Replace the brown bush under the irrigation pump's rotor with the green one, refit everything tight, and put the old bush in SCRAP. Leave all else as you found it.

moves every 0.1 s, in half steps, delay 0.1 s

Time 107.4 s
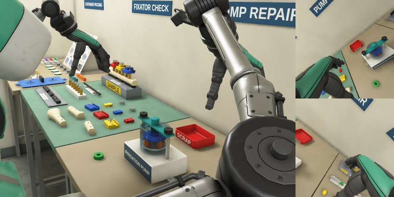C518 R545549401499600500586501552096t515488623i521606624m504606625r487607622l472604602e527539312 L454551480500600501415500448096t515512623i521394624m504394625r487393622l472396602e371559456

hold
B500502500
B501507500
B501514500
B502521500
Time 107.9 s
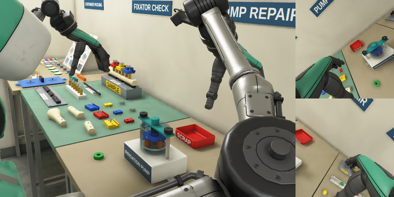C518 R545549402499600500586501552096t515488623i521606624m504606625r487607622l472604602e527539313 L453550481500600501415500448096t515512623i521394624m504394625r487393622l472396602e370559457

L496502506 B503527500
B504534500
B504540500
B504545500
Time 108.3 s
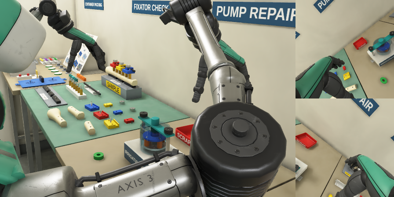C518 R539549414499600500586501552096t515488623i521606624m504606625r487607622l472604602e522539323 L448551493500600501415500448096t515512623i521394624m504394625r487393622l472396602e366559467

B505549501
B505553501
B505556500
B506559500
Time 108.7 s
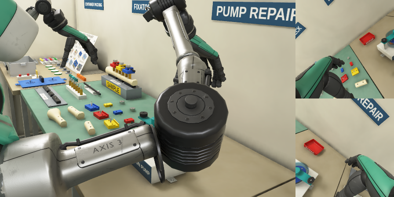C518 R529549434499600500586501552096t515488623i521606624m504606625r487607622l472604602e513539343 L438551513500600501415500448096t515512623i521394624m504394625r487393622l472396602e356559486

R498498500 B506561500
B506563500
B506563500
B507562501
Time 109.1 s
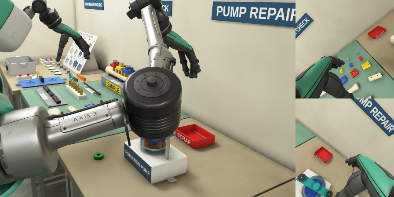C518 R517549458499600500586501552096t515488623i521606624m504606625r487607622l472604602e501539366 L426551537500600501415500448096t515512623i521394624m504394625r487393622l472396602e345559510

B506561501
B506559500
B505556500
B505553500
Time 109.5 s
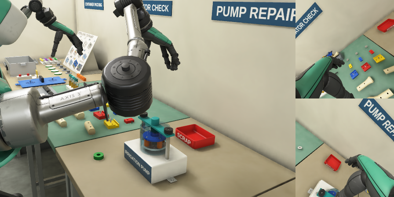C518 R506549482499600500586501552096t515488623i521606624m504606625r487607622l472604602e490539391 L414551561500600501415500448096t515512623i521394624m504394625r487393622l472396602e333559534

B505549500
B505544500
B504539501
B503533500
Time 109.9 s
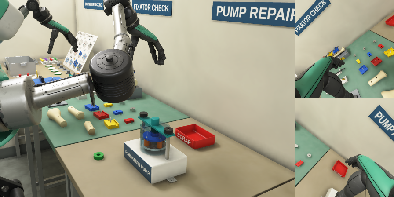C518 R496549501499600500585501552096t515488623i521606624m504606625r487607622l472604602e480539410 L405551580500600501415500448096t515512623i521394624m504394625r487393622l472396602e323559554

B502527500
B502520500
B502513500
B501506500
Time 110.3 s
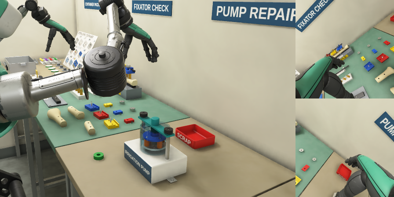C518 R491549511499600500585501552096t515488623i521606624m504606625r487607622l472604602e475539421 L400551590500600500415500448096t515512623i521394624m504394625r487393622l472396602e318559565

L504498496
hold
hold
hold
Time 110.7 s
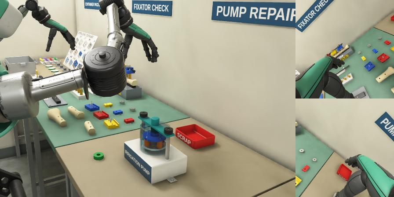C518 R492549511499600500585501552096t515488623i521606624m504606625r487607622l472604602e474539423 L400551590500600501415500448096t515512623i521394624m504394625r487393622l472396602e317559566

hold
hold
hold
hold
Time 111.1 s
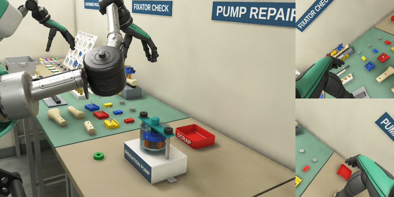C518 R491549512499600500585501552096t515488623i521606624m504606625r487607622l472604602e474539423 L400551591500600501415500448096t515512623i521394624m504394625r487393622l472396602e317559566

hold
R498500502504502502500
R494502508508502506500
R491504512511504513500e502502496
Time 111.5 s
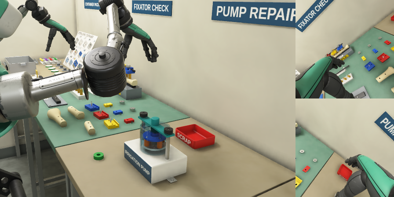C518 R491549512498600502586501551096t515488623i521606624m504606625r487607622l472604602e474539423 L400551590500600501415500448096t515512623i521394624m504394625r487393622l472396602e317559566

R487504513515506517500e502500492
R485504515519510521500e502500490
R479502519523512527500e503500488
R475504523527514533500e505506486
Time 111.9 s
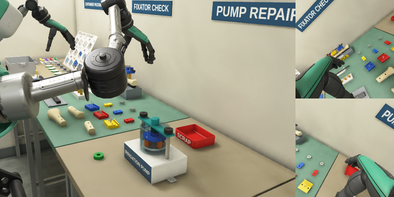C518 R488550516485598515588506547096t515488623i521606624m504606625r487607622l472604602e475539421 L400551590500600501415500448096t515512623i521394624m504394625r487393622l472396602e317559566

R473500525528516539500e505508486
R471496527530518545500e505506484
R467488527532522553500e505508480
R467484525533526560500e505506476
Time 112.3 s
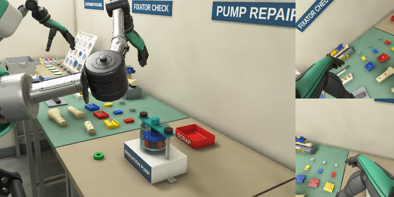C518 R481549523460583539589525538096t515488623i521606624m504606625r487607622l472604602e476541418 L400551590500600501415500448096t515512623i521394624m504394625r487393622l472396602e317559566

R467474525533530568500e505506476
R471468523531532575500e505510476
R477462519528534583500e505512476
R485450515528536591500e503506470
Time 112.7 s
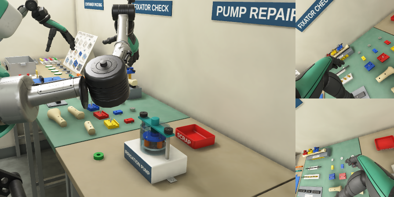C518 R473542529439543567574560529096t515488623i521606624m504606625r487607622l472604602e477542413 L400551590500600501415500448096t515512623i521394624m504394625r487393622l472396602e317559566

R493446512524538599500e503510472
R506442504521538607500e503512470
R520442499517538615500e503514468
R532442495515536621500e503514472
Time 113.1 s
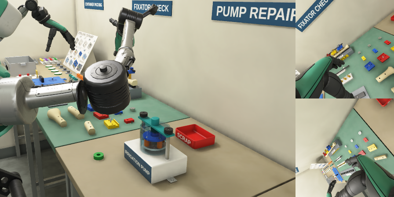C518 R474527532452484586521593529096t515488623i521606624m504606625r487607622l472604602e477544407 L400551590500600501415500448096t515512623i521394624m504394625r487393622l472396602e317559566

R545446490514532627500e501512470
R557446483514530633500e500508466
R565448475516526637500e499508468
R573456469517524643500e498506464
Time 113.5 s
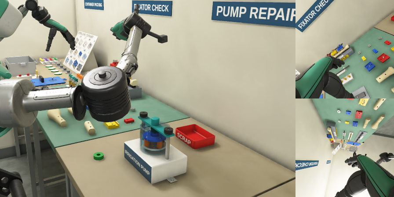C518 R487514529509453588444570544096t515488623i521606624m504606625r487607622l472604602e477546401 L400551590500600501415500448096t515512623i521394624m504394625r487393622l472396602e317559566

R580460464523522647500e496500462
R580464460527520645500
R572476457530520638500
R560484457528522623500
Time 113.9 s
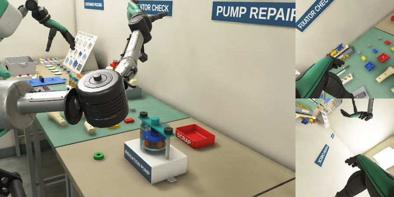C518 R506507520565480574424478561096t515488623i521606624m504606625r487607622l472604602e477546393 L400551590500600501415500448096t515512623i521394624m504394625r487393622l472396602e317559566

R548500456525526609500
R538516456522528599500
R530532453516530589500
R524548449508534582500e491478476
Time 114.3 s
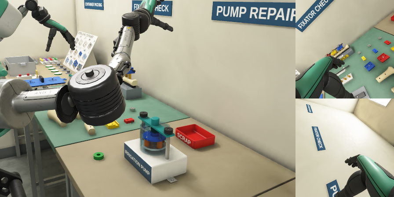C518 R516511510576526560479423560096t515488623i521606624m504606625r487607622l472604602e475542387 L400551590500600501415500448096t515512623i521394624m504394625r487393622l472396602e317559566

R521560443505536576500e487474475 Le500498500
R517572435501538572500e487480475
R515580425497542568500e489490475
R514582417493542564500e489494475
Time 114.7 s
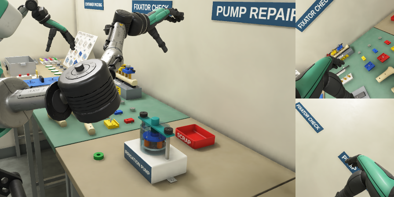C518 R520527496564565542539426554096t515488623i521606624m504606625r487607622l472604602e472539382 L400551590500600501415500448096t515512623i521394624m504394625r487393622l472396602e317559566

R510584412491542560500e489496475
R506580410489542556500
R500574410488542549500
R496570412488540545500
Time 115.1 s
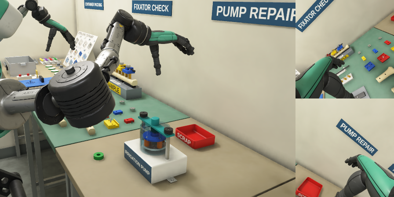C518 R520546476539589522581455537096t515488623i521606624m504606625r487607622l472604602e470538376 L400551590500600501415500448096t515512623i521394624m504394625r487393622l472396602e317559566

R492562416488536540500
R489552423488532536500
R487544433489528530500
R487536443489522526500e491496486
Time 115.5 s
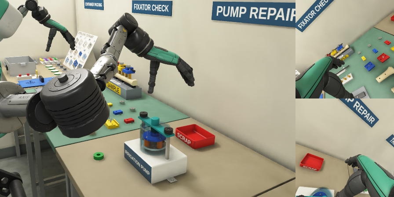C518 R517559458515598508597484516096t515488623i521606624m504606625r487607622l472604602e468541371 L400551590500600501415500448096t515512623i521394624m504394625r487393622l472396602e317559566

R488528453489518522500e493498486
R490518463491514516500
R491514476496510510500
R497506488498506506500
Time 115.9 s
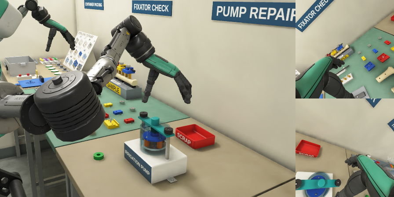C518 R513565449502600501600498504096t515488623i521606624m504606625r487607622l472604602e467541368 L400551590500600501415500448096t515512623i521394624m504394625r487393622l472396602e317559566

hold
R500500500
hold
hold
hold
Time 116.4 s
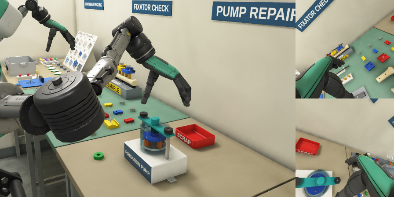C518 R513566448500600500600500502096t515488623i521606624m504606625r487607622l472604602e466541368 L400551590500600501415500448096t515512623i521394624m504394625r487393622l472396602e317559566

Rr500499500
Ri501500500m501500500r500480501l501492504
Ri502500500m502500500r501448487l503463506
Ri502500500r502438457l507439486
Rr502459447l506447460
Rl504474456
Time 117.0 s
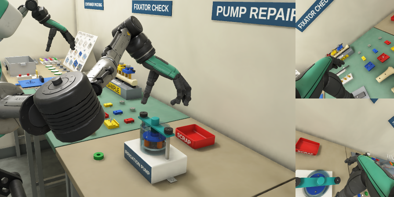C518 R513566448500600500600500502096t515488623i523605624m506606625r488553606l475564607e466541368 L400551590500600501415500448096t515512623i521394624m504394625r487393622l472396602e317559566

Rr501499488l500497474
Rr500500498l500500492
R500500500500502500500t500502501i500494501m500497500r500500497l501501495
R500502496500512500500t500508501i500489501m500492500
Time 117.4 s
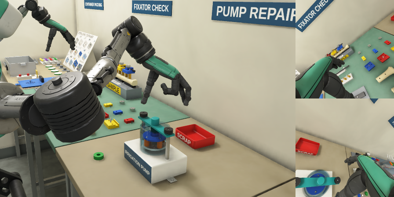C518 R513566448500600500600500502096t515488623i523606624m506606625r490540570l478539563e466541368 L400551590500600501415500448096t515512623i521394624m504394625r487393622l472396602e317559566

R502506494500528500500t500511501i501486501m500488500
R504512492500554500500t500512501i501488500m500488500l500500499
R506518492500578500500t500512500i500489500m500488500
R506522492500592500500t500512500i500489500m500488500e521470565
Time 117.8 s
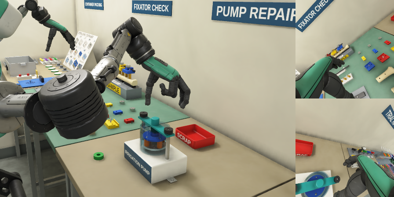C518 R513567446500600500598500480078t515499624i524590626m506594625r490540566l479539560e468541371 L400551590500600501415500448096t515512623i521394624m504394625r487393622l472396602e317559566

R506524492500596502500t500512500i500488500m500488500e509442564
R506520490500598500500t500512500i500495500m500488500e497420568
R507520488500598500500t500504500i500496500m501495500e491424570
R504518490500598500500t500502500m501496500e489436574
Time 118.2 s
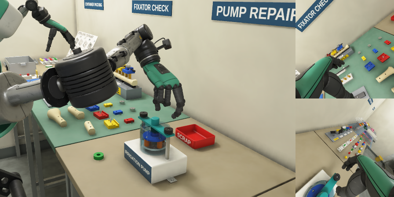C518 R514573445499600500562501421050t515514625i524577626m506579625r490540566l479539560e471530385 L400551590500600501415500448096t515512623i521394624m504394625r487393622l472396602e317559566

R504524490500598500500t500499500i500499500m500499500e493458574
R504522492500594500500t500511499i499494499m500494499r500500498l500500499e495474568
R504520494500586500500t500502500i500499500m500499500r500500499l501500500e497488558
R502518496500564500500t500507499i500497499m500497499e500500540
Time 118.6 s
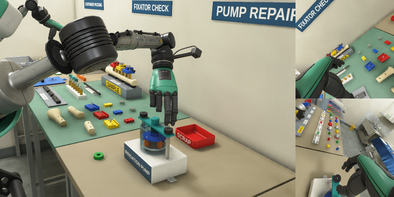C518 R515577443500600500494500400043t515517624i524575625m506575625r490540566l479539560e469520400 L400551590500600501415500448096t515512623i521394624m504394625r487393622l472396602e318559566

R500514498500540500500t500497500i500502500m500502500r500500501e503504524
R500508498500518500500i500502500
hold
hold
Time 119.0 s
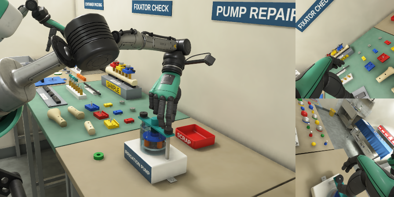C518 R516580442500600500460500408040t515520624i523574625m506574625r490540566l479539560e469520406 L400551590500600501415500448096t515512623i521394624m504394625r487393622l472396602e318559566

hold
R496510504
R494520504t500503500i500498500m500498500
R496524502t500508500i500492500m500492500
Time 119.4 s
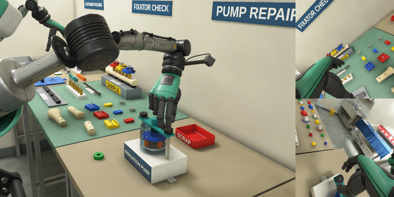C518 R516581443500600500461500408042t515518624i524575625m506575625r490540566l479539560e470520406 L400551590500600501415500448096t515512623i521394624m504394625r487393622l472396602e318559566

R500520500502502500500t500512500i500489500m500489500
R500512500t500502500i500499500m499500500
Rt500508498i500497499m500497499r500501498l500500499
Rt501515496i499495498m500495498r500500497l500500497
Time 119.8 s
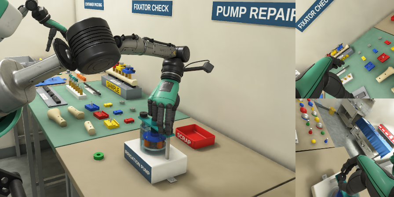C518 R515585443500600501460501408025t515526624i524567625m506567625r490540566l479539560e470522406 L400551590500600501415500448096t515512623i521394624m504394625r487393622l472396602e318559566

Rt502521494i499490498m500490497r500500497
Rr500500497l501500497
Rt502519494i499491498m500494498r500500497
R500498496498496500500t502521493i499489497m500493498r500500497l501500498
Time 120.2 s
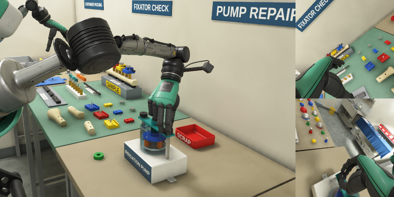C518 R515585444500600501460501408019t515530624i523565625m506563623r490540563l479539557e470522406 L400551591500600501415500448096t515512623i521394624m504394625r487393622l472396602e318559566

R500498498498482500500t502522492r500500497l500500498
R500498498500466500500t502524492i498488497m499492498l500500498
R500498496500446500500m499492497r500501497l500500498
R500498496500430500500l500501498e485476467
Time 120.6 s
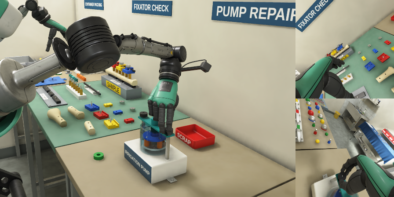C518 R515585443500600500472500404019t515530624i524565625m506563624r490540559l479540554e470521405 L400551591500600501415500448096t515512623i521394624m504394625r487393622l472396602e318559566

R500498498500416500500
R500500498500406500500
R500500498498398500500t504523492i499488496r499501499l500501499e492510416
R500500498498394500500e499540400
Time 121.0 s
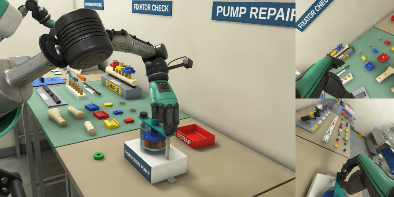C518 R515585443500600500532500405018t514530624i523565625m505562624r490541557l479540552e467517395 L400551591500600501415500448096t515512623i521394624m504394625r487393622l472396602e318559566

R500500500500392500500e497564390
R502500500500392500500t503522492r500502499l500501499e489580389
R502500502500392500500
R500500502500392500500
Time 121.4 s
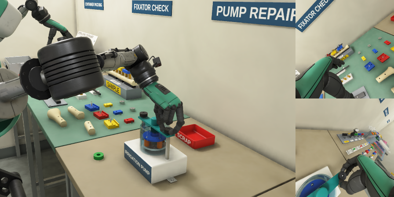C518 R515585443499600500591500457018t515531624i524565625m505562624r490542556l478542551e466529373 L400551590500600501415500448096t515512623i521394624m504394625r487393622l472396602e318559566

R500500502500392500500
R500500502500392500500
R498500502500396500500
R498500502500398500500
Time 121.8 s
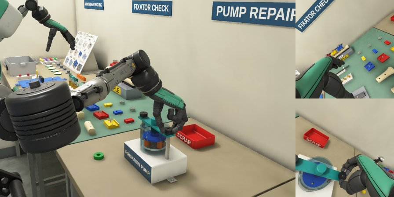C518 R516585442499600500593501536018t514531624i524565625m505563624r490543556l478542551e458543356 L400551590500600501415500448096t515512623i521394624m504394625r487393622l472396602e318559566

R498500502500400500500
R498502502500402500500
R496502502498400500500
R496502502498398500500e532472544
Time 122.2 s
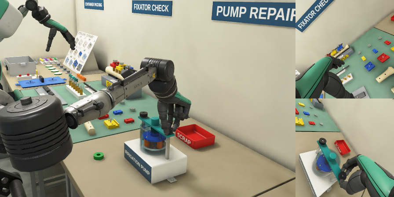C518 R516585442500600500544500590018t514531624i524565625m505563624r490543556l478542551e457546354 L400551590500600501415500448096t515512623i521394624m504394625r487393622l472396602e318559566

R496502502498394502500t505522492i498486496
R494502502498392502500
R494502502498390502500
R494502500496390502500
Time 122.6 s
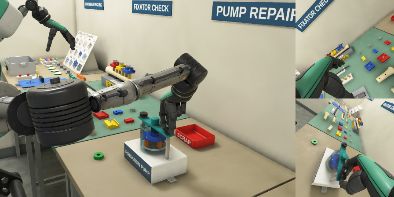C518 R516585443501600500469500595018t514531624i524565625m505563624r490543556l478542551e465541365 L400551590500600501415500447096t515512623i521394624m504394625r487393622l472396602e318559566

R494502500496396502500t503512497i499493498m500496499e539488600
R494502500496408502500t499500500i499500500m500500501
R494502498496434502500t500499500i500501500m500501500
R496502498496468502500i500502500m500502500
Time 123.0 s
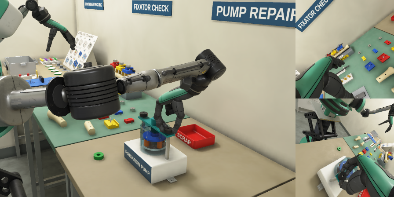C518 R516585443501600501413500549020t514529624i524565625m505563624r490543556l478542551e474539385 L400551591500600501415500448096t515512623i521394624m504394625r487393622l472396602e318559566

Rt500500499i501503500m500503499
R498500498498500500500t500499499i500504500m500503500
Ri500502500
hold
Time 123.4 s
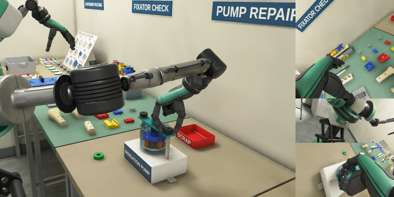C518 R516585443500600501407500536025t513526624i524568625m505566624r490543556l478542551e475540389 L400551590500600501415500448096t515512623i521394624m504394625r487393622l472396602e318559566

R500500500500516500500t501500500
R500500500500548500500e488498455
R498500498500578500500 Le494494498
R498498496500598500500e462502406
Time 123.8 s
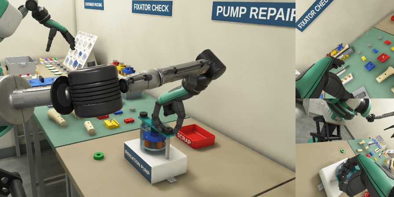C518 R516586443500600500414500551027t514526623i524569625m505567624r490543556l478542551e473540384 L400551591500600501415500448096t515512623i521394624m504394625r487393622l472396602e318560566

R498500496502608500500
R500498500502612498500t500499500m500501500r500499501l500499501
R500498500502612498500r500499502
R500498500502610498500
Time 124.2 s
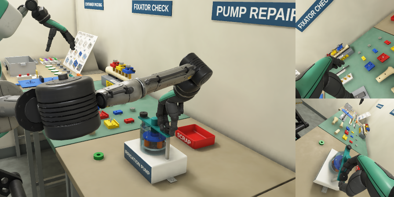C518 R515586443500600499474501596027t514526624i524568625m505567624r490543556l478542551e465542365 L400551590500600501415500448096t515512623i521394624m504394625r487393622l472396602e317558566

R500498502504606498500r500500502l500500501e458516450
R498498502504600500500l501500501
R498496502502598500500t501500501i500501500m501501501r500500503l500500501
R500498500500600500500r500500504l501498503
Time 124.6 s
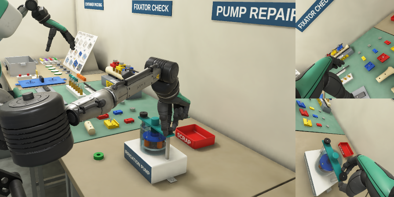C518 R515586443500600500550500587028t514525623i524568625m505568624r490542558l478541552e456546354 L400551590500600501415500448096t515512623i521394624m504394625r487393622l472396602e317558566

R500498500500602500500l500499503
R500500500500604500500m500501500r500500502
R500500502500610500500r500500502l500500502
R502498502500612500500r500500502
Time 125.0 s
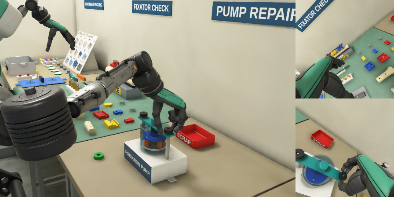C518 R515585443499600500596501529029t515525624i524569625m506569625r490542562l478540555e459543357 L400551590500600501415500448096t515512623i521394624m504394625r487393622l472396602e317559566

R502500502500612500500l501500502
R500500500498612500500r500499501e537446600
R498500500498614502500t500499500r500499501l500500502
R498496500498614502500e527472601
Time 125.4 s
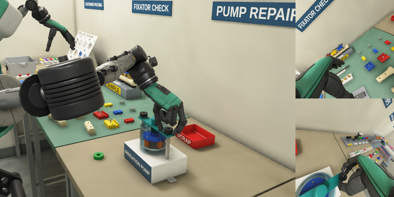C518 R515586443500600501586501449030t515525624i524569625m506569625r490542564l478540557e467533374 L400551590500600501415500448096t515512623i521394624m504394625r487393622l472396602e317558566

R498500500498612502500r500499501l500500501e522484595
R498500500500612502500e514486587
R498500500500610502500t500503500i500498500m500498500l501499501e504478582
R498498500500600502500t500506500i500496500m500495500e497474572
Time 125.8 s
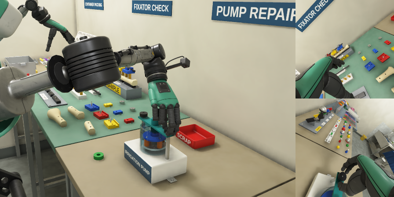C518 R515585443500600501519501402031t515524624i524569625m506569625r490540565l478540559e472528393 L400551590500600501415500448096t515512623i521394624m504394625r487393622l472396602e317559566

R500496500500582500500i500496500e494480554
R500496500500548500500t501500500i500496500m500496500
R500498500500518500500t501505499i500499500m500499500
Rt502513496i499496498m500496498r500500498l500501498
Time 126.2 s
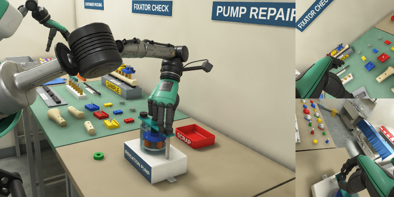C518 R515585443500600500461500408023t514527625i524566625m506564625r490540566l479539560e471524405 L400551591500600501415500448096t515512623i521394624m504394625r487393622l472396602e317559566

Rt502521493i498492497m500493496r500500497l501500497
R498500498500496500500t502521493i498491497l501500497
R498500498500470500500i499490498m500493498r500500497l501500497
R500498496500438500500m500493498r500500497e491480476
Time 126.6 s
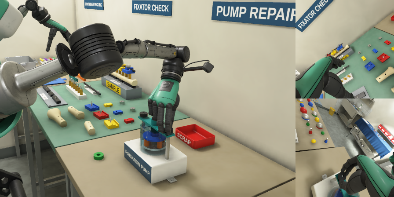C518 R515585443500600500461500408019t515530624i523565625m506563624r490540563l479539557e472524405 L400551591500600501415500448096t515512623i521394624m504394625r487393622l472396602e317558566

R500498496500412500500i499490497l500500498
R500500496500396500500r500500497l500500498e483476443
R500500498500390500500
R500500498498390500500r500501497l500501498
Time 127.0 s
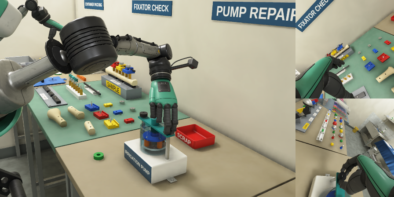C518 R515585443500600500520501402019t515530624i524565625m506563624r490540560l479539554e469520396 L400551591500600501415500448096t515512623i521394624m504394625r487393622l472396602e317559566

R500500500498390500500e491536399
R500502500500388500500e493574388
R500500500500388500500r499501499l500501499
R500500500500390500500e471576401
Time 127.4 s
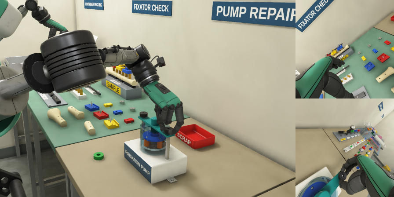C518 R515585443499600500586500449018t515531624i524565625m506563625r490541557l479540552e466527375 L400551590500600501415500448096t515512623i521394624m504394625r487393622l472396602e317559566

R500500502500390500500
R500500502500388500500r500501499l500501499
R498500502500392500500
R498502502500396500500
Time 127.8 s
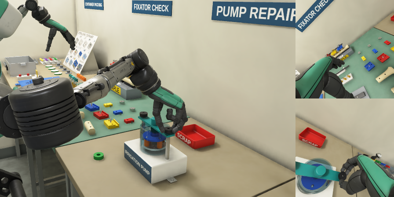C518 R516585442499600499596501529019t514531624i524565625m506564625r490542557l478541551e459542357 L400551590500600501415500448096t515512623i521394624m504394625r487393622l472396602e317559566

R498502502500398500500
R498502502500398500500
R498502504498398502500
R496502504498396502500e530478539
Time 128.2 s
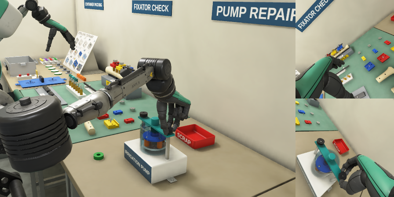C518 R516585442501600500549500587018t514531624i524565625m506564625r490542556l478542551e456547354 L400551590500600501415500448096t515512623i521394624m504394625r487393622l472396602e317559566

R496502504500392502500
R496502504498388502500
R494502504498386502500e552478590
R494502504498386502500
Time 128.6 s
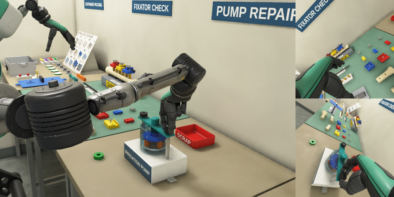C518 R516585443501600500473500596018t514531624i524565625m506563625r490542556l478542551e465542365 L400551590500600501415500448096t515512623i521394624m504394625r487393622l472396602e317559566

R494502504498394502500t502511497i499495499m500496498
R494502502496406502500t500501500i500499500m500499500e532490594
R494502502496446502500t499500500i500501500m500502500
R496502500496510502500t499500500i500502500m500503501
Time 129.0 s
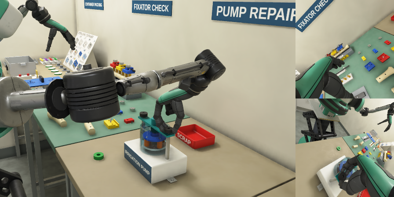C518 R516585443501600502413500550020t514528624i524564625m506562624r490542556l478542551e473540384 L400551590500600501415500448096t515512623i521394624m504394625r487393622l472396602e317559566

R498502498498564502500t500500499i500503500m500504500
R498500496500596500500t500500499i500504500m500503500e468502412
R498500496500608500500i500501500m500502500
R496498498500612500500t501500500
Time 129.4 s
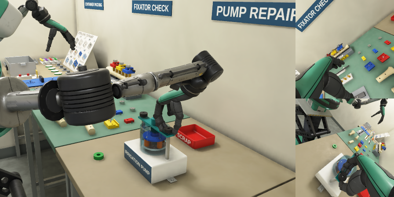C518 R516586443501600500435500576026t513526624i524567625m506566624r490542556l478542551e470540375 L400551590500600501415500448096t515512623i521394624m504394625r487393622l472396602e317559566

R496498500502612502500t501499500m500502500r500499502l500499502
R498498500502610500500r500498502l501498502
R498498500502608500500t501499501i500501501r500499506l501498503
R498498500502604500500t501499501i500502501m500501501l501497503
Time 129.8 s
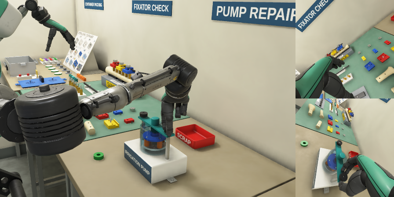C518 R515586443500600499512501599027t514526624i524567625m506568624r490541558l478541552e460544358 L400551590500600501415500448096t515512623i521394624m504394625r487393622l472396602e317559566

R500498500502602500500r500500503l500499505
R500498500500602500500r500500502l500500504e496488500
R500498500500602500500r500500502
R500498500500606500500r500500502l501500502
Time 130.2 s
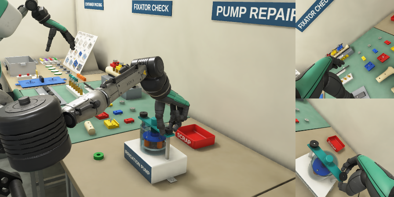C518 R515586443499600500578501563030t515525625i524569626m506569625r490540562l478539557e456546353 L400551590500600501415500448096t515512623i521394624m504394625r487393622l472396602e317559566

R500500500500610500500r500500502
R502500502498612500500r500500502
R502500502498612500500
R500500500498612502500e539452600
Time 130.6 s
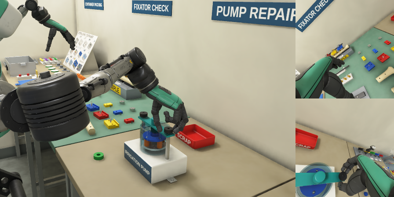C518 R515585443500600501599500488030t515525625i524569626m506569625r490540565l479539559e463537364 L400551590500600501415500448096t515512623i521394624m504394625r487393622l472396602e317559566

R498500500498614502500
R498498500498614502500e527472601
R498500500498612502500e520478595
R498500500498612502500e510478587
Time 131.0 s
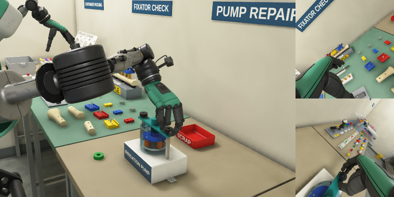C518 R515585443500600501558501418030t515525625i524569626m506569625r490540566l479539559e471530384 L400551590500600501415500448096t515512623i521394624m504394625r487393622l472396602e317559566

R498498500500610502500t500503500i500497500m500497500e502474582
R500498500500600500500t500506500i500494500m500495500e497478568
R500496500500582500500m500495500e496484552
R500498498500550500500t501505499i499498499m500498499
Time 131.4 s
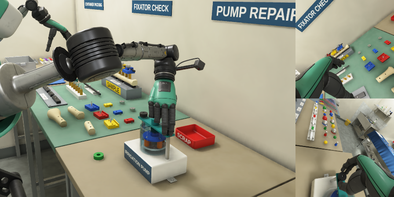C518 R515585443500600500481500402024t515527625i524566626m506567625r490540566l479539559e472525401 L400551590500600501415500448096t515512623i521394624m504394625r487393622l472396602e317559566

R500498498t502512497i499495498m500496498r500500498l500501498
Rt503519494i498491497m500493497r500500497l500500497
Rt503521493i499491497m500492497
R498498498500496500500t503521493i498489497m500492497r500500497l501500498
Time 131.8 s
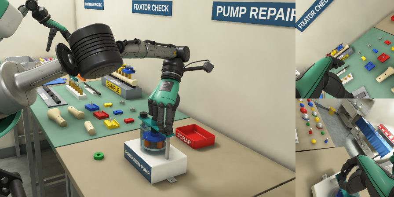C518 R515585443500600500460500408020t514529624i524565625m506563624r490541564l479539558e472524405 L400551590500600501415500448096t515512623i521394624m504394625r487393622l472396602e317559566

R498498498500470500500r500500497l501501498
R498498498500438500500t503521493m499492497l501501498e491480478
R498498496500412500500t502518494i499490497m499493497r500500497l500500498
R500498496498398500500t502516495i499492497m500495498l500500498e482476445
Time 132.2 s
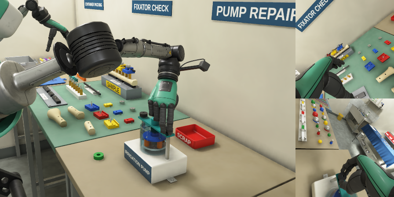C518 R515585443500600500482500402019t515530624i523564625m506563624r490540560l479540555e471523402 L400551591500600501415500448096t515512623i521394624m504394625r487393622l472396602e317559566

R500500498498390500500t502518494i499491497m500495498r500501497l500500498
R500500498498388500500t502520493i498490497m500494497l500501498
R500500500500388500500t502521493m500493497e489536395
R500500500500388500500i498489497r499501499l500501499e493574388
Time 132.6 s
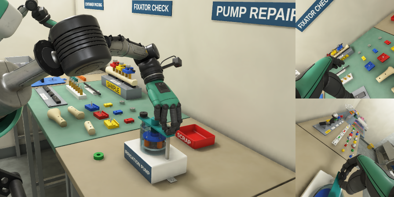C518 R515585443500600500557500418019t515530624i524565625m506563624r490541557l479540552e467520388 L400551591500600501415500448096t515512623i521394624m504394625r487393622l472396602e317559566

R500498500500390500500m500492497l500501499
R500500500500390500500e471576401
R500500502500388500500r500501499
R500500500498388500500t502517494i499489497m500492497
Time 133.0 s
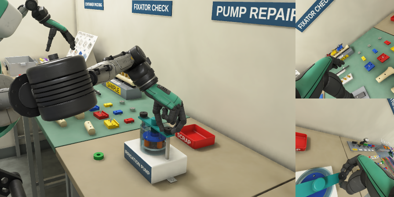C518 R515585443499600500599501487018t515531624i523565625m506563624r490542556l478541551e463535365 L400551590500600501415500448096t515512623i521394624m504394625r487393622l472396602e317559566

R498500502500392500500t502519494i499488497m500491497
R498500502500396500500
R498500502500398500500
R498500502500398500500i498490497
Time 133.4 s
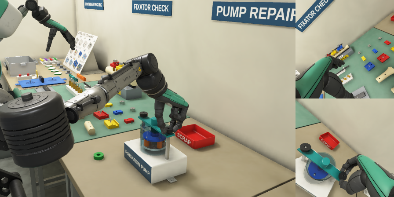C518 R516585442500600499578501563018t514531624i524564625m506564625r490543556l478542551e456546354 L400551590500600501415500448096t515512623i521394624m504394625r487393622l472396602e317559566

R496502502500398500500t503517495m499492497
R496502502498396500500t504516495i498491497m500493497e528474539
R496502502498392502500t504515496i499492498
R496502502498388502500m500494498
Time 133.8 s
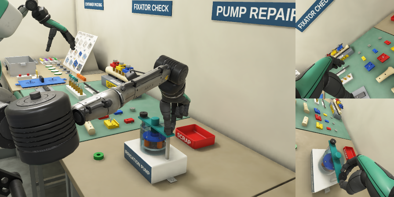C518 R516585443501600500513500599018t513530624i524564625m506563625r490543556l478542551e459544357 L400551590500600501415500448096t515512623i521394624m504394625r487393622l472396602e317559566

R496502504498386502500t503516495
R496502502498386500500
R494502502498394500500t502509498i499496499m500497499e541488600
R496502502496408502500t500501500i500499500m501500500
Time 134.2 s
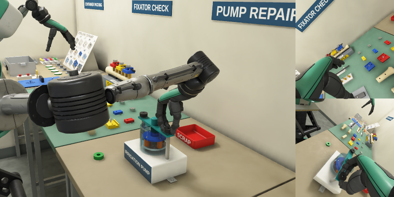C518 R516585443501600501436500577019t514529624i524563625m506562624r490543556l478542551e470541375 L400551590500600501415500448096t515512623i521394624m504394625r487393622l472396602e317559566

R496502502496446502500t499500500i500501500m500502500
R496502500498510502500t499499500i500502500m500503500
R498500496498564500500t499500499i500503500m500503500e481498439 Le500498500
R498500494498594500500t500500499i500504500m500503500
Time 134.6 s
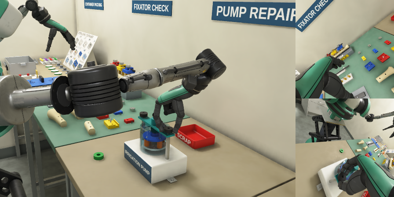C518 R516585444500600501414499551024t514525625i524564625m506564624r490543556l478542551e474540385 L400551591500600501415500448096t515512623i521394624m504394625r487393622l472396602e317559566

R498500496500608500500t501498499i500504500m500503500
R498498498500612500500
R498498498500612500500r500499502l500499502e446514415
R498500498500610500500t500500501m500501501r500499504l500499503
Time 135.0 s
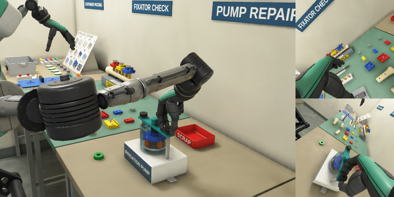C518 R516585443500600500472500596029t514524624i524569626m506567624r490543556l478542551e465542365 L400551590500600501415500448096t515512623i521394624m504394625r487393622l472396602e317559566

R498498500502606498500t501500501m500502501r500497505l501497504
R500498500502604498500r500499506l501499505
R500498500502602498500r500500504
R500498500500602500500r500501503l500500503
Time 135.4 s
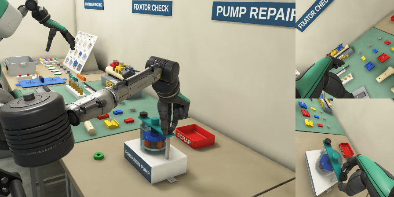C518 R515585443500600499549501587030t515524625i524569626m506569625r490540561l479539555e456546354 L400551590500600501415500448096t515512623i521394624m504394625r487393622l472396602e317559566

R500498500500602500500r500500502
R500498502500606500500r500500502l500500502
R500500502500610500500
R502500500498612500500r500500501e544446578
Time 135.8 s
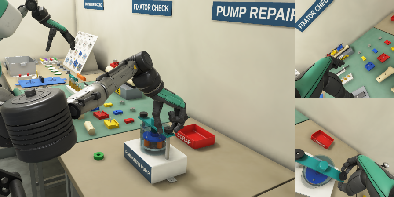C518 R515585443499600501596501529031t515524625i524569626m506569625r490541565l478539559e459543357 L400551590500600501415500448096t515512623i521394624m504394625r487393622l472396602e317559566

R502500500498612500500
R500498500498612500500e537446600
R498500500498614502500
R500498500498614502500e527472601
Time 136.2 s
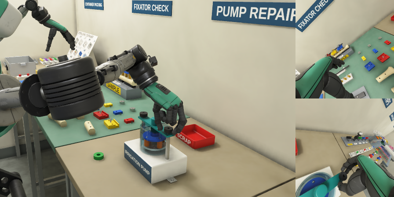C518 R515585443500600502586501449031t515524625i524569626m506569625r490541566l478539559e467533374 L400551590500600501415500448096t515512623i521394624m504394625r487393622l472396602e317559566

R500500500498612502500e520478595
R498498500498612502500e510476589
R498498500498610502500t500503500i499497500m500498500e502476582
R500498500498598500500t500506500i499494500m500495500e497478570
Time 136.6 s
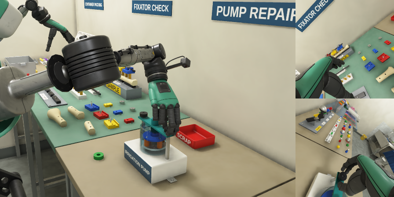C518 R515585443500600501519501402031t515524625i524569626m506569625r490541566l478539559e472527394 L400551590500600501415500448096t515512623i521394624m504394625r487393622l472396602e317559566

R500498500500582500500t500506500m500495500e496484552
R500496498500550500500t500502500i500499500m500499500
R500498498500518500500t501509497i500496498m500497498r500500499l501500499
R498500498t502517494i499492497m500494497r500500497l501500497
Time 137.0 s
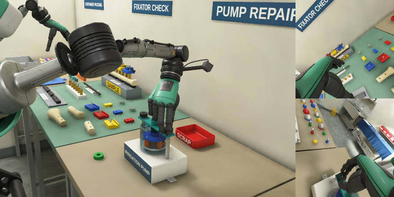C518 R515585443500600500461500408023t514528625i524565626m506565625r490541566l478539559e471524405 L400551591500600501415500448096t515512623i521394624m504394625r487393622l472396602e317559566

Rt503522493i499490497m500492497
R498498498500496500500r500500497l501500497
R498498498500470500500i498490497r500500497l501500498
R500498496500438500500l500500498e489478477
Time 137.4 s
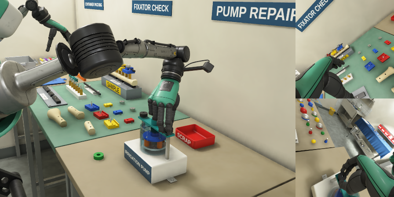C518 R515585443500600500461500408019t515530624i524564625m506562624r490540563l479539556e472524405 L400551591500600501415500448096t515512623i521394624m504394625r487393622l472396602e317559566

R500498496500412500500i498489497r500500497l500500498
R500498496500396500500t503518494i499490497m500495498l500500498
R502498498500390500500t503520493i499489497m500494498r500501497l500501498e481484427
R502500498498388500500l500501498e484502415
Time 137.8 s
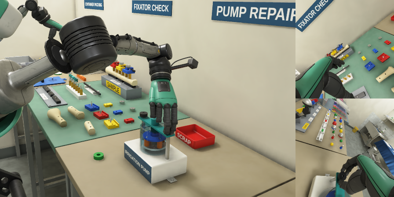C518 R515585443500600500519500402019t515530624i524565625m506562624r490540559l479539554e469520396 L400551591500600501415500448096t515512623i521394624m504394625r487393622l472396602e317559566

R500500500498388500500r500501498e493542398
R500500500500390500500l500501499e491572385
R502500500500390500500
R502500502500388500500t503519494i498488496r499501499l500501499e471578401
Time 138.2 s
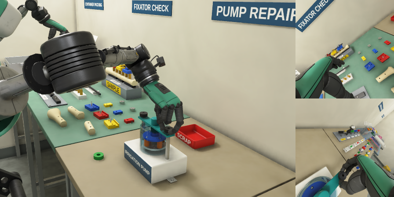C518 R515585443499600500586501448018t515531624i524565625m506562624r490541557l478541552e466527375 L400551590500600501415500448096t515512623i521394624m504394625r487393622l472396602e317559566

R500498502500388500500
R500500502500390500500t503517495i498489497r500501499
R498500502500392500500t503519494i498488497r500501499
R498500502500396500500
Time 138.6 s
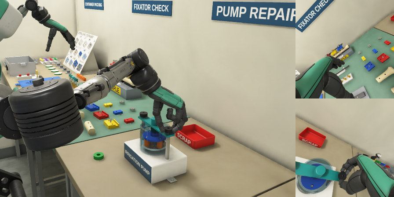C518 R516585442499600499596501528019t515530624i524565625m506563624r490542556l478542551e459542357 L400551590500600501415500448096t515512623i521394624m504394625r487393622l472396602e317559566

R498500504500398500500t504519494i498488496
R496500504500398500500t504518494i498489496e502498504
R496502504500396502500t504517495
R496502504498396502500
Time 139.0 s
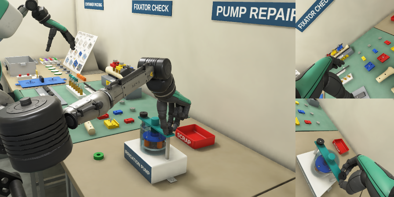C518 R516585442501600500549500587019t515530624i524565625m506563624r490543556l478542551e456546354 L400551590500600501415500448096t515512623i521394624m504394625r487393622l472396602e317559566

R494502504498392502500t503519494
R494502504498388502500e549474574
R494502504498388504500
R494502504498388504500
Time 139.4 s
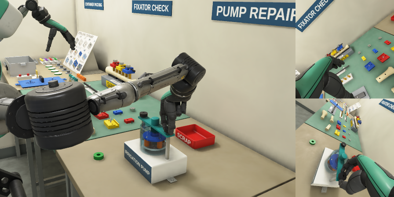C518 R516585443502600500473500596019t515530624i523564625m506562624r490543556l478542551e465542365 L400551590500600501415500448096t515512623i521394624m504394625r487393622l472396602e317559566

R494502502498392502500t502511497i499494499m500496499e541488604
R492502502496404502500t500501500i500499500m500500501
R492500500496446502500t500499500i500501500m500502500
R494502500498510502500t500499500i500502500m500503500
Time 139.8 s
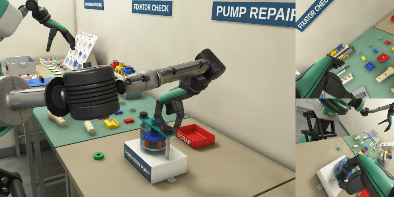C518 R516585443501600501413500550020t515528624i523565625m506562624r490543556l478542551e473539384 L400551591500600501415500448096t515512623i521394624m504394625r487393622l472396602e317559566

R496502498498564502500t500500499i500503500m500503500
R498500496498596502500t500500499i500503500m500503500e466502414
R498498496500608502500t501499500m500503500
R496496498502612500500
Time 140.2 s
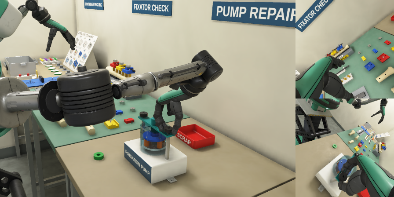C518 R516585443501600500435501576025t515526624i523567625m506565624r490543556l478542551e470540375 L400551590500600501415500448096t515512623i521394624m504394625r487393622l472396602e317559566

R498496500502612500500r500500501
R498498500502610500500t500499500m500501500r500499502l500499501
R498500500502606500500i500501500m500502501r500498506l501498505e458514450
R498498500502604500500r500499504l500498504
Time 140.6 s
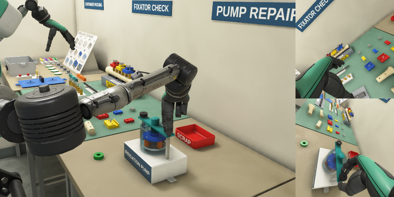C518 R516585443500600499512501599028t515524625i523568625m506567624r490542557l478541551e460545358 L400551590500600501415500448096t515512623i521394624m504394625r487393622l472396602e317559566

R498498502502602500500r500499506l501498504
R500500502500602500500r500499505l501499504
R500498500500602500500l501500504
R500498500500606500500
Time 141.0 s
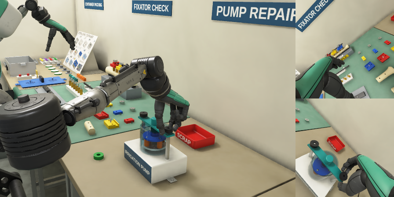C518 R515585443499600500578501563030t515524624i524569625m506569625r490540564l479539557e456545353 L400551590500600501415500448096t515512623i521394624m504394625r487393622l472396602e317559566

R500500500500610500500r500500501
R500500502500612500500
R500500502498612500500
R500500500498614502500e539446602
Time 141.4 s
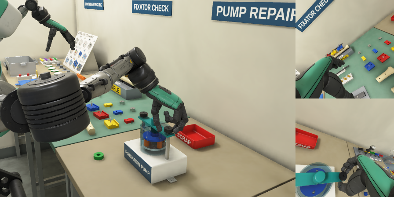C518 R515585443500600501599500488030t515524624i524569625m506569625r490540566l479539559e463538364 L400551590500600501415500448096t515512623i521394624m504394625r487393622l472396602e317559566

R500500500498614502500
R500498500498612502500e527472601
R498500500498612502500e520480595
R498500500498612502500e510476591
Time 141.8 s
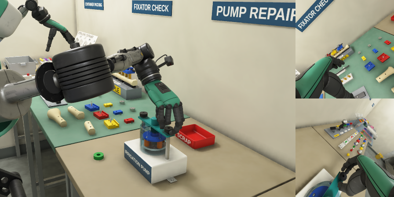C518 R515585443500600501558501418030t515524624i524569625m506569625r490540566l479539559e470530384 L400551590500600501415500448096t515512623i521394624m504394625r487393622l472396602e317559566

R498498500500610502500t500502500i500499500m500498500e502474582
R498496500500600500500t500505500i500496500m500495500e499480568
R500498500500582500500m500495500e496484554
R500500500500548500500t500505500i500496500m500496500
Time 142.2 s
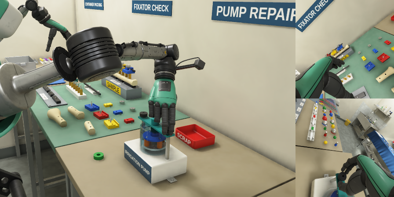C518 R515585443500600500481500402027t515526624i524568625m506567625r490540566l479539559e472525401 L400551591500600501415500448096t515512623i521394624m504394625r487393622l472396602e317559566

R500498498500518500500t500503499i500499500m500499499
Rt501510497i499496499m500496498r500500498l500500498
Rt502517495i499493498m500493497r500500497
R500500500500496500500t503520494i499492498m500492497r500500497l501500497
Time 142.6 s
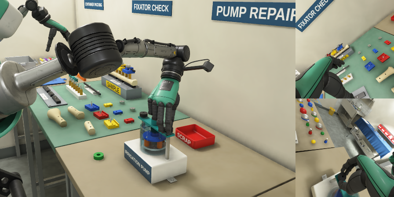C518 R515584443500600500460500408021t514528624i523565625m506564625r490540565l479539559e471524405 L400551590500600501415500448096t515512623i521394624m504394625r487393622l472396602e317559566

R500500498500470500500t503520494r500500497
R500500498500438500500t503521493i499490497m499491497r500500497l501501498e489480473
R500500496500412500500r500500497l500500498
R500500496500398500500r500500497l500500498e483476443
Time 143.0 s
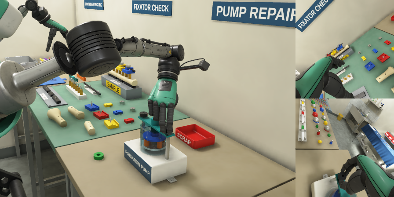C518 R515585443500600500482500402018t515530624i524565625m506562624r490540562l479539556e470522402 L400551591500600501415500448096t515512623i521394624m504394625r487393622l472396602e317559566

R502500498498390500500l500500498
R502500498498388500500m500493497r500501497l500501498e488510413
R500500500500390500500e493542398
R500500500500390500500e491568391
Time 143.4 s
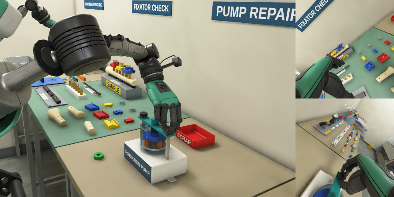C518 R515585443500600500558500418018t515530624i524565625m505561624r490540558l479540553e467520387 L400551590500600501415500448096t515512623i521394624m504394625r487393622l472396602e317559566

R502500500500388500500i498489497r499501499l500501499
R500500502500388500500e471578401
R500500502500390500500
R500500502498390500500t503519494r500502499l500501499
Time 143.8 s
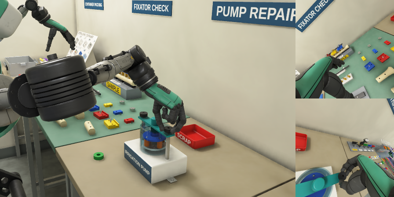C518 R515585442499600500599501488018t514531624i524565625m505562625r490541557l478541552e463535365 L400551590500600501415500448096t515512623i521394624m504394625r487393622l472396602e318559566

R498500502500392500500
R498500502500396500500
R498500504500398500500
R496502504500398502500
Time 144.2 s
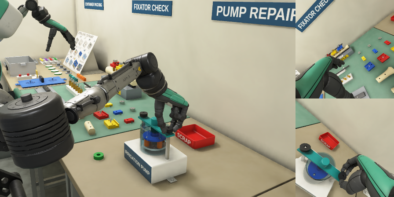C518 R516585442500600499578500563018t514531624i523565625m505562625r490543556l478542551e456546354 L400551590500600501415500448096t515512623i521394624m504394625r487393622l472396602e317559566

R496502504500398502500e515484521
R496502504498396502500
R496502504498392502500
R494502504498388502500t504518494
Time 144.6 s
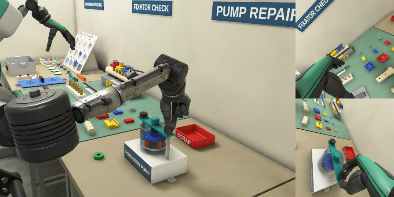C518 R516585443501600499513500599018t513531624i523565625m505562625r490543556l478542551e459544357 L400551590500600501415500448096t515512623i521394624m504394625r487393622l472396602e317559566

R494502504498386502500e552478590
R494502502498386504500
R494502502498394504500t502511498i499495499m500496499
R494502502496406502500t500501500i500499500m500500501e532492594
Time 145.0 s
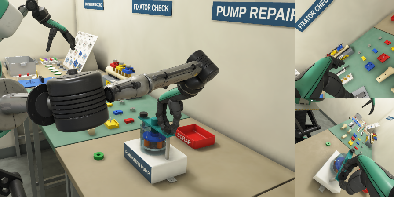C518 R516585443502600501436500577018t514530624i523564625m505562624r490543556l478542551e470540375 L400551590500600501415500448096t515512623i521394624m504394625r487393622l472396602e317559566

R494502500496446502500t499500500i500501500m500502500
R496502500498510502500t499500499i500502500m500503500
R498502498498564502500t500500499i500503500m500503500
R498500496500596502500t500499499i500504500m500503500e468506412
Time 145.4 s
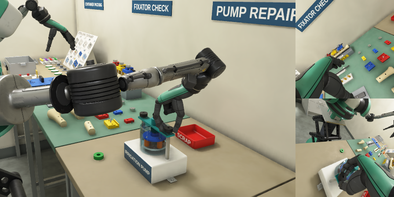C518 R516585444501600501414500550023t513526625i523565625m505563625r490543556l478542551e473539384 L400551591500600501415500448096t515512623i521394624m504394625r487393622l472396602e317559566

R496498496500610500500t501498500m500503500
R496496498500614500500
R498496500502612500500m500502500r500499502l500499501e446514415
R498498502504610500500
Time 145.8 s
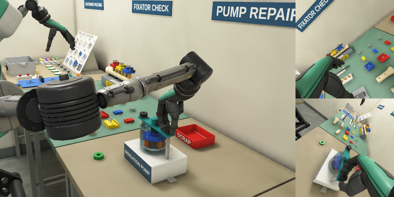C518 R516585443501600499472501596028t513525624i523569625m505567625r490543556l478542551e465542365 L400551590500600501415500448096t515512623i521394624m504394625r487393622l472396602e317559566

R498498502502608500500t501500500m501502500r500497504l501498505
R500498500502604500500r500499505l501499503
R500498500502602500500t501500500r500499504l501498504
R500498500502602500500l501498503
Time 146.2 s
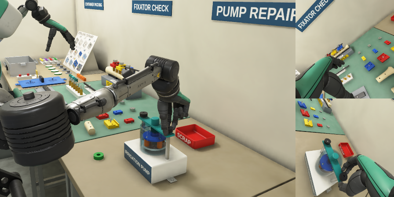C518 R515585443500600499549501587029t514525624i523569625m506569625r490540560l478540555e456546354 L400551590500600501415500448096t515512623i521394624m504394625r487393622l472396602e317559566

R500498500500602500500t501500500r500500502
R500500502500606500500r500500502l500500502
R500500502500610500500r500500502
R500500500498612500500r500500502l500500501
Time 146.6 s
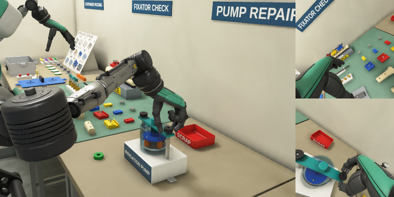C518 R515585443499600501596500528029t515525624i523569625m506569625r490540563l479538558e459543357 L400551590500600501415500448096t515512623i521394624m504394625r487393622l472396602e317559566

R500498500498612500500t500501500i500498500m500499500r500500502l500500501e544446592
R500500500498602500500t500504500i500496500m500496500
R500498500498584502500i500496500
R498500500498550502500t500504500i500496500m500496500
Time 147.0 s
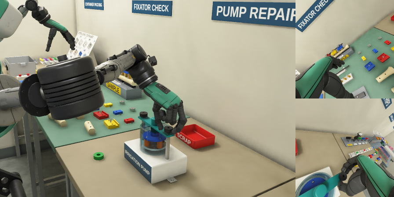C518 R515585443501600501587500451027t515526624i523567625m506568625r490540566l478539559e467533373 L400551590500600501415500448096t515512623i521394624m504394625r487393622l472396602e317559566

R498500500498520500500t500501500i501500500m500499500
Rt501506499i500497499m500498499r500500499
Rt501513496i499493498m500494498r500500497l501501498
Rt502519494i498490497m500491497
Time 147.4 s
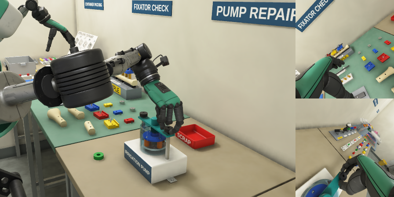C518 R515585443500600500574500432022t515529624i524566625m506566625r490540566l478539559e470532379 L400551590500600501415500448096t515512623i521394624m504394625r487393622l472396602e317559566

Ri498490497r500500497l501501497
R500498498500484502500t502518495i498488497m500491497r500500497e495498488
R500498498500454502500t502518494l500500498
R500500498500426500500r500500497l500500498
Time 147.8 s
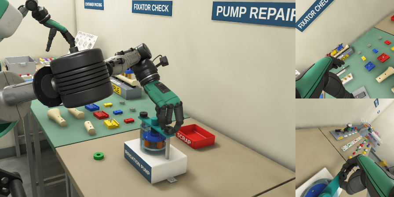C518 R515585443500600500577500436019t515531624i524565625m506564625r490540562l479540556e469532378 L400551591500600501415500448096t515512623i521394624m504394625r487393622l472396602e317559566

R500500500500406500500l500500498e468534420
R498500500500394500500
R498500500500390500500t501519494r500501497l500501498
R498500500500390500500
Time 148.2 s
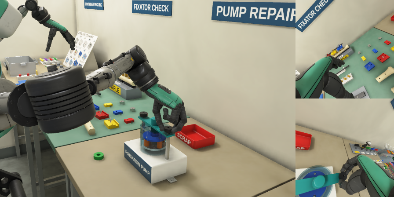C518 R515585443499600500600501496019t516531624i524564625m506564625r490540559l479540554e463539363 L400551590500600501415500448096t515512623i521394624m504394625r487393622l472396602e317559566

R498500500500392500500
R498500500500396500500t502518494r499501499l500501499e479518477
R498500502500398500500
R498500502500398500500
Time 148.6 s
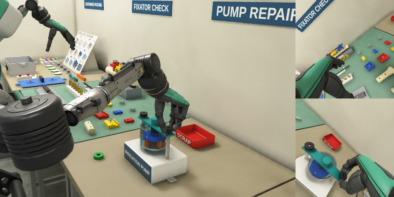C518 R516585443500600499572501569019t515531624i524564625m506564625r490541557l478541552e456546353 L400551590500600501415500448096t515512623i521394624m504394625r487393622l472396602e317559566

R498500502500398500500i499490497r500501499
R498500502500396500500
R498500502500392500500e543476562
R498498502500392500500
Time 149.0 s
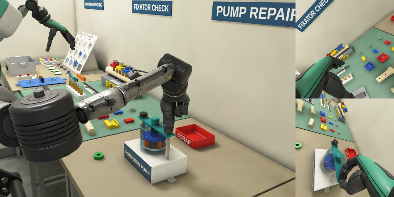C518 R516585443500600500505500600018t514530624i524563625m507564625r490542556l478542551e461545359 L400551590500600501415500448096t515512623i521394624m504394625r487393622l472396602e317559566

R498498504500412500500
R498498504498438500500
R496496502498466500500t504518494i498492497m499493497
hold
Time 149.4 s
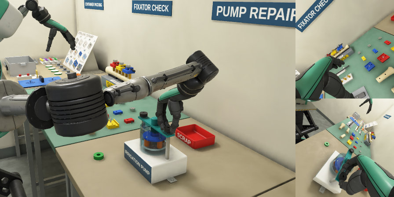C518 R516584443500600501444500583018t514530624i524563625m507563625r490543556l478542551e469541372 L400551590500600501415500448096t515512623i521394624m504394625r487393622l472396602e317559566

Rt503517495
Rt503520493
R498498502498496500500t503521493
R498496500498478500500e509490524
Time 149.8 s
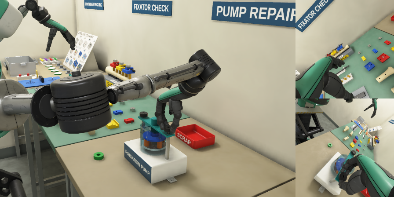C518 R516584443500600501440500580019t515529624i524563625m506563624r490543556l478542551e470541374 L400551590500600501415500448096t515512623i521394624m504394625r487393622l472396602e317559566

R498494500498460500500i498491497
R498492502498454500500
R500492502498458500500
R498488500500470500500
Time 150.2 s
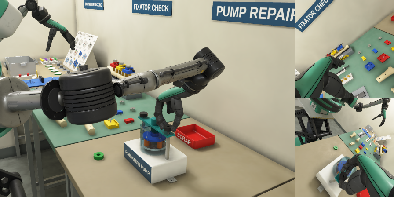C518 R516583443500600500422500563019t515530624i523563625m506563624r490543556l478542551e472540381 L400551590500600501415500448096t515512623i521394624m504394625r487393622l472396602e317559566

R498488498498484500500
R497486486498502498500
R495484472500518498500
R491494444500548500500e466506412
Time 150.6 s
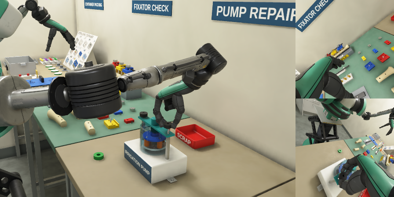C518 R515581442500600500415500552018t516530624i523564625m506563624r490543556l478542551e473539384 L400551591500600501415500448096t515512623i521394624m504394625r487393622l472396602e317559566

R486512421500574500500t501519494e444522375
R482540417500590500500e426546364
R483564427502596500500e415562378
R488582445502596500500
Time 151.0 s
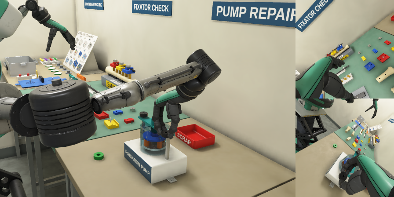C518 R513584428501600499449501586018t515530624i523564625m506563625r490543556l478542551e462544361 L400551590500600501415500448096t515512623i521394624m504394625r487393622l472396602e318559566

R492592460502596500500
R495598474502596500500
R497598484502594500500e430546459
R496590490500580500500e453528474
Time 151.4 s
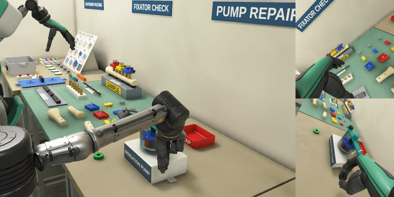C518 R510604418500600500519500598018t515530624i523564625m506564625r490543556l478542551e444557343 L400551590500600501415500448096t515512623i521394624m504394625r487393622l472396602e318559566

R498574496500558498500e473514487
R500552500500532500500
R500530500t502514496i499492498m500494498
R500514498t500505499i500497499m500498499
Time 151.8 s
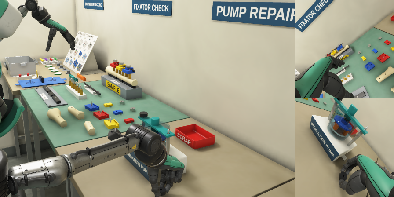C518 R510620417500600500560500580018t515530624i523564625m506564625r490543556l478542551e437561339 L400551590500600501415500448096t515512623i521394624m504394625r487393622l472396602e317559566

Rt500499500i500501500m500501500
R500500500t500499500m500501500
Rt500499500i500502500m500502500
Rt500498500i500502500m500502500
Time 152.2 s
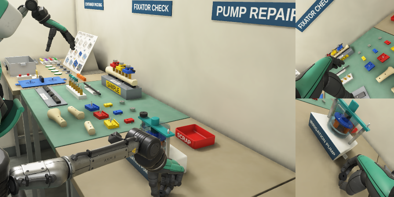C518 R510621417500600500561500580022t514528624i524566625m506565625r490543556l478542551e437561340 L400551590500600501415500448096t515512623i521394624m504394625r487393622l472396602e317559566

Rt500494500i500506500m500506500r500499501l500499501
Rt500493500i500507500m500507500r500497503l500498504
Ri500505500r500498506l500499503
Rt501497500l501498503
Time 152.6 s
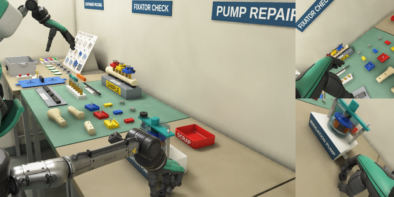C518 R510622417500600500561501580035t514522624i524572625m506572625r490540558l478540554e437561340 L400551590500600501415500448096t515512623i521394624m504394625r487393622l472396602e317559566

Rm501501500r500500503l501499504
Rr500500502
Rr500500502l500501503
Rr500500502l500500502
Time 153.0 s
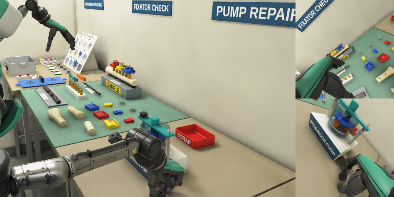C518 R510622417500600500560501580038t515521624i524573625m507573625r490540563l479539558e437561340 L400551590500600501415500448096t515512623i521394624m504394625r487393622l472396602e317559566

Rr500500502
R500496500t500498500i500502500m500502500r500500502
R500484500
R500468500500502498500
R498440502500508500500
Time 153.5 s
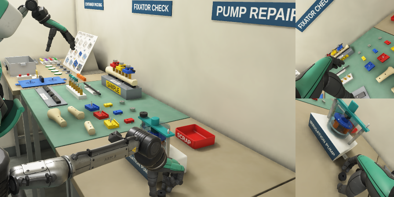C518 R510620417500600500560501580040t515519624i524574625m507575625r490540566l478539559e437561340 L400551590500600501415500448096t515512623i521394624m504394625r487393622l472396602e317559566

R498416508500520500500
R495410516500548500500
R493414522500574500500
R492418534500590500500
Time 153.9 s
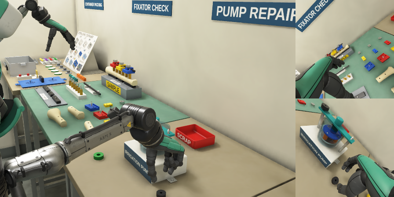C518 R510605419500600500574500567041t515519624i524575625m507575625r490540566l478539559e436560339 L400551590500600501415500448096t515512623i521394624m504394625r487393622l472396602e317559566

R490420546500596500500
R489426558500598500500
R487434567500600500500e606422601
R483444575500600500500e602412627
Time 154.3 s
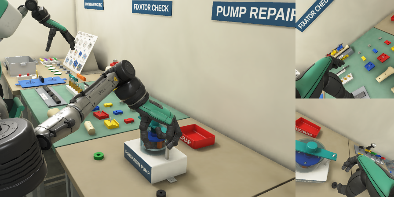C518 R508587428500600500600500504041t515519624i524575625m507575625r490540566l478539559e451552348 L400551590500600501415500448096t515512623i521394624m504394625r487393622l472396602e317559566

R480452581500598500500e585410648
R478468587498598502500e559402661
R478474591498598502500e526390667
R478484591498600502500e498400668
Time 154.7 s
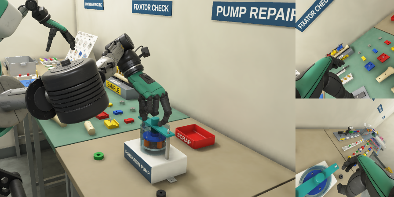C518 R504577445500600501577501436041t515519624i524575625m507575625r490540566l478539559e469533377 L400551590500600501415500448096t515512623i521394624m504394625r487393622l472396602e318559566

R478492591500600500500e479422663
R480504587500594498500e471454653
R482514583502588498500e474488635
R485522561502562500500e486512591
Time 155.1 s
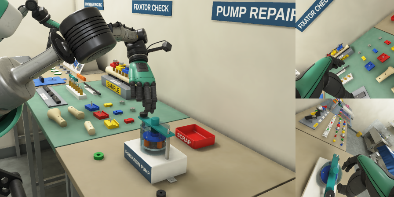C518 R500576464500600499514499401041t515519624i524575625m507575625r490540566l478539559e467516413 L400551591500600501415500448096t515512623i521394624m504394625r487393622l472396602e318559566

R492526536502530500500e498520544
R497518514e501510518
hold
hold
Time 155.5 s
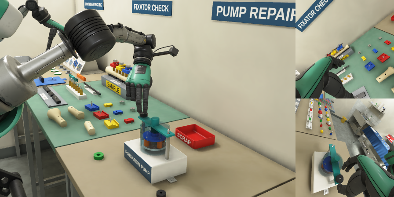C518 R498580474500600499484500401041t515519624i524575625m507575625r490540566l478539559e465519426 L400551591500600501415500448096t515512623i521394624m504394625r487393622l472396602e318559566

hold
R498510502
R496520502t500503500i500497500m500498500
R496524500t500508500i500492500m500492500
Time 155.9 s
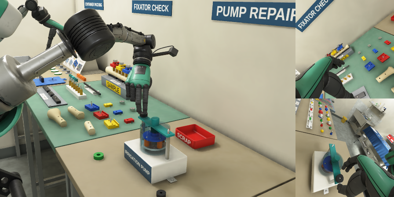C518 R498581474500600500484500401041t515519624i524575625m507575625r490540566l478539559e465519426 L400551590500600501415500448096t515512623i521394624m504394625r487393622l472396602e318559566

R498520498t500512500i500488500m500489500
R500512500t500501500i500499500m499500500
Rt501507498i499497499m499498499r500500499l501501499
Rt501514496i499495498m500496498r500500497l501500497
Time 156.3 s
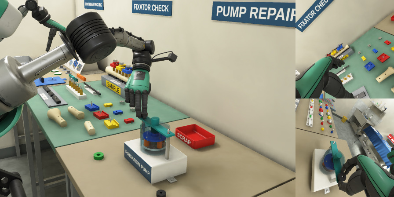C518 R497585474500600500484500401025t515526624i524566625m506567625r490540566l478539559e466520426 L400551590500600501415500448096t515512623i521394624m504394625r487393622l472396602e318559566

R500498498t502521494i499489497m500489497l501500497
Rr500500497l501500497
Rr500500497l501501497
R500498496500498500500t502520493i498490497m500495498
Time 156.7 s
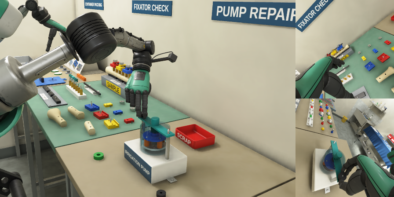C518 R497585475500600500485500401019t515530623i524565625m506563623r490540563l479539556e466520426 L400551591500600501415500448096t515512623i521394624m504394625r487393622l472396602e318559566

R500496496500484500500t502522492i498489497m500494498r500500497l500500498
R500496496500466500500t502524492m500493498r500501497l500500498
R500496496500446500500t502523492i499488497l500500498
R500496498500428500500r500501498l500501498e493474472
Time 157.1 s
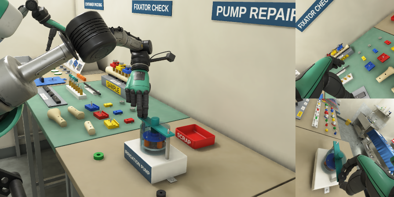C518 R497585474500600500497500400019t515530623i523564625m506563624r490540559l479540553e466519425 L400551591500600501415500448096t515512623i521394624m504394625r487393622l472396602e318559566

R500498498498414500500
R500498498498406500500
R500498498500398500500t503523492r499501499l500501499e497476428
R500500498500394500500
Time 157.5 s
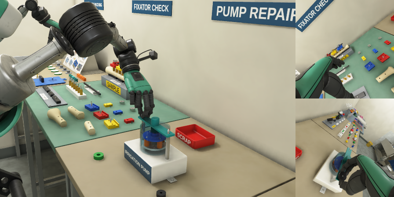C518 R497585474500600500555500416018t515530624i524564625m506563624r490541557l479541552e465514416 L400551591500600501415500448096t515512623i521394624m504394625r487393622l472396602e318559566

R498500500500392500500e515518401
R500500500500392500500r500502499
R500500500500392500500
R498500502500392500500e505554394
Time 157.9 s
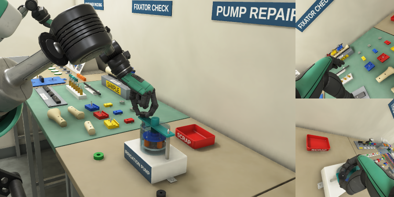C518 R497585474500600500598500481018t515531623i524565625m506563624r490542556l478542551e466516396 L400551590500600501415500448096t515512623i521394624m504394625r487393622l472396602e318559566

R498500502500392500500t504522492m499491496
R498500502500392500500
R496500504498400500500
R496500504500406500500
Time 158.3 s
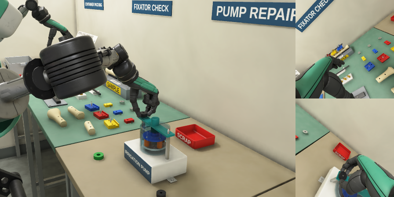C518 R498585474500600500581500558018t514531623i524565625m505564624r490543556l478542551e466528375 L400551590500600501415500448096t515512623i521394624m504394625r487393622l472396602e318559566

R496500504500408502500
R496500504500410502500
R496500504500408502500e523550517
R494500504498400502500
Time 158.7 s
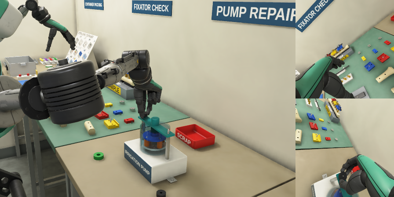C518 R498585474501600500526500597018t514531623i524564625m505563624r490543556l478542551e467536371 L400551590500600501415500448096t515512623i521394624m504394625r487393622l472396602e318559566

R494502504498392502500
R494500504498390502500
R492500504498390504500
R492500502498390504500
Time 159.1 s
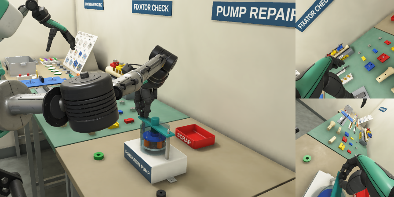C518 R498585474502600500452501588018t515531624i524564625m505563624r490543556l478542551e473543381 L400551590500600501415500448096t515512623i521394624m504394625r487393622l472396602e318559566

R492502502498392502500t503515495i498492497m500495498e517500607
R492502502496404502500t501504499i500498499m500499499
R492500500496426502500t500499500i500501500m500501500
R494500500496458502500i500502501m500502501
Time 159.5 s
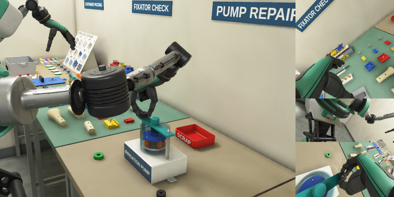C518 R498585474501600501405500530019t516529624i524564625m505562624r490543556l478542551e477544402 L400551591500600501415500447096t515512623i521394624m504394625r487393622l472396602e318559566

Rt500500499i500503501m500503501
Rt500500499i500503500m500503500
Rt500499500i500503500
R496500500500510500500
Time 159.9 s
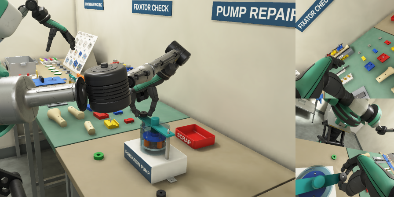C518 R498585474500600500401500512025t515526624i524567626m505565624r490543556l478542551e477544407 L400551590500600501415500448096t515512623i521394624m504394625r487393622l472396602e318559566

R498500500500538500500
R500500500500568500500t500502500e499500436
R500498498500592500500
R498498498502606500500t500502499e483494393
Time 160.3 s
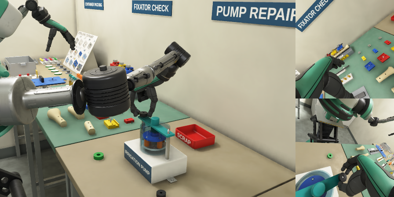C518 R497586475500600500408501538028t515525624i524569626m505566624r490543556l478542551e477545400 L400551591500600501415500448096t515512623i521394624m504394625r487393622l472396602e318559566

R498498498502612500500
R498496498502612500500t500502499
R498498500504608500500
R498498500504604500500t500499500r500499501l500500501e471484439 Le500498500
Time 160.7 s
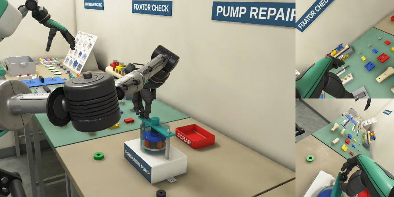C518 R497586474500600498464502593026t515526623i524569626m505566624r490543556l478542551e473544379 L400551590500600501415500448096t515512623i521394624m504394625r487393622l472396602e318559566

R500498500502600500500
R500498500502596500500t500499501r500500501
R498498502502596500500
R498500502500598500500e503470520
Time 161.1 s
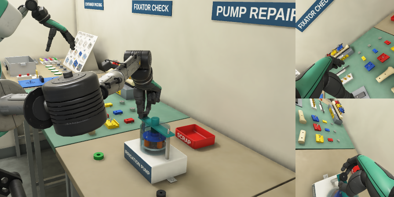C518 R497586474500600500537500593027t515526623i524569626m505567624r490542557l478542552e468540370 L400551590500600501415500448096t515512623i521394624m504394625r487393622l472396602e318559566

R500500500500600500500
R500498500500606500500m500499500
R500498500500612500500e518456585
R502500500498614500500m500498500
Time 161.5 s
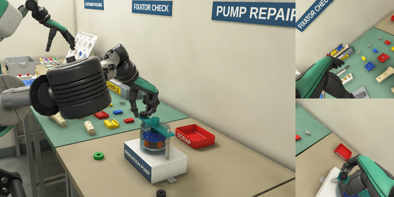C518 R497585474499600500590500543028t515525624i524569626m505568624r490543557l478542552e470534378 L400551590500600501415500448096t515512623i521394624m504394625r487393622l472396602e318559566

R500500500498612500500e511464609
R498500500498612500500
R498498500498614502500e495472606
R498500500498612502500m500501500r500499501l500499501e477454605
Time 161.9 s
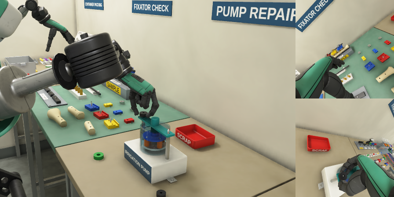C518 R497585474500600501592500462027t515525624i524569626m505566624r490543557l478542552e472527399 L400551590500600501415500448096t515512623i521394624m504394625r487393622l472396602e318559566

R500498500498612500500r500499502e470456597
R500496500500612500500t500499500m501502501r500498504l500500503e476480585
R498496500500606500500t500504500i500494500m501497501r500498508l501498507e485500565
R500500498500592502500e490506550
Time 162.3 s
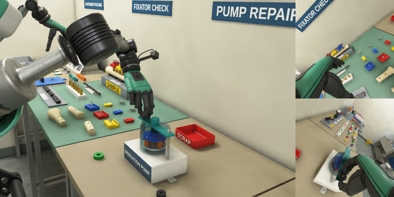C518 R497585474500600500533500406028t515525624i524569626m505567625r490541559l478541553e468520419 L400551591500600501415500448096t515512623i521394624m504394625r487393622l472396602e318559566

R500500498500566502500t500504500m500496500
R500498500500532500500m500499499e495502514
Rt503511497i499495498m500496498r500501498l500501499
Rt504519494i498491497m500493497r500500497l501500497
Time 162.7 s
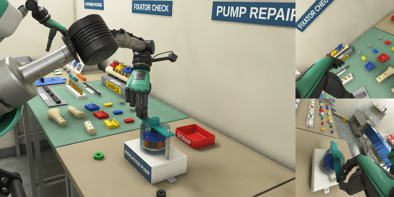C518 R497585474500600500484500401022t513527624i524564626m506564625r490540566l479539559e466521426 L400551590500600501415500448096t515512623i521394624m504394625r487393622l472396602e318559566

Rt504521493i498490496m500492497r500500497l501501497
R500500498500486500500i498488496m500492497r500500497
R500498498500456500500r500500497l501501498
R500498498500424500500t504520494r500500497l500500498
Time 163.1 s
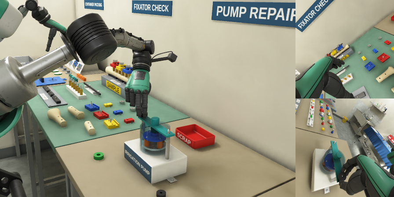C518 R497585474500600500488500401018t514530624i524564625m506561624r490540562l479540556e466520426 L400551591500600501415500448096t515512623i521394624m504394625r487393622l472396602e318559566

R502500498500404500500r500500497l500500498e494468454
R502500498500394500500
R502500500500390500500m499494498r500501497l500501498e497476428
R502500502500388500500
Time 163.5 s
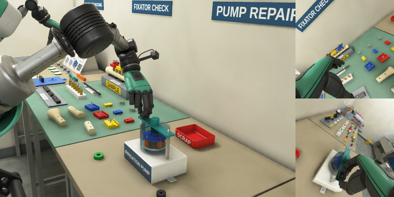C518 R497585474500600500552500415018t515530624i524564625m506561624r490540559l479540554e465515416 L400551590500600501415500448096t515512623i521394624m504394625r487393622l472396602e318559566

R500500502498388500500
R500500502498388500500t503519494r500501499l500501498e513530392
R498502502500390500500
R498502502500390500500
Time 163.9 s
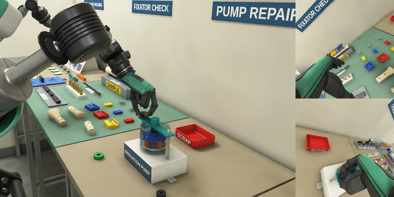C518 R497585474500600499598500482018t514530624i524565625m505561624r490541557l478541552e466516396 L400551590500600501415500448096t515512623i521394624m504394625r487393622l472396602e318559566

R496502504500388500500t503517494r499501499e494550404
R496502504500392502500
R496502504500400502500
R496502504500404502500t505518494m500491496r500501500
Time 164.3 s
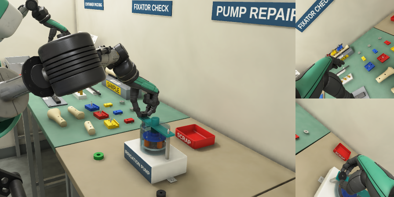C518 R498585474500600499580500559018t513531623i524565625m505562625r490542556l478542551e466527375 L400551590500600501415500448096t515512623i521394624m504394625r487393622l472396602e318559566

R494500504500406502500
R494500504500408502500e516552499
R494500504500404502500e529564519
R494502502498398504500
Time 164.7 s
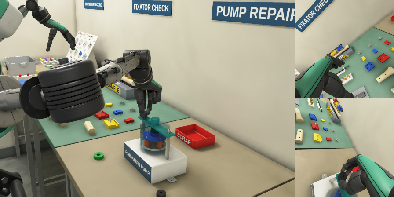C518 R498585474502600499523500597018t513530624i523564625m505561624r490543556l478542551e467537371 L400551590500600501415500448096t515512623i521394624m504394625r487393622l472396602e318559566

R492502502498394504500t505520494m501493498
R492500502498390504500
R492502500498386504500
R492502500498386504500
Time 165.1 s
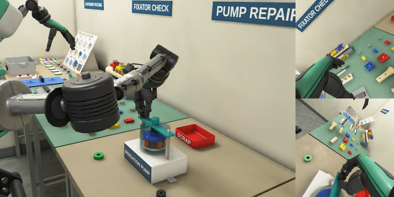C518 R498585474502600500448501586018t514530624i523564625m506561624r490543556l478542551e474544383 L400551591500600501415500447096t515512623i521394624m504394625r487393622l472396602e318559566

R494502500496394504500t502510498i499494499m500497499e513500607
R494502498496408502500t499500500i499500500m499500500
R494500496496452502500t499499500i500501500m500501500
R496502496498518504500t500499500i500502500m500502500
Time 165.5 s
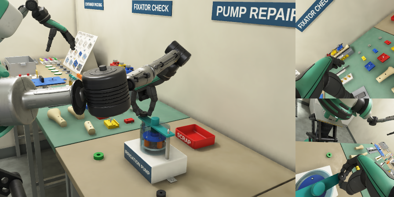C518 R498585475501600502403501525019t514528624i523564626m506561625r490543556l478542551e477545403 L400551591500600501415500448096t515512623i521394624m504394625r487393622l472396602e318559566

R498502498498568502500t500499499i500503500m500503500e497502438
R498500496500598502500t501499499i500503500m500503500
R496498498500610502500t501497500m500504500e481494395
R496498500502612502500t500498500
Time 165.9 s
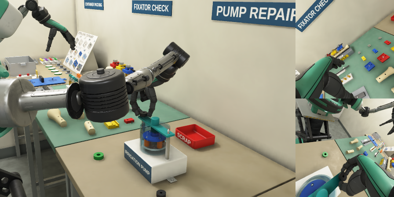C518 R498585474502600500420501559025t514526624i523567625m506565625r490543556l478542551e476545393 L400551590500600501415500448096t515512623i521394624m504394625r487393622l472396602e318559566

R496498502502610502500i500501500
R496500500502608502500m500502500r500500503l500499501
R498500500504604502500t501500500r500500504l500498505e472482447 Le500498500
R498498502504600502500r500499504l500498504
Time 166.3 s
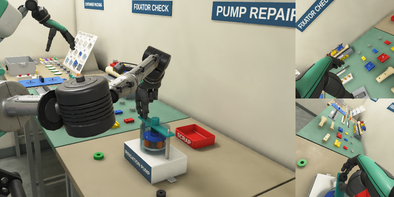C518 R498585474501600499488502599029t514524624i523569625m506568625r490543557l478542551e471544375 L400551590500600501415500448096t515512623i521394624m504394625r487393622l472396602e318559566

R498498502502596500500r500498506l501499506
R498500500500596500500r500497504
R500500500500598500500r500498503l501500504
R502500500500604500500r500500502e514466549
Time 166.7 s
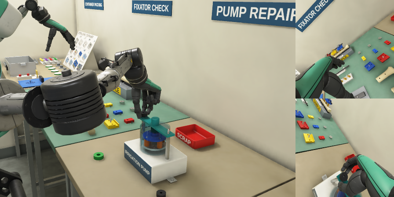C518 R497585474500600500557500582030t515524624i523569625m506569625r490541563l479539557e468540371 L400551590500600501415500448096t515512623i521394624m504394625r487393622l472396602e318559566

R502500502500608500500r500500502
R500500502500612500500e518454591
R500500500500614500500
R500498500498614500500
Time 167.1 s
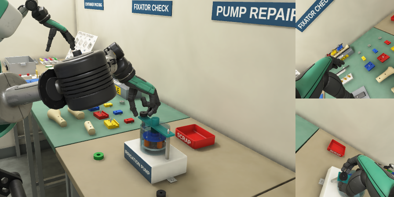C518 R497585474499600501598500517030t515524624i523569625m506569625r490540566l479539559e471532384 L400551590500600501415500448096t515512623i521394624m504394625r487393622l472396602e318559566

R500500500498612502500e503474608
R500500500498612502500e485454607
R500500498498614502500e471446603
R498496498498614502500e472464595
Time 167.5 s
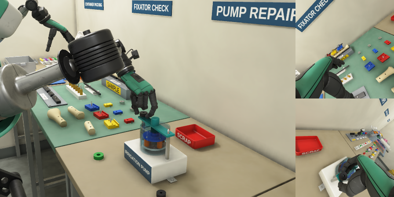C518 R497585474500600501579501439030t515524624i523569625m506569625r490540566l479539559e472525406 L400551590500600501415500448096t515512623i521394624m504394625r487393622l472396602e318559566

R498496500498612500500i500499500e478488581
R500498500500600500500t500504501i500495500m501496501e487502563
R500500500500586500500e488502547
R500498498500556500500t500504500i500496500m500496500
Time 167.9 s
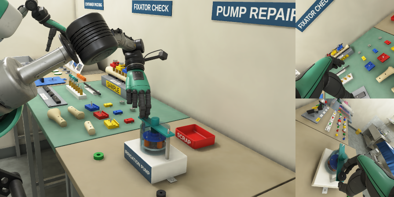C518 R497585474500600500509500400028t515525624i523567625m506568625r490540566l479539559e467520423 L400551591500600501415500448096t515512623i521394624m504394625r487393622l472396602e318559566

R498498500500522500500i500499499m500499499
Rt502510497i500495498m500496498r500500498l500500499
Rt503518494i499492497m500493497r500500497l500500497
Rt503521493i499490497m499492497
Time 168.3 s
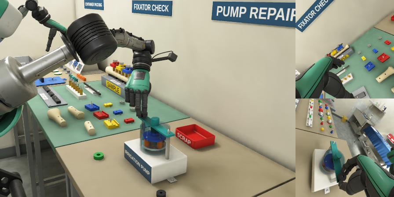C518 R497585474500600500484500401022t514528624i524565625m506564625r490540566l479539559e466521426 L400551590500600501415500448096t515512623i521394624m504394625r487393622l472396602e318559566

R500498498500476500500t502518494r500500497l501500497
R500498498500446500500t502512497i499492498m500496499r500500497e493478482
R500498498500418500500l501501498
R502500498500400500500r500500497l500500498
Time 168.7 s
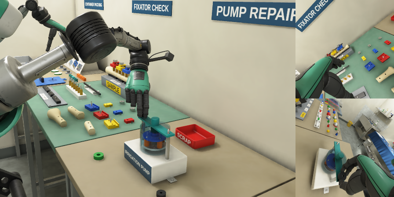C518 R497585474500600500503500400019t515530624i524565625m506562624r490540562l479539556e466519424 L400551591500600501415500448096t515512623i521394624m504394625r487393622l472396602e318559566

R502500498500390500500t502515496i498491498m500495498l500500498e495470436
R500500500498388500500t502517495i498490497m500494498r500501497l500500498
R500500502498388500500t502519494i498489497m500493497l500501498
R500500502500390502500i498488496e515520397
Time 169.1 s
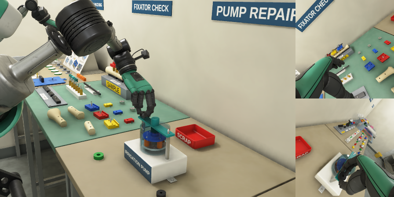C518 R497585474500600500573500432019t515530624i524565625m506562624r490540559l479540553e465513411 L400551590500600501415500448096t515512623i521394624m504394625r487393622l472396602e318559566

R500500502500390500500r500501499l500501499
R498500502500390500500t503518494l500501499
R496500502500388500500e497546396
R496500504500388500500r499501499
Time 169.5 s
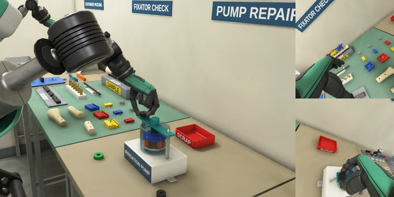C518 R498585474500600500600500508018t514531624i524565625m506563624r490541557l478541552e467519388 L400551590500600501415500448096t515512623i521394624m504394625r487393622l472396602e318559566

R496500504500394500500
R496500502500402502500
R496500504500406502500t506517495m499491497r500501499
R494500504500410502500
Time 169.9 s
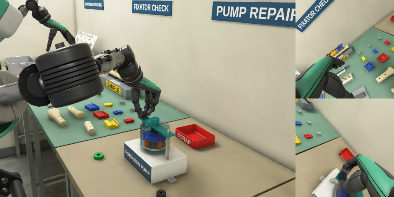C518 R498585474501600499564500577018t512531623i523565625m506563624r490542556l478542551e466530372 L400551590500600501415500448096t515512623i521394624m504394625r487393622l472396602e318559566

R494500504500410502500e520554505
R494500502500406502500t506519494e531564523
R494500502498398504500
R494500502498392504500
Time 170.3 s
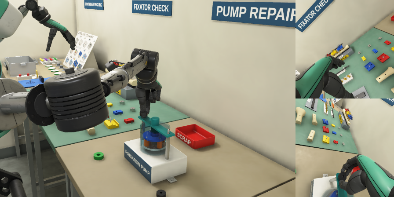C518 R498585474502600500501500600018t514529624i523564625m505562624r490543556l478542551e469541372 L400551590500600501415500447096t515512623i521394624m504394625r487393622l472396602e318559566

R494500502498388504500
R494500500498388504500
R494500500498388504500t503518494i499490497m501495497e521500609
R494500500498398502500t501508498i500495499m500498499
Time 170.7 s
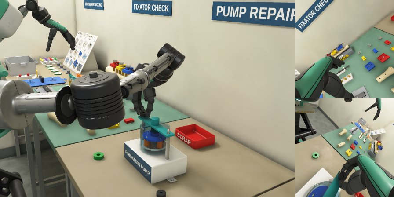C518 R498585474502600501428501570018t515529624i523564625m505561624r490543556l478542551e476545389 L400551591500600501415500447096t515512623i521394624m504394625r487393622l472396602e318559566

R494500498496412502500t500499500i500501500m500501500
R494500498496464502500
R496500498498530502500t500499500i499502500m500502500
R498500496500578502500t500499500i500503500m500503500e495498424
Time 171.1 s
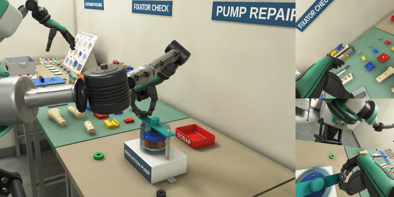C518 R498585475501600500402501521022t514526624i523565625m505562624r490543556l478542551e477545405 L400551591500600501415500448096t515512623i521394624m504394625r487393622l472396602e318559566

R498500496502602502500t501498500i500503500m500504500
R498498498502610500500i500501500
R498498500502612500500i500501500m500503501r500499502l500499501e473490401
R498498502502610502500r500498502l500499502 Le494494498
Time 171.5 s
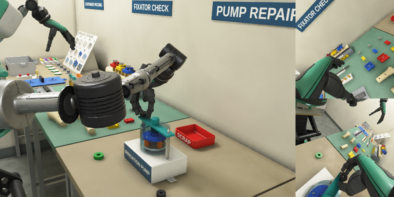C518 R498585474501600499437501577027t515525624i523568625m505566624r490543556l478542551e475545386 L400551590500600501415500448096t515512623i521394624m504394625r487393622l472396602e318559566

R496498502504606502500m500502501r500498506l501497503
R496498500502602500500i500501500m501502500l501499505
R498498500502600500500l501499503
R500498502502598500500r500500502l500500502
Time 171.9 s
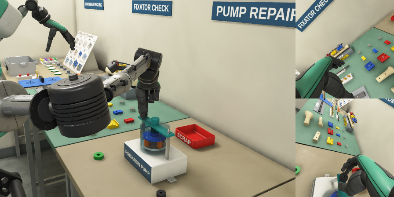C518 R497585474500600499510501599029t515524624i523568625m506568625r490540561l479539555e469542372 L400551590500600501415500448096t515512623i521394624m504394625r487393622l472396602e317559566

R500500502502598500500r500500502l500500502
R500500500502598500500r500500502e505468526
R500500500500602500500r500500502
R500498500500608500500r500500502l500500502
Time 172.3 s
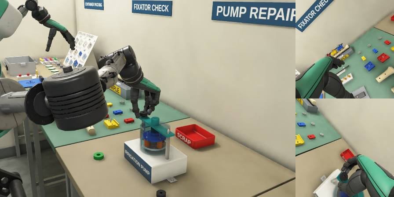C518 R497585474500600500574500567030t515524624i523569625m506569625r490540564l478539558e468537373 L400551590500600501415500448096t515512623i521394624m504394625r487393622l472396602e317559566

R500498502500612500500r500500502e518456593
R502498502498614500500
R502498500498614500500
R498502500498612502500l501500500e501474608
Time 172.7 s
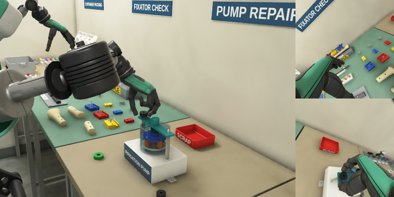C518 R497585474500600501600500492030t515524624i523569625m506569625r490540566l478539559e472529390 L400551590500600501415500448096t515512623i521394624m504394625r487393622l472396602e317559566

R498502500498612502500e481450607
R500498498498614502500e471450603
R498496498498614500500e472468591
R498498500498610500500t500502500i501499500m500499500e480492577
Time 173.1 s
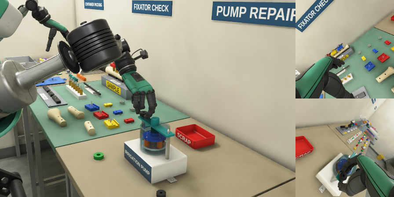C518 R497585474500600501561501421030t515524624i523569625m506569625r490540566l479539559e470521412 L400551590500600501415500448096t515512623i521394624m504394625r487393622l472396602e317559566

R500498500500598500500t500505500i501496500m500496500e485500559
R500500498500582502500t500505500
R500498498500550500500t500505500i500496500m500496500e497508520
Rt501503499i499500500m500499500
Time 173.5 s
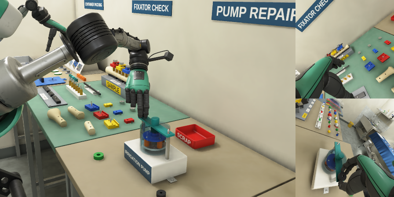C518 R497585474500600500492500400024t515527625i524566625m506566625r490540566l479539559e467521425 L400551590500600501415500448096t515512623i521394624m504394625r487393622l472396602e317559566

Rt502511497i499497499m500497499r500500498l500500498
Rt503518494i499493498m500494497r500500497
R500500498500496500500t503520494i499491498m500493497r500500497l501500497
R500498498500470500500t503520493i499490497m499493497r500500497
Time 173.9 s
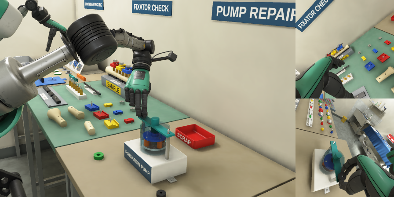C518 R497585474500600500484500401020t514529624i524565625m506563624r490540564l479539558e466521426 L400551591500600501415500448096t515512623i521394624m504394625r487393622l472396602e317559566

R500498498500440500500i498489497r500500497l501501498
R500498498500412500500t502520494r500500497l500500498
R500498498500396500500t502519494m500494498r500500497l500500498e496470446
R500500498500390500500l500500498
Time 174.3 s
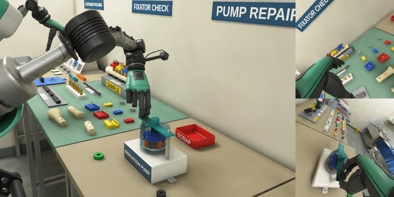C518 R497585474500600500524500403018t514530624i524565625m505562624r490540561l479540555e466518421 L400551591500600501415500448096t515512623i521394624m504394625r487393622l472396602e317559566

R500500498498390500500r500501497l500501498e498478422
R500500500498390500500
R500500500500388502500
R500500502500388502500r499501499l500501499e511538388
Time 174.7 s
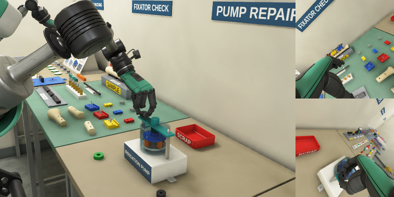C518 R497585474500600500588500452018t514531624i523566625m505563624r490541558l479540553e466514405 L400551590500600501415500448096t515512623i521394624m504394625r487393622l472396602e317559566

R498500502500390500500
R498500502500390500500
R498500502500390500500t502518494m500492497r500501499l500501499e494554410
R496500502500394500500
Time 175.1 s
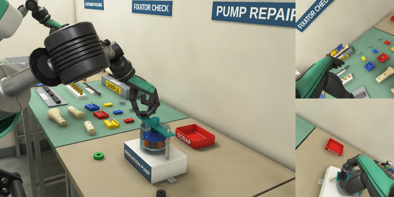C518 R498585474500600500595501532018t514531624i523566625m505564624r490542557l478541552e467523381 L400551590500600501415500448096t515512623i521394624m504394625r487393622l472396602e317559566

R496500502500402500500
R496500504500406500500
R496500504500408502500
R496500504500406502500e521550513
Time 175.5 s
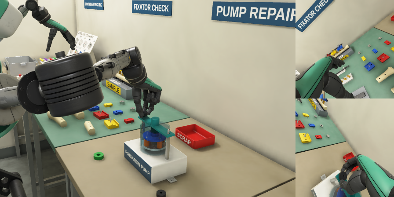C518 R498585474501600499547500588018t512531624i523565625m505564624r490542556l478542551e466533371 L400551590500600501415500448096t515512623i521394624m504394625r487393622l472396602e317559566

R496500504498400502500e531554531
R496500502498394502500
R496500502498390502500
R494500502498388502500e530506589
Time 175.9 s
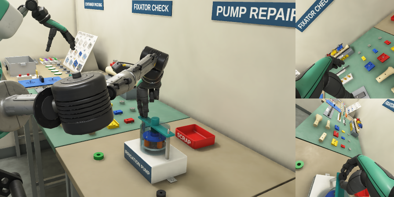C518 R498585474501600500476501597018t512530624i523564625m505563624r490542556l478542551e471542376 L400551590500600501415500448096t515512623i521394624m504394625r487393622l472396602e317559566

R494500502498388502500
R494500502498390502500t503515496i499492498m500495498
R494500500498402502500t501505499i500498500m500498500e511500601
R496500500496424502500t500500499i500501500m500501500
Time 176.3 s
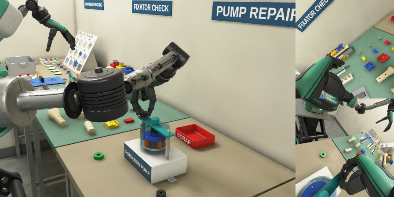C518 R498585474501600501413500549019t513530624i523564625m505562624r490542556l478542551e477544396 L400551590500600501415500448096t515512623i521394624m504394625r487393622l472396602e317559566

R496500500496484500500t500500499i500502500m500502500
R496500500498546500500t500499500i500502500m500503500
R498500496500586500500t499500500i500503500m500503500e494494416
R498500496500604500500t500499500m500503500
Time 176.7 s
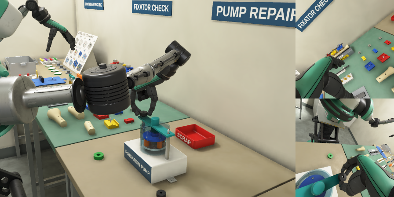C518 R498585475500600500406500535024t512526624i523566625m505564624r490542556l478542551e477544401 L400551591500600501415500448096t515512623i521394624m504394625r487393622l472396602e317559566

R498498498502612500500
R498498500502612500500t501499500i500501500r500499502l500499501e471494401
R498498500502608500500t502499500m500501501r500498503l500500503
R498498500502604500500i500501500m501502501r500499506l501498505
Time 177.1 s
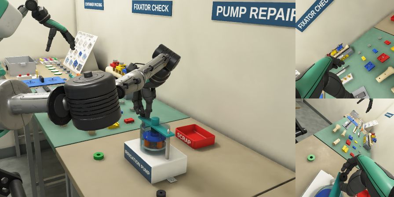C518 R498585474501600499460501591027t512525624i523568625m505567624r490542556l478542551e473543380 L400551590500600501415500448096t515512623i521394624m504394625r487393622l472396602e317559566

R498500502502600500500r500499504l501497504
R498500502502596500500t501499500l501498504e483480475
R498498500502594500500r500500502l501499503
R500498500502596500500r500500502l500500502
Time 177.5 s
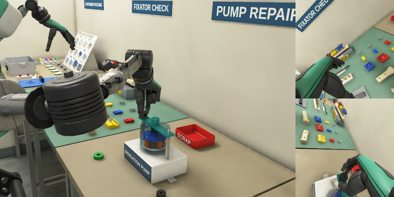C518 R497585474500600499533501595029t514525624i523569625m506569625r490540562l479539556e468540371 L400551590500600501415500448096t515512623i521394624m504394625r487393622l472396602e317559566

R500500502502598500500r500500502l500500502e506464534
R500500502500604500500r500500502
R500498500500610500500r500500502
R502498500500612500500e516456597
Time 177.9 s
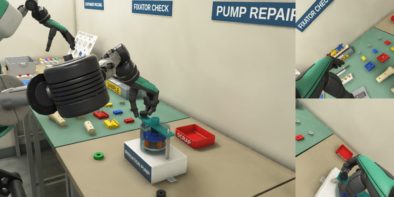C518 R497585474499600500588500548030t515524624i523569625m506569625r490540564l478539559e469533377 L400551590500600501415500448096t515512623i521394624m504394625r487393622l472396602e317559566

R502500500498614500500
R500498500498614500500e507470610
R498500500498612502500e499476608
R498500500498612502500e487470606
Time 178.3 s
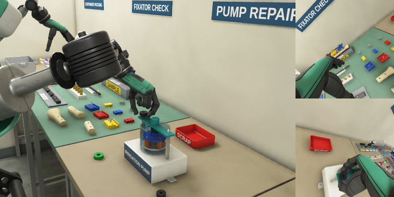C518 R497585474500600501595500467030t515524624i523569625m506569625r490540566l479539559e472526397 L400551590500600501415500448096t515512623i521394624m504394625r487393622l472396602e317559566

R498500500498612502500e477468599
R498498500498612500500e474476587
R500496500500610500500t500502500i500497500m500497500e483496571
R500498500500596500500t500504500i500496500m500495500e488504553
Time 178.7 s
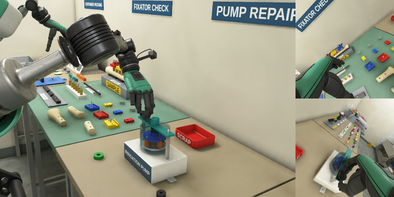C518 R497585474500600500539500408030t515524624i523569625m506569625r490540566l479539559e468520418 L400551590500600501415500448096t515512623i521394624m504394625r487393622l472396602e317559566

R500500498500576500500i500496500m500495500e490504538
R500500498500542500500t500503500i500496500m500496500
R500498500t501500500i500499500m500499500
Rt501508499i500497499m500497499r500500499l500500499
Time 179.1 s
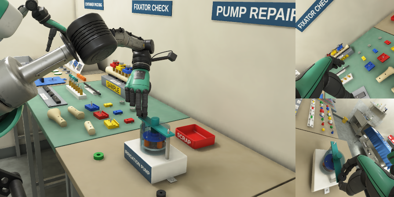C518 R497585474500600500485500401023t514527624i524565625m506564625r490540566l479539559e466521426 L400551590500600501415500448096t515512623i521394624m504394625r487393622l472396602e317559566

Rt502511497i499496498m500496498r500500497l501500497
R500500500500492500500t501508498m500497499
R500500498500466500500t501509498i499495499m500497499r500500497l501501497
R500498498500434500500t501511497i499494499m500496498r500500497l501501497e493474476
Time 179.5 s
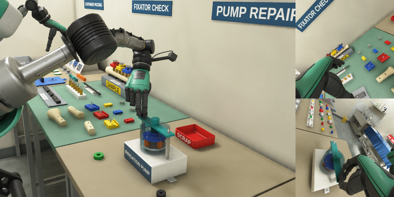C518 R497585474500600500486500401020t515529624i523565625m506563625r490540563l479539557e466521426 L400551590500600501415500448096t515512623i521394624m504394625r487393622l472396602e317559566

R500498498500408500500t501512497
R500500498500394500500t501513497i499492498m500494498r500500497l500500498
R500500500500390500500t501515496i499491498m500493498l500500498e497474430
R500500500498390500500t501517495i499489497m500492497r500501497l500500498
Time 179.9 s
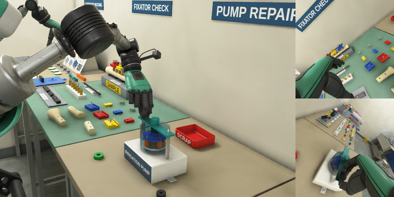C518 R497585474500600500547500412019t515529624i523565625m506562624r490540560l479540554e465515417 L400551590500600501415500448096t515512623i521394624m504394625r487393622l472396602e317559566

R498500500498390500500t501519494m499491497l500501498
R498500502500388502500e513526392
R498500502500388502500i498489496r500501499
R498500502500390500500i498488496m500490496l500501499
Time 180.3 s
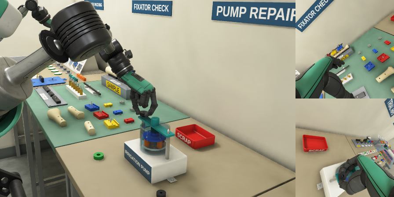C518 R497585474500600500597500475018t515530624i524565625m506563625r490541557l479541552e466515398 L400551590500600501415500448096t515512623i521394624m504394625r487393622l472396602e317559566

R498500502500390500500e497548400
R496502502500390500500r499501499
R496500502500396500500
R496500502500404502500
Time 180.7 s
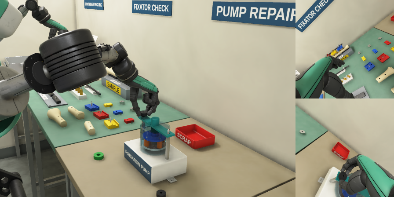C518 R498585474501600499584500555018t514530624i524564625m506563625r490542556l478542551e466526377 L400551590500600501415500448096t515512623i521394624m504394625r487393622l472396602e317559566

R496500502500408502500
R496500502500408502500e514550497
R496500502500406504500t504517495i499490497r500501500e525560515
R496500502500400504500e530558535 Le500500500
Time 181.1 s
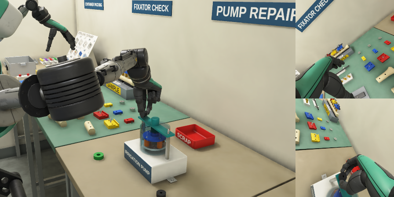C518 R498585474502600499528500596018t513530624i524563625m506563625r490542556l478542551e467536371 L400551590500600501415500448096t515512623i521394624m504394625r487393622l472396602e317559566

R496500502500394504500t504517495i498491497m500491496
R494500500498390504500t503516495i498492498m500493497
R494500500498388502500
R496500500498388502500e525502605
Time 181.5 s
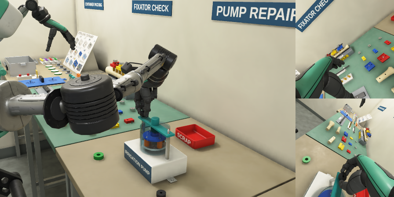C518 R498585474501600500453501588019t514529624i523563625m506562625r490543556l478542551e473544382 L400551590500600501415500447096t515512623i521394624m504394625r487393622l472396602e317559566

R496500500498392502500t501511497i499495498m500496498
R496500500498404502500t500503500i500499500m500499500
R496500500498436502500t500499500i500501500m500501500
R496500498498498502500t500499500i500502500m500502500e500498504
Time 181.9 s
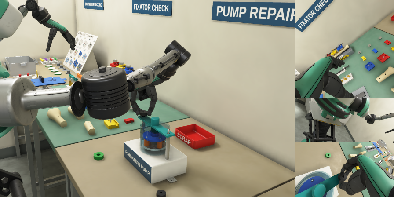C518 R498585474501600501404500530020t514528624i523564625m506562625r490543556l478542551e477545402 L400551591500600501415500448096t515512623i521394624m504394625r487393622l472396602e317559566

R498502498498556500500t500499499i500502500m500503500e498494450
R498500498500592500500t500499499i500503500m500503500
R498500498500608502500t500498500i500503500m500504500
R498498498502612502500t500498500e477496397
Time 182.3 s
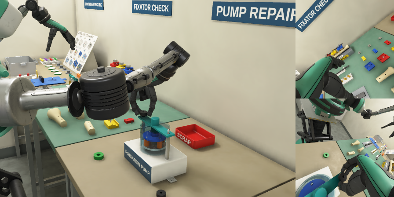C518 R498585474501600500416501555025t514525624i523566625m506565625r490543556l478542551e477545395 L400551590500600501415500448096t515512623i521394624m504394625r487393622l472396602e317559566

R500498500502612500500t500499500m500503500r500499502l500499502
R498498500502608500500t501500500i500501500r500497504l500499503
R498498500502604500500m501502500r500498506l501497504e473488441
R498498500502600500500r500499505l501499505
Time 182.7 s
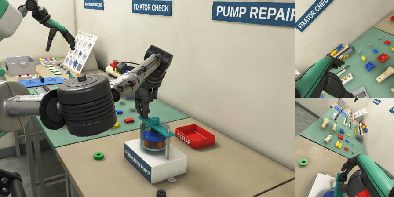C518 R497585474500600499483501599030t514524624i523568625m506568625r490542558l478541553e471544376 L400551590500600501415500448096t515512623i521394624m504394625r487393622l472396602e317559566

R498498500502598500500r500500504e485480479
R498500500502598500500r500500504l500500503
R500500500502598500500r500500502
R502498502502600500500r500500502l500500502e510466539
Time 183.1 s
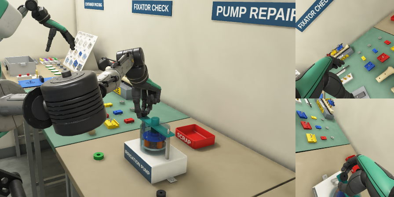C518 R497585474500600499554501584031t515524624i523569625m507570625r490540564l479539558e468540371 L400551590500600501415500448096t515512623i521394624m504394625r487393622l472396602e317559566

R502500502500606500500
R500498500498610500500e518454587
R500500500498614500500
R502498502498608500500t500504500i500496500m500496500
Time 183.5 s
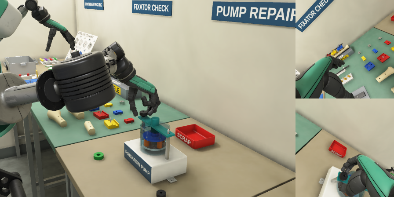C518 R497585474499600501597501523031t515524624i523569625m507570625r490540566l478539559e471532382 L400551590500600501415500448096t515512623i521394624m504394625r487393622l472396602e317559566

R500498502498594500500e506476590
R498500500498568500500t500504500i500496500m500496500
R498498498498534500500t500504500i501500500m500501500
Rt500499500i500499500m500499500
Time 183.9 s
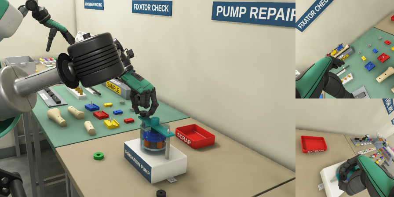C518 R497585474500600500590500457024t515527624i524566625m507567625r490540566l478539559e473527400 L400551591500600501415500448096t515512623i521394624m504394625r487393622l472396602e317559566

Rt501504499i499497499m500497499r500500499l501500499
Rt501512497i499492498m499493498r500500497l501500498
R498500500t502520494i498489497m499490496l501500497
R498500500500496500500t501515495i499491497m499493497r500500497
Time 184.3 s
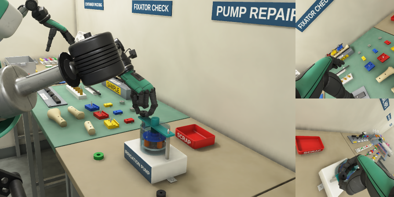C518 R497584474500600500588500453021t515530624i524566625m506566625r490540565l479539559e473527402 L400551590500600501415500448096t515512623i521394624m504394625r487393622l472396602e317559566

R498500500500472500500t501512497i499491498m500493498r500500497l500500498
R498500500500440500500r500500497l500500498
R498500500500414500500t501512497r500500497l500500498e494512422
R498500502500398500500t501515495i498490497m500492497r500500497l501501498
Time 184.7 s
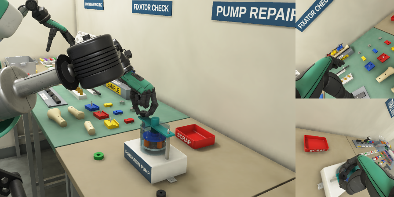C518 R497585474500600500596500473019t515531624i524565625m506565625r490540561l479540555e473529396 L400551590500600501415500448096t515512623i521394624m504394625r487393622l472396602e317559566

R498500502500390500500t501517495i498489497m500491497l500501498
R496500502500390500500t502518494m500490496r500501497l500501498
R496500502500394500500l500501498e481534433
R498500502500396500500
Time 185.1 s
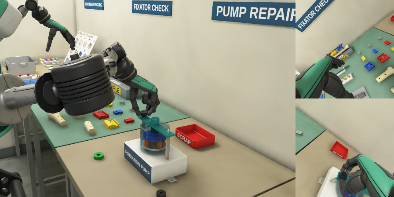C518 R497585474500600499587500549019t514531624i524564625m506565625r490540558l479541553e470536377 L400551590500600501415500448096t515512623i521394624m504394625r487393622l472396602e317559566

R498500502500400500500
R498500502500404500500r500501499l500501499
R498500502500402502500
R498500502500398502500
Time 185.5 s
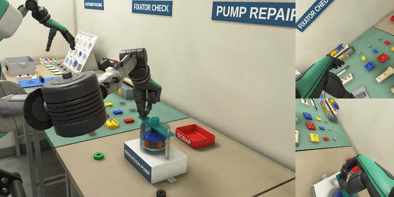C518 R498585474501600499530500595019t514530624i524563625m506564625r490541557l478542551e468541370 L400551590500600501415500448096t515512623i521394624m504394625r487393622l472396602e317559566

R498498502500394500500m500492497r499501500
R496498502498392500500
R496498502498398502500
R496498502498418502500
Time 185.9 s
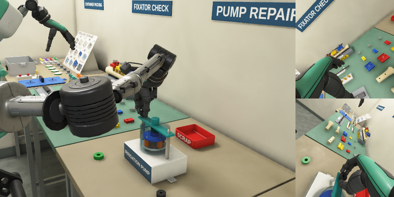C518 R498584474501600500455500589019t515530624i524563625m506564625r490542556l478542551e473545381 L400551590500600501415500448096t515512623i521394624m504394625r487393622l472396602e317559566

R496496502498444502500
R496496502498474500500
R496498502498492500500
hold
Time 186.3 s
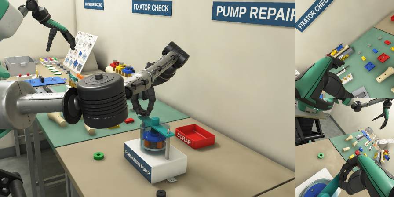C518 R498584474500600501422500563019t515529624i524563625m506563624r490542556l478542551e476546392 L400551590500600501415500448096t515512623i521394624m504394625r487393622l472396602e317559566

hold
R496496500498478500500
R498494500498456500500e504492544
R498492500498452500500
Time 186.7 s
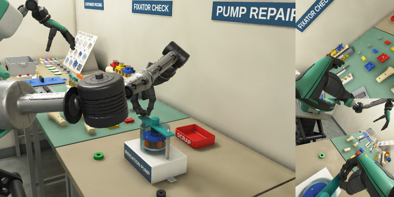C518 R498584474500600501418500557019t515530624i524563625m506563624r490542556l478542551e477546394 L400551590500600501415500448096t515512623i521394624m504394625r487393622l472396602e317559566

R498490500498460500500
R498490500498472500500
R496486500498482500500
R492482502498498500500t501516495i498492497m500495498
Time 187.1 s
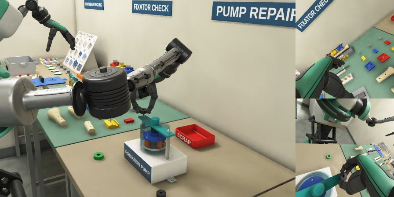C518 R498582474500600501405499531019t515530624i524563625m506563625r490542556l478542551e477545402 L400551590500600501415500448096t515512623i521394624m504394625r487393622l472396602e317559566

R484482505498516500500t500513496i498494498m500497499r500501499
R463494512500542498500e496494450
R443510519500568498500m500495499e492496422
R433530521500584500500t501514496i499492498m500494498e486504409
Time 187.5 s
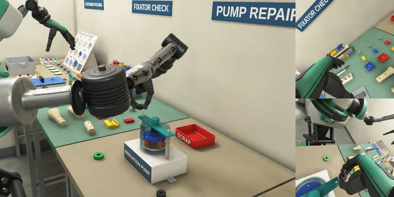C518 R494580476500600500409500542019t515530624i523564625m506565625r490543556l478542551e477544399 L400551591500600501415500448096t515512623i521394624m504394625r487393622l472396602e317559566

R433548521502592502500t502516495i499491497m500493497e482510411
R441562521502594502500t502518495i499490497m500492497e480508421
R451568518502592500500t502519494i498489497
R461568514502586500500m500492497
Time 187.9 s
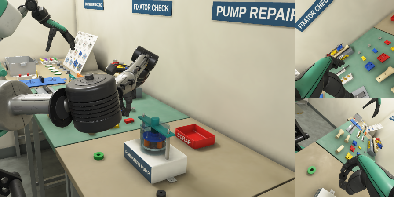C518 R480589481500600499454501589019t515530624i524564625m506564625r490543556l478542551e473545381 L400551590500600501415500448096t515512623i521394624m504394625r487393622l472396602e317559566

R469566511504580500500
R476568507504576500500
R482570505502576500500e506524508
R486570505500576500500e513546523
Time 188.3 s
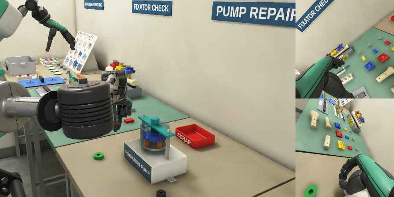C518 R474604483500600499513501599019t515531624i524564626m506564625r490543556l478542551e471546376 L400551590500600501415500448096t515512623i521394624m504394625r487393622l472396602e317559566

R492566506502566498500
R496558504502550498500
R498542502502528498500
R500526500500510500500t501513496i499492498m500494498
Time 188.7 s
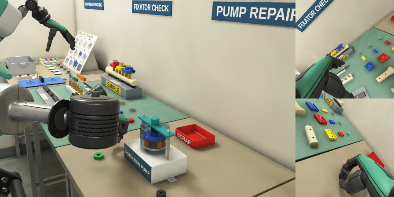C518 R472618484500600500557500582019t515531624i524564626m506564625r490543556l478542551e474554381 L400551590500600501415500448096t515512623i521394624m504394625r487393622l472396602e318559566

R500512500t500504499i500498499m500498499
Rt500499500i500501500m500501500
Rt500499500i500502500m500502500
Rt500499500i499502500m500502500
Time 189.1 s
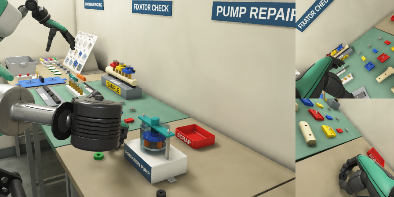C518 R472621484500600500561500579021t515529624i524565626m506565625r490543556l478542551e474556383 L400551590500600501415500448096t515512623i521394624m504394625r487393622l472396602e318559566

Rt500498500i500502500m500502500
Rt500493500i500507500m500506500r500499502l500499501
Rt500492500m500506500r500498504l500499503
Rr500497505l500498503
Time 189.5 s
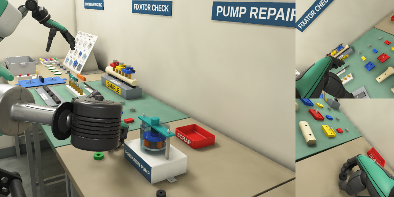C518 R472622484500600500561500579027t514526624i524569626m506569625r490543556l478542551e474556383 L400551590500600501415500448096t515512623i521394624m504394625r487393622l472396602e318559566

Rr500499506l501498506
Rl500499504
Rr500500504l500500503
Rl500500502
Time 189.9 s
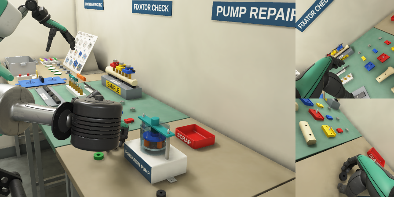C518 R472622484500600500561500579038t514520624i524573626m506573625r490541563l478540557e474556383 L400551590500600501415500448096t515512623i521394624m504394625r487393622l472396602e318559566

Rr500500502
Rl501500501
R500496500t501498501i500502500m501502500r500500501l501500501
R500482498
R500464498
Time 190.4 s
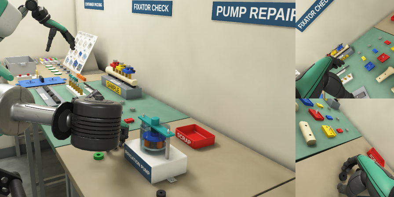C518 R472621484500600500561500579040t515519624i524574626m506574625r490540566l479540559e474556383 L400551590500600501415500448096t515512623i521394624m504394625r487393622l472396602e318559566

R502436498500502498500m500501500
R506412494500504498500e497464488
R512400491500512500500e495456488
R521398483500518500500e491458488
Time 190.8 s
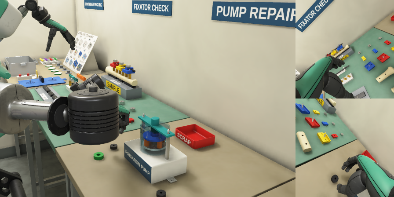C518 R473606483501600500563499578042t515518625i524575626m507576625r490540566l479540559e474551381 L400551590500600501415500448096t515512623i521394624m504394625r487393622l472396602e317559566

R533398475500520500500
R544408468500520500500
R556420461500520498500
R566432453500520498500
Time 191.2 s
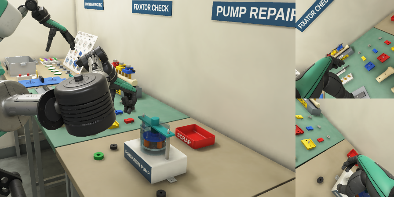C518 R480585478501600501574499568042t515518625i524575626m507576625r490540566l479540559e471543376 L400551590500600501415500448096t515512623i521394624m504394625r487393622l472396602e318559566

R577448445502520498500
R581466442502520498500
R581488440500520498500
R575504445500518498500
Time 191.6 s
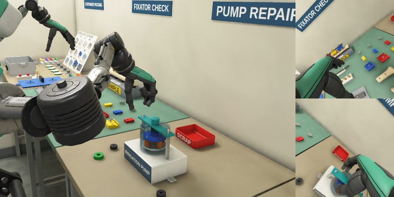C518 R497575465502600502583497556042t515518625i524575626m507576625r490540566l479540559e467543368 L400551590500600501415500448096t515512623i521394624m504394625r487393622l472396602e318559566

R554516464e489508479
R529520481500504500500e495504488
R510512492e498502496
Re500500498
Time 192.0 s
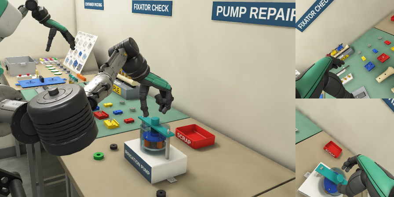C518 R507579458502600502587497550042t515518625i524575626m507576625r490540566l479540559e464545363 L400551590500600501415500448096t515512623i521394624m504394625r487393622l472396602e318559566

hold
hold
R500512500
R500526500t500505500i500496500m500497500
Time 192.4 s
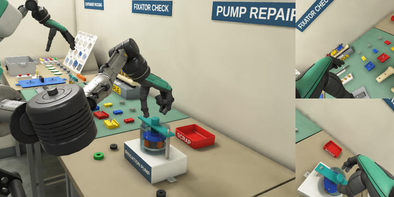C518 R507579458502600502587497550042t515518625i524575626m507576625r490540566l479540559e464545363 L400551590500600501415500448096t515512623i521394624m504394625r487393622l472396602e318559566

R500530498t500510500i500491500m500492500
R500526498t500513500i500487500m500488500
R500514500t500506500i500493500m500489500
Rt500505500i500494500m500495500
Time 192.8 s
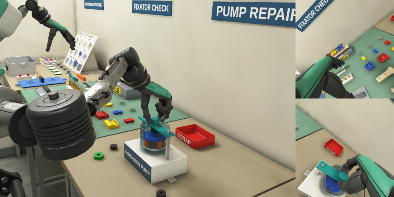C518 R507585458502600502587497550022t515529625i524565626m507566625r490540566l479540559e464547362 L400551590500600501415500448096t515512623i521394624m504394625r487393622l472396602e318559566

Rt500504498i499496499m500500499
Rt501512496i499493498m500497498r500500498l500500498
Rt501515495i499493497m499495497r500500497
Rl501500497
Rt502515496i498491498m500494498r500500497
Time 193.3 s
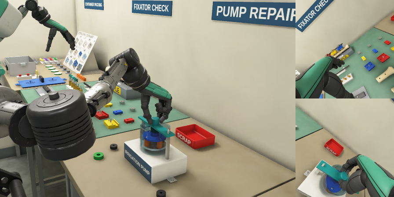C518 R507585458502600502587497550018t515530624i524564625m506564625r490540564l479540557e464547362 L400551590500600501415500448096t515512623i521394624m504394625r487393622l472396602e318559566

R500486500i498491498m500494498r500500497l501501498
R500472500l500500498
R500456500r500500497l500500498
R498448500
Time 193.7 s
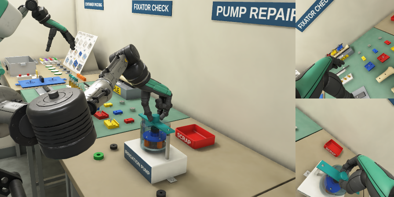C518 R507581458502600502587497550018t515531624i524564626m506564625r490540561l479540555e464547363 L400551590500600501415500448096t515512623i521394624m504394625r487393622l472396602e318559566

R498444500t502515495i499490497r500501497l500501498
R500444500t502517494i498489496m500493497l500501498
R500444500t502519494i498488496m500492497r500501498l500501498
R502442498r500501498
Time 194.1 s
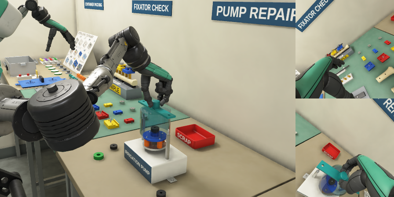C518 R507569458502600502587497550018t515531624i524563626m506563625r490541558l478541552e465544364 L400551590500600501415500448096t515512623i521394624m504394625r487393622l472396602e318559566

R506434492l500501499e500476508
R515430485r500501499e498474506
R525438475
R536452466
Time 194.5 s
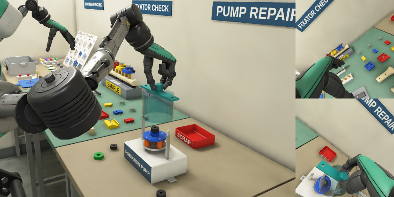C518 R509555456502600502586497550018t515531624i524563626m506563625r490542556l478542551e465539366 L400551590500600501415500448096t515512623i521394624m504394625r487393622l472396602e317559566

R550468454
R558484447
R565504441
R569522437
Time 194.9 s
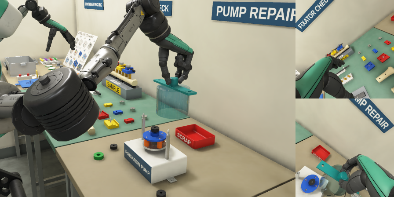C518 R520550446502600502586497550018t515531624i524563626m506563625r490542556l478542551e464539365 L400551590500600501415500448096t515512623i521394624m504394625r487393622l472396602e317559566

R567542437
R563556441
R556568449
R550576454
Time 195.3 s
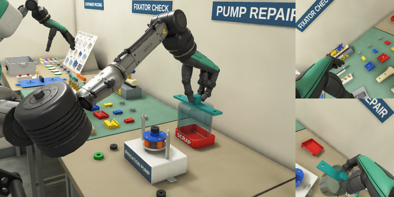C518 R534560432502600502586497550018t515531624i524563626m506563625r490542556l478542551e462544360 L400551590500600501415500448096t515512623i521394624m504394625r487393622l472396602e317559566

R542584462
R533592469
R525596477e491514484
R517596483
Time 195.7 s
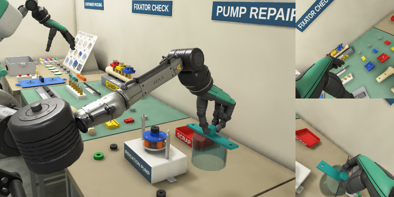C518 R542580424502600502586497550018t515531624i524563626m506563625r490542556l478542551e460549357 L400551590500600501415500448096t515512623i521394624m504394625r487393622l472396602e317559566

R508586490
R504574494
R502548498
R500528500t502515496i499491497m500495498r500501500
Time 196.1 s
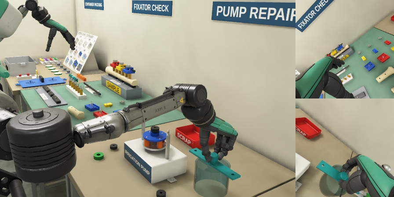C518 R545597422502600502587497550018t515531624i524563626m506563625r490542556l478542551e458552355 L400551590500600501415500448096t515512623i521394624m504394625r487393622l472396602e317559566

R498512502t501505499i500497499m500498499
Rt500499500i500501500m500501500r500499500
Rt500499500i499502500m500501500r500499500
Rt500498500i499502500m500502500
Rt500498500i500502500m500502500
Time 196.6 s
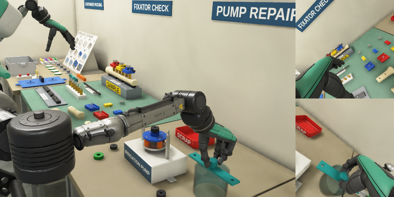C518 R544600422502600502587497550022t515529624i524565626m506565625r490542556l478542551e458553355 L400551590500600501415500448096t515512623i521394624m504394625r487393622l472396602e317559566

Rt500494500i500506500m500506500r500500501l500499501
Rt500492500i500508500m500507500r500498503l500500503
Ri500506500r500499506l500499504
Rl501497504
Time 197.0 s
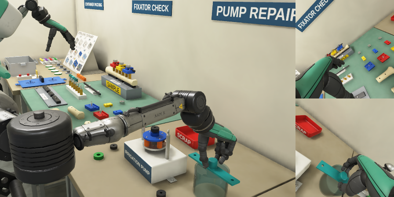C518 R544600422502600502587497550035t515522625i524572626m507571625r491541558l478541553e458553355 L400551590500600501415500448096t515512623i521394624m504394625r487393622l472396602e317559566

Rr500500503l501498505
Rr500500502
Rr500500502
Rl500500502
Rr499500502
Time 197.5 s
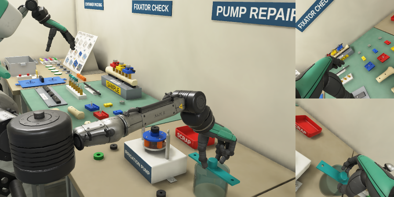C518 R544600422502600502587497550038t515520624i524574626m507573625r491540564l479539559e458553355 L400551590500600501415500448096t515512623i521394624m504394625r487393622l472396602e317559566

hold
Rr500500502
R500498498t500498500i500502500m500502501r500500501
R500486498
R498472500m500502500
R492456510
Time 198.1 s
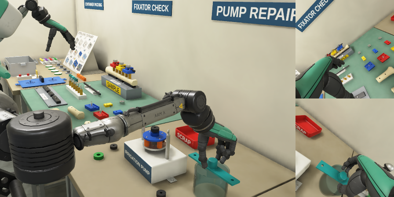C518 R544599422503600502587497550041t514519624i524575626m507574626r490540566l478539560e458553355 L400551590500600501415500448096t515512623i521394624m504394625r487393622l472396602e317559566

R479444519
R460442536
R446446550
R435456559498500502500
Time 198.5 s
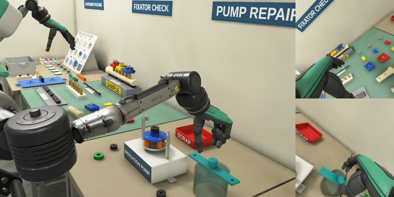C518 R540588427503600502587497550042t514518624i524575626m507575625r490540566l478539560e458551355 L400551590500600501415500448096t515512623i521394624m504394625r487393622l472396602e317559566

R431464563
R429474565498500502500e511484515
R429482567e515482517
R427490567500500502500e519484523
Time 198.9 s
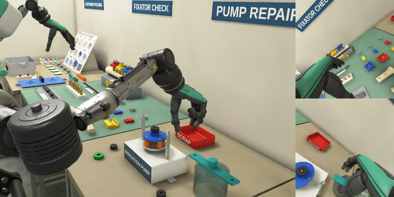C518 R526580440502600501587498550042t514518624i524575626m507575625r490540566l478539560e460549357 L400551590500600501415500448096t515512623i521394624m504394625r487393622l472396602e318559566

R427504565500500504500e519490527
R437516557
R450530548
R469534529498500502500
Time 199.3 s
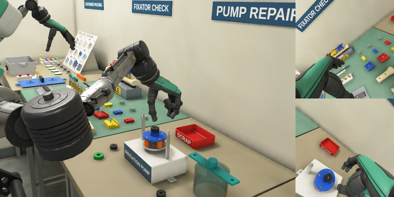C518 R511580454501600500587499550042t514518624i524575626m507575625r490540566l478539560e463547362 L400551591500600501415500448096t515512623i521394624m504394625r487393622l472396602e318559566

R487530511
R496518502
hold
hold
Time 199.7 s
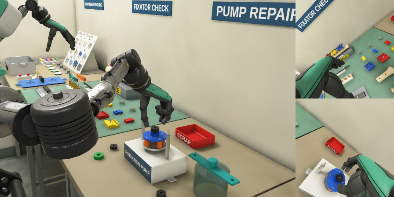C518 R507587458500600499587500550042t514518624i524575626m507575625r490540566l478539560e465547364 L400551590500600501415500448096t515512623i521394624m504394625r487393622l472396602e318559566

hold
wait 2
Rt501497501i499504501m499496498
Rt501488501i497514501m498481487
Rt501478500i495524499m499473471
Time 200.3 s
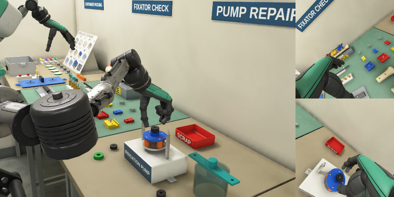C518 R507586458500600499587500550044t515516625i523578626m506572624r490540566l478539560e465547364 L400551590500600501415500448096t515512623i521394624m504394625r487393622l472396602e318559566

Rt500475498i494524497m501475457
Rt500481497i494516497m501487468
Rt500490498m501496484
Rm500499494
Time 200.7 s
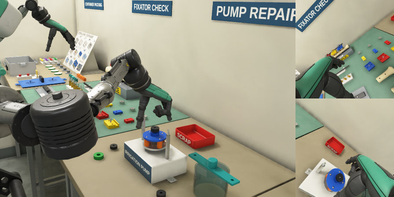C518 R507586458500600499587500550070t515490623i516605624m506543580r490540566l478539560e465547364 L400551590500600501415500448096t515512623i521394624m504394625r487393622l472396602e318559566

Rm500500495
Rt500508502i500497501
R500500502498502498500t500512502i500492502
R500502502494504496500t500511501i500489502
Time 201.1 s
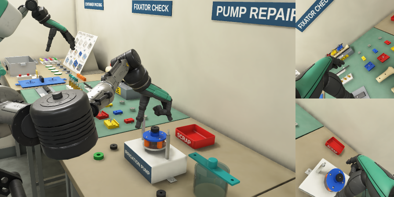C518 R507586458500600499587500549067t515492624i515604624m506543574r490540566l478539560e465547364 L400551590500600501415500448096t515512623i521394624m504394625r487393622l472396602e318559566

R500504502490508494500t500511500i500488501
R498504502488510493500t500509500i500489500
R498504504486510493500t500510500i500490500
R498504504484510493500t500511500i500490500
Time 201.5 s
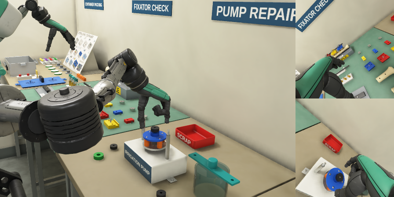C518 R507587458504600492590500544045t515506625i515588626m506543574r490540566l478539560e467547367 L400551590500600501415500448096t515512623i521394624m504394625r487393622l472396602e318559566

R500504504482512491500t500510500i500490500
R500504504482514491500t500509500i500490500
R500506504482514493500t500504499i500495499e516482541
R500506502480514493500t501522495i502478495m500500498r500500498l501500498
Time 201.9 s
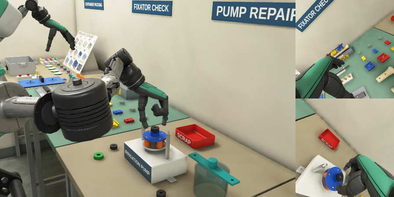C518 R507588459508597478594500535027t515517625i515576626m506543574r490540566l478539560e470545374 L400551590500600501415500448096t515512623i521394624m504394625r487393622l472396602e318559566

R500506502478514493500t500501500i500498500m500501500r500499500l501500500
R500506504478514493500t500508499i500491499r500500499l500500499
R500508504478514493500t499492502i498509502m500500501r500500501l500500501
R500508504480514495500
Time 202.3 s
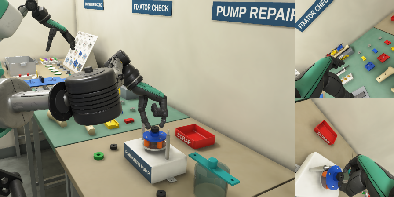C518 R507590459510592462597500525014t515526623i516566625m506544574r490540565l479539559e474542384 L400551590500600501415500448096t515512623i521394624m504394625r487393622l472396602e317559566

R500508504480514495500
R500506504480514495500t500497500i500502500
R500506504480512497500e504486548
R500506502482512497500e500478544
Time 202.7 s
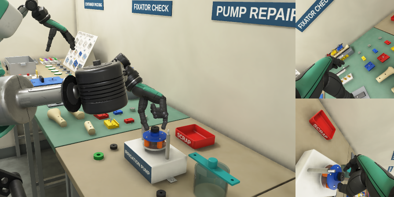C518 R507591459508585448599500515022t515521624i515573626m506543574r490540566l479539560e476541394 L400551590500600501415500448096t515512623i521394624m504394625r487393622l472396602e317559566

R502504502484512497500e498478542
R502504502486510497500e498480536
R500504502488508499500
R500504502492506500500e495488524
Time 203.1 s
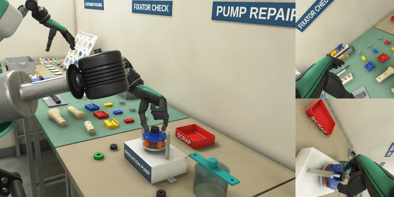C518 R507592459504578438600500507023t515520624i515573625m506543574r490540566l479539560e476536403 L400551590500600501415500448096t515512623i521394624m504394625r487393622l472396602e317559566

R500502500496502500500
hold
R498500500500500500500
R500500500t500503500i500497500
Rt500509500i500491500
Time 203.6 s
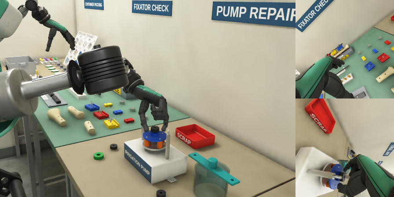C518 R507592459503577436600500505023t515520624i515573625m506543574r490540566l479539560e475535406 L400551590500600501415500448096t515512623i521394624m504394625r487393622l472396602e317559566

Rt500512500i500488500
Rt500512500i501488500
Rt500501500i500498500
Rt502519493i503480492m500500499r500500499l500500499
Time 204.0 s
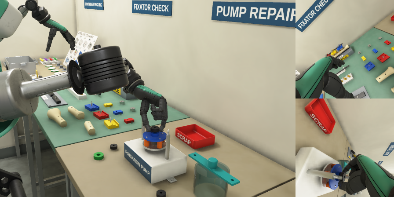C518 R507592459503577436600500505012t515527625i515565626m506543574r490540566l479539560e475535406 L400551590500600501415500448096t515512623i521394624m504394625r487393622l472396602e317559566

Rt505538481i507462479m500500497r500500497l501500497
Rt508550470i511452467
Ri511454468m500500497r500500497l501500497
Rt508549471i511453468m500500497r500500497l501500497
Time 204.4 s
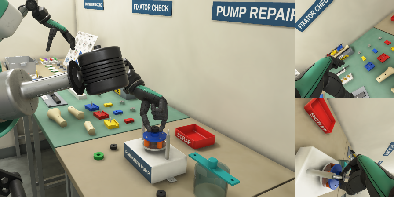C518 R507592459503576436600500505009t515529624i515563625m506543572r490540563l479539557e475535406 L400551590500600501415500448096t515512623i521394624m504394625r487393622l472396602e318559566

Rt507547472m500500497
Rm500500497r500500497l500500498
Rm500500497l500500498
Rm500500497r500501497l500500498
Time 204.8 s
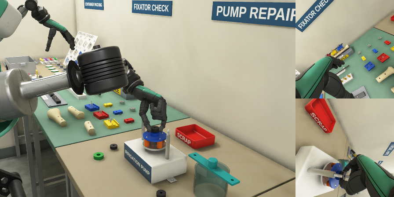C518 R506592459503576436600500505008t515531623i515565625m506543568r490540560l479539555e475535406 L400551590500600501415500448096t515512623i521394624m504394625r487393622l472396602e317559566

hold
Rm500500497l500501499
hold
R502498504500496500500m500501498r500501499l500501499
R502498504500484500500e494482490
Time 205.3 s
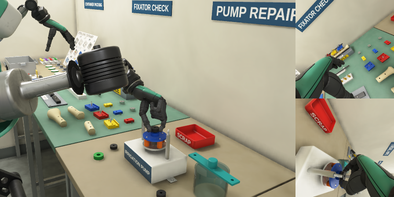C518 R506592459503576436600500505008t515531623i515565625m506544564r490541557l479540552e475535406 L400551590500600501415500448096t515512623i521394624m504394625r487393622l472396602e317559566

R500498502500468500500e491472476
R498498502500460500500i512450468m500501500r499501499l500501499
R500498502500460500500
R500498500500460500500t505544474i512448466r499501499
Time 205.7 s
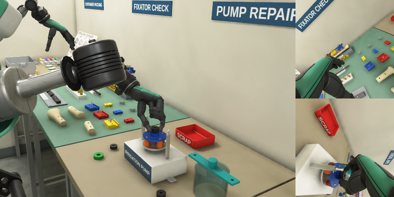C518 R506592459515576437597501524008t517533623i515566625m506545563r490542557l478541551e474531401 L400551590500600501415500448096t515512623i521394624m504394625r487393622l472396602e317559566

R500498500502458500500
R502500500502458498500
R502500500500458498500t501542475i512447465r500501500
R502500502500458498500
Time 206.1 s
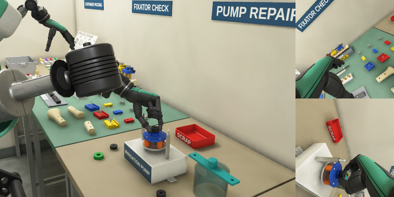C518 R506592458532576444586501551007t520534622i515567625m506545563r489542556l478541551e473532391 L400551590500600501415500448096t515512623i521394624m504394625r487393622l472396602e317559566

R502500502502458500500t499541476
R502500502502456500500
R502500502500460498500
R502498502500474498500
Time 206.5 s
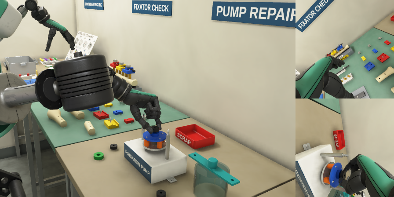C518 R506592458547577456567501574007t517534623i515568625m506545563r490543556l478541551e470535378 L400551590500600501415500448096t515512623i521394624m504394625r487393622l472396602e318559566

hold
hold
R500500502500500500500
hold
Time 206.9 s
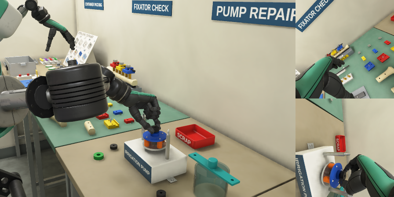C518 R506592458552576462559501581008t516533623i515567625m506545563r490543556l478541551e469537374 L400551590500600501415500448096t515512623i521394624m504394625r487393622l472396602e317559566

hold
hold
R500500500
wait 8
Rt501525489i506466486
Rt500502499i500496499
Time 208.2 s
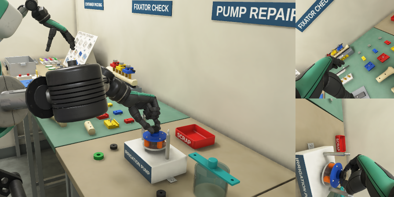C518 R506593458552576462559500581008t515534623i515568625m506545563r490543556l478541551e468537373 L400551590500600501415500448096t515512623i521394624m504394625r487393622l472396602e317559566

Rt500499500i500501500
Ri500502500
Rt500500499i500502500
Rt500499500i500502500
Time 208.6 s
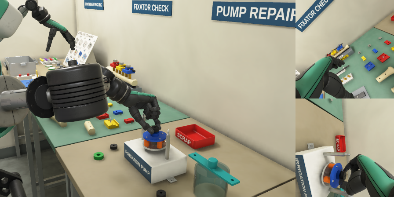C518 R506593458552576462559500581012t515531623i515570625m506545563r490543556l478541551e468537373 L400551590500600501415500448096t515512623i521394624m504394625r487393622l472396602e317559566

Rt500488500i500508500m500499504r500499502l500499501
Rt500480501i500514500m500499506r500500504l501498505
Rt500479501i500517500m500500506r500499504l500499504
Rt500481501i500518500m500500506r500498506l501499503
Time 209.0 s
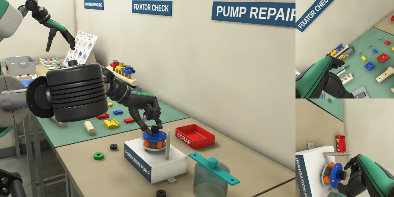C518 R506593458552576462559501581031t515517624i515581625m506544567r490542559l478540554e468537373 L400551590500600501415500448096t515512623i521394624m504394625r487393622l472396602e317559566

Rt500483501i500517500m500499505l500500502
Rt500483500i500516499m500499504r500500503
Rt501486498i501509498r500500502l500500502
Rr500500502
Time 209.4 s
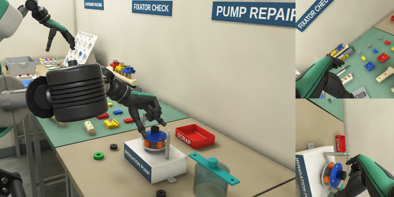C518 R506593458552576462559501581065t515494625i515604624m506543573r490541564l478540556e468537373 L400551590500600501415500448096t515512623i521394624m504394625r487393622l472396602e317559566

Rt500496499l501500502
hold
hold
Rl500500501
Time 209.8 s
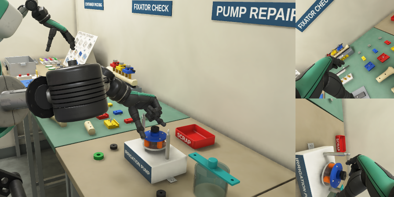C518 R506593458552576462559501581070t515488623i515602625m506543574r490541566l479540559e468537373 L400551590500600501415500448096t515512623i521394624m504394625r487393622l472396602e317559566

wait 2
R502496500506504504500
R506490500513512517500
R508484500523522527500
R510482498532530536500
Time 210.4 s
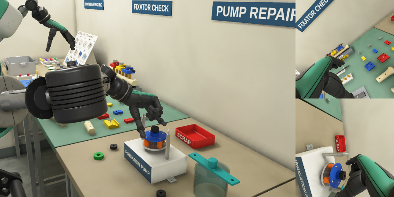C518 R506592458546581463562500578070t515488623i515602625m506543574r490541566l478539559e468537373 L400551590500600501415500448096t515512623i521394624m504394625r487393622l472396602e317559566

R508482496538534540500
R508480494542536538500
R506482494542534534500
R504488494537528526500e483510469
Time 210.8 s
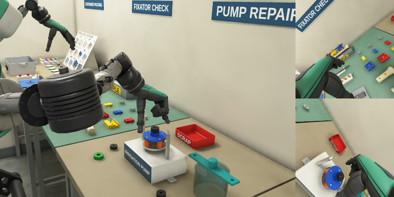C518 R507589458515597481579500561070t515488623i515602625m506543574r490541566l478539559e466539368 L400551590500600501415500448096t515512623i521394624m504394625r487393622l472396602e317559566

R502492496527520517500
R502494498
hold
hold
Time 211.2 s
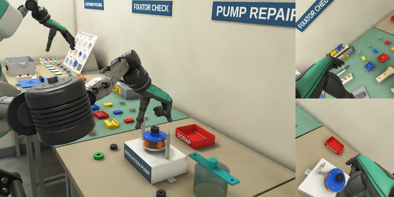C518 R507587458500600500588500548070t515488623i515602625m506543574r490541566l478539559e464541363 L400551590500600501415500448096t515512623i521394624m504394625r487393622l472396602e317559566

hold
Rm500500501
Ri502504499m499501510
Ri505504499m498510531
Ri507503499m499538546
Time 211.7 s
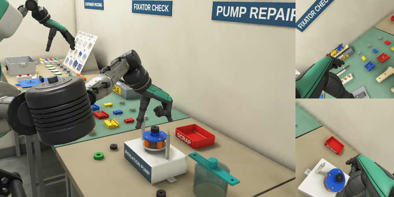C518 R507587458500600500588500548071t515488623i517604625m506543581r490541566l478539559e464541364 L400551590500600501415500448096t515512623i521394624m504394625r487393622l472396602e317559566

Ri506502500m500553539
Rm502546519
Rm502530503
hold
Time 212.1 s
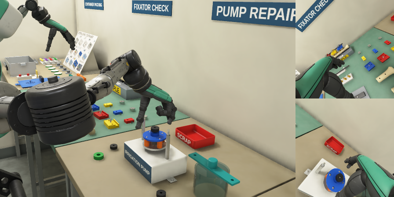C518 R507587458500600500588500548096t515488623i523605624m506597626r490541566l478539559e464541364 L400551590500600501415500448096t515512623i521394624m504394625r487393622l472396602e317559566

hold
R500500500500512500500t500504501i500492501m500494499
R500502500500524500500t500510501i500486501m500488500
R498502500500534500500t500513501i500486501m500488500
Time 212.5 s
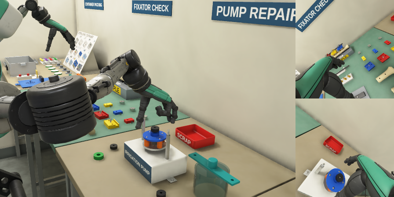C518 R507587458500600500590500543096t515490624i523600625m506602625r490541566l478539559e464541364 L400551590500600501415500448096t515512623i521394624m504394625r487393622l472396602e317559566

R498502500500540500500t500513500i500488500m500488500
R500502500500544500500t500512500i500488500m500488500
R500504500500548500500t500513500i500489500m500488500
R500504500500554500500t500513500i500489500m500488500e516476543
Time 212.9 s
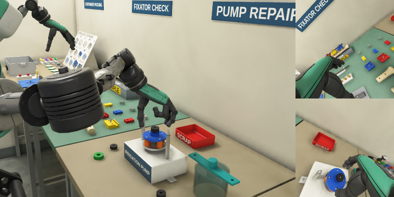C518 R507588458500600500599500513063t515507624i523583626m506586625r490541566l478539559e467539369 L400551590500600501415500448096t515512623i521394624m504394625r487393622l472396602e317559566

R500504500500558500500t500511500i500488500m500488500
R500504500500560500500t500510500i500495500m500489500
R500506500500562500500t500508500i500495500m500495500
R500504500500566500500t500503500m500497500e515488561
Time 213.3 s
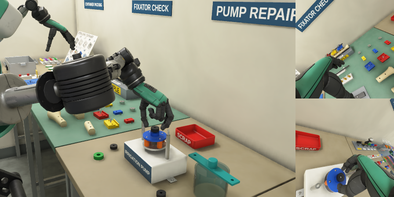C518 R507589458500600500595500470036t515521624i523572626m506571625r490541566l478539559e471535379 L400551590500600501415500448096t515512623i521394624m504394625r487393622l472396602e317559566

R500504500500566500500t500499500i500499500
R500504502500566500500t500505499i500496499m500496499e507482560
R500504502500566500500t500502500i500499500m500499500e501474560
R500504500500566500500t501506499i500497499m500498499e495468558
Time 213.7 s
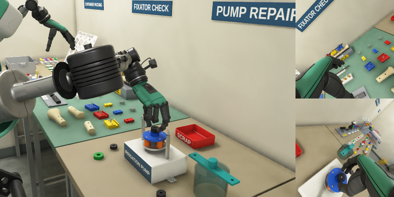C518 R507590458500600500569500428029t515525624i523568625m506568625r490541566l478539559e473532392 L400551590500600501415500448096t515512623i521394624m504394625r487393622l472396602e317559566

R500506498500564500500t500499500i500501500m500501500e494472554
R502502498500562500500e496484548
R502504498500558500500m500502501
R500506498500554500500e500502536
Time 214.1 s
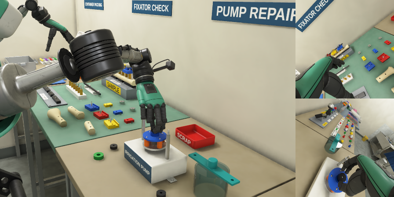C518 R507591458500600500528500404029t515525624i523569625m506569625r490541566l478539559e473527404 L400551590500600501415500448096t515512623i521394624m504394625r487393622l472396602e317559566

R500504500502552500500e497494532
R500500500502548500500
R500500500500542500500
R500502500500534500500e501506518
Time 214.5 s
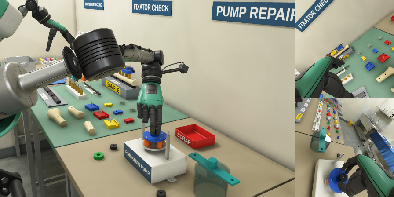C518 R507591458500600500491500400030t515524624i523569625m506570625r490541566l478539559e472527410 L400551590500600501415500448096t515512623i521394624m504394625r487393622l472396602e318559566

R500504500500528500500
R500502500500516500500
Rt500502500i500498500m500497500
Rt500504500i500496500m500495500
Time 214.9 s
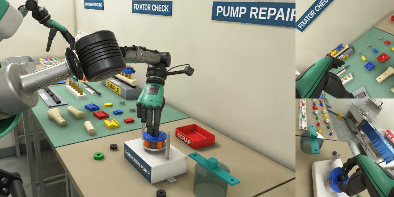C518 R507592458500600500474500403030t515524624i523569625m506570625r490541566l478539559e473528413 L400551590500600501415500448096t515512623i521394624m504394625r487393622l472396602e317559566

Rm500495500
Rt500499500i500496500m500496500
Rt500504499i500499500m500499499
R500498498t501512497i499497499m500496498r500500498l501500498
Rt502520494i499493497m500492496r500500497
Rt502520494l501501497
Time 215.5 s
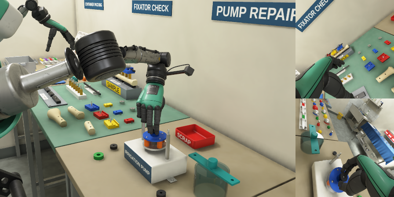C518 R507592458500600500475500403022t515527624i523564625m506564625r490541565l478539559e473528413 L400551590500600501415500448096t515512623i521394624m504394625r487393622l472396602e317559566

Rt502520494i499493498m499491496r500500497
Rr500500497l501500498
Rt501519494l500500498
Rm500491497r500500497l500500498
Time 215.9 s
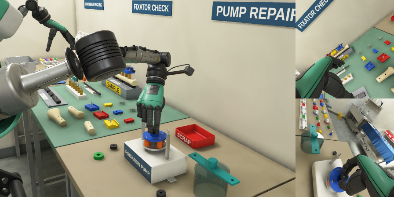C518 R507592458500600500475500403019t516529624i523563624m506563624r490541562l479540556e473528413 L400551591500600501415500448096t515512623i521394624m504394625r487393622l472396602e317559566

Rl500500498
R498498498500498500500t501521493i499492497m500490496r500501497l500501498
R496496500500484500500t501523492l500501498
R494494500500466500500r500501498l500501498
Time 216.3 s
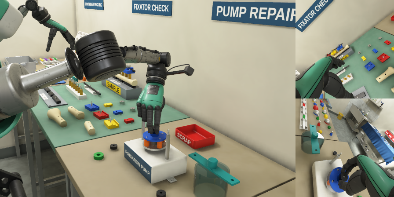C518 R507592458500600500476500403019t516529624i523562624m506563625r490541558l478541553e473528413 L400551591500600501415500448096t515512623i521394624m504394625r487393622l472396602e317559566

R494494500500444500500i499491497r500501498
R496496498500428500500
R496496498500414500500e492476458
R498496498498404500500
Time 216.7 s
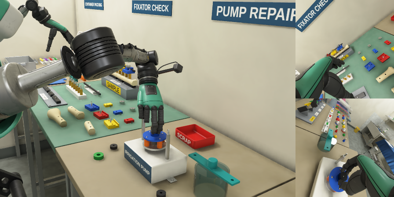C518 R507592459500600500520501402019t517529624i523563624m506563624r490542556l478541551e472526408 L400551591500600501415500448096t515512623i521394624m504394625r487393622l472396602e317559566

R498496498498396500500
R498496498500392500500e488494415
R498498498500390500500e488514401
R498498498500390500500t498522492m500490496r499501500
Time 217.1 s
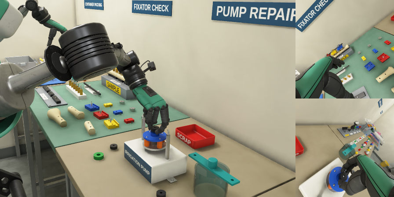C518 R507592459499600500582501443019t517529624i524563624m506563624r490542556l478541551e470523394 L400551591500600501415500448096t515512623i521394624m504394625r487393622l472396602e317559566

R498498498500390498500
R500498498500390498500e479566393
R500498498500390498500
R500498496500390500500
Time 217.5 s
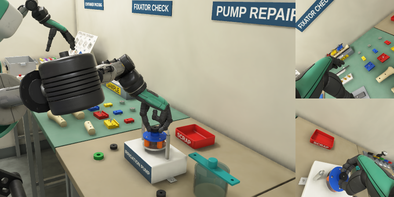C518 R507592459499600499598501521018t516530623i524563624m506563625r489543556l478541551e467533372 L400551590500600501415500448096t515512623i521394624m504394625r487393622l472396602e318559566

R500498498500396500500
R500498498502402498500
R500498498502404498500
R502498498500406500500
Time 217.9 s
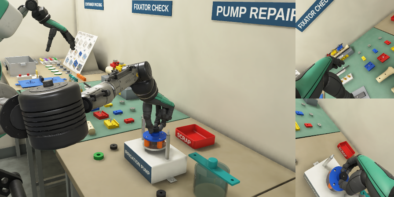C518 R507592458500600499557501582018t516530623i524563624m506563625r489543556l478541551e462542361 L400551590500600501415500448096t515512623i521394624m504394625r487393622l472396602e318559566

R502498498500406500500
R502498498500402500500
R502500498500398500500
R502500498500392502500
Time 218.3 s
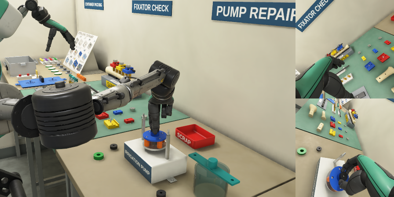C518 R507592458500600499489501599018t516530623i524564624m506564625r489543556l478541551e465544365 L400551590500600501415500448096t515512623i521394624m504394625r487393622l472396602e318559566

R502500500500390502500e542496590
R500500500500390500500t498520493i498489497
R500500500500394500500t499514496i499493498m500492497e530498597
R500500500498404502500t500503499i500498499m500498499
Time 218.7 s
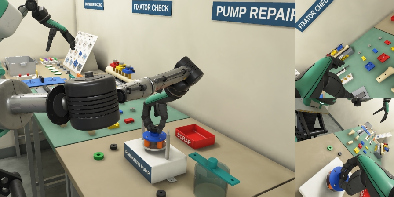C518 R507592458501600500421500562019t515530623i523563625m506564625r489543556l478541551e473544382 L400551590500600501415500448096t515512623i521394624m504394625r487393622l472396602e318559566

R500500500498426500500t501500500i500501500m500501500
R500500500500460500500t501499500i500502500m500501500
Rt499499500i500502500m500502500
R500498498498498500500t499498500i500503500m500503500
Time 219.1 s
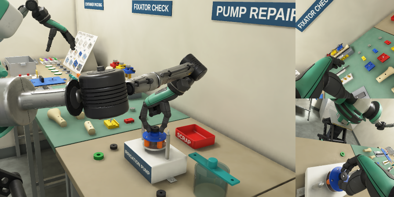C518 R507592458500600501402500522023t516528624i524565625m506565625r489543556l478541551e477544396 L400551591500600501415500448096t515512623i521394624m504394625r487393622l472396602e318559566

Ri500502500m500503500e500490506
Ri500500501
Rt500499500i500500501r500499502l500499501
R498502500t500498500i500501500m500501500r500499504l500499503
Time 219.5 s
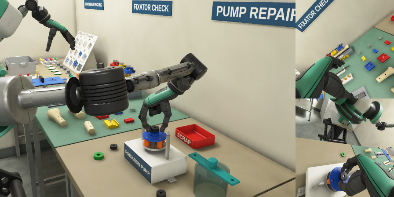C518 R507592458500600500402500522027t515526624i524567625m506568625r489543556l478541551e477543397 L400551590500600501415500448096t515512623i521394624m504394625r487393622l472396602e318559566

R498500500500510500500l501497504
R500500500500538500500r500499507l501499505
R500498498502570500500i500501500
R500498498502594500500r500499505l501500503e478502407
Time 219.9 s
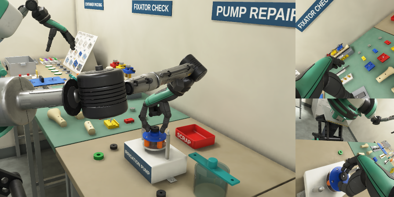C518 R507592458500600499408500540029t515525624i524568625m506569625r490541563l478539556e476543394 L400551591500600501415500448096t515512623i521394624m504394625r487393622l472396602e318559566

R500498498502606500500r500500502l500500502
R498498498502610500500l500500502e463500400
R498496500502612498500
R498496502502608498500
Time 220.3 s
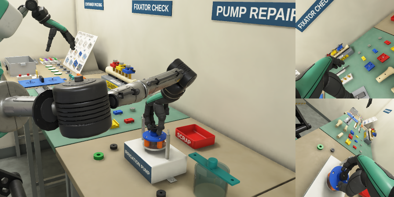C518 R507592458500600499463501593030t515525624i524569625m506569625r490541566l478539559e470544374 L400551590500600501415500448096t515512623i521394624m504394625r487393622l472396602e318559566

R498498502504602500500
R500496500504598500500e470500459
R500498500502594500500
R498498502502594500500
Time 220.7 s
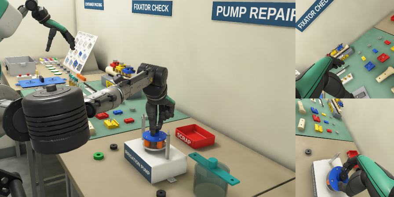C518 R507592458500600500537501593030t515525624i524569625m506569625r490541566l478539559e463544361 L400551590500600501415500448096t515512623i521394624m504394625r487393622l472396602e318559566

R498498500500596500500
R500498500500600500500
R502500502500606500500
R500500502500610500500
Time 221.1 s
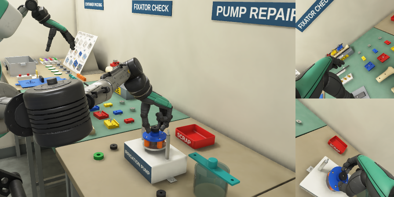C518 R507592458499600500589501545030t515525624i524569625m506569625r490541566l478539559e463542362 L400551590500600501415500448096t515512623i521394624m504394625r487393622l472396602e318559566

R500500500498612500500
R500498500498614500500e533458604
R498500500498614500500e525458609
R498498500498612500500
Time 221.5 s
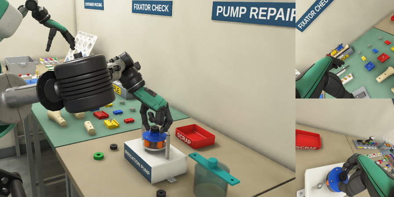C518 R507592458500600501593501464030t515525624i524569625m506569625r490541566l478539559e471534380 L400551590500600501415500448096t515512623i521394624m504394625r487393622l472396602e318559566

R498500500498612502500e511480601
R498500500498612504500e500468598
R496498500500612502500e494472588
R496496502500608500500t500503500i500497500m500496500e493484574
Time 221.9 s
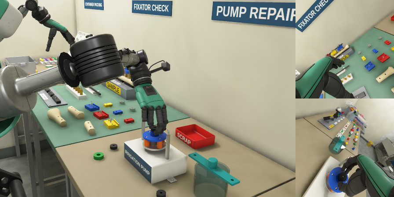C518 R507592458500600500536500407030t515525624i524569625m506569625r490541566l478539559e473528401 L400551590500600501415500448096t515512623i521394624m504394625r487393622l472396602e318559566

R498498500500594500500e493492556
R500498500500570500500i500497500m500495500e494496534
R500498498500536502500t500503500i500497500
Rt500501500i499500500m500499500
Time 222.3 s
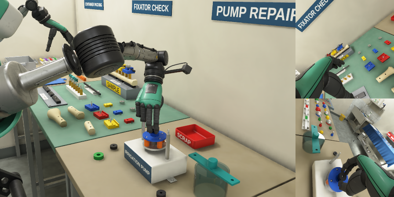C518 R506591459500600500475500403024t515527624i524566625m506565625r490541566l478539559e472526413 L400551591500600501415500448096t515512623i521394624m504394625r487393622l472396602e318559566

Rt501509498i499497499m500497498r500500498l501500499
Rt502517495i499493498m500493497r500500497l501500497
Rt502520494i499492498m500493497
Ri499491497m500493497r500500497l501500497
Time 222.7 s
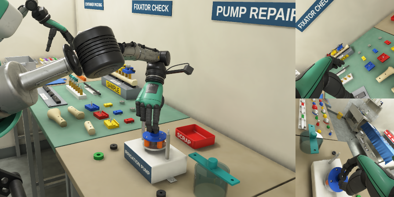C518 R506591459499600500474500403020t515529624i523564625m506562624r490541564l479539557e472526413 L400551591500600501415500448096t515512623i521394624m504394625r487393622l472396602e318559566

Rt502519494r500500497
Rl501501498
Ri499491498r500500497l500500498
Rl500500498
hold
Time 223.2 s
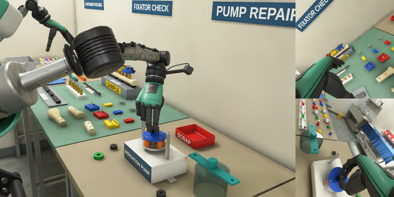C518 R506591459499600500474500403019t515529624i524564625m506562624r490540560l479540554e472526413 L400551591500600501415500448096t515512623i521394624m504394625r487393622l472396602e318559566

R500500498500488500500m500493498r500501498l500501498
R500500498500458500500
R500500498500428498500e493478474
R500500498500406498500r500501498l500501499
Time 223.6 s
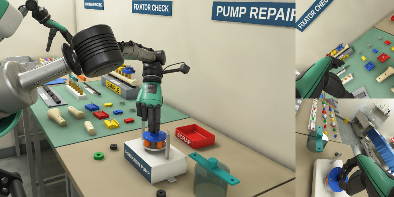C518 R506591459500600500495500400019t516529624i524564625m506562624r490541558l478541552e472525412 L400551591500600501415500448096t515512623i521394624m504394625r487393622l472396602e318559566

R502500498500394500500e491476442
R502500498500390500500
R502500500498388500500r500502499
R502502500498388500500e497528400
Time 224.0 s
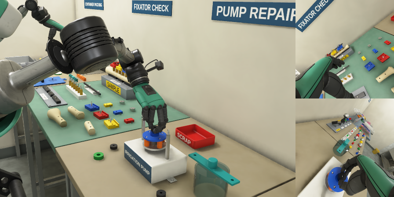C518 R506591458500600500568500426019t516529624i524564625m506562624r490542556l478541551e470521400 L400551590500600501415500448096t515512623i521394624m504394625r487393622l472396602e318559566

R502502500500390500500e497554388
R502500500500390500500
R500500500500388500500
R500502502500388500500
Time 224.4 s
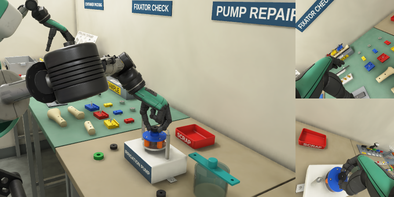C518 R507591458500600500600500501019t516529623i524564625m506562624r490543555l478541551e468529377 L400551590500600501415500448096t515512623i521394624m504394625r487393622l472396602e318559566

R500502502500392500500
R498502502500400500500
R498502502500404500500
R496502502500406502500
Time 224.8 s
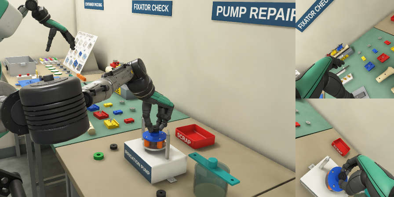C518 R507591458500600499571500571019t516530623i524564625m506562625r490543555l478541551e462540362 L400551590500600501415500448096t515512623i521394624m504394625r487393622l472396602e318559566

R496502502500408502500
R496502502498404502500e521516521
R496502502498398502500
R494504502498394502500
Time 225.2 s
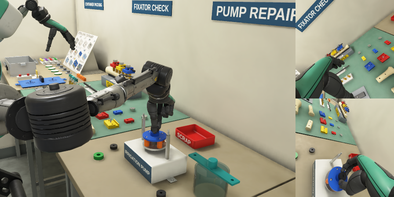C518 R507591458501600499508501600019t515530623i524564625m506562625r490543555l478541551e463544362 L400551590500600501415500448096t515512623i521394624m504394625r487393622l472396602e318559566

R494502502498390502500
R494502502498386502500
R494504502498386502500
R494502502498394502500t501510497i499495498m500496498
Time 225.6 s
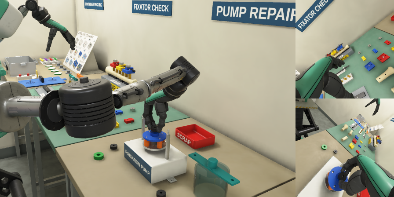C518 R507591459501600501433500574019t515529623i524564625m506562624r490543555l478541551e472545377 L400551590500600501415500448096t515512623i521394624m504394625r487393622l472396602e318559566

R494502502496406502500t500501500i500499500m500499500e520494593
R494502502496446502500t500499500i500501500m500501500
R496502500496510502500i500502501m500503501
R498502498498564500500t499500499i500503500m500504500
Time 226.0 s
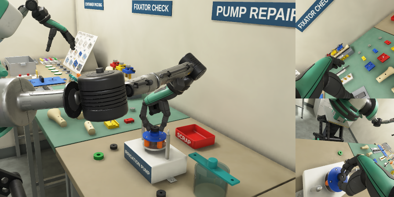C518 R506591459500600501405500532022t516526624i524564625m506562624r490543555l478541551e476545394 L400551591500600501415500448096t515512623i521394624m504394625r487393622l472396602e318559566

R498500496500594500500t500500499i500504500m500504500e480500413
R498498496500608500500t501499500
R498496498502612502500
R498498500502612500500m500502500r500499502l500499502
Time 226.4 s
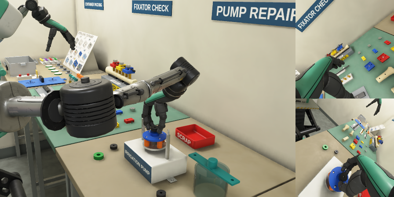C518 R507592458501600499448501585027t515525623i524568625m506566624r490543555l478541551e472545378 L400551590500600501415500448096t515512623i521394624m504394625r487393622l472396602e318559566

R500498500502608500500m500503500r500498506l501498505e459498428
R500496500502602500500m500502500r500498504l500499504
R500496500502596500500m500501501r500497504
R500500498502594500500t500500501i500501500r500498504l500500502
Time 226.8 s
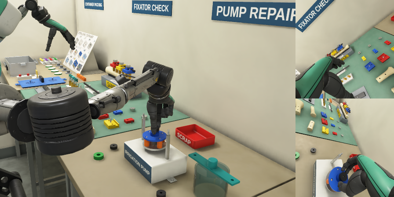C518 R507592458500600499524501597029t515524624i524569625m506569624r490541560l478540555e464545363 L400551590500600501415500447096t515512623i521394624m504394625r487393622l472396602e318559566

R500500500502596500500
R500500500500596500500e505484514
R500498500500600500500r500500502l500500502
R502498500500608500500e529462557
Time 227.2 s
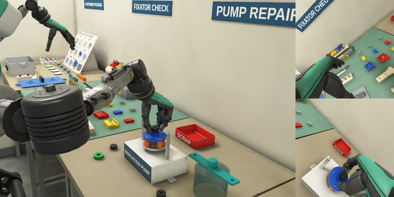C518 R507592458499600500581501558030t515524625i524570625m506569625r490539564l478540557e462544361 L400551590500600501415500448096t515512623i521394624m504394625r487393622l472396602e318559566

R502496502500612500500
R500498500498612500500r500501501l501499502
R498500500498612500500e533464604
R500498502498612500500
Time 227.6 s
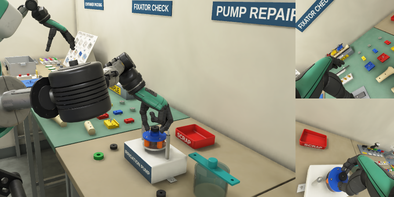C518 R507592458500600501598501480030t515524625i524570625m506569625r490540566l479539559e469537375 L400551590500600501415500448096t515512623i521394624m504394625r487393622l472396602e318559566

R498500502498614502500e519476607
R496500500498614502500e505464602
R498498498498612502500e494456598
R498496500498612502500e490468586
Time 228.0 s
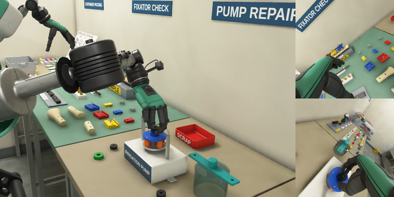C518 R506592458500600501551501414030t515524625i524570625m506569625r490540566l479539560e473530397 L400551590500600501415500448096t515512623i521394624m504394625r487393622l472396602e318559566

R498496502500604502500t500506500i500496500m500495500e493486570
R498498500500590500500e496496552
R500500498500564500500i500496500m500495500e495496532
R500498498500530500500t500502499i500501500m500499500
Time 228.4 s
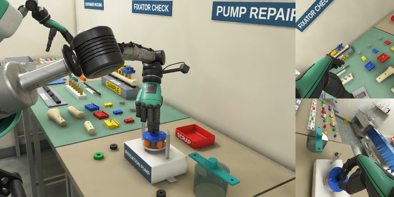C518 R506591459500600500481500402023t515527625i524566625m506565625r490540566l479539560e472526412 L400551591500600501415500448096t515512623i521394624m504394625r487393622l472396602e318559566

Rt501508498i500498500m500498499r500500499l500500499
Rt502516495i499494498m500494497r500500497l500500497
Rt503523492i499490497m499491496l501500497
Rr500500497
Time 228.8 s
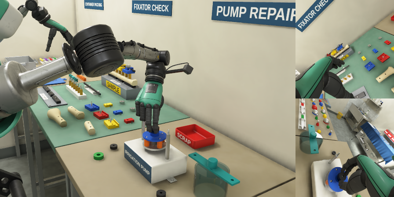C518 R506591459500600500474500403020t514529624i524565625m506562624r491540564l479539558e472526414 L400551591500600501415500447096t515512623i521394624m504394625r487393622l472396602e318559566

Rt503522493r500500497l501501497
Rt504521493
Rr500500497l500500498
Rr499500497l500500498
hold
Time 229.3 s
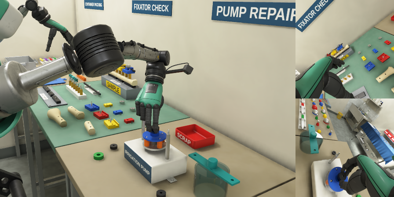C518 R506591459500600500474500403018t513530624i524564625m505561624r491540561l479540555e472526414 L400551591500600501415500448096t515512623i521394624m504394625r487393622l472396602e318559566

Rr500501497l500501498
R500498498500482500500
R500498496500450500500
R502498496500422500500t505521493i498491497r499501499l500501499e493478470
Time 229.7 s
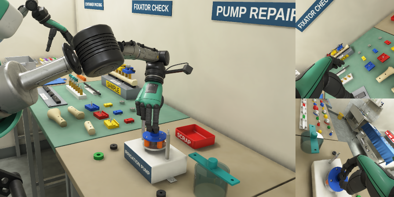C518 R506591459500600500479500402018t513530624i524565625m505561624r490541557l479540552e471525413 L400551591500600501415500448096t515512623i521394624m504394625r487393622l472396602e318559566

R502498496500402500500
R504500496498390500500e489474437
R504500498498386500500t502521493r500502499l500501499
R504500500500388500500e496510406
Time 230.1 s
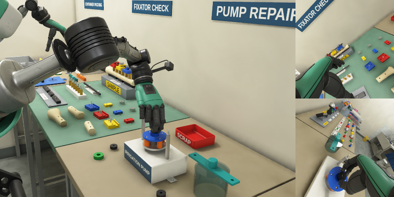C518 R506591458499600500545500411018t515530624i523565625m505561624r490541556l478541551e470521404 L400551590500600501415500448096t515512623i521394624m504394625r487393622l472396602e318559566

R504500500500388500500e501542390
R504500500500388498500
R502500502500388498500
R502500502500388500500e479568395
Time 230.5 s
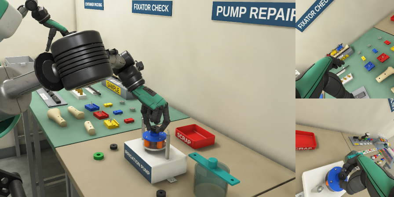C518 R506591458499600499596500473018t514530624i523565625m505561624r490543556l478542551e468527382 L400551590500600501415500448096t515512623i521394624m504394625r487393622l472396602e318560566

R502500502500388500500
R500500502500392500500
R498500504500400500500
R498500504502406500500
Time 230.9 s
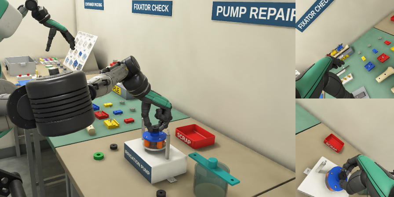C518 R507591458500600499585501553018t514531624i523565625m505561624r490543556l478542551e463539363 L400551590500600501415500448096t515512623i521394624m504394625r487393622l472396602e318560566

R496500504502406500500
R496500504500406500500
R496500504498402500500
R494502504498396502500e534510546 Le500502500
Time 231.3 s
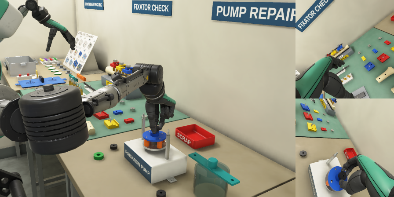C518 R507591458501600500531500595018t514531624i523565625m505561624r490543556l478542551e462544361 L400551590500600501415500448096t515512623i521394624m504394625r487393622l472396602e318560566

R494502504498392502500
R492502504498388502500
R492502504498386502500
R492502504498386502500t502519494e537492606
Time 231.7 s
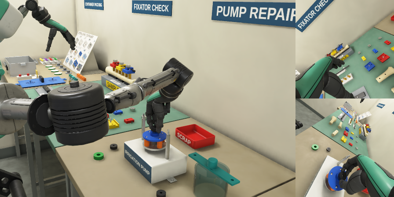C518 R507591458501600500455500589018t514531624i523565625m505561624r490543556l478542551e470545373 L400551590500600501415500448096t515512623i521394624m504394625r487393622l472396602e318560566

R490502502498396502500t501509498i500495499m500497499
R490500502496410500500t500501500i500501500m500501500
R492502500496458500500t500500499i500502500m500502500
R496502498496522502500t500500499i500503500m500503500
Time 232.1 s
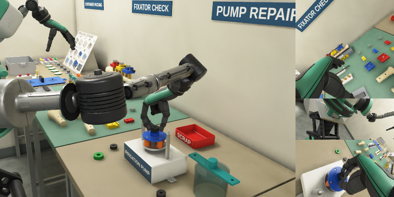C518 R507591459501600502406500534020t513528625i523564624m505561624r490543556l478542551e476545393 L400551591500600501415500448096t515512623i521394624m504394625r487393622l472396602e318560566

R498500496498572502500t500500499i500503500m500503500e485498433
R498500496498598500500t501500500i500503500m500503500
R496498496500610500500t502500500i500501500
R498496498500614500500i500499500e460500404
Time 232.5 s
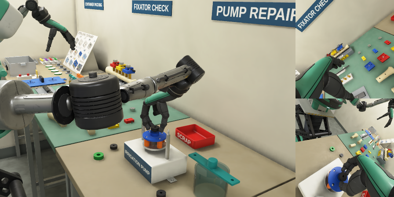C518 R507592459501600500427501568025t513526624i523568624m505564624r490543556l478542551e474545382 L400551590500600501415500448096t515512623i521394624m504394625r487393622l472396602e318560566

R498498498502610502500i500498500
R498498500502606500500t501499500i500499500m500502501r500499502l500499501
R498500500502602500500i500500501m500503501
R498498500502596500500i500501501m501503501r500498506l501498505
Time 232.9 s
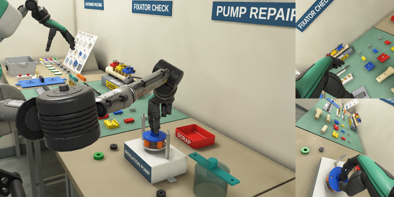C518 R507592458500600499500501600026t514526624i523567624m505566624r490543556l478542551e465546365 L400551590500600501415500448096t515512623i521394624m504394625r487393622l472396602e318560566

R498500498502594500500i500502501r500499504l501499504e485490485
R500500500500594500500t500499500l500500504
R500498500500596500500r500498503l500499504
R500500500500602500500r500498503l501499504
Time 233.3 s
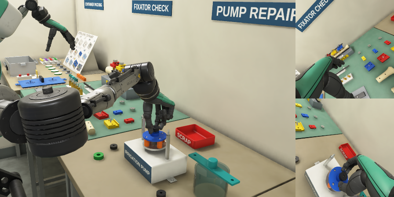C518 R507591458500600500565500576029t514525624i523569626m506569625r490541561l478540555e462544360 L400551590500600501415500448096t515512623i521394624m504394625r487393622l472396602e318560566

R502500500500608500500r500499503e531464561
R500500502500612500500r500500502
R500498502498614500500e537458600
R498498500498614500500r500501501
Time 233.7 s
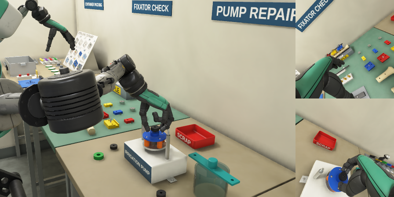C518 R507591458500600501600500507030t514524624i523569626m506569625r490539565l479539559e468538371 L400551590500600501415500448096t515512623i521394624m504394625r487393622l472396602e318560567

R498498500498612502500r500501501e525474605
R498500500498612502500e515472605
R498500500498612502500e501458604
R496498500498612502500e492456598
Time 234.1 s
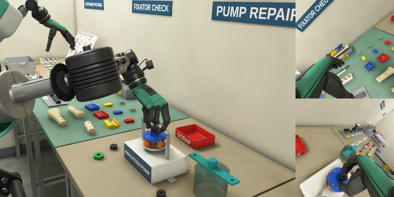C518 R507591458500600501572501431030t514524624i523569626m506569625r490540566l479539559e473532393 L400551590500600501415500448096t515512623i521394624m504394625r487393622l472396602e318560566

R496496500498612502500i501498500e490472586
R498496500500602500500t501504501i501494500m500496501e495492564
R500500500500586500500e496502542
R500500498500556502500t501504500m500495500
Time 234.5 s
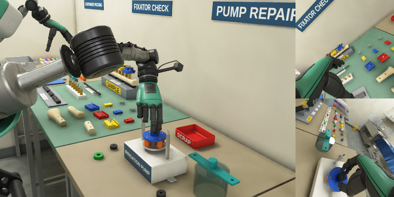C518 R506591459500600500500500400028t514525624i524567626m506568625r490540566l479539559e472526410 L400551591500600501415500447096t515512623i521394624m504394625r487393622l472396602e318560567

R498500500500524500500m500499499
Rt501510497i499494498m500496498r500500498l500500499
Rt502518495i498490497m500493497r500500497l500500497
R500498498500498502500t502521493i498489496m500492496
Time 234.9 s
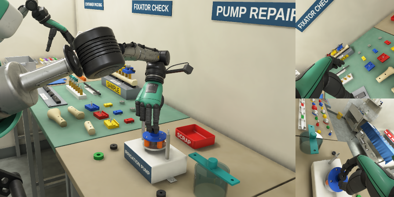C518 R506591459500600500474500403021t515528624i524564626m506564625r490540566l479539559e472527413 L400551590500600501415500448096t515512623i521394624m504394625r487393622l472396602e318560567

R500498498500476502500t503521493i498488496m500492497r500500497l501500497
R500498498500444500500i498488496r500500497e495482482
R500498498500418498500t503519494l501501498
R502498498500400500500t503514496i498490497m500496498r500500497l500500498e490474450
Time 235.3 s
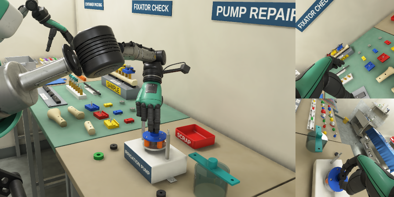C518 R506591459499600500494500400018t514530624i524564625m506562624r490540562l479539556e472525411 L400551591500600501415500448096t515512623i521394624m504394625r487393622l472396602e318560567

R502498498500390500500t503516495m499495498l500500498
R502500500500388500500t503517495i498489497r500501497l500500498e490486421
R502500500500390500500t503518495m500494498l500501498e494510410
R502500500500390500500e497536396
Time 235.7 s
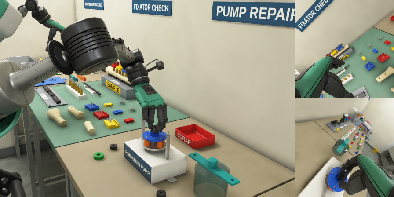C518 R506591458499600500566501425018t514529624i524564625m506562624r491540559l479540553e469521398 L400551590500600501415500448096t515512623i521394624m504394625r487393622l472396602e318560567

R502500500500388500500t503517495m500495498r499501499l500501499e493558390
R502500502500388498500t503516496r499501499l500501499
R500500502500390498500t503515496i498490497
R500500502498390500500t503514496m500496499r500501499
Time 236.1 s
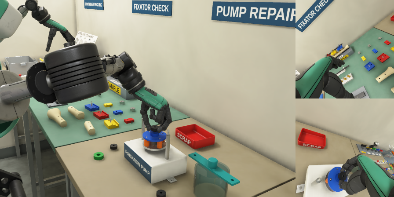C518 R507591458499600500600501499018t514529624i524564626m506562624r490542557l478541551e467531375 L400551590500600501415500448096t515512623i521394624m504394625r487393622l472396602e318560567

R498502502498394500500t503513496e473544437
R498500502500400500500r500501499
R498500502500406500500t502512497i499491498
R496502502500408500500i499491497
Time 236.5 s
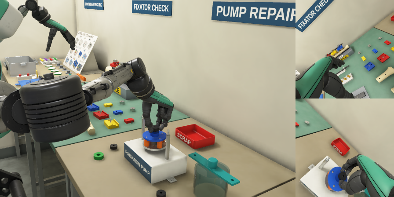C518 R507591458500600499572501570019t514529624i524564626m506562625r490542556l478541551e462540361 L400551590500600501415500448096t515512623i521394624m504394625r487393622l472396602e318560567

R496502502500406500500m500496498
R496502502500400502500t503511497e525514529
R494502502498396502500t503513497
R494502502498392502500t504515495i498490497m500495498
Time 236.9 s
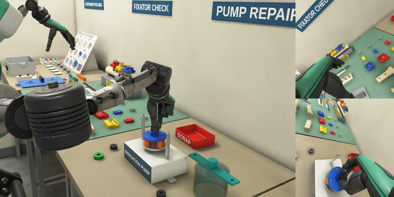C518 R507591458501600500509500600019t514529624i524564625m506562624r490543556l478541551e464544363 L400551590500600501415500448096t515512623i521394624m504394625r487393622l472396602e318560567

R494502502498388502500t504518495i498489497m500494498
R494502502498386502500t504519494
R494502502498388500500t503516495i499490497m500495498e535496604
R494502500498398500500t501507498i499496499m500498499
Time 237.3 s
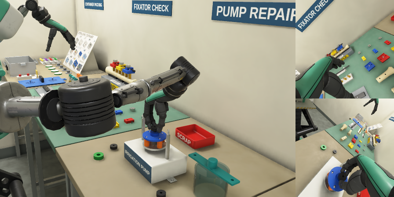C518 R507591459501600501434500575018t514529624i524563625m505561624r490543556l478541551e473545380 L400551590500600501415500447096t515512623i521394624m504394625r487393622l472396602e318560567

R494502500496416500500t499500500i500501500m500501500
R494502500496470502500t500499500i500502500m500502500e505496532
R498500498496534502500i500503500m500503501
R500500496498580500500t500500499i500503500m500504500
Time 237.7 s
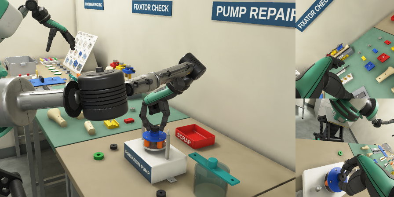C518 R506591459500600501405500531022t514525625i524564625m505561624r490543556l478541551e476544394 L400551591500600501415500448096t515512623i521394624m504394625r487393622l472396602e318560567

R498500494500602500500t501498499i500504500m500504500e474500403
R498498496500610500500
R498498498500612500500t501499500
R500498500502610500500i500501500m500502501r500498503l501498502
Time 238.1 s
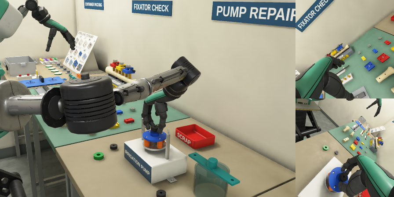C518 R507591459500600499446501584028t514524624i524568625m505566624r490543556l478541551e471544376 L400551590500600501415500448096t515512623i521394624m504394625r487393622l472396602e318560567

R500498500502606498500m501502501r500498506l500498505e459500436
R500498498502600498500m501502501r500499505l500498505 Le494494498
R500498500502596500500m501502500r500500503
R500500500502594500500r500500502l501500502
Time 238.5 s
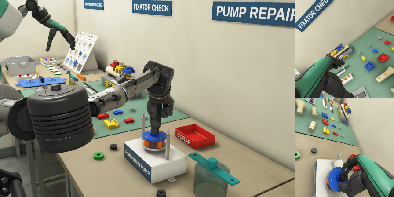C518 R507591458500600499522501598030t514524624i524569625m506568625r490541561l478539555e463544362 L400551590500600501415500448096t515512623i521394624m504394625r487393622l472396602e318559566

R500498500500596500500m500501500r500500502l501500502
R500498500500598500500r500500502e511474523
R500498500500602500500r500500502l500500502
R500498500500608498500r500500502
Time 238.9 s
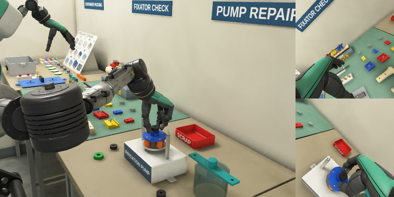C518 R507592458499600500580501559031t514524624i524569625m506569625r490541563l479539558e463542362 L400551590500600501415500448096t515512623i521394624m504394625r487393622l472396602e317559566

R500500502500612500500t501500501r500500502e536454588
R500500502498614500500
R500498500498614500500e529462607
R498498500498612502500
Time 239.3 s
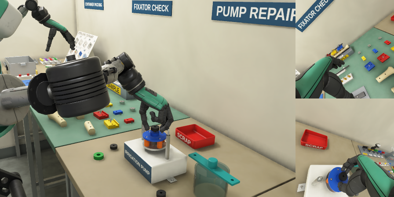C518 R507591458500600501598500482031t515524625i524569625m506569625r490541566l478539559e470534378 L400551590500600501415500448096t515512623i521394624m504394625r487393622l472396602e317559566

R498498500498612502500e515482601
R498500500498612502500e503472600
R498498500498612502500e496472592
R498496502500610502500t500503500i500498500m500498500e492480580
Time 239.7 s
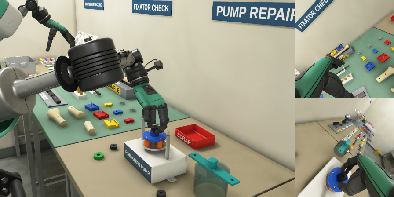C518 R507591458500600501553501415031t515524625i524569625m506569625r490541566l478539559e473529399 L400551590500600501415500448096t515512623i521394624m504394625r487393622l472396602e317559566

R496498502500600500500t500506500i500495500m500495500e493490562
R498498500500582500500t500506500e496498544
R500498498500548500500i500496500m500496500
R500500498500518500500t501507498i499497499m500499499
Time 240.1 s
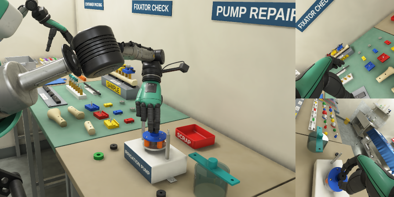C518 R506591459500600500482500402023t515528625i524566626m506565625r490541566l478539559e472526412 L400551591500600501415500448096t515512623i521394624m504394625r487393622l472396602e317559566

Rt502515495i499494498m500496498r500500497l501501498
Rt503521493i498492497m500493497
R500500498500496500500r500500497l501500497
R500498498500470500500i498491497r500500497l500500498e494486492
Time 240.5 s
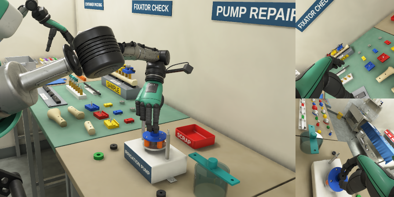C518 R506591459500600500474500403019t514530624i524565625m506563624r490541564l479540557e472526413 L400551591500600501415500448096t515512623i521394624m504394625r487393622l472396602e317559566

R500498496500438500500l500500498
R500500496500412500500t503517495i499491498m499495498r500500497l500500498
R502500498498398500500t503514496i499493498m499497499l500501498e490474450
R502500498498390500500t503516495i499492498m500496499r500501497l500501498
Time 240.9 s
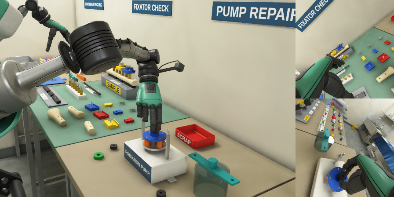C518 R506591459500600500514500401019t515530624i523565625m506563624r490541561l479540555e471523409 L400551591500600501415500448096t515512623i521394624m504394625r487393622l472396602e317559566

R502500498500388500500t503518494i499491497m500495498l500501498
R502500498500388500500t503519493i499490497r500501498l500501498
R502500500500390500500r500501498l500501498e499546392
R502500500500390500500
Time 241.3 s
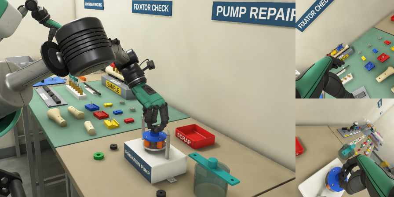C518 R506591458500600500583500444019t515530624i523565625m506563624r490542558l478541552e469521392 L400551590500600501415500448096t515512623i521394624m504394625r487393622l472396602e317559566

R504500500500390500500
R502500500498388500500
R502500500500388500500
R500500502500396500500
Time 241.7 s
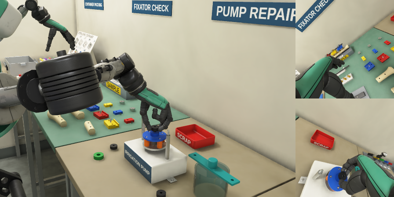C518 R507591458499600499597501523019t515531624i524566625m506563624r490542556l478542551e465534369 L400551590500600501415500448096t515512623i521394624m504394625r487393622l472396602e318559566

R500500502500404498500e482530463
R498500504500406500500t501518495m500494498r499501499
R498500504500406500500
R498500504500406500500e515522513
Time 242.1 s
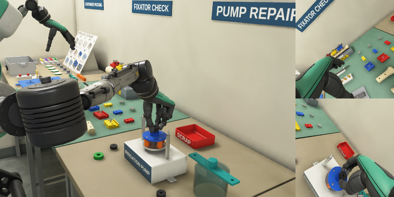C518 R507591458500600499556501583019t515531624i524565625m505563624r490542556l478542551e461541360 L400551590500600501415500448096t515512623i521394624m504394625r487393622l472396602e317559566

R496502504500400500500e527526531 Le500502500
R496502502500394500500
R496502504498390500500
R494502504498388500500
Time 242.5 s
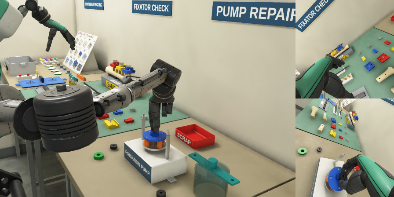C518 R507591458501600500486500599019t514530624i524565625m505563624r490543556l478542551e466545366 L400551590500600501415500448096t515512623i521394624m504394625r487393622l472396602e318559566

R494502504498386502500t503519493
R494502504498388502500t503515495i499493498m500496498e535494608
R494502502496400500500t501505499i500498500m500499500
R494500502496424500500t499500500i500501500m500501500
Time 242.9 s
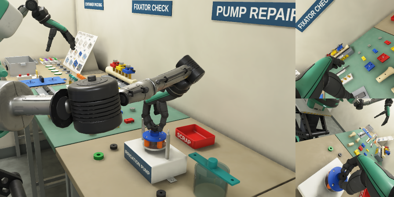C518 R507591459500600502418499557019t515529624i523564625m505562624r490543556l478542551e475545386 L400551590500600501415500448096t515512623i521394624m504394625r487393622l472396602e318559566

R494502500496486500500t499500500i500502500m500502500
R496502498498550500500t499500500i500503500m500503500
R498500496498588500500t499500499i500503500m500504500e480500415
R498500496498606500500t501499499i500502500
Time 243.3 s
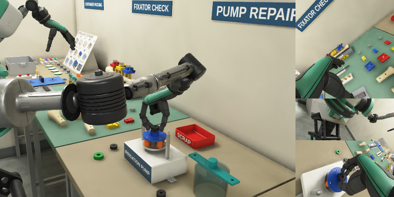C518 R506591459500600501411500546024t514525625i524566625m505564624r490543556l478542551e476546389 L400551591500600501415500448096t515512623i521394624m504394625r487393622l472396602e318559566

R498498496500612500500e464498402
R498496496502612500500t501500500
R498498498502610500500
R500500498502606500500t500499500m500501501r500499502l500499501
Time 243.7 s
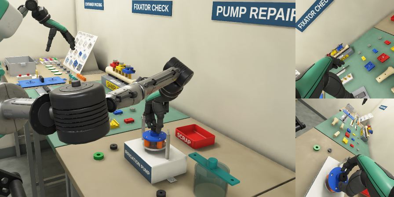C518 R507591459500600500471501596028t514525624i524568625m505567624r490543556l478542551e468545370 L400551590500600501415500448096t515512623i521394624m504394625r487393622l472396602e317559566

R500498498502600500500i500501500m501502501r500498506l501498505e468496460
R500498500502594500500t501500500r500499505l500499504
R500498500500594498500m501502501r500499503l501498504
R500500500500596500500r500498504l501499504
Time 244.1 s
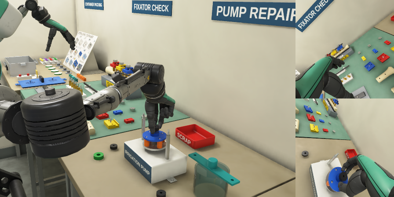C518 R507591458500600500544500590030t514524624i524569625m506568625r490541560l478540555e462545360 L400551590500600501415500448096t515512623i521394624m504394625r487393622l472396602e318559566

R500500500500596500500t500502500i500498500m500498500r500499505l501499504
R500500500500590500500t500504500i500496500m500495500e522470543
R500498500500578498500m500495500
R500498500498546498500t500503500i500496500m500496500
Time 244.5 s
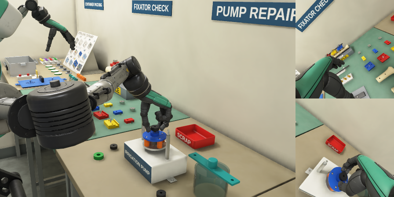C518 R507591458499600500591500541026t515526624i524567625m506567625r490540565l479539559e465542365 L400551590500600501415500448096t515512623i521394624m504394625r487393622l472396602e318559566

R500500500498516500500t500503500
Rt501504499i500499500m500497499
Rt502512497i499496499m500494498r500500498l500501498
R500500498498494500500t502520494i499492498m499490496r500500497l501500497
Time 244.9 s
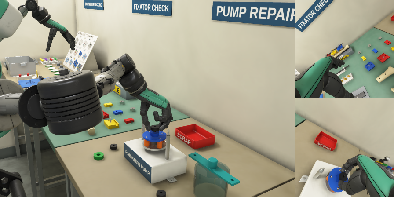C518 R507591458500600500598500521022t515528624i524564625m507565626r490540566l479539559e467540369 L400551590500600501415500448096t515512623i521394624m504394625r487393622l472396602e318559566

R500500500498466500500t502519494i499491497l501500497
R498500500500434500500t502520494i499490497m499489496r500500497l501501497
R498500500500416500500r500500497l501500498
R498500500500408500500i498491497l500500498
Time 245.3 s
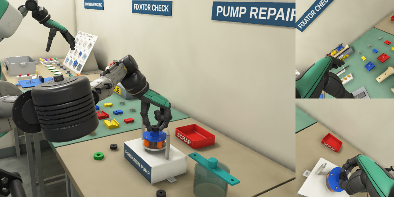C518 R507591458500600499589500545018t515530624i524563625m506563625r490540562l479539556e464542364 L400551591500600501415500448096t515512623i521394624m504394625r487393622l472396602e318559566

R498500500500404500500r500501497l500500498e487512483
R498500500500406500500
R498500502500406500500t501519494r500501497l500501498
R498500502498400500500
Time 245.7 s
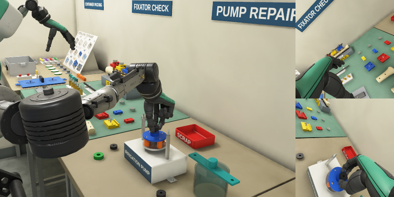C518 R507591458500600500540500592018t516530624i523564625m505563625r490541559l479540553e462545360 L400551590500600501415500448096t515512623i521394624m504394625r487393622l472396602e318559566

R498498502498396500500
R498498502500392500500r500501499l500501499e539492568
R496498502500396502500
R496496502500416500500
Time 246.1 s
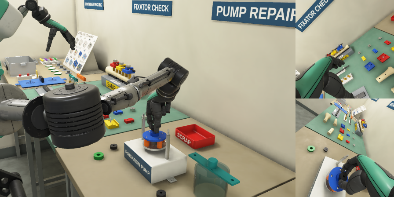C518 R507591458500600499466501594018t515530624i523563625m505563625r490541557l478541552e469545371 L400551590500600501415500448096t515512623i521394624m504394625r487393622l472396602e318559566

R496496502500444500500t500519494i499492498m500491496r500501499
R496496502500472500500
Rt500518494i499493498m500492497
Rt500517494i499494498m500493497
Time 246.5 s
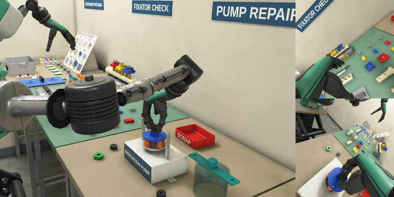C518 R507591459500600501429500570019t515529624i523562625m506562625r490542556l478541551e473545381 L400551590500600501415500448096t515512623i521394624m504394625r487393622l472396602e318559566

Rt500516495i499495498
R498498502498494500500m501494498
R500496502498474500500t501519494i499495498m500493497e507492528
R500494500500458498500t502522493i499493498m500492497
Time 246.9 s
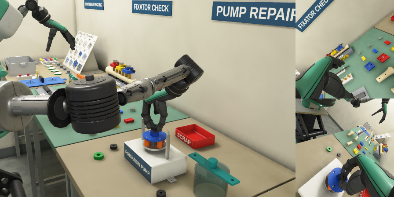C518 R506590459500600500427499568019t514528624i523562624m506562625r490543556l478541551e474545382 L400551590500600501415500448096t515512623i521394624m504394625r487393622l472396602e317559566

R500492500500454498500m500491496
R498492502498460498500
R498490502498472500500
R498484502498486500500t502520494
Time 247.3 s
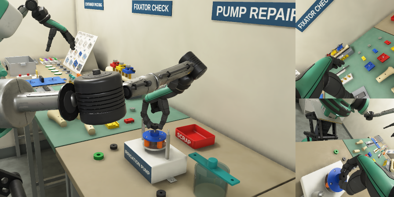C518 R507589459500600501410500543019t514529624i524563625m507563625r490543556l478541551e476544391 L400551590500600501415500448096t515512623i521394624m504394625r487393622l472396602e318559566

R500478502498500498500
R495468512500516498500t502518494
R486460537500538500500e493478488
R477462563500558500500t502517495i499493498m499491496e494476490
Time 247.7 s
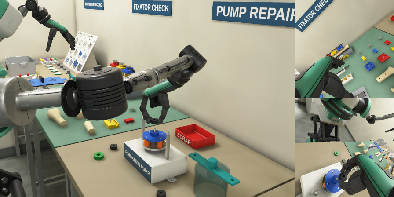C518 R506584460500600500409500542019t514530624i524563625m507563626r490543556l478541551e476543392 L400551590500600501415500448096t515512623i521394624m504394625r487393622l472396602e318559566

R472476583500570500500e495482488
R470496591502576500500e497488488
R470520591502578500500e496492492
R470538587502578500500e496488496
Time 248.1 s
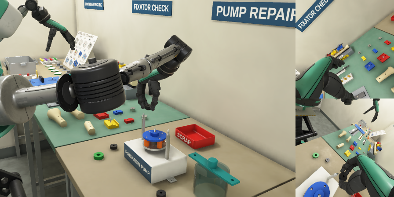C518 R501580477500600499439501579019t515530624i524563625m506563625r490543556l478541551e475538391 L400551590500600501415500448096t515512623i521394624m504394625r487393622l472396602e318559566

R472556579502578498500
R477568569502576498500
R479576555504572498500
R484582543504570498500e492460534
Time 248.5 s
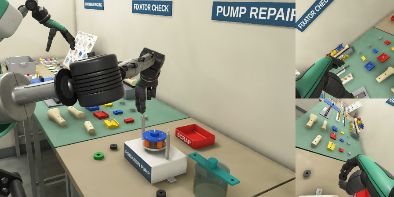C518 R496591494500600498492502600019t515530624i524563625m506563625r490543556l478541551e474535392 L400551590500600501415500448096t515512623i521394624m504394625r487393622l472396602e318559566

R489582530502566498500e492460544
R491578520502560500500e498482546
R493576514502554500500e510524535
R498570508502544498500e517550523
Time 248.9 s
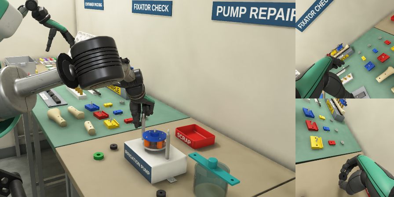C518 R493608501499600499540501592019t515530624i524563625m506563625r490543556l478541551e474530400 L400551590500600501415500448096t515512623i521394624m504394625r487393622l472396602e318559566

R500560504502530498500e513554517
R500540502500514500500
R500518500t500510498i499496499m500495499
Rt500501500i500499500m500499500
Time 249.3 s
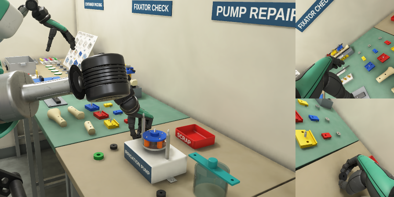C518 R493620502500600500560500580019t515530624i524563625m506563625r490543556l478541551e476538404 L400550590500600501415500447096t515512623i521394624m504394625r487393622l472396602e318559566

Rt500499500i500501500m500501500
R500502500t500499500i500502500m500502500
Rt500499500i500502500m500502500
Rt500498500i500503500m500503500
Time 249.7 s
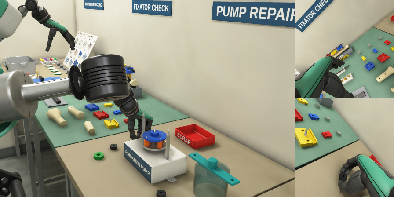C518 R493621502500600500560501580022t515527624i524565625m506564626r490543556l478541551e476539405 L400551590500600501415500448096t515512623i521394624m504394625r487393622l472396602e318559566

Rt500492500i500507500m500510500r500498502l500499502
Rt500491500m500510500r500498506l500499503
Rt501491500i500505500m500509500r500500505
Rt501493500m500506500r500500503l501499505
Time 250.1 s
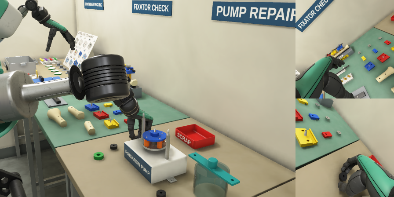C518 R493622502500600499560501580034t515522624i524571625m506572625r490541558l478540553e476539405 L400551590500600501415500448096t515512623i521394624m504394625r487393622l472396602e318559566

Ri500502500m501504500r500500502
Rt500498500m501502500r500500502l501499504
Rt500501500r500499504l500500503
Rt500510499i499496500m500496499r500499502l500500501
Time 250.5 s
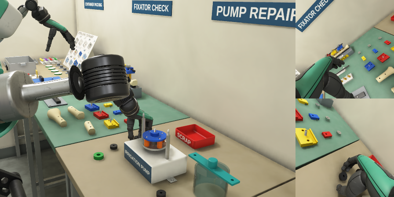C518 R493622502500600499560501580044t516516624i524573625m507577625r490541563l479539558e476539405 L400551590500600501415500448096t515512623i521394624m504394625r487393622l472396602e318559566

Rt501519497i499492499m499492498r500500498l500500498
R500494500t501515498i499494499m499494499r500500498l501500498
R500482500t500494502i500509502m500508502r500500499
R500460500t499470503i500523502m500524502r500500502l500500502
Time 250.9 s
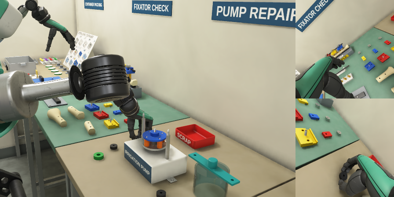C518 R493621502500600499560501580024t516531622i523568625m506571623r490540563l479539557e476539404 L400551590500600501415500448096t515512623i521394624m504394625r487393622l472396602e318559566

R500434498500502500500t499464501i501528500m500527501
R502414494500506498500i500521498r500500502
R503406488500510498500i500511499r500500502e485454479
R505404478498514496500
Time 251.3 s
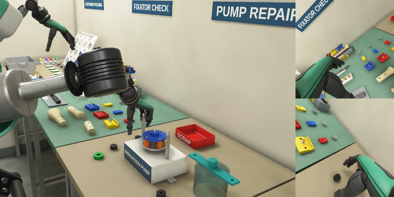C518 R493608502500600500562500579085t515497625i524596626m506598626r490540565l479539559e475534401 L400551590500600501415500448096t515512623i521394624m504394625r487393622l472396602e318559566

R509404468496518496500
R514414457496518498500
R519426441496518498500
R525444427496518496500e481486439
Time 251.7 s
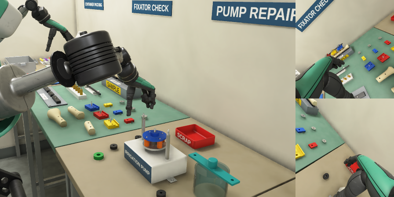C518 R495588495503600498571499571092t515493624i523600626m506600625r490540566l479539559e471526394 L400551590500600501415500448096t515512623i521394624m504394625r487393622l472396602e318560566

R528466415496518496500e479494433
R530490409496518498500
R530510407496518498500
R530528411496518498500
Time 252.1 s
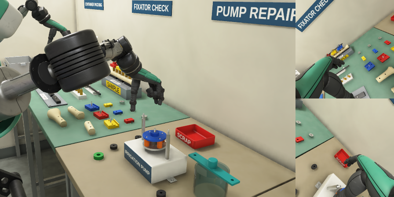C518 R501580477505600496580499560092t515493624i523600626m506600625r490540566l479539559e467525380 L400551590500600501415500448096t515512623i521394624m504394625r487393622l472396602e318559566

R526540421496516498500
R519542441496512498500
R512536464498508498500
R507522484e500522490
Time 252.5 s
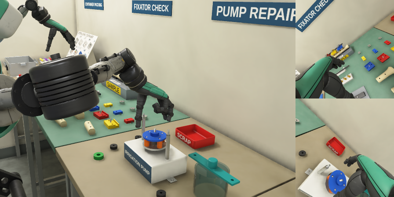C518 R506588460506600493586499551092t515493624i523600626m506600625r490540566l479539559e464534368 L400551590500600501415500448096t515512623i521394624m504394625r487393622l472396602e318560566

R502510496
hold
hold
R500508500
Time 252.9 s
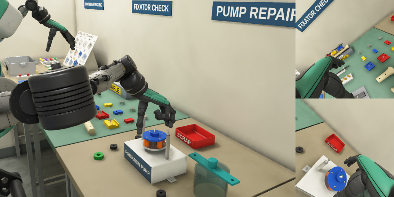C518 R507591458506600492587499550092t515493624i523600626m506600625r490540566l479539559e464537366 L400551590500600501415500448096t515512623i521394624m504394625r487393622l472396602e318559566

R500518500
R500532500
R500542500
R500544500
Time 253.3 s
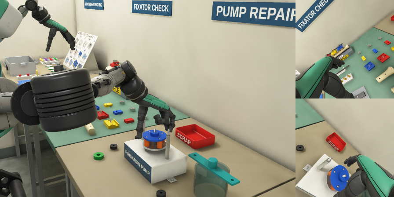C518 R507596458506600492587499550092t515493624i523600626m506600625r490540566l479539559e465538366 L400551590500600501415500448096t515512623i521394624m504394625r487393622l472396602e318559566

R500542502t500504500i500498500m500497500e508524502
R500532502t500510500i500492500m500492500e506522500
R500522498t500513500i500489500m500488500e502508500
Rt500511500i500490500m500488500
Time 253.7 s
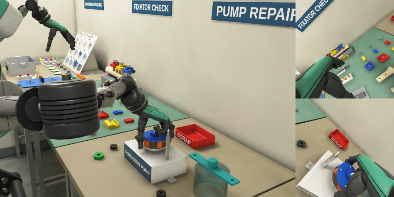C518 R507604459506600492587499549079t515500624i523594626m506595625r490540566l479539559e466542367 L400551590500600501415500448096t515512623i521394624m504394625r487393622l472396602e318560566

Rt500501500i500497500m500495500
Rt500506501i500501500m500499500r500500499
Rt500514500i500497500m500496499r500500497l500500498
Rt501522499i500493500m500493499l501500497
Ri499491500m500490499r500500497
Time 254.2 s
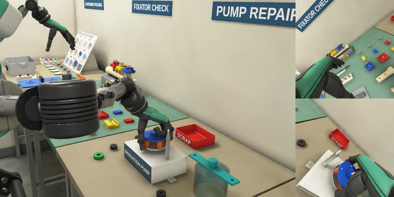C518 R507605458506600492587499549071t515504625i524591626m506591625r491540565l479539559e466542367 L400551590500600501415500448096t515512623i521394624m504394625r487393622l472396602e318560566

Rt501520499i499490500m500489499r500500497l501501497
R500500502
R500498502r499500497l500500498
R500484500m500490499r499500497l500500498
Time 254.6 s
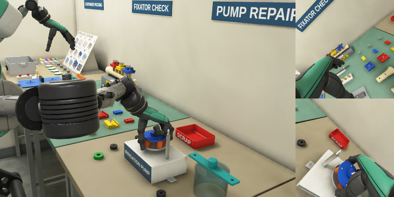C518 R507605458506600492587499549070t515506625i523590625m506590625r491540561l479540555e466542367 L400551590500600501415500448096t515512623i521394624m504394625r487393622l472396602e318560566

R500470500
R500456500r500501497l500501498
R500446500
R500442500
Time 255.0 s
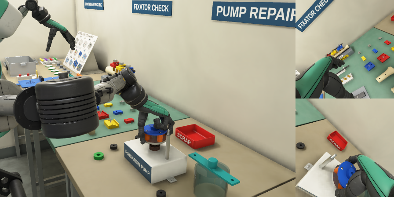C518 R507598458506600492587499550070t515506625i523590625m506590625r490541558l479541553e466541366 L400551590500600501415500448096t515512623i521394624m504394625r487393622l472396602e318560566

R498444502r500501499l500501499
R496448508
R493450522e503472518
R486450545r500502499e510458541
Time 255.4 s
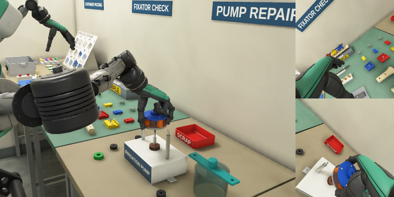C518 R506587460506600493587498549070t515506625i523590625m506590625r490542557l478542551e465538367 L400551590500600501415500448096t515512623i521394624m504394625r487393622l472396602e318560566

R477450569
R470462587
R468480593
R470500589e514470589
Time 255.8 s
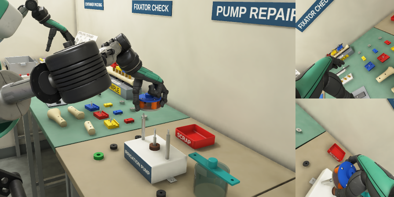C518 R501578475506600492587499550070t515506625i523590625m506590625r490543556l478542551e468529379 L400551590500600501415500448096t515512623i521394624m504394625r487393622l472396602e318559566

R472518583e510480583
R477540573e511496575
R479558563e511510569
R484576553e511520563
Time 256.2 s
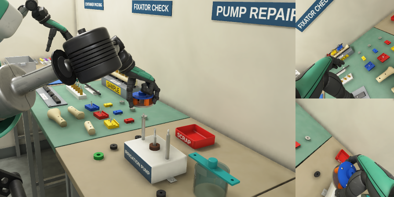C518 R496584493506599492587499549070t515506625i523590625m506590625r490543556l478542551e471525397 L400551590500600501415500448096t515512623i521394624m504394625r487393622l472396602e318559566

R486590541e512528553
R489596530e512536543
R491600520e512542537
R496592510e509538526
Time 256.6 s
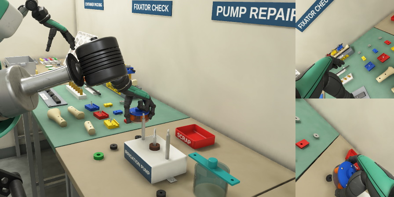C518 R493604501506599492587499549070t515506625i523590625m506590625r490543556l478542551e474531410 L400551590500600501415500448096t515512623i521394624m504394625r487393622l472396602e318559566

R498576504e507534518
R500552500e506526508
R500528500t501515499i499493500m500492499e502512508
R500512500t500505500i500498500m500497500
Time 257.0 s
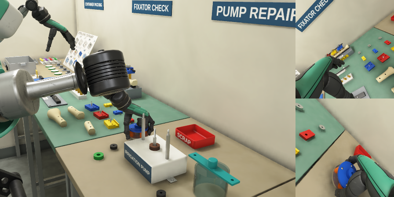C518 R493618502506599492587498549070t515506625i523590625m506590625r490543556l478542551e476538414 L400551590500600501415500448096t515512623i521394624m504394625r487393622l472396602e318560566

Rt500499500i500501500m500501500
Rt500499500i500501500
Rt500499500i500502500m500502500
Rt500498500i500503500m500503500
Rt500494500i500505500m500506500r500499501l500499501
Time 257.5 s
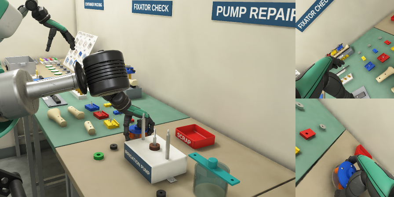C518 R493620503506599492587498549074t515503624i523592625m506592625r490543556l478542551e476539415 L400551590500600501415500448096t515512623i521394624m504394625r487393622l472396602e318560566

Rt500493500i500505500m500506500r500499502l500500503
Rr500498506l501498505
Rr500499504l500499503
Rt500499500r500499507l501498504
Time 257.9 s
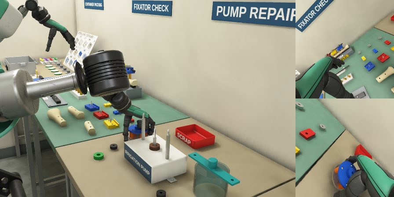C518 R493620502506599492587498549087t515496624i524598625m506598625r490542559l478541554e476539415 L400551590500600501415500448096t515512623i521394624m504394625r487393622l472396602e318560566

hold
Rr500499503l501499503
Rr500500502
hold
R500496500
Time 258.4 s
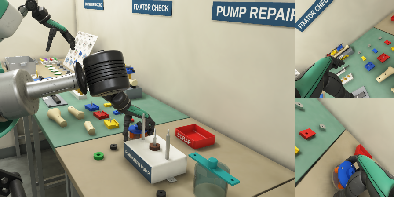C518 R493620502506599492587498549088t515495624i524598625m506599625r490540565l479539559e476539415 L400551590500600501415500448096t515512623i521394624m504394625r487393622l472396602e318560566

R500484500
R500468500
R498452500
R498436498t500503500i500497500m500497500
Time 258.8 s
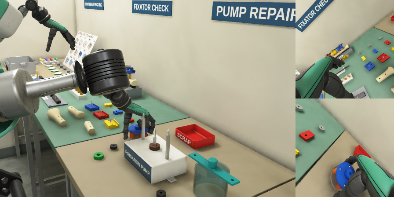C518 R493616503506599492587498549088t515495624i524598625m506599625r490541566l479539559e475537414 L400551590500600501415500448096t515512623i521394624m504394625r487393622l472396602e318560566

R500422494t500509500i500491500m500492500e491462480
R505412486t500512500i500488500m500488500e489458469
R509406470502500502500t500512500i500488500m500488500e490464450
R516410453504500504500t500512500i500489500m500488500e491474434
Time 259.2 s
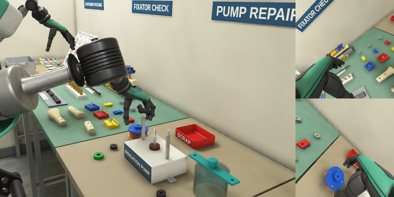C518 R493600501506600493587498550072t515503624i524590625m506591625r490541566l479539559e474530409 L400551590500600501415500448096t515512623i521394624m504394625r487393622l472396602e318560566

R521422435504500504500t500503500i500498500m500499500r500500499
R526438419502500504500t500509499i500496500m500496499r500500498l500501499
R530456409504500504500t500502500m500497500r499500500l500500501
R532472403504500504500t500503500m500497500l500500501e481522399
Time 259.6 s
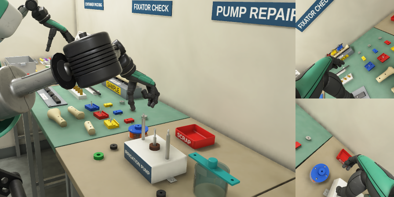C518 R497583488504600495587499549054t515513624i524582625m506583625r490541565l479539559e471527392 L400551590500600501415500448096t515512623i521394624m504394625r487393622l472396602e318560566

R533492401502500504500t501509499i500493499m500493499r500500498l500500499e476530405
R532512403502500504500t500502500i500499500m500499500r500499500l501500500e472538409
R528534419504500502500t500498500i500501500r500500501l500500501
R521552439502500502500l500500501
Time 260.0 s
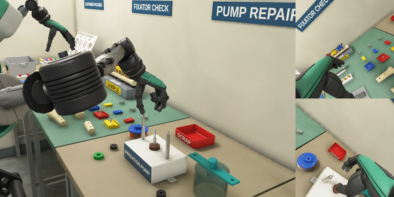C518 R504581467501600499587500550040t516521624i524575625m506576625r490540565l479539559e466534371 L400551590500600501415500448096t515512623i521394624m504394625r487393622l472396602e318560566

R512570466500500502500
R505576488
R500562500
R498542500
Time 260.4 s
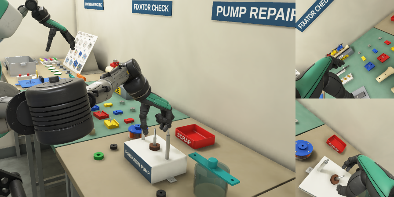C518 R507595458500600500587500550048t515516624i524578625m506578625r490540566l478539560e464542363 L400551590500600501415500448096t515512623i521394624m504394625r487393622l472396602e318560566

R498520500
R500506500
hold
hold
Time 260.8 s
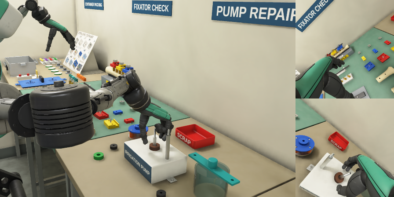C518 R507601458500600500587500550048t515516624i524578625m506578625r490540566l478539560e464543364 L400551590500600501415500448096t515512623i521394624m504394625r487393622l472396602e318560567

R502510500
R502522500t500503500i500498500m500498500
R502526500t500509500i500492500m500492500
R500522500t500512500i500488500m501488500e500498500
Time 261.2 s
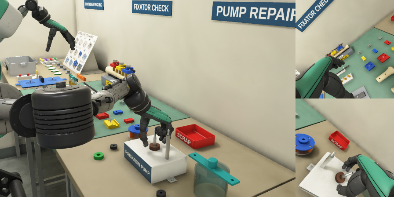C518 R507604458500600500587500550045t515517624i524577625m506577625r490540566l478539560e464544364 L400551590500600501415500448096t515512623i521394624m504394625r487393622l472396602e318560566

R500514500t500502500i500499500m501500500
Rt500507499i500498500m500498499r500500498l501500499
Rt501513497i499495499m499495498r500500497l501500497
Rt501517496i499492498m499491498r500500497
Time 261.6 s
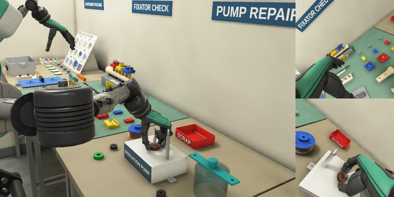C518 R507606458500600500587500550031t515525624i524570625m506571625r490540565l479539559e465544364 L400551590500600501415500448096t515512623i521394624m504394625r487393622l472396602e318560566

Rr500500497l501500497
Rt501516496i499493498m500494498r500500497l501500497
R500496500r500500497
R500484500r500500497l500500498
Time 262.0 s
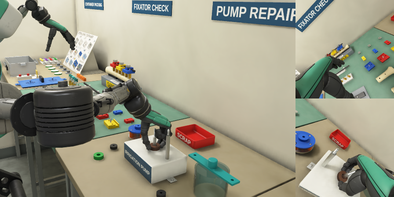C518 R507606458500600500587500550027t515526624i523569625m506568624r490540561l479539555e465544364 L400551590500600501415500448096t515512623i521394624m504394625r487393622l472396602e318560566

R500472500t501513497i500494499m500496499r500501497l500500498
R500460500t501512497i500495499l500501498
R500450500t501513497i500494499r500501498l500501498
R500446500t501511497i499495499m500496499r500501498
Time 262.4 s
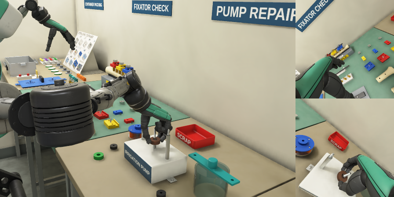C518 R507600458500600500587500549027t515526624i524569625m506568625r490541558l479540553e464543364 L400551590500600501415500448096t515512623i521394624m504394625r487393622l472396602e318560566

R502448500t501513497l500501499
R502450502i499494499m500495499r500501499
R504454504m500494498r499501499l500501499
R519468521500506498500r499501499e511476527
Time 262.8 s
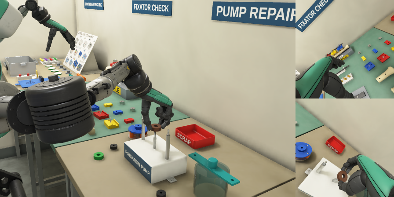C518 R507589459500600500587500550027t515527624i523569625m506569625r490542557l478541551e464541364 L400551590500600501415500448096t515512623i521394624m504394625r487393622l472396602e318560566

R538482540502514498500e522466551
R555498559502522498500t500510498i500494499m500495499e531468573
R567510569502526496500m500495498r500501500e534472592
R571520573500528494500t501513497i499493499m500494498
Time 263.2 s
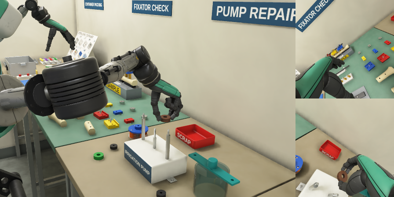C518 R517586468501600501592499539027t515526624i524569625m506569625r490543556l478541551e468535373 L400551590500600501415500448096t515512623i521394624m504394625r487393622l472396602e318559566

R571520573502530494500t501515496i499493498
R569528571502530494500t501516496m500493498
R569532569502528494500t501517496i499491498m500492498e515512609
R567538569502528494500t501517495e507516614
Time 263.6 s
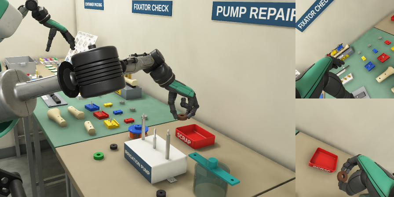C518 R532591483504600500598496518027t515527624i524569625m506569625r490543556l478541551e474533396 L400551590500600501415500448096t515512623i521394624m504394625r487393622l472396602e318560566

R565544567500528492500
R557552561500528492500
R550556550502526494500
R531550531502516496500
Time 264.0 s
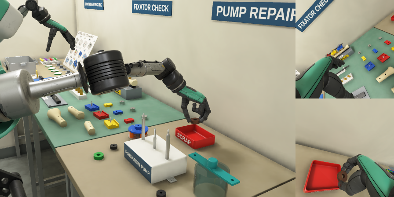C518 R546601497508600499600492498027t515527624i524569625m506569625r490543556l478541551e475540421 L400551591500600501415500447096t515512623i521394624m504394625r487393622l472396602e318559567

R513536513500508496500
R506518502t501514496i499492498
Rt501511498i499493499m500494498
hold
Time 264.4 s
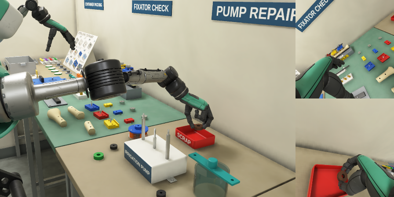C518 R549607500510600499599490492027t515527624i524569625m506568625r490543556l478541551e473547432 L400551590500600501415500448096t515512623i521394624m504394625r487393622l472396602e318559567

hold
R498508502t501512497i499494498
R498518504
R498528504
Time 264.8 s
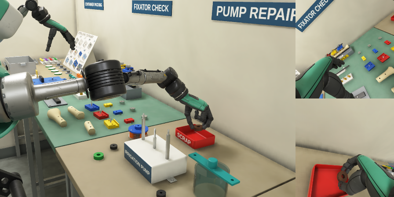C518 R549609500510600499599490492027t515526625i524569626m506568625r490543556l478541551e473547432 L400551590500600501415500448096t515512623i521394624m504394625r487393622l472396602e318560566

R500534500
R498538500
R500536500
R500528500
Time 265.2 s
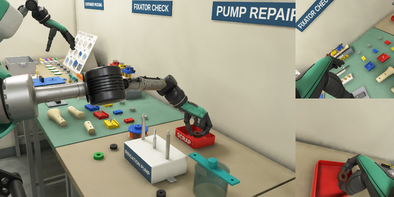C518 R549616500510600499599490492027t515526624i524569625m506568625r490543556l478541551e473551433 L400551590500600501415500448096t515512623i521394624m504394625r487393622l472396602e318560566

R500516500t501509498i500495499m500496499e496504508
R498506500t500503500i500498500m500498500
Rt500499500i500501500m500501500
Rt500499500i500501500m500501500
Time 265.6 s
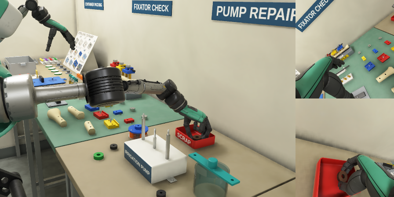C518 R549619501510599499599490492029t515525625i524569625m506569626r490543556l478541551e472553434 L400551590500600501415500448096t515512623i521394624m504394625r487393622l472396602e318560566

Rt500499500i500502500m500502500
Rt500498500i500503500m500503500
Rt500498500
Rt500497500m500501500r500499502l500499501
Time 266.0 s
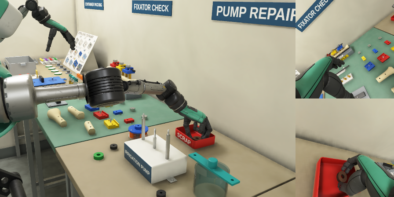C518 R549620500510599499599490492033t515523625i524572625m506572625r490543556l478541551e472553434 L400551590500600501415500448096t515512623i521394624m504394625r487393622l472396602e318560566

R500500500i500499500r500498503l500499503
Ri500499500r500497504l501498506
Rr500499506
Rr500500504
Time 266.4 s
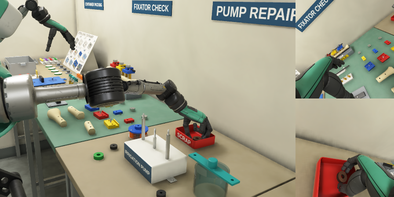C518 R549620500510599499599490492036t514521625i524572625m506572625r490541560l478539555e472553434 L400551590500600501415500448096t515512623i521394624m504394625r487393622l472396602e318560566

Rr500500502l500500502
Rr500500502l500500502
Rr500500502
R500496500r500500502l501500502
R500484500r500500502
R500470498t501498500i500502500m500502500
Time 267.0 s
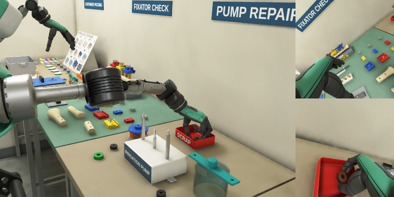C518 R549619501510599499599490492036t514521625i524572625m506572625r490541565l479539559e472553434 L400551590500600501415500448096t515512623i521394624m504394625r487393622l472396602e318560566

R498452498t501494500i500507500m500506500
R490438496
R468432489i500504500
R447430480500502502500e508438448
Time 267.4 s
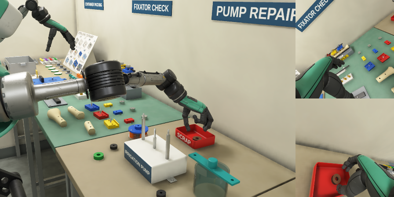C518 R547608500510599499599490492047t515516625i524578625m506578626r490541566l479539560e473548432 L400551590500600501415500448096t515512623i521394624m504394625r487393622l472396602e318560566

R431432473e505434442
R423438468500502502500
R417442468500502504500
R413448468500504506500
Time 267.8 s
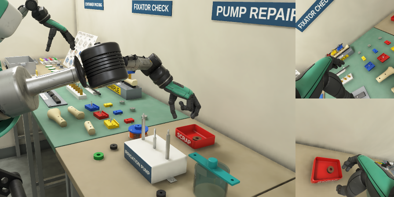C518 R532594495510600499599490491048t515515625i524578625m506578626r490541566l479539560e474535419 L400551590500600501415500448096t515512623i521394624m504394625r487393622l472396602e318560567

R411452466e492460456
R409456466498502504500e488460455
R407460466498502504500e488466459
R408466464500504506500
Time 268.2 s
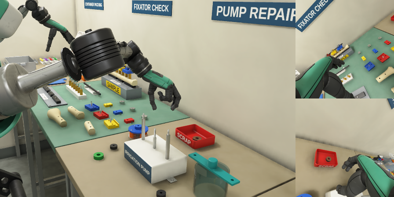C518 R513584488508600500599492489048t515515625i524578625m506578626r490541566l479539560e472526408 L400551590500600501415500448096t515512623i521394624m504394625r487393622l472396602e318560567

R406474464
R402482463498502504500
R402492463498502504500e489482477
R402504463500504506500e489482479
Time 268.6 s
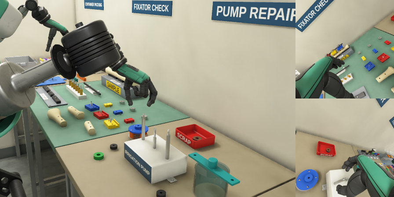C518 R492579481506600500599494487048t515515625i524578625m506578626r490541566l479539560e470522400 L400551590500600501415500448096t515512623i521394624m504394625r487393622l472396602e318560567

R403520466500504506500
R407536466
R419556468498502506500
R433574475500504506500
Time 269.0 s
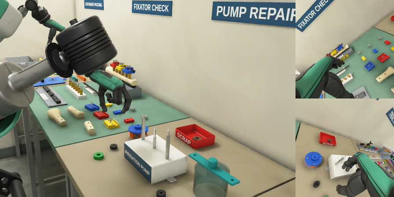C518 R472584474504600500599496485048t515515625i524578625m506578626r490541566l479539560e469520397 L400551590500600501415500448096t515512623i521394624m504394625r487393622l472396602e318560567

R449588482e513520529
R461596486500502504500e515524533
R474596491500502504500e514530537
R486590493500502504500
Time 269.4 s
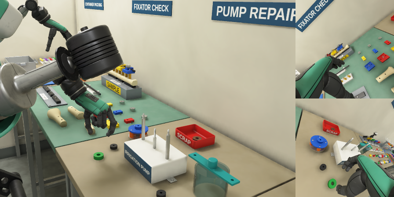C518 R461603470501600500599499483048t515515625i524578625m506578626r490541566l479539560e472524403 L400551590500600501415500448096t515512623i521394624m504394625r487393622l472396602e318560567

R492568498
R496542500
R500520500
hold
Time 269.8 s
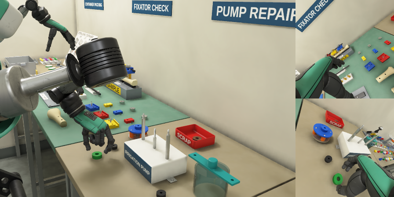C518 R460616469500600500598500482048t515515625i524578625m506578626r490541566l479539560e474531409 L400551590500600501415500448096t515512623i521394624m504394625r487393622l472396602e318560567

hold
hold
hold
R492496506
R481492513
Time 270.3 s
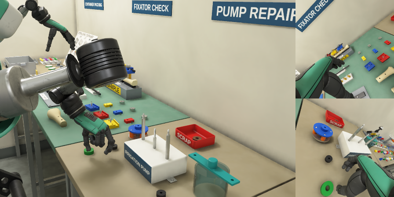C518 R460616470500600500598500482048t515515625i524578625m506578626r490541566l479539560e474532409 L400551590500600501415500448096t515512623i521394624m504394625r487393622l472396602e318560567

R467494525
R456498534e489498562
R463504530
R475508519
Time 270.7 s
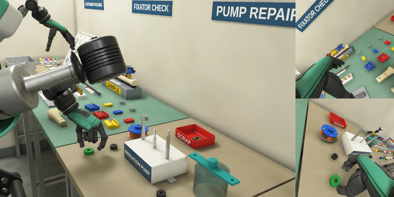C518 R453615476500600500598500482048t515515625i524578625m506578626r490541566l479539560e473531417 L400551590500600501415500448096t515512623i521394624m504394625r487393622l472396602e318560567

R488506507
hold
hold
hold
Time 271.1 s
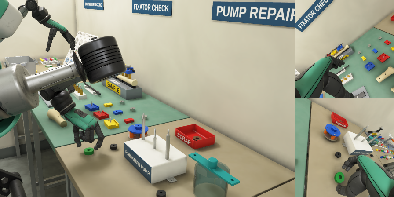C518 R450616477500600500598500482048t515515625i524578625m506578626r490541566l479539560e472532422 L400551590500600501415500448096t515512623i521394624m504394625r487393622l472396602e318560567

R500510500
R502520498t500505500i500497500m500497500
R502524498t500510500i500491500m500491500
R500522500t500506500i500494500m500494500
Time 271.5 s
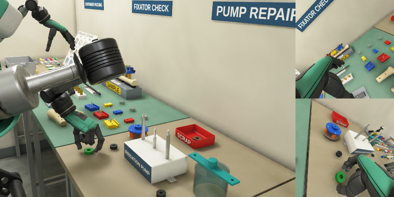C518 R451619477500600500598500482044t515518625i524577626m506576626r490541566l479539560e473533423 L400551590500600501415500448096t515512623i521394624m504394625r487393622l472396602e318560567

Rt500507499m500497499r500500499l500500499
R500502500t500502500i500498500m500498500r500499500l500500499
Rt500504500i500494500m500495500l501500500
Rt500504500l500500501
Rt500504499i500498499m500499499
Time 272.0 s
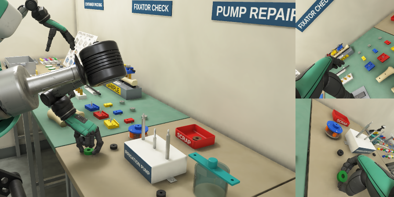C518 R451621477500600500598500482031t515524625i524570626m506569625r490540566l479539559e473535423 L400551590500600501415500448096t515512623i521394624m504394625r487393622l472396602e318560567

Rt501511497i499497498m500498498r500501498l500500498
R500500498t501518495i499494498m500495498r500500497
R500490498i499492498m500494498r500500497l501500497
R504474498500498500500i499491498m500493498r500500497l501501497
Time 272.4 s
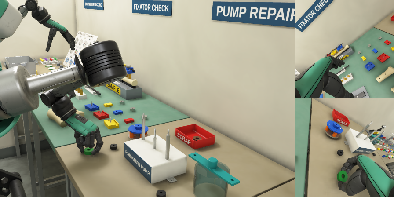C518 R451621477500600500598500482027t515526624i524569625m506568625r490540564l479539558e473535423 L400551590500600501415500448096t515512623i521394624m504394625r487393622l472396602e318560567

R516450495500490500500t502512497i499492498r500500497
R531434489500482500500t502510498i499493499m499495499r500500497l501500498e497460436
R547426484500476500500r500500497l500500498e494458412
R561426481500474500500t501510498l500500498
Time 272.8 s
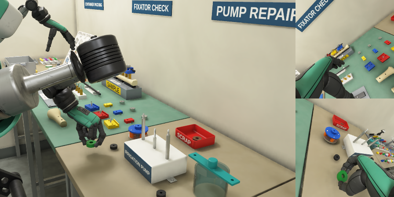C518 R454612476500600500599500489027t515527624i524569625m506568625r490540561l479540555e473529415 L400551591500600501415500448096t515512623i521394624m504394625r487393622l472396602e318560567

R571430477500472500500t501512497r500501497l500500498
R575436475500472498500t501514497i499492498m500495498l500501498
R579440474498472498500t501515496m500494498
R581444474498472498500t501516496i499491498r500501499l500501499
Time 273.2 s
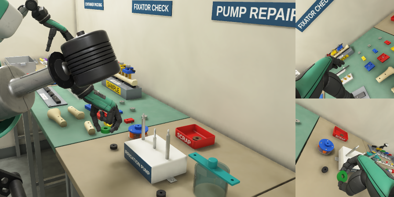C518 R469597471500600500600500510027t515526624i524569625m506568625r490541558l479540552e471526390 L400551590500600501415500448096t515512623i521394624m504394625r487393622l472396602e318560567

R583448474500472500500l500501499
R585454474500470500500r499501499e475524427
R589460472500470498500
R589470472500472498500
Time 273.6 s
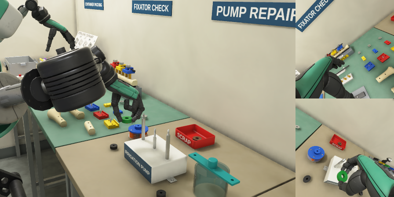C518 R487586465499600500595501531026t515527624i524568625m506568625r490541557l478541551e466531372 L400551590500600501415500448096t515512623i521394624m504394625r487393622l472396602e318560567

R581488474500476498500r500502499
R567506479500480498500
R541520486500488498500
R518524495
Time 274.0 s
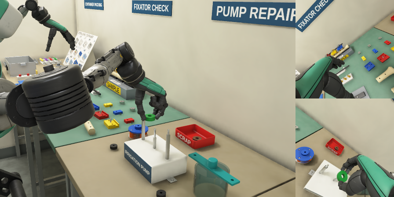C518 R504583459500600500588500548026t515527624i524568625m506568625r490543556l478542551e463537364 L400551590500600501415500448096t515512623i521394624m504394625r487393622l472396602e318560567

R504516498500498500500t501513497i498492498m500495498
Rt501510498i499494499m500496499
hold
Ri499494498
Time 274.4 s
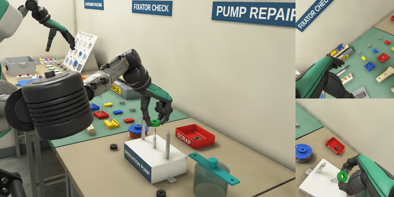C518 R506586458500600500587500550027t515526624i524568625m506568625r490543556l478542551e463539363 L400551590500600501415500448096t515512623i521394624m504394625r487393622l472396602e318560567

R500500500t501511497
R500510500
R500522498
R500536498
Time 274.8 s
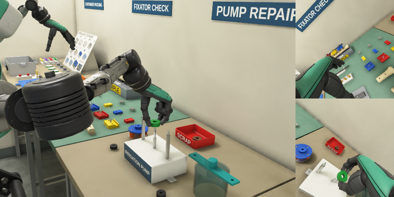C518 R506587458500600500587500550027t515526624i524569625m506568625r490543556l478542551e463539363 L400551590500600501415500448096t515512623i521394624m504394625r487393622l472396602e318560567

R498546500e502504502
R498548500
R500548500
R500548500
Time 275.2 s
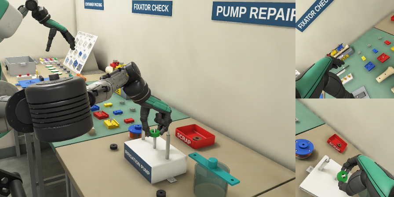C518 R506596458500600500587500550027t515526624i524569625m506568625r490543556l478542551e463541363 L400551590500600501415500448096t515512623i521394624m504394625r487393622l472396602e318560567

R498546500i499493498m500495498
R498534500t502513497i499492499m500494498
R498522500t501508498i500495499m500496498
R498510500t500503500i500498500m500499500
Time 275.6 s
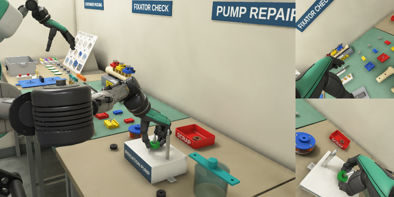C518 R507606458500600500587500550027t515526624i523569625m506568625r490543556l478542551e464543364 L400551590500600501415500448096t515512623i521394624m504394625r487393622l472396602e318560567

Rt500499500i500501500m500501500
Rt500498500i500501500m500501500
R500502500t501497500i500502500m500501500
Rt501497500i500502500m500502500
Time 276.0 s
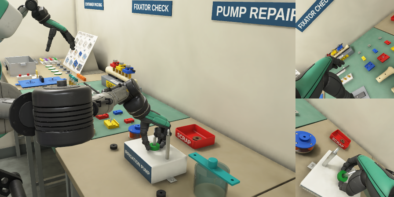C518 R506607458500600500587500550029t514526624i524570625m506570625r490543556l478542551e465544364 L400551590500600501415500448096t515512623i521394624m504394625r487393622l472396602e318560567

Rt501493500i500506500m500506500r500499501l500499501
Rt501491501i500508500m500508500r500499502
Rt501491501i500508500m500507500r500498506l501498505
Rt500492501r500499504l501499504
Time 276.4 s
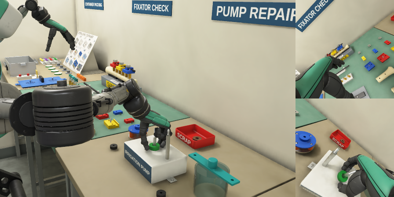C518 R506607458500600500587500550040t515521624i524575625m506575625r490542557l478541552e465544364 L400551590500600501415500448096t515512623i521394624m504394625r487393622l472396602e318560567

Ri500499500m500499500r500499506l501498504
Ri500497500r500499505l500500504
Rl500500504
Rl500500502
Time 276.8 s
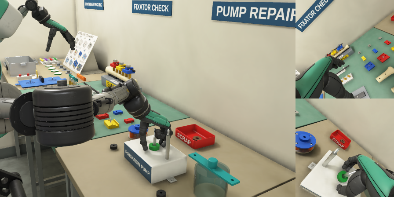C518 R506607458500600500587500550047t515516625i524578625m506577625r490541564l479539557e465543364 L400551590500600501415500448096t515512623i521394624m504394625r487393622l472396602e318560567

Rr500500501
R500500498t500494500i500503500m500503500
R500490498t500487499i500509500m500509500
R500474500t501481498i500514500m500514500
R500450500t500484499i500516500m500517500
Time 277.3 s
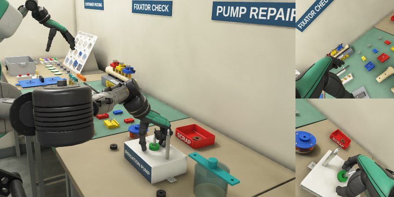C518 R506606458500600500587500550056t515510625i524580625m506580625r490540566l478539559e464543364 L400551590500600501415500448096t515512623i521394624m504394625r487393622l472396602e318560567

R498432504t500489500i500515500m500515500e496480502
R493420520498500500500e503464518
R488416538498500498500t500499501e510456537
R481428559496500498500e518452555
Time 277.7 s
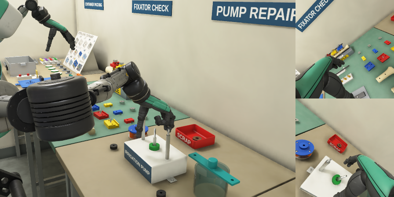C518 R506593460500600500587500550092t515493624i524600626m506599625r490540566l478539559e464539365 L400551590500600501415500448096t515512623i521394624m504394625r487393622l472396602e318560567

R474448577496500498500e521448573
R472472591496500498500
R470492595496500498500
R470514595498500496500
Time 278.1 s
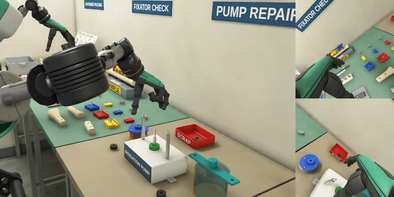C518 R501581476502600497587500550092t515493625i524601626m506600625r490540566l478539559e468528380 L400551590500600501415500448096t515512623i521394624m504394625r487393622l472396602e318560567

R472532589498500496500e512482595
R474554579498500498500
R479568567498500498500
R484578549498500496500
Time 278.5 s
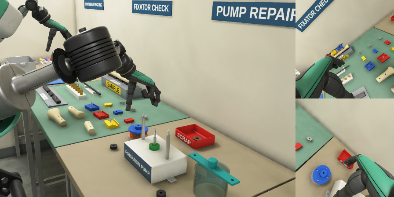C518 R496587495504600494587500550092t515493625i524601626m506600625r490540566l478539559e472525401 L400551590500600501415500447096t515512623i521394624m504394625r487393622l472396602e318560567

R491578530498500496500
R495562514e505520530
R498540504e501508514
R500518500e502506504
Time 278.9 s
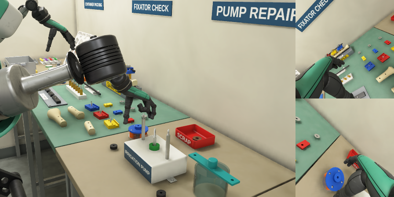C518 R493603503506600492587499549092t515493625i524601626m506600625r490540566l478539559e474530412 L400551591500600501415500448096t515512623i521394624m504394625r487393622l472396602e318560567

hold
hold
hold
R500508500
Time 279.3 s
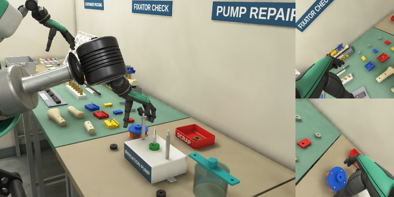C518 R493606503506600493587499549092t515493625i524601626m506600625r490540566l478539559e474531413 L400551590500600501415500448096t515512623i521394624m504394625r487393622l472396602e318560567

R498518500
R498530500
R500540500
R500544500
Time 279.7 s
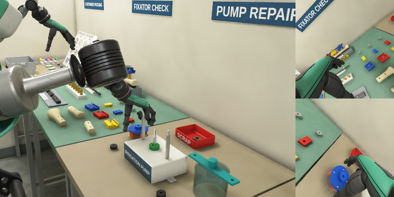C518 R493610503506600493587499549092t515493625i524601626m506600625r490540566l478539559e474533413 L400551590500600501415500448096t515512623i521394624m504394625r487393622l472396602e318560567

R500542500t500501500i500498500m500497500e501512514
R500532498t500507500i500492500m500492500e502512510
R500518500t500510500i500489500m500488500e502508502
R500508500t500510500i500489500m500488500
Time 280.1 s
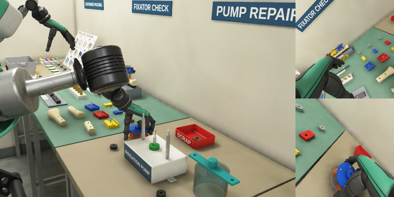C518 R493619503506600492587499549082t515498625i524595626m506595625r490540566l478539559e475536415 L400551590500600501415500448096t515512623i521394624m504394625r487393622l472396602e318560567

Rt500509500i500496500m500495500
Rt500499500i500501500m501500500
Rt500507500i500498500m500497499r500500499
Rt500514500i499493500m500492499r500500497l501501498
Rt500519500i499491500m500490499
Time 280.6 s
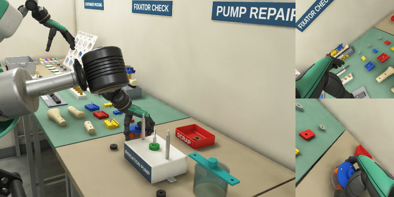C518 R493619503506600493587498549073t515502625i524590626m506589625r490540566l478539559e475537416 L400551590500600501415500448096t515512623i521394624m504394625r487393622l472396602e318560567

Rr500500497l501501497
Rt501519499i499490500m500489499r500500497
R500498498l500500498
R500486498r500500497l500500498
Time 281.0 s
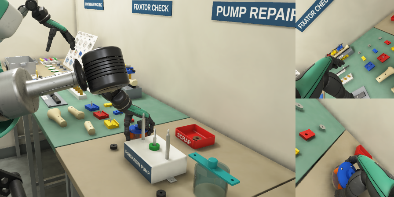C518 R493619503506600493587499549070t515504625i524589625m506588625r490540561l479540556e475537416 L400551590500600501415500448096t515512623i521394624m504394625r487393622l472396602e318560567

R500468500l500500498
R500440498
R502414494i500491500r500501497l500501498e491462478
R503400486e487454471
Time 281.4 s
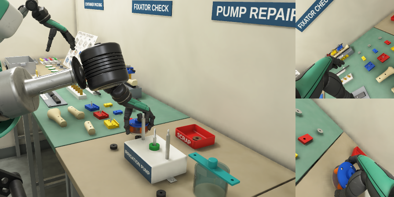C518 R494610502506600493587499549070t515504624i524588625m506588625r490540559l479540554e475534414 L400551591500600501415500448096t515512623i521394624m504394625r487393622l472396602e318560567

R505396478
R510398466r499501499l500501499
R514404455
R519420443498500500500e487478437
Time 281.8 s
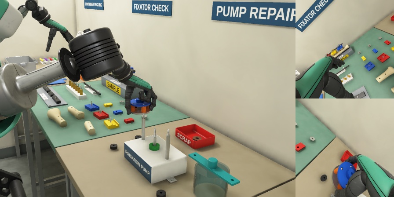C518 R495588497506600493587498550070t515504624i524588625m506588625r490542557l478541552e472526405 L400551591500600501415500448096t515512623i521394624m504394625r487393622l472396602e318560567

R521436433r500502499l500500499e487488431
R524458423e487502423
R528476415e488516417
R530498409e486528413
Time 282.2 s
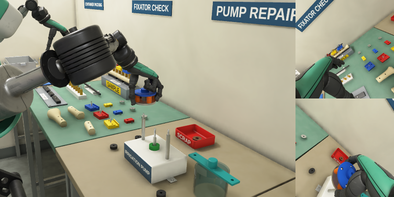C518 R500577482506600492587499550070t515504624i524588625m506588625r490543556l478542551e469524390 L400551590500600501415500448096t515512623i521394624m504394625r487393622l472396602e318560567

R530514407e482534415
R526532417
R521542433
R514542459
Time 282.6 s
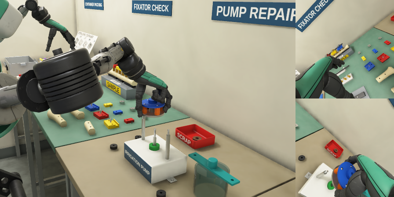C518 R505581463506600493587499550070t515504624i524588625m506588625r490543556l478542551e465531371 L400551590500600501415500448096t515512623i521394624m504394625r487393622l472396602e318560567

R505532480
R500518494
hold
hold
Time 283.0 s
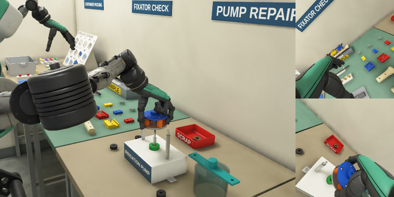C518 R507587458506600492587499550070t515504624i524588625m506588625r490543556l478542551e464536366 L400551590500600501415500448096t515512623i521394624m504394625r487393622l472396602e318560567

hold
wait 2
R500510500500498500500
R500522500
R500530500
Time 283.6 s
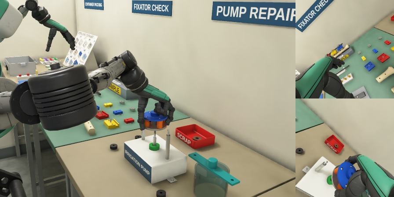C518 R507589459506600492586499550070t515504624i524588625m506588625r490543556l478542551e464537366 L400551590500600501415500448096t515512623i521394624m504394625r487393622l472396602e318560567

R500534500
R500536500
R498538500e502504500
R500536500
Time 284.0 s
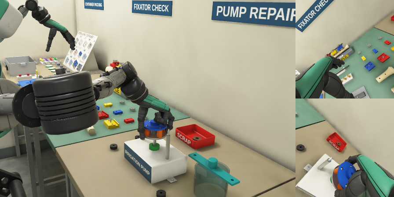C518 R507597459506600492586499550070t515504624i524588625m506588625r490543556l478542551e465539366 L400551590500600501415500448096t515512623i521394624m504394625r487393622l472396602e318560567

R500534500
R498530500
R498522500t501515500i499493500m500492499
R498512500t500505500i500498500m500497500
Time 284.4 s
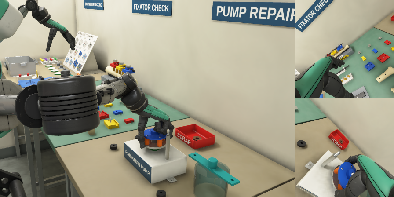C518 R507604459506600492586499550070t515504624i524588625m506588625r490543556l478542551e466540367 L400551590500600501415500448096t515512623i521394624m504394625r487393622l472396602e318560567

Rt500499500i500501500m500501500
Rt500499500i500501500m500501500
Rt500498500i500502500m500502500
Rt500498500i500502500m500502500
Rt500495500i500506500m500506500r500499501l500499501
Rt500494500i500507500m500507500r500499502
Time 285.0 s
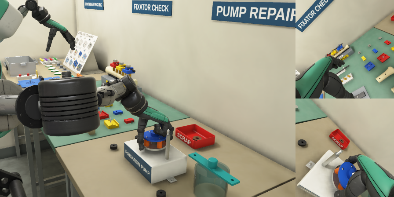C518 R507605459506600492586499550077t515500624i524592625m506592625r490543556l478542551e466541367 L400551590500600501415500448096t515512623i521394624m504394625r487393622l472396602e318560567

Rr500498506l501498505
Rr500499504l501499504
Rr500498506l501498504
Rr500499505l501500504
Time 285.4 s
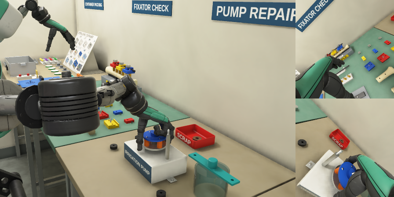C518 R507605459506600492586499550088t515495624i524598625m506598625r490541561l478540555e466541367 L400551590500600501415500448096t515512623i521394624m504394625r487393622l472396602e318560567

hold
Rl500500503
Rr500500501
R500498500
R500486500
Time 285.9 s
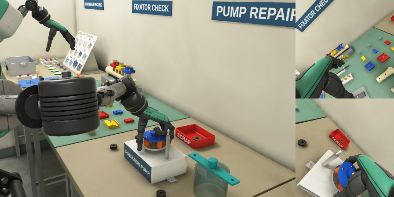C518 R507605459506600492586499550089t515495624i524598625m506598625r490540566l478539560e466541367 L400551590500600501415500448096t515512623i521394624m504394625r487393622l472396602e318560567

R500470500
R500452500
R498438500t500503500i499497500m500497500
R498426506t500509500i499491500m500492500
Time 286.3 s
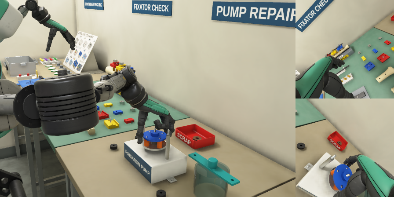C518 R507597459506600492586499550088t515495624i524598625m506598625r490540566l478539560e465540367 L400551590500600501415500448096t515512623i521394624m504394625r487393622l472396602e318560567

R495420516500498500500t500512500i500488500m500488500
R488426538502494502500t500512500i500488500m500488500
R479442559502488502500t500512500i500488500m500488500
R474470579502484502500t500511500i500489500m500489500e516462555
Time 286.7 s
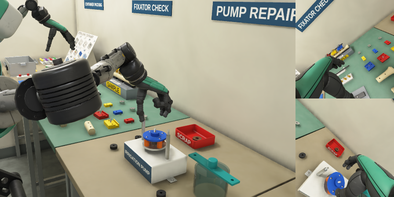C518 R505581464505600494585499553061t515508624i524584625m506585625r490540566l478539560e465535369 L400551590500600501415500448096t515512623i521394624m504394625r487393622l472396602e318560567

R470498591502482502500t500503500i500499500m500499500
R470522591504482504500t501508499i500496499m500496499r500500498l501501498
R472542587504482504500t500502500i500498500m500497500r500500501l501500500
R474558577504482502500t500501500i500498500m500498500r500500501e519508561
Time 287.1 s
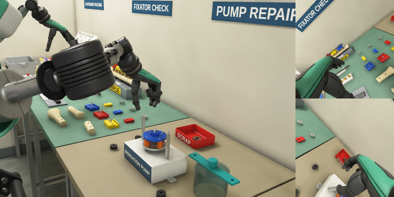C518 R499582484504600495577500564045t515517624i524577625m506578625r490540565l479539559e470529383 L400551591500600501415500448096t515512623i521394624m504394625r487393622l472396602e318560567

R477570569504482502500t500507499i500495500m500495499r500500499l500500499e518516555
R481580559504482504500t500503500i500499500m500499500r500500499l500501500e516522547
R486590547504482504500t500509499i500495499m500495499r500500498l500500499e516534541
R490592534504484504500t500496501i500502500m500502501r500500501l500500501e517536531
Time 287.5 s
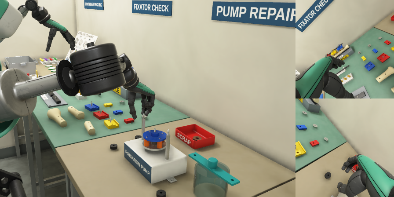C518 R494598498502600498568501574037t515522624i524573625m506574625r490540565l479539559e474532396 L400551590500600501415500448096t515512623i521394624m504394625r487393622l472396602e318560567

R493588520504486502500e511538521
R498568508504490500500
R500544502
R500520500
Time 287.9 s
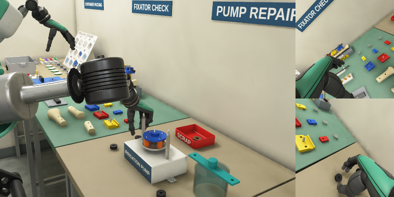C518 R493615502500600500561500579042t515518625i524575625m506575625r490540566l479539559e476539402 L400551590500600501415500448096t515512623i521394624m504394625r487393622l472396602e318560567

R498506498500500500500
hold
hold
R504510502
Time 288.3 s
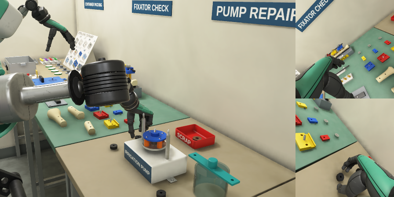C518 R493616502500600500561500579042t515518625i524575625m506575625r490540566l479539559e477541402 L400551590500600501415500448096t515512623i521394624m504394625r487393622l472396602e318560567

R506522504t500504500i500498500m500497500
R502526502t500510500i500492500m500491500
R500522500t500512500i500489500m500488500
R500512500t500503499i500499500m500498499
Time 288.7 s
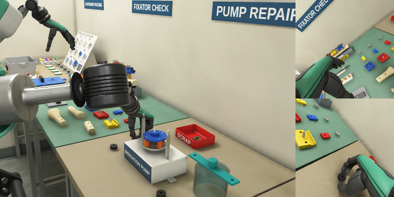C518 R494621503500600500561500579031t515524625i524570625m506570626r490540566l479539559e477543403 L400551590500600501415500448096t515512623i521394624m504394625r487393622l472396602e318560567

Rt500510497i500496499m500496498r500500498l500500499
Rt500503500i500496500m500497500r500500501l501500500
Rt500505499i500496499m500496499r500500499
Rt501512497i499494499m500493498r500501498l500500498
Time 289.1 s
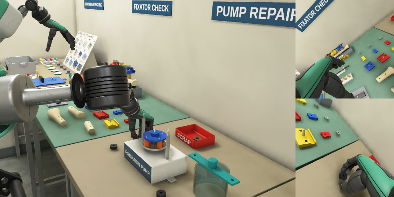C518 R494621503500600500561500579021t515529624i524566625m506565625r490540566l479539559e477544403 L400551590500600501415500448096t515512623i521394624m504394625r487393622l472396602e318560567

Rt502520493i499492497m500491496r500500497l500500497
R500498500r500500497
R500488500500498500500t502519494i499491498m499490497r500500497l501501498
R500472498500494500500r500500497l501501498
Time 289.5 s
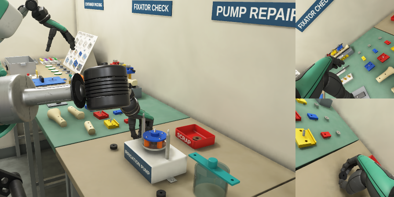C518 R494621503500600500561500580019t516531623i524565625m507565625r490540562l479539556e477544403 L400551590500600501415500448096t515512623i521394624m504394625r487393622l472396602e318560567

R502448494500474500500r500500497l501501498e495476478
R502426490500452500500i498490497m500490496r500500497l500500498e494474466
R507418482500438500500e494486460
R509418476500434500500r500501497l500500498e496506458 Le494496498
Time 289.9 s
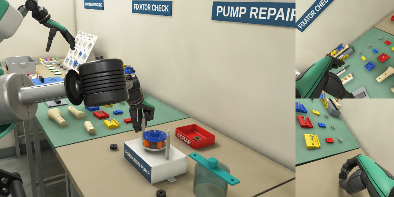C518 R494609501500600499539500592018t516531624i524565625m506564625r490540559l479540554e476540399 L400551590500600501415500448096t515512623i521394624m504394625r487393622l472396602e318560567

R512418464500428500500e500528462
R514420453498422502500
R519420441498418502500r499501499l500501499
R521426433500418502500
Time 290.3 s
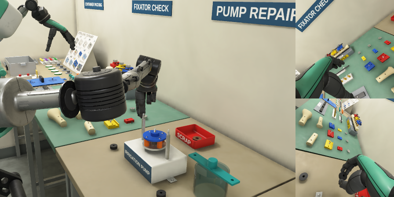C518 R497592493501600499485501599018t516531624i524565625m506564625r490541557l479540552e476543391 L400551590500600501415500448096t515512623i521394624m504394625r487393622l472396602e317559566

R524438423500418502500
R526448415498416500500e503494520
R526466411498418500500e503492522
R528484407496420500500e501492520
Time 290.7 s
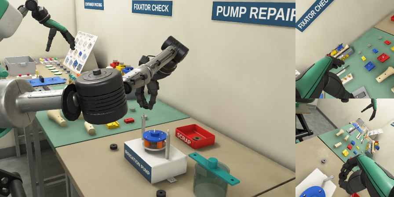C518 R502579476501600501431500572018t516531624i524565625m506564625r490542556l478541551e476544392 L400551590500600501415500448096t515512623i521394624m504394625r487393622l472396602e317559566

R526512417496426502500e505498526
R519534437496434502500e505510524
R512544460496452500500e503514516
R507540480496474500500e500512506
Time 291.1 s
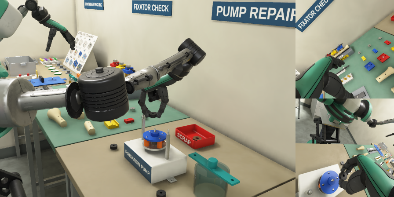C518 R506582461500600502404499529018t516531624i524565625m506564625r490542556l478541551e477544396 L400551590500600501415500448096t515512623i521394624m504394625r487393622l472396602e317559566

R502526492
hold
hold
hold
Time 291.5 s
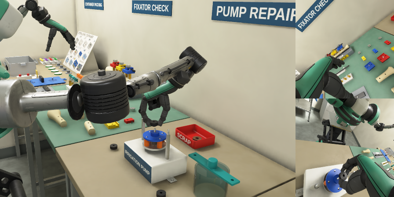C518 R506587459500600500402500522018t516531624i524565625m506564625r490542556l478541551e477546397 L400551590500600501415500448096t515512623i521394624m504394625r487393622l472396602e317559566

R500500500
R504502498
R506502494
R506504496
R502506498t500518494r500501499
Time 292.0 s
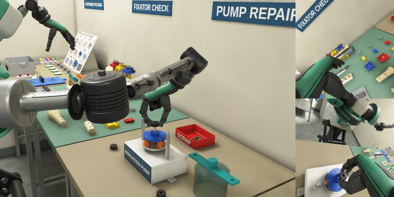C518 R507587458500600500403500522018t516531624i524565625m506564625r490542556l478541551e477546397 L400551590500600501415500448096t515512623i521394624m504394625r487393622l472396602e317559566

R498508502
R498510504
R498510502
R500508500
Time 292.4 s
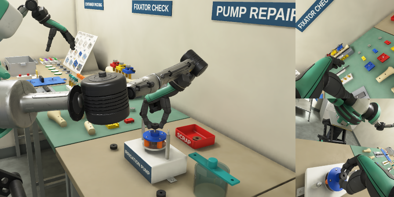C518 R507589459500600500402500522018t515531624i524565625m506564625r490543556l478541551e477547397 L400551590500600501415500448096t515512623i521394624m504394625r487393622l472396602e317559566

R500508500
R500510500
hold
R500498500
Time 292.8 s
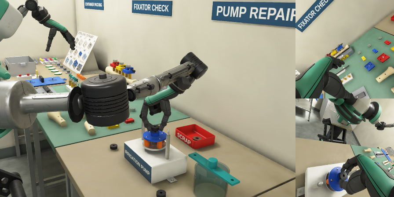C518 R507591458500600500402500522018t515531624i524565625m506564625r490543556l478541551e477548397 L400551590500600501415500448096t515512623i521394624m504394625r487393622l472396602e317559566

hold
R500500502
hold
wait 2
R500500502500532500500
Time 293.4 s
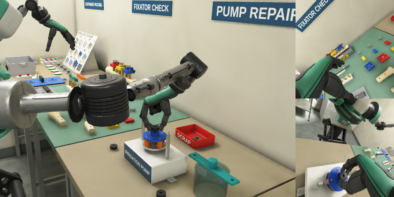C518 R507591459500600500403500522018t515531624i524565625m506564625r490543556l478541551e477548397 L400551590500600501415500448096t515512623i521394624m504394625r487393622l472396602e317559566

R500500502500566500500
R498500500502590498500e482502411
R498500500502604498500t502519493
R498502500502610500500
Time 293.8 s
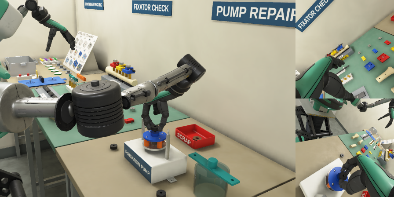C518 R507591458501600499426501567018t515531624i524564625m506563625r490543556l478541551e475549386 L400551590500600501415500448096t515512623i521394624m504394625r487393622l472396602e317559566

R500502502502612500500
R500500502502610500500e458496420
R498500502502608500500
R498500502502602500500t502521493i498493498m500492497
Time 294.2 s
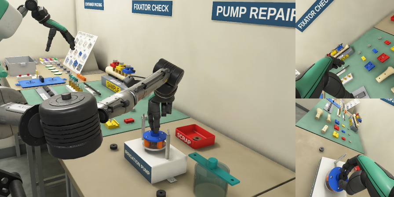C518 R507591458500600499499501600018t515530624i524564625m506563624r490543556l478541551e467549366 L400551590500600501415500448096t515512623i521394624m504394625r487393622l472396602e317559566

R498500502502598500500
R500502502502598500500
R500502500502600500500
R500502500500604500500e521478531
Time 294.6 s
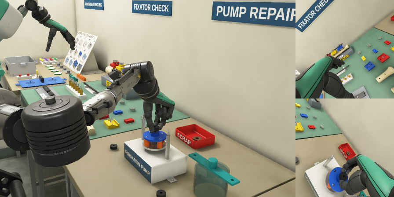C518 R507591458500600500567500574018t514530624i523564625m506563625r490543556l478541551e462549360 L400551590500600501415500448096t515512623i521394624m504394625r487393622l472396602e317559566

R502502502498610500500
R504500502498612500500t504519494m500490496
R502500500498612500500e544472592
R502500500498614500500
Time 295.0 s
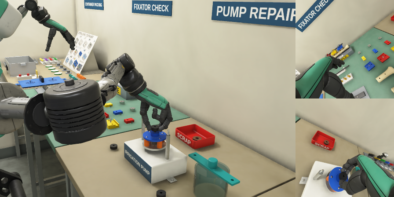C518 R507591458500600501600500504019t514530624i523564625m506564625r490543556l478541551e468544370 L400551590500600501415500448096t515512623i521394624m504394625r487393622l472396602e317559566

R502500502498614500500e533472606
R500500502498612502500e515454607
R500500500498612502500e501438600
R500500500498614502500e490434598
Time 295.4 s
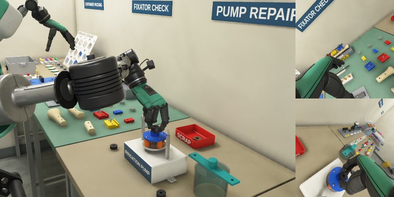C518 R506591459500600501570501429019t515530624i523564625m506564625r490543556l478541551e474537390 L400551590500600501415500448096t515512623i521394624m504394625r487393622l472396602e317559566

R500498500498614502500e484444595
R500498500498606502500t501511497i499495499m500495498e486470577
R500496500500592500500t500501500i500499500m500499500e494492554
R498496500500568500500t499499500i500501500m500501500
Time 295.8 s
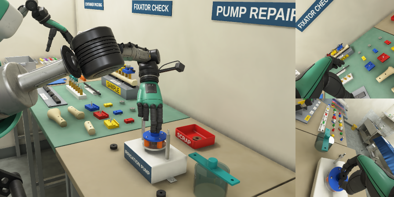C518 R507591459500600500497500400019t515530624i523565625m506564625r490543556l478541551e472526409 L400551591500600501415500448096t515512623i521394624m504394625r487393622l472396602e317559566

R498498500500534500500t500499500i500501500m500501500
Rt500498500i500502500m500502500
Rt500498500i500502500m500503500
Ri500502500
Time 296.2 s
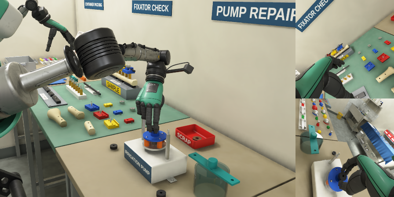C518 R506591459500600500474500403024t515527624i523567625m506566625r490543556l478541551e472527413 L400551590500600501415500448096t515512623i521394624m504394625r487393622l472396602e318559566

Rt500498500r500499501l500499501
R500500498500484500500m500501500r500497503l500499504
R500500498500454500500m500501500r500498506l500499503
R500500498500426500500t500499500m500501500r500499504l501499506e493478472
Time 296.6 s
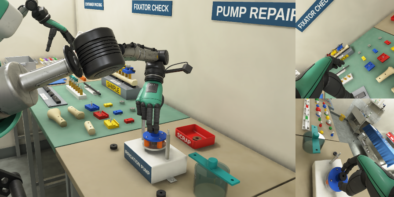C518 R506591459500600500483500401028t515525624i523569625m506568625r490540558l478540554e472527413 L400551590500600501415500448096t515512623i521394624m504394625r487393622l472396602e317559566

R500498498500404500500r500500503
R500498498498392500500i500501500r500501504l501499504e491478440
R500500498498390500500r500500504l500500502
R500502498500390500500r500500502e488494413
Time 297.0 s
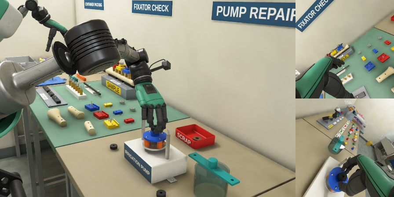C518 R507591459500600500553500415029t515525624i523569625m506569625r490540563l479539559e470522403 L400551590500600501415500448096t515512623i521394624m504394625r487393622l472396602e317559566

R500500498500390500500r500500502e493522398
R500500500500388500500e495552388
R500500498500388500500
R500500496500390500500
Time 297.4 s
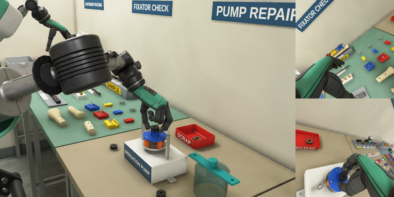C518 R507591459499600500599501483029t515525624i524570625m506569625r490540566l478539559e469527382 L400551590500600501415500448096t515512623i521394624m504394625r487393622l472396602e318559566

R500500498500390500500
R500500500500394500500
R500500500500400500500
R502500500502406500500
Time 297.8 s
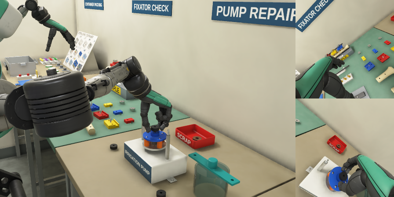C518 R506591458500600499580501559030t515525624i524570625m506569625r490540566l478539559e463538364 L400551590500600501415500448096t515512623i521394624m504394625r487393622l472396602e318559566

R502500500502408502500
R502500500500408502500
R502500500500404502500e521514523
R502500500500398502500
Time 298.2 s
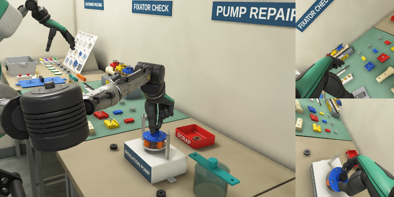C518 R507591458501600499523501597030t515525624i524570625m506569625r490540566l478539559e462543361 L400551590500600501415500448096t515512623i521394624m504394625r487393622l472396602e318559566

R500500502500394502500
R500500502500390502500
R498500502500388500500
R498500502498388500500e537492604
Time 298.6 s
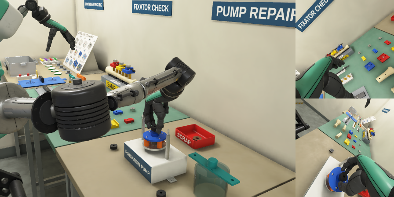C518 R507591458500600500447500585030t515525624i524570625m506569625r490540566l478539559e470545373 L400551590500600501415500448096t515512623i521394624m504394625r487393622l472396602e318559566

R498500502498396500500t500505500i500495500m500496500
R498500502498410500500
R500500500498436500500t500499500i500495500m500496500
R500500500498470500500t500503499i500499500m500501500
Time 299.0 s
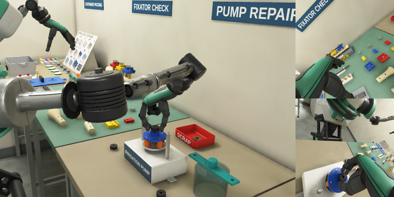C518 R506591459500600501404500529025t515525625i524565625m506565625r490540566l478539559e476544392 L400551590500600501415500448096t515512623i521394624m504394625r487393622l472396602e318559566

R498500500498492500500t501510498i500498499m500498499r500500498l501500499
Rt501518496i499494498m500494498r500500497l501500497
R500500500498500500500t502522493i499492497m500492497
R498498500r500500497l501500497
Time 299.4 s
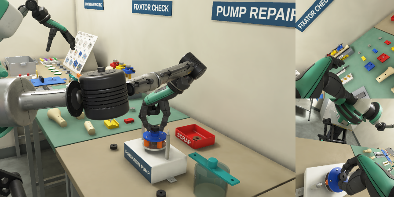C518 R507591459500600501402500521020t515528624i523563625m506562624r490540564l479539558e477545396 L400551590500600501415500448096t515512623i521394624m504394625r487393622l472396602e318559566

Rt502521493i499490497m499493497r500500497
R496498500500518500500l500500498
R496498500500548500500r500500497l500500498e492496454
R498498500500578500500m500494498l500500498
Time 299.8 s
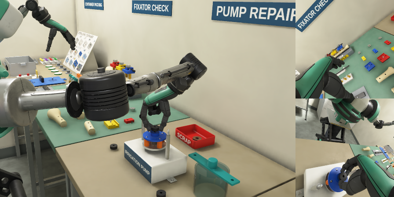C518 R507591459500600500405500531019t514529624i524563625m506562624r490540561l479540555e477545395 L400551591500600501415500448096t515512623i521394624m504394625r487393622l472396602e318559566

R498498498500600500500
R498498498500610500500t504521494r500501498l500501498e467500396
R498500498500612500500
R498500498502612500500
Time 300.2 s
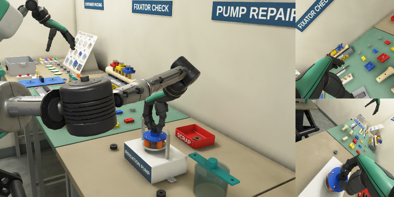C518 R507591459500600499449501586019t513529624i524563625m506562624r490541558l479540552e472545378 L400551590500600501415500448096t515512623i521394624m504394625r487393622l472396602e317559566

R498498498502608498500t505521493m500493497r499501499l500501499e455502426
R498498498502602498500
R498500500504598500500
R498500500504596500500t505519494i498489497m500491497r500501499
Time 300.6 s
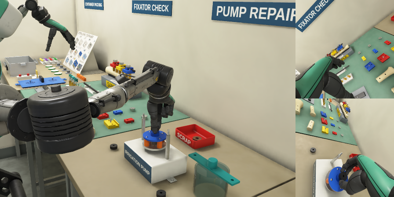C518 R507591458500600499524501597018t514530624i524564625m506563624r490541557l478541551e464545363 L400551590500600501415500448096t515512623i521394624m504394625r487393622l472396602e318559566

R498498500502596500500e494488498
R498500500500598500500
R498500500500602500500
R498500500500608498500e529462559
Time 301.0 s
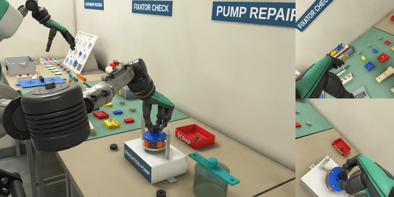C518 R507592458499600500582501557018t515530624i524564625m507563624r490542556l478541551e462543361 L400551590500600501415500448096t515512623i521394624m504394625r487393622l472396602e318559566

R500500500500612498500
R500498502500614498500e536456596
R500498502500614500500t503518494i498489496m499493497r500501499
R500498502500614500500e525472605
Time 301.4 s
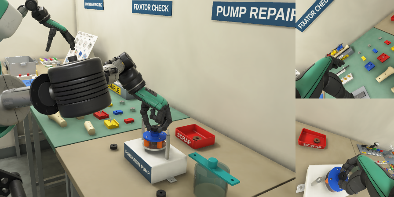C518 R507591458499600500598501479019t516529624i524564625m507562624r490542556l478541551e469535376 L400551590500600501415500448096t515512623i521394624m504394625r487393622l472396602e318559566

R500498502500614498500t502517495i498490497m499494497e517478601
R500498502498614498500t503519494e506470598
R500498500498612500500t503520494i498489497m500493497e496466594
R500496500500612500500t503519494i498489497e490470584
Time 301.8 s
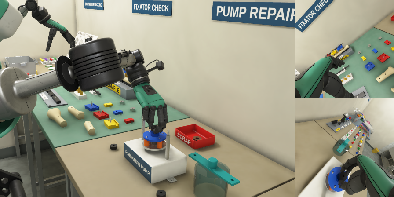C518 R506591458499600500550501413019t516529624i524564625m505562624r490543556l478541551e473530397 L400551590500600501415500448096t515512623i521394624m504394625r487393622l472396602e318559566

R500496500500604498500t501509498i499495499m500497499e493488566
R500496500500590500500t500499500i500500499m499500500e494496546
R500496498500560500500i500501500m500501500
R498496500500526500500t500499500i500502500m500502500
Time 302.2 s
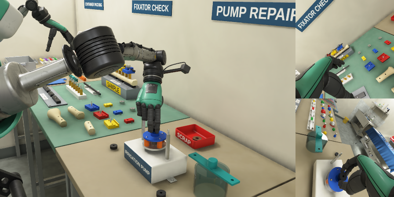C518 R506591459500600500481500402021t515528624i524565625m505563624r490543556l478541551e472526412 L400551590500600501415500448096t515512623i521394624m504394625r487393622l472396602e318559566

Rt501499500i500502500m500502500
Rt501498500i500503500m500503500
Rt501497500
Rt500498500i500502500r500499501l500500501
R502500498500480500500m500502500r500498504l500500503
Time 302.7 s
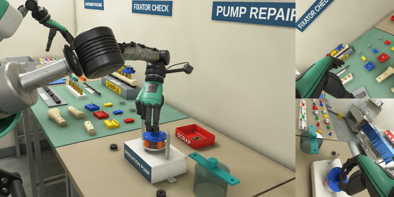C518 R506591459500600500475500403027t516525624i524568625m505566624r490543556l478541551e472527413 L400551590500600501415500448096t515512623i521394624m504394625r487393622l472396602e318559566

R502500498500448500500m501502501l500499503
R500500498500420500500t499500500r500499507l501498505e492476466
R500500498500400500500r500499505l500499503
R500500498498392500500m500501500r500499504l500500503
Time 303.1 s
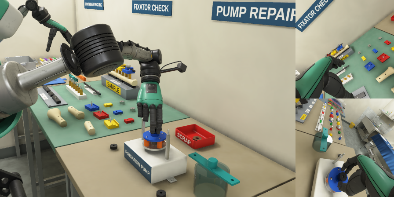C518 R507591458499600500509500400030t516524624i524569625m506569625r490541561l478540555e471524409 L400551590500600501415500448096t515512623i521394624m504394625r487393622l472396602e318559566

R500500500500390498500r500500502l500500502e489486423
R500500500500390500500r500500502
R500500498500388500500e495532396
R500502498500388500500i499501500l501500501e495560386
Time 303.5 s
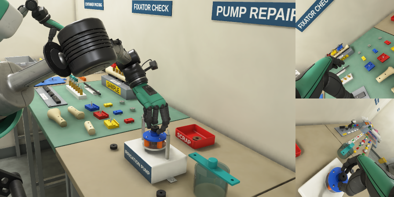C518 R507591458500600500579500439030t515524624i524569625m506569625r490540565l478540558e469521393 L400551590500600501415500448096t515512623i521394624m504394625r487393622l472396602e318559566

R502500496500390500500
R502500496500390500500
R500500500500390500500l500499501
R500500500500394500500
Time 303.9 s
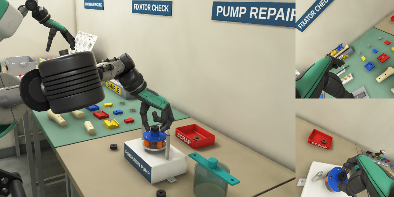C518 R507591458499600499598501518031t515524624i523570625m506570625r490540566l479540559e466534370 L400551590500600501415500448096t515512623i521394624m504394625r487393622l472396602e318559566

R500500500500402500500e478534455
R502500500502408500500
R502500500502408502500
R502500500500408502500
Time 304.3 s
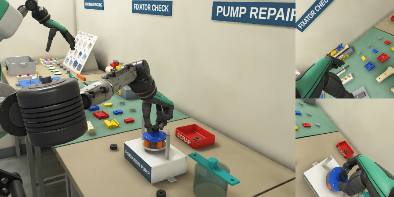C518 R507591458501600499559500580031t515524624i523570625m506570625r490540566l479539560e461541360 L400551590500600501415500448096t515512623i521394624m504394625r487393622l472396602e318559566

R502500500500404502500e525518527
R500500500500398502500
R500502500500392502500
R500498502500390500500
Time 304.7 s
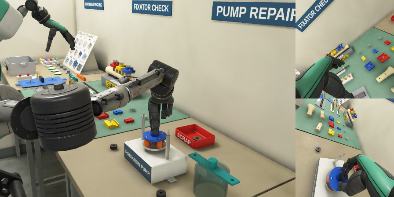C518 R507592458500600499491501600031t515524624i523570625m506570625r490540566l479539560e466545366 L400551590500600501415500448096t515512623i521394624m504394625r487393622l472396602e318559566

R498500504500388502500e542492598
R498500504498388502500t500502500i500499500m500499500
R500500502498398500500t500505500i500495500m500495500
R500502500498412500500t500505500
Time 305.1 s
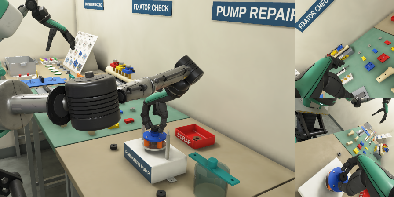C518 R507591459500600501421500561030t515524624i523570625m506569625r490540566l479539560e474544385 L400550590500600501415501447096t515512623i521394624m504394625r487393622l472396602e318559566

R500500500498442500500t500500499i500495500m500495500e509494558
R498500500498476500500t500504499i500500499m500500499
Rt500511498i500497499m500498499r500500498l500501498
Rt501518495i499494498m500495497r500500497l501500497
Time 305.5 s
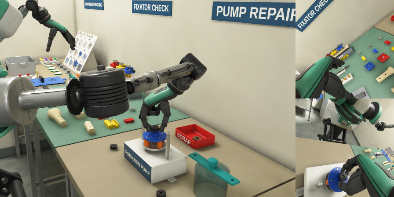C518 R507592459500600501402500521023t515526624i523565625m506564625r490540566l479539560e477544396 L400551591500600501415500448096t515512623i521394624m504394625r487393622l472396602e318559566

Rt502521494i499492498m500493497r500500497l501501497
Rt502520493r500500497l501501497
Rt503521493i499491497m499492497r500500497
Rr500500497l500500498
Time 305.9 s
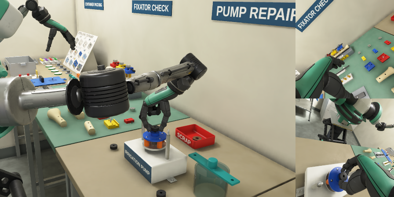C518 R507592459500600501402500521019t515529624i523564625m506563624r490540562l479540556e477544397 L400551590500600501415500448096t515512623i521394624m504394625r487393622l472396602e318559566

Rr500500497l500500498
Rm500493498l500500498
Rr500501497l500501498
hold
R498498500498524500500
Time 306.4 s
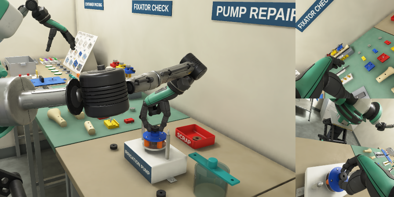C518 R507592459500600501402500521019t515529624i524563624m506563624r490540558l479540553e477544397 L400551590500600501415500448096t515512623i521394624m504394625r487393622l472396602e318559566

R498498500498556500500r499501499l500501499
R498498498500584500500
R498498498502600498500e473500399
R498500498502610498500r500502499l500500499
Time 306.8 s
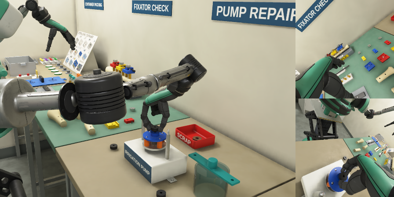C518 R507592459500600499416500555019t515529624i524564624m506563624r490541557l478542552e475545387 L400551590500600501415500448096t515512623i521394624m504394625r487393622l472396602e318559566

R498500498502612500500
R498498498502610500500e460502416
R500498498502606500500
R500498498502602500500
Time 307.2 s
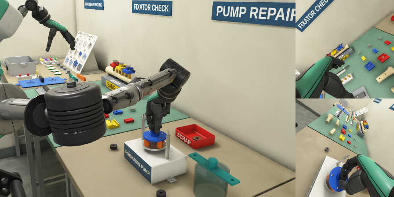C518 R507592458500600499482501598019t515530624i524564624m506563624r490543556l478542551e467545368 L400551590500600501415500448096t515512623i521394624m504394625r487393622l472396602e318559566

R498498498502598500500
R500498500502594498500e485494483
R500500500502596498500
R500498498500598498500
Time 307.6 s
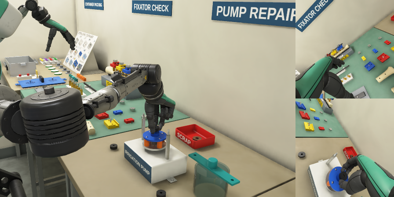C518 R507592458499600499552501586019t515530624i524564625m506563625r490543556l478542551e462545360 L400551590500600501415500448096t515512623i521394624m504394625r487393622l472396602e318559566

R500498500500602500500e520468537
R502500500500608500500t502518494i498489497m500491496
R502498500500612500500e534452582
R502498500500612500500
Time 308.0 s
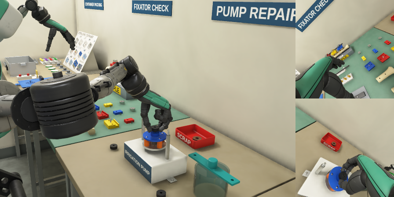C518 R507592458499600500596501526019t516530624i524565625m506563624r490543556l478542551e466539368 L400551590500600501415500448096t515512623i521394624m504394625r487393622l472396602e318559566

R502498500500612500500
R502498500500614500500e523474601
R500498500500614500500t501521493i499491497m500493497
R500498500500612500500e504470598
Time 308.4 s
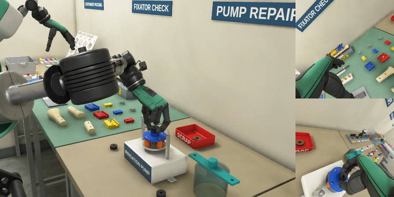C518 R507592458500600500584500446019t516529624i523563625m506562624r490543556l478542551e472532388 L400551591500600501415500448096t515512623i521394624m504394625r487393622l472396602e318559566

R500498500500612502500e494466590
R500496498500612502500t502518495i498493498m500494498e490474580
R500496498502602502500t501508498i499497499m500497499e495492562
R498496498502584500500t501500500i500501500m499500500e496496544
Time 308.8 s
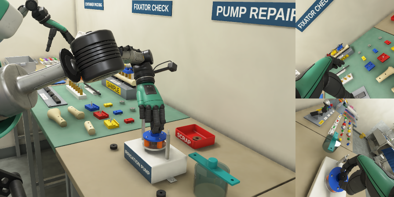C518 R507592458500600500517500401019t514529624i524563624m507563624r490543556l478542551e472527407 L400551591500600501415500448096t515512623i521394624m504394625r487393622l472396602e318559566

R498496498502528500500t501499500m500501500
R500496500500464502500t501499500i500502500m500502500e492482492
R500500498500420502500t501499500i500502500m500502500
R500500498500400502500t500498499i500503500m500503499
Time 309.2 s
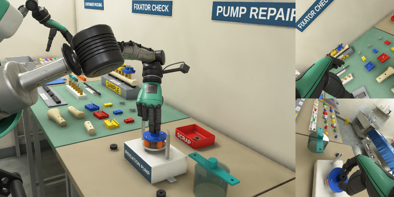C518 R507591458500600500496500400023t514526624i524564625m506564625r490543556l478542551e471525411 L400551590500600501415500448096t515512623i521394624m504394625r487393622l472396602e318559566

R500500498500392500500i500501500
R500500498500388500500m500501500
R500500500500388500500r500499501l500500501
R500500500500388500500i500501500m500501500r500499502e495538396
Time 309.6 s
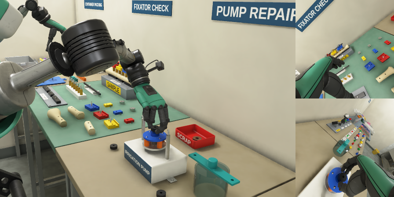C518 R507591458500600500568500427028t515524624i524567625m506567624r490543556l478542551e470522397 L400551590500600501415500448096t515512623i521394624m504394625r487393622l472396602e318559566

R500500500500390500500t500500501m500501501l500499501
R500502498500390500500i500502501m500502501r500498506l501498504
R500502498500390500500r500499504l501498506
R500500498500390500500
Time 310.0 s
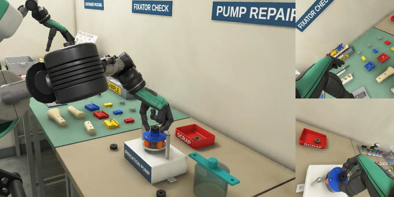C518 R507592458500600499600500501029t515524624i524568625m506568625r490542559l478540553e467531374 L400551590500600501415500448096t515512623i521394624m504394625r487393622l472396602e318560566

R500500500500396500500i500501500m500501500r500500502l501500504
R502500500502402500500
R502500500502406502500r500500502
R502500500500408502500r500500502l500500501
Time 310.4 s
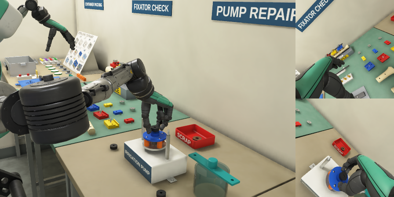C518 R507592458501600499570500572030t515524625i524569625m506569625r490541563l479539559e462541361 L400551590500600501415500448096t515512623i521394624m504394625r487393622l472396602e318560566

R502500500500408502500r500500502
R502500500500404502500e525520531 Le502500500
R502500500500398502500r500499501 Le494494498
R500502500500392502500
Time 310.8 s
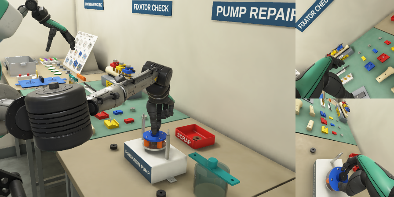C518 R507591458501600499507501600031t515524625i524569625m506569625r490541565l479539560e464545363 L400551590500600501415500448096t515512623i521394624m504394625r487393622l472396602e318560567

R500500502500388500500
R498500502500388500500
R498500502498390500500t500503500i500498500m500498500e533494602
R500500502498400500500t500506500i500495500m500495500
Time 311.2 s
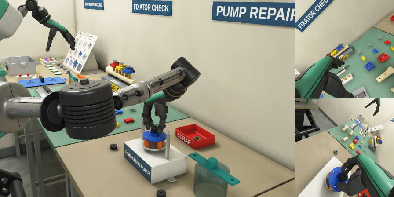C518 R507592458500600500432500573031t515524625i524569625m506569625r490540566l479539560e473546380 L400551590500600501415500448096t515512623i521394624m504394625r487393622l472396602e317559566

R500498502498416500500i500495500
R500500500498450500500t500501500i500495500m500496500
R498500500498482500500t500506498i499499499m500500499
Rt500514496i499496498m500497498r500501498l500500498
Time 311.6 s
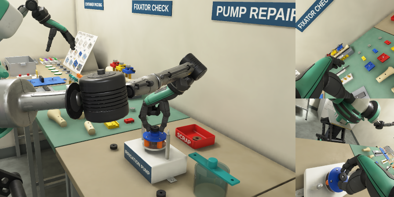C518 R507592459499600501403499523023t516526625i524564626m506565625r490540566l479539560e477546396 L400551590500600501415500448096t515512623i521394624m504394625r487393622l472396602e317559566

Rt501521493i499493497m499494497r500500497
R500498500498504498500t502522493i499492498m499493498r500500497l501500497
R498498500498528498500t502522493i499492498r500500497
R498498498498560500500t502521494i499491498r500500497l501501498e490496446
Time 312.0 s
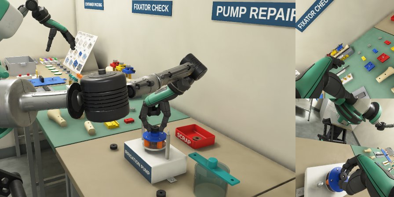C518 R507592459500600501403500523020t515529624i524564625m506563624r490540563l479539557e477546396 L400551590500600501415500448096t515512623i521394624m504394625r487393622l472396602e317559566

R498498498500588500500r500500497l500500498
R498498498502604498500m500494497r500500497l500500498
R498498498502612498500i498492497l500500498e463502394
R500500500502614500500m500493497r500501498l500501498
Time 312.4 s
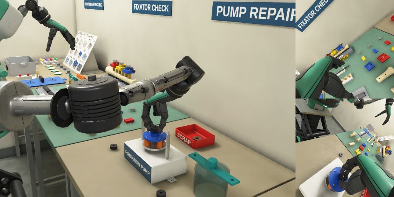C518 R507592458500600500431501572019t514530624i524563625m505563624r490540560l479540555e473546381 L400551590500600501415500448096t515512623i521394624m504394625r487393622l472396602e317559566

R500500500502610500500
R500498500502606500500e463500436
R500498500502600500500t505519494i498490497r500501498l500501498
R500498500502594498500
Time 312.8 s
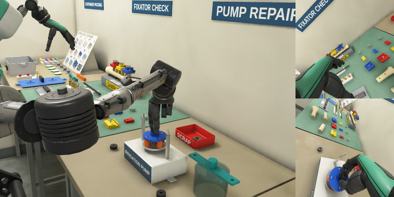C518 R507592458500600499505501600019t514530624i524564625m505564624r490541558l479541553e465546364 L400551590500600501415500448096t515512623i521394624m504394625r487393622l472396602e317559566

R500500500502594500500
R500500500502596500500r499502499e500486506
R502500498500598500500
R502500498500604500500
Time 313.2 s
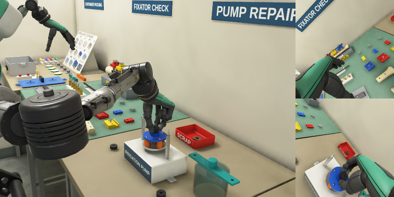C518 R507592458500600500569500572019t515530624i524564625m505564624r490542556l478542551e462545360 L400551590500600501415500448096t515512623i521394624m504394625r487393622l472396602e317559566

R502500498500610500500e533462566
R502498500500612500500
R502498500500612500500e536462598
R502498500500614500500
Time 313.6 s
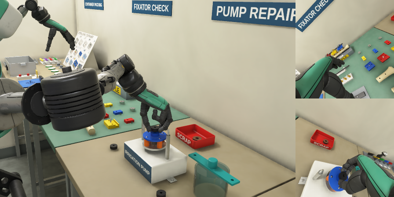C518 R507592458499600500600501502019t516530624i524564625m505563624r490543555l478542551e469538373 L400551591500600501415500447096t515512623i521394624m504394625r487393622l472396602e317559566

R502498500500614500500e523476605
R502498500500612500500e509464601
R500498498500612502500e498456596
R500496498500614502500e492464588
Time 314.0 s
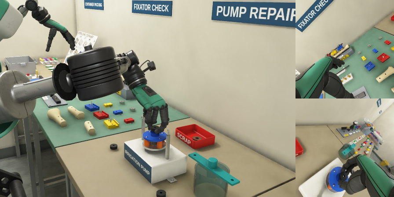C518 R507592458500600500568500427019t516529624i523564625m505563624r490543555l478542551e474532394 L400551591500600501415500448096t515512623i521394624m504394625r487393622l472396602e317559566

R500496498500610502500t502515495i499493498m500495498e491478574
R500496498502598500500t500505499i500498500m500498500e494492554
R498496498502576500500t500499500i500501500m500501500e494494538
R498496498502516502500i500502500m500501500e491484514
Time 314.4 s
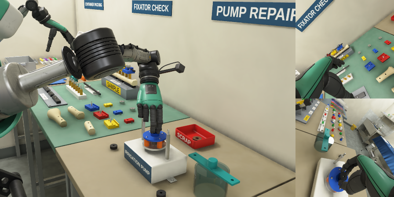C518 R507592459500600500496500400020t515529624i524564625m505563624r490543555l478542551e472527410 L400551591500600501415500448096t515512623i521394624m504394625r487393622l472396602e317559566

R500498498502454502500t501499500i500503500m500502500
R500500498500414502500t501499500i500503500m500503500
R500500498500396500500t500499500
R500500498500390500500t500499499
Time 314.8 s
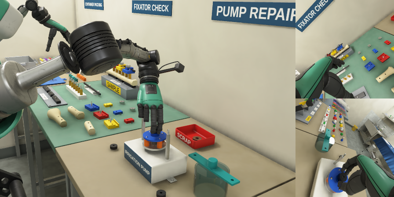C518 R507591458500600500517500401026t516525625i524566625m505565624r490543555l478542551e471523409 L400551591500600501415500448096t515512623i521394624m504394625r487393622l472396602e317559566

R500500498500390500500
R500500500500388500500
R500500500500388500500e495542392
R500500500500390500500i500501500m500501500r500499502l500499501
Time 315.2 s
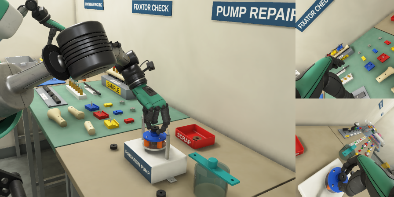C518 R507592458500600500584500446028t516524624i524567625m505567624r490543555l478542551e469523391 L400551590500600501415500448096t515512623i521394624m504394625r487393622l472396602e317559566

R502502498500390500500t499500500m500502500r500498506l501498505
R500502498500390500500i500501500m501502501r500499504l500499504e474568405
R500500500500390500500i500501500r500497504l500499503
R502500500500396500500r500498504l500500502
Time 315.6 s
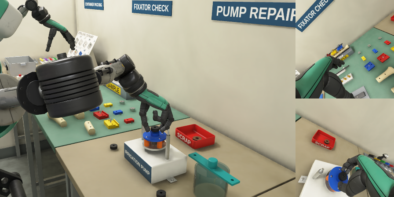C518 R507592458500600499597500526029t515524624i524568625m506568624r490541560l478540555e465535368 L400551590500600501415500448096t515512623i521394624m504394625r487393622l472396602e317559566

R502498498502404502500m500501500
R502498498502408502500l501500502
R502500500502408502500r500500502
R502500502500408502500l500500502
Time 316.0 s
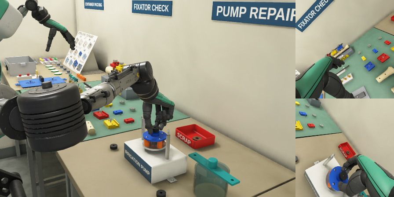C518 R507592458500600499553501585030t515524624i524569625m506569625r490539564l478540557e461543360 L400551590500600501415500448096t515512623i521394624m504394625r487393622l472396602e317559566

R502500502500404502500r500501501l500500502e529512533
R500500502500400502500r500501501
R500502500500394502500
R500498502500390500500
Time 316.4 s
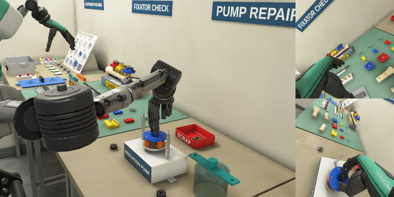C518 R507592458500600499485501599030t515524624i524569625m506570625r490540566l478540559e467545367 L400551590500600501415500448096t515512623i521394624m504394625r487393622l472396602e317559566

R500500502500388500500l501499500e540496598
R500500502500390500500t500502500i500498500m500498500
R498500502498402500500t500504500i500496500m500496500
R498502500498420500500m500496500e515498577
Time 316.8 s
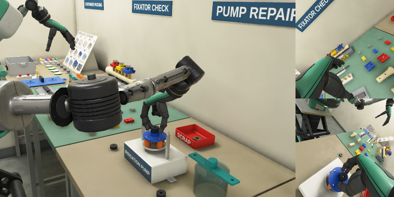C518 R507591459500600501417500556029t515525624i524569625m506569625r490540566l479539559e475545386 L400551590500600501415500447096t515512623i521394624m504394625r487393622l472396602e317559566

R500500500498454500500t500498500i500496500m500496500
R500500500498484500500t500502500i499500500m500500499
R500500498t500509498i499498499m500498499r500500498l500501499
Rt501518496i499494498m500494498r500500497l500500497
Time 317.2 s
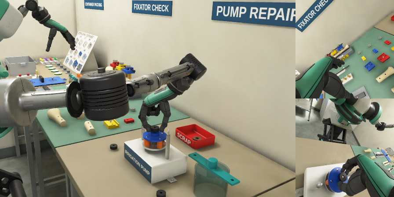C518 R506592459500600501402499521025t515525624i524564625m506565625r490540566l479539559e477545396 L400551590500600501415500448096t515512623i521394624m504394625r487393622l472396602e317559566

Rt502521493i499491497m500491497r500500497l501500497
Rt502519494r500500497l501501497
R498498500498518498500t502519494i499491498r500500497l501501498
R498498500498548498500m499492497r500500497l500500498
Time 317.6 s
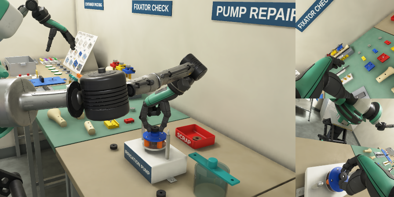C518 R507592459500600501402499522019t515529624i523564624m506563624r490540563l479539556e477545396 L400551590500600501415500448096t515512623i521394624m504394625r487393622l472396602e317559566

R498498498500578500500r500500497l500500498e485500425
R500500498502598500500l500500498
R500500498502608500500t503520494m500493498r500501497l500501498e467500398
R500500498502612498500
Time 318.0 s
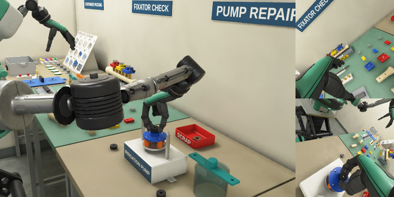C518 R507592458500600499426501567019t514529624i523563625m506563624r490540559l479540553e474545383 L400551590500600501415500448096t515512623i521394624m504394625r487393622l472396602e317559566

R500500498502610498500
R500500498502606500500m500492497r500501499l500501499
R500500498502602500500e466500446
R500500498502596498500
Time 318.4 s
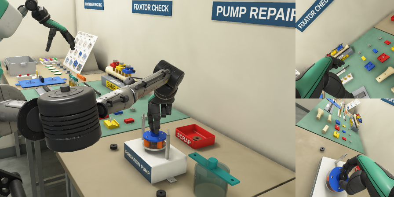C518 R507592458500600499498501600019t514530624i523563625m506563625r490541557l478541552e466546365 L400551590500600501415500448096t515512623i521394624m504394625r487393622l472396602e317559566

R500500498502594498500t504518494i499490497r499501499
R500500498500594500500
R500500498500596500500e507482516
R500500498500602500500
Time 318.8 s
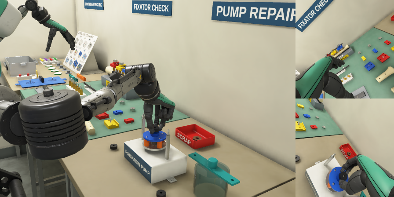C518 R507592458499600500564501577018t515530624i524564625m506563625r490542556l478542551e462546360 L400551590500600501415500448096t515512623i521394624m504394625r487393622l472396602e317559566

R502500498498608498500e530462555
R502500500498612500500
R502498500498612500500
R502498500498612500500e533466604
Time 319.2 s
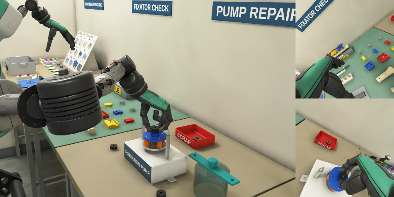C518 R507592458499600501600501510018t516530624i524564625m506563624r490542556l478542551e468539371 L400551590500600501415500448096t515512623i521394624m504394625r487393622l472396602e317559566

R500498500498612500500
R500498500498614500500e517472605
R500498500498614500500e503458604
R500498498498612500500e494458594
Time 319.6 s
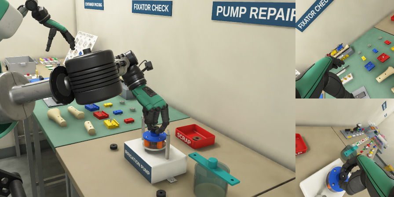C518 R507592458500600501574501433019t515529624i524563625m506563624r490542556l478542551e473533392 L400551590500600501415500448096t515512623i521394624m504394625r487393622l472396602e317559566

R500496498498612502500i498491497r500501500e494478584
R500496498498604502500t501509498i499496499m500497499e493488568
R500496498500590500500t499500500i501500500m500501500r500499500e492488552
R500496498500540500500t500499500i500501500r500499500
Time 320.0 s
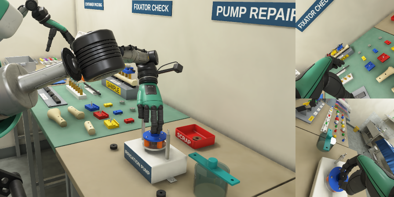C518 R506592459500600500502500400019t515529624i524563625m506563624r490543556l478542551e472527409 L400551591500600501415500448096t515512623i521394624m504394625r487393622l472396602e317559566

R500496498500474500500t501499500i500502500m500502500
R500500498500426500500t501499500i500503500m500502500
R500500498500402500500t500498500i500504500m500503500e492476454
R500500498498392500500t500498499
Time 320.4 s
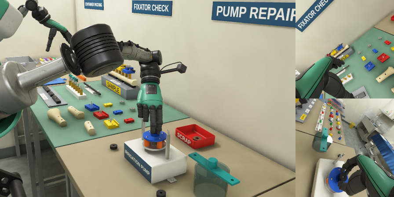C518 R507592458500600500509500400024t516526624i524565625m506565625r490542556l478542551e471524409 L400551590500600501415500448096t515512623i521394624m504394625r487393622l472396602e317559566

R500498498498390500500
R500500500500390500500m500501500
R500500500500390500500e495530396
R500500498500390500500i500501500m500501500r500500503l500499501e493556388
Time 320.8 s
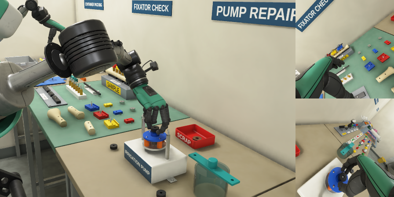C518 R507592458500600500579500438029t515524623i524568625m506567625r490542556l478542551e469522393 L400551590500600501415500448096t515512623i521394624m504394625r487393622l472396602e317559566

R500500498500390500500t500500501m500501500r500499504l501498505
R500500498500390500500i499501500m500502501r500499507l500499504
R500498500500392500500
R500500498500396500500r500500504l500500502e471542435
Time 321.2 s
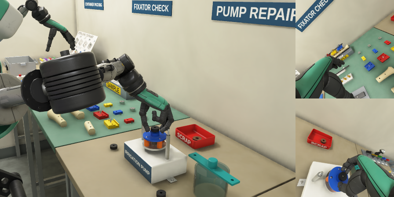C518 R507592458500600499599501516030t515524624i524569625m506568625r490541561l478540555e466534371 L400551590500600501415500448096t515512623i521394624m504394625r487393622l472396602e317559566

R500500498500400500500
R502500500502404502500r500500502
R502502500502408502500l500500502
R504500500502408502500
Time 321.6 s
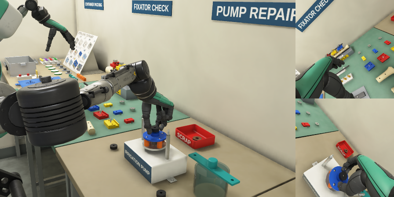C518 R507592458500600499560501580031t515524624i523569625m506569626r490541565l478540557e461541360 L400551590500600501415500448096t515512623i521394624m504394625r487393622l472396602e317559566

R502500500500404502500e525518525
R500500502500398502500l501500501
R500502502500394502500
R500500502500392500500l501499501
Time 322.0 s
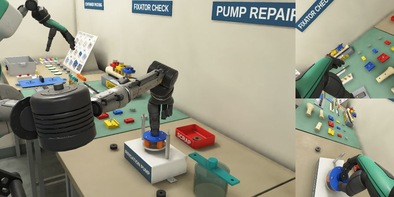C518 R507592458500600499493501600031t515524624i523569625m506569626r490541566l478540559e466545365 L400551590500600501415500448096t515512623i521394624m504394625r487393622l472396602e317559566

R500500502500390500500e544494596
R500500502498390500500t500502500i500499500m500498500
R500498502498400500500t500505500i500496500m500494500
R498500502498414502500e516494585
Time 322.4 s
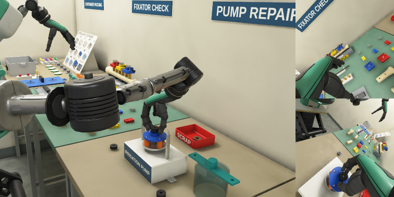C518 R507592458501600500422500563030t515524624i523569625m506569626r490540566l479539560e474544384 L400551590500600501415500448096t515512623i521394624m504394625r487393622l472396602e317559566

R498500500498446500500t499505500i500496500m500496500
Rt499503499i500500499m500499499
R500500498498496500500t500511497i500497499m500496498r500500498l500500498
Rt501518494i499494498m499493496r500500497
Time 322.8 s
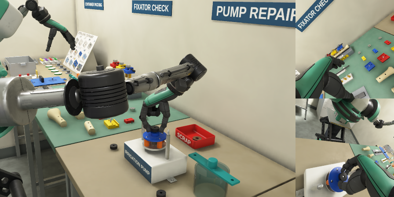C518 R507592459500600501404500526023t515527625i523565625m506564625r490540566l479539560e477544395 L400551590500600501415500448096t515512623i521394624m504394625r487393622l472396602e317559566

Rt502519494i499493498m499492496l501500497
R498498500t502520494i499493498m499491497r500500497
R498498500500512498500t502519494i499492498r500500497l501501497
R498498500500524500500m500492497
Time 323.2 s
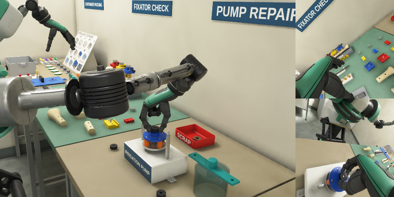C518 R507592459500600500403500526019t515529624i523564624m506563624r490540563l479539557e477544396 L400551590500600501415500448096t515512623i521394624m504394625r487393622l472396602e317559566

R498498500500540500500r500500497l500500498
R498498500500552500500t502517495i499494498m500493497l500500498
R498498500500566500500r500501497l500500498
R498498498502580500500t501514496i499496499m500495498l500501498e477498423
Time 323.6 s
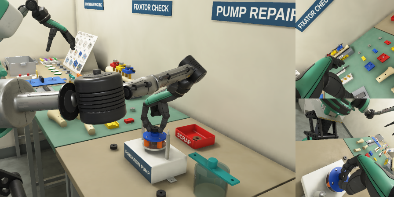C518 R507592459500600500414500551019t515529624i524564624m506563625r490540559l479540554e475544388 L400551590500600501415500448096t515512623i521394624m504394625r487393622l472396602e317559566

R500498498502592498500t502516495i499495499m500494498r500501498
R500498498502600498500t502518494i499493498m500493497r500501498l500501499
R500498498502604500500t502519494m500492497l500501499
R500498498502604500500t502520494i499490497m500490496r499501499e461500434 Le498500500
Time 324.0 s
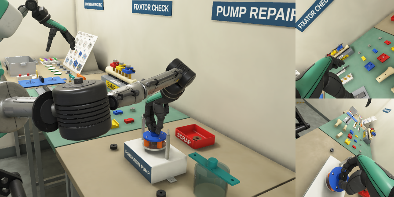C518 R507592458500600499464501593019t515529624i523564625m506563625r490541557l479541552e469545371 L400551590500600501415500448096t515512623i521394624m504394625r487393622l472396602e317559566

R500498500502590500500r499502499
R500496500502572498500
R500498498500564498500
R500498498500562500500t502519494
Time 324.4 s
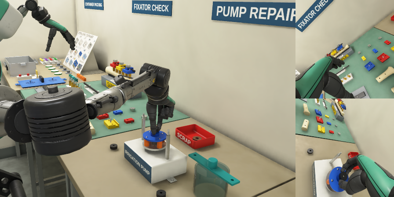C518 R507592458500600500529500596019t515530624i524564625m506563625r490543556l478541551e463545361 L400551590500600501415500448096t515512623i521394624m504394625r487393622l472396602e317559566

R500498500500560500500t501513496i498493498m500493497
R500498500500560500500e502486506
R500498498500562500500
R502498498500562500500t504514496
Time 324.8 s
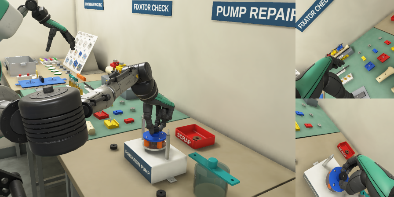C518 R507592458500600500568500573019t513529624i524564625m506563625r490543556l478541551e462544360 L400551590500600501415500448096t515512623i521394624m504394625r487393622l472396602e317559566

R502498498500560500500t505514496m500492497
R502498498500560500500t506517495i499492497m500491497
R502498498500550500500t507519494i498490497m500491497e515476531
R500498498500534500500t508520494m499490497
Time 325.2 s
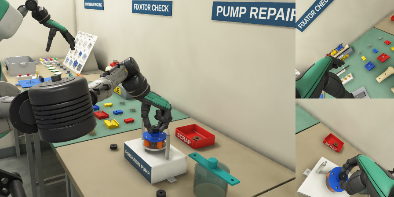C518 R507592458500600500593500537019t512530624i524564625m507563625r490543556l478541551e465541365 L400551591500600501415500448096t515512623i521394624m504394625r487393622l472396602e317559566

R498500502500484500500i498490497m499493498
R500500502t509520494i498489497m499494498
hold
hold
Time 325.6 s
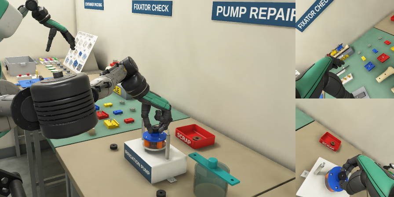C518 R507592457500600499594500535017t514530624i524564625m506559624r490543556l478541551e465540365 L400551590500600501415500448096t515512623i521394624m504394625r487393622l472396602e317559566

hold
Rt503510497i499494498m500498499
Rt500501500i500501500m501500500
Rt500499500m500501500
Rt501499500i500502500m500502500
Rt501499500i500502500m500502500
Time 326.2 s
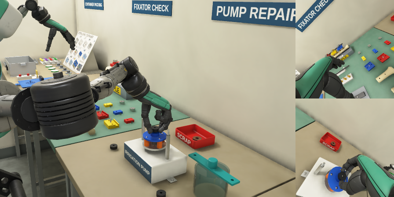C518 R507592458500600499594500535021t513527624i524566625m506561625r490543556l478541551e465540366 L400551590500600501415500448096t515512623i521394624m504394625r487393622l472396602e317559566

R498500502t501498500i500503500m500503500
Rt501492500i500508500m500512500r500498504l500500502
Rt501486500i500513500m500520500r500499503l500499503
Rt501484500i500517500m500522500r500498507l501498506
Rt501483500i500518500m500518500r500500504
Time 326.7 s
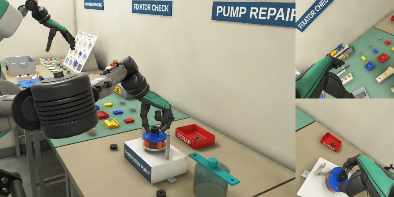C518 R507592458500600500594500535039t514520624i524574625m506573625r490542558l478541553e465540366 L400551590500600501415500448096t515512623i521394624m504394625r487393622l472396602e317559566

Rt500483500i500518500m500515500r500500504l500500503
Rt500483499i500516500m501515500r500500502l500500502
Rt500484498m501516500r500500502
Ri500508499
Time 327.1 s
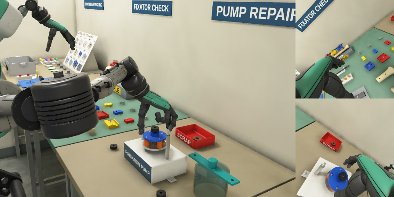C518 R507592458500600500594500535084t515498625i524598625m506596625r490541563l478540558e465540366 L400551590500600501415500448096t515512623i521394624m504394625r487393622l472396602e317559566

Rr500499501l501500501
Rr500499501
hold
Rr500500501
Rr500500501
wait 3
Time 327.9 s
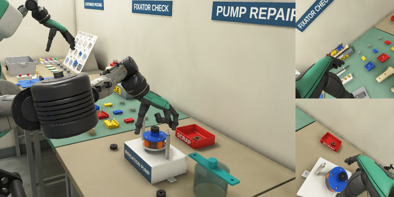C518 R507592458500600500594500535096t515488623i524606624m507606625r490540566l479539559e465540366 L400551590500600501415500448096t515512623i521394624m504394625r487393622l472396602e317559566

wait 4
R500494500500494500500
R498484502500486500500
R498476502500480500500
R498476502500480500500
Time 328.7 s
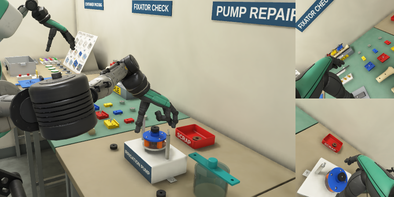C518 R507590458500600500591500542096t515488623i524606624m507606625r490540566l479539559e464540365 L400551590500600501415500448096t515512623i521394624m504394625r487393622l472396602e317559566

R498482502500484500500
R500490500
hold
hold
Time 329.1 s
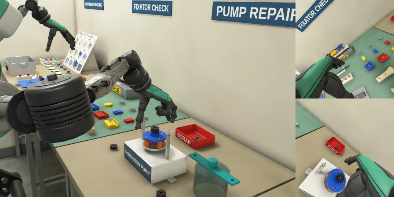C518 R507587459500600500587500550096t515488623i524606624m507606625r490540566l479539559e464540364 L400551590500600501415500448096t515512623i521394624m504394625r487393622l472396602e317559566

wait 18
Ri499500500m499498501
Ri497500500m498479499
Ri494500500m498456486
Ri493500499m500445462
Rm501460457
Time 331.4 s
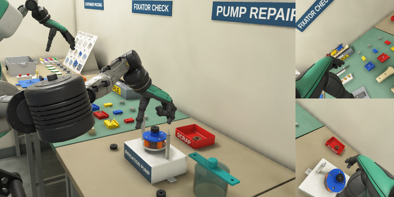C518 R507587459500600500587500550091t515488623i521606624m505582622r490540566l479539559e464540364 L400551590500600501415500448096t515512623i521394624m504394625r487393622l472396602e317559566

Ri497500500m502483469
Rm501496487
Rm500499494
Rm500500495
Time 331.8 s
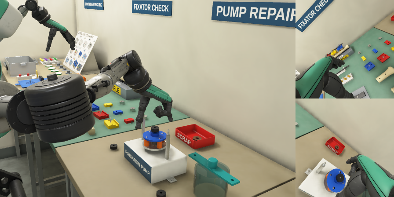C518 R507587458500600500587500550072t515488623i515606624m506544579r490540566l479539559e464540364 L400551590500600501415500448096t515512623i521394624m504394625r487393622l472396602e317559566

Rt500502501
R500500500498498498500t500512502i500495502
R498500500494496496500t500517502i500489502
R498502502490492494500i500489501
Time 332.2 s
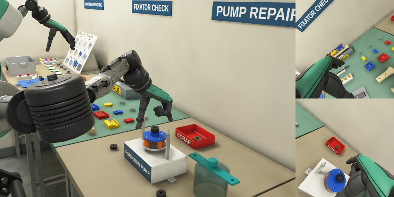C518 R507587458501600499586500550068t515491624i515604624m506544574r490540566l479539559e464540364 L400551590500600501415500448096t515512623i521394624m504394625r487393622l472396602e317559566

R498504502488490493500t500509500i500488500
R498504502486490491500t500509499i500490499
R498504502484490489500t500511500i500489500
R496506504483488487500t500511500i500488500
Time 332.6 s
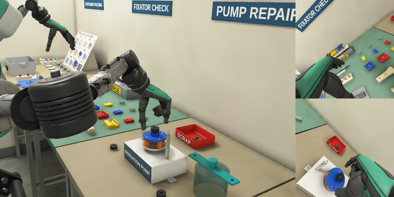C518 R507588458506599491583500556043t515508625i515588625m506544574r490540566l479539559e465539366 L400551590500600501415500448096t515512623i521394624m504394625r487393622l472396602e317559566

R496506504483486485500t500499500i500498500
R496506504483486485500t501514498i501485498m500500499r500500498l500500499
R498506502483486485500t500500499i500497500m500500501r500499500l500499500
R498506502483486485500t500503500i500496500m500500501
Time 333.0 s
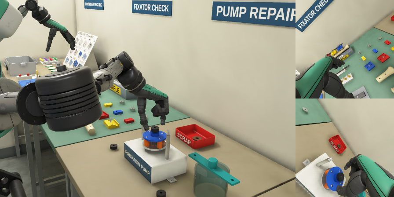C518 R506589459517596479577500564029t515516625i515578625m506544574r490541566l479539559e466538369 L400551590500600501415500448096t515512623i521394624m504394625r487393622l472396602e317559566

R496506502483486483500t500509499i500491499m500500499r500500501
R496508502483486483500t502529493i503472492m500500497r500501498l501501498
R496508500485486483500t500503500i500497500m500501500r500501500l500501500
R496508500487486483500t499491502i499509502m500500502l500500501e500490508
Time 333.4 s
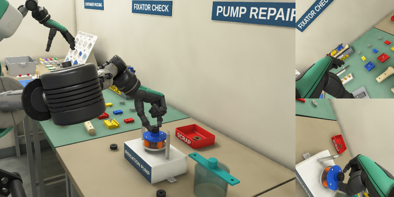C518 R507590459531590469570500571010t515529623i516565624m506543573r490540565l479539559e467537372 L400551590500600501415500448096t515512623i521394624m504394625r487393622l472396602e317559566

R496510500487486485500t500489502i500512502m500500502r500500501e502494510
R498506500487488485500i500508501e504500508
R498504500489490485500t500498500i500502500
R496506500491492488500i500498500
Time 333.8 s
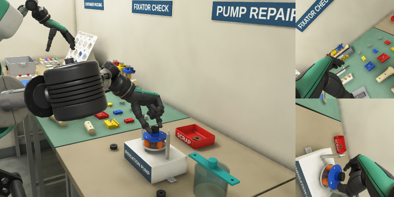C518 R506591459545582464562500578025t515519625i515575626m506544574r490540566l478539560e468536373 L400551590500600501415500447096t515512623i521394624m504394625r487393622l472396602e317559566

R496504500494492492500
R500502500496494494500t500501500
R500500500
hold
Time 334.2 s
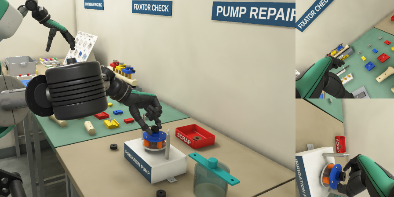C518 R506592459552576462558500581024t515520625i515573626m506544574r490540566l478539560e468536374 L400551590500600501415500448096t515512623i521394624m504394625r487393622l472396602e317559566

Rt500502500i500499500
Rt500507500i500493500
R500500500t500512500i500488500
Rt500513500i500487500
Rt500507498i500493498
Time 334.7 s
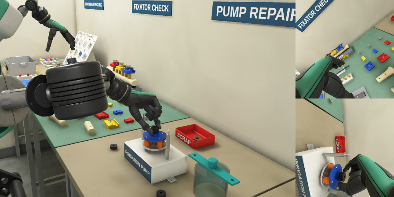C518 R506592459553576462558500582014t515526625i515567626m506544574r490540566l478539560e468536374 L400551590500600501415500448096t515512623i521394624m504394625r487393622l472396602e317559566

Rt503526490i505474489m500500497r500500498l501501498
Rt506543476i509458475r500500497
Rt508549470i509453468m500500497l501500497
Rt507549470i507453468m500500497r500500497l501500497
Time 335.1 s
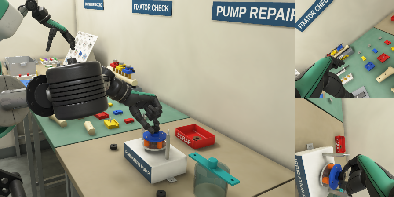C518 R506592459553576462558500582009t515530624i519564626m506544572r490540564l479540558e468536374 L400551590500600501415500448096t515512623i521394624m504394625r487393622l472396602e317559566

Rm500500497r500500497
Rm500500497r500500497l500500498
Rt509546472i511450468m500500497r500500497l500500498
hold
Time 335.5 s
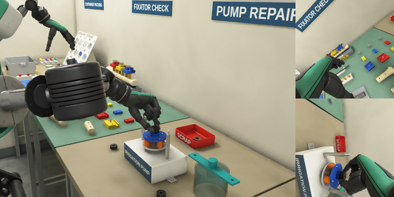C518 R506593458553576462558500582008t514533623i516567625m506544568r490540561l479540555e468536373 L400551590500600501415500448096t515512623i521394624m504394625r487393622l472396602e317559566

Rm500500497r500501497l500501498
hold
Rm500500497l500501498
hold
Ri511450469m500501498r500501499l500501499
R502496504500512500500
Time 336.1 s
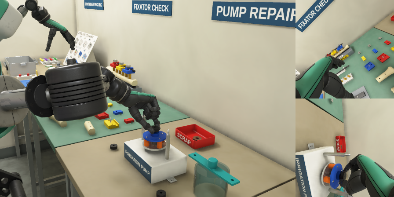C518 R506593458553576462558500582008t514532624i515566625m507544563r490541557l478541551e468536374 L400551590500600501415500448096t515512623i521394624m504394625r487393622l472396602e317559566

R504496506500528500500
R506498508500538500500r499501499e515474559
R506498508500540498500
R506496508500542498500
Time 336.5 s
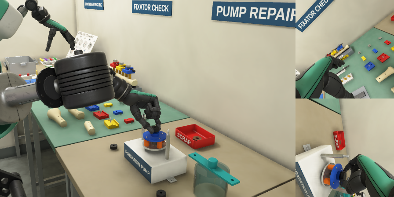C518 R506593459544576453573501569008t512532624i516566624m507545562r490542556l478542551e470533381 L400551590500600501415500448096t515512623i521394624m504394625r487393622l472396602e317559566

R508496506500542500500
R508496506500542500500t512547471r500501500
R506496508500542500500
R502496510500530500500i511452470
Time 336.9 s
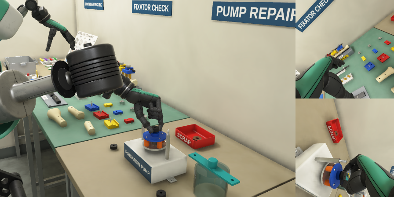C518 R506593458528576442590501544008t512532624i516565624m507545562r490543556l478542551e473532392 L400550590500600501415500448096t515512623i521394624m504394625r487393622l472396602e317559566

R500496510500514500500
hold
R500494508t515547470i511453471
R500494508500502500500
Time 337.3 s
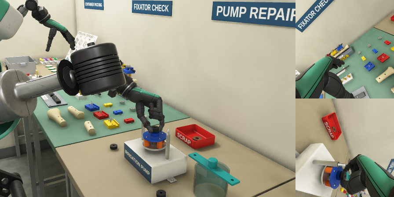C518 R506593459523576440593501536008t510532623i515565624m507545562r490543556l478542551e474532397 L400551590500600501415500448096t515512623i521394624m504394625r487393622l472396602e317559566

R502494510500512500500
R504494510500528500500e500492540
R504494510500538500500
R506494510500542500500t515547471i510455474
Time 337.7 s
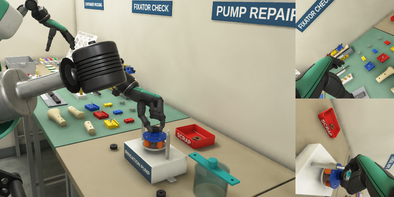C518 R507593459515576437597501524008t511532624i515565624m507545562r490543556l478542551e474531400 L400550590500600501415501448096t515512623i521394624m504394625r487393622l472396602e317559566

R504494510500532500500t508525491i504476492
Rt500501500i499500500
R500496506500506500500t500500499i499502500
Rt501501499i499503500
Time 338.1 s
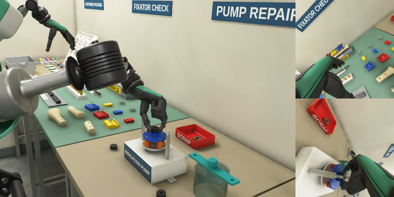C518 R507592460504576436600501507012t510528624i516565624m507545562r490543556l478542551e475532407 L400551590500600501415500448096t515512623i521394624m504394625r487393622l472396602e317559566

Rt501500499i500502500
Rt501499500i500503500
Rt503489500i500510501m500499505r500500503l500500502
Rt505481500i500517501m500498507r500498506l500499503
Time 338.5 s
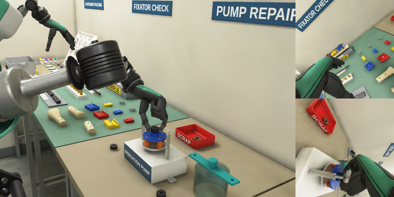C518 R507592460503576436600500506015t510526624i515569624m507545563r490543556l478542551e475532408 L400551590500600501415500447096t515512623i521394624m504394625r487393622l472396602e317559566

Rt504480500i500520501m500498508r500499504l501498506
Rt502483500i500520500m500500506r500498505l500499504
Rt501485500i500519499m500501504l500500503
Rt500484500i500515498m500501503r500498503l500500502
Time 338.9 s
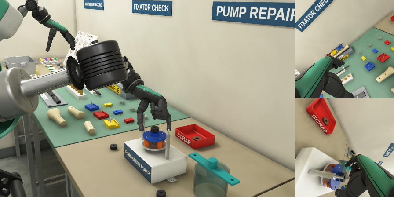C518 R507592460503576436600501506050t515504624i515594625m507543572r490541563l478540557e475532408 L400551590500600501415500448096t515512623i521394624m504394625r487393622l472396602e317559566

Rt500486499r500500502
Rr500500502
Rl501500501
hold
Rl501499501
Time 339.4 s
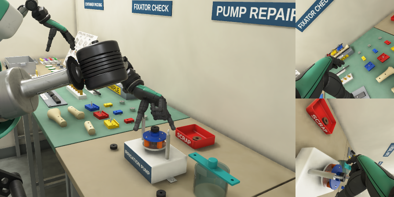C518 R507592460503576436600501506072t515488623i515605624m507544574r490540566l479540559e475532408 L400551590500600501415500448096t515512623i521394624m504394625r487393622l472396602e317559566

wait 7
R500496498508494500500
R500490494524484503500
R498486490538476506500
R499484486550468510500
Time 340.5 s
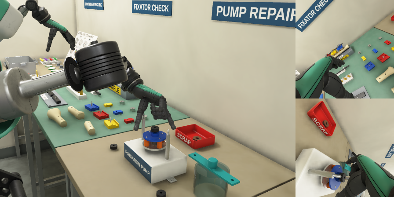C518 R507592460506581442599501511072t515488623i515605624m507544574r490540566l479539560e474532402 L400551591500600501415500448096t515512623i521394624m504394625r487393622l472396602e317559566

R501482486553464514500
R503482486555464519500
R503484488549468520500
R502486490539474518500
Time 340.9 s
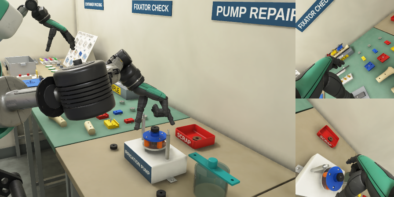C518 R507589459507597479593501536072t515488623i515605624m507544574r490540566l479539560e470538375 L400551590500600501415500448096t515512623i521394624m504394625r487393622l472396602e317559566

R502490496526482511500
R500496498512492507500
hold
hold
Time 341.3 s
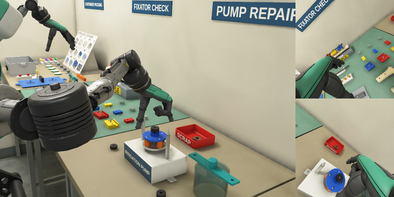C518 R507587458500600500587500549072t515488623i515605624m507544574r490540566l479539560e464544364 L400551590500600501415500448096t515512623i521394624m504394625r487393622l472396602e317559566

R502500500
hold
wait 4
Ri501500500m500500502
Ri503500500m499502516
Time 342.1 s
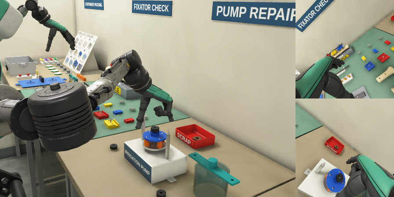C518 R507587458500600500588500548072t515488623i515605624m507544574r490540566l479539560e464544364 L400551590500600501415500448096t515512623i521394624m504394625r487393622l472396602e317559566

Ri506500500m498514536
Ri507501501m499545546
Rm501558533
Rm502546513
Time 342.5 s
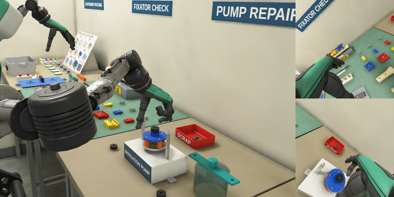C518 R507587458500600500588500548086t515488623i522606624m505571620r490540566l479539560e464544364 L400551590500600501415500448096t515512623i521394624m504394625r487393622l472396602e317559566

Rm501523500
Rm500508499
Rm500503500
hold
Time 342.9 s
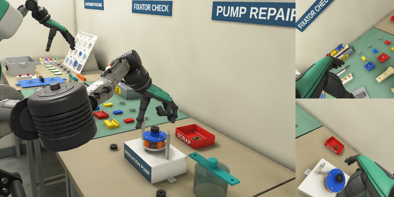C518 R507587458500600500588500548096t515487623i523606624m506607625r490540566l479539560e464544364 L400551590500600501415500448096t515512623i521394624m504394625r487393622l472396602e317559566

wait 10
R502486496t500507502i500494502m500498500e496490498
R508474490t500512502i500488502m500492500
R527466473t500515501i500485501m500488500
R548466454500498498500t500511500i500489500m500488500
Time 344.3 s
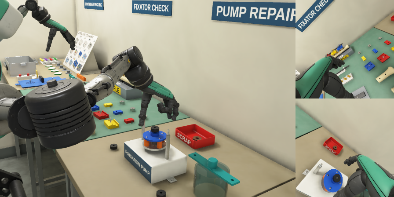C518 R509583457500600500587500549088t515496625i523597626m506601625r490540566l479539560e464543363 L400551590500600501415500448096t515512623i521394624m504394625r487393622l472396602e317559566

R565474441t500509499i500491499m500488500
R573488433t500511500i501490500m500488500
R575502429502498500500t500513500i501489500m500488500
R575512429502498498500t500506500i500495500m500488500
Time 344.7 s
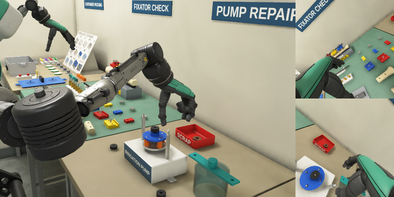C518 R523579443500600500587500549059t515510624i524583626m506585625r490540566l479539560e461545359 L400551590500600501415500448096t515512623i521394624m504394625r487393622l472396602e317559566

R575520431t500503500i500495500m500495500
R571530435t500502500i500496500m500496500
R565540441500498498500t500503500
R554548448t500504499i500497499m500496499
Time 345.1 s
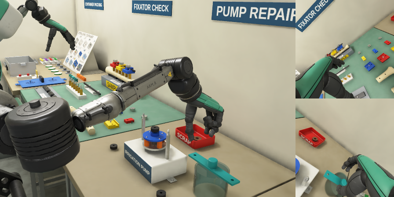C518 R538585429501600501586499550045t515516625i524576626m506577625r490540566l479539560e459548356 L400551590500600501415500448096t515512623i521394624m504394625r487393622l472396602e317559566

R534544467t501516497i499491499m500491498r500500498l500500498
R515534485t500501500i500501500m501500500r500500501l500500501
R504516496502500498500m500503501r500500501l500500501
Rr500500501l500500501
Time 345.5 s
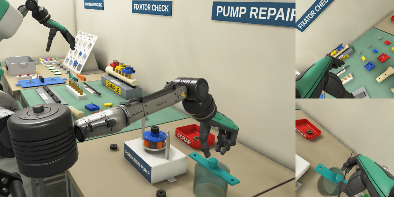C518 R545593422502600501586498551034t515524624i524572625m506572625r490540566l479539559e459550355 L400551590500600501415500448096t515512623i521394624m504394625r487393622l472396602e317559566

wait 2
R500500500t500499500
hold
R498506500
R498518500e500496496
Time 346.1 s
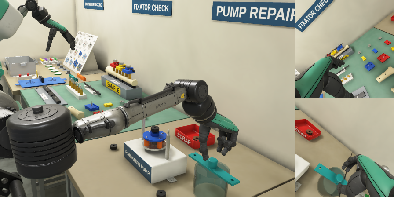C518 R545593422502600502586497551042t515519624i524575625m506576625r490540566l479539560e458551355 L400551590500600501415500448096t515512623i521394624m504394625r487393622l472396602e317559566

R498528500498500500500t500506500i500495500m500494500
R498528500t500511500i500489500m500489500
R498522500t500512500i500488500m500488500
R500508500t500501500i500499500m500499500
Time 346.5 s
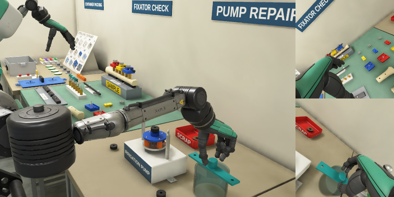C518 R544599422502600501586498551032t515524624i524571625m506570626r490540566l479539560e458551355 L400551590500600501415500448096t515512623i521394624m504394625r487393622l472396602e317559566

Rt501507498i499497499m500496498r500500498l500500499
Rt501514496i499494498m500493497r500500497l501500497
Rt502520494i499489497m500489496r500500497
Rr500500497l501501497
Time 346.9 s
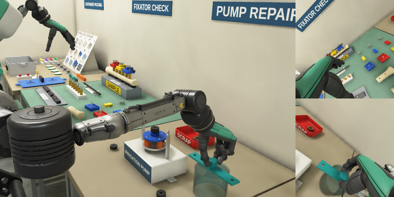C518 R544600422502600501586498551019t515531624i524565625m506564625r490540565l479539559e458551355 L400551590500600501415500448096t515512623i521394624m504394625r487393622l472396602e317559566

Rr500500497
R500492500r500500497l501500498
R500478500r500500497l500500498
R498454502l500500498
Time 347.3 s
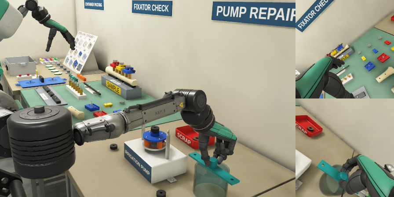C518 R544599422502600501586498551018t515531624i524564625m506564625r490540561l479540555e458551355 L400551590500600501415500448096t515512623i521394624m504394625r487393622l472396602e317559566

R496426504r500501497l500500498
R490404510
R481398515l500501498
R471398525
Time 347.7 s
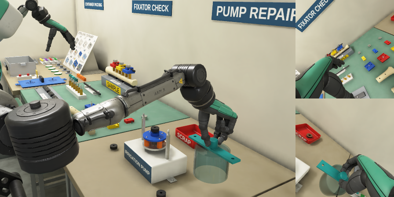C518 R543582424502600501586497551018t515531624i524564625m506564624r490541558l479540553e458549355 L400551590500600501415500448096t515512623i521394624m504394625r487393622l472396602e317559566

R462402534500502500500r500501499e505470514
R454410542e505466514
R446418550
R439432555r499501499l500501499
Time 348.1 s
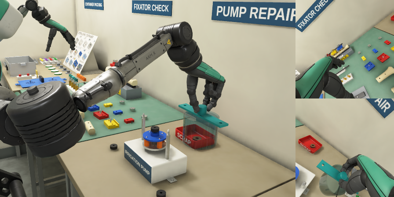C518 R534562432503600501586497550018t515531624i524564625m506564624r490541557l478541551e460543358 L400551590500600501415500448096t515512623i521394624m504394625r487393622l472396602e317559566

R433446561
R429460567
R427478569e507472522
R431498563
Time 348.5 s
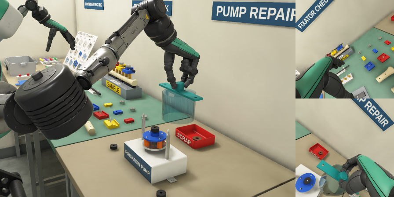C518 R520552446503600501586497550018t515531624i524564625m506564624r490542556l478542551e462537362 L400551590500600501415500448096t515512623i521394624m504394625r487393622l472396602e317559566

R440518553
R454536542
R469548529
R481554517502500502500
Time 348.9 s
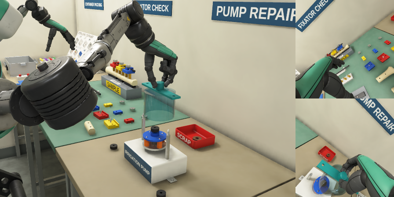C518 R508557457503600501586497550018t515531624i524564625m506564624r490542556l478542551e463535366 L400551590500600501415500448096t515512623i521394624m504394625r487393622l472396602e317559566

R492554508
R498550502
R500546500
R500546500e496510490
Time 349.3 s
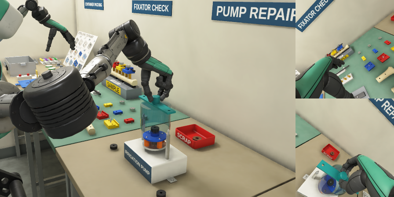C518 R507568459502600502587498550018t515531624i524564625m506564624r490542556l478542551e464538365 L400551590500600501415500448096t515512623i521394624m504394625r487393622l472396602e317559566

R500544500
R500540498
R500536498
R498524500
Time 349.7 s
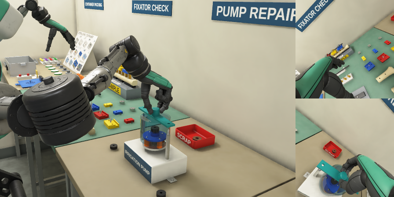C518 R507578458502600502587498550018t515531624i524564625m506564624r490542556l478542551e463541363 L400551590500600501415500448096t515512623i521394624m504394625r487393622l472396602e317559566

hold
R500500500
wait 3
R498498498
R498500496
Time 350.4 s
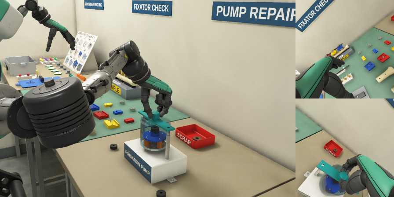C518 R507580458502600502587498550018t515531624i524564625m506564624r490542556l478542551e463542363 L400551590500600501415500448096t515512623i521394624m504394625r487393622l472396602e317559566

R500502498
R500506500
R500508500
R498510500
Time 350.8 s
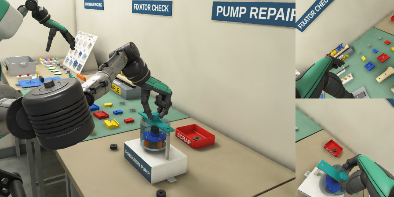C518 R507581458502600502587498550018t515531624i524564625m506564624r490542556l478542551e463542363 L400551590500600501415500448096t515512623i521394624m504394625r487393622l472396602e317559566

R498510500
R500510500
R500510500
R500508500t501509498i499496499m500496499
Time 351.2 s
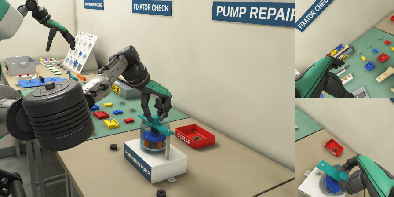C518 R507584458502600502587497550018t515531624i524564625m506564624r490542556l478542551e463543362 L400551590500600501415500448096t515512623i521394624m504394625r487393622l472396602e317559566

Rt500500499i500499500m500499500
Rt500499500i500501500m500501500
R498500498t500499500i500502500m500502500
Rt500499500i500503500m500502500
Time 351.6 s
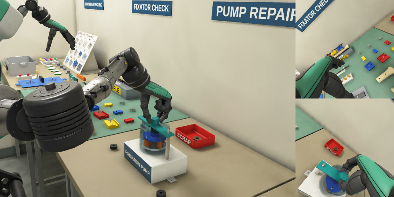C518 R507584458502600502587497550021t515529624i524565625m507565625r490542556l478542551e463543362 L400551590500600501415500448096t515512623i521394624m504394625r487393622l472396602e317559566

Rt500498500i500503500m500503500
Rt500493500i500507500m500507500r500500503l500499503
Rt500493500i500505500r500499504
Rr500498508l501498506
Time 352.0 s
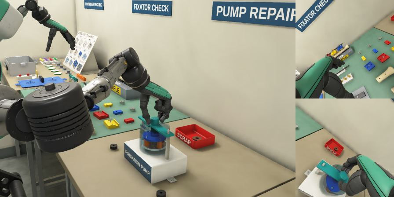C518 R506584458502600502587497550031t515525624i524571625m507570625r490542558l478541552e463544362 L400551590500600501415500448096t515512623i521394624m504394625r487393622l472396602e317559566

Rt500497500i499501500l501499504
Rl500500503
Rr500500502l500500502
Rr500500502
hold
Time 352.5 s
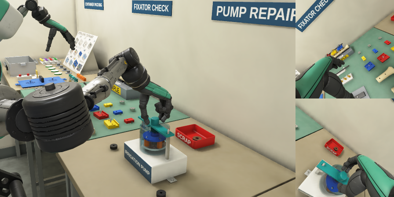C518 R506584458502600502587497550037t515521624i523573625m507573625r490540565l478540558e463544362 L400551590500600501415500448096t515512623i521394624m504394625r487393622l472396602e317559566

Rl501500501
R500492500t500498500i500502500m500503500
R500480500
R494470504i500502500m500502500l500499501
R485466511
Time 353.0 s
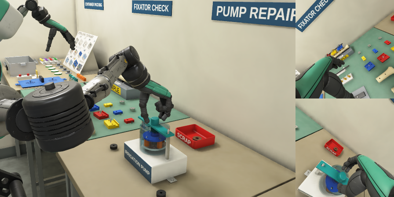C518 R506583458502600502587498550040t515519624i523574625m507575625r490540566l479540559e463543362 L400551590500600501415500448096t515512623i521394624m504394625r487393622l472396602e317559566

R467470525500496500500
R444478541500492500500e509472524
R430492553498488500500
R423506557498484502500
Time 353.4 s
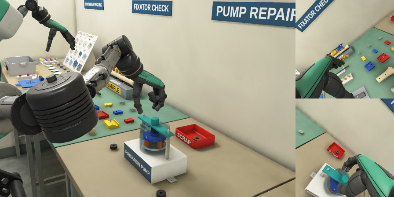C518 R500577463502600502585497553041t515519624i523575625m507576625r490540566l478539560e465539366 L400551590500600501415500448096t515512623i521394624m504394625r487393622l472396602e317559566

R423526557500482502500
R430542553500480502500
R438558545500480502500e516498537
R446570540500482500500e516502535
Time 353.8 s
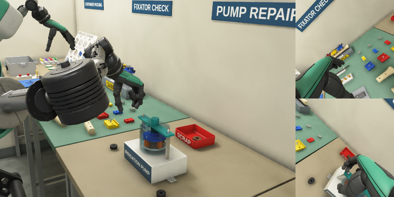C518 R484581476501600501578499563041t515519624i523575625m507576625r490540566l478539560e469536374 L400551590500600501415500448096t515512623i521394624m504394625r487393622l472396602e317559566

R456580532500482500500
R467590525500480502500
R477592515500482502500
R488588509500482502500e509528514
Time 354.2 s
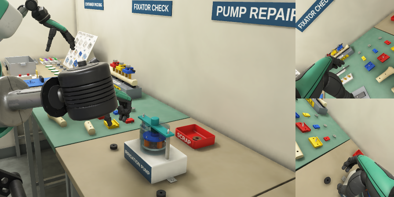C518 R474599483501600500568500573041t515519624i523575625m507576625r490540566l478539560e472539381 L400551590500600501415500448096t515512623i521394624m504394625r487393622l472396602e317559566

R494574504500486500500
R496550502
R498528500500498500500
R502510500
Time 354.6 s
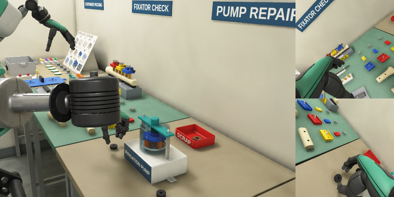C518 R472615485500600500561500580041t515519624i523575625m507576625r490540566l478539560e474545384 L400551590500600501415500448096t515512623i521394624m504394625r487393622l472396602e318559566

hold
hold
hold
hold
R498510500
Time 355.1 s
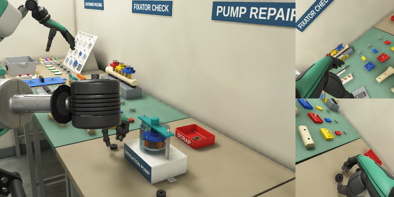C518 R472616485500600500560500580041t515519624i523575625m507576625r490540566l478539560e474546384 L400551590500600501415500448096t515512623i521394624m504394625r487393622l472396602e318559566

R498522500t500502500i500498500m500498500
R500526500t500508500i500492500m500492500
R500520500t500511500i500489500m500488500
R500512500t500501500i501500500m500499500
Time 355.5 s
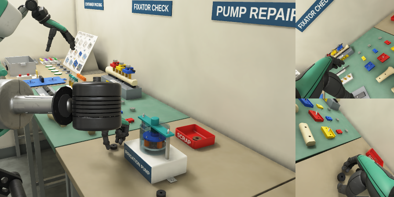C518 R472620485500600499560500580036t515521624i523572625m507573625r490540566l478539560e475547385 L400551590500600501415500448096t515512623i521394624m504394625r487393622l472396602e318559566

Rt501507499i500497499m500497499r500500498l500501498
Rt500501500i500496500m500496500r500501500l501500500
Ri500496500m500496500
Rt500498500i500501500m500499500r500500501
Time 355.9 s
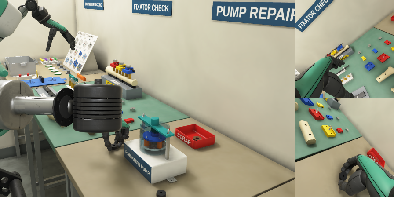C518 R472621485500600499560500580023t515529624i524567625m507566625r490540565l479539559e475548385 L400551590500600501415500448096t515512623i521394624m504394625r487393622l472396602e318559566

Rt501508498i499499499m500499499r500500499l500500499
R500498500t501516496i499494499m499495498r500500497l500500497
R500486500500498500500t501516496i499493498m499493497
R500470500500492500500i499492498m499492497r500500497l501500497
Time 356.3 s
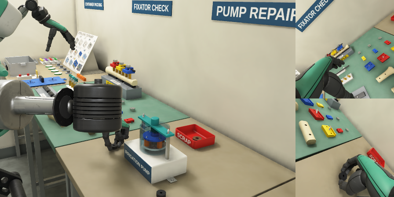C518 R472621485500600499560500580020t516530623i523566625m506565625r490540565l479539558e475548385 L400551590500600501415500448096t515512623i521394624m504394625r487393622l472396602e318559566

R502452498500464500500t501514496i499490497m500490496r500500497
R504438496498436500500t501515496l501501498
R510432494500426500500t501517495r500500497l500501498
R512434495500426500500t501518494l500500498
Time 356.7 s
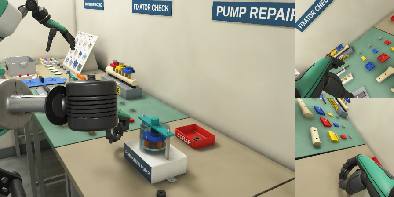C518 R472612484500600499538501592019t516530624i524565625m506564624r490540561l479539555e473544380 L400551590500600501415500448096t515512623i521394624m504394625r487393622l472396602e318559566

R516436495500428500500r500501497l500500498
R520436495500426500500r500501497l500501498
R522436493500422502500
R531436487500414502500
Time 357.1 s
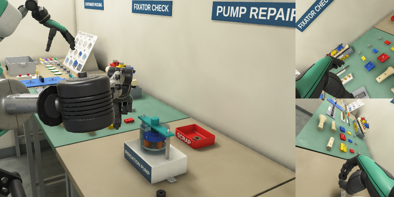C518 R476598483501600499485501599019t516531624i524564625m506564624r490541558l479540553e472543377 L400551590500600501415500448096t515512623i521394624m504394625r487393622l472396602e318559566

R541434484498408500500i498491497r500501499l500501499
R551438480498404500500
R557446477498402500500
R559462475498408500500r499501499e512486597
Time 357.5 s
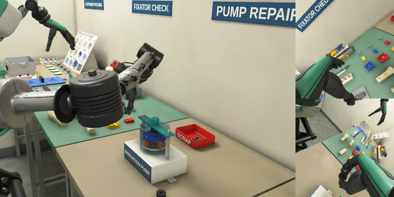C518 R484584480501600501427500568019t516531624i524565625m506564624r490542557l478541551e475544389 L400551590500600501415500448096t515512623i521394624m504394625r487393622l472396602e318559566

R559478477496418500500e502478592
R545496482496444500500
R527512487496470500500
R512514493
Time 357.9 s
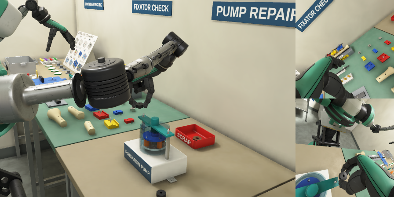C518 R496579475499600502401499517019t516531624i523565625m506564624r490543556l478541551e477541406 L400551591500600501415500448096t515512623i521394624m504394625r487393622l472396602e318559566

R504508496
R500502498498500498500
hold
hold
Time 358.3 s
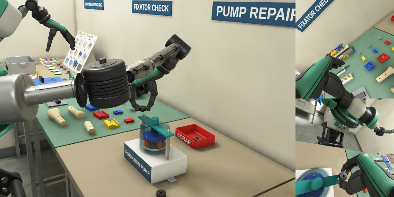C518 R497580474500600500401500512019t516531624i523565625m506564624r489543556l478541551e477542408 L400551590500600501415500448096t515512623i521394624m504394625r487393622l472396602e318559566

R504500498
R508502496
R508506496
R502508498
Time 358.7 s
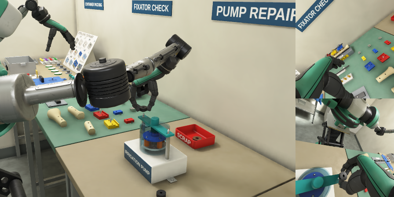C518 R498581474500600500401500512019t516531624i523565625m506564624r489543556l478541551e477542408 L400551590500600501415500448096t515512623i521394624m504394625r487393622l472396602e318559566

R498508500
R498508502
R498508504t500518494m500492497
R498508502
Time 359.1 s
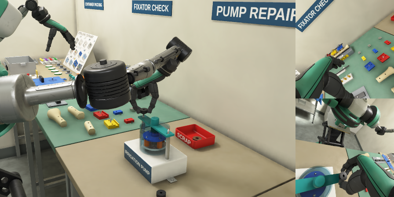C518 R498583474500600500401500512019t516531624i523565625m506564624r489543556l478541551e477543408 L400551590500600501415500448096t515512623i521394624m504394625r487393622l472396602e318559566

R500510500
R500508498
R500506498
hold
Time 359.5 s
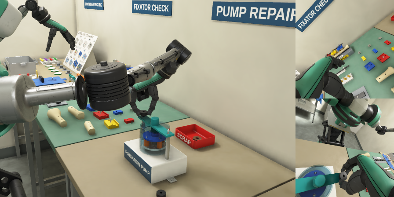C518 R498585474500600500401500512019t514531624i523564625m506564625r489543556l478541551e477544408 L400551590500600501415500448096t515512623i521394624m504394625r487393622l472396602e318559566

hold
R500500500
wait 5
R500500498500532500500
R498500498502566500500
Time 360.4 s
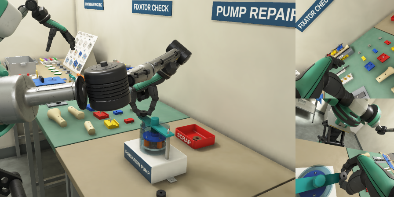C518 R498585474500600500401500512019t514531624i523564625m506564625r489543556l478541551e477544408 L400551590500600501415500448096t515512623i521394624m504394625r487393622l472396602e318559566

R498500498502590500500e494500408
R498500500502604500500
R498500500502610500500
R498498500502612500500t504519494m499491497e472490405
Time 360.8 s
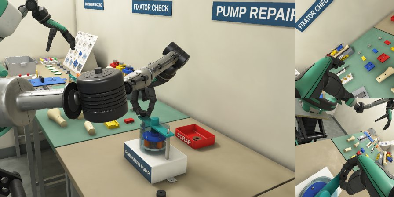C518 R498585474501600499426501567019t513531624i523564624m507564625r489543556l478541551e476544390 L400551590500600501415500448096t515512623i521394624m504394625r487393622l472396602e318559566

R498498500502608500500
R498500502502604500500
R498498502502600500500
R496498502502598500500
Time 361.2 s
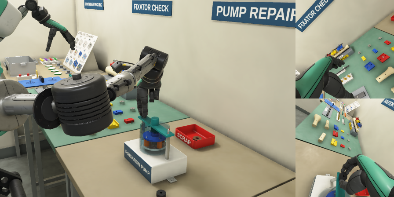C518 R498585474500600499498501600019t514530624i523564624m506564625r489543556l478541551e470542373 L400551590500600501415500448096t515512623i521394624m504394625r487393622l472396602e318559566

R496498502500596498500e492476496
R498498502500596498500
R498500502500600500500e508464536
R500498500500606500500
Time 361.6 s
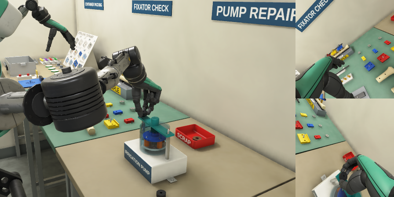C518 R498585474500600500564500577019t514531624i523564624m506564625r489543556l478541551e468538371 L400551590500600501415500448096t515512623i521394624m504394625r487393622l472396602e318559566

R500498500498610500500
R500498498498612500500e518462593
R502498498498612498500
R502498498498614498500e507470608
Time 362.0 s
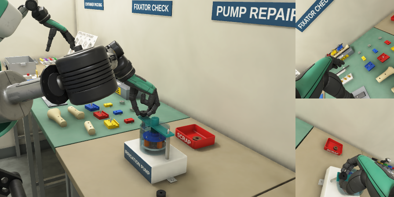C518 R497585474499600501600501507019t515531624i523565625m506564625r489543556l478541551e471530386 L400551590500600501415500448096t515512623i521394624m504394625r487393622l472396602e318559566

R502500498498614500500e495464606
R502498498498612500500e481456603
R502498496498612500500e474460595
R500498496500612500500e476476585
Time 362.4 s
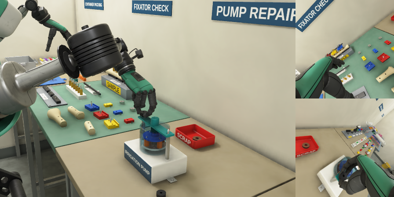C518 R497585474499600500572501431019t516530624i523565625m506563625r489543556l478541551e471523408 L400551591500600501415500447096t515512623i521394624m504394625r487393622l472396602e318559566

R500496498500608500500t501513496i499494498m500495498e481492569
R500496498500596500500t500503499i500499500m500499500e485500555
R498496498500574500500t500499500i500501500m500501500e490504538
R498496498500540500500i500502500m500502500
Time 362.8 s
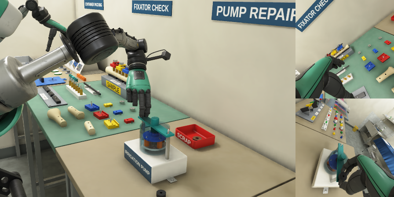C518 R498585474500600500502500400020t516529624i523564624m506563625r489543556l478541551e467520424 L400551591500600501415500448096t515512623i521394624m504394625r487393622l472396602e318559566

Rt501500500i500503500m500503500
Rt501499500i500503500m500503500
Ri500501500
R500500498500490502500t500500499i500499500
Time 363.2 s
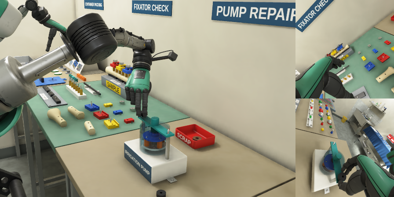C518 R497584474500600500484500401026t516526624i524568625m506566625r489543556l478541551e466521426 L400551590500600501415500448096t515512623i521394624m504394625r487393622l472396602e318559566

R500500498500462502500
R502500498500430500500
R500500498500406500500e494468456
R500500498500394500500
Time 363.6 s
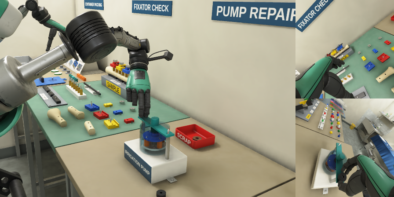C518 R498584474499600500512500401026t516526624i524567625m506567625r489543556l478541551e466519423 L400551591500600501415500448096t515512623i521394624m504394625r487393622l472396602e318559566

R500500496500390500500t500501500e497474428
R500502498500390500500
R500502500500390500500
R498500500500390500500e511526392
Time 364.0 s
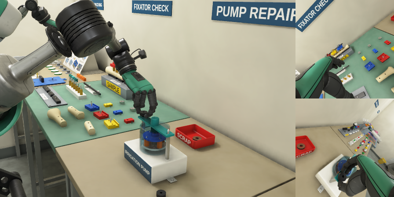C518 R498585474499600500580500440026t516525624i524567625m506567625r489543556l478541551e466513408 L400551590500600501415500448096t515512623i521394624m504394625r487393622l472396602e318559566

R498498500500388500500
R498500500500388500500t500499500m500501500r500500501
R498500500500390500500e495548400
R500500500500392500500
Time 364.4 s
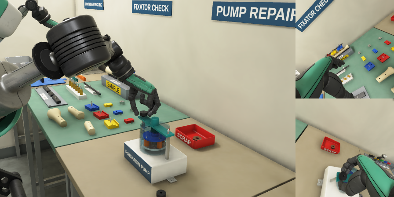C518 R497585474500600499598501520026t516526624i524567625m506567625r490543556l478541551e467521385 L400551590500600501415500448096t515512623i521394624m504394625r487393622l472396602e318559566

R500500500502398500500
R502500500502406502500
R502498500500408502500
R504498500500408502500l500500501e514552495
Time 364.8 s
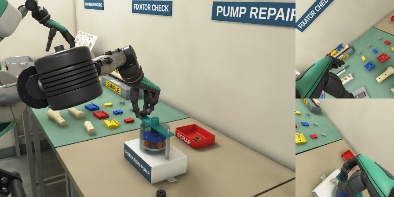C518 R497585474501600499557501582027t516525624i524567625m506568625r490543557l478541551e466531372 L400551590500600501415500448096t515512623i521394624m504394625r487393622l472396602e318559566

R504500500500406502500i500501500r500499502l500500502e525564513
R502502498500400502500t499499500i500502500m500501500r500498504l500499503e530558535 Le500502500
R502500500500394502500r500500504l501498506
R502500502500392502500t499499501r500500504
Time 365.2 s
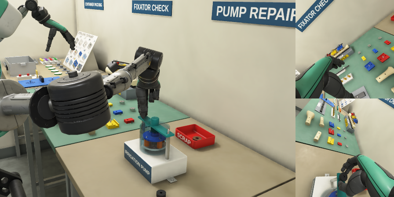C518 R498585474501600499489501599028t516525624i524568625m506568625r490541559l478541553e470542374 L400551590500600501415500448096t515512623i521394624m504394625r487393622l472396602e318559566

R500500502500390502500i500501501r500501503l500500503e528506591
R500500500500388500500r500500502l500500502
R500500500498392500500t500504500i500497500m501496500r500499503l501499502
R500500500498406500500t500506500i500495500l501499502e508496596
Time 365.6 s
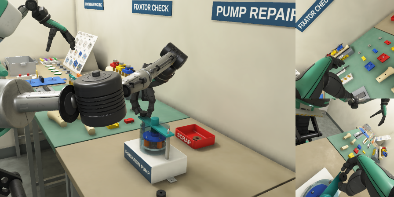C518 R498585474501600501420500560030t515524625i524569626m506569625r490542563l478540558e476545392 L400551590500600501415500448096t515512623i521394624m504394625r487393622l472396602e318559566

R500498502498430500500t500506500i500495500m500496500
R498498500498464500500t500502499i500500499m499500500
Rt500508498i499498499m500498499r500500499l500501499
Rt501516495i499495498m500495498r500500497l501500497
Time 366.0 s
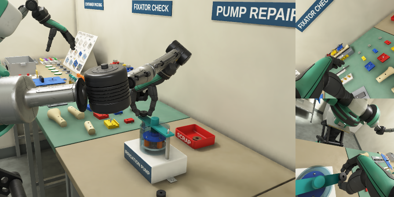C518 R498585474499600501401499512023t516527625i524565625m506565625r490541566l479539560e477545407 L400551591500600501415500448096t515512623i521394624m504394625r487393622l472396602e318559566

R500500500498500498500t502522493i499492498m500492497l501500497
Rr500500497l501500497
Rt502521493i499491498m500492497r500500497l501500497
R498498500500512500500
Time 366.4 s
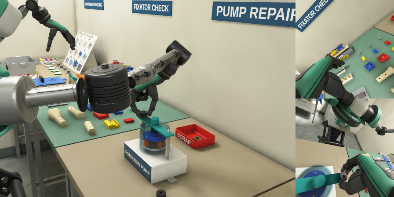C518 R498585474500600501401500511019t515529624i523564624m506564624r490541563l479539557e477545408 L400551590500600501415500448096t515512623i521394624m504394625r487393622l472396602e318559566

R498498500500542500500i499492498r500500497l500500498
R498498500500574498500l500500498e497496426
R498500500500596498500
R498500500502606500500r500501498l500501498
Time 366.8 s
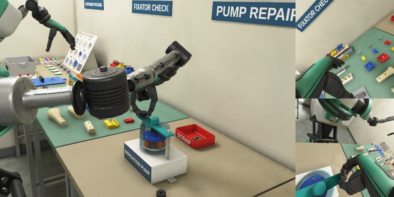C518 R498585474501600500408500540019t515529624i524563625m507563624r490540559l479539554e477545400 L400551590500600501415500448096t515512623i521394624m504394625r487393622l472396602e318559566

R498500500502610500500e477496399
R498500500502610500500
R498500500502608500500r500501498l500501499
R498500500502604500500
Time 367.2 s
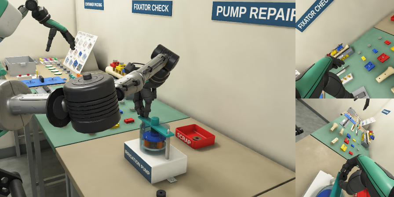C518 R498585474501600499465501594019t515529624i524563625m507563624r490541557l479540552e472544379 L400551590500600501415500448096t515512623i521394624m504394625r487393622l472396602e318559566

R498500500502600500500e476480461
R498500500500596498500
R498500500500596498500t505520494r499501500l500501500
R498500502500598500500
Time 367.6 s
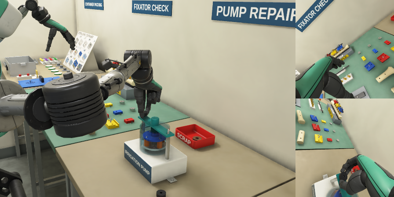C518 R498585474500600499538501592019t514530624i524563625m507564624r490542556l478541551e468541370 L400551590500600501415500448096t515512623i521394624m504394625r487393622l472396602e318559566

R498500500500602500500e512466545
R500500500498606498500
R500500500498610498500t504518494i498490497m499490496
R502500500498614500500e518462599
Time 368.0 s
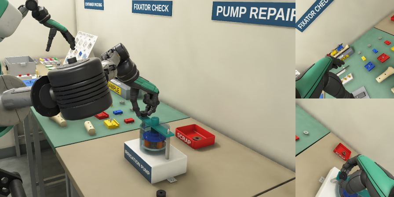C518 R498585474499600500591501541019t516531624i524564625m507565624r489543556l478542551e470535378 L400551590500600501415500448096t515512623i521394624m504394625r487393622l472396602e318559566

R502500498498614500500
R502500498498612498500e505472606
R502500498496612500500t501519494m500492498e491460606
R500500498498612500500e475448603
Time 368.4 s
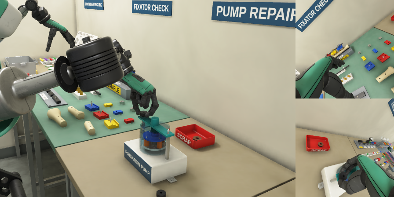C518 R498585474499600501592501460019t517530624i524564625m506563624r489543556l478542551e473528399 L400551591500600501415500448096t515512623i521394624m504394625r487393622l472396602e318559566

R500498498498612500500e470456595
R500498498500612500500e476480581
R500498498500604500500t500510497i499495498m500497498e487502563
R500498498500590500500t500501500i500501500m500500499e488504549
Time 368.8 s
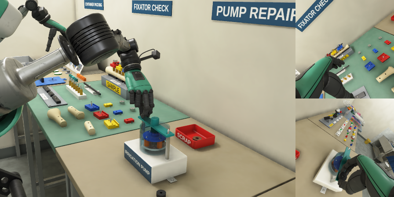C518 R498585474500600500532500405019t517530624i523564625m506563625r489543556l478542551e468520419 L400551591500600501415500447096t515512623i521394624m504394625r487393622l472396602e318559566

R498498498500564500500t500499500m500501500
R498498500500530500500i500502500m500502500
Rt501499499i500502500m500502500
Rt501499499i500503500m500503500
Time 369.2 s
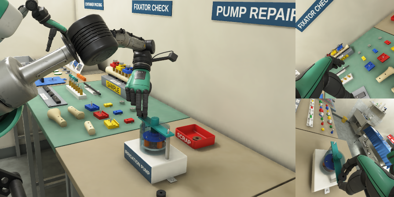C518 R497585474500600500484500401023t516527625i524565625m506564624r489543556l478542551e467521426 L400551590500600501415500448096t515512623i521394624m504394625r487393622l472396602e318559566

R500498498t501498499
R500498498500482500500i500501500e494486494
R500500498500452500500m500501500
R500500498500422500500m500501500r500499502l500499501
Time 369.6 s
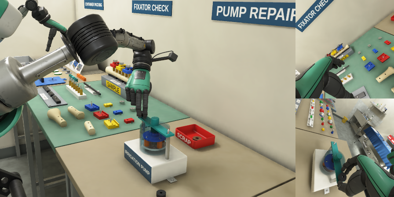C518 R498585474500600500489500401028t517525624i524568625m506567624r489543556l478542551e466520426 L400551590500600501415500448096t515512623i521394624m504394625r487393622l472396602e318559566

R500500498500402500500t499500501i500501501m500502501r500499504l501498505e496472452
R502500498500392500500t498500501l500499503
R500500498500388500500i500501500r500499506l501498503e497476424
R500498498500388500500l501498503
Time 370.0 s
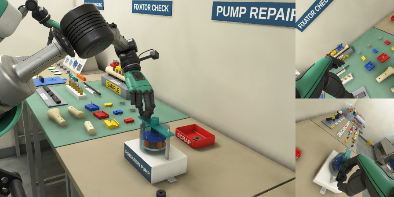C518 R498585474500600500554500416030t516524624i524569626m506569625r490542560l478540555e466515416 L400551590500600501415500448096t515512623i521394624m504394625r487393622l472396602e318560566

R498498498498390500500r500499505e513518398
R498500500498390500500r500500502l501500502
R500502502500390500500r500500502
R498500502500390500500l500500501e497540396
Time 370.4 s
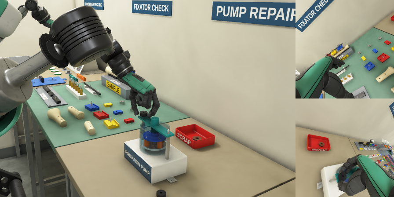C518 R498585474499600499599500484030t516524625i524569625m506569625r490540565l479538558e467517395 L400551590500600501415500448096t515512623i521394624m504394625r487393622l472396602e318560566

R498500500500390500500l500500501
R498498500500392500500
R500500498500400502500l500501501e493544444
R504500498500406502500
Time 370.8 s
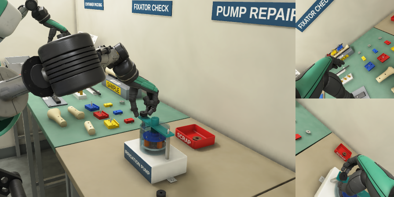C518 R497585474501600499579500562030t516524625i524569625m506569625r490540566l478538559e466527375 L400551590500600501415500448096t515512623i521394624m504394625r487393622l472396602e318560566

R504500500502408502500e509548484
R502500502502408502500e520560501
R502500500500404502500l501500500e527564521 Le500502500
R502502498500398502500
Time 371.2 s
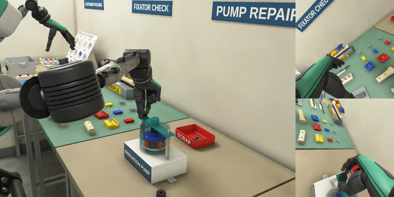C518 R497585474501600499520500598030t515524625i524569625m506569625r490540566l478539560e467537371 L400551590500600501415500448096t515512623i521394624m504394625r487393622l472396602e318560566

R502502500500394502500
R500500502500390500500
R498500502498388500500
R500500502498388500500t500501500m500499500
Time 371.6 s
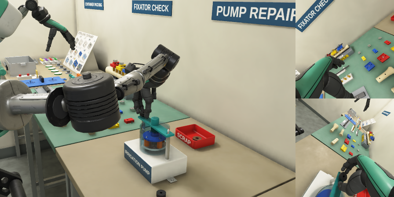C518 R498585474501600500445500584030t515524625i524569625m506569625r490540566l479539559e474544383 L400551590500600501415500448096t515512623i521394624m504394625r487393622l472396602e318560566

R500500500498396500500t500505500i500495500m500495500e513498605
R500500500498410500500
R500498500498440500500t499505500i500495500m500495500
R498500500496474500500t499503499i500500499m500499499
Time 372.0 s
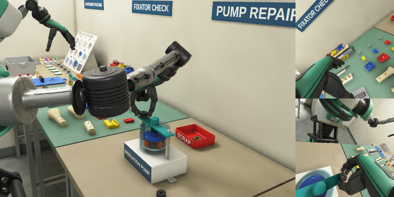C518 R498585474500600502403500523024t516527625i524566625m506565625r490540566l479539559e477545404 L400551591500600501415500448096t515512623i521394624m504394625r487393622l472396602e318560566

Rt500511497i499497499m500496498r500500498l500500498
Rt501519494i499493498m500493497r500500497
Rt502522493i499492498m500492497l501500497
R498498500500520500500t502522493i499491498m499491497r500500497
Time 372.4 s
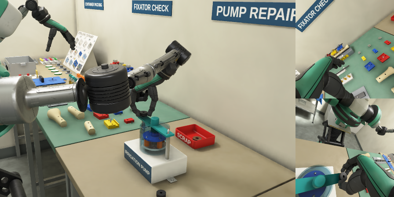C518 R498585474500600500401500511020t515529624i523564625m506563625r490540565l479539558e477545408 L400551590500600501415500448096t515512623i521394624m504394625r487393622l472396602e318560566

R498498500500552500500r500500497l501501498e500496450
R498498500500580498500l500500498
R498498500500600498500r500500497l500500498
R498500500502608500500e481500393
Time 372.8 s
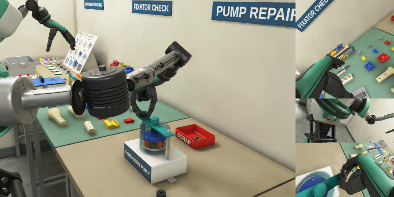C518 R498585474501600500410501544019t515529624i524563625m505563625r490540561l479540555e477545398 L400551590500600501415500448096t515512623i521394624m504394625r487393622l472396602e318560566

R498500500504612500500t502521493r500501497l500501498
R498498500502610500500e470490411
R498500500502604500500
R498500500502600500500t502519494m501492497r500501498l500501498
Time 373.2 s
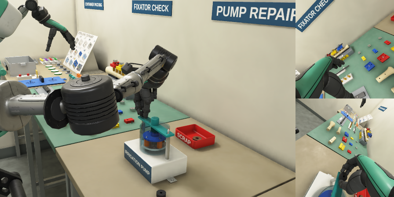C518 R498585474500600499471501596019t515529624i524563625m505563625r490541558l478540553e472544378 L400551590500600501415500448096t515512623i521394624m504394625r487393622l472396602e318560566

R498500500502598500500e479480467
R498500500500598500500i499493497m500492497
R496500500500598498500t503518495r500501499
R498500500500598498500t504517495
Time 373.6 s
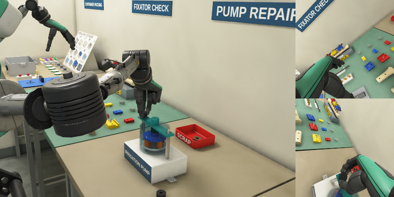C518 R498585474499600500543500590019t514530624i524563625m506564625r490542556l478541551e468540370 L400551590500600501415500447096t515512623i521394624m504394625r487393622l472396602e318560566

R498500500498602500500t504519494i498491498m500490496e514464549
R500500500498608500500t504519494
R500498500498612500500i498490497e520460591
R502498498498614500500
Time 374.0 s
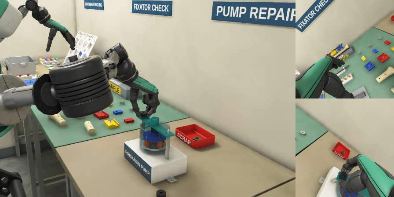C518 R498585474499600501593501536019t515530624i523564625m506564625r490542556l478541551e470534379 L400551590500600501415500448096t515512623i521394624m504394625r487393622l472396602e318560566

R502500498498614500500t502517494e511470607
R502500498496612500500e501468606
R500498498496612500500t502519494e485454607
R500498498496612500500e473450601
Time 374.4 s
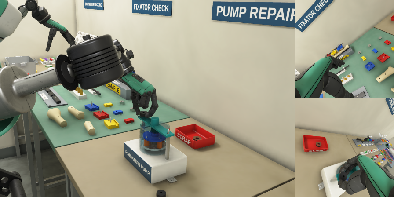C518 R498585474499600501589502455019t516529624i523564625m506563625r490542556l478541551e473527400 L400551590500600501415500448096t515512623i521394624m504394625r487393622l472396602e318560566

R500498498498612500500e472464593
R500496498500612500500t501518495i499492498m500493498e480488579
R498496498500600500500t500508498i500497499m500497499e487502559
R498496498500582500500t500499500i500501500m500500499e488500545
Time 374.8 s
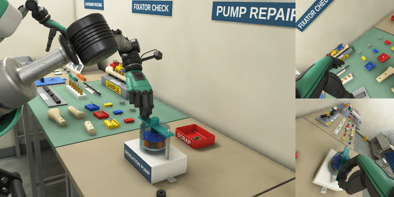C518 R498585474499600500526501403019t517529624i523564625m506563625r490542556l478541551e468520420 L400551591500600501415500448096t515512623i521394624m504394625r487393622l472396602e318560566

R498498498500526500500m500501500
R500498498500462500500t500499500i500502500m500502500
R500498496500418500500t501499500i500502500m500502500e494470466
R500500496500398500500t500498500i500503500m500503500
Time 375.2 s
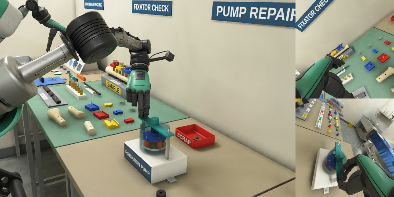C518 R498585474499600500506500400023t517527625i523565625m506564625r490542556l478541551e466519424 L400551591500600501415500448096t515512623i521394624m504394625r487393622l472396602e318560566

R500500498500390500500t500498499i500502500
R500500498500388500500
R500500498500388500500
R498500500500390500500t499500500m500501500r500499501l500499501
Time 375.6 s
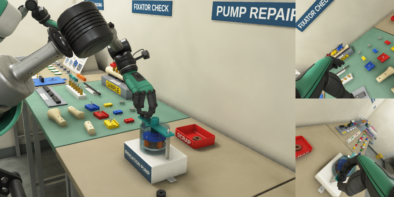C518 R498585474499600500575501434028t517524624i524568625m506567625r490542556l478541551e466514409 L400551590500600501415500448096t515512623i521394624m504394625r487393622l472396602e318560566

R496500502500390500500m500502500r500498503l501498503
R498498502500390498500t498500500i500501500r500498506l501498505
R498500502500390500500
R498500500500390500500e492552408
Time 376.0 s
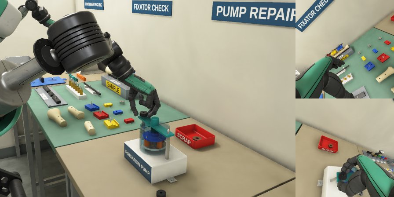C518 R498585474500600499599500511029t516524624i524568625m506569625r490540559l479539554e467519388 L400551590500600501415500448096t515512623i521394624m504394625r487393622l472396602e318560566

R500500498500394500500r500500502l500500502
R502500500500402500500r500500502
R502498502502408502500r500500502l500500502
R502500500502408502500r500500502e511550486
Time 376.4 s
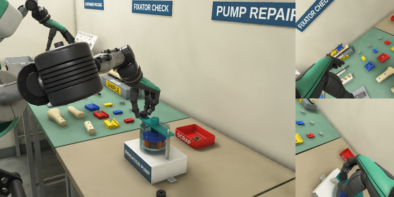C518 R497585474501600498562501579030t515524624i524569625m506569625r490540563l478539557e466530372 L400551590500600501415500448096t515512623i521394624m504394625r487393622l472396602e318560566

R504500500500408502500r500500502l500500502e522558507
R504500498500402502500e529560527 Le500502500
R502502500500396502500
R500502500500392502500
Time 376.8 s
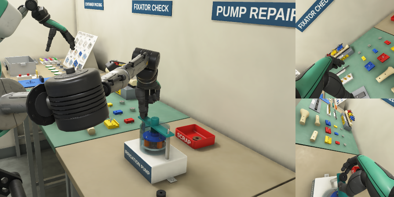C518 R498585474501600499496501600030t515524624i524569625m506569625r490540565l478539559e470541373 L400551590500600501415500448096t515512623i521394624m504394625r487393622l472396602e318560566

R500500502500390500500
R500500502500388500500
R500500500498390500500t500501500i500499500m500498500e519502607
R500500500496400500500t500504500i500496500m500495500
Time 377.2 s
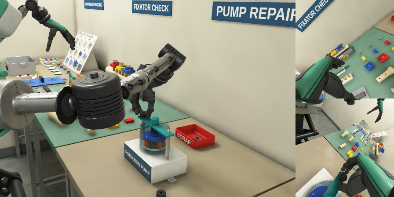C518 R498585474501600501425500566030t515524624i524569625m506569625r490540566l478539559e476545390 L400551590500600501415500448096t515512623i521394624m504394625r487393622l472396602e318560566

R498500500496416500500
R498500500498450500500i500496500m500496500e500492552
R500500500498482500500t500501500i500501500m500499500
Rt500507499i500499500m500498499r500500499l501500499
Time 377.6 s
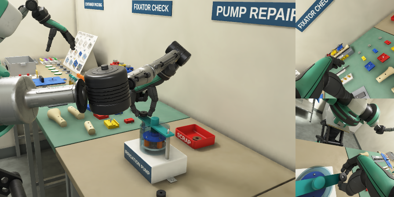C518 R498585474500600501401499513024t516526624i524565625m506564625r490540566l478539559e477545407 L400551591500600501415500448096t515512623i521394624m504394625r487393622l472396602e318560566

Rt501515496i499495498m500494497r500500497l501500497
Rt501514497m500495498
R498498500t501511497i499496499r500500497l501500497
Rt501512497r500500497l501501498
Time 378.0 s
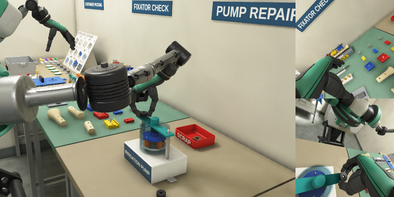C518 R498585474500600500401500511020t515528624i523564624m506563624r490540563l479539557e477544408 L400551590500600501415500448096t515512623i521394624m504394625r487393622l472396602e318560566

Rt501513496m499495498l501501498
Rt501515495i500495498m499494497r500500497l500500498
Rt502517495i499494498m500493497l500500498
Rt502518494i499493498r500501497l500500498
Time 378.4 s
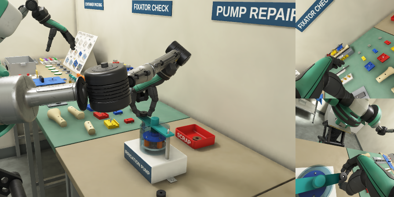C518 R498585474500600500401500511020t515529624i523564625m506563624r491540560l479540554e477544408 L400551590500600501415500448096t515512623i521394624m504394625r487393622l472396602e318560566

R498498500500504500500t502519494i499492498m500491497l500501498
R498498500500528500500
R498498500500560498500r499501499l500501499
R498498500502588498500t501517495i499493498m500493497r499501499l500501499e496502412
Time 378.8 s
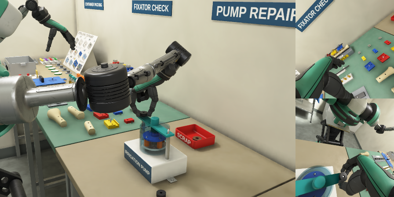C518 R498585474500600500402500520019t516529624i524563624m506562624r491541557l479540552e477545406 L400551591500600501415500448096t515512623i521394624m504394625r487393622l472396602e318560566

R498498498502604500500t501513497i499495499m500495498
R498498498502610500500t501516496i499494499m500494498r500501499e479496395
R498498500502610500500t502518495i499493498m499492497
R498498500502608500500t503520494i499492498m499490497r500501499
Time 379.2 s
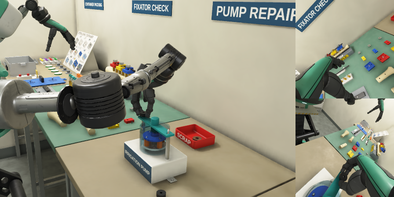C518 R498585474501600499440501580020t515528624i524563625m506563625r490542556l478541551e475545386 L400551590500600501415500448096t515512623i521394624m504394625r487393622l472396602e318560566

R498498500502604500500m499490496e473486435
R498498500502600500500
R496498500502598498500t503519494i498492497
R496498500500598498500
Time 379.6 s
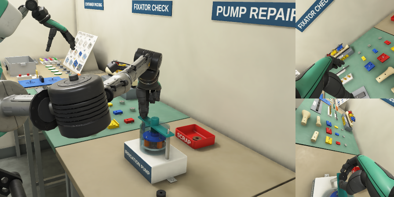C518 R498585474500600499514501599019t515529624i524563625m505563625r490543556l478541551e469542372 L400551590500600501415500448096t515512623i521394624m504394625r487393622l472396602e318560566

R498498500500598500500e499470512
R498498500500598500500
R498498500498604498500
R500498498498610498500e519458577
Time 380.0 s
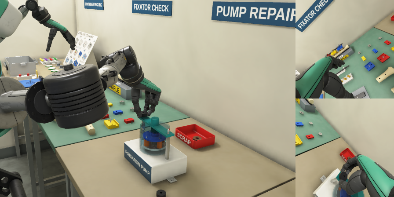C518 R498585474499600500576501565019t515530624i523564625m505564625r490543556l478541551e468537373 L400551590500600501415500448096t515512623i521394624m504394625r487393622l472396602e318560566

R500498498498612498500
R500498498498612498500e513462603
R502498498498614500500
R502498496498614500500e499472606
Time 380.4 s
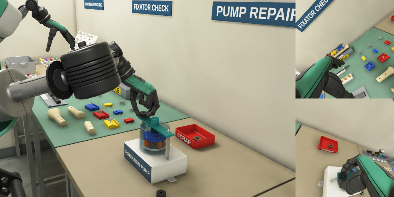C518 R498586474499600501599501489019t516530624i523564625m505563625r490543556l478541551e472529391 L400551591500600501415500448096t515512623i521394624m504394625r487393622l472396602e318560566

R500498498498612500500e481452605
R500496498498612500500e471452599
R500496498498612500500e474472591
R500496498500608500500t499513496i499493498m500494498e483494573
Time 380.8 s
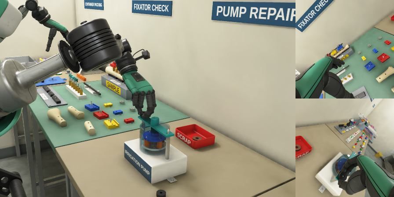C518 R498585474499600501558501418019t517529624i523564625m505562625r490543556l478541551e470521413 L400551591500600501415500448096t515512623i521394624m504394625r487393622l472396602e318560566

R500496498500596500500t500504499i500498499m500498499e485500555
R498496498500568500500t501500500i500501500m500501500
R498496498500506500500t501499500i500502500m500501500
R500498498500448500500t501499500i500503501m500502500e495480480
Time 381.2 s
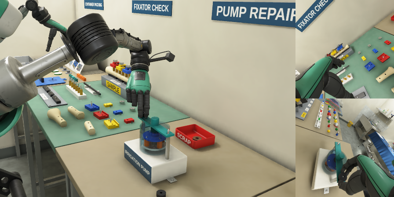C518 R498585474500600500493500400021t516527624i524564625m505563625r490543556l478541551e467521425 L400551590500600501415500448096t515512623i521394624m504394625r487393622l472396602e318560566

R500498496500412500500t500499500i500503500m500502500
R498500496500394500500t500498500m500503500
R500500498500388500500
R502500498500388500500t500499499
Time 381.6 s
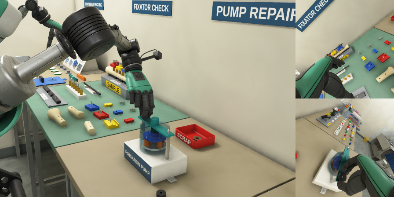C518 R498585474499600500547500412027t517525625i524567625m505566625r490543556l478541551e466516417 L400551591500600501415500448096t515512623i521394624m504394625r487393622l472396602e318560566

R500500500500388500500m500501500r500500501
R498500500500390500500e501508400
R496500500500390500500t499500500m500501500r500500503l500500502
R496500502500388500500i500501500m501502500r500499504l500499503
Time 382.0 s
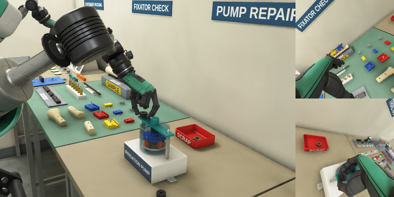C518 R498585474499600500597501476028t517524624i524568625m505567625r490543556l478541551e467516397 L400551590500600501415500448096t515512623i521394624m504394625r487393622l472396602e318560566

R498500502500388500500t498500500r500499503l501498506
R500500500500392500500r500497504
R500500500502398500500r500498504l500500503
R502498500502404500500l500500502e494540456
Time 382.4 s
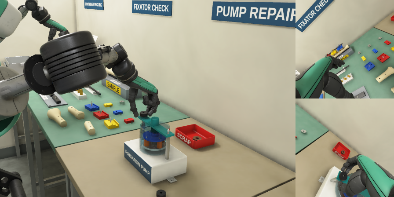C518 R497585474500600498583501555030t516524624i524569625m506569625r490541561l479539556e466526377 L400551590500600501415500448096t515512623i521394624m504394625r487393622l472396602e318560566

R502500500500408500500r500500502l500500502
R502498500500412502500t499500501r500500502e512546495
R502500500500410502500e524558511
R504502498500402502500
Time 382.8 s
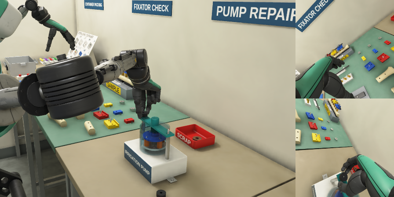C518 R497585474501600499528501596030t515524624i524569625m506569625r490540564l479540559e467535371 L400551590500600501415500448096t515512623i521394624m504394625r487393622l472396602e318560567

R502502500500396502500r500501501
R500500502500392502500
R500500502500388500500
R500500500500388500500
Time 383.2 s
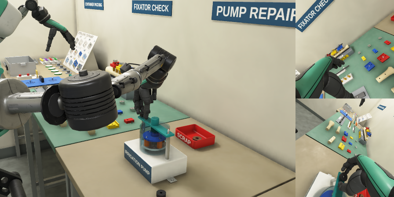C518 R498585474500600499454501589030t515524625i524569625m506569625r490540566l479540559e473542381 L400551590500600501415500448096t515512623i521394624m504394625r487393622l472396602e318560566

R500500500498392500500t500504500i500498501m500497501e517504605
R500500500498404500500t500506500i500497501m500495501
R500500500498422500500t500506500i500496500m500495500
R500500500498456498500t500503499i500499499m500499499e500494546
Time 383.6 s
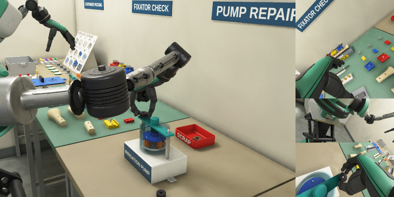C518 R498585474500600501405499531026t515526625i524567626m506567626r490540566l479540559e477544402 L400551590500600501415500448096t515512623i521394624m504394625r487393622l472396602e318560567

Rt500508498i500497499m500498498r500500499
R498498500498498498500t500516495i499494498m500495497r500500497l500500498
Rt501522493i499491498m499491497l501500497
R498500500498508500500r500500497
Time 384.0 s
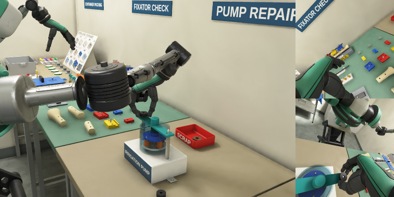C518 R498585474500600501401500511021t516528625i524564625m506564624r490540565l479540559e477544407 L400551590500600501415500448096t515512623i521394624m504394625r487393622l472396602e318560567

R498498500498536498500t502522493i499492498r500500497l501501498
R498498500500566498500r500500497l500500498e499496436
R498498500500592498500r500500497l500500498
R498498500500606500500t501515496i499496499m501495499r500500497l500500498
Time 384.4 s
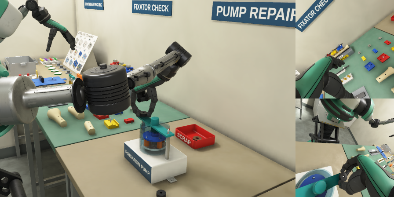C518 R498586474500600500407500536019t516529624i524563625m505563624r490540561l479540555e477544401 L400551590500600501415500448096t515512623i521394624m504394625r487393622l472396602e318560567

R498498500502612500500t501516495i499495498m501495498l500501498e477494395
R498498500502612500500t502518494i499494498m500493497r500501498l500501498
R498498500502608500500t502520494i499493498m499492497l500501498
R498498500502604498500t502521493i499492498r499501498
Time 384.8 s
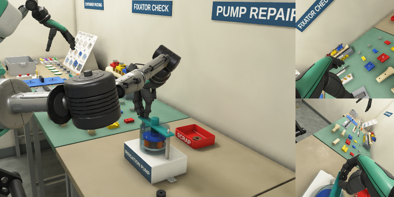C518 R498586474500600499461501592019t515529624i524563625m506564625r491540558l479541553e473543380 L400551590500600501415500448096t515512623i521394624m504394625r487393622l472396602e318560566

R498498500502598498500m500491497r499501499l500501499e474480455
R498498502502594498500m500491496
R498498502500594500500t503520493r500502499
R498498500500596500500
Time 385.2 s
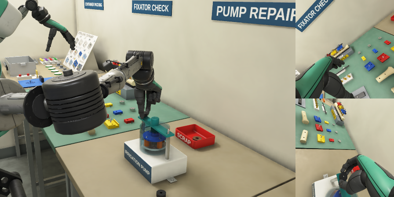C518 R498586474500600499533501594019t515530624i524563625m506564625r490542557l478542551e468540370 L400551590500600501415500448096t515512623i521394624m504394625r487393622l472396602e318560567

R498498500500600498500e507464532
R498498500500606498500
R500498500498610498500
R502498498498612498500t503518494i498490497m500489496e516456597
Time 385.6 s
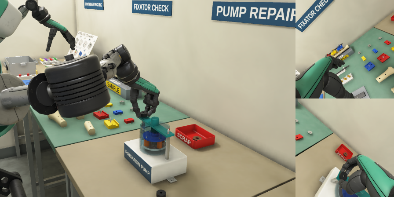C518 R497586474499600500588501547019t515531624i524564625m506565625r490543556l478542551e469533377 L400551590500600501415500448096t515512623i521394624m504394625r487393622l472396602e318560566

R502496498498614498500
R502496498498614498500m500491497e507472606
R502498498500612500500t500518494i498491497e501482602 Le494494498
R500498498500612500500t500519494i498490497e487472600
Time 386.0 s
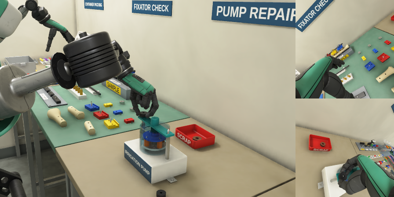C518 R498586474499600500594501466019t517530624i524564625m506563625r490543556l478542551e472526398 L400551591500600501415500447096t515512623i521394624m504394625r487393622l472396602e318560567

R500496498498612500500e476464597
R500496498498612500500e474474585
R498496498500608500500t500514496i499494498m500495498e481492569
R498496498500594500500t500503499i500499499m500499499e484498551
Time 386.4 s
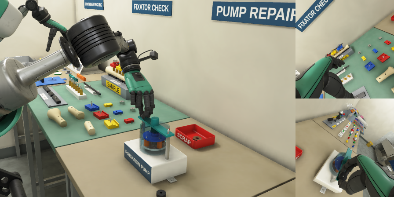C518 R498585474499600500538500407019t517529624i523563625m506563625r490543556l478542551e468520418 L400551591500600501415500448096t515512623i521394624m504394625r487393622l472396602e317559566

R498496498500562500500t500499500i500501500m500501500
R498496498500500500500i500502500m500502500e494490502
R500498498502442500500t501499500i500502500m500502500e493474478
R500498496500408500500t500499500i500503500m500503500
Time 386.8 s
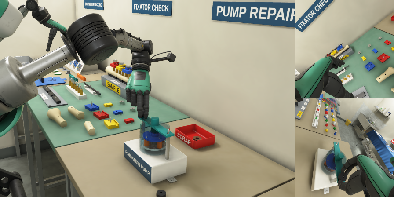C518 R498585474499600500498500400023t517527625i524565625m506564625r490543556l478542551e466520425 L400551590500600501415500448096t515512623i521394624m504394625r487393622l472396602e317559566

R500500496500394500500t500498499
R500500498500390500500t500498499
R500500498500388500500m500501500
R500500498500388500500t499499500m500501500r500499502l500499501
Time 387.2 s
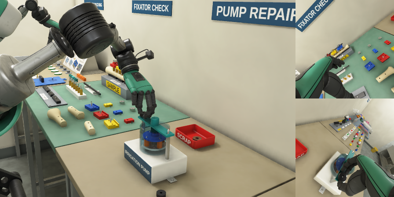C518 R498585474499600500566500425028t517525624i524568625m506567625r490543556l478542551e466514412 L400551591500600501415500448096t515512623i521394624m504394625r487393622l472396602e317559566

R498500500500390500500i500501500m500502500r500500503l500500503e501510398
R498500502500390500500t498500500r500499504l500499504
R498500502500388500500r500497504l501497504
R498498502500388500500r500497504l501498505
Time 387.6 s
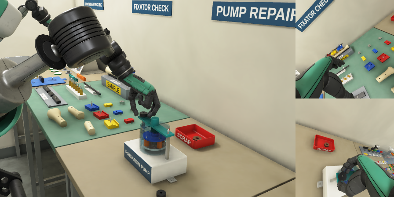C518 R498585474499600499600501499030t516524624i524569625m506569625r490543559l478542554e466517391 L400551590500600501415500448096t515512623i521394624m504394625r487393622l472396602e317559566

R498500500500392500500t499500501r500500502
R500500500500400500500r500500502l500500502
R502500500502406502500r500500502l500500502
R502500500502408502500r500500502
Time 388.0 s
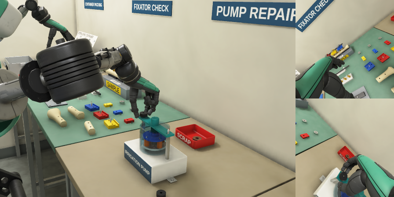C518 R497585474501600498570501571030t515524625i524569625m506569625r490540563l479539558e466529373 L400551590500600501415500448096t515512623i521394624m504394625r487393622l472396602e317559566

R504500500500408502500r500500502e514548497
R504500500500406502500r500500502e525560515
R502502498500400502500e530558535 Le500502500
R500502500500394502500
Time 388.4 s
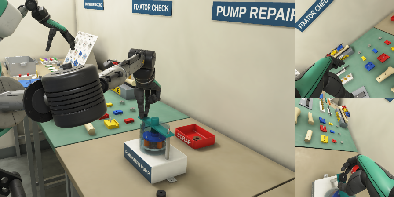C518 R497585474501600499508501600030t515524625i524569625m506569625r490540565l478539560e469539372 L400551590500600501415500448096t515512623i521394624m504394625r487393622l472396602e317559566

R500500502500390502500
R500500502500388500500
R500500502500388500500e521500601
R500500500498394500500t500506500i500497501m500497501
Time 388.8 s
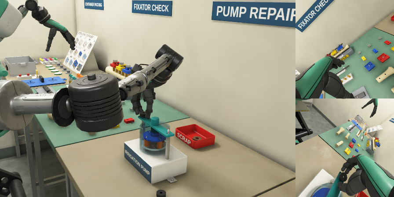C518 R498585474501600500434500575030t515524625i524569625m506569625r490540566l478539560e475545387 L400551590500600501415500448096t515512623i521394624m504394625r487393622l472396602e318559566

R500500500498406500500t500507500m500496501
R498500500496428500500i500496500m500496500
R498500500498462500500t500503499i500499499m500499499
Rt500510497i500497499m500498499r500500498l501500498
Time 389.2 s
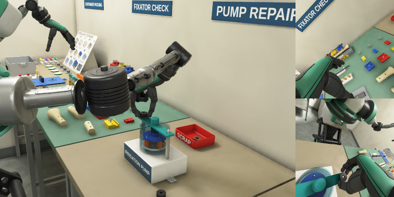C518 R498585474500600501401500516024t516527625i524566626m506566626r490540566l478539560e477545406 L400551590500600501415500448096t515512623i521394624m504394625r487393622l472396602e318559566

Rt500517494i499494498m500495497r500500497l501500497
Rt501523493i499491498m500492497r500500497
Rr500500497l501500497
Rt500521493i499492498m500492497r500500497
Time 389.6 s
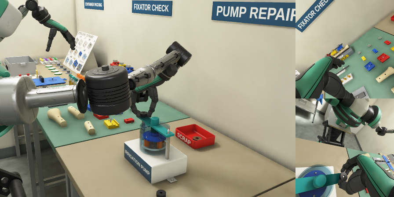C518 R498586474499600501401499511019t517529624i523563625m506564624r490540563l479539557e477546407 L400551590500600501415500448096t515512623i521394624m504394625r487393622l472396602e318559566

Rr500500497l500500498
Rr500500497l500500498
Rl500500498
Rr500501497l500501498
hold
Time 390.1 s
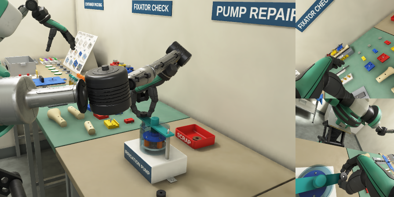C518 R498586474499600501401499511019t517529624i524563625m506564624r491540559l479540554e477546407 L400551590500600501415500448096t515512623i521394624m504394625r487393622l472396602e318559566

R496498502498506498500t501527489i498490496m499490496l500501498
R496498502498518498500t501530488i498488496m499489495r499501499e501492486
R496498502498532500500m499488495l500501499
R496498504500546500500r499501499l500501499
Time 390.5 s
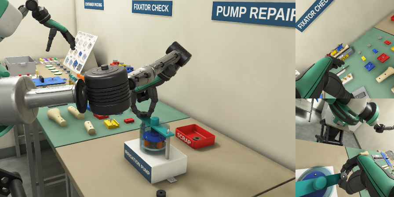C518 R498586474500600500402500519018t517530624i524562625m506564624r490541557l478541552e477545406 L400551590500600501415500448096t515512623i521394624m504394625r487393622l472396602e318559566

R496498504500560498500
R498498502500576498500e491496424
R498498502500588500500r500502499
R498498502502598500500
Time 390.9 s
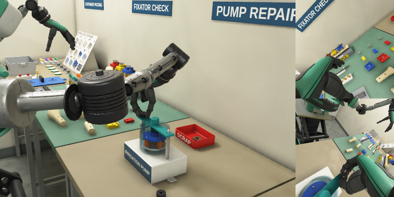C518 R498586474501600500422501563018t517530624i524562625m505564624r490542556l478542551e477545394 L400551590500600501415500448096t515512623i521394624m504394625r487393622l472396602e318559566

R498498502502604500500e474490413
R498498502502606500500
R500498502502606500500
R500498502502602500500
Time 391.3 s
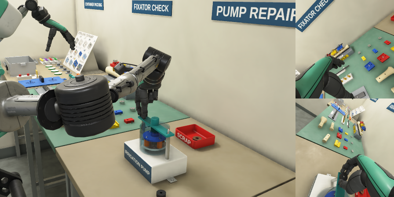C518 R497586474500600499488501599018t516531624i524562625m505564624r490543555l478542551e471544376 L400551590500600501415500448096t515512623i521394624m504394625r487393622l472396602e317559566

R500496502502598500500e483478475
R500498500502598500500
R502498500500598500500
R502498500500602500500
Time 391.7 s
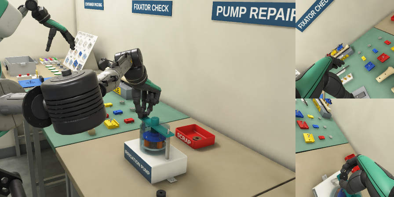C518 R497586474500600500557500582018t513531624i524562625m505566625r490543555l478542551e468540370 L400551590500600501415500447096t515512623i521394624m504394625r487393622l472396602e317559566

R504498498500608500500t506528489m500485494e515460557
R504496498500610500500
R504496496500606500500t511527489i497488495
R504496496500592500500e512474581
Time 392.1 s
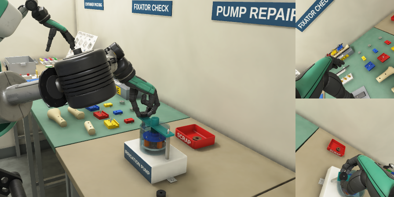C518 R497586474499600500598501518017t511532624i524562625m506565625r490543555l478542551e471533382 L400551591500600501415500447096t515512623i521394624m504394625r487393622l472396602e317559566

R502496494500574500500t509522492i497490496m500489495
R502496494500564500500t507521492i498490497m500491496
R502498494500562500500t507525491i498488496m500489496e502490554
R502498496500562500500t508528489i497487495m499488495e495480556
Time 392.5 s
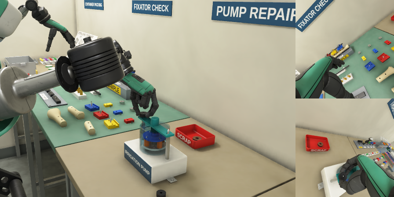C518 R498586474500600500593500464018t514530624i524563625m506564624r490543555l478542551e473529396 L400551591500600501415500448096t515512623i521394624m504394625r487393622l472396602e318559566

R500498496500560500500t509530488i497487495e488468553
R500498496500546502500e486468541
R500496494500532502500t511530488
R498498496500498500500
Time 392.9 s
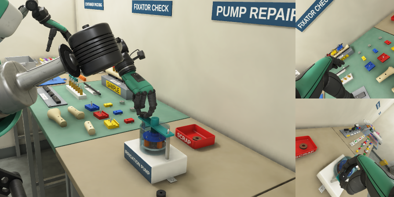C518 R498585474500600500574500433018t511530624i524562624m506564624r490543555l478542551e471524407 L400551591500600501415500448096t515512623i521394624m504394625r487393622l472396602e318559566

Rt513530487
hold
hold
hold
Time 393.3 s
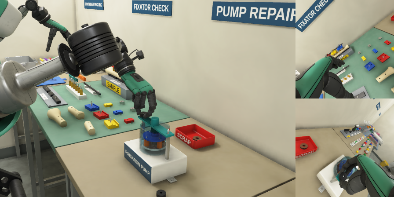C518 R498586474501600500576499436018t513531624i524563624m505563624r490543555l478542551e471523407 L400551590500600501415500448096t515512623i521394624m504394625r487393622l472396602e318559566

R500486498t512527489m500489495
R502472494t506512497i498494498m500495498
R505460478t499500500i500500499m500500499e489478477
R510454458502498500500t498500499i500501500m500502500e484470457
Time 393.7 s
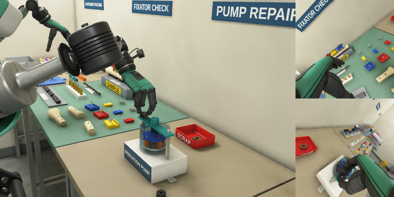C518 R498582474501600500576499435012t516533624i523560624m505561623r490543555l478542551e471523407 L400551591500600501415500448096t515512623i521394624m504394625r487393622l472396602e318559566

R513470435500480502500t497488501i501510502m500509502r500499502l500499501e488486419
R520480415500458500500t500486501i500513502m500513502r500498506l501498506e487508381
R522492405500444500500t501489501i500511501m501510501r500499504l500499504
R522500403500438502500i500506500r500497504l500499503
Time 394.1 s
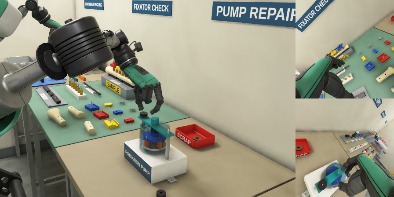C518 R501576458501600500588500453034t514523624i524571625m506572625r490542559l478540554e468520390 L400551591500600501415500448096t515512623i521394624m504394625r487393622l472396602e318559566

R522510403498436500500r500498504l500500502
R520520407498436498500
R520534411500436500500l501500502
R520548415500436500500r500500502
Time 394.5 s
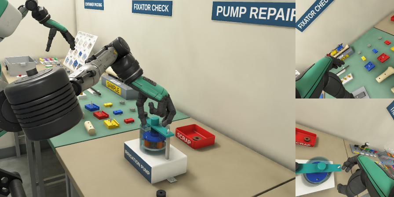C518 R506579438500600501600500499042t514518624i524575625m506575625r490539564l478540557e459537359 L400551590500600501415500448096t515512623i521394624m504394625r487393622l472396602e318559566

R518562423498436500500l500500502
R515572435498436500500r500501502l500500502
R514582449498436500500
R510588460500436500500
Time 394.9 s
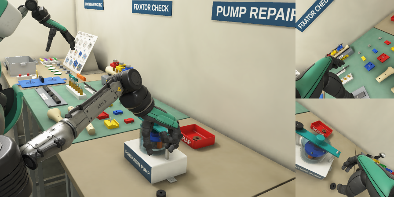C518 R509594422499600501589500545042t514518624i524575625m506575625r490540566l478540559e443560343 L400551590500600501415500448096t515512623i521394624m504394625r487393622l472396602e318559566

R507590472500440498500l501499500
R505584482500448498500e488498493
R502562492500466500500e498486496
R500538498500484500500
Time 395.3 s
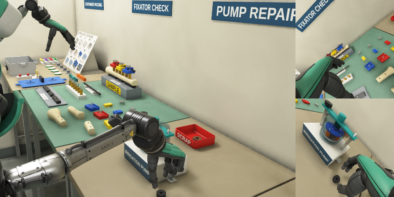C518 R510613417499600501564500577042t514518624i524575625m506575625r490540566l479539559e436565339 L400551590500600501415500448096t515512623i521394624m504394625r487393622l472396602e318559566

R500516500
R498506500
hold
hold
R500512500
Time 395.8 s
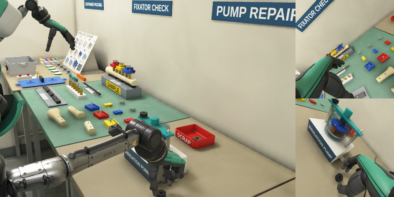C518 R510616417500600501561500579042t514518624i524575625m506575625r490540566l479539559e436563339 L400551590500600501415500448096t515512623i521394624m504394625r487393622l472396602e318559566

R500524502t501503500i500498500m500497500
R500528502t501509500i500492500m500492500
R500524500t500512500i500489500m500488500e508486502
R500514500t500504499i499499500m500498499r500500499e504488500
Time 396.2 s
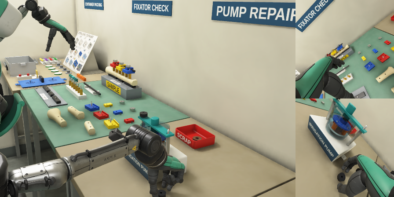C518 R510620417499600501561500579036t515521625i524572625m506572625r490540566l479539559e437563340 L400551590500600501415500448096t515512623i521394624m504394625r487393622l472396602e318559566

Rt501510497i499496499m500495498r500500498l500501498
R500502500t502518495i499492498m499492497r500500497l500500497
Rt502521494i499488497m499489497r500500497l501500497
Rr500500497l501501498
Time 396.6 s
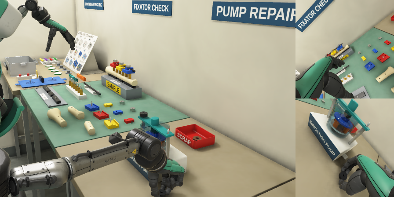C518 R510622417500600500561500579020t516531623i524566625m506565624r490540564l479539558e437561340 L400551590500600501415500448096t515512623i521394624m504394625r487393622l472396602e318559566

Rr500500497l501501498
R500498500r500500497l500500498
R500488500500498500500r500500497l500500498
R500470500500490500500
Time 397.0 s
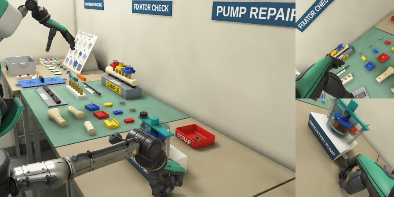C518 R510622417500600500561500579018t516531623i524566625m506564625r490540561l479540555e437561340 L400551590500600501415500448096t515512623i521394624m504394625r487393622l472396602e318559566

R500444500498462500500t501518494r500501497l500501498
R502422504498432500500
R504408510500412500500
R503404518500404500500r500501499l500501499
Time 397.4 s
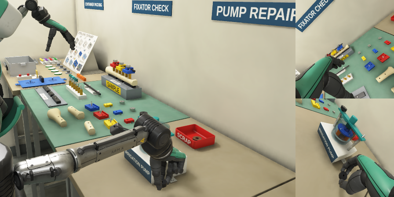C518 R510611417500600500537500593018t515531623i524565625m506564625r490541558l479541552e440560341 L400551590500600501415500448096t515512623i521394624m504394625r487393622l472396602e318559566

R505402528498400500500
R506406536498398502500e586428584
R510414550498398502500r499501499e585420606
R511424567498400500500e580424626
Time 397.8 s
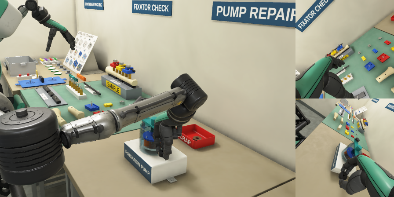C518 R512591423500600500466500594018t515531623i524565625m506564625r490542557l478542551e456548353 L400551590500600501415500448096t515512623i521394624m504394625r487393622l472396602e318559566

R512450579498404500500
R514472583498412502500
R511498563500440502500
R506512538500470500500
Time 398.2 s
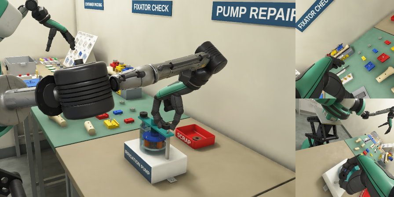C518 R515579438500600500413500549018t515531623i524565625m506564625r490542556l478542551e472537382 L400551590500600501415500448096t515512623i521394624m504394625r487393622l472396602e318559566

R501510514500488500500
hold
hold
hold
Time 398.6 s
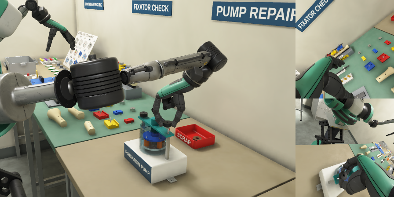C518 R515581443499600500407499536018t515531623i524565625m506564625r490542556l478542551e474537390 L400551590500600501415500448096t515512623i521394624m504394625r487393622l472396602e318559566

R502500500
R504500496
R506502492
R506504494
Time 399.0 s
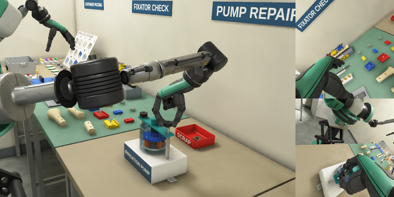C518 R516581443499600500407499536018t515531623i524565625m506564625r490542556l478542551e474537390 L400551590500600501415500448096t515512623i521394624m504394625r487393622l472396602e318559566

R504506498
R500508502
R498508504
R498508502
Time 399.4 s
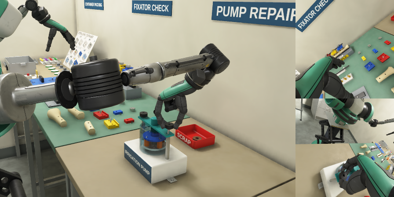C518 R517582443499600500407499536018t515531623i524565625m506564625r490542556l478542551e475538391 L400551590500600501415500448096t515512623i521394624m504394625r487393622l472396602e318559566

R498510500
R500510500
R500508500
R500506498
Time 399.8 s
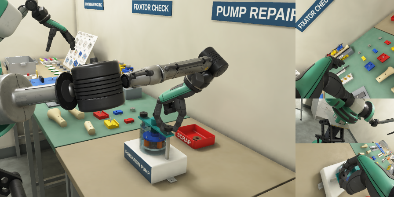C518 R516584443499600500407499536018t515531623i524565625m506564625r490542556l478542551e475539390 L400551590500600501415500448096t515512623i521394624m504394625r487393622l472396602e318559566

hold
hold
R500502498500532498500e491494470 Le500502500
R500502498500568498500
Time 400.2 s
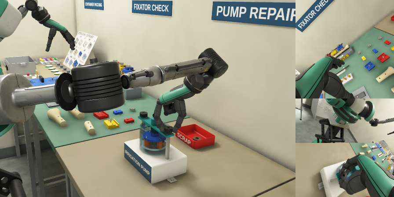C518 R516585443499600500407499536018t515531623i524565625m506564625r490542556l478542551e475539390 L400551590500600501415500448096t515512623i521394624m504394625r487393622l472396602e318559566

R500502498500592500500
R500502498500606500500e461508400
R498500500502612500500
R498500500502612500500
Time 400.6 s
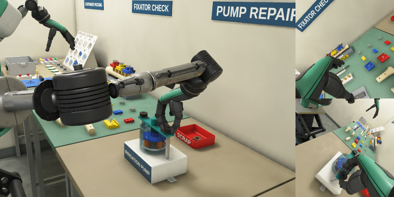C518 R516585443500600499445501584018t515531623i524565625m506564624r490542556l478542551e469539373 L400551590500600501415500448096t515512623i521394624m504394625r487393622l472396602e318559566

R498500500502608500500e448518422
R498500500502604498500
R498498500502600498500
R498498502502598500500
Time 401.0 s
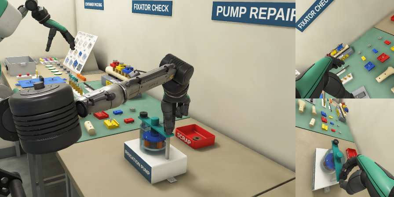C518 R516585442500600499523501597018t514531624i524565625m506564624r490542556l478542551e459543357 L400551590500600501415500448096t515512623i521394624m504394625r487393622l472396602e318559566

R500498502502598500500
R500498500502600500500
R500498500500604500500
R500498500500608500500
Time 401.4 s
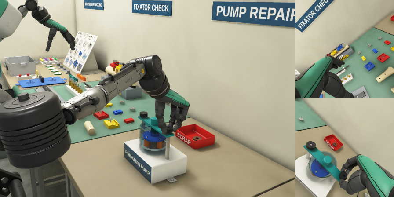C518 R515585443499600501582500557018t514531624i524565625m506564625r490542556l478542551e456545353 L400551590500600501415500448096t515512623i521394624m504394625r487393622l472396602e318559566

R500498500500612500500
R502498500500614500500e542440582
R502498498498614500500
R502498498498612500500e533448600
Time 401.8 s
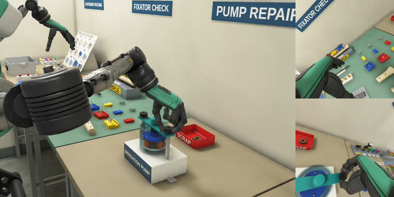C518 R515585443500600501598501480018t514531624i524565625m506564625r490542556l478542551e464535366 L400551590500600501415500448096t515512623i521394624m504394625r487393622l472396602e318559566

R502498498500612502500
R502496498500614500500e524476597
R500498498500614500500
R500498498500612502500t504520493i498492498m501492496r500501499e512492583
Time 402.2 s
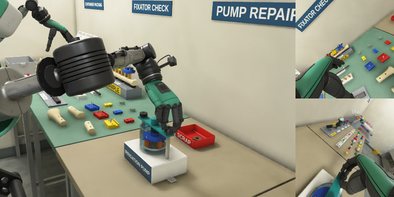C518 R515585443501600501551500414018t514530624i524564625m506564624r490542556l478542551e470527386 L400551591500600501415500448096t515512623i521394624m504394625r487393622l472396602e318559566

R498498496500608502500t502512497i499495499m500495498r500501500e503482576
R498496496500596502500t500502500i500499500m500499500r500499500e495478564
R498496498500560502500t499500500i500501500m499501500r500499500e492480542
R498496498502496502500t500500499i500502500m500502500
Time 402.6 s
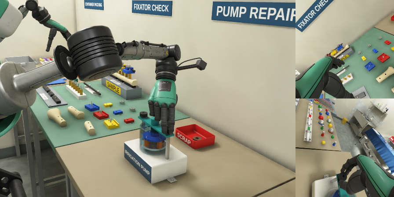C518 R515585443501600499475500403020t514529624i524564625m506564624r490543556l478542551e472524402 L400551591500600501415500448096t515512623i521394624m504394625r487393622l472396602e318559566

R498498496502440500500t501499500i500503500m500503500
R500500496500406500500t500499500i500503500m500503500e486478451
R500500498498392500500i500501500
R498500498498388502500t499501499
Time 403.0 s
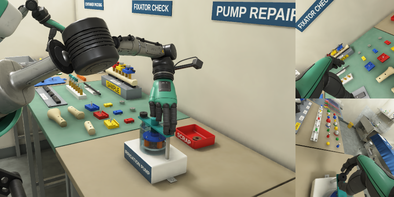C518 R516585443501600500506500400027t515525625i524567625m506567625r490542556l478542551e469520398 L400551590500600501415500448096t515512623i521394624m504394625r487393622l472396602e318559566

R498500500500388502500e486520403
R500500500500388500500e489552389
R500500500500388500500t500499500m500501500r500499502l500499501e485572387
R500498500500390500500i500501500r500499506l500500503e479582397
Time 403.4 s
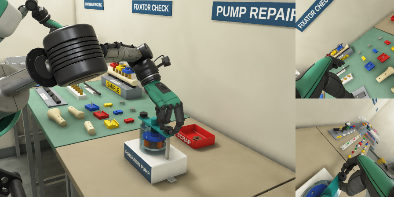C518 R515585443500600500579500438026t514526624i524567625m506568624r490542556l478542551e466525379 L400551590500600501415500448096t515512623i521394624m504394625r487393622l472396602e318559566

R500500500500390500500t501498501m500501501l500499503
R500500498500390500500i500502501l501497504
R500500498502390500500r500500502l501498504
R500500500502394500500i500501500r500500502l501499503
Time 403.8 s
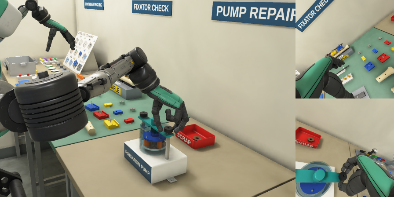C518 R515585443499600499599501516029t515524624i524568625m506569625r490541562l478540555e460540359 L400551590500600501415500448096t515512623i521394624m504394625r487393622l472396602e318559566

R502500500500398500500m500501500r500500502
R502500500500400502500r500500502l500500502
R502502500502400502500r500500502e507492512
R502500500502398502500
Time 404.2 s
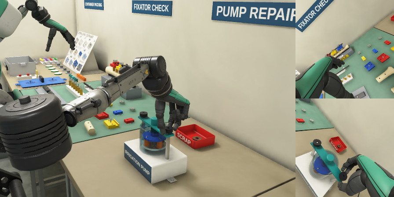C518 R515585443500600499559501581030t515524625i524569625m506570625r490541564l479539558e456546353 L400551590500600501415500448096t515512623i521394624m504394625r487393622l472396602e318560566

R502498500502396502500
R500500502500392502500
R502500504500388502500
R502500504500388500500
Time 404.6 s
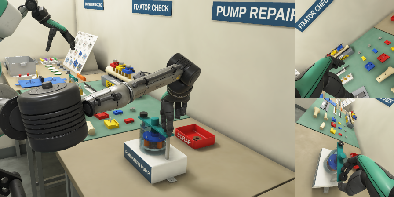C518 R515585442500600499485501599031t515524625i524569625m506570625r490541566l478539559e463542362 L400551590500600501415500448096t515512623i521394624m504394625r487393622l472396602e318559566

R500500502500390500500t500503500i500499500m500498500
R498500502498400500500t500506500i500496500m500495500
R498500502498414502500t500506500e526492587
R500500500498446502500t500501500i500495500m501495500
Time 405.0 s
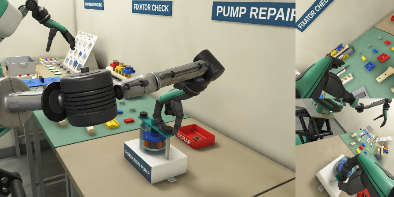C518 R516585443500600500418500558027t515526625i524568625m506568626r490541566l478539559e473541382 L400551590500600501415500448096t515512623i521394624m504394625r487393622l472396602e318559566

R500498502498478500500t500504499i499500500m500499500
Rt500511497i499498499m500497498r500500499l500501499
Rt501518495i499495498m500494497r500500497l501500497
Rt502523492i499491497m500492496l501501497
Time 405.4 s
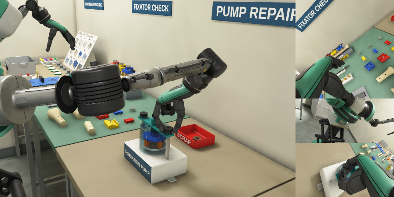C518 R516585443500600500407500536022t516527625i523565625m506564625r490541566l478539559e475540389 L400551590500600501415500448096t515512623i521394624m504394625r487393622l472396602e318559566

Rr500500497
Ri499491498m499492497r500500497l501501498
Rt502521493l500500498
Rr500500497l500500498
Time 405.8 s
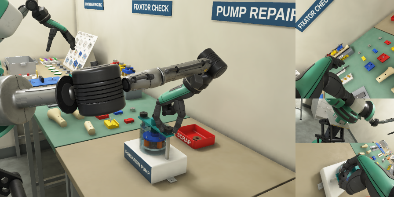C518 R516585443500600500407500536019t515530624i524564625m506563624r490541561l479540555e475540389 L400551590500600501415500448096t515512623i521394624m504394625r487393622l472396602e318559566

Rl500500498
Rr500501497l500501498
R496498500500502500500
R496498500500526500500
R498498500500558500500r500501498l500501499
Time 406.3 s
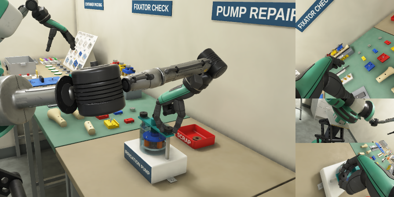C518 R516585443499600500408499539019t515529624i524564625m506562624r490541558l478541552e475540389 L400551590500600501415500448096t515512623i521394624m504394625r487393622l472396602e318559566

R498498498500586498500
R496498498500604498500e461504400
R496498498502612500500
R498498498502614500500
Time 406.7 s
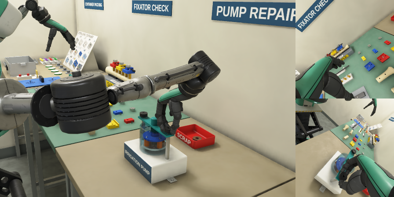C518 R516585443500600499450501587019t514529624i524564625m505563624r490542556l478542551e470541374 L400551590500600501415500448096t515512623i521394624m504394625r487393622l472396602e318560566

R498498498502612500500
R498498500502610500500
R498498500502608498500
R496498500502604498500
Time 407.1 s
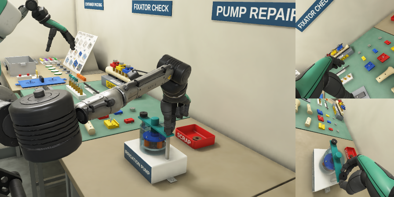C518 R516585443499600499529501596019t514530624i524564625m505563625r490542556l478542551e459545357 L400551590500600501415500448096t515512623i521394624m504394625r487393622l472396602e318560566

R498498500502604498500t504520494i498490497r499501500l500500499
R498498500502604498500e502488504 Le500500502
R498496500502604498500
R498496500502608500500
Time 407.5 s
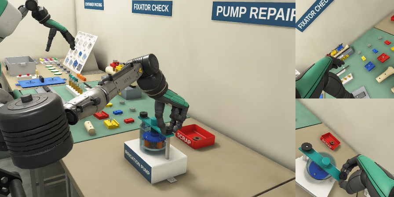C518 R516585442499600500587501549019t515531624i524565625m505564625r490543556l478542551e457546354 L400551590500600501415500448096t515512623i521394624m504394625r487393622l472396602e318560566

R500496502500612500500t503518494
R500496500500614498500t502517494e544444582
R500496500500614498500i498490497m500493498
R500496500500614498500t501517495e537456600
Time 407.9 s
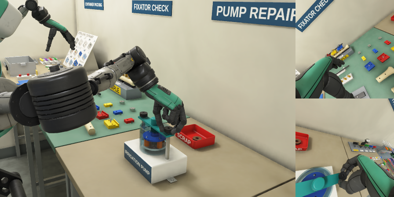C518 R515585442499600501595501470019t517530624i524565625m505563625r489543556l478542551e464537366 L400551590500600501415500448096t515512623i521394624m504394625r487393622l472396602e318560566

R500496500500612500500
R500498500500612500500e522472593
R500498500500612500500t501517494i499492497m501495497e514472591
R500496498498612500500t501516495m501495498e506472588
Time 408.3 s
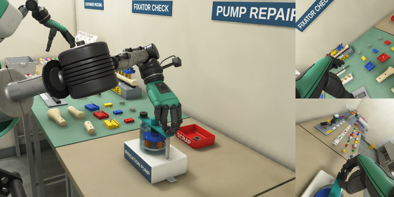C518 R515585443500600501541501409019t516529625i523564625m505563625r489543556l478542551e471530386 L400551591500600501415500448096t515512623i521394624m504394625r487393622l472396602e318560567

R500496498500606500500t501510498i499495499m500497499e499474574
R500496498500592500500t500502500i500499500m499499500e495478562
R500496498500558500500t501500500i500501500m499500500e492482538
R500496498500494500500t501499500i500502500m500501500
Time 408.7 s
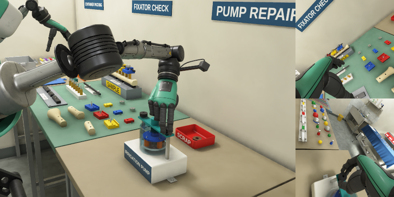C518 R515585443500600499470499405021t515528625i523565625m506563625r489543556l478542551e472525402 L400551591500600501415500448096t515512623i521394624m504394625r487393622l472396602e318560567

R500498498500438500500t501499500i500503500m500502500
R500498496500406500500t501499499i500503500m500503500e484476447
R498500496500392500500t500497499i500503500m500504500
R498500498500388500500i500501500
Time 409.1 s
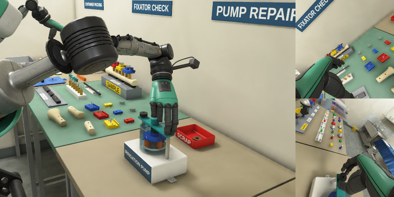C518 R516585443500600500517500401027t517525625i523568625m506566625r489543556l478542551e469521399 L400551590500600501415500448096t515512623i521394624m504394625r487393622l472396602e318560567

R498500500500388500500e486520403
R500500502500390500500m500501500r500500503l500499501e491552393
R500500500500390500500t499500500r500498506l501498505e487572391 Le496494500
R500500500500390500500t499501500r500499504l501499504e477580395
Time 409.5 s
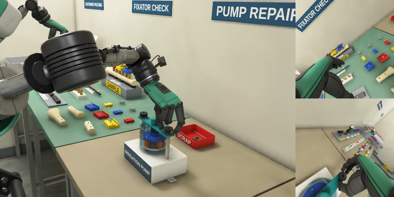C518 R515585443500600500585500447030t516523624i523569625m506568625r489543558l478541551e467525379 L400551590500600501415500448096t515512623i521394624m504394625r487393622l472396602e318560567

R500500498500388500500i500501500m501501500r501497504l501499506
R500500498500388500500r501498504
R500500500500392500500l500499504
R500500500500396500500r500500502l500500502
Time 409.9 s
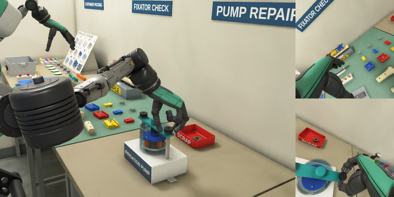C518 R515585443499600499596501527030t516524624i523569625m507569625r490540564l479539558e460540359 L400551590500600501415500448096t515512623i521394624m504394625r487393622l472396602e318559566

R502502498502398500500r500501501
R502502498502398502500r500501501
R502502500500400502500
R502500502500398502500
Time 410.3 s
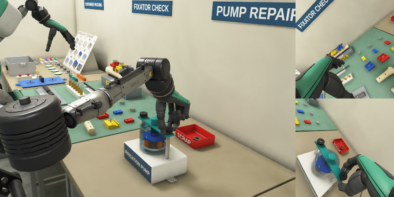C518 R515585442500600499551501586030t516524624i523570625m507569625r491540566l478539559e456546353 L400551590500600501415500448096t515512623i521394624m504394625r487393622l472396602e318559566

R502500502500396502500
R500500502500392502500
R500500502500388502500e548478580
R500500502500388502500
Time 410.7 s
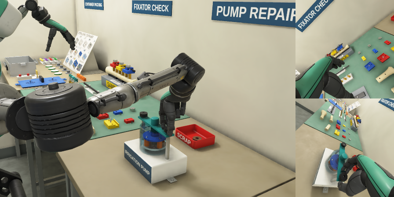C518 R515585443500600499474501597030t516524624i523570625m507569625r491540566l478539559e463544362 L400551590500600501415500448096t515512623i521394624m504394625r487393622l472396602e318559566

R500498502500390500500i500499500m500499500
R500500502500400500500t499504500i500496500m500495500e536488596
R500500502498414500500
R500500500498446500500t500504500i500496500m500495500
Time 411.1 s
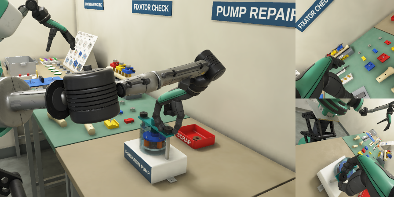C518 R516585443500600501414499551026t515526624i523567625m507567625r491540566l478539559e473541382 L400551590500600501415500448096t515512623i521394624m504394625r487393622l472396602e318559566

R498502500498478500500t500501500i500501500m499500500
Rt500507498i500498499m500498499r500500499l500500499
R500498498498500500500t501515496i499495498m500495497r500500497l500500497
Rt502521493i499491497m500491496l501500497
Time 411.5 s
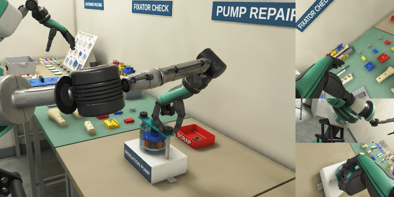C518 R516585443500600500407500536023t515527624i523565625m506564625r491541565l478539559e475540389 L400551590500600501415500448096t515512623i521394624m504394625r487393622l472396602e318559566

R498500500t502520494r499500497
R498498500498502500500i499492498r499500497l501501498
R498498500500526500500l501501498
R498498500500558498500r500500497l500500498
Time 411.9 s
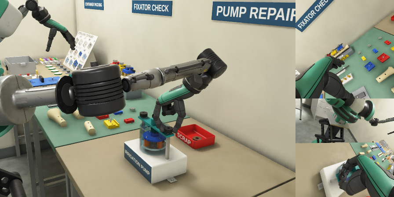C518 R516585443500600499408500539019t515529624i523564624m506563624r490540561l479540555e475540389 L400551590500600501415500448096t515512623i521394624m504394625r487393622l472396602e318559566

R498498498500586498500l500500498e476504415
R498498498502604500500t503520494r500501497l500500498
R498498498502612500500e451510398
R498498498502612500500t504519494r500501498l500501498
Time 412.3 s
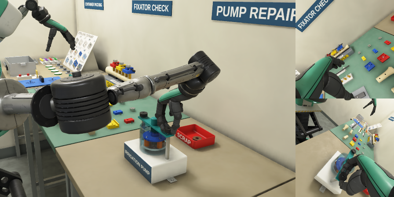C518 R516585443500600499451501587019t513529624i523563624m506563624r490541558l479540553e470542374 L400551590500600501415500448096t515512623i521394624m504394625r487393622l472396602e318559566

R496498498502610500500
R496498498502608498500
R496498498502606498500t505519494m499491497r500501499l500501499
R496498500502604498500
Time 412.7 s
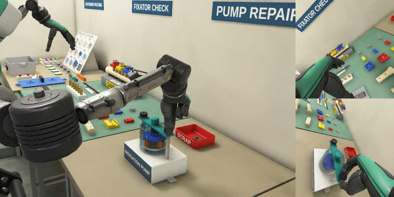C518 R516585443499600499529501596019t513530624i523564625m506564624r490541557l478541551e459545357 L400551590500600501415500448096t515512623i521394624m504394625r487393622l472396602e318559566

R498498500502604498500
R498498500502602498500e500490504
R498498500502604498500
R498498500500608500500t504517494i499490497r500501500e530462543
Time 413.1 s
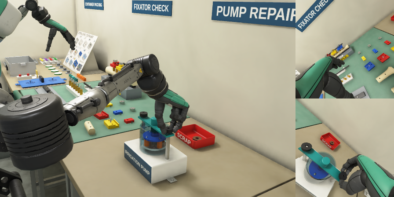C518 R516585442499600500587500549019t515530624i524565625m506563625r490542556l478542551e456546354 L400551590500600501415500448096t515512623i521394624m504394625r487393622l472396602e318559566

R498498502500612500500
R500496502500614498500e542444578
R500496500500612498500
R500496500498612500500
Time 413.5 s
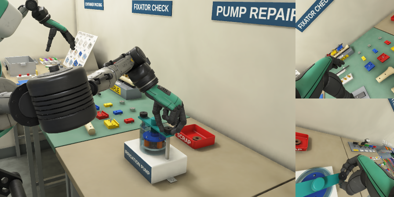C518 R515585442500600501595501470019t515530623i524565625m505562624r490543556l478542551e464537366 L400551590500600501415500448096t515512623i521394624m504394625r487393622l472396602e318559566

R502496500498614500500e533468602
R502498502500614500500e524470599
R500496500500614500500e514472591
R500496500500614500500e506472586
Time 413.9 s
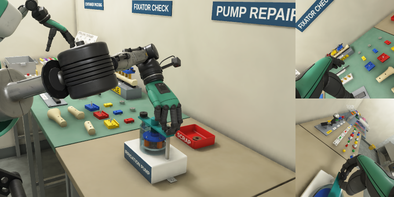C518 R515585443500600501541501409018t515529624i524564625m505561624r490543556l478542551e471530386 L400551590500600501415500448096t515512623i521394624m504394625r487393622l472396602e318559566

R502496500498608500500t502511497i499494498m500496498e498472580
R502496498498594500500t500502500i500499500m500499500e495478566
R500496498500560500500t500499500i500501500m500501500e494482542
R500496498500496500500t500499500i500502500m500502500
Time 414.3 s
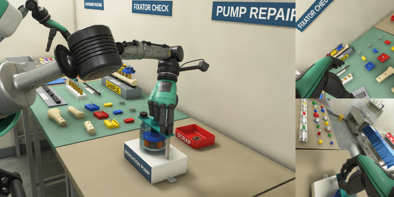C518 R515585443500600500471500404021t515528624i524564625m505562625r490543556l478542551e472525402 L400551591500600501415500448096t515512623i521394624m504394625r487393622l472396602e318559566

R500496496500440500500t501499500i500503500m500502500
R500498496500408500500t500499500i500503500m500502500e486478451
R500498498500394500500t500499499i500501500m500502500
R500500498500388500500
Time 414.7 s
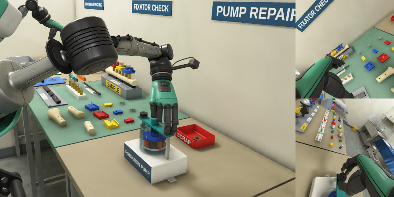C518 R515585443500600500517500401026t515525624i524568625m505565625r490543556l478542551e470521398 L400551590500600501415500448096t515512623i521394624m504394625r487393622l472396602e318559566

R500500498500388500500e486520405
R498500500500388500500m500502500r500500501l500500501e489550395
R500500500500390500500r500499502e487572393
R500500500500390498500t500499501i500501501m500502501r500500504l501497503
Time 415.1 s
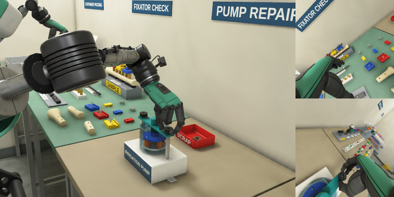C518 R515585443499600501585501447027t515525623i524567625m505567624r490543557l478542551e466525379 L400551590500600501415500448096t515512623i521394624m504394625r487393622l472396602e318559566

R500500498500390498500m501502501r500498506l501498503e466576404
R500500498500390500500i499501500r500500504l501497504
R500500498498390500500i499501500r500500502l500499505
R500502500500394500500m500501500r500500502
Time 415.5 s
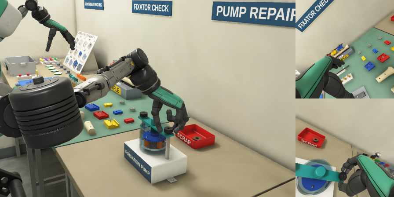C518 R515585443499600500596501526029t515524624i524568625m506569625r490542562l479539555e460540359 L400551590500600501415500448096t515512623i521394624m504394625r487393622l472396602e318559566

R502502500500398500500l500501503
R502502500500400502500
R502502500500400502500r500500502
R502500500502398502500r500499501
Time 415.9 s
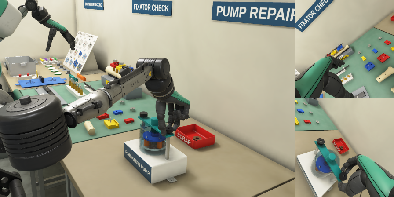C518 R515585443500600499551501586030t515524624i523569625m506569625r490541564l478539559e456546353 L400551590500600501415500448096t515512623i521394624m504394625r487393622l472396602e318559566

R502500500500394502500r500499501
R500500502500392502500r500499501
R500500504500390502500e550478580
R500500504500388502500
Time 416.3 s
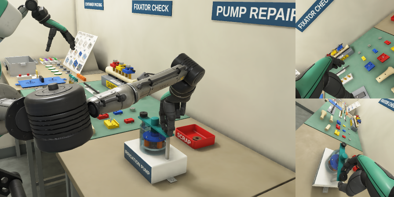C518 R515585443500600500475500597030t515524624i523569625m506570625r490540566l478539559e463544362 L400551590500600501415500448096t515512623i521394624m504394625r487393622l472396602e318559566

R500500502498388500500t500501500i500498500m500498500
R500502502498398500500t500504500i500495500m500495500e536490598
R500500502498414500500t500504500i500495500m500495500
R500498500498446500500t500504500i500496500m500495500
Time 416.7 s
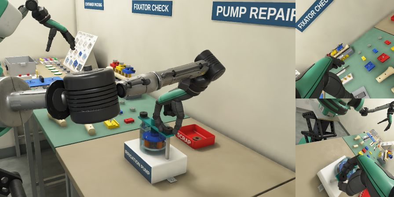C518 R516585443500600500414500551025t515526624i523566626m506566625r490540566l478539559e473541382 L400551590500600501415500448096t515512623i521394624m504394625r487393622l472396602e318560566

Ri500499499m500499499
Rt500510497i500496498m500497498r500500498l500500499
R498500498498500500500t501518495i499492498m500494497r500500497l501500497
R498500500498502500500t501520494i499491498m500492497
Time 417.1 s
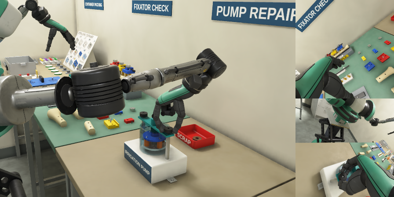C518 R516585443500600500407500537021t516528624i524564625m506563624r490540565l478539559e475541389 L400551590500600501415500448096t515512623i521394624m504394625r487393622l472396602e318559566

R498500500500526500500t501520494i499490498m500491497r500500497l501501497
R498498500500558500500t501521493i499490497r500500497
R498498498500584500500t502519494i498492497m499493497l500500498e476502419
R500500498502602500500t503516496i498494498m499494498r499500497l500500498
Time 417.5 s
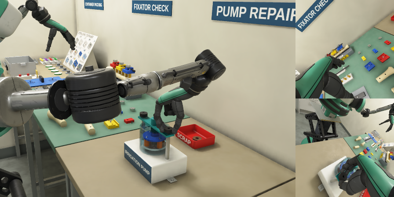C518 R516585443500600499421500561019t514528624i524562625m507562624r491540561l479540555e474541383 L400551590500600501415500448096t515512623i521394624m504394625r487393622l472396602e318559566

R500500498502610498500t504518495i498493498m499493498l500500498
R498498498502612498500t504520494i499491497m500492497r500501497l500501498e446514407
R498498498502610500500m500491496r500501498l500501498
R498500498502608500500t504518494m500491496
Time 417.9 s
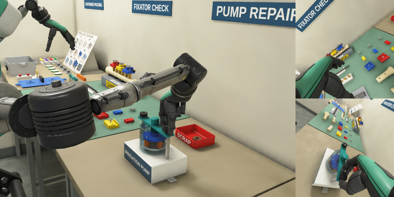C518 R516585443500600499490501599019t514529624i524563625m506563625r490541558l479541553e464543364 L400551590500600501415500448096t515512623i521394624m504394625r487393622l472396602e318560566

R498498498502606498500r500501499l500501499
R498498498502604498500
R498498498502602498500
R498498500500602500500t505518494r499501499e502486506
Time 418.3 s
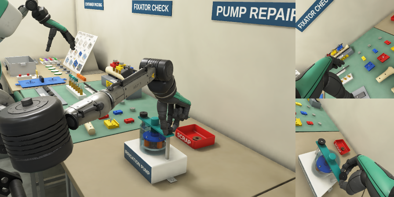C518 R516586443499600500563500578018t514530624i524563625m506563625r490542557l478542551e456547353 L400551590500600501415500448096t515512623i521394624m504394625r487393622l472396602e318559566

R498498500500604500500
R498498500500608498500t505518494i497489497m500489496r500501499
R498498500498612498500e541452564
R500498500498612500500
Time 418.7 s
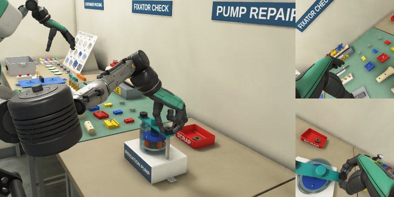C518 R516586443499600502599500511019t516530624i524564625m506563625r490542556l478542551e459543357 L400551590500600501415500448096t515512623i521394624m504394625r487393622l472396602e318559566

R500496500498612500500e542446592
R500496500498612500500t502518494i499489496m499491496
R500496500498614500500t501517495m499492497
R500498500498614500500e524472597
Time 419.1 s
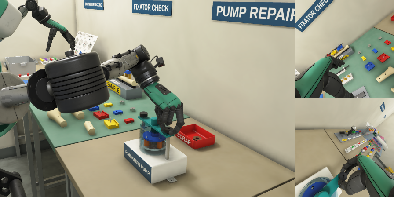C518 R516586443500600501575501434018t517529624i524563625m506562625r490543556l478542551e468533376 L400551590500600501415500448096t515512623i521394624m504394625r487393622l472396602e318559566

R498498500500612500500e514468595
R498496500500612500500e506472586
R498496500500606502500t501511497i499495498m500496498e502478578
R500496500500594500500t500502500i500499500m500499500e495478562
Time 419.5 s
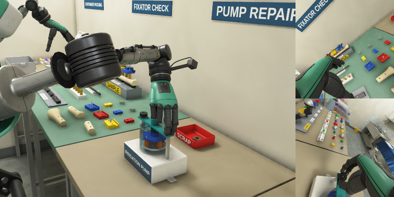C518 R515585443500600500501500400019t516529624i524563625m506562625r490543556l478542551e472527395 L400551590500600501415500448096t515512623i521394624m504394625r487393622l472396602e318559566

R498496500500558500500t500499500i500501500m500501500e492478542
R498496498500494500500t501499500i500501500m500501500
R500498498500438500500t501498500i500502500m500502500
R500500498500406500500t500498500i500503500m500503500e486478451
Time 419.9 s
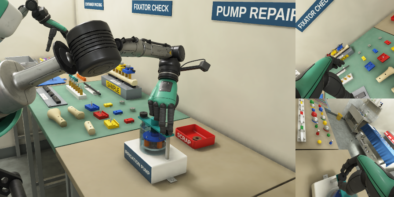C518 R515585443500600500480500402023t516526625i524564625m506564625r490543556l478542551e471523403 L400551591500600501415500448096t515512623i521394624m504394625r487393622l472396602e318559566

R500498498498392500500t500497500i500503500m500503500
R498498498498388500500m500503500r500500501
R498502498500388500500t499499500i500502500m500503500r500497503l500500503e486520403
R498502500500390500500r500498506l501498505e491554393
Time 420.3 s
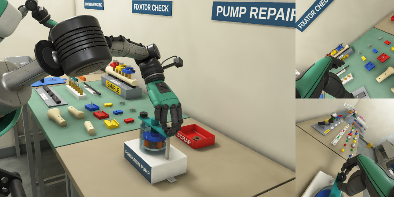C518 R515585443500600500556500417029t516523624i524567625m506567625r490542556l478542551e468520390 L400551590500600501415500448096t515512623i521394624m504394625r487393622l472396602e318560566

R500500500500390500500t499501500r500499504l501497504e487574391
R500498500500390500500r500500503l500498504e477578397
R500498500500390500500r500500502l500499503
R500500498500388500500l500500502
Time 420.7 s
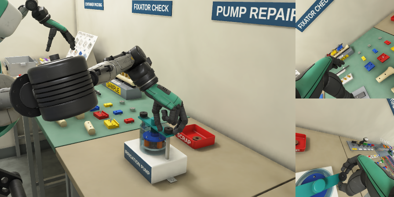C518 R515585443499600500599501485030t515524625i524569625m506569625r490540562l478539557e464533368 L400551590500600501415500448096t515512623i521394624m504394625r487393622l472396602e318560566

R500500498500390500500i499501500r500500502l501500502
R502502498500396500500r500500502
R502502498500398500500r500500502
R502502500500400502500r500500502
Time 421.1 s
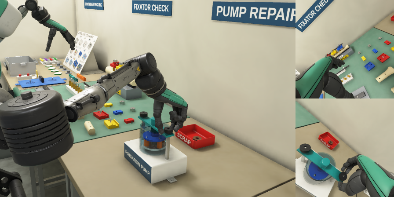C518 R515585443500600499579501561030t515524625i523570625m506569625r490540564l479539559e457545354 L400551590500600501415500448096t515512623i521394624m504394625r487393622l472396602e318560566

R502500500502404502500
R502500502502402502500e521484527
R502500500500396502500
R500500500500392500500
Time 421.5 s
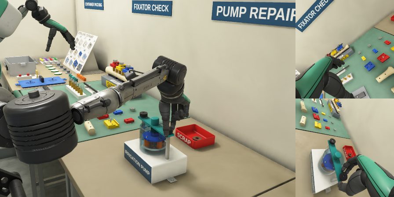C518 R516586443500600499517501599030t515524625i523570625m506569625r490540566l479539560e458545356 L400551590500600501415500448096t515512623i521394624m504394625r487393622l472396602e318560566

R500502502500390500500
R500500502500388500500e552478594
R500500504498388502500t500502500
R500500502498398500500t500505500i500496500m500496500
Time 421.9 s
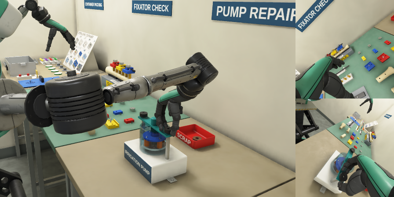C518 R516585443500600500439500579030t515524625i523570625m506569625r490540566l479539560e468541371 L400551590500600501415500448096t515512623i521394624m504394625r487393622l472396602e318560566

R500500502498412500500t500505500e526494587
R500498500498442500500t499500500i500496500m500496500
Rt499501499m500499500
Rt500508498m500498499r500500499
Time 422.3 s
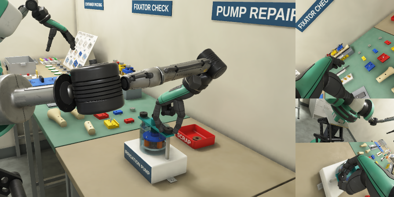C518 R516585443500600501407499537024t515526625i523565625m506565625r490540566l479539560e475539388 L400551591500600501415500448096t515512623i521394624m504394625r487393622l472396602e318560566

R498500498498500500500t501516496i500495499m500495498r500500497l500500498
R498500500t502523493i499492497m500492496l500500497
Rm500493497r500500497
Rt502522493i499492497m500492497r500500497l501500497
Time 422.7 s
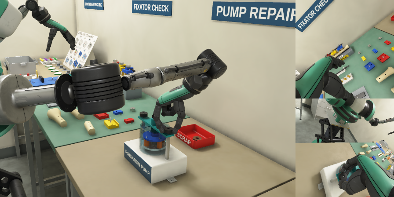C518 R516586443500600500407500537019t515529624i523563625m506563624r490540563l479539557e475539389 L400551590500600501415500448096t515512623i521394624m504394625r487393622l472396602e318560566

Ri499493498
Rm500493498r500500497l501501498
Rr500500497l500500498
hold
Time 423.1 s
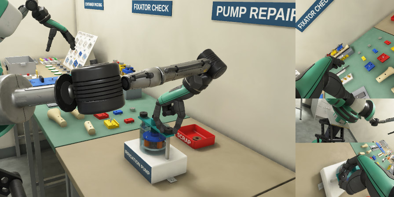C518 R516586443500600500407500537019t515529624i524563624m506563624r491540560l479540554e475539389 L400551590500600501415500448096t515512623i521394624m504394625r487393622l472396602e318560566

Rr499501498l500500498
R498500500500522500500
R498500500500554500500
R498498500500584500500r500501499l500501499e476500419 Le498500500
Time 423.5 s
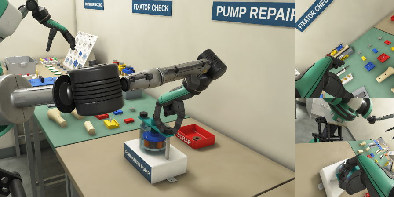C518 R516586443500600500412500547019t515529624i524564624m506563624r490541558l479540552e474539388 L400551590500600501415500448096t515512623i521394624m504394625r487393622l472396602e318560566

R498498498500602500500
R496498498502610500500
R498498500502612498500t504521493m499492497r500501499l500501499
R498498500502612498500e446516417
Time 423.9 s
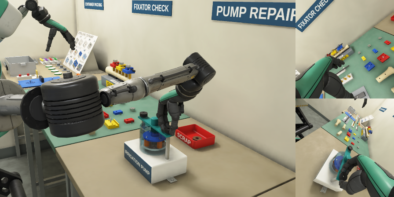C518 R516586443499600499467501595019t514530624i524564625m506564625r490541557l478541552e467541369 L400551590500600501415500448096t515512623i521394624m504394625r487393622l472396602e318559566

R498498500502610498500
R498498500502606500500
R498498500502602500500
R498498500502600498500
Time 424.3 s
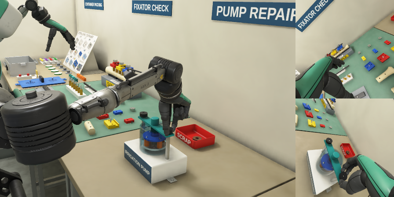C518 R516586443499600499545501589018t515531624i524565625m505564625r490542556l478541551e458545355 L400551590500600501415500448096t515512623i521394624m504394625r487393622l472396602e318559566

R498496500502600498500
R500496500502602498500t503519494i498491498m500490496r499501500
R500498500500606498500
R500496500500610498500
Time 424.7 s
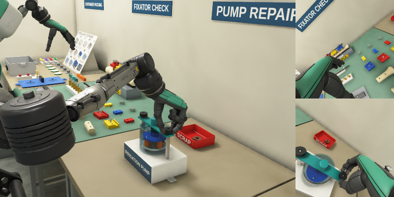C518 R515586442499600501594501535018t516531624i523565625m505564625r490543556l478542551e457545355 L400551590500600501415500448096t515512623i521394624m504394625r487393622l472396602e318559566

R500496500500614500500t501519494i499489497e544446578
R502496500500614500500
R500496500500612500500e537448602
R500496498500612500500i498491497m500492496
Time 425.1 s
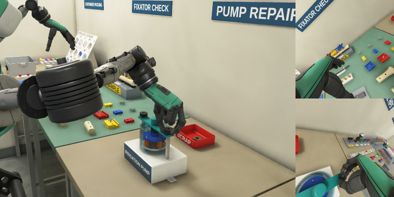C518 R515586443500600501589501454018t516530624i524564625m505563624r489543556l478542551e466535370 L400551591500600501415500447096t515512623i521394624m504394625r487393622l472396602e318559566

R500496498500612500500t501518494i498492497m500493497e526478593
R500498498500612500500t500517495i499493498m500494498e518480591
R500496498500612500500e508476584
R498496498500608500500t500512496i499495498m500496498e502476578
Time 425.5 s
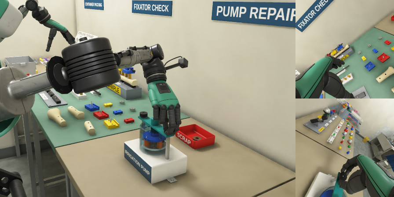C518 R515586443500600501525500403019t515530624i524564625m506563625r489543556l478542551e472529390 L400551591500600501415500448096t515512623i521394624m504394625r487393622l472396602e318559566

R498496498500596500500t501504499i499499499m500498499e499480566
R498496498500570500500t501500500i499501500m500500499e494482546
R498496496500508500500t501499500i500502500m500501500
R500496496500448500500t501499500i500502500m500502500e489478479
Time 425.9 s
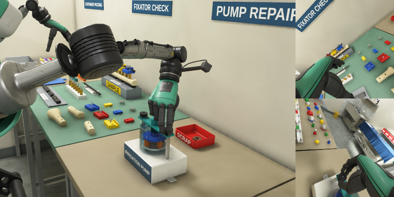C518 R515585443501600499467500406022t515528625i523565625m506564624r489543556l478542551e472524404 L400551590500600501415500448096t515512623i521394624m504394625r487393622l472396602e318560566

R500498496500410500500t500499500i500503500m500503500
R498500498500394500500t500498499m500503500e483478437
R498500498500388502500i500501500
R500500498500388502500e484512405
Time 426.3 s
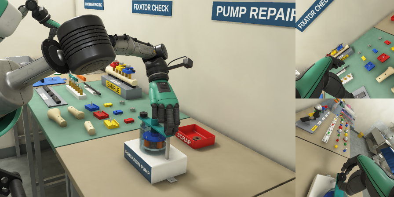C518 R515585443500600500533500406027t516525624i523568625m506567624r489543556l478542551e469520395 L400551590500600501415500448096t515512623i521394624m504394625r487393622l472396602e318559566

R500502500500388500500t500499500m500501500r500499502l500499501e491550393
R500500502500388498500t499499500r500498503l500499504e489574389
R500500500500390498500i500501500m500502500r501497504l500499503
R500498500500390500500m501501501r500499506l501499505e468576402
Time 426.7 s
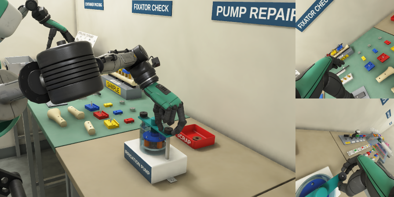C518 R516585443500600500592500462029t516524624i523568625m506568624r490541559l478540553e466528374 L400551590500600501415500448096t515512623i521394624m504394625r487393622l472396602e318560566

R498498500500390500500m501501501l501499504
R500500498500390500500r500500504l501499504
R502502498500394500500
R502502498500398500500r500500502l500500502
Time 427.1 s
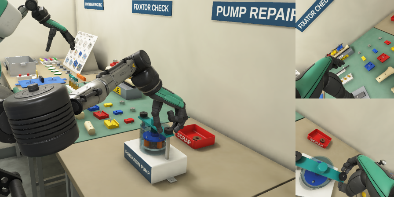C518 R515585443500600499591501542030t515524624i523569625m507569625r490540564l479539558e458543357 L400551590500600501415500448096t515512623i521394624m504394625r487393622l472396602e318560566

R502500500502400502500
R502500500502402502500
R502500500502402502500e519486525
R502500500500398502500
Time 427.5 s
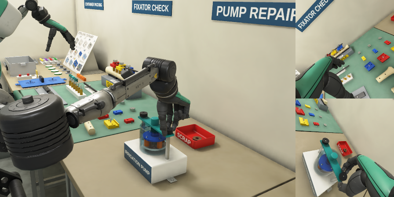C518 R515585443500600499538501592030t515524624i523569625m507569625r490540566l478539560e457546354 L400551590500600501415500448096t515512623i521394624m504394625r487393622l472396602e318560566

R502500502500394502500
R500502502500390502500e549476576
R500500502500388500500
R500500502500388500500
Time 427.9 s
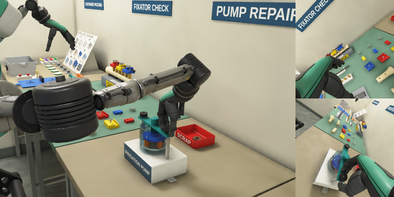C518 R516586443500600500461500592030t515524624i523569625m507569625r490540566l478539560e465542366 L400551590500600501415500448096t515512623i521394624m504394625r487393622l472396602e318560566

R500500502498396500500t500504501i500497501m500495500e541490602
R500500502498408500500
R498500502498436500500t500504500i500496500m500495500
R498502500498470500500i500499499m500499499
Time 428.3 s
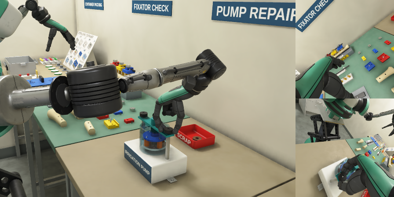C518 R516585443500600501410500543025t515526625i523567626m507565625r490540566l478539560e474540385 L400551591500600501415500448096t515512623i521394624m504394625r487393622l472396602e318560566

R500500498498492500500t500509498i500496499m500497499r500500499l501500499
Rt501517495i500494498m499494497r500500497l501500497
Rt502522493i499491497m499491496
R498498500500508500500t503527490i498488496m499489495r500500497l501500497
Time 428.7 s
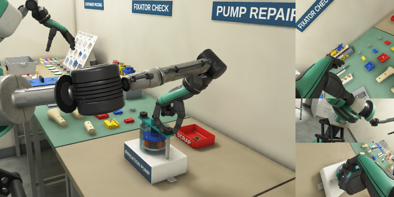C518 R516586443500600500407500536020t515529624i524564625m506563624r490540564l479539558e475540389 L400551590500600501415500448096t515512623i521394624m504394625r487393622l472396602e318560566

R498498500500520500500t503528489i498488496m500488495r500500497l501500498
R498498500500534500500t503529489i498486496m500487495l501500498e491494468
R498498500500548500500r500500497l500500498
R498498500500564500500l500500498
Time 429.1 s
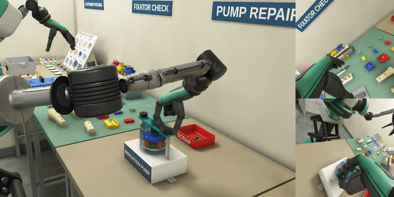C518 R516586443500600500415500553018t515529624i524563625m506562624r490540561l479539555e474540386 L400551590500600501415500448096t515512623i521394624m504394625r487393622l472396602e318560566

R498498498500576500500t504530488r500501497l500500498
R498498498500588498500e460506414
R498498498502600498500r500501498l500501498
R498498498502606498500
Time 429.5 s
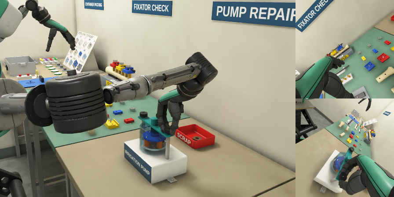C518 R516586443500600499459501591018t515529624i524563625m506562625r490541558l479539553e468540371 L400551590500600501415500448096t515512623i521394624m504394625r487393622l472396602e318560566

R498498498502608500500
R498498498502606500500m499487494r500501499l500501499
R496496498502602498500e464514458
R496496498502600498500
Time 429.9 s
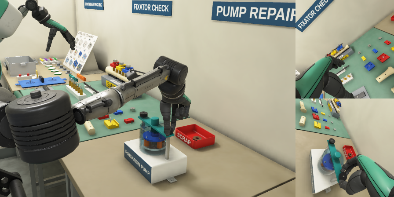C518 R516586443499600499536501593018t515530624i524563625m506562625r490542557l478541551e459545356 L400551590500600501415500448096t515512623i521394624m504394625r487393622l472396602e318560566

R498496500502600498500t504528489i498486495r499501499l500501500
R498496500500602500500
R498496500500606500500e521468529
R498496500500608498500
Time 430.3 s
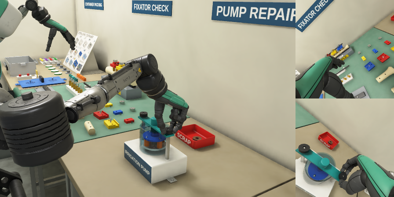C518 R516586443498600501590501544018t515530624i524564625m506563625r490543556l478542551e457545354 L400551590500600501415500448096t515512623i521394624m504394625r487393622l472396602e318560566

R498496500500608498500e537444566
R498496498498602498500
R500494498498586498500
R500494498498570500500
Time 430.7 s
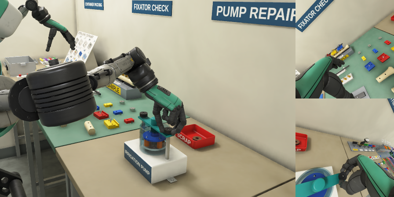C518 R515586443500600501595500470018t514530624i525563625m506563625r490543556l478542551e464535366 L400551591500600501415500447096t515512623i521394624m504394625r487393622l472396602e318560566

R500496498500562500500e519474559
R500496498500560500500t507528489i497485494
R500494498500560500500
R500496500500562500500t511528489
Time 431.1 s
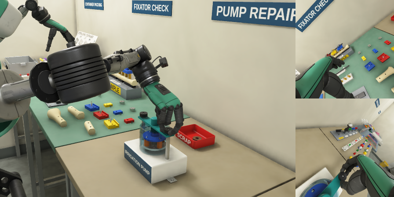C518 R515586443500600500572500430017t511531624i525563625m506562625r490543556l478542551e469530379 L400551590500600501415500448096t515512623i521394624m504394625r487393622l472396602e318560566

R500496500500562500500e512490553
R500494498500556500500
R500494498500540500500t513528489
R500496500500526500500
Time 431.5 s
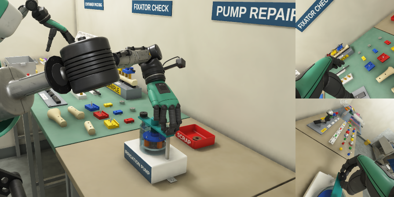C518 R515586443500600500537500407016t510530624i525562625m506561624r490543556l478542551e471528389 L400551591500600501415500448096t515512623i521394624m504394625r487393622l472396602e318560566

R500496498502522500500t515527489
R500496498502522500500e499490516
R500500500500496500500e500500500
R500498500498486500500t516527490i496487495m499489495
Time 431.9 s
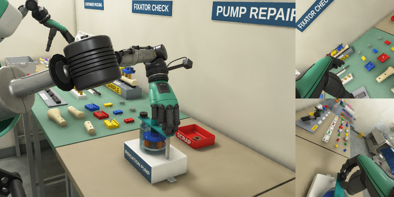C518 R515586443500600500524500403017t510530624i525562625m506561624r490543556l478542551e472528393 L400551590500600501415500448096t515512623i521394624m504394625r487393622l472396602e318560566

hold
hold
hold
R500486498t511520494i498490497m500493497
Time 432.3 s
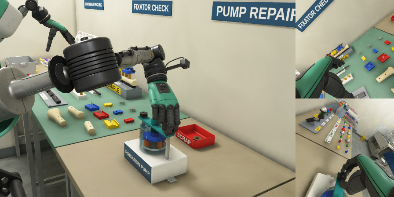C518 R515586443500600499530499405018t513530624i523563625m505561624r490543556l478542551e472529392 L400551590500600501415500448096t515512623i521394624m504394625r487393622l472396602e318560566

R498470498t502506499i500497499m500498499e492480500
R494448492500496500500t495500500i500501500m500500499e482464489
R487428483500482500500t494499499i500502500m500502500e477462473
R475424469500450500500t498490500i501509501m500508501r500500503l501498502
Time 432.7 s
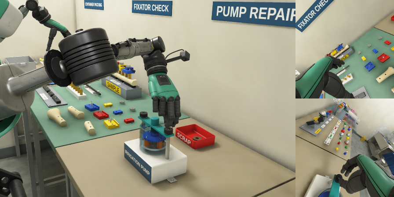C518 R515578442500600500533500406014t514532624i523562624m505560624r490543556l478542551e470525391 L400551591500600501415500448096t515512623i521394624m504394625r487393622l472396602e318560566

R470420459500418500500t501488500i501513500m501513501r500499504l500499503
R464424450498404500500t502485501i500517501m501517501r500498507l501498506
R462434448498408500500t501485501i500516501m501516501l500500504
R470456459498434500500t501490500i500509500r500500504l500500502
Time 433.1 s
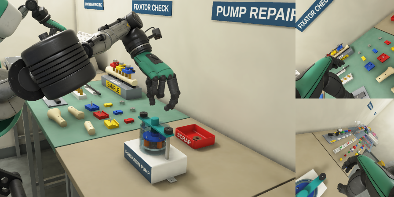C518 R508561433501600500580500440046t514517624i524579625m506577625r490541561l478540556e462524371 L400551590500600501415500448096t515512623i521394624m504394625r487393622l472396602e318560566

R479476471498462500500i500502500m500505500r500500502l500500502
R491490488498482500500r500500502
hold
Rr500500502l501500501
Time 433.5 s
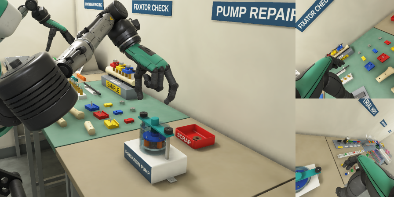C518 R504557428501600500593499463059t515510624i524584626m506584625r490541565l478540558e457532358 L400551590500600501415500448096t515512623i521394624m504394625r487393622l472396602e318560566

hold
hold
Rl500499501
hold
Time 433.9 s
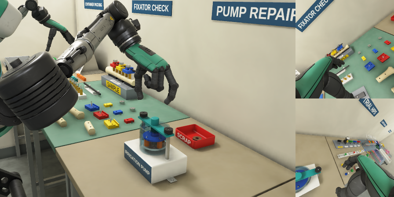C518 R504557428501600500593499463059t515510624i524584626m506584625r490541566l479540559e457532358 L400551590500600501415500448096t515512623i521394624m504394625r487393622l472396602e318560566

hold
hold
hold
hold
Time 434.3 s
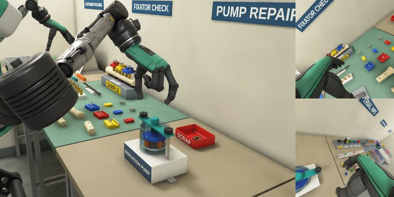C518 R504557428501600500593499463059t515510624i524584626m506584625r490541566l478539560e457532358 L400551590500600501415500448096t515512623i521394624m504394625r487393622l472396602e318560566

done
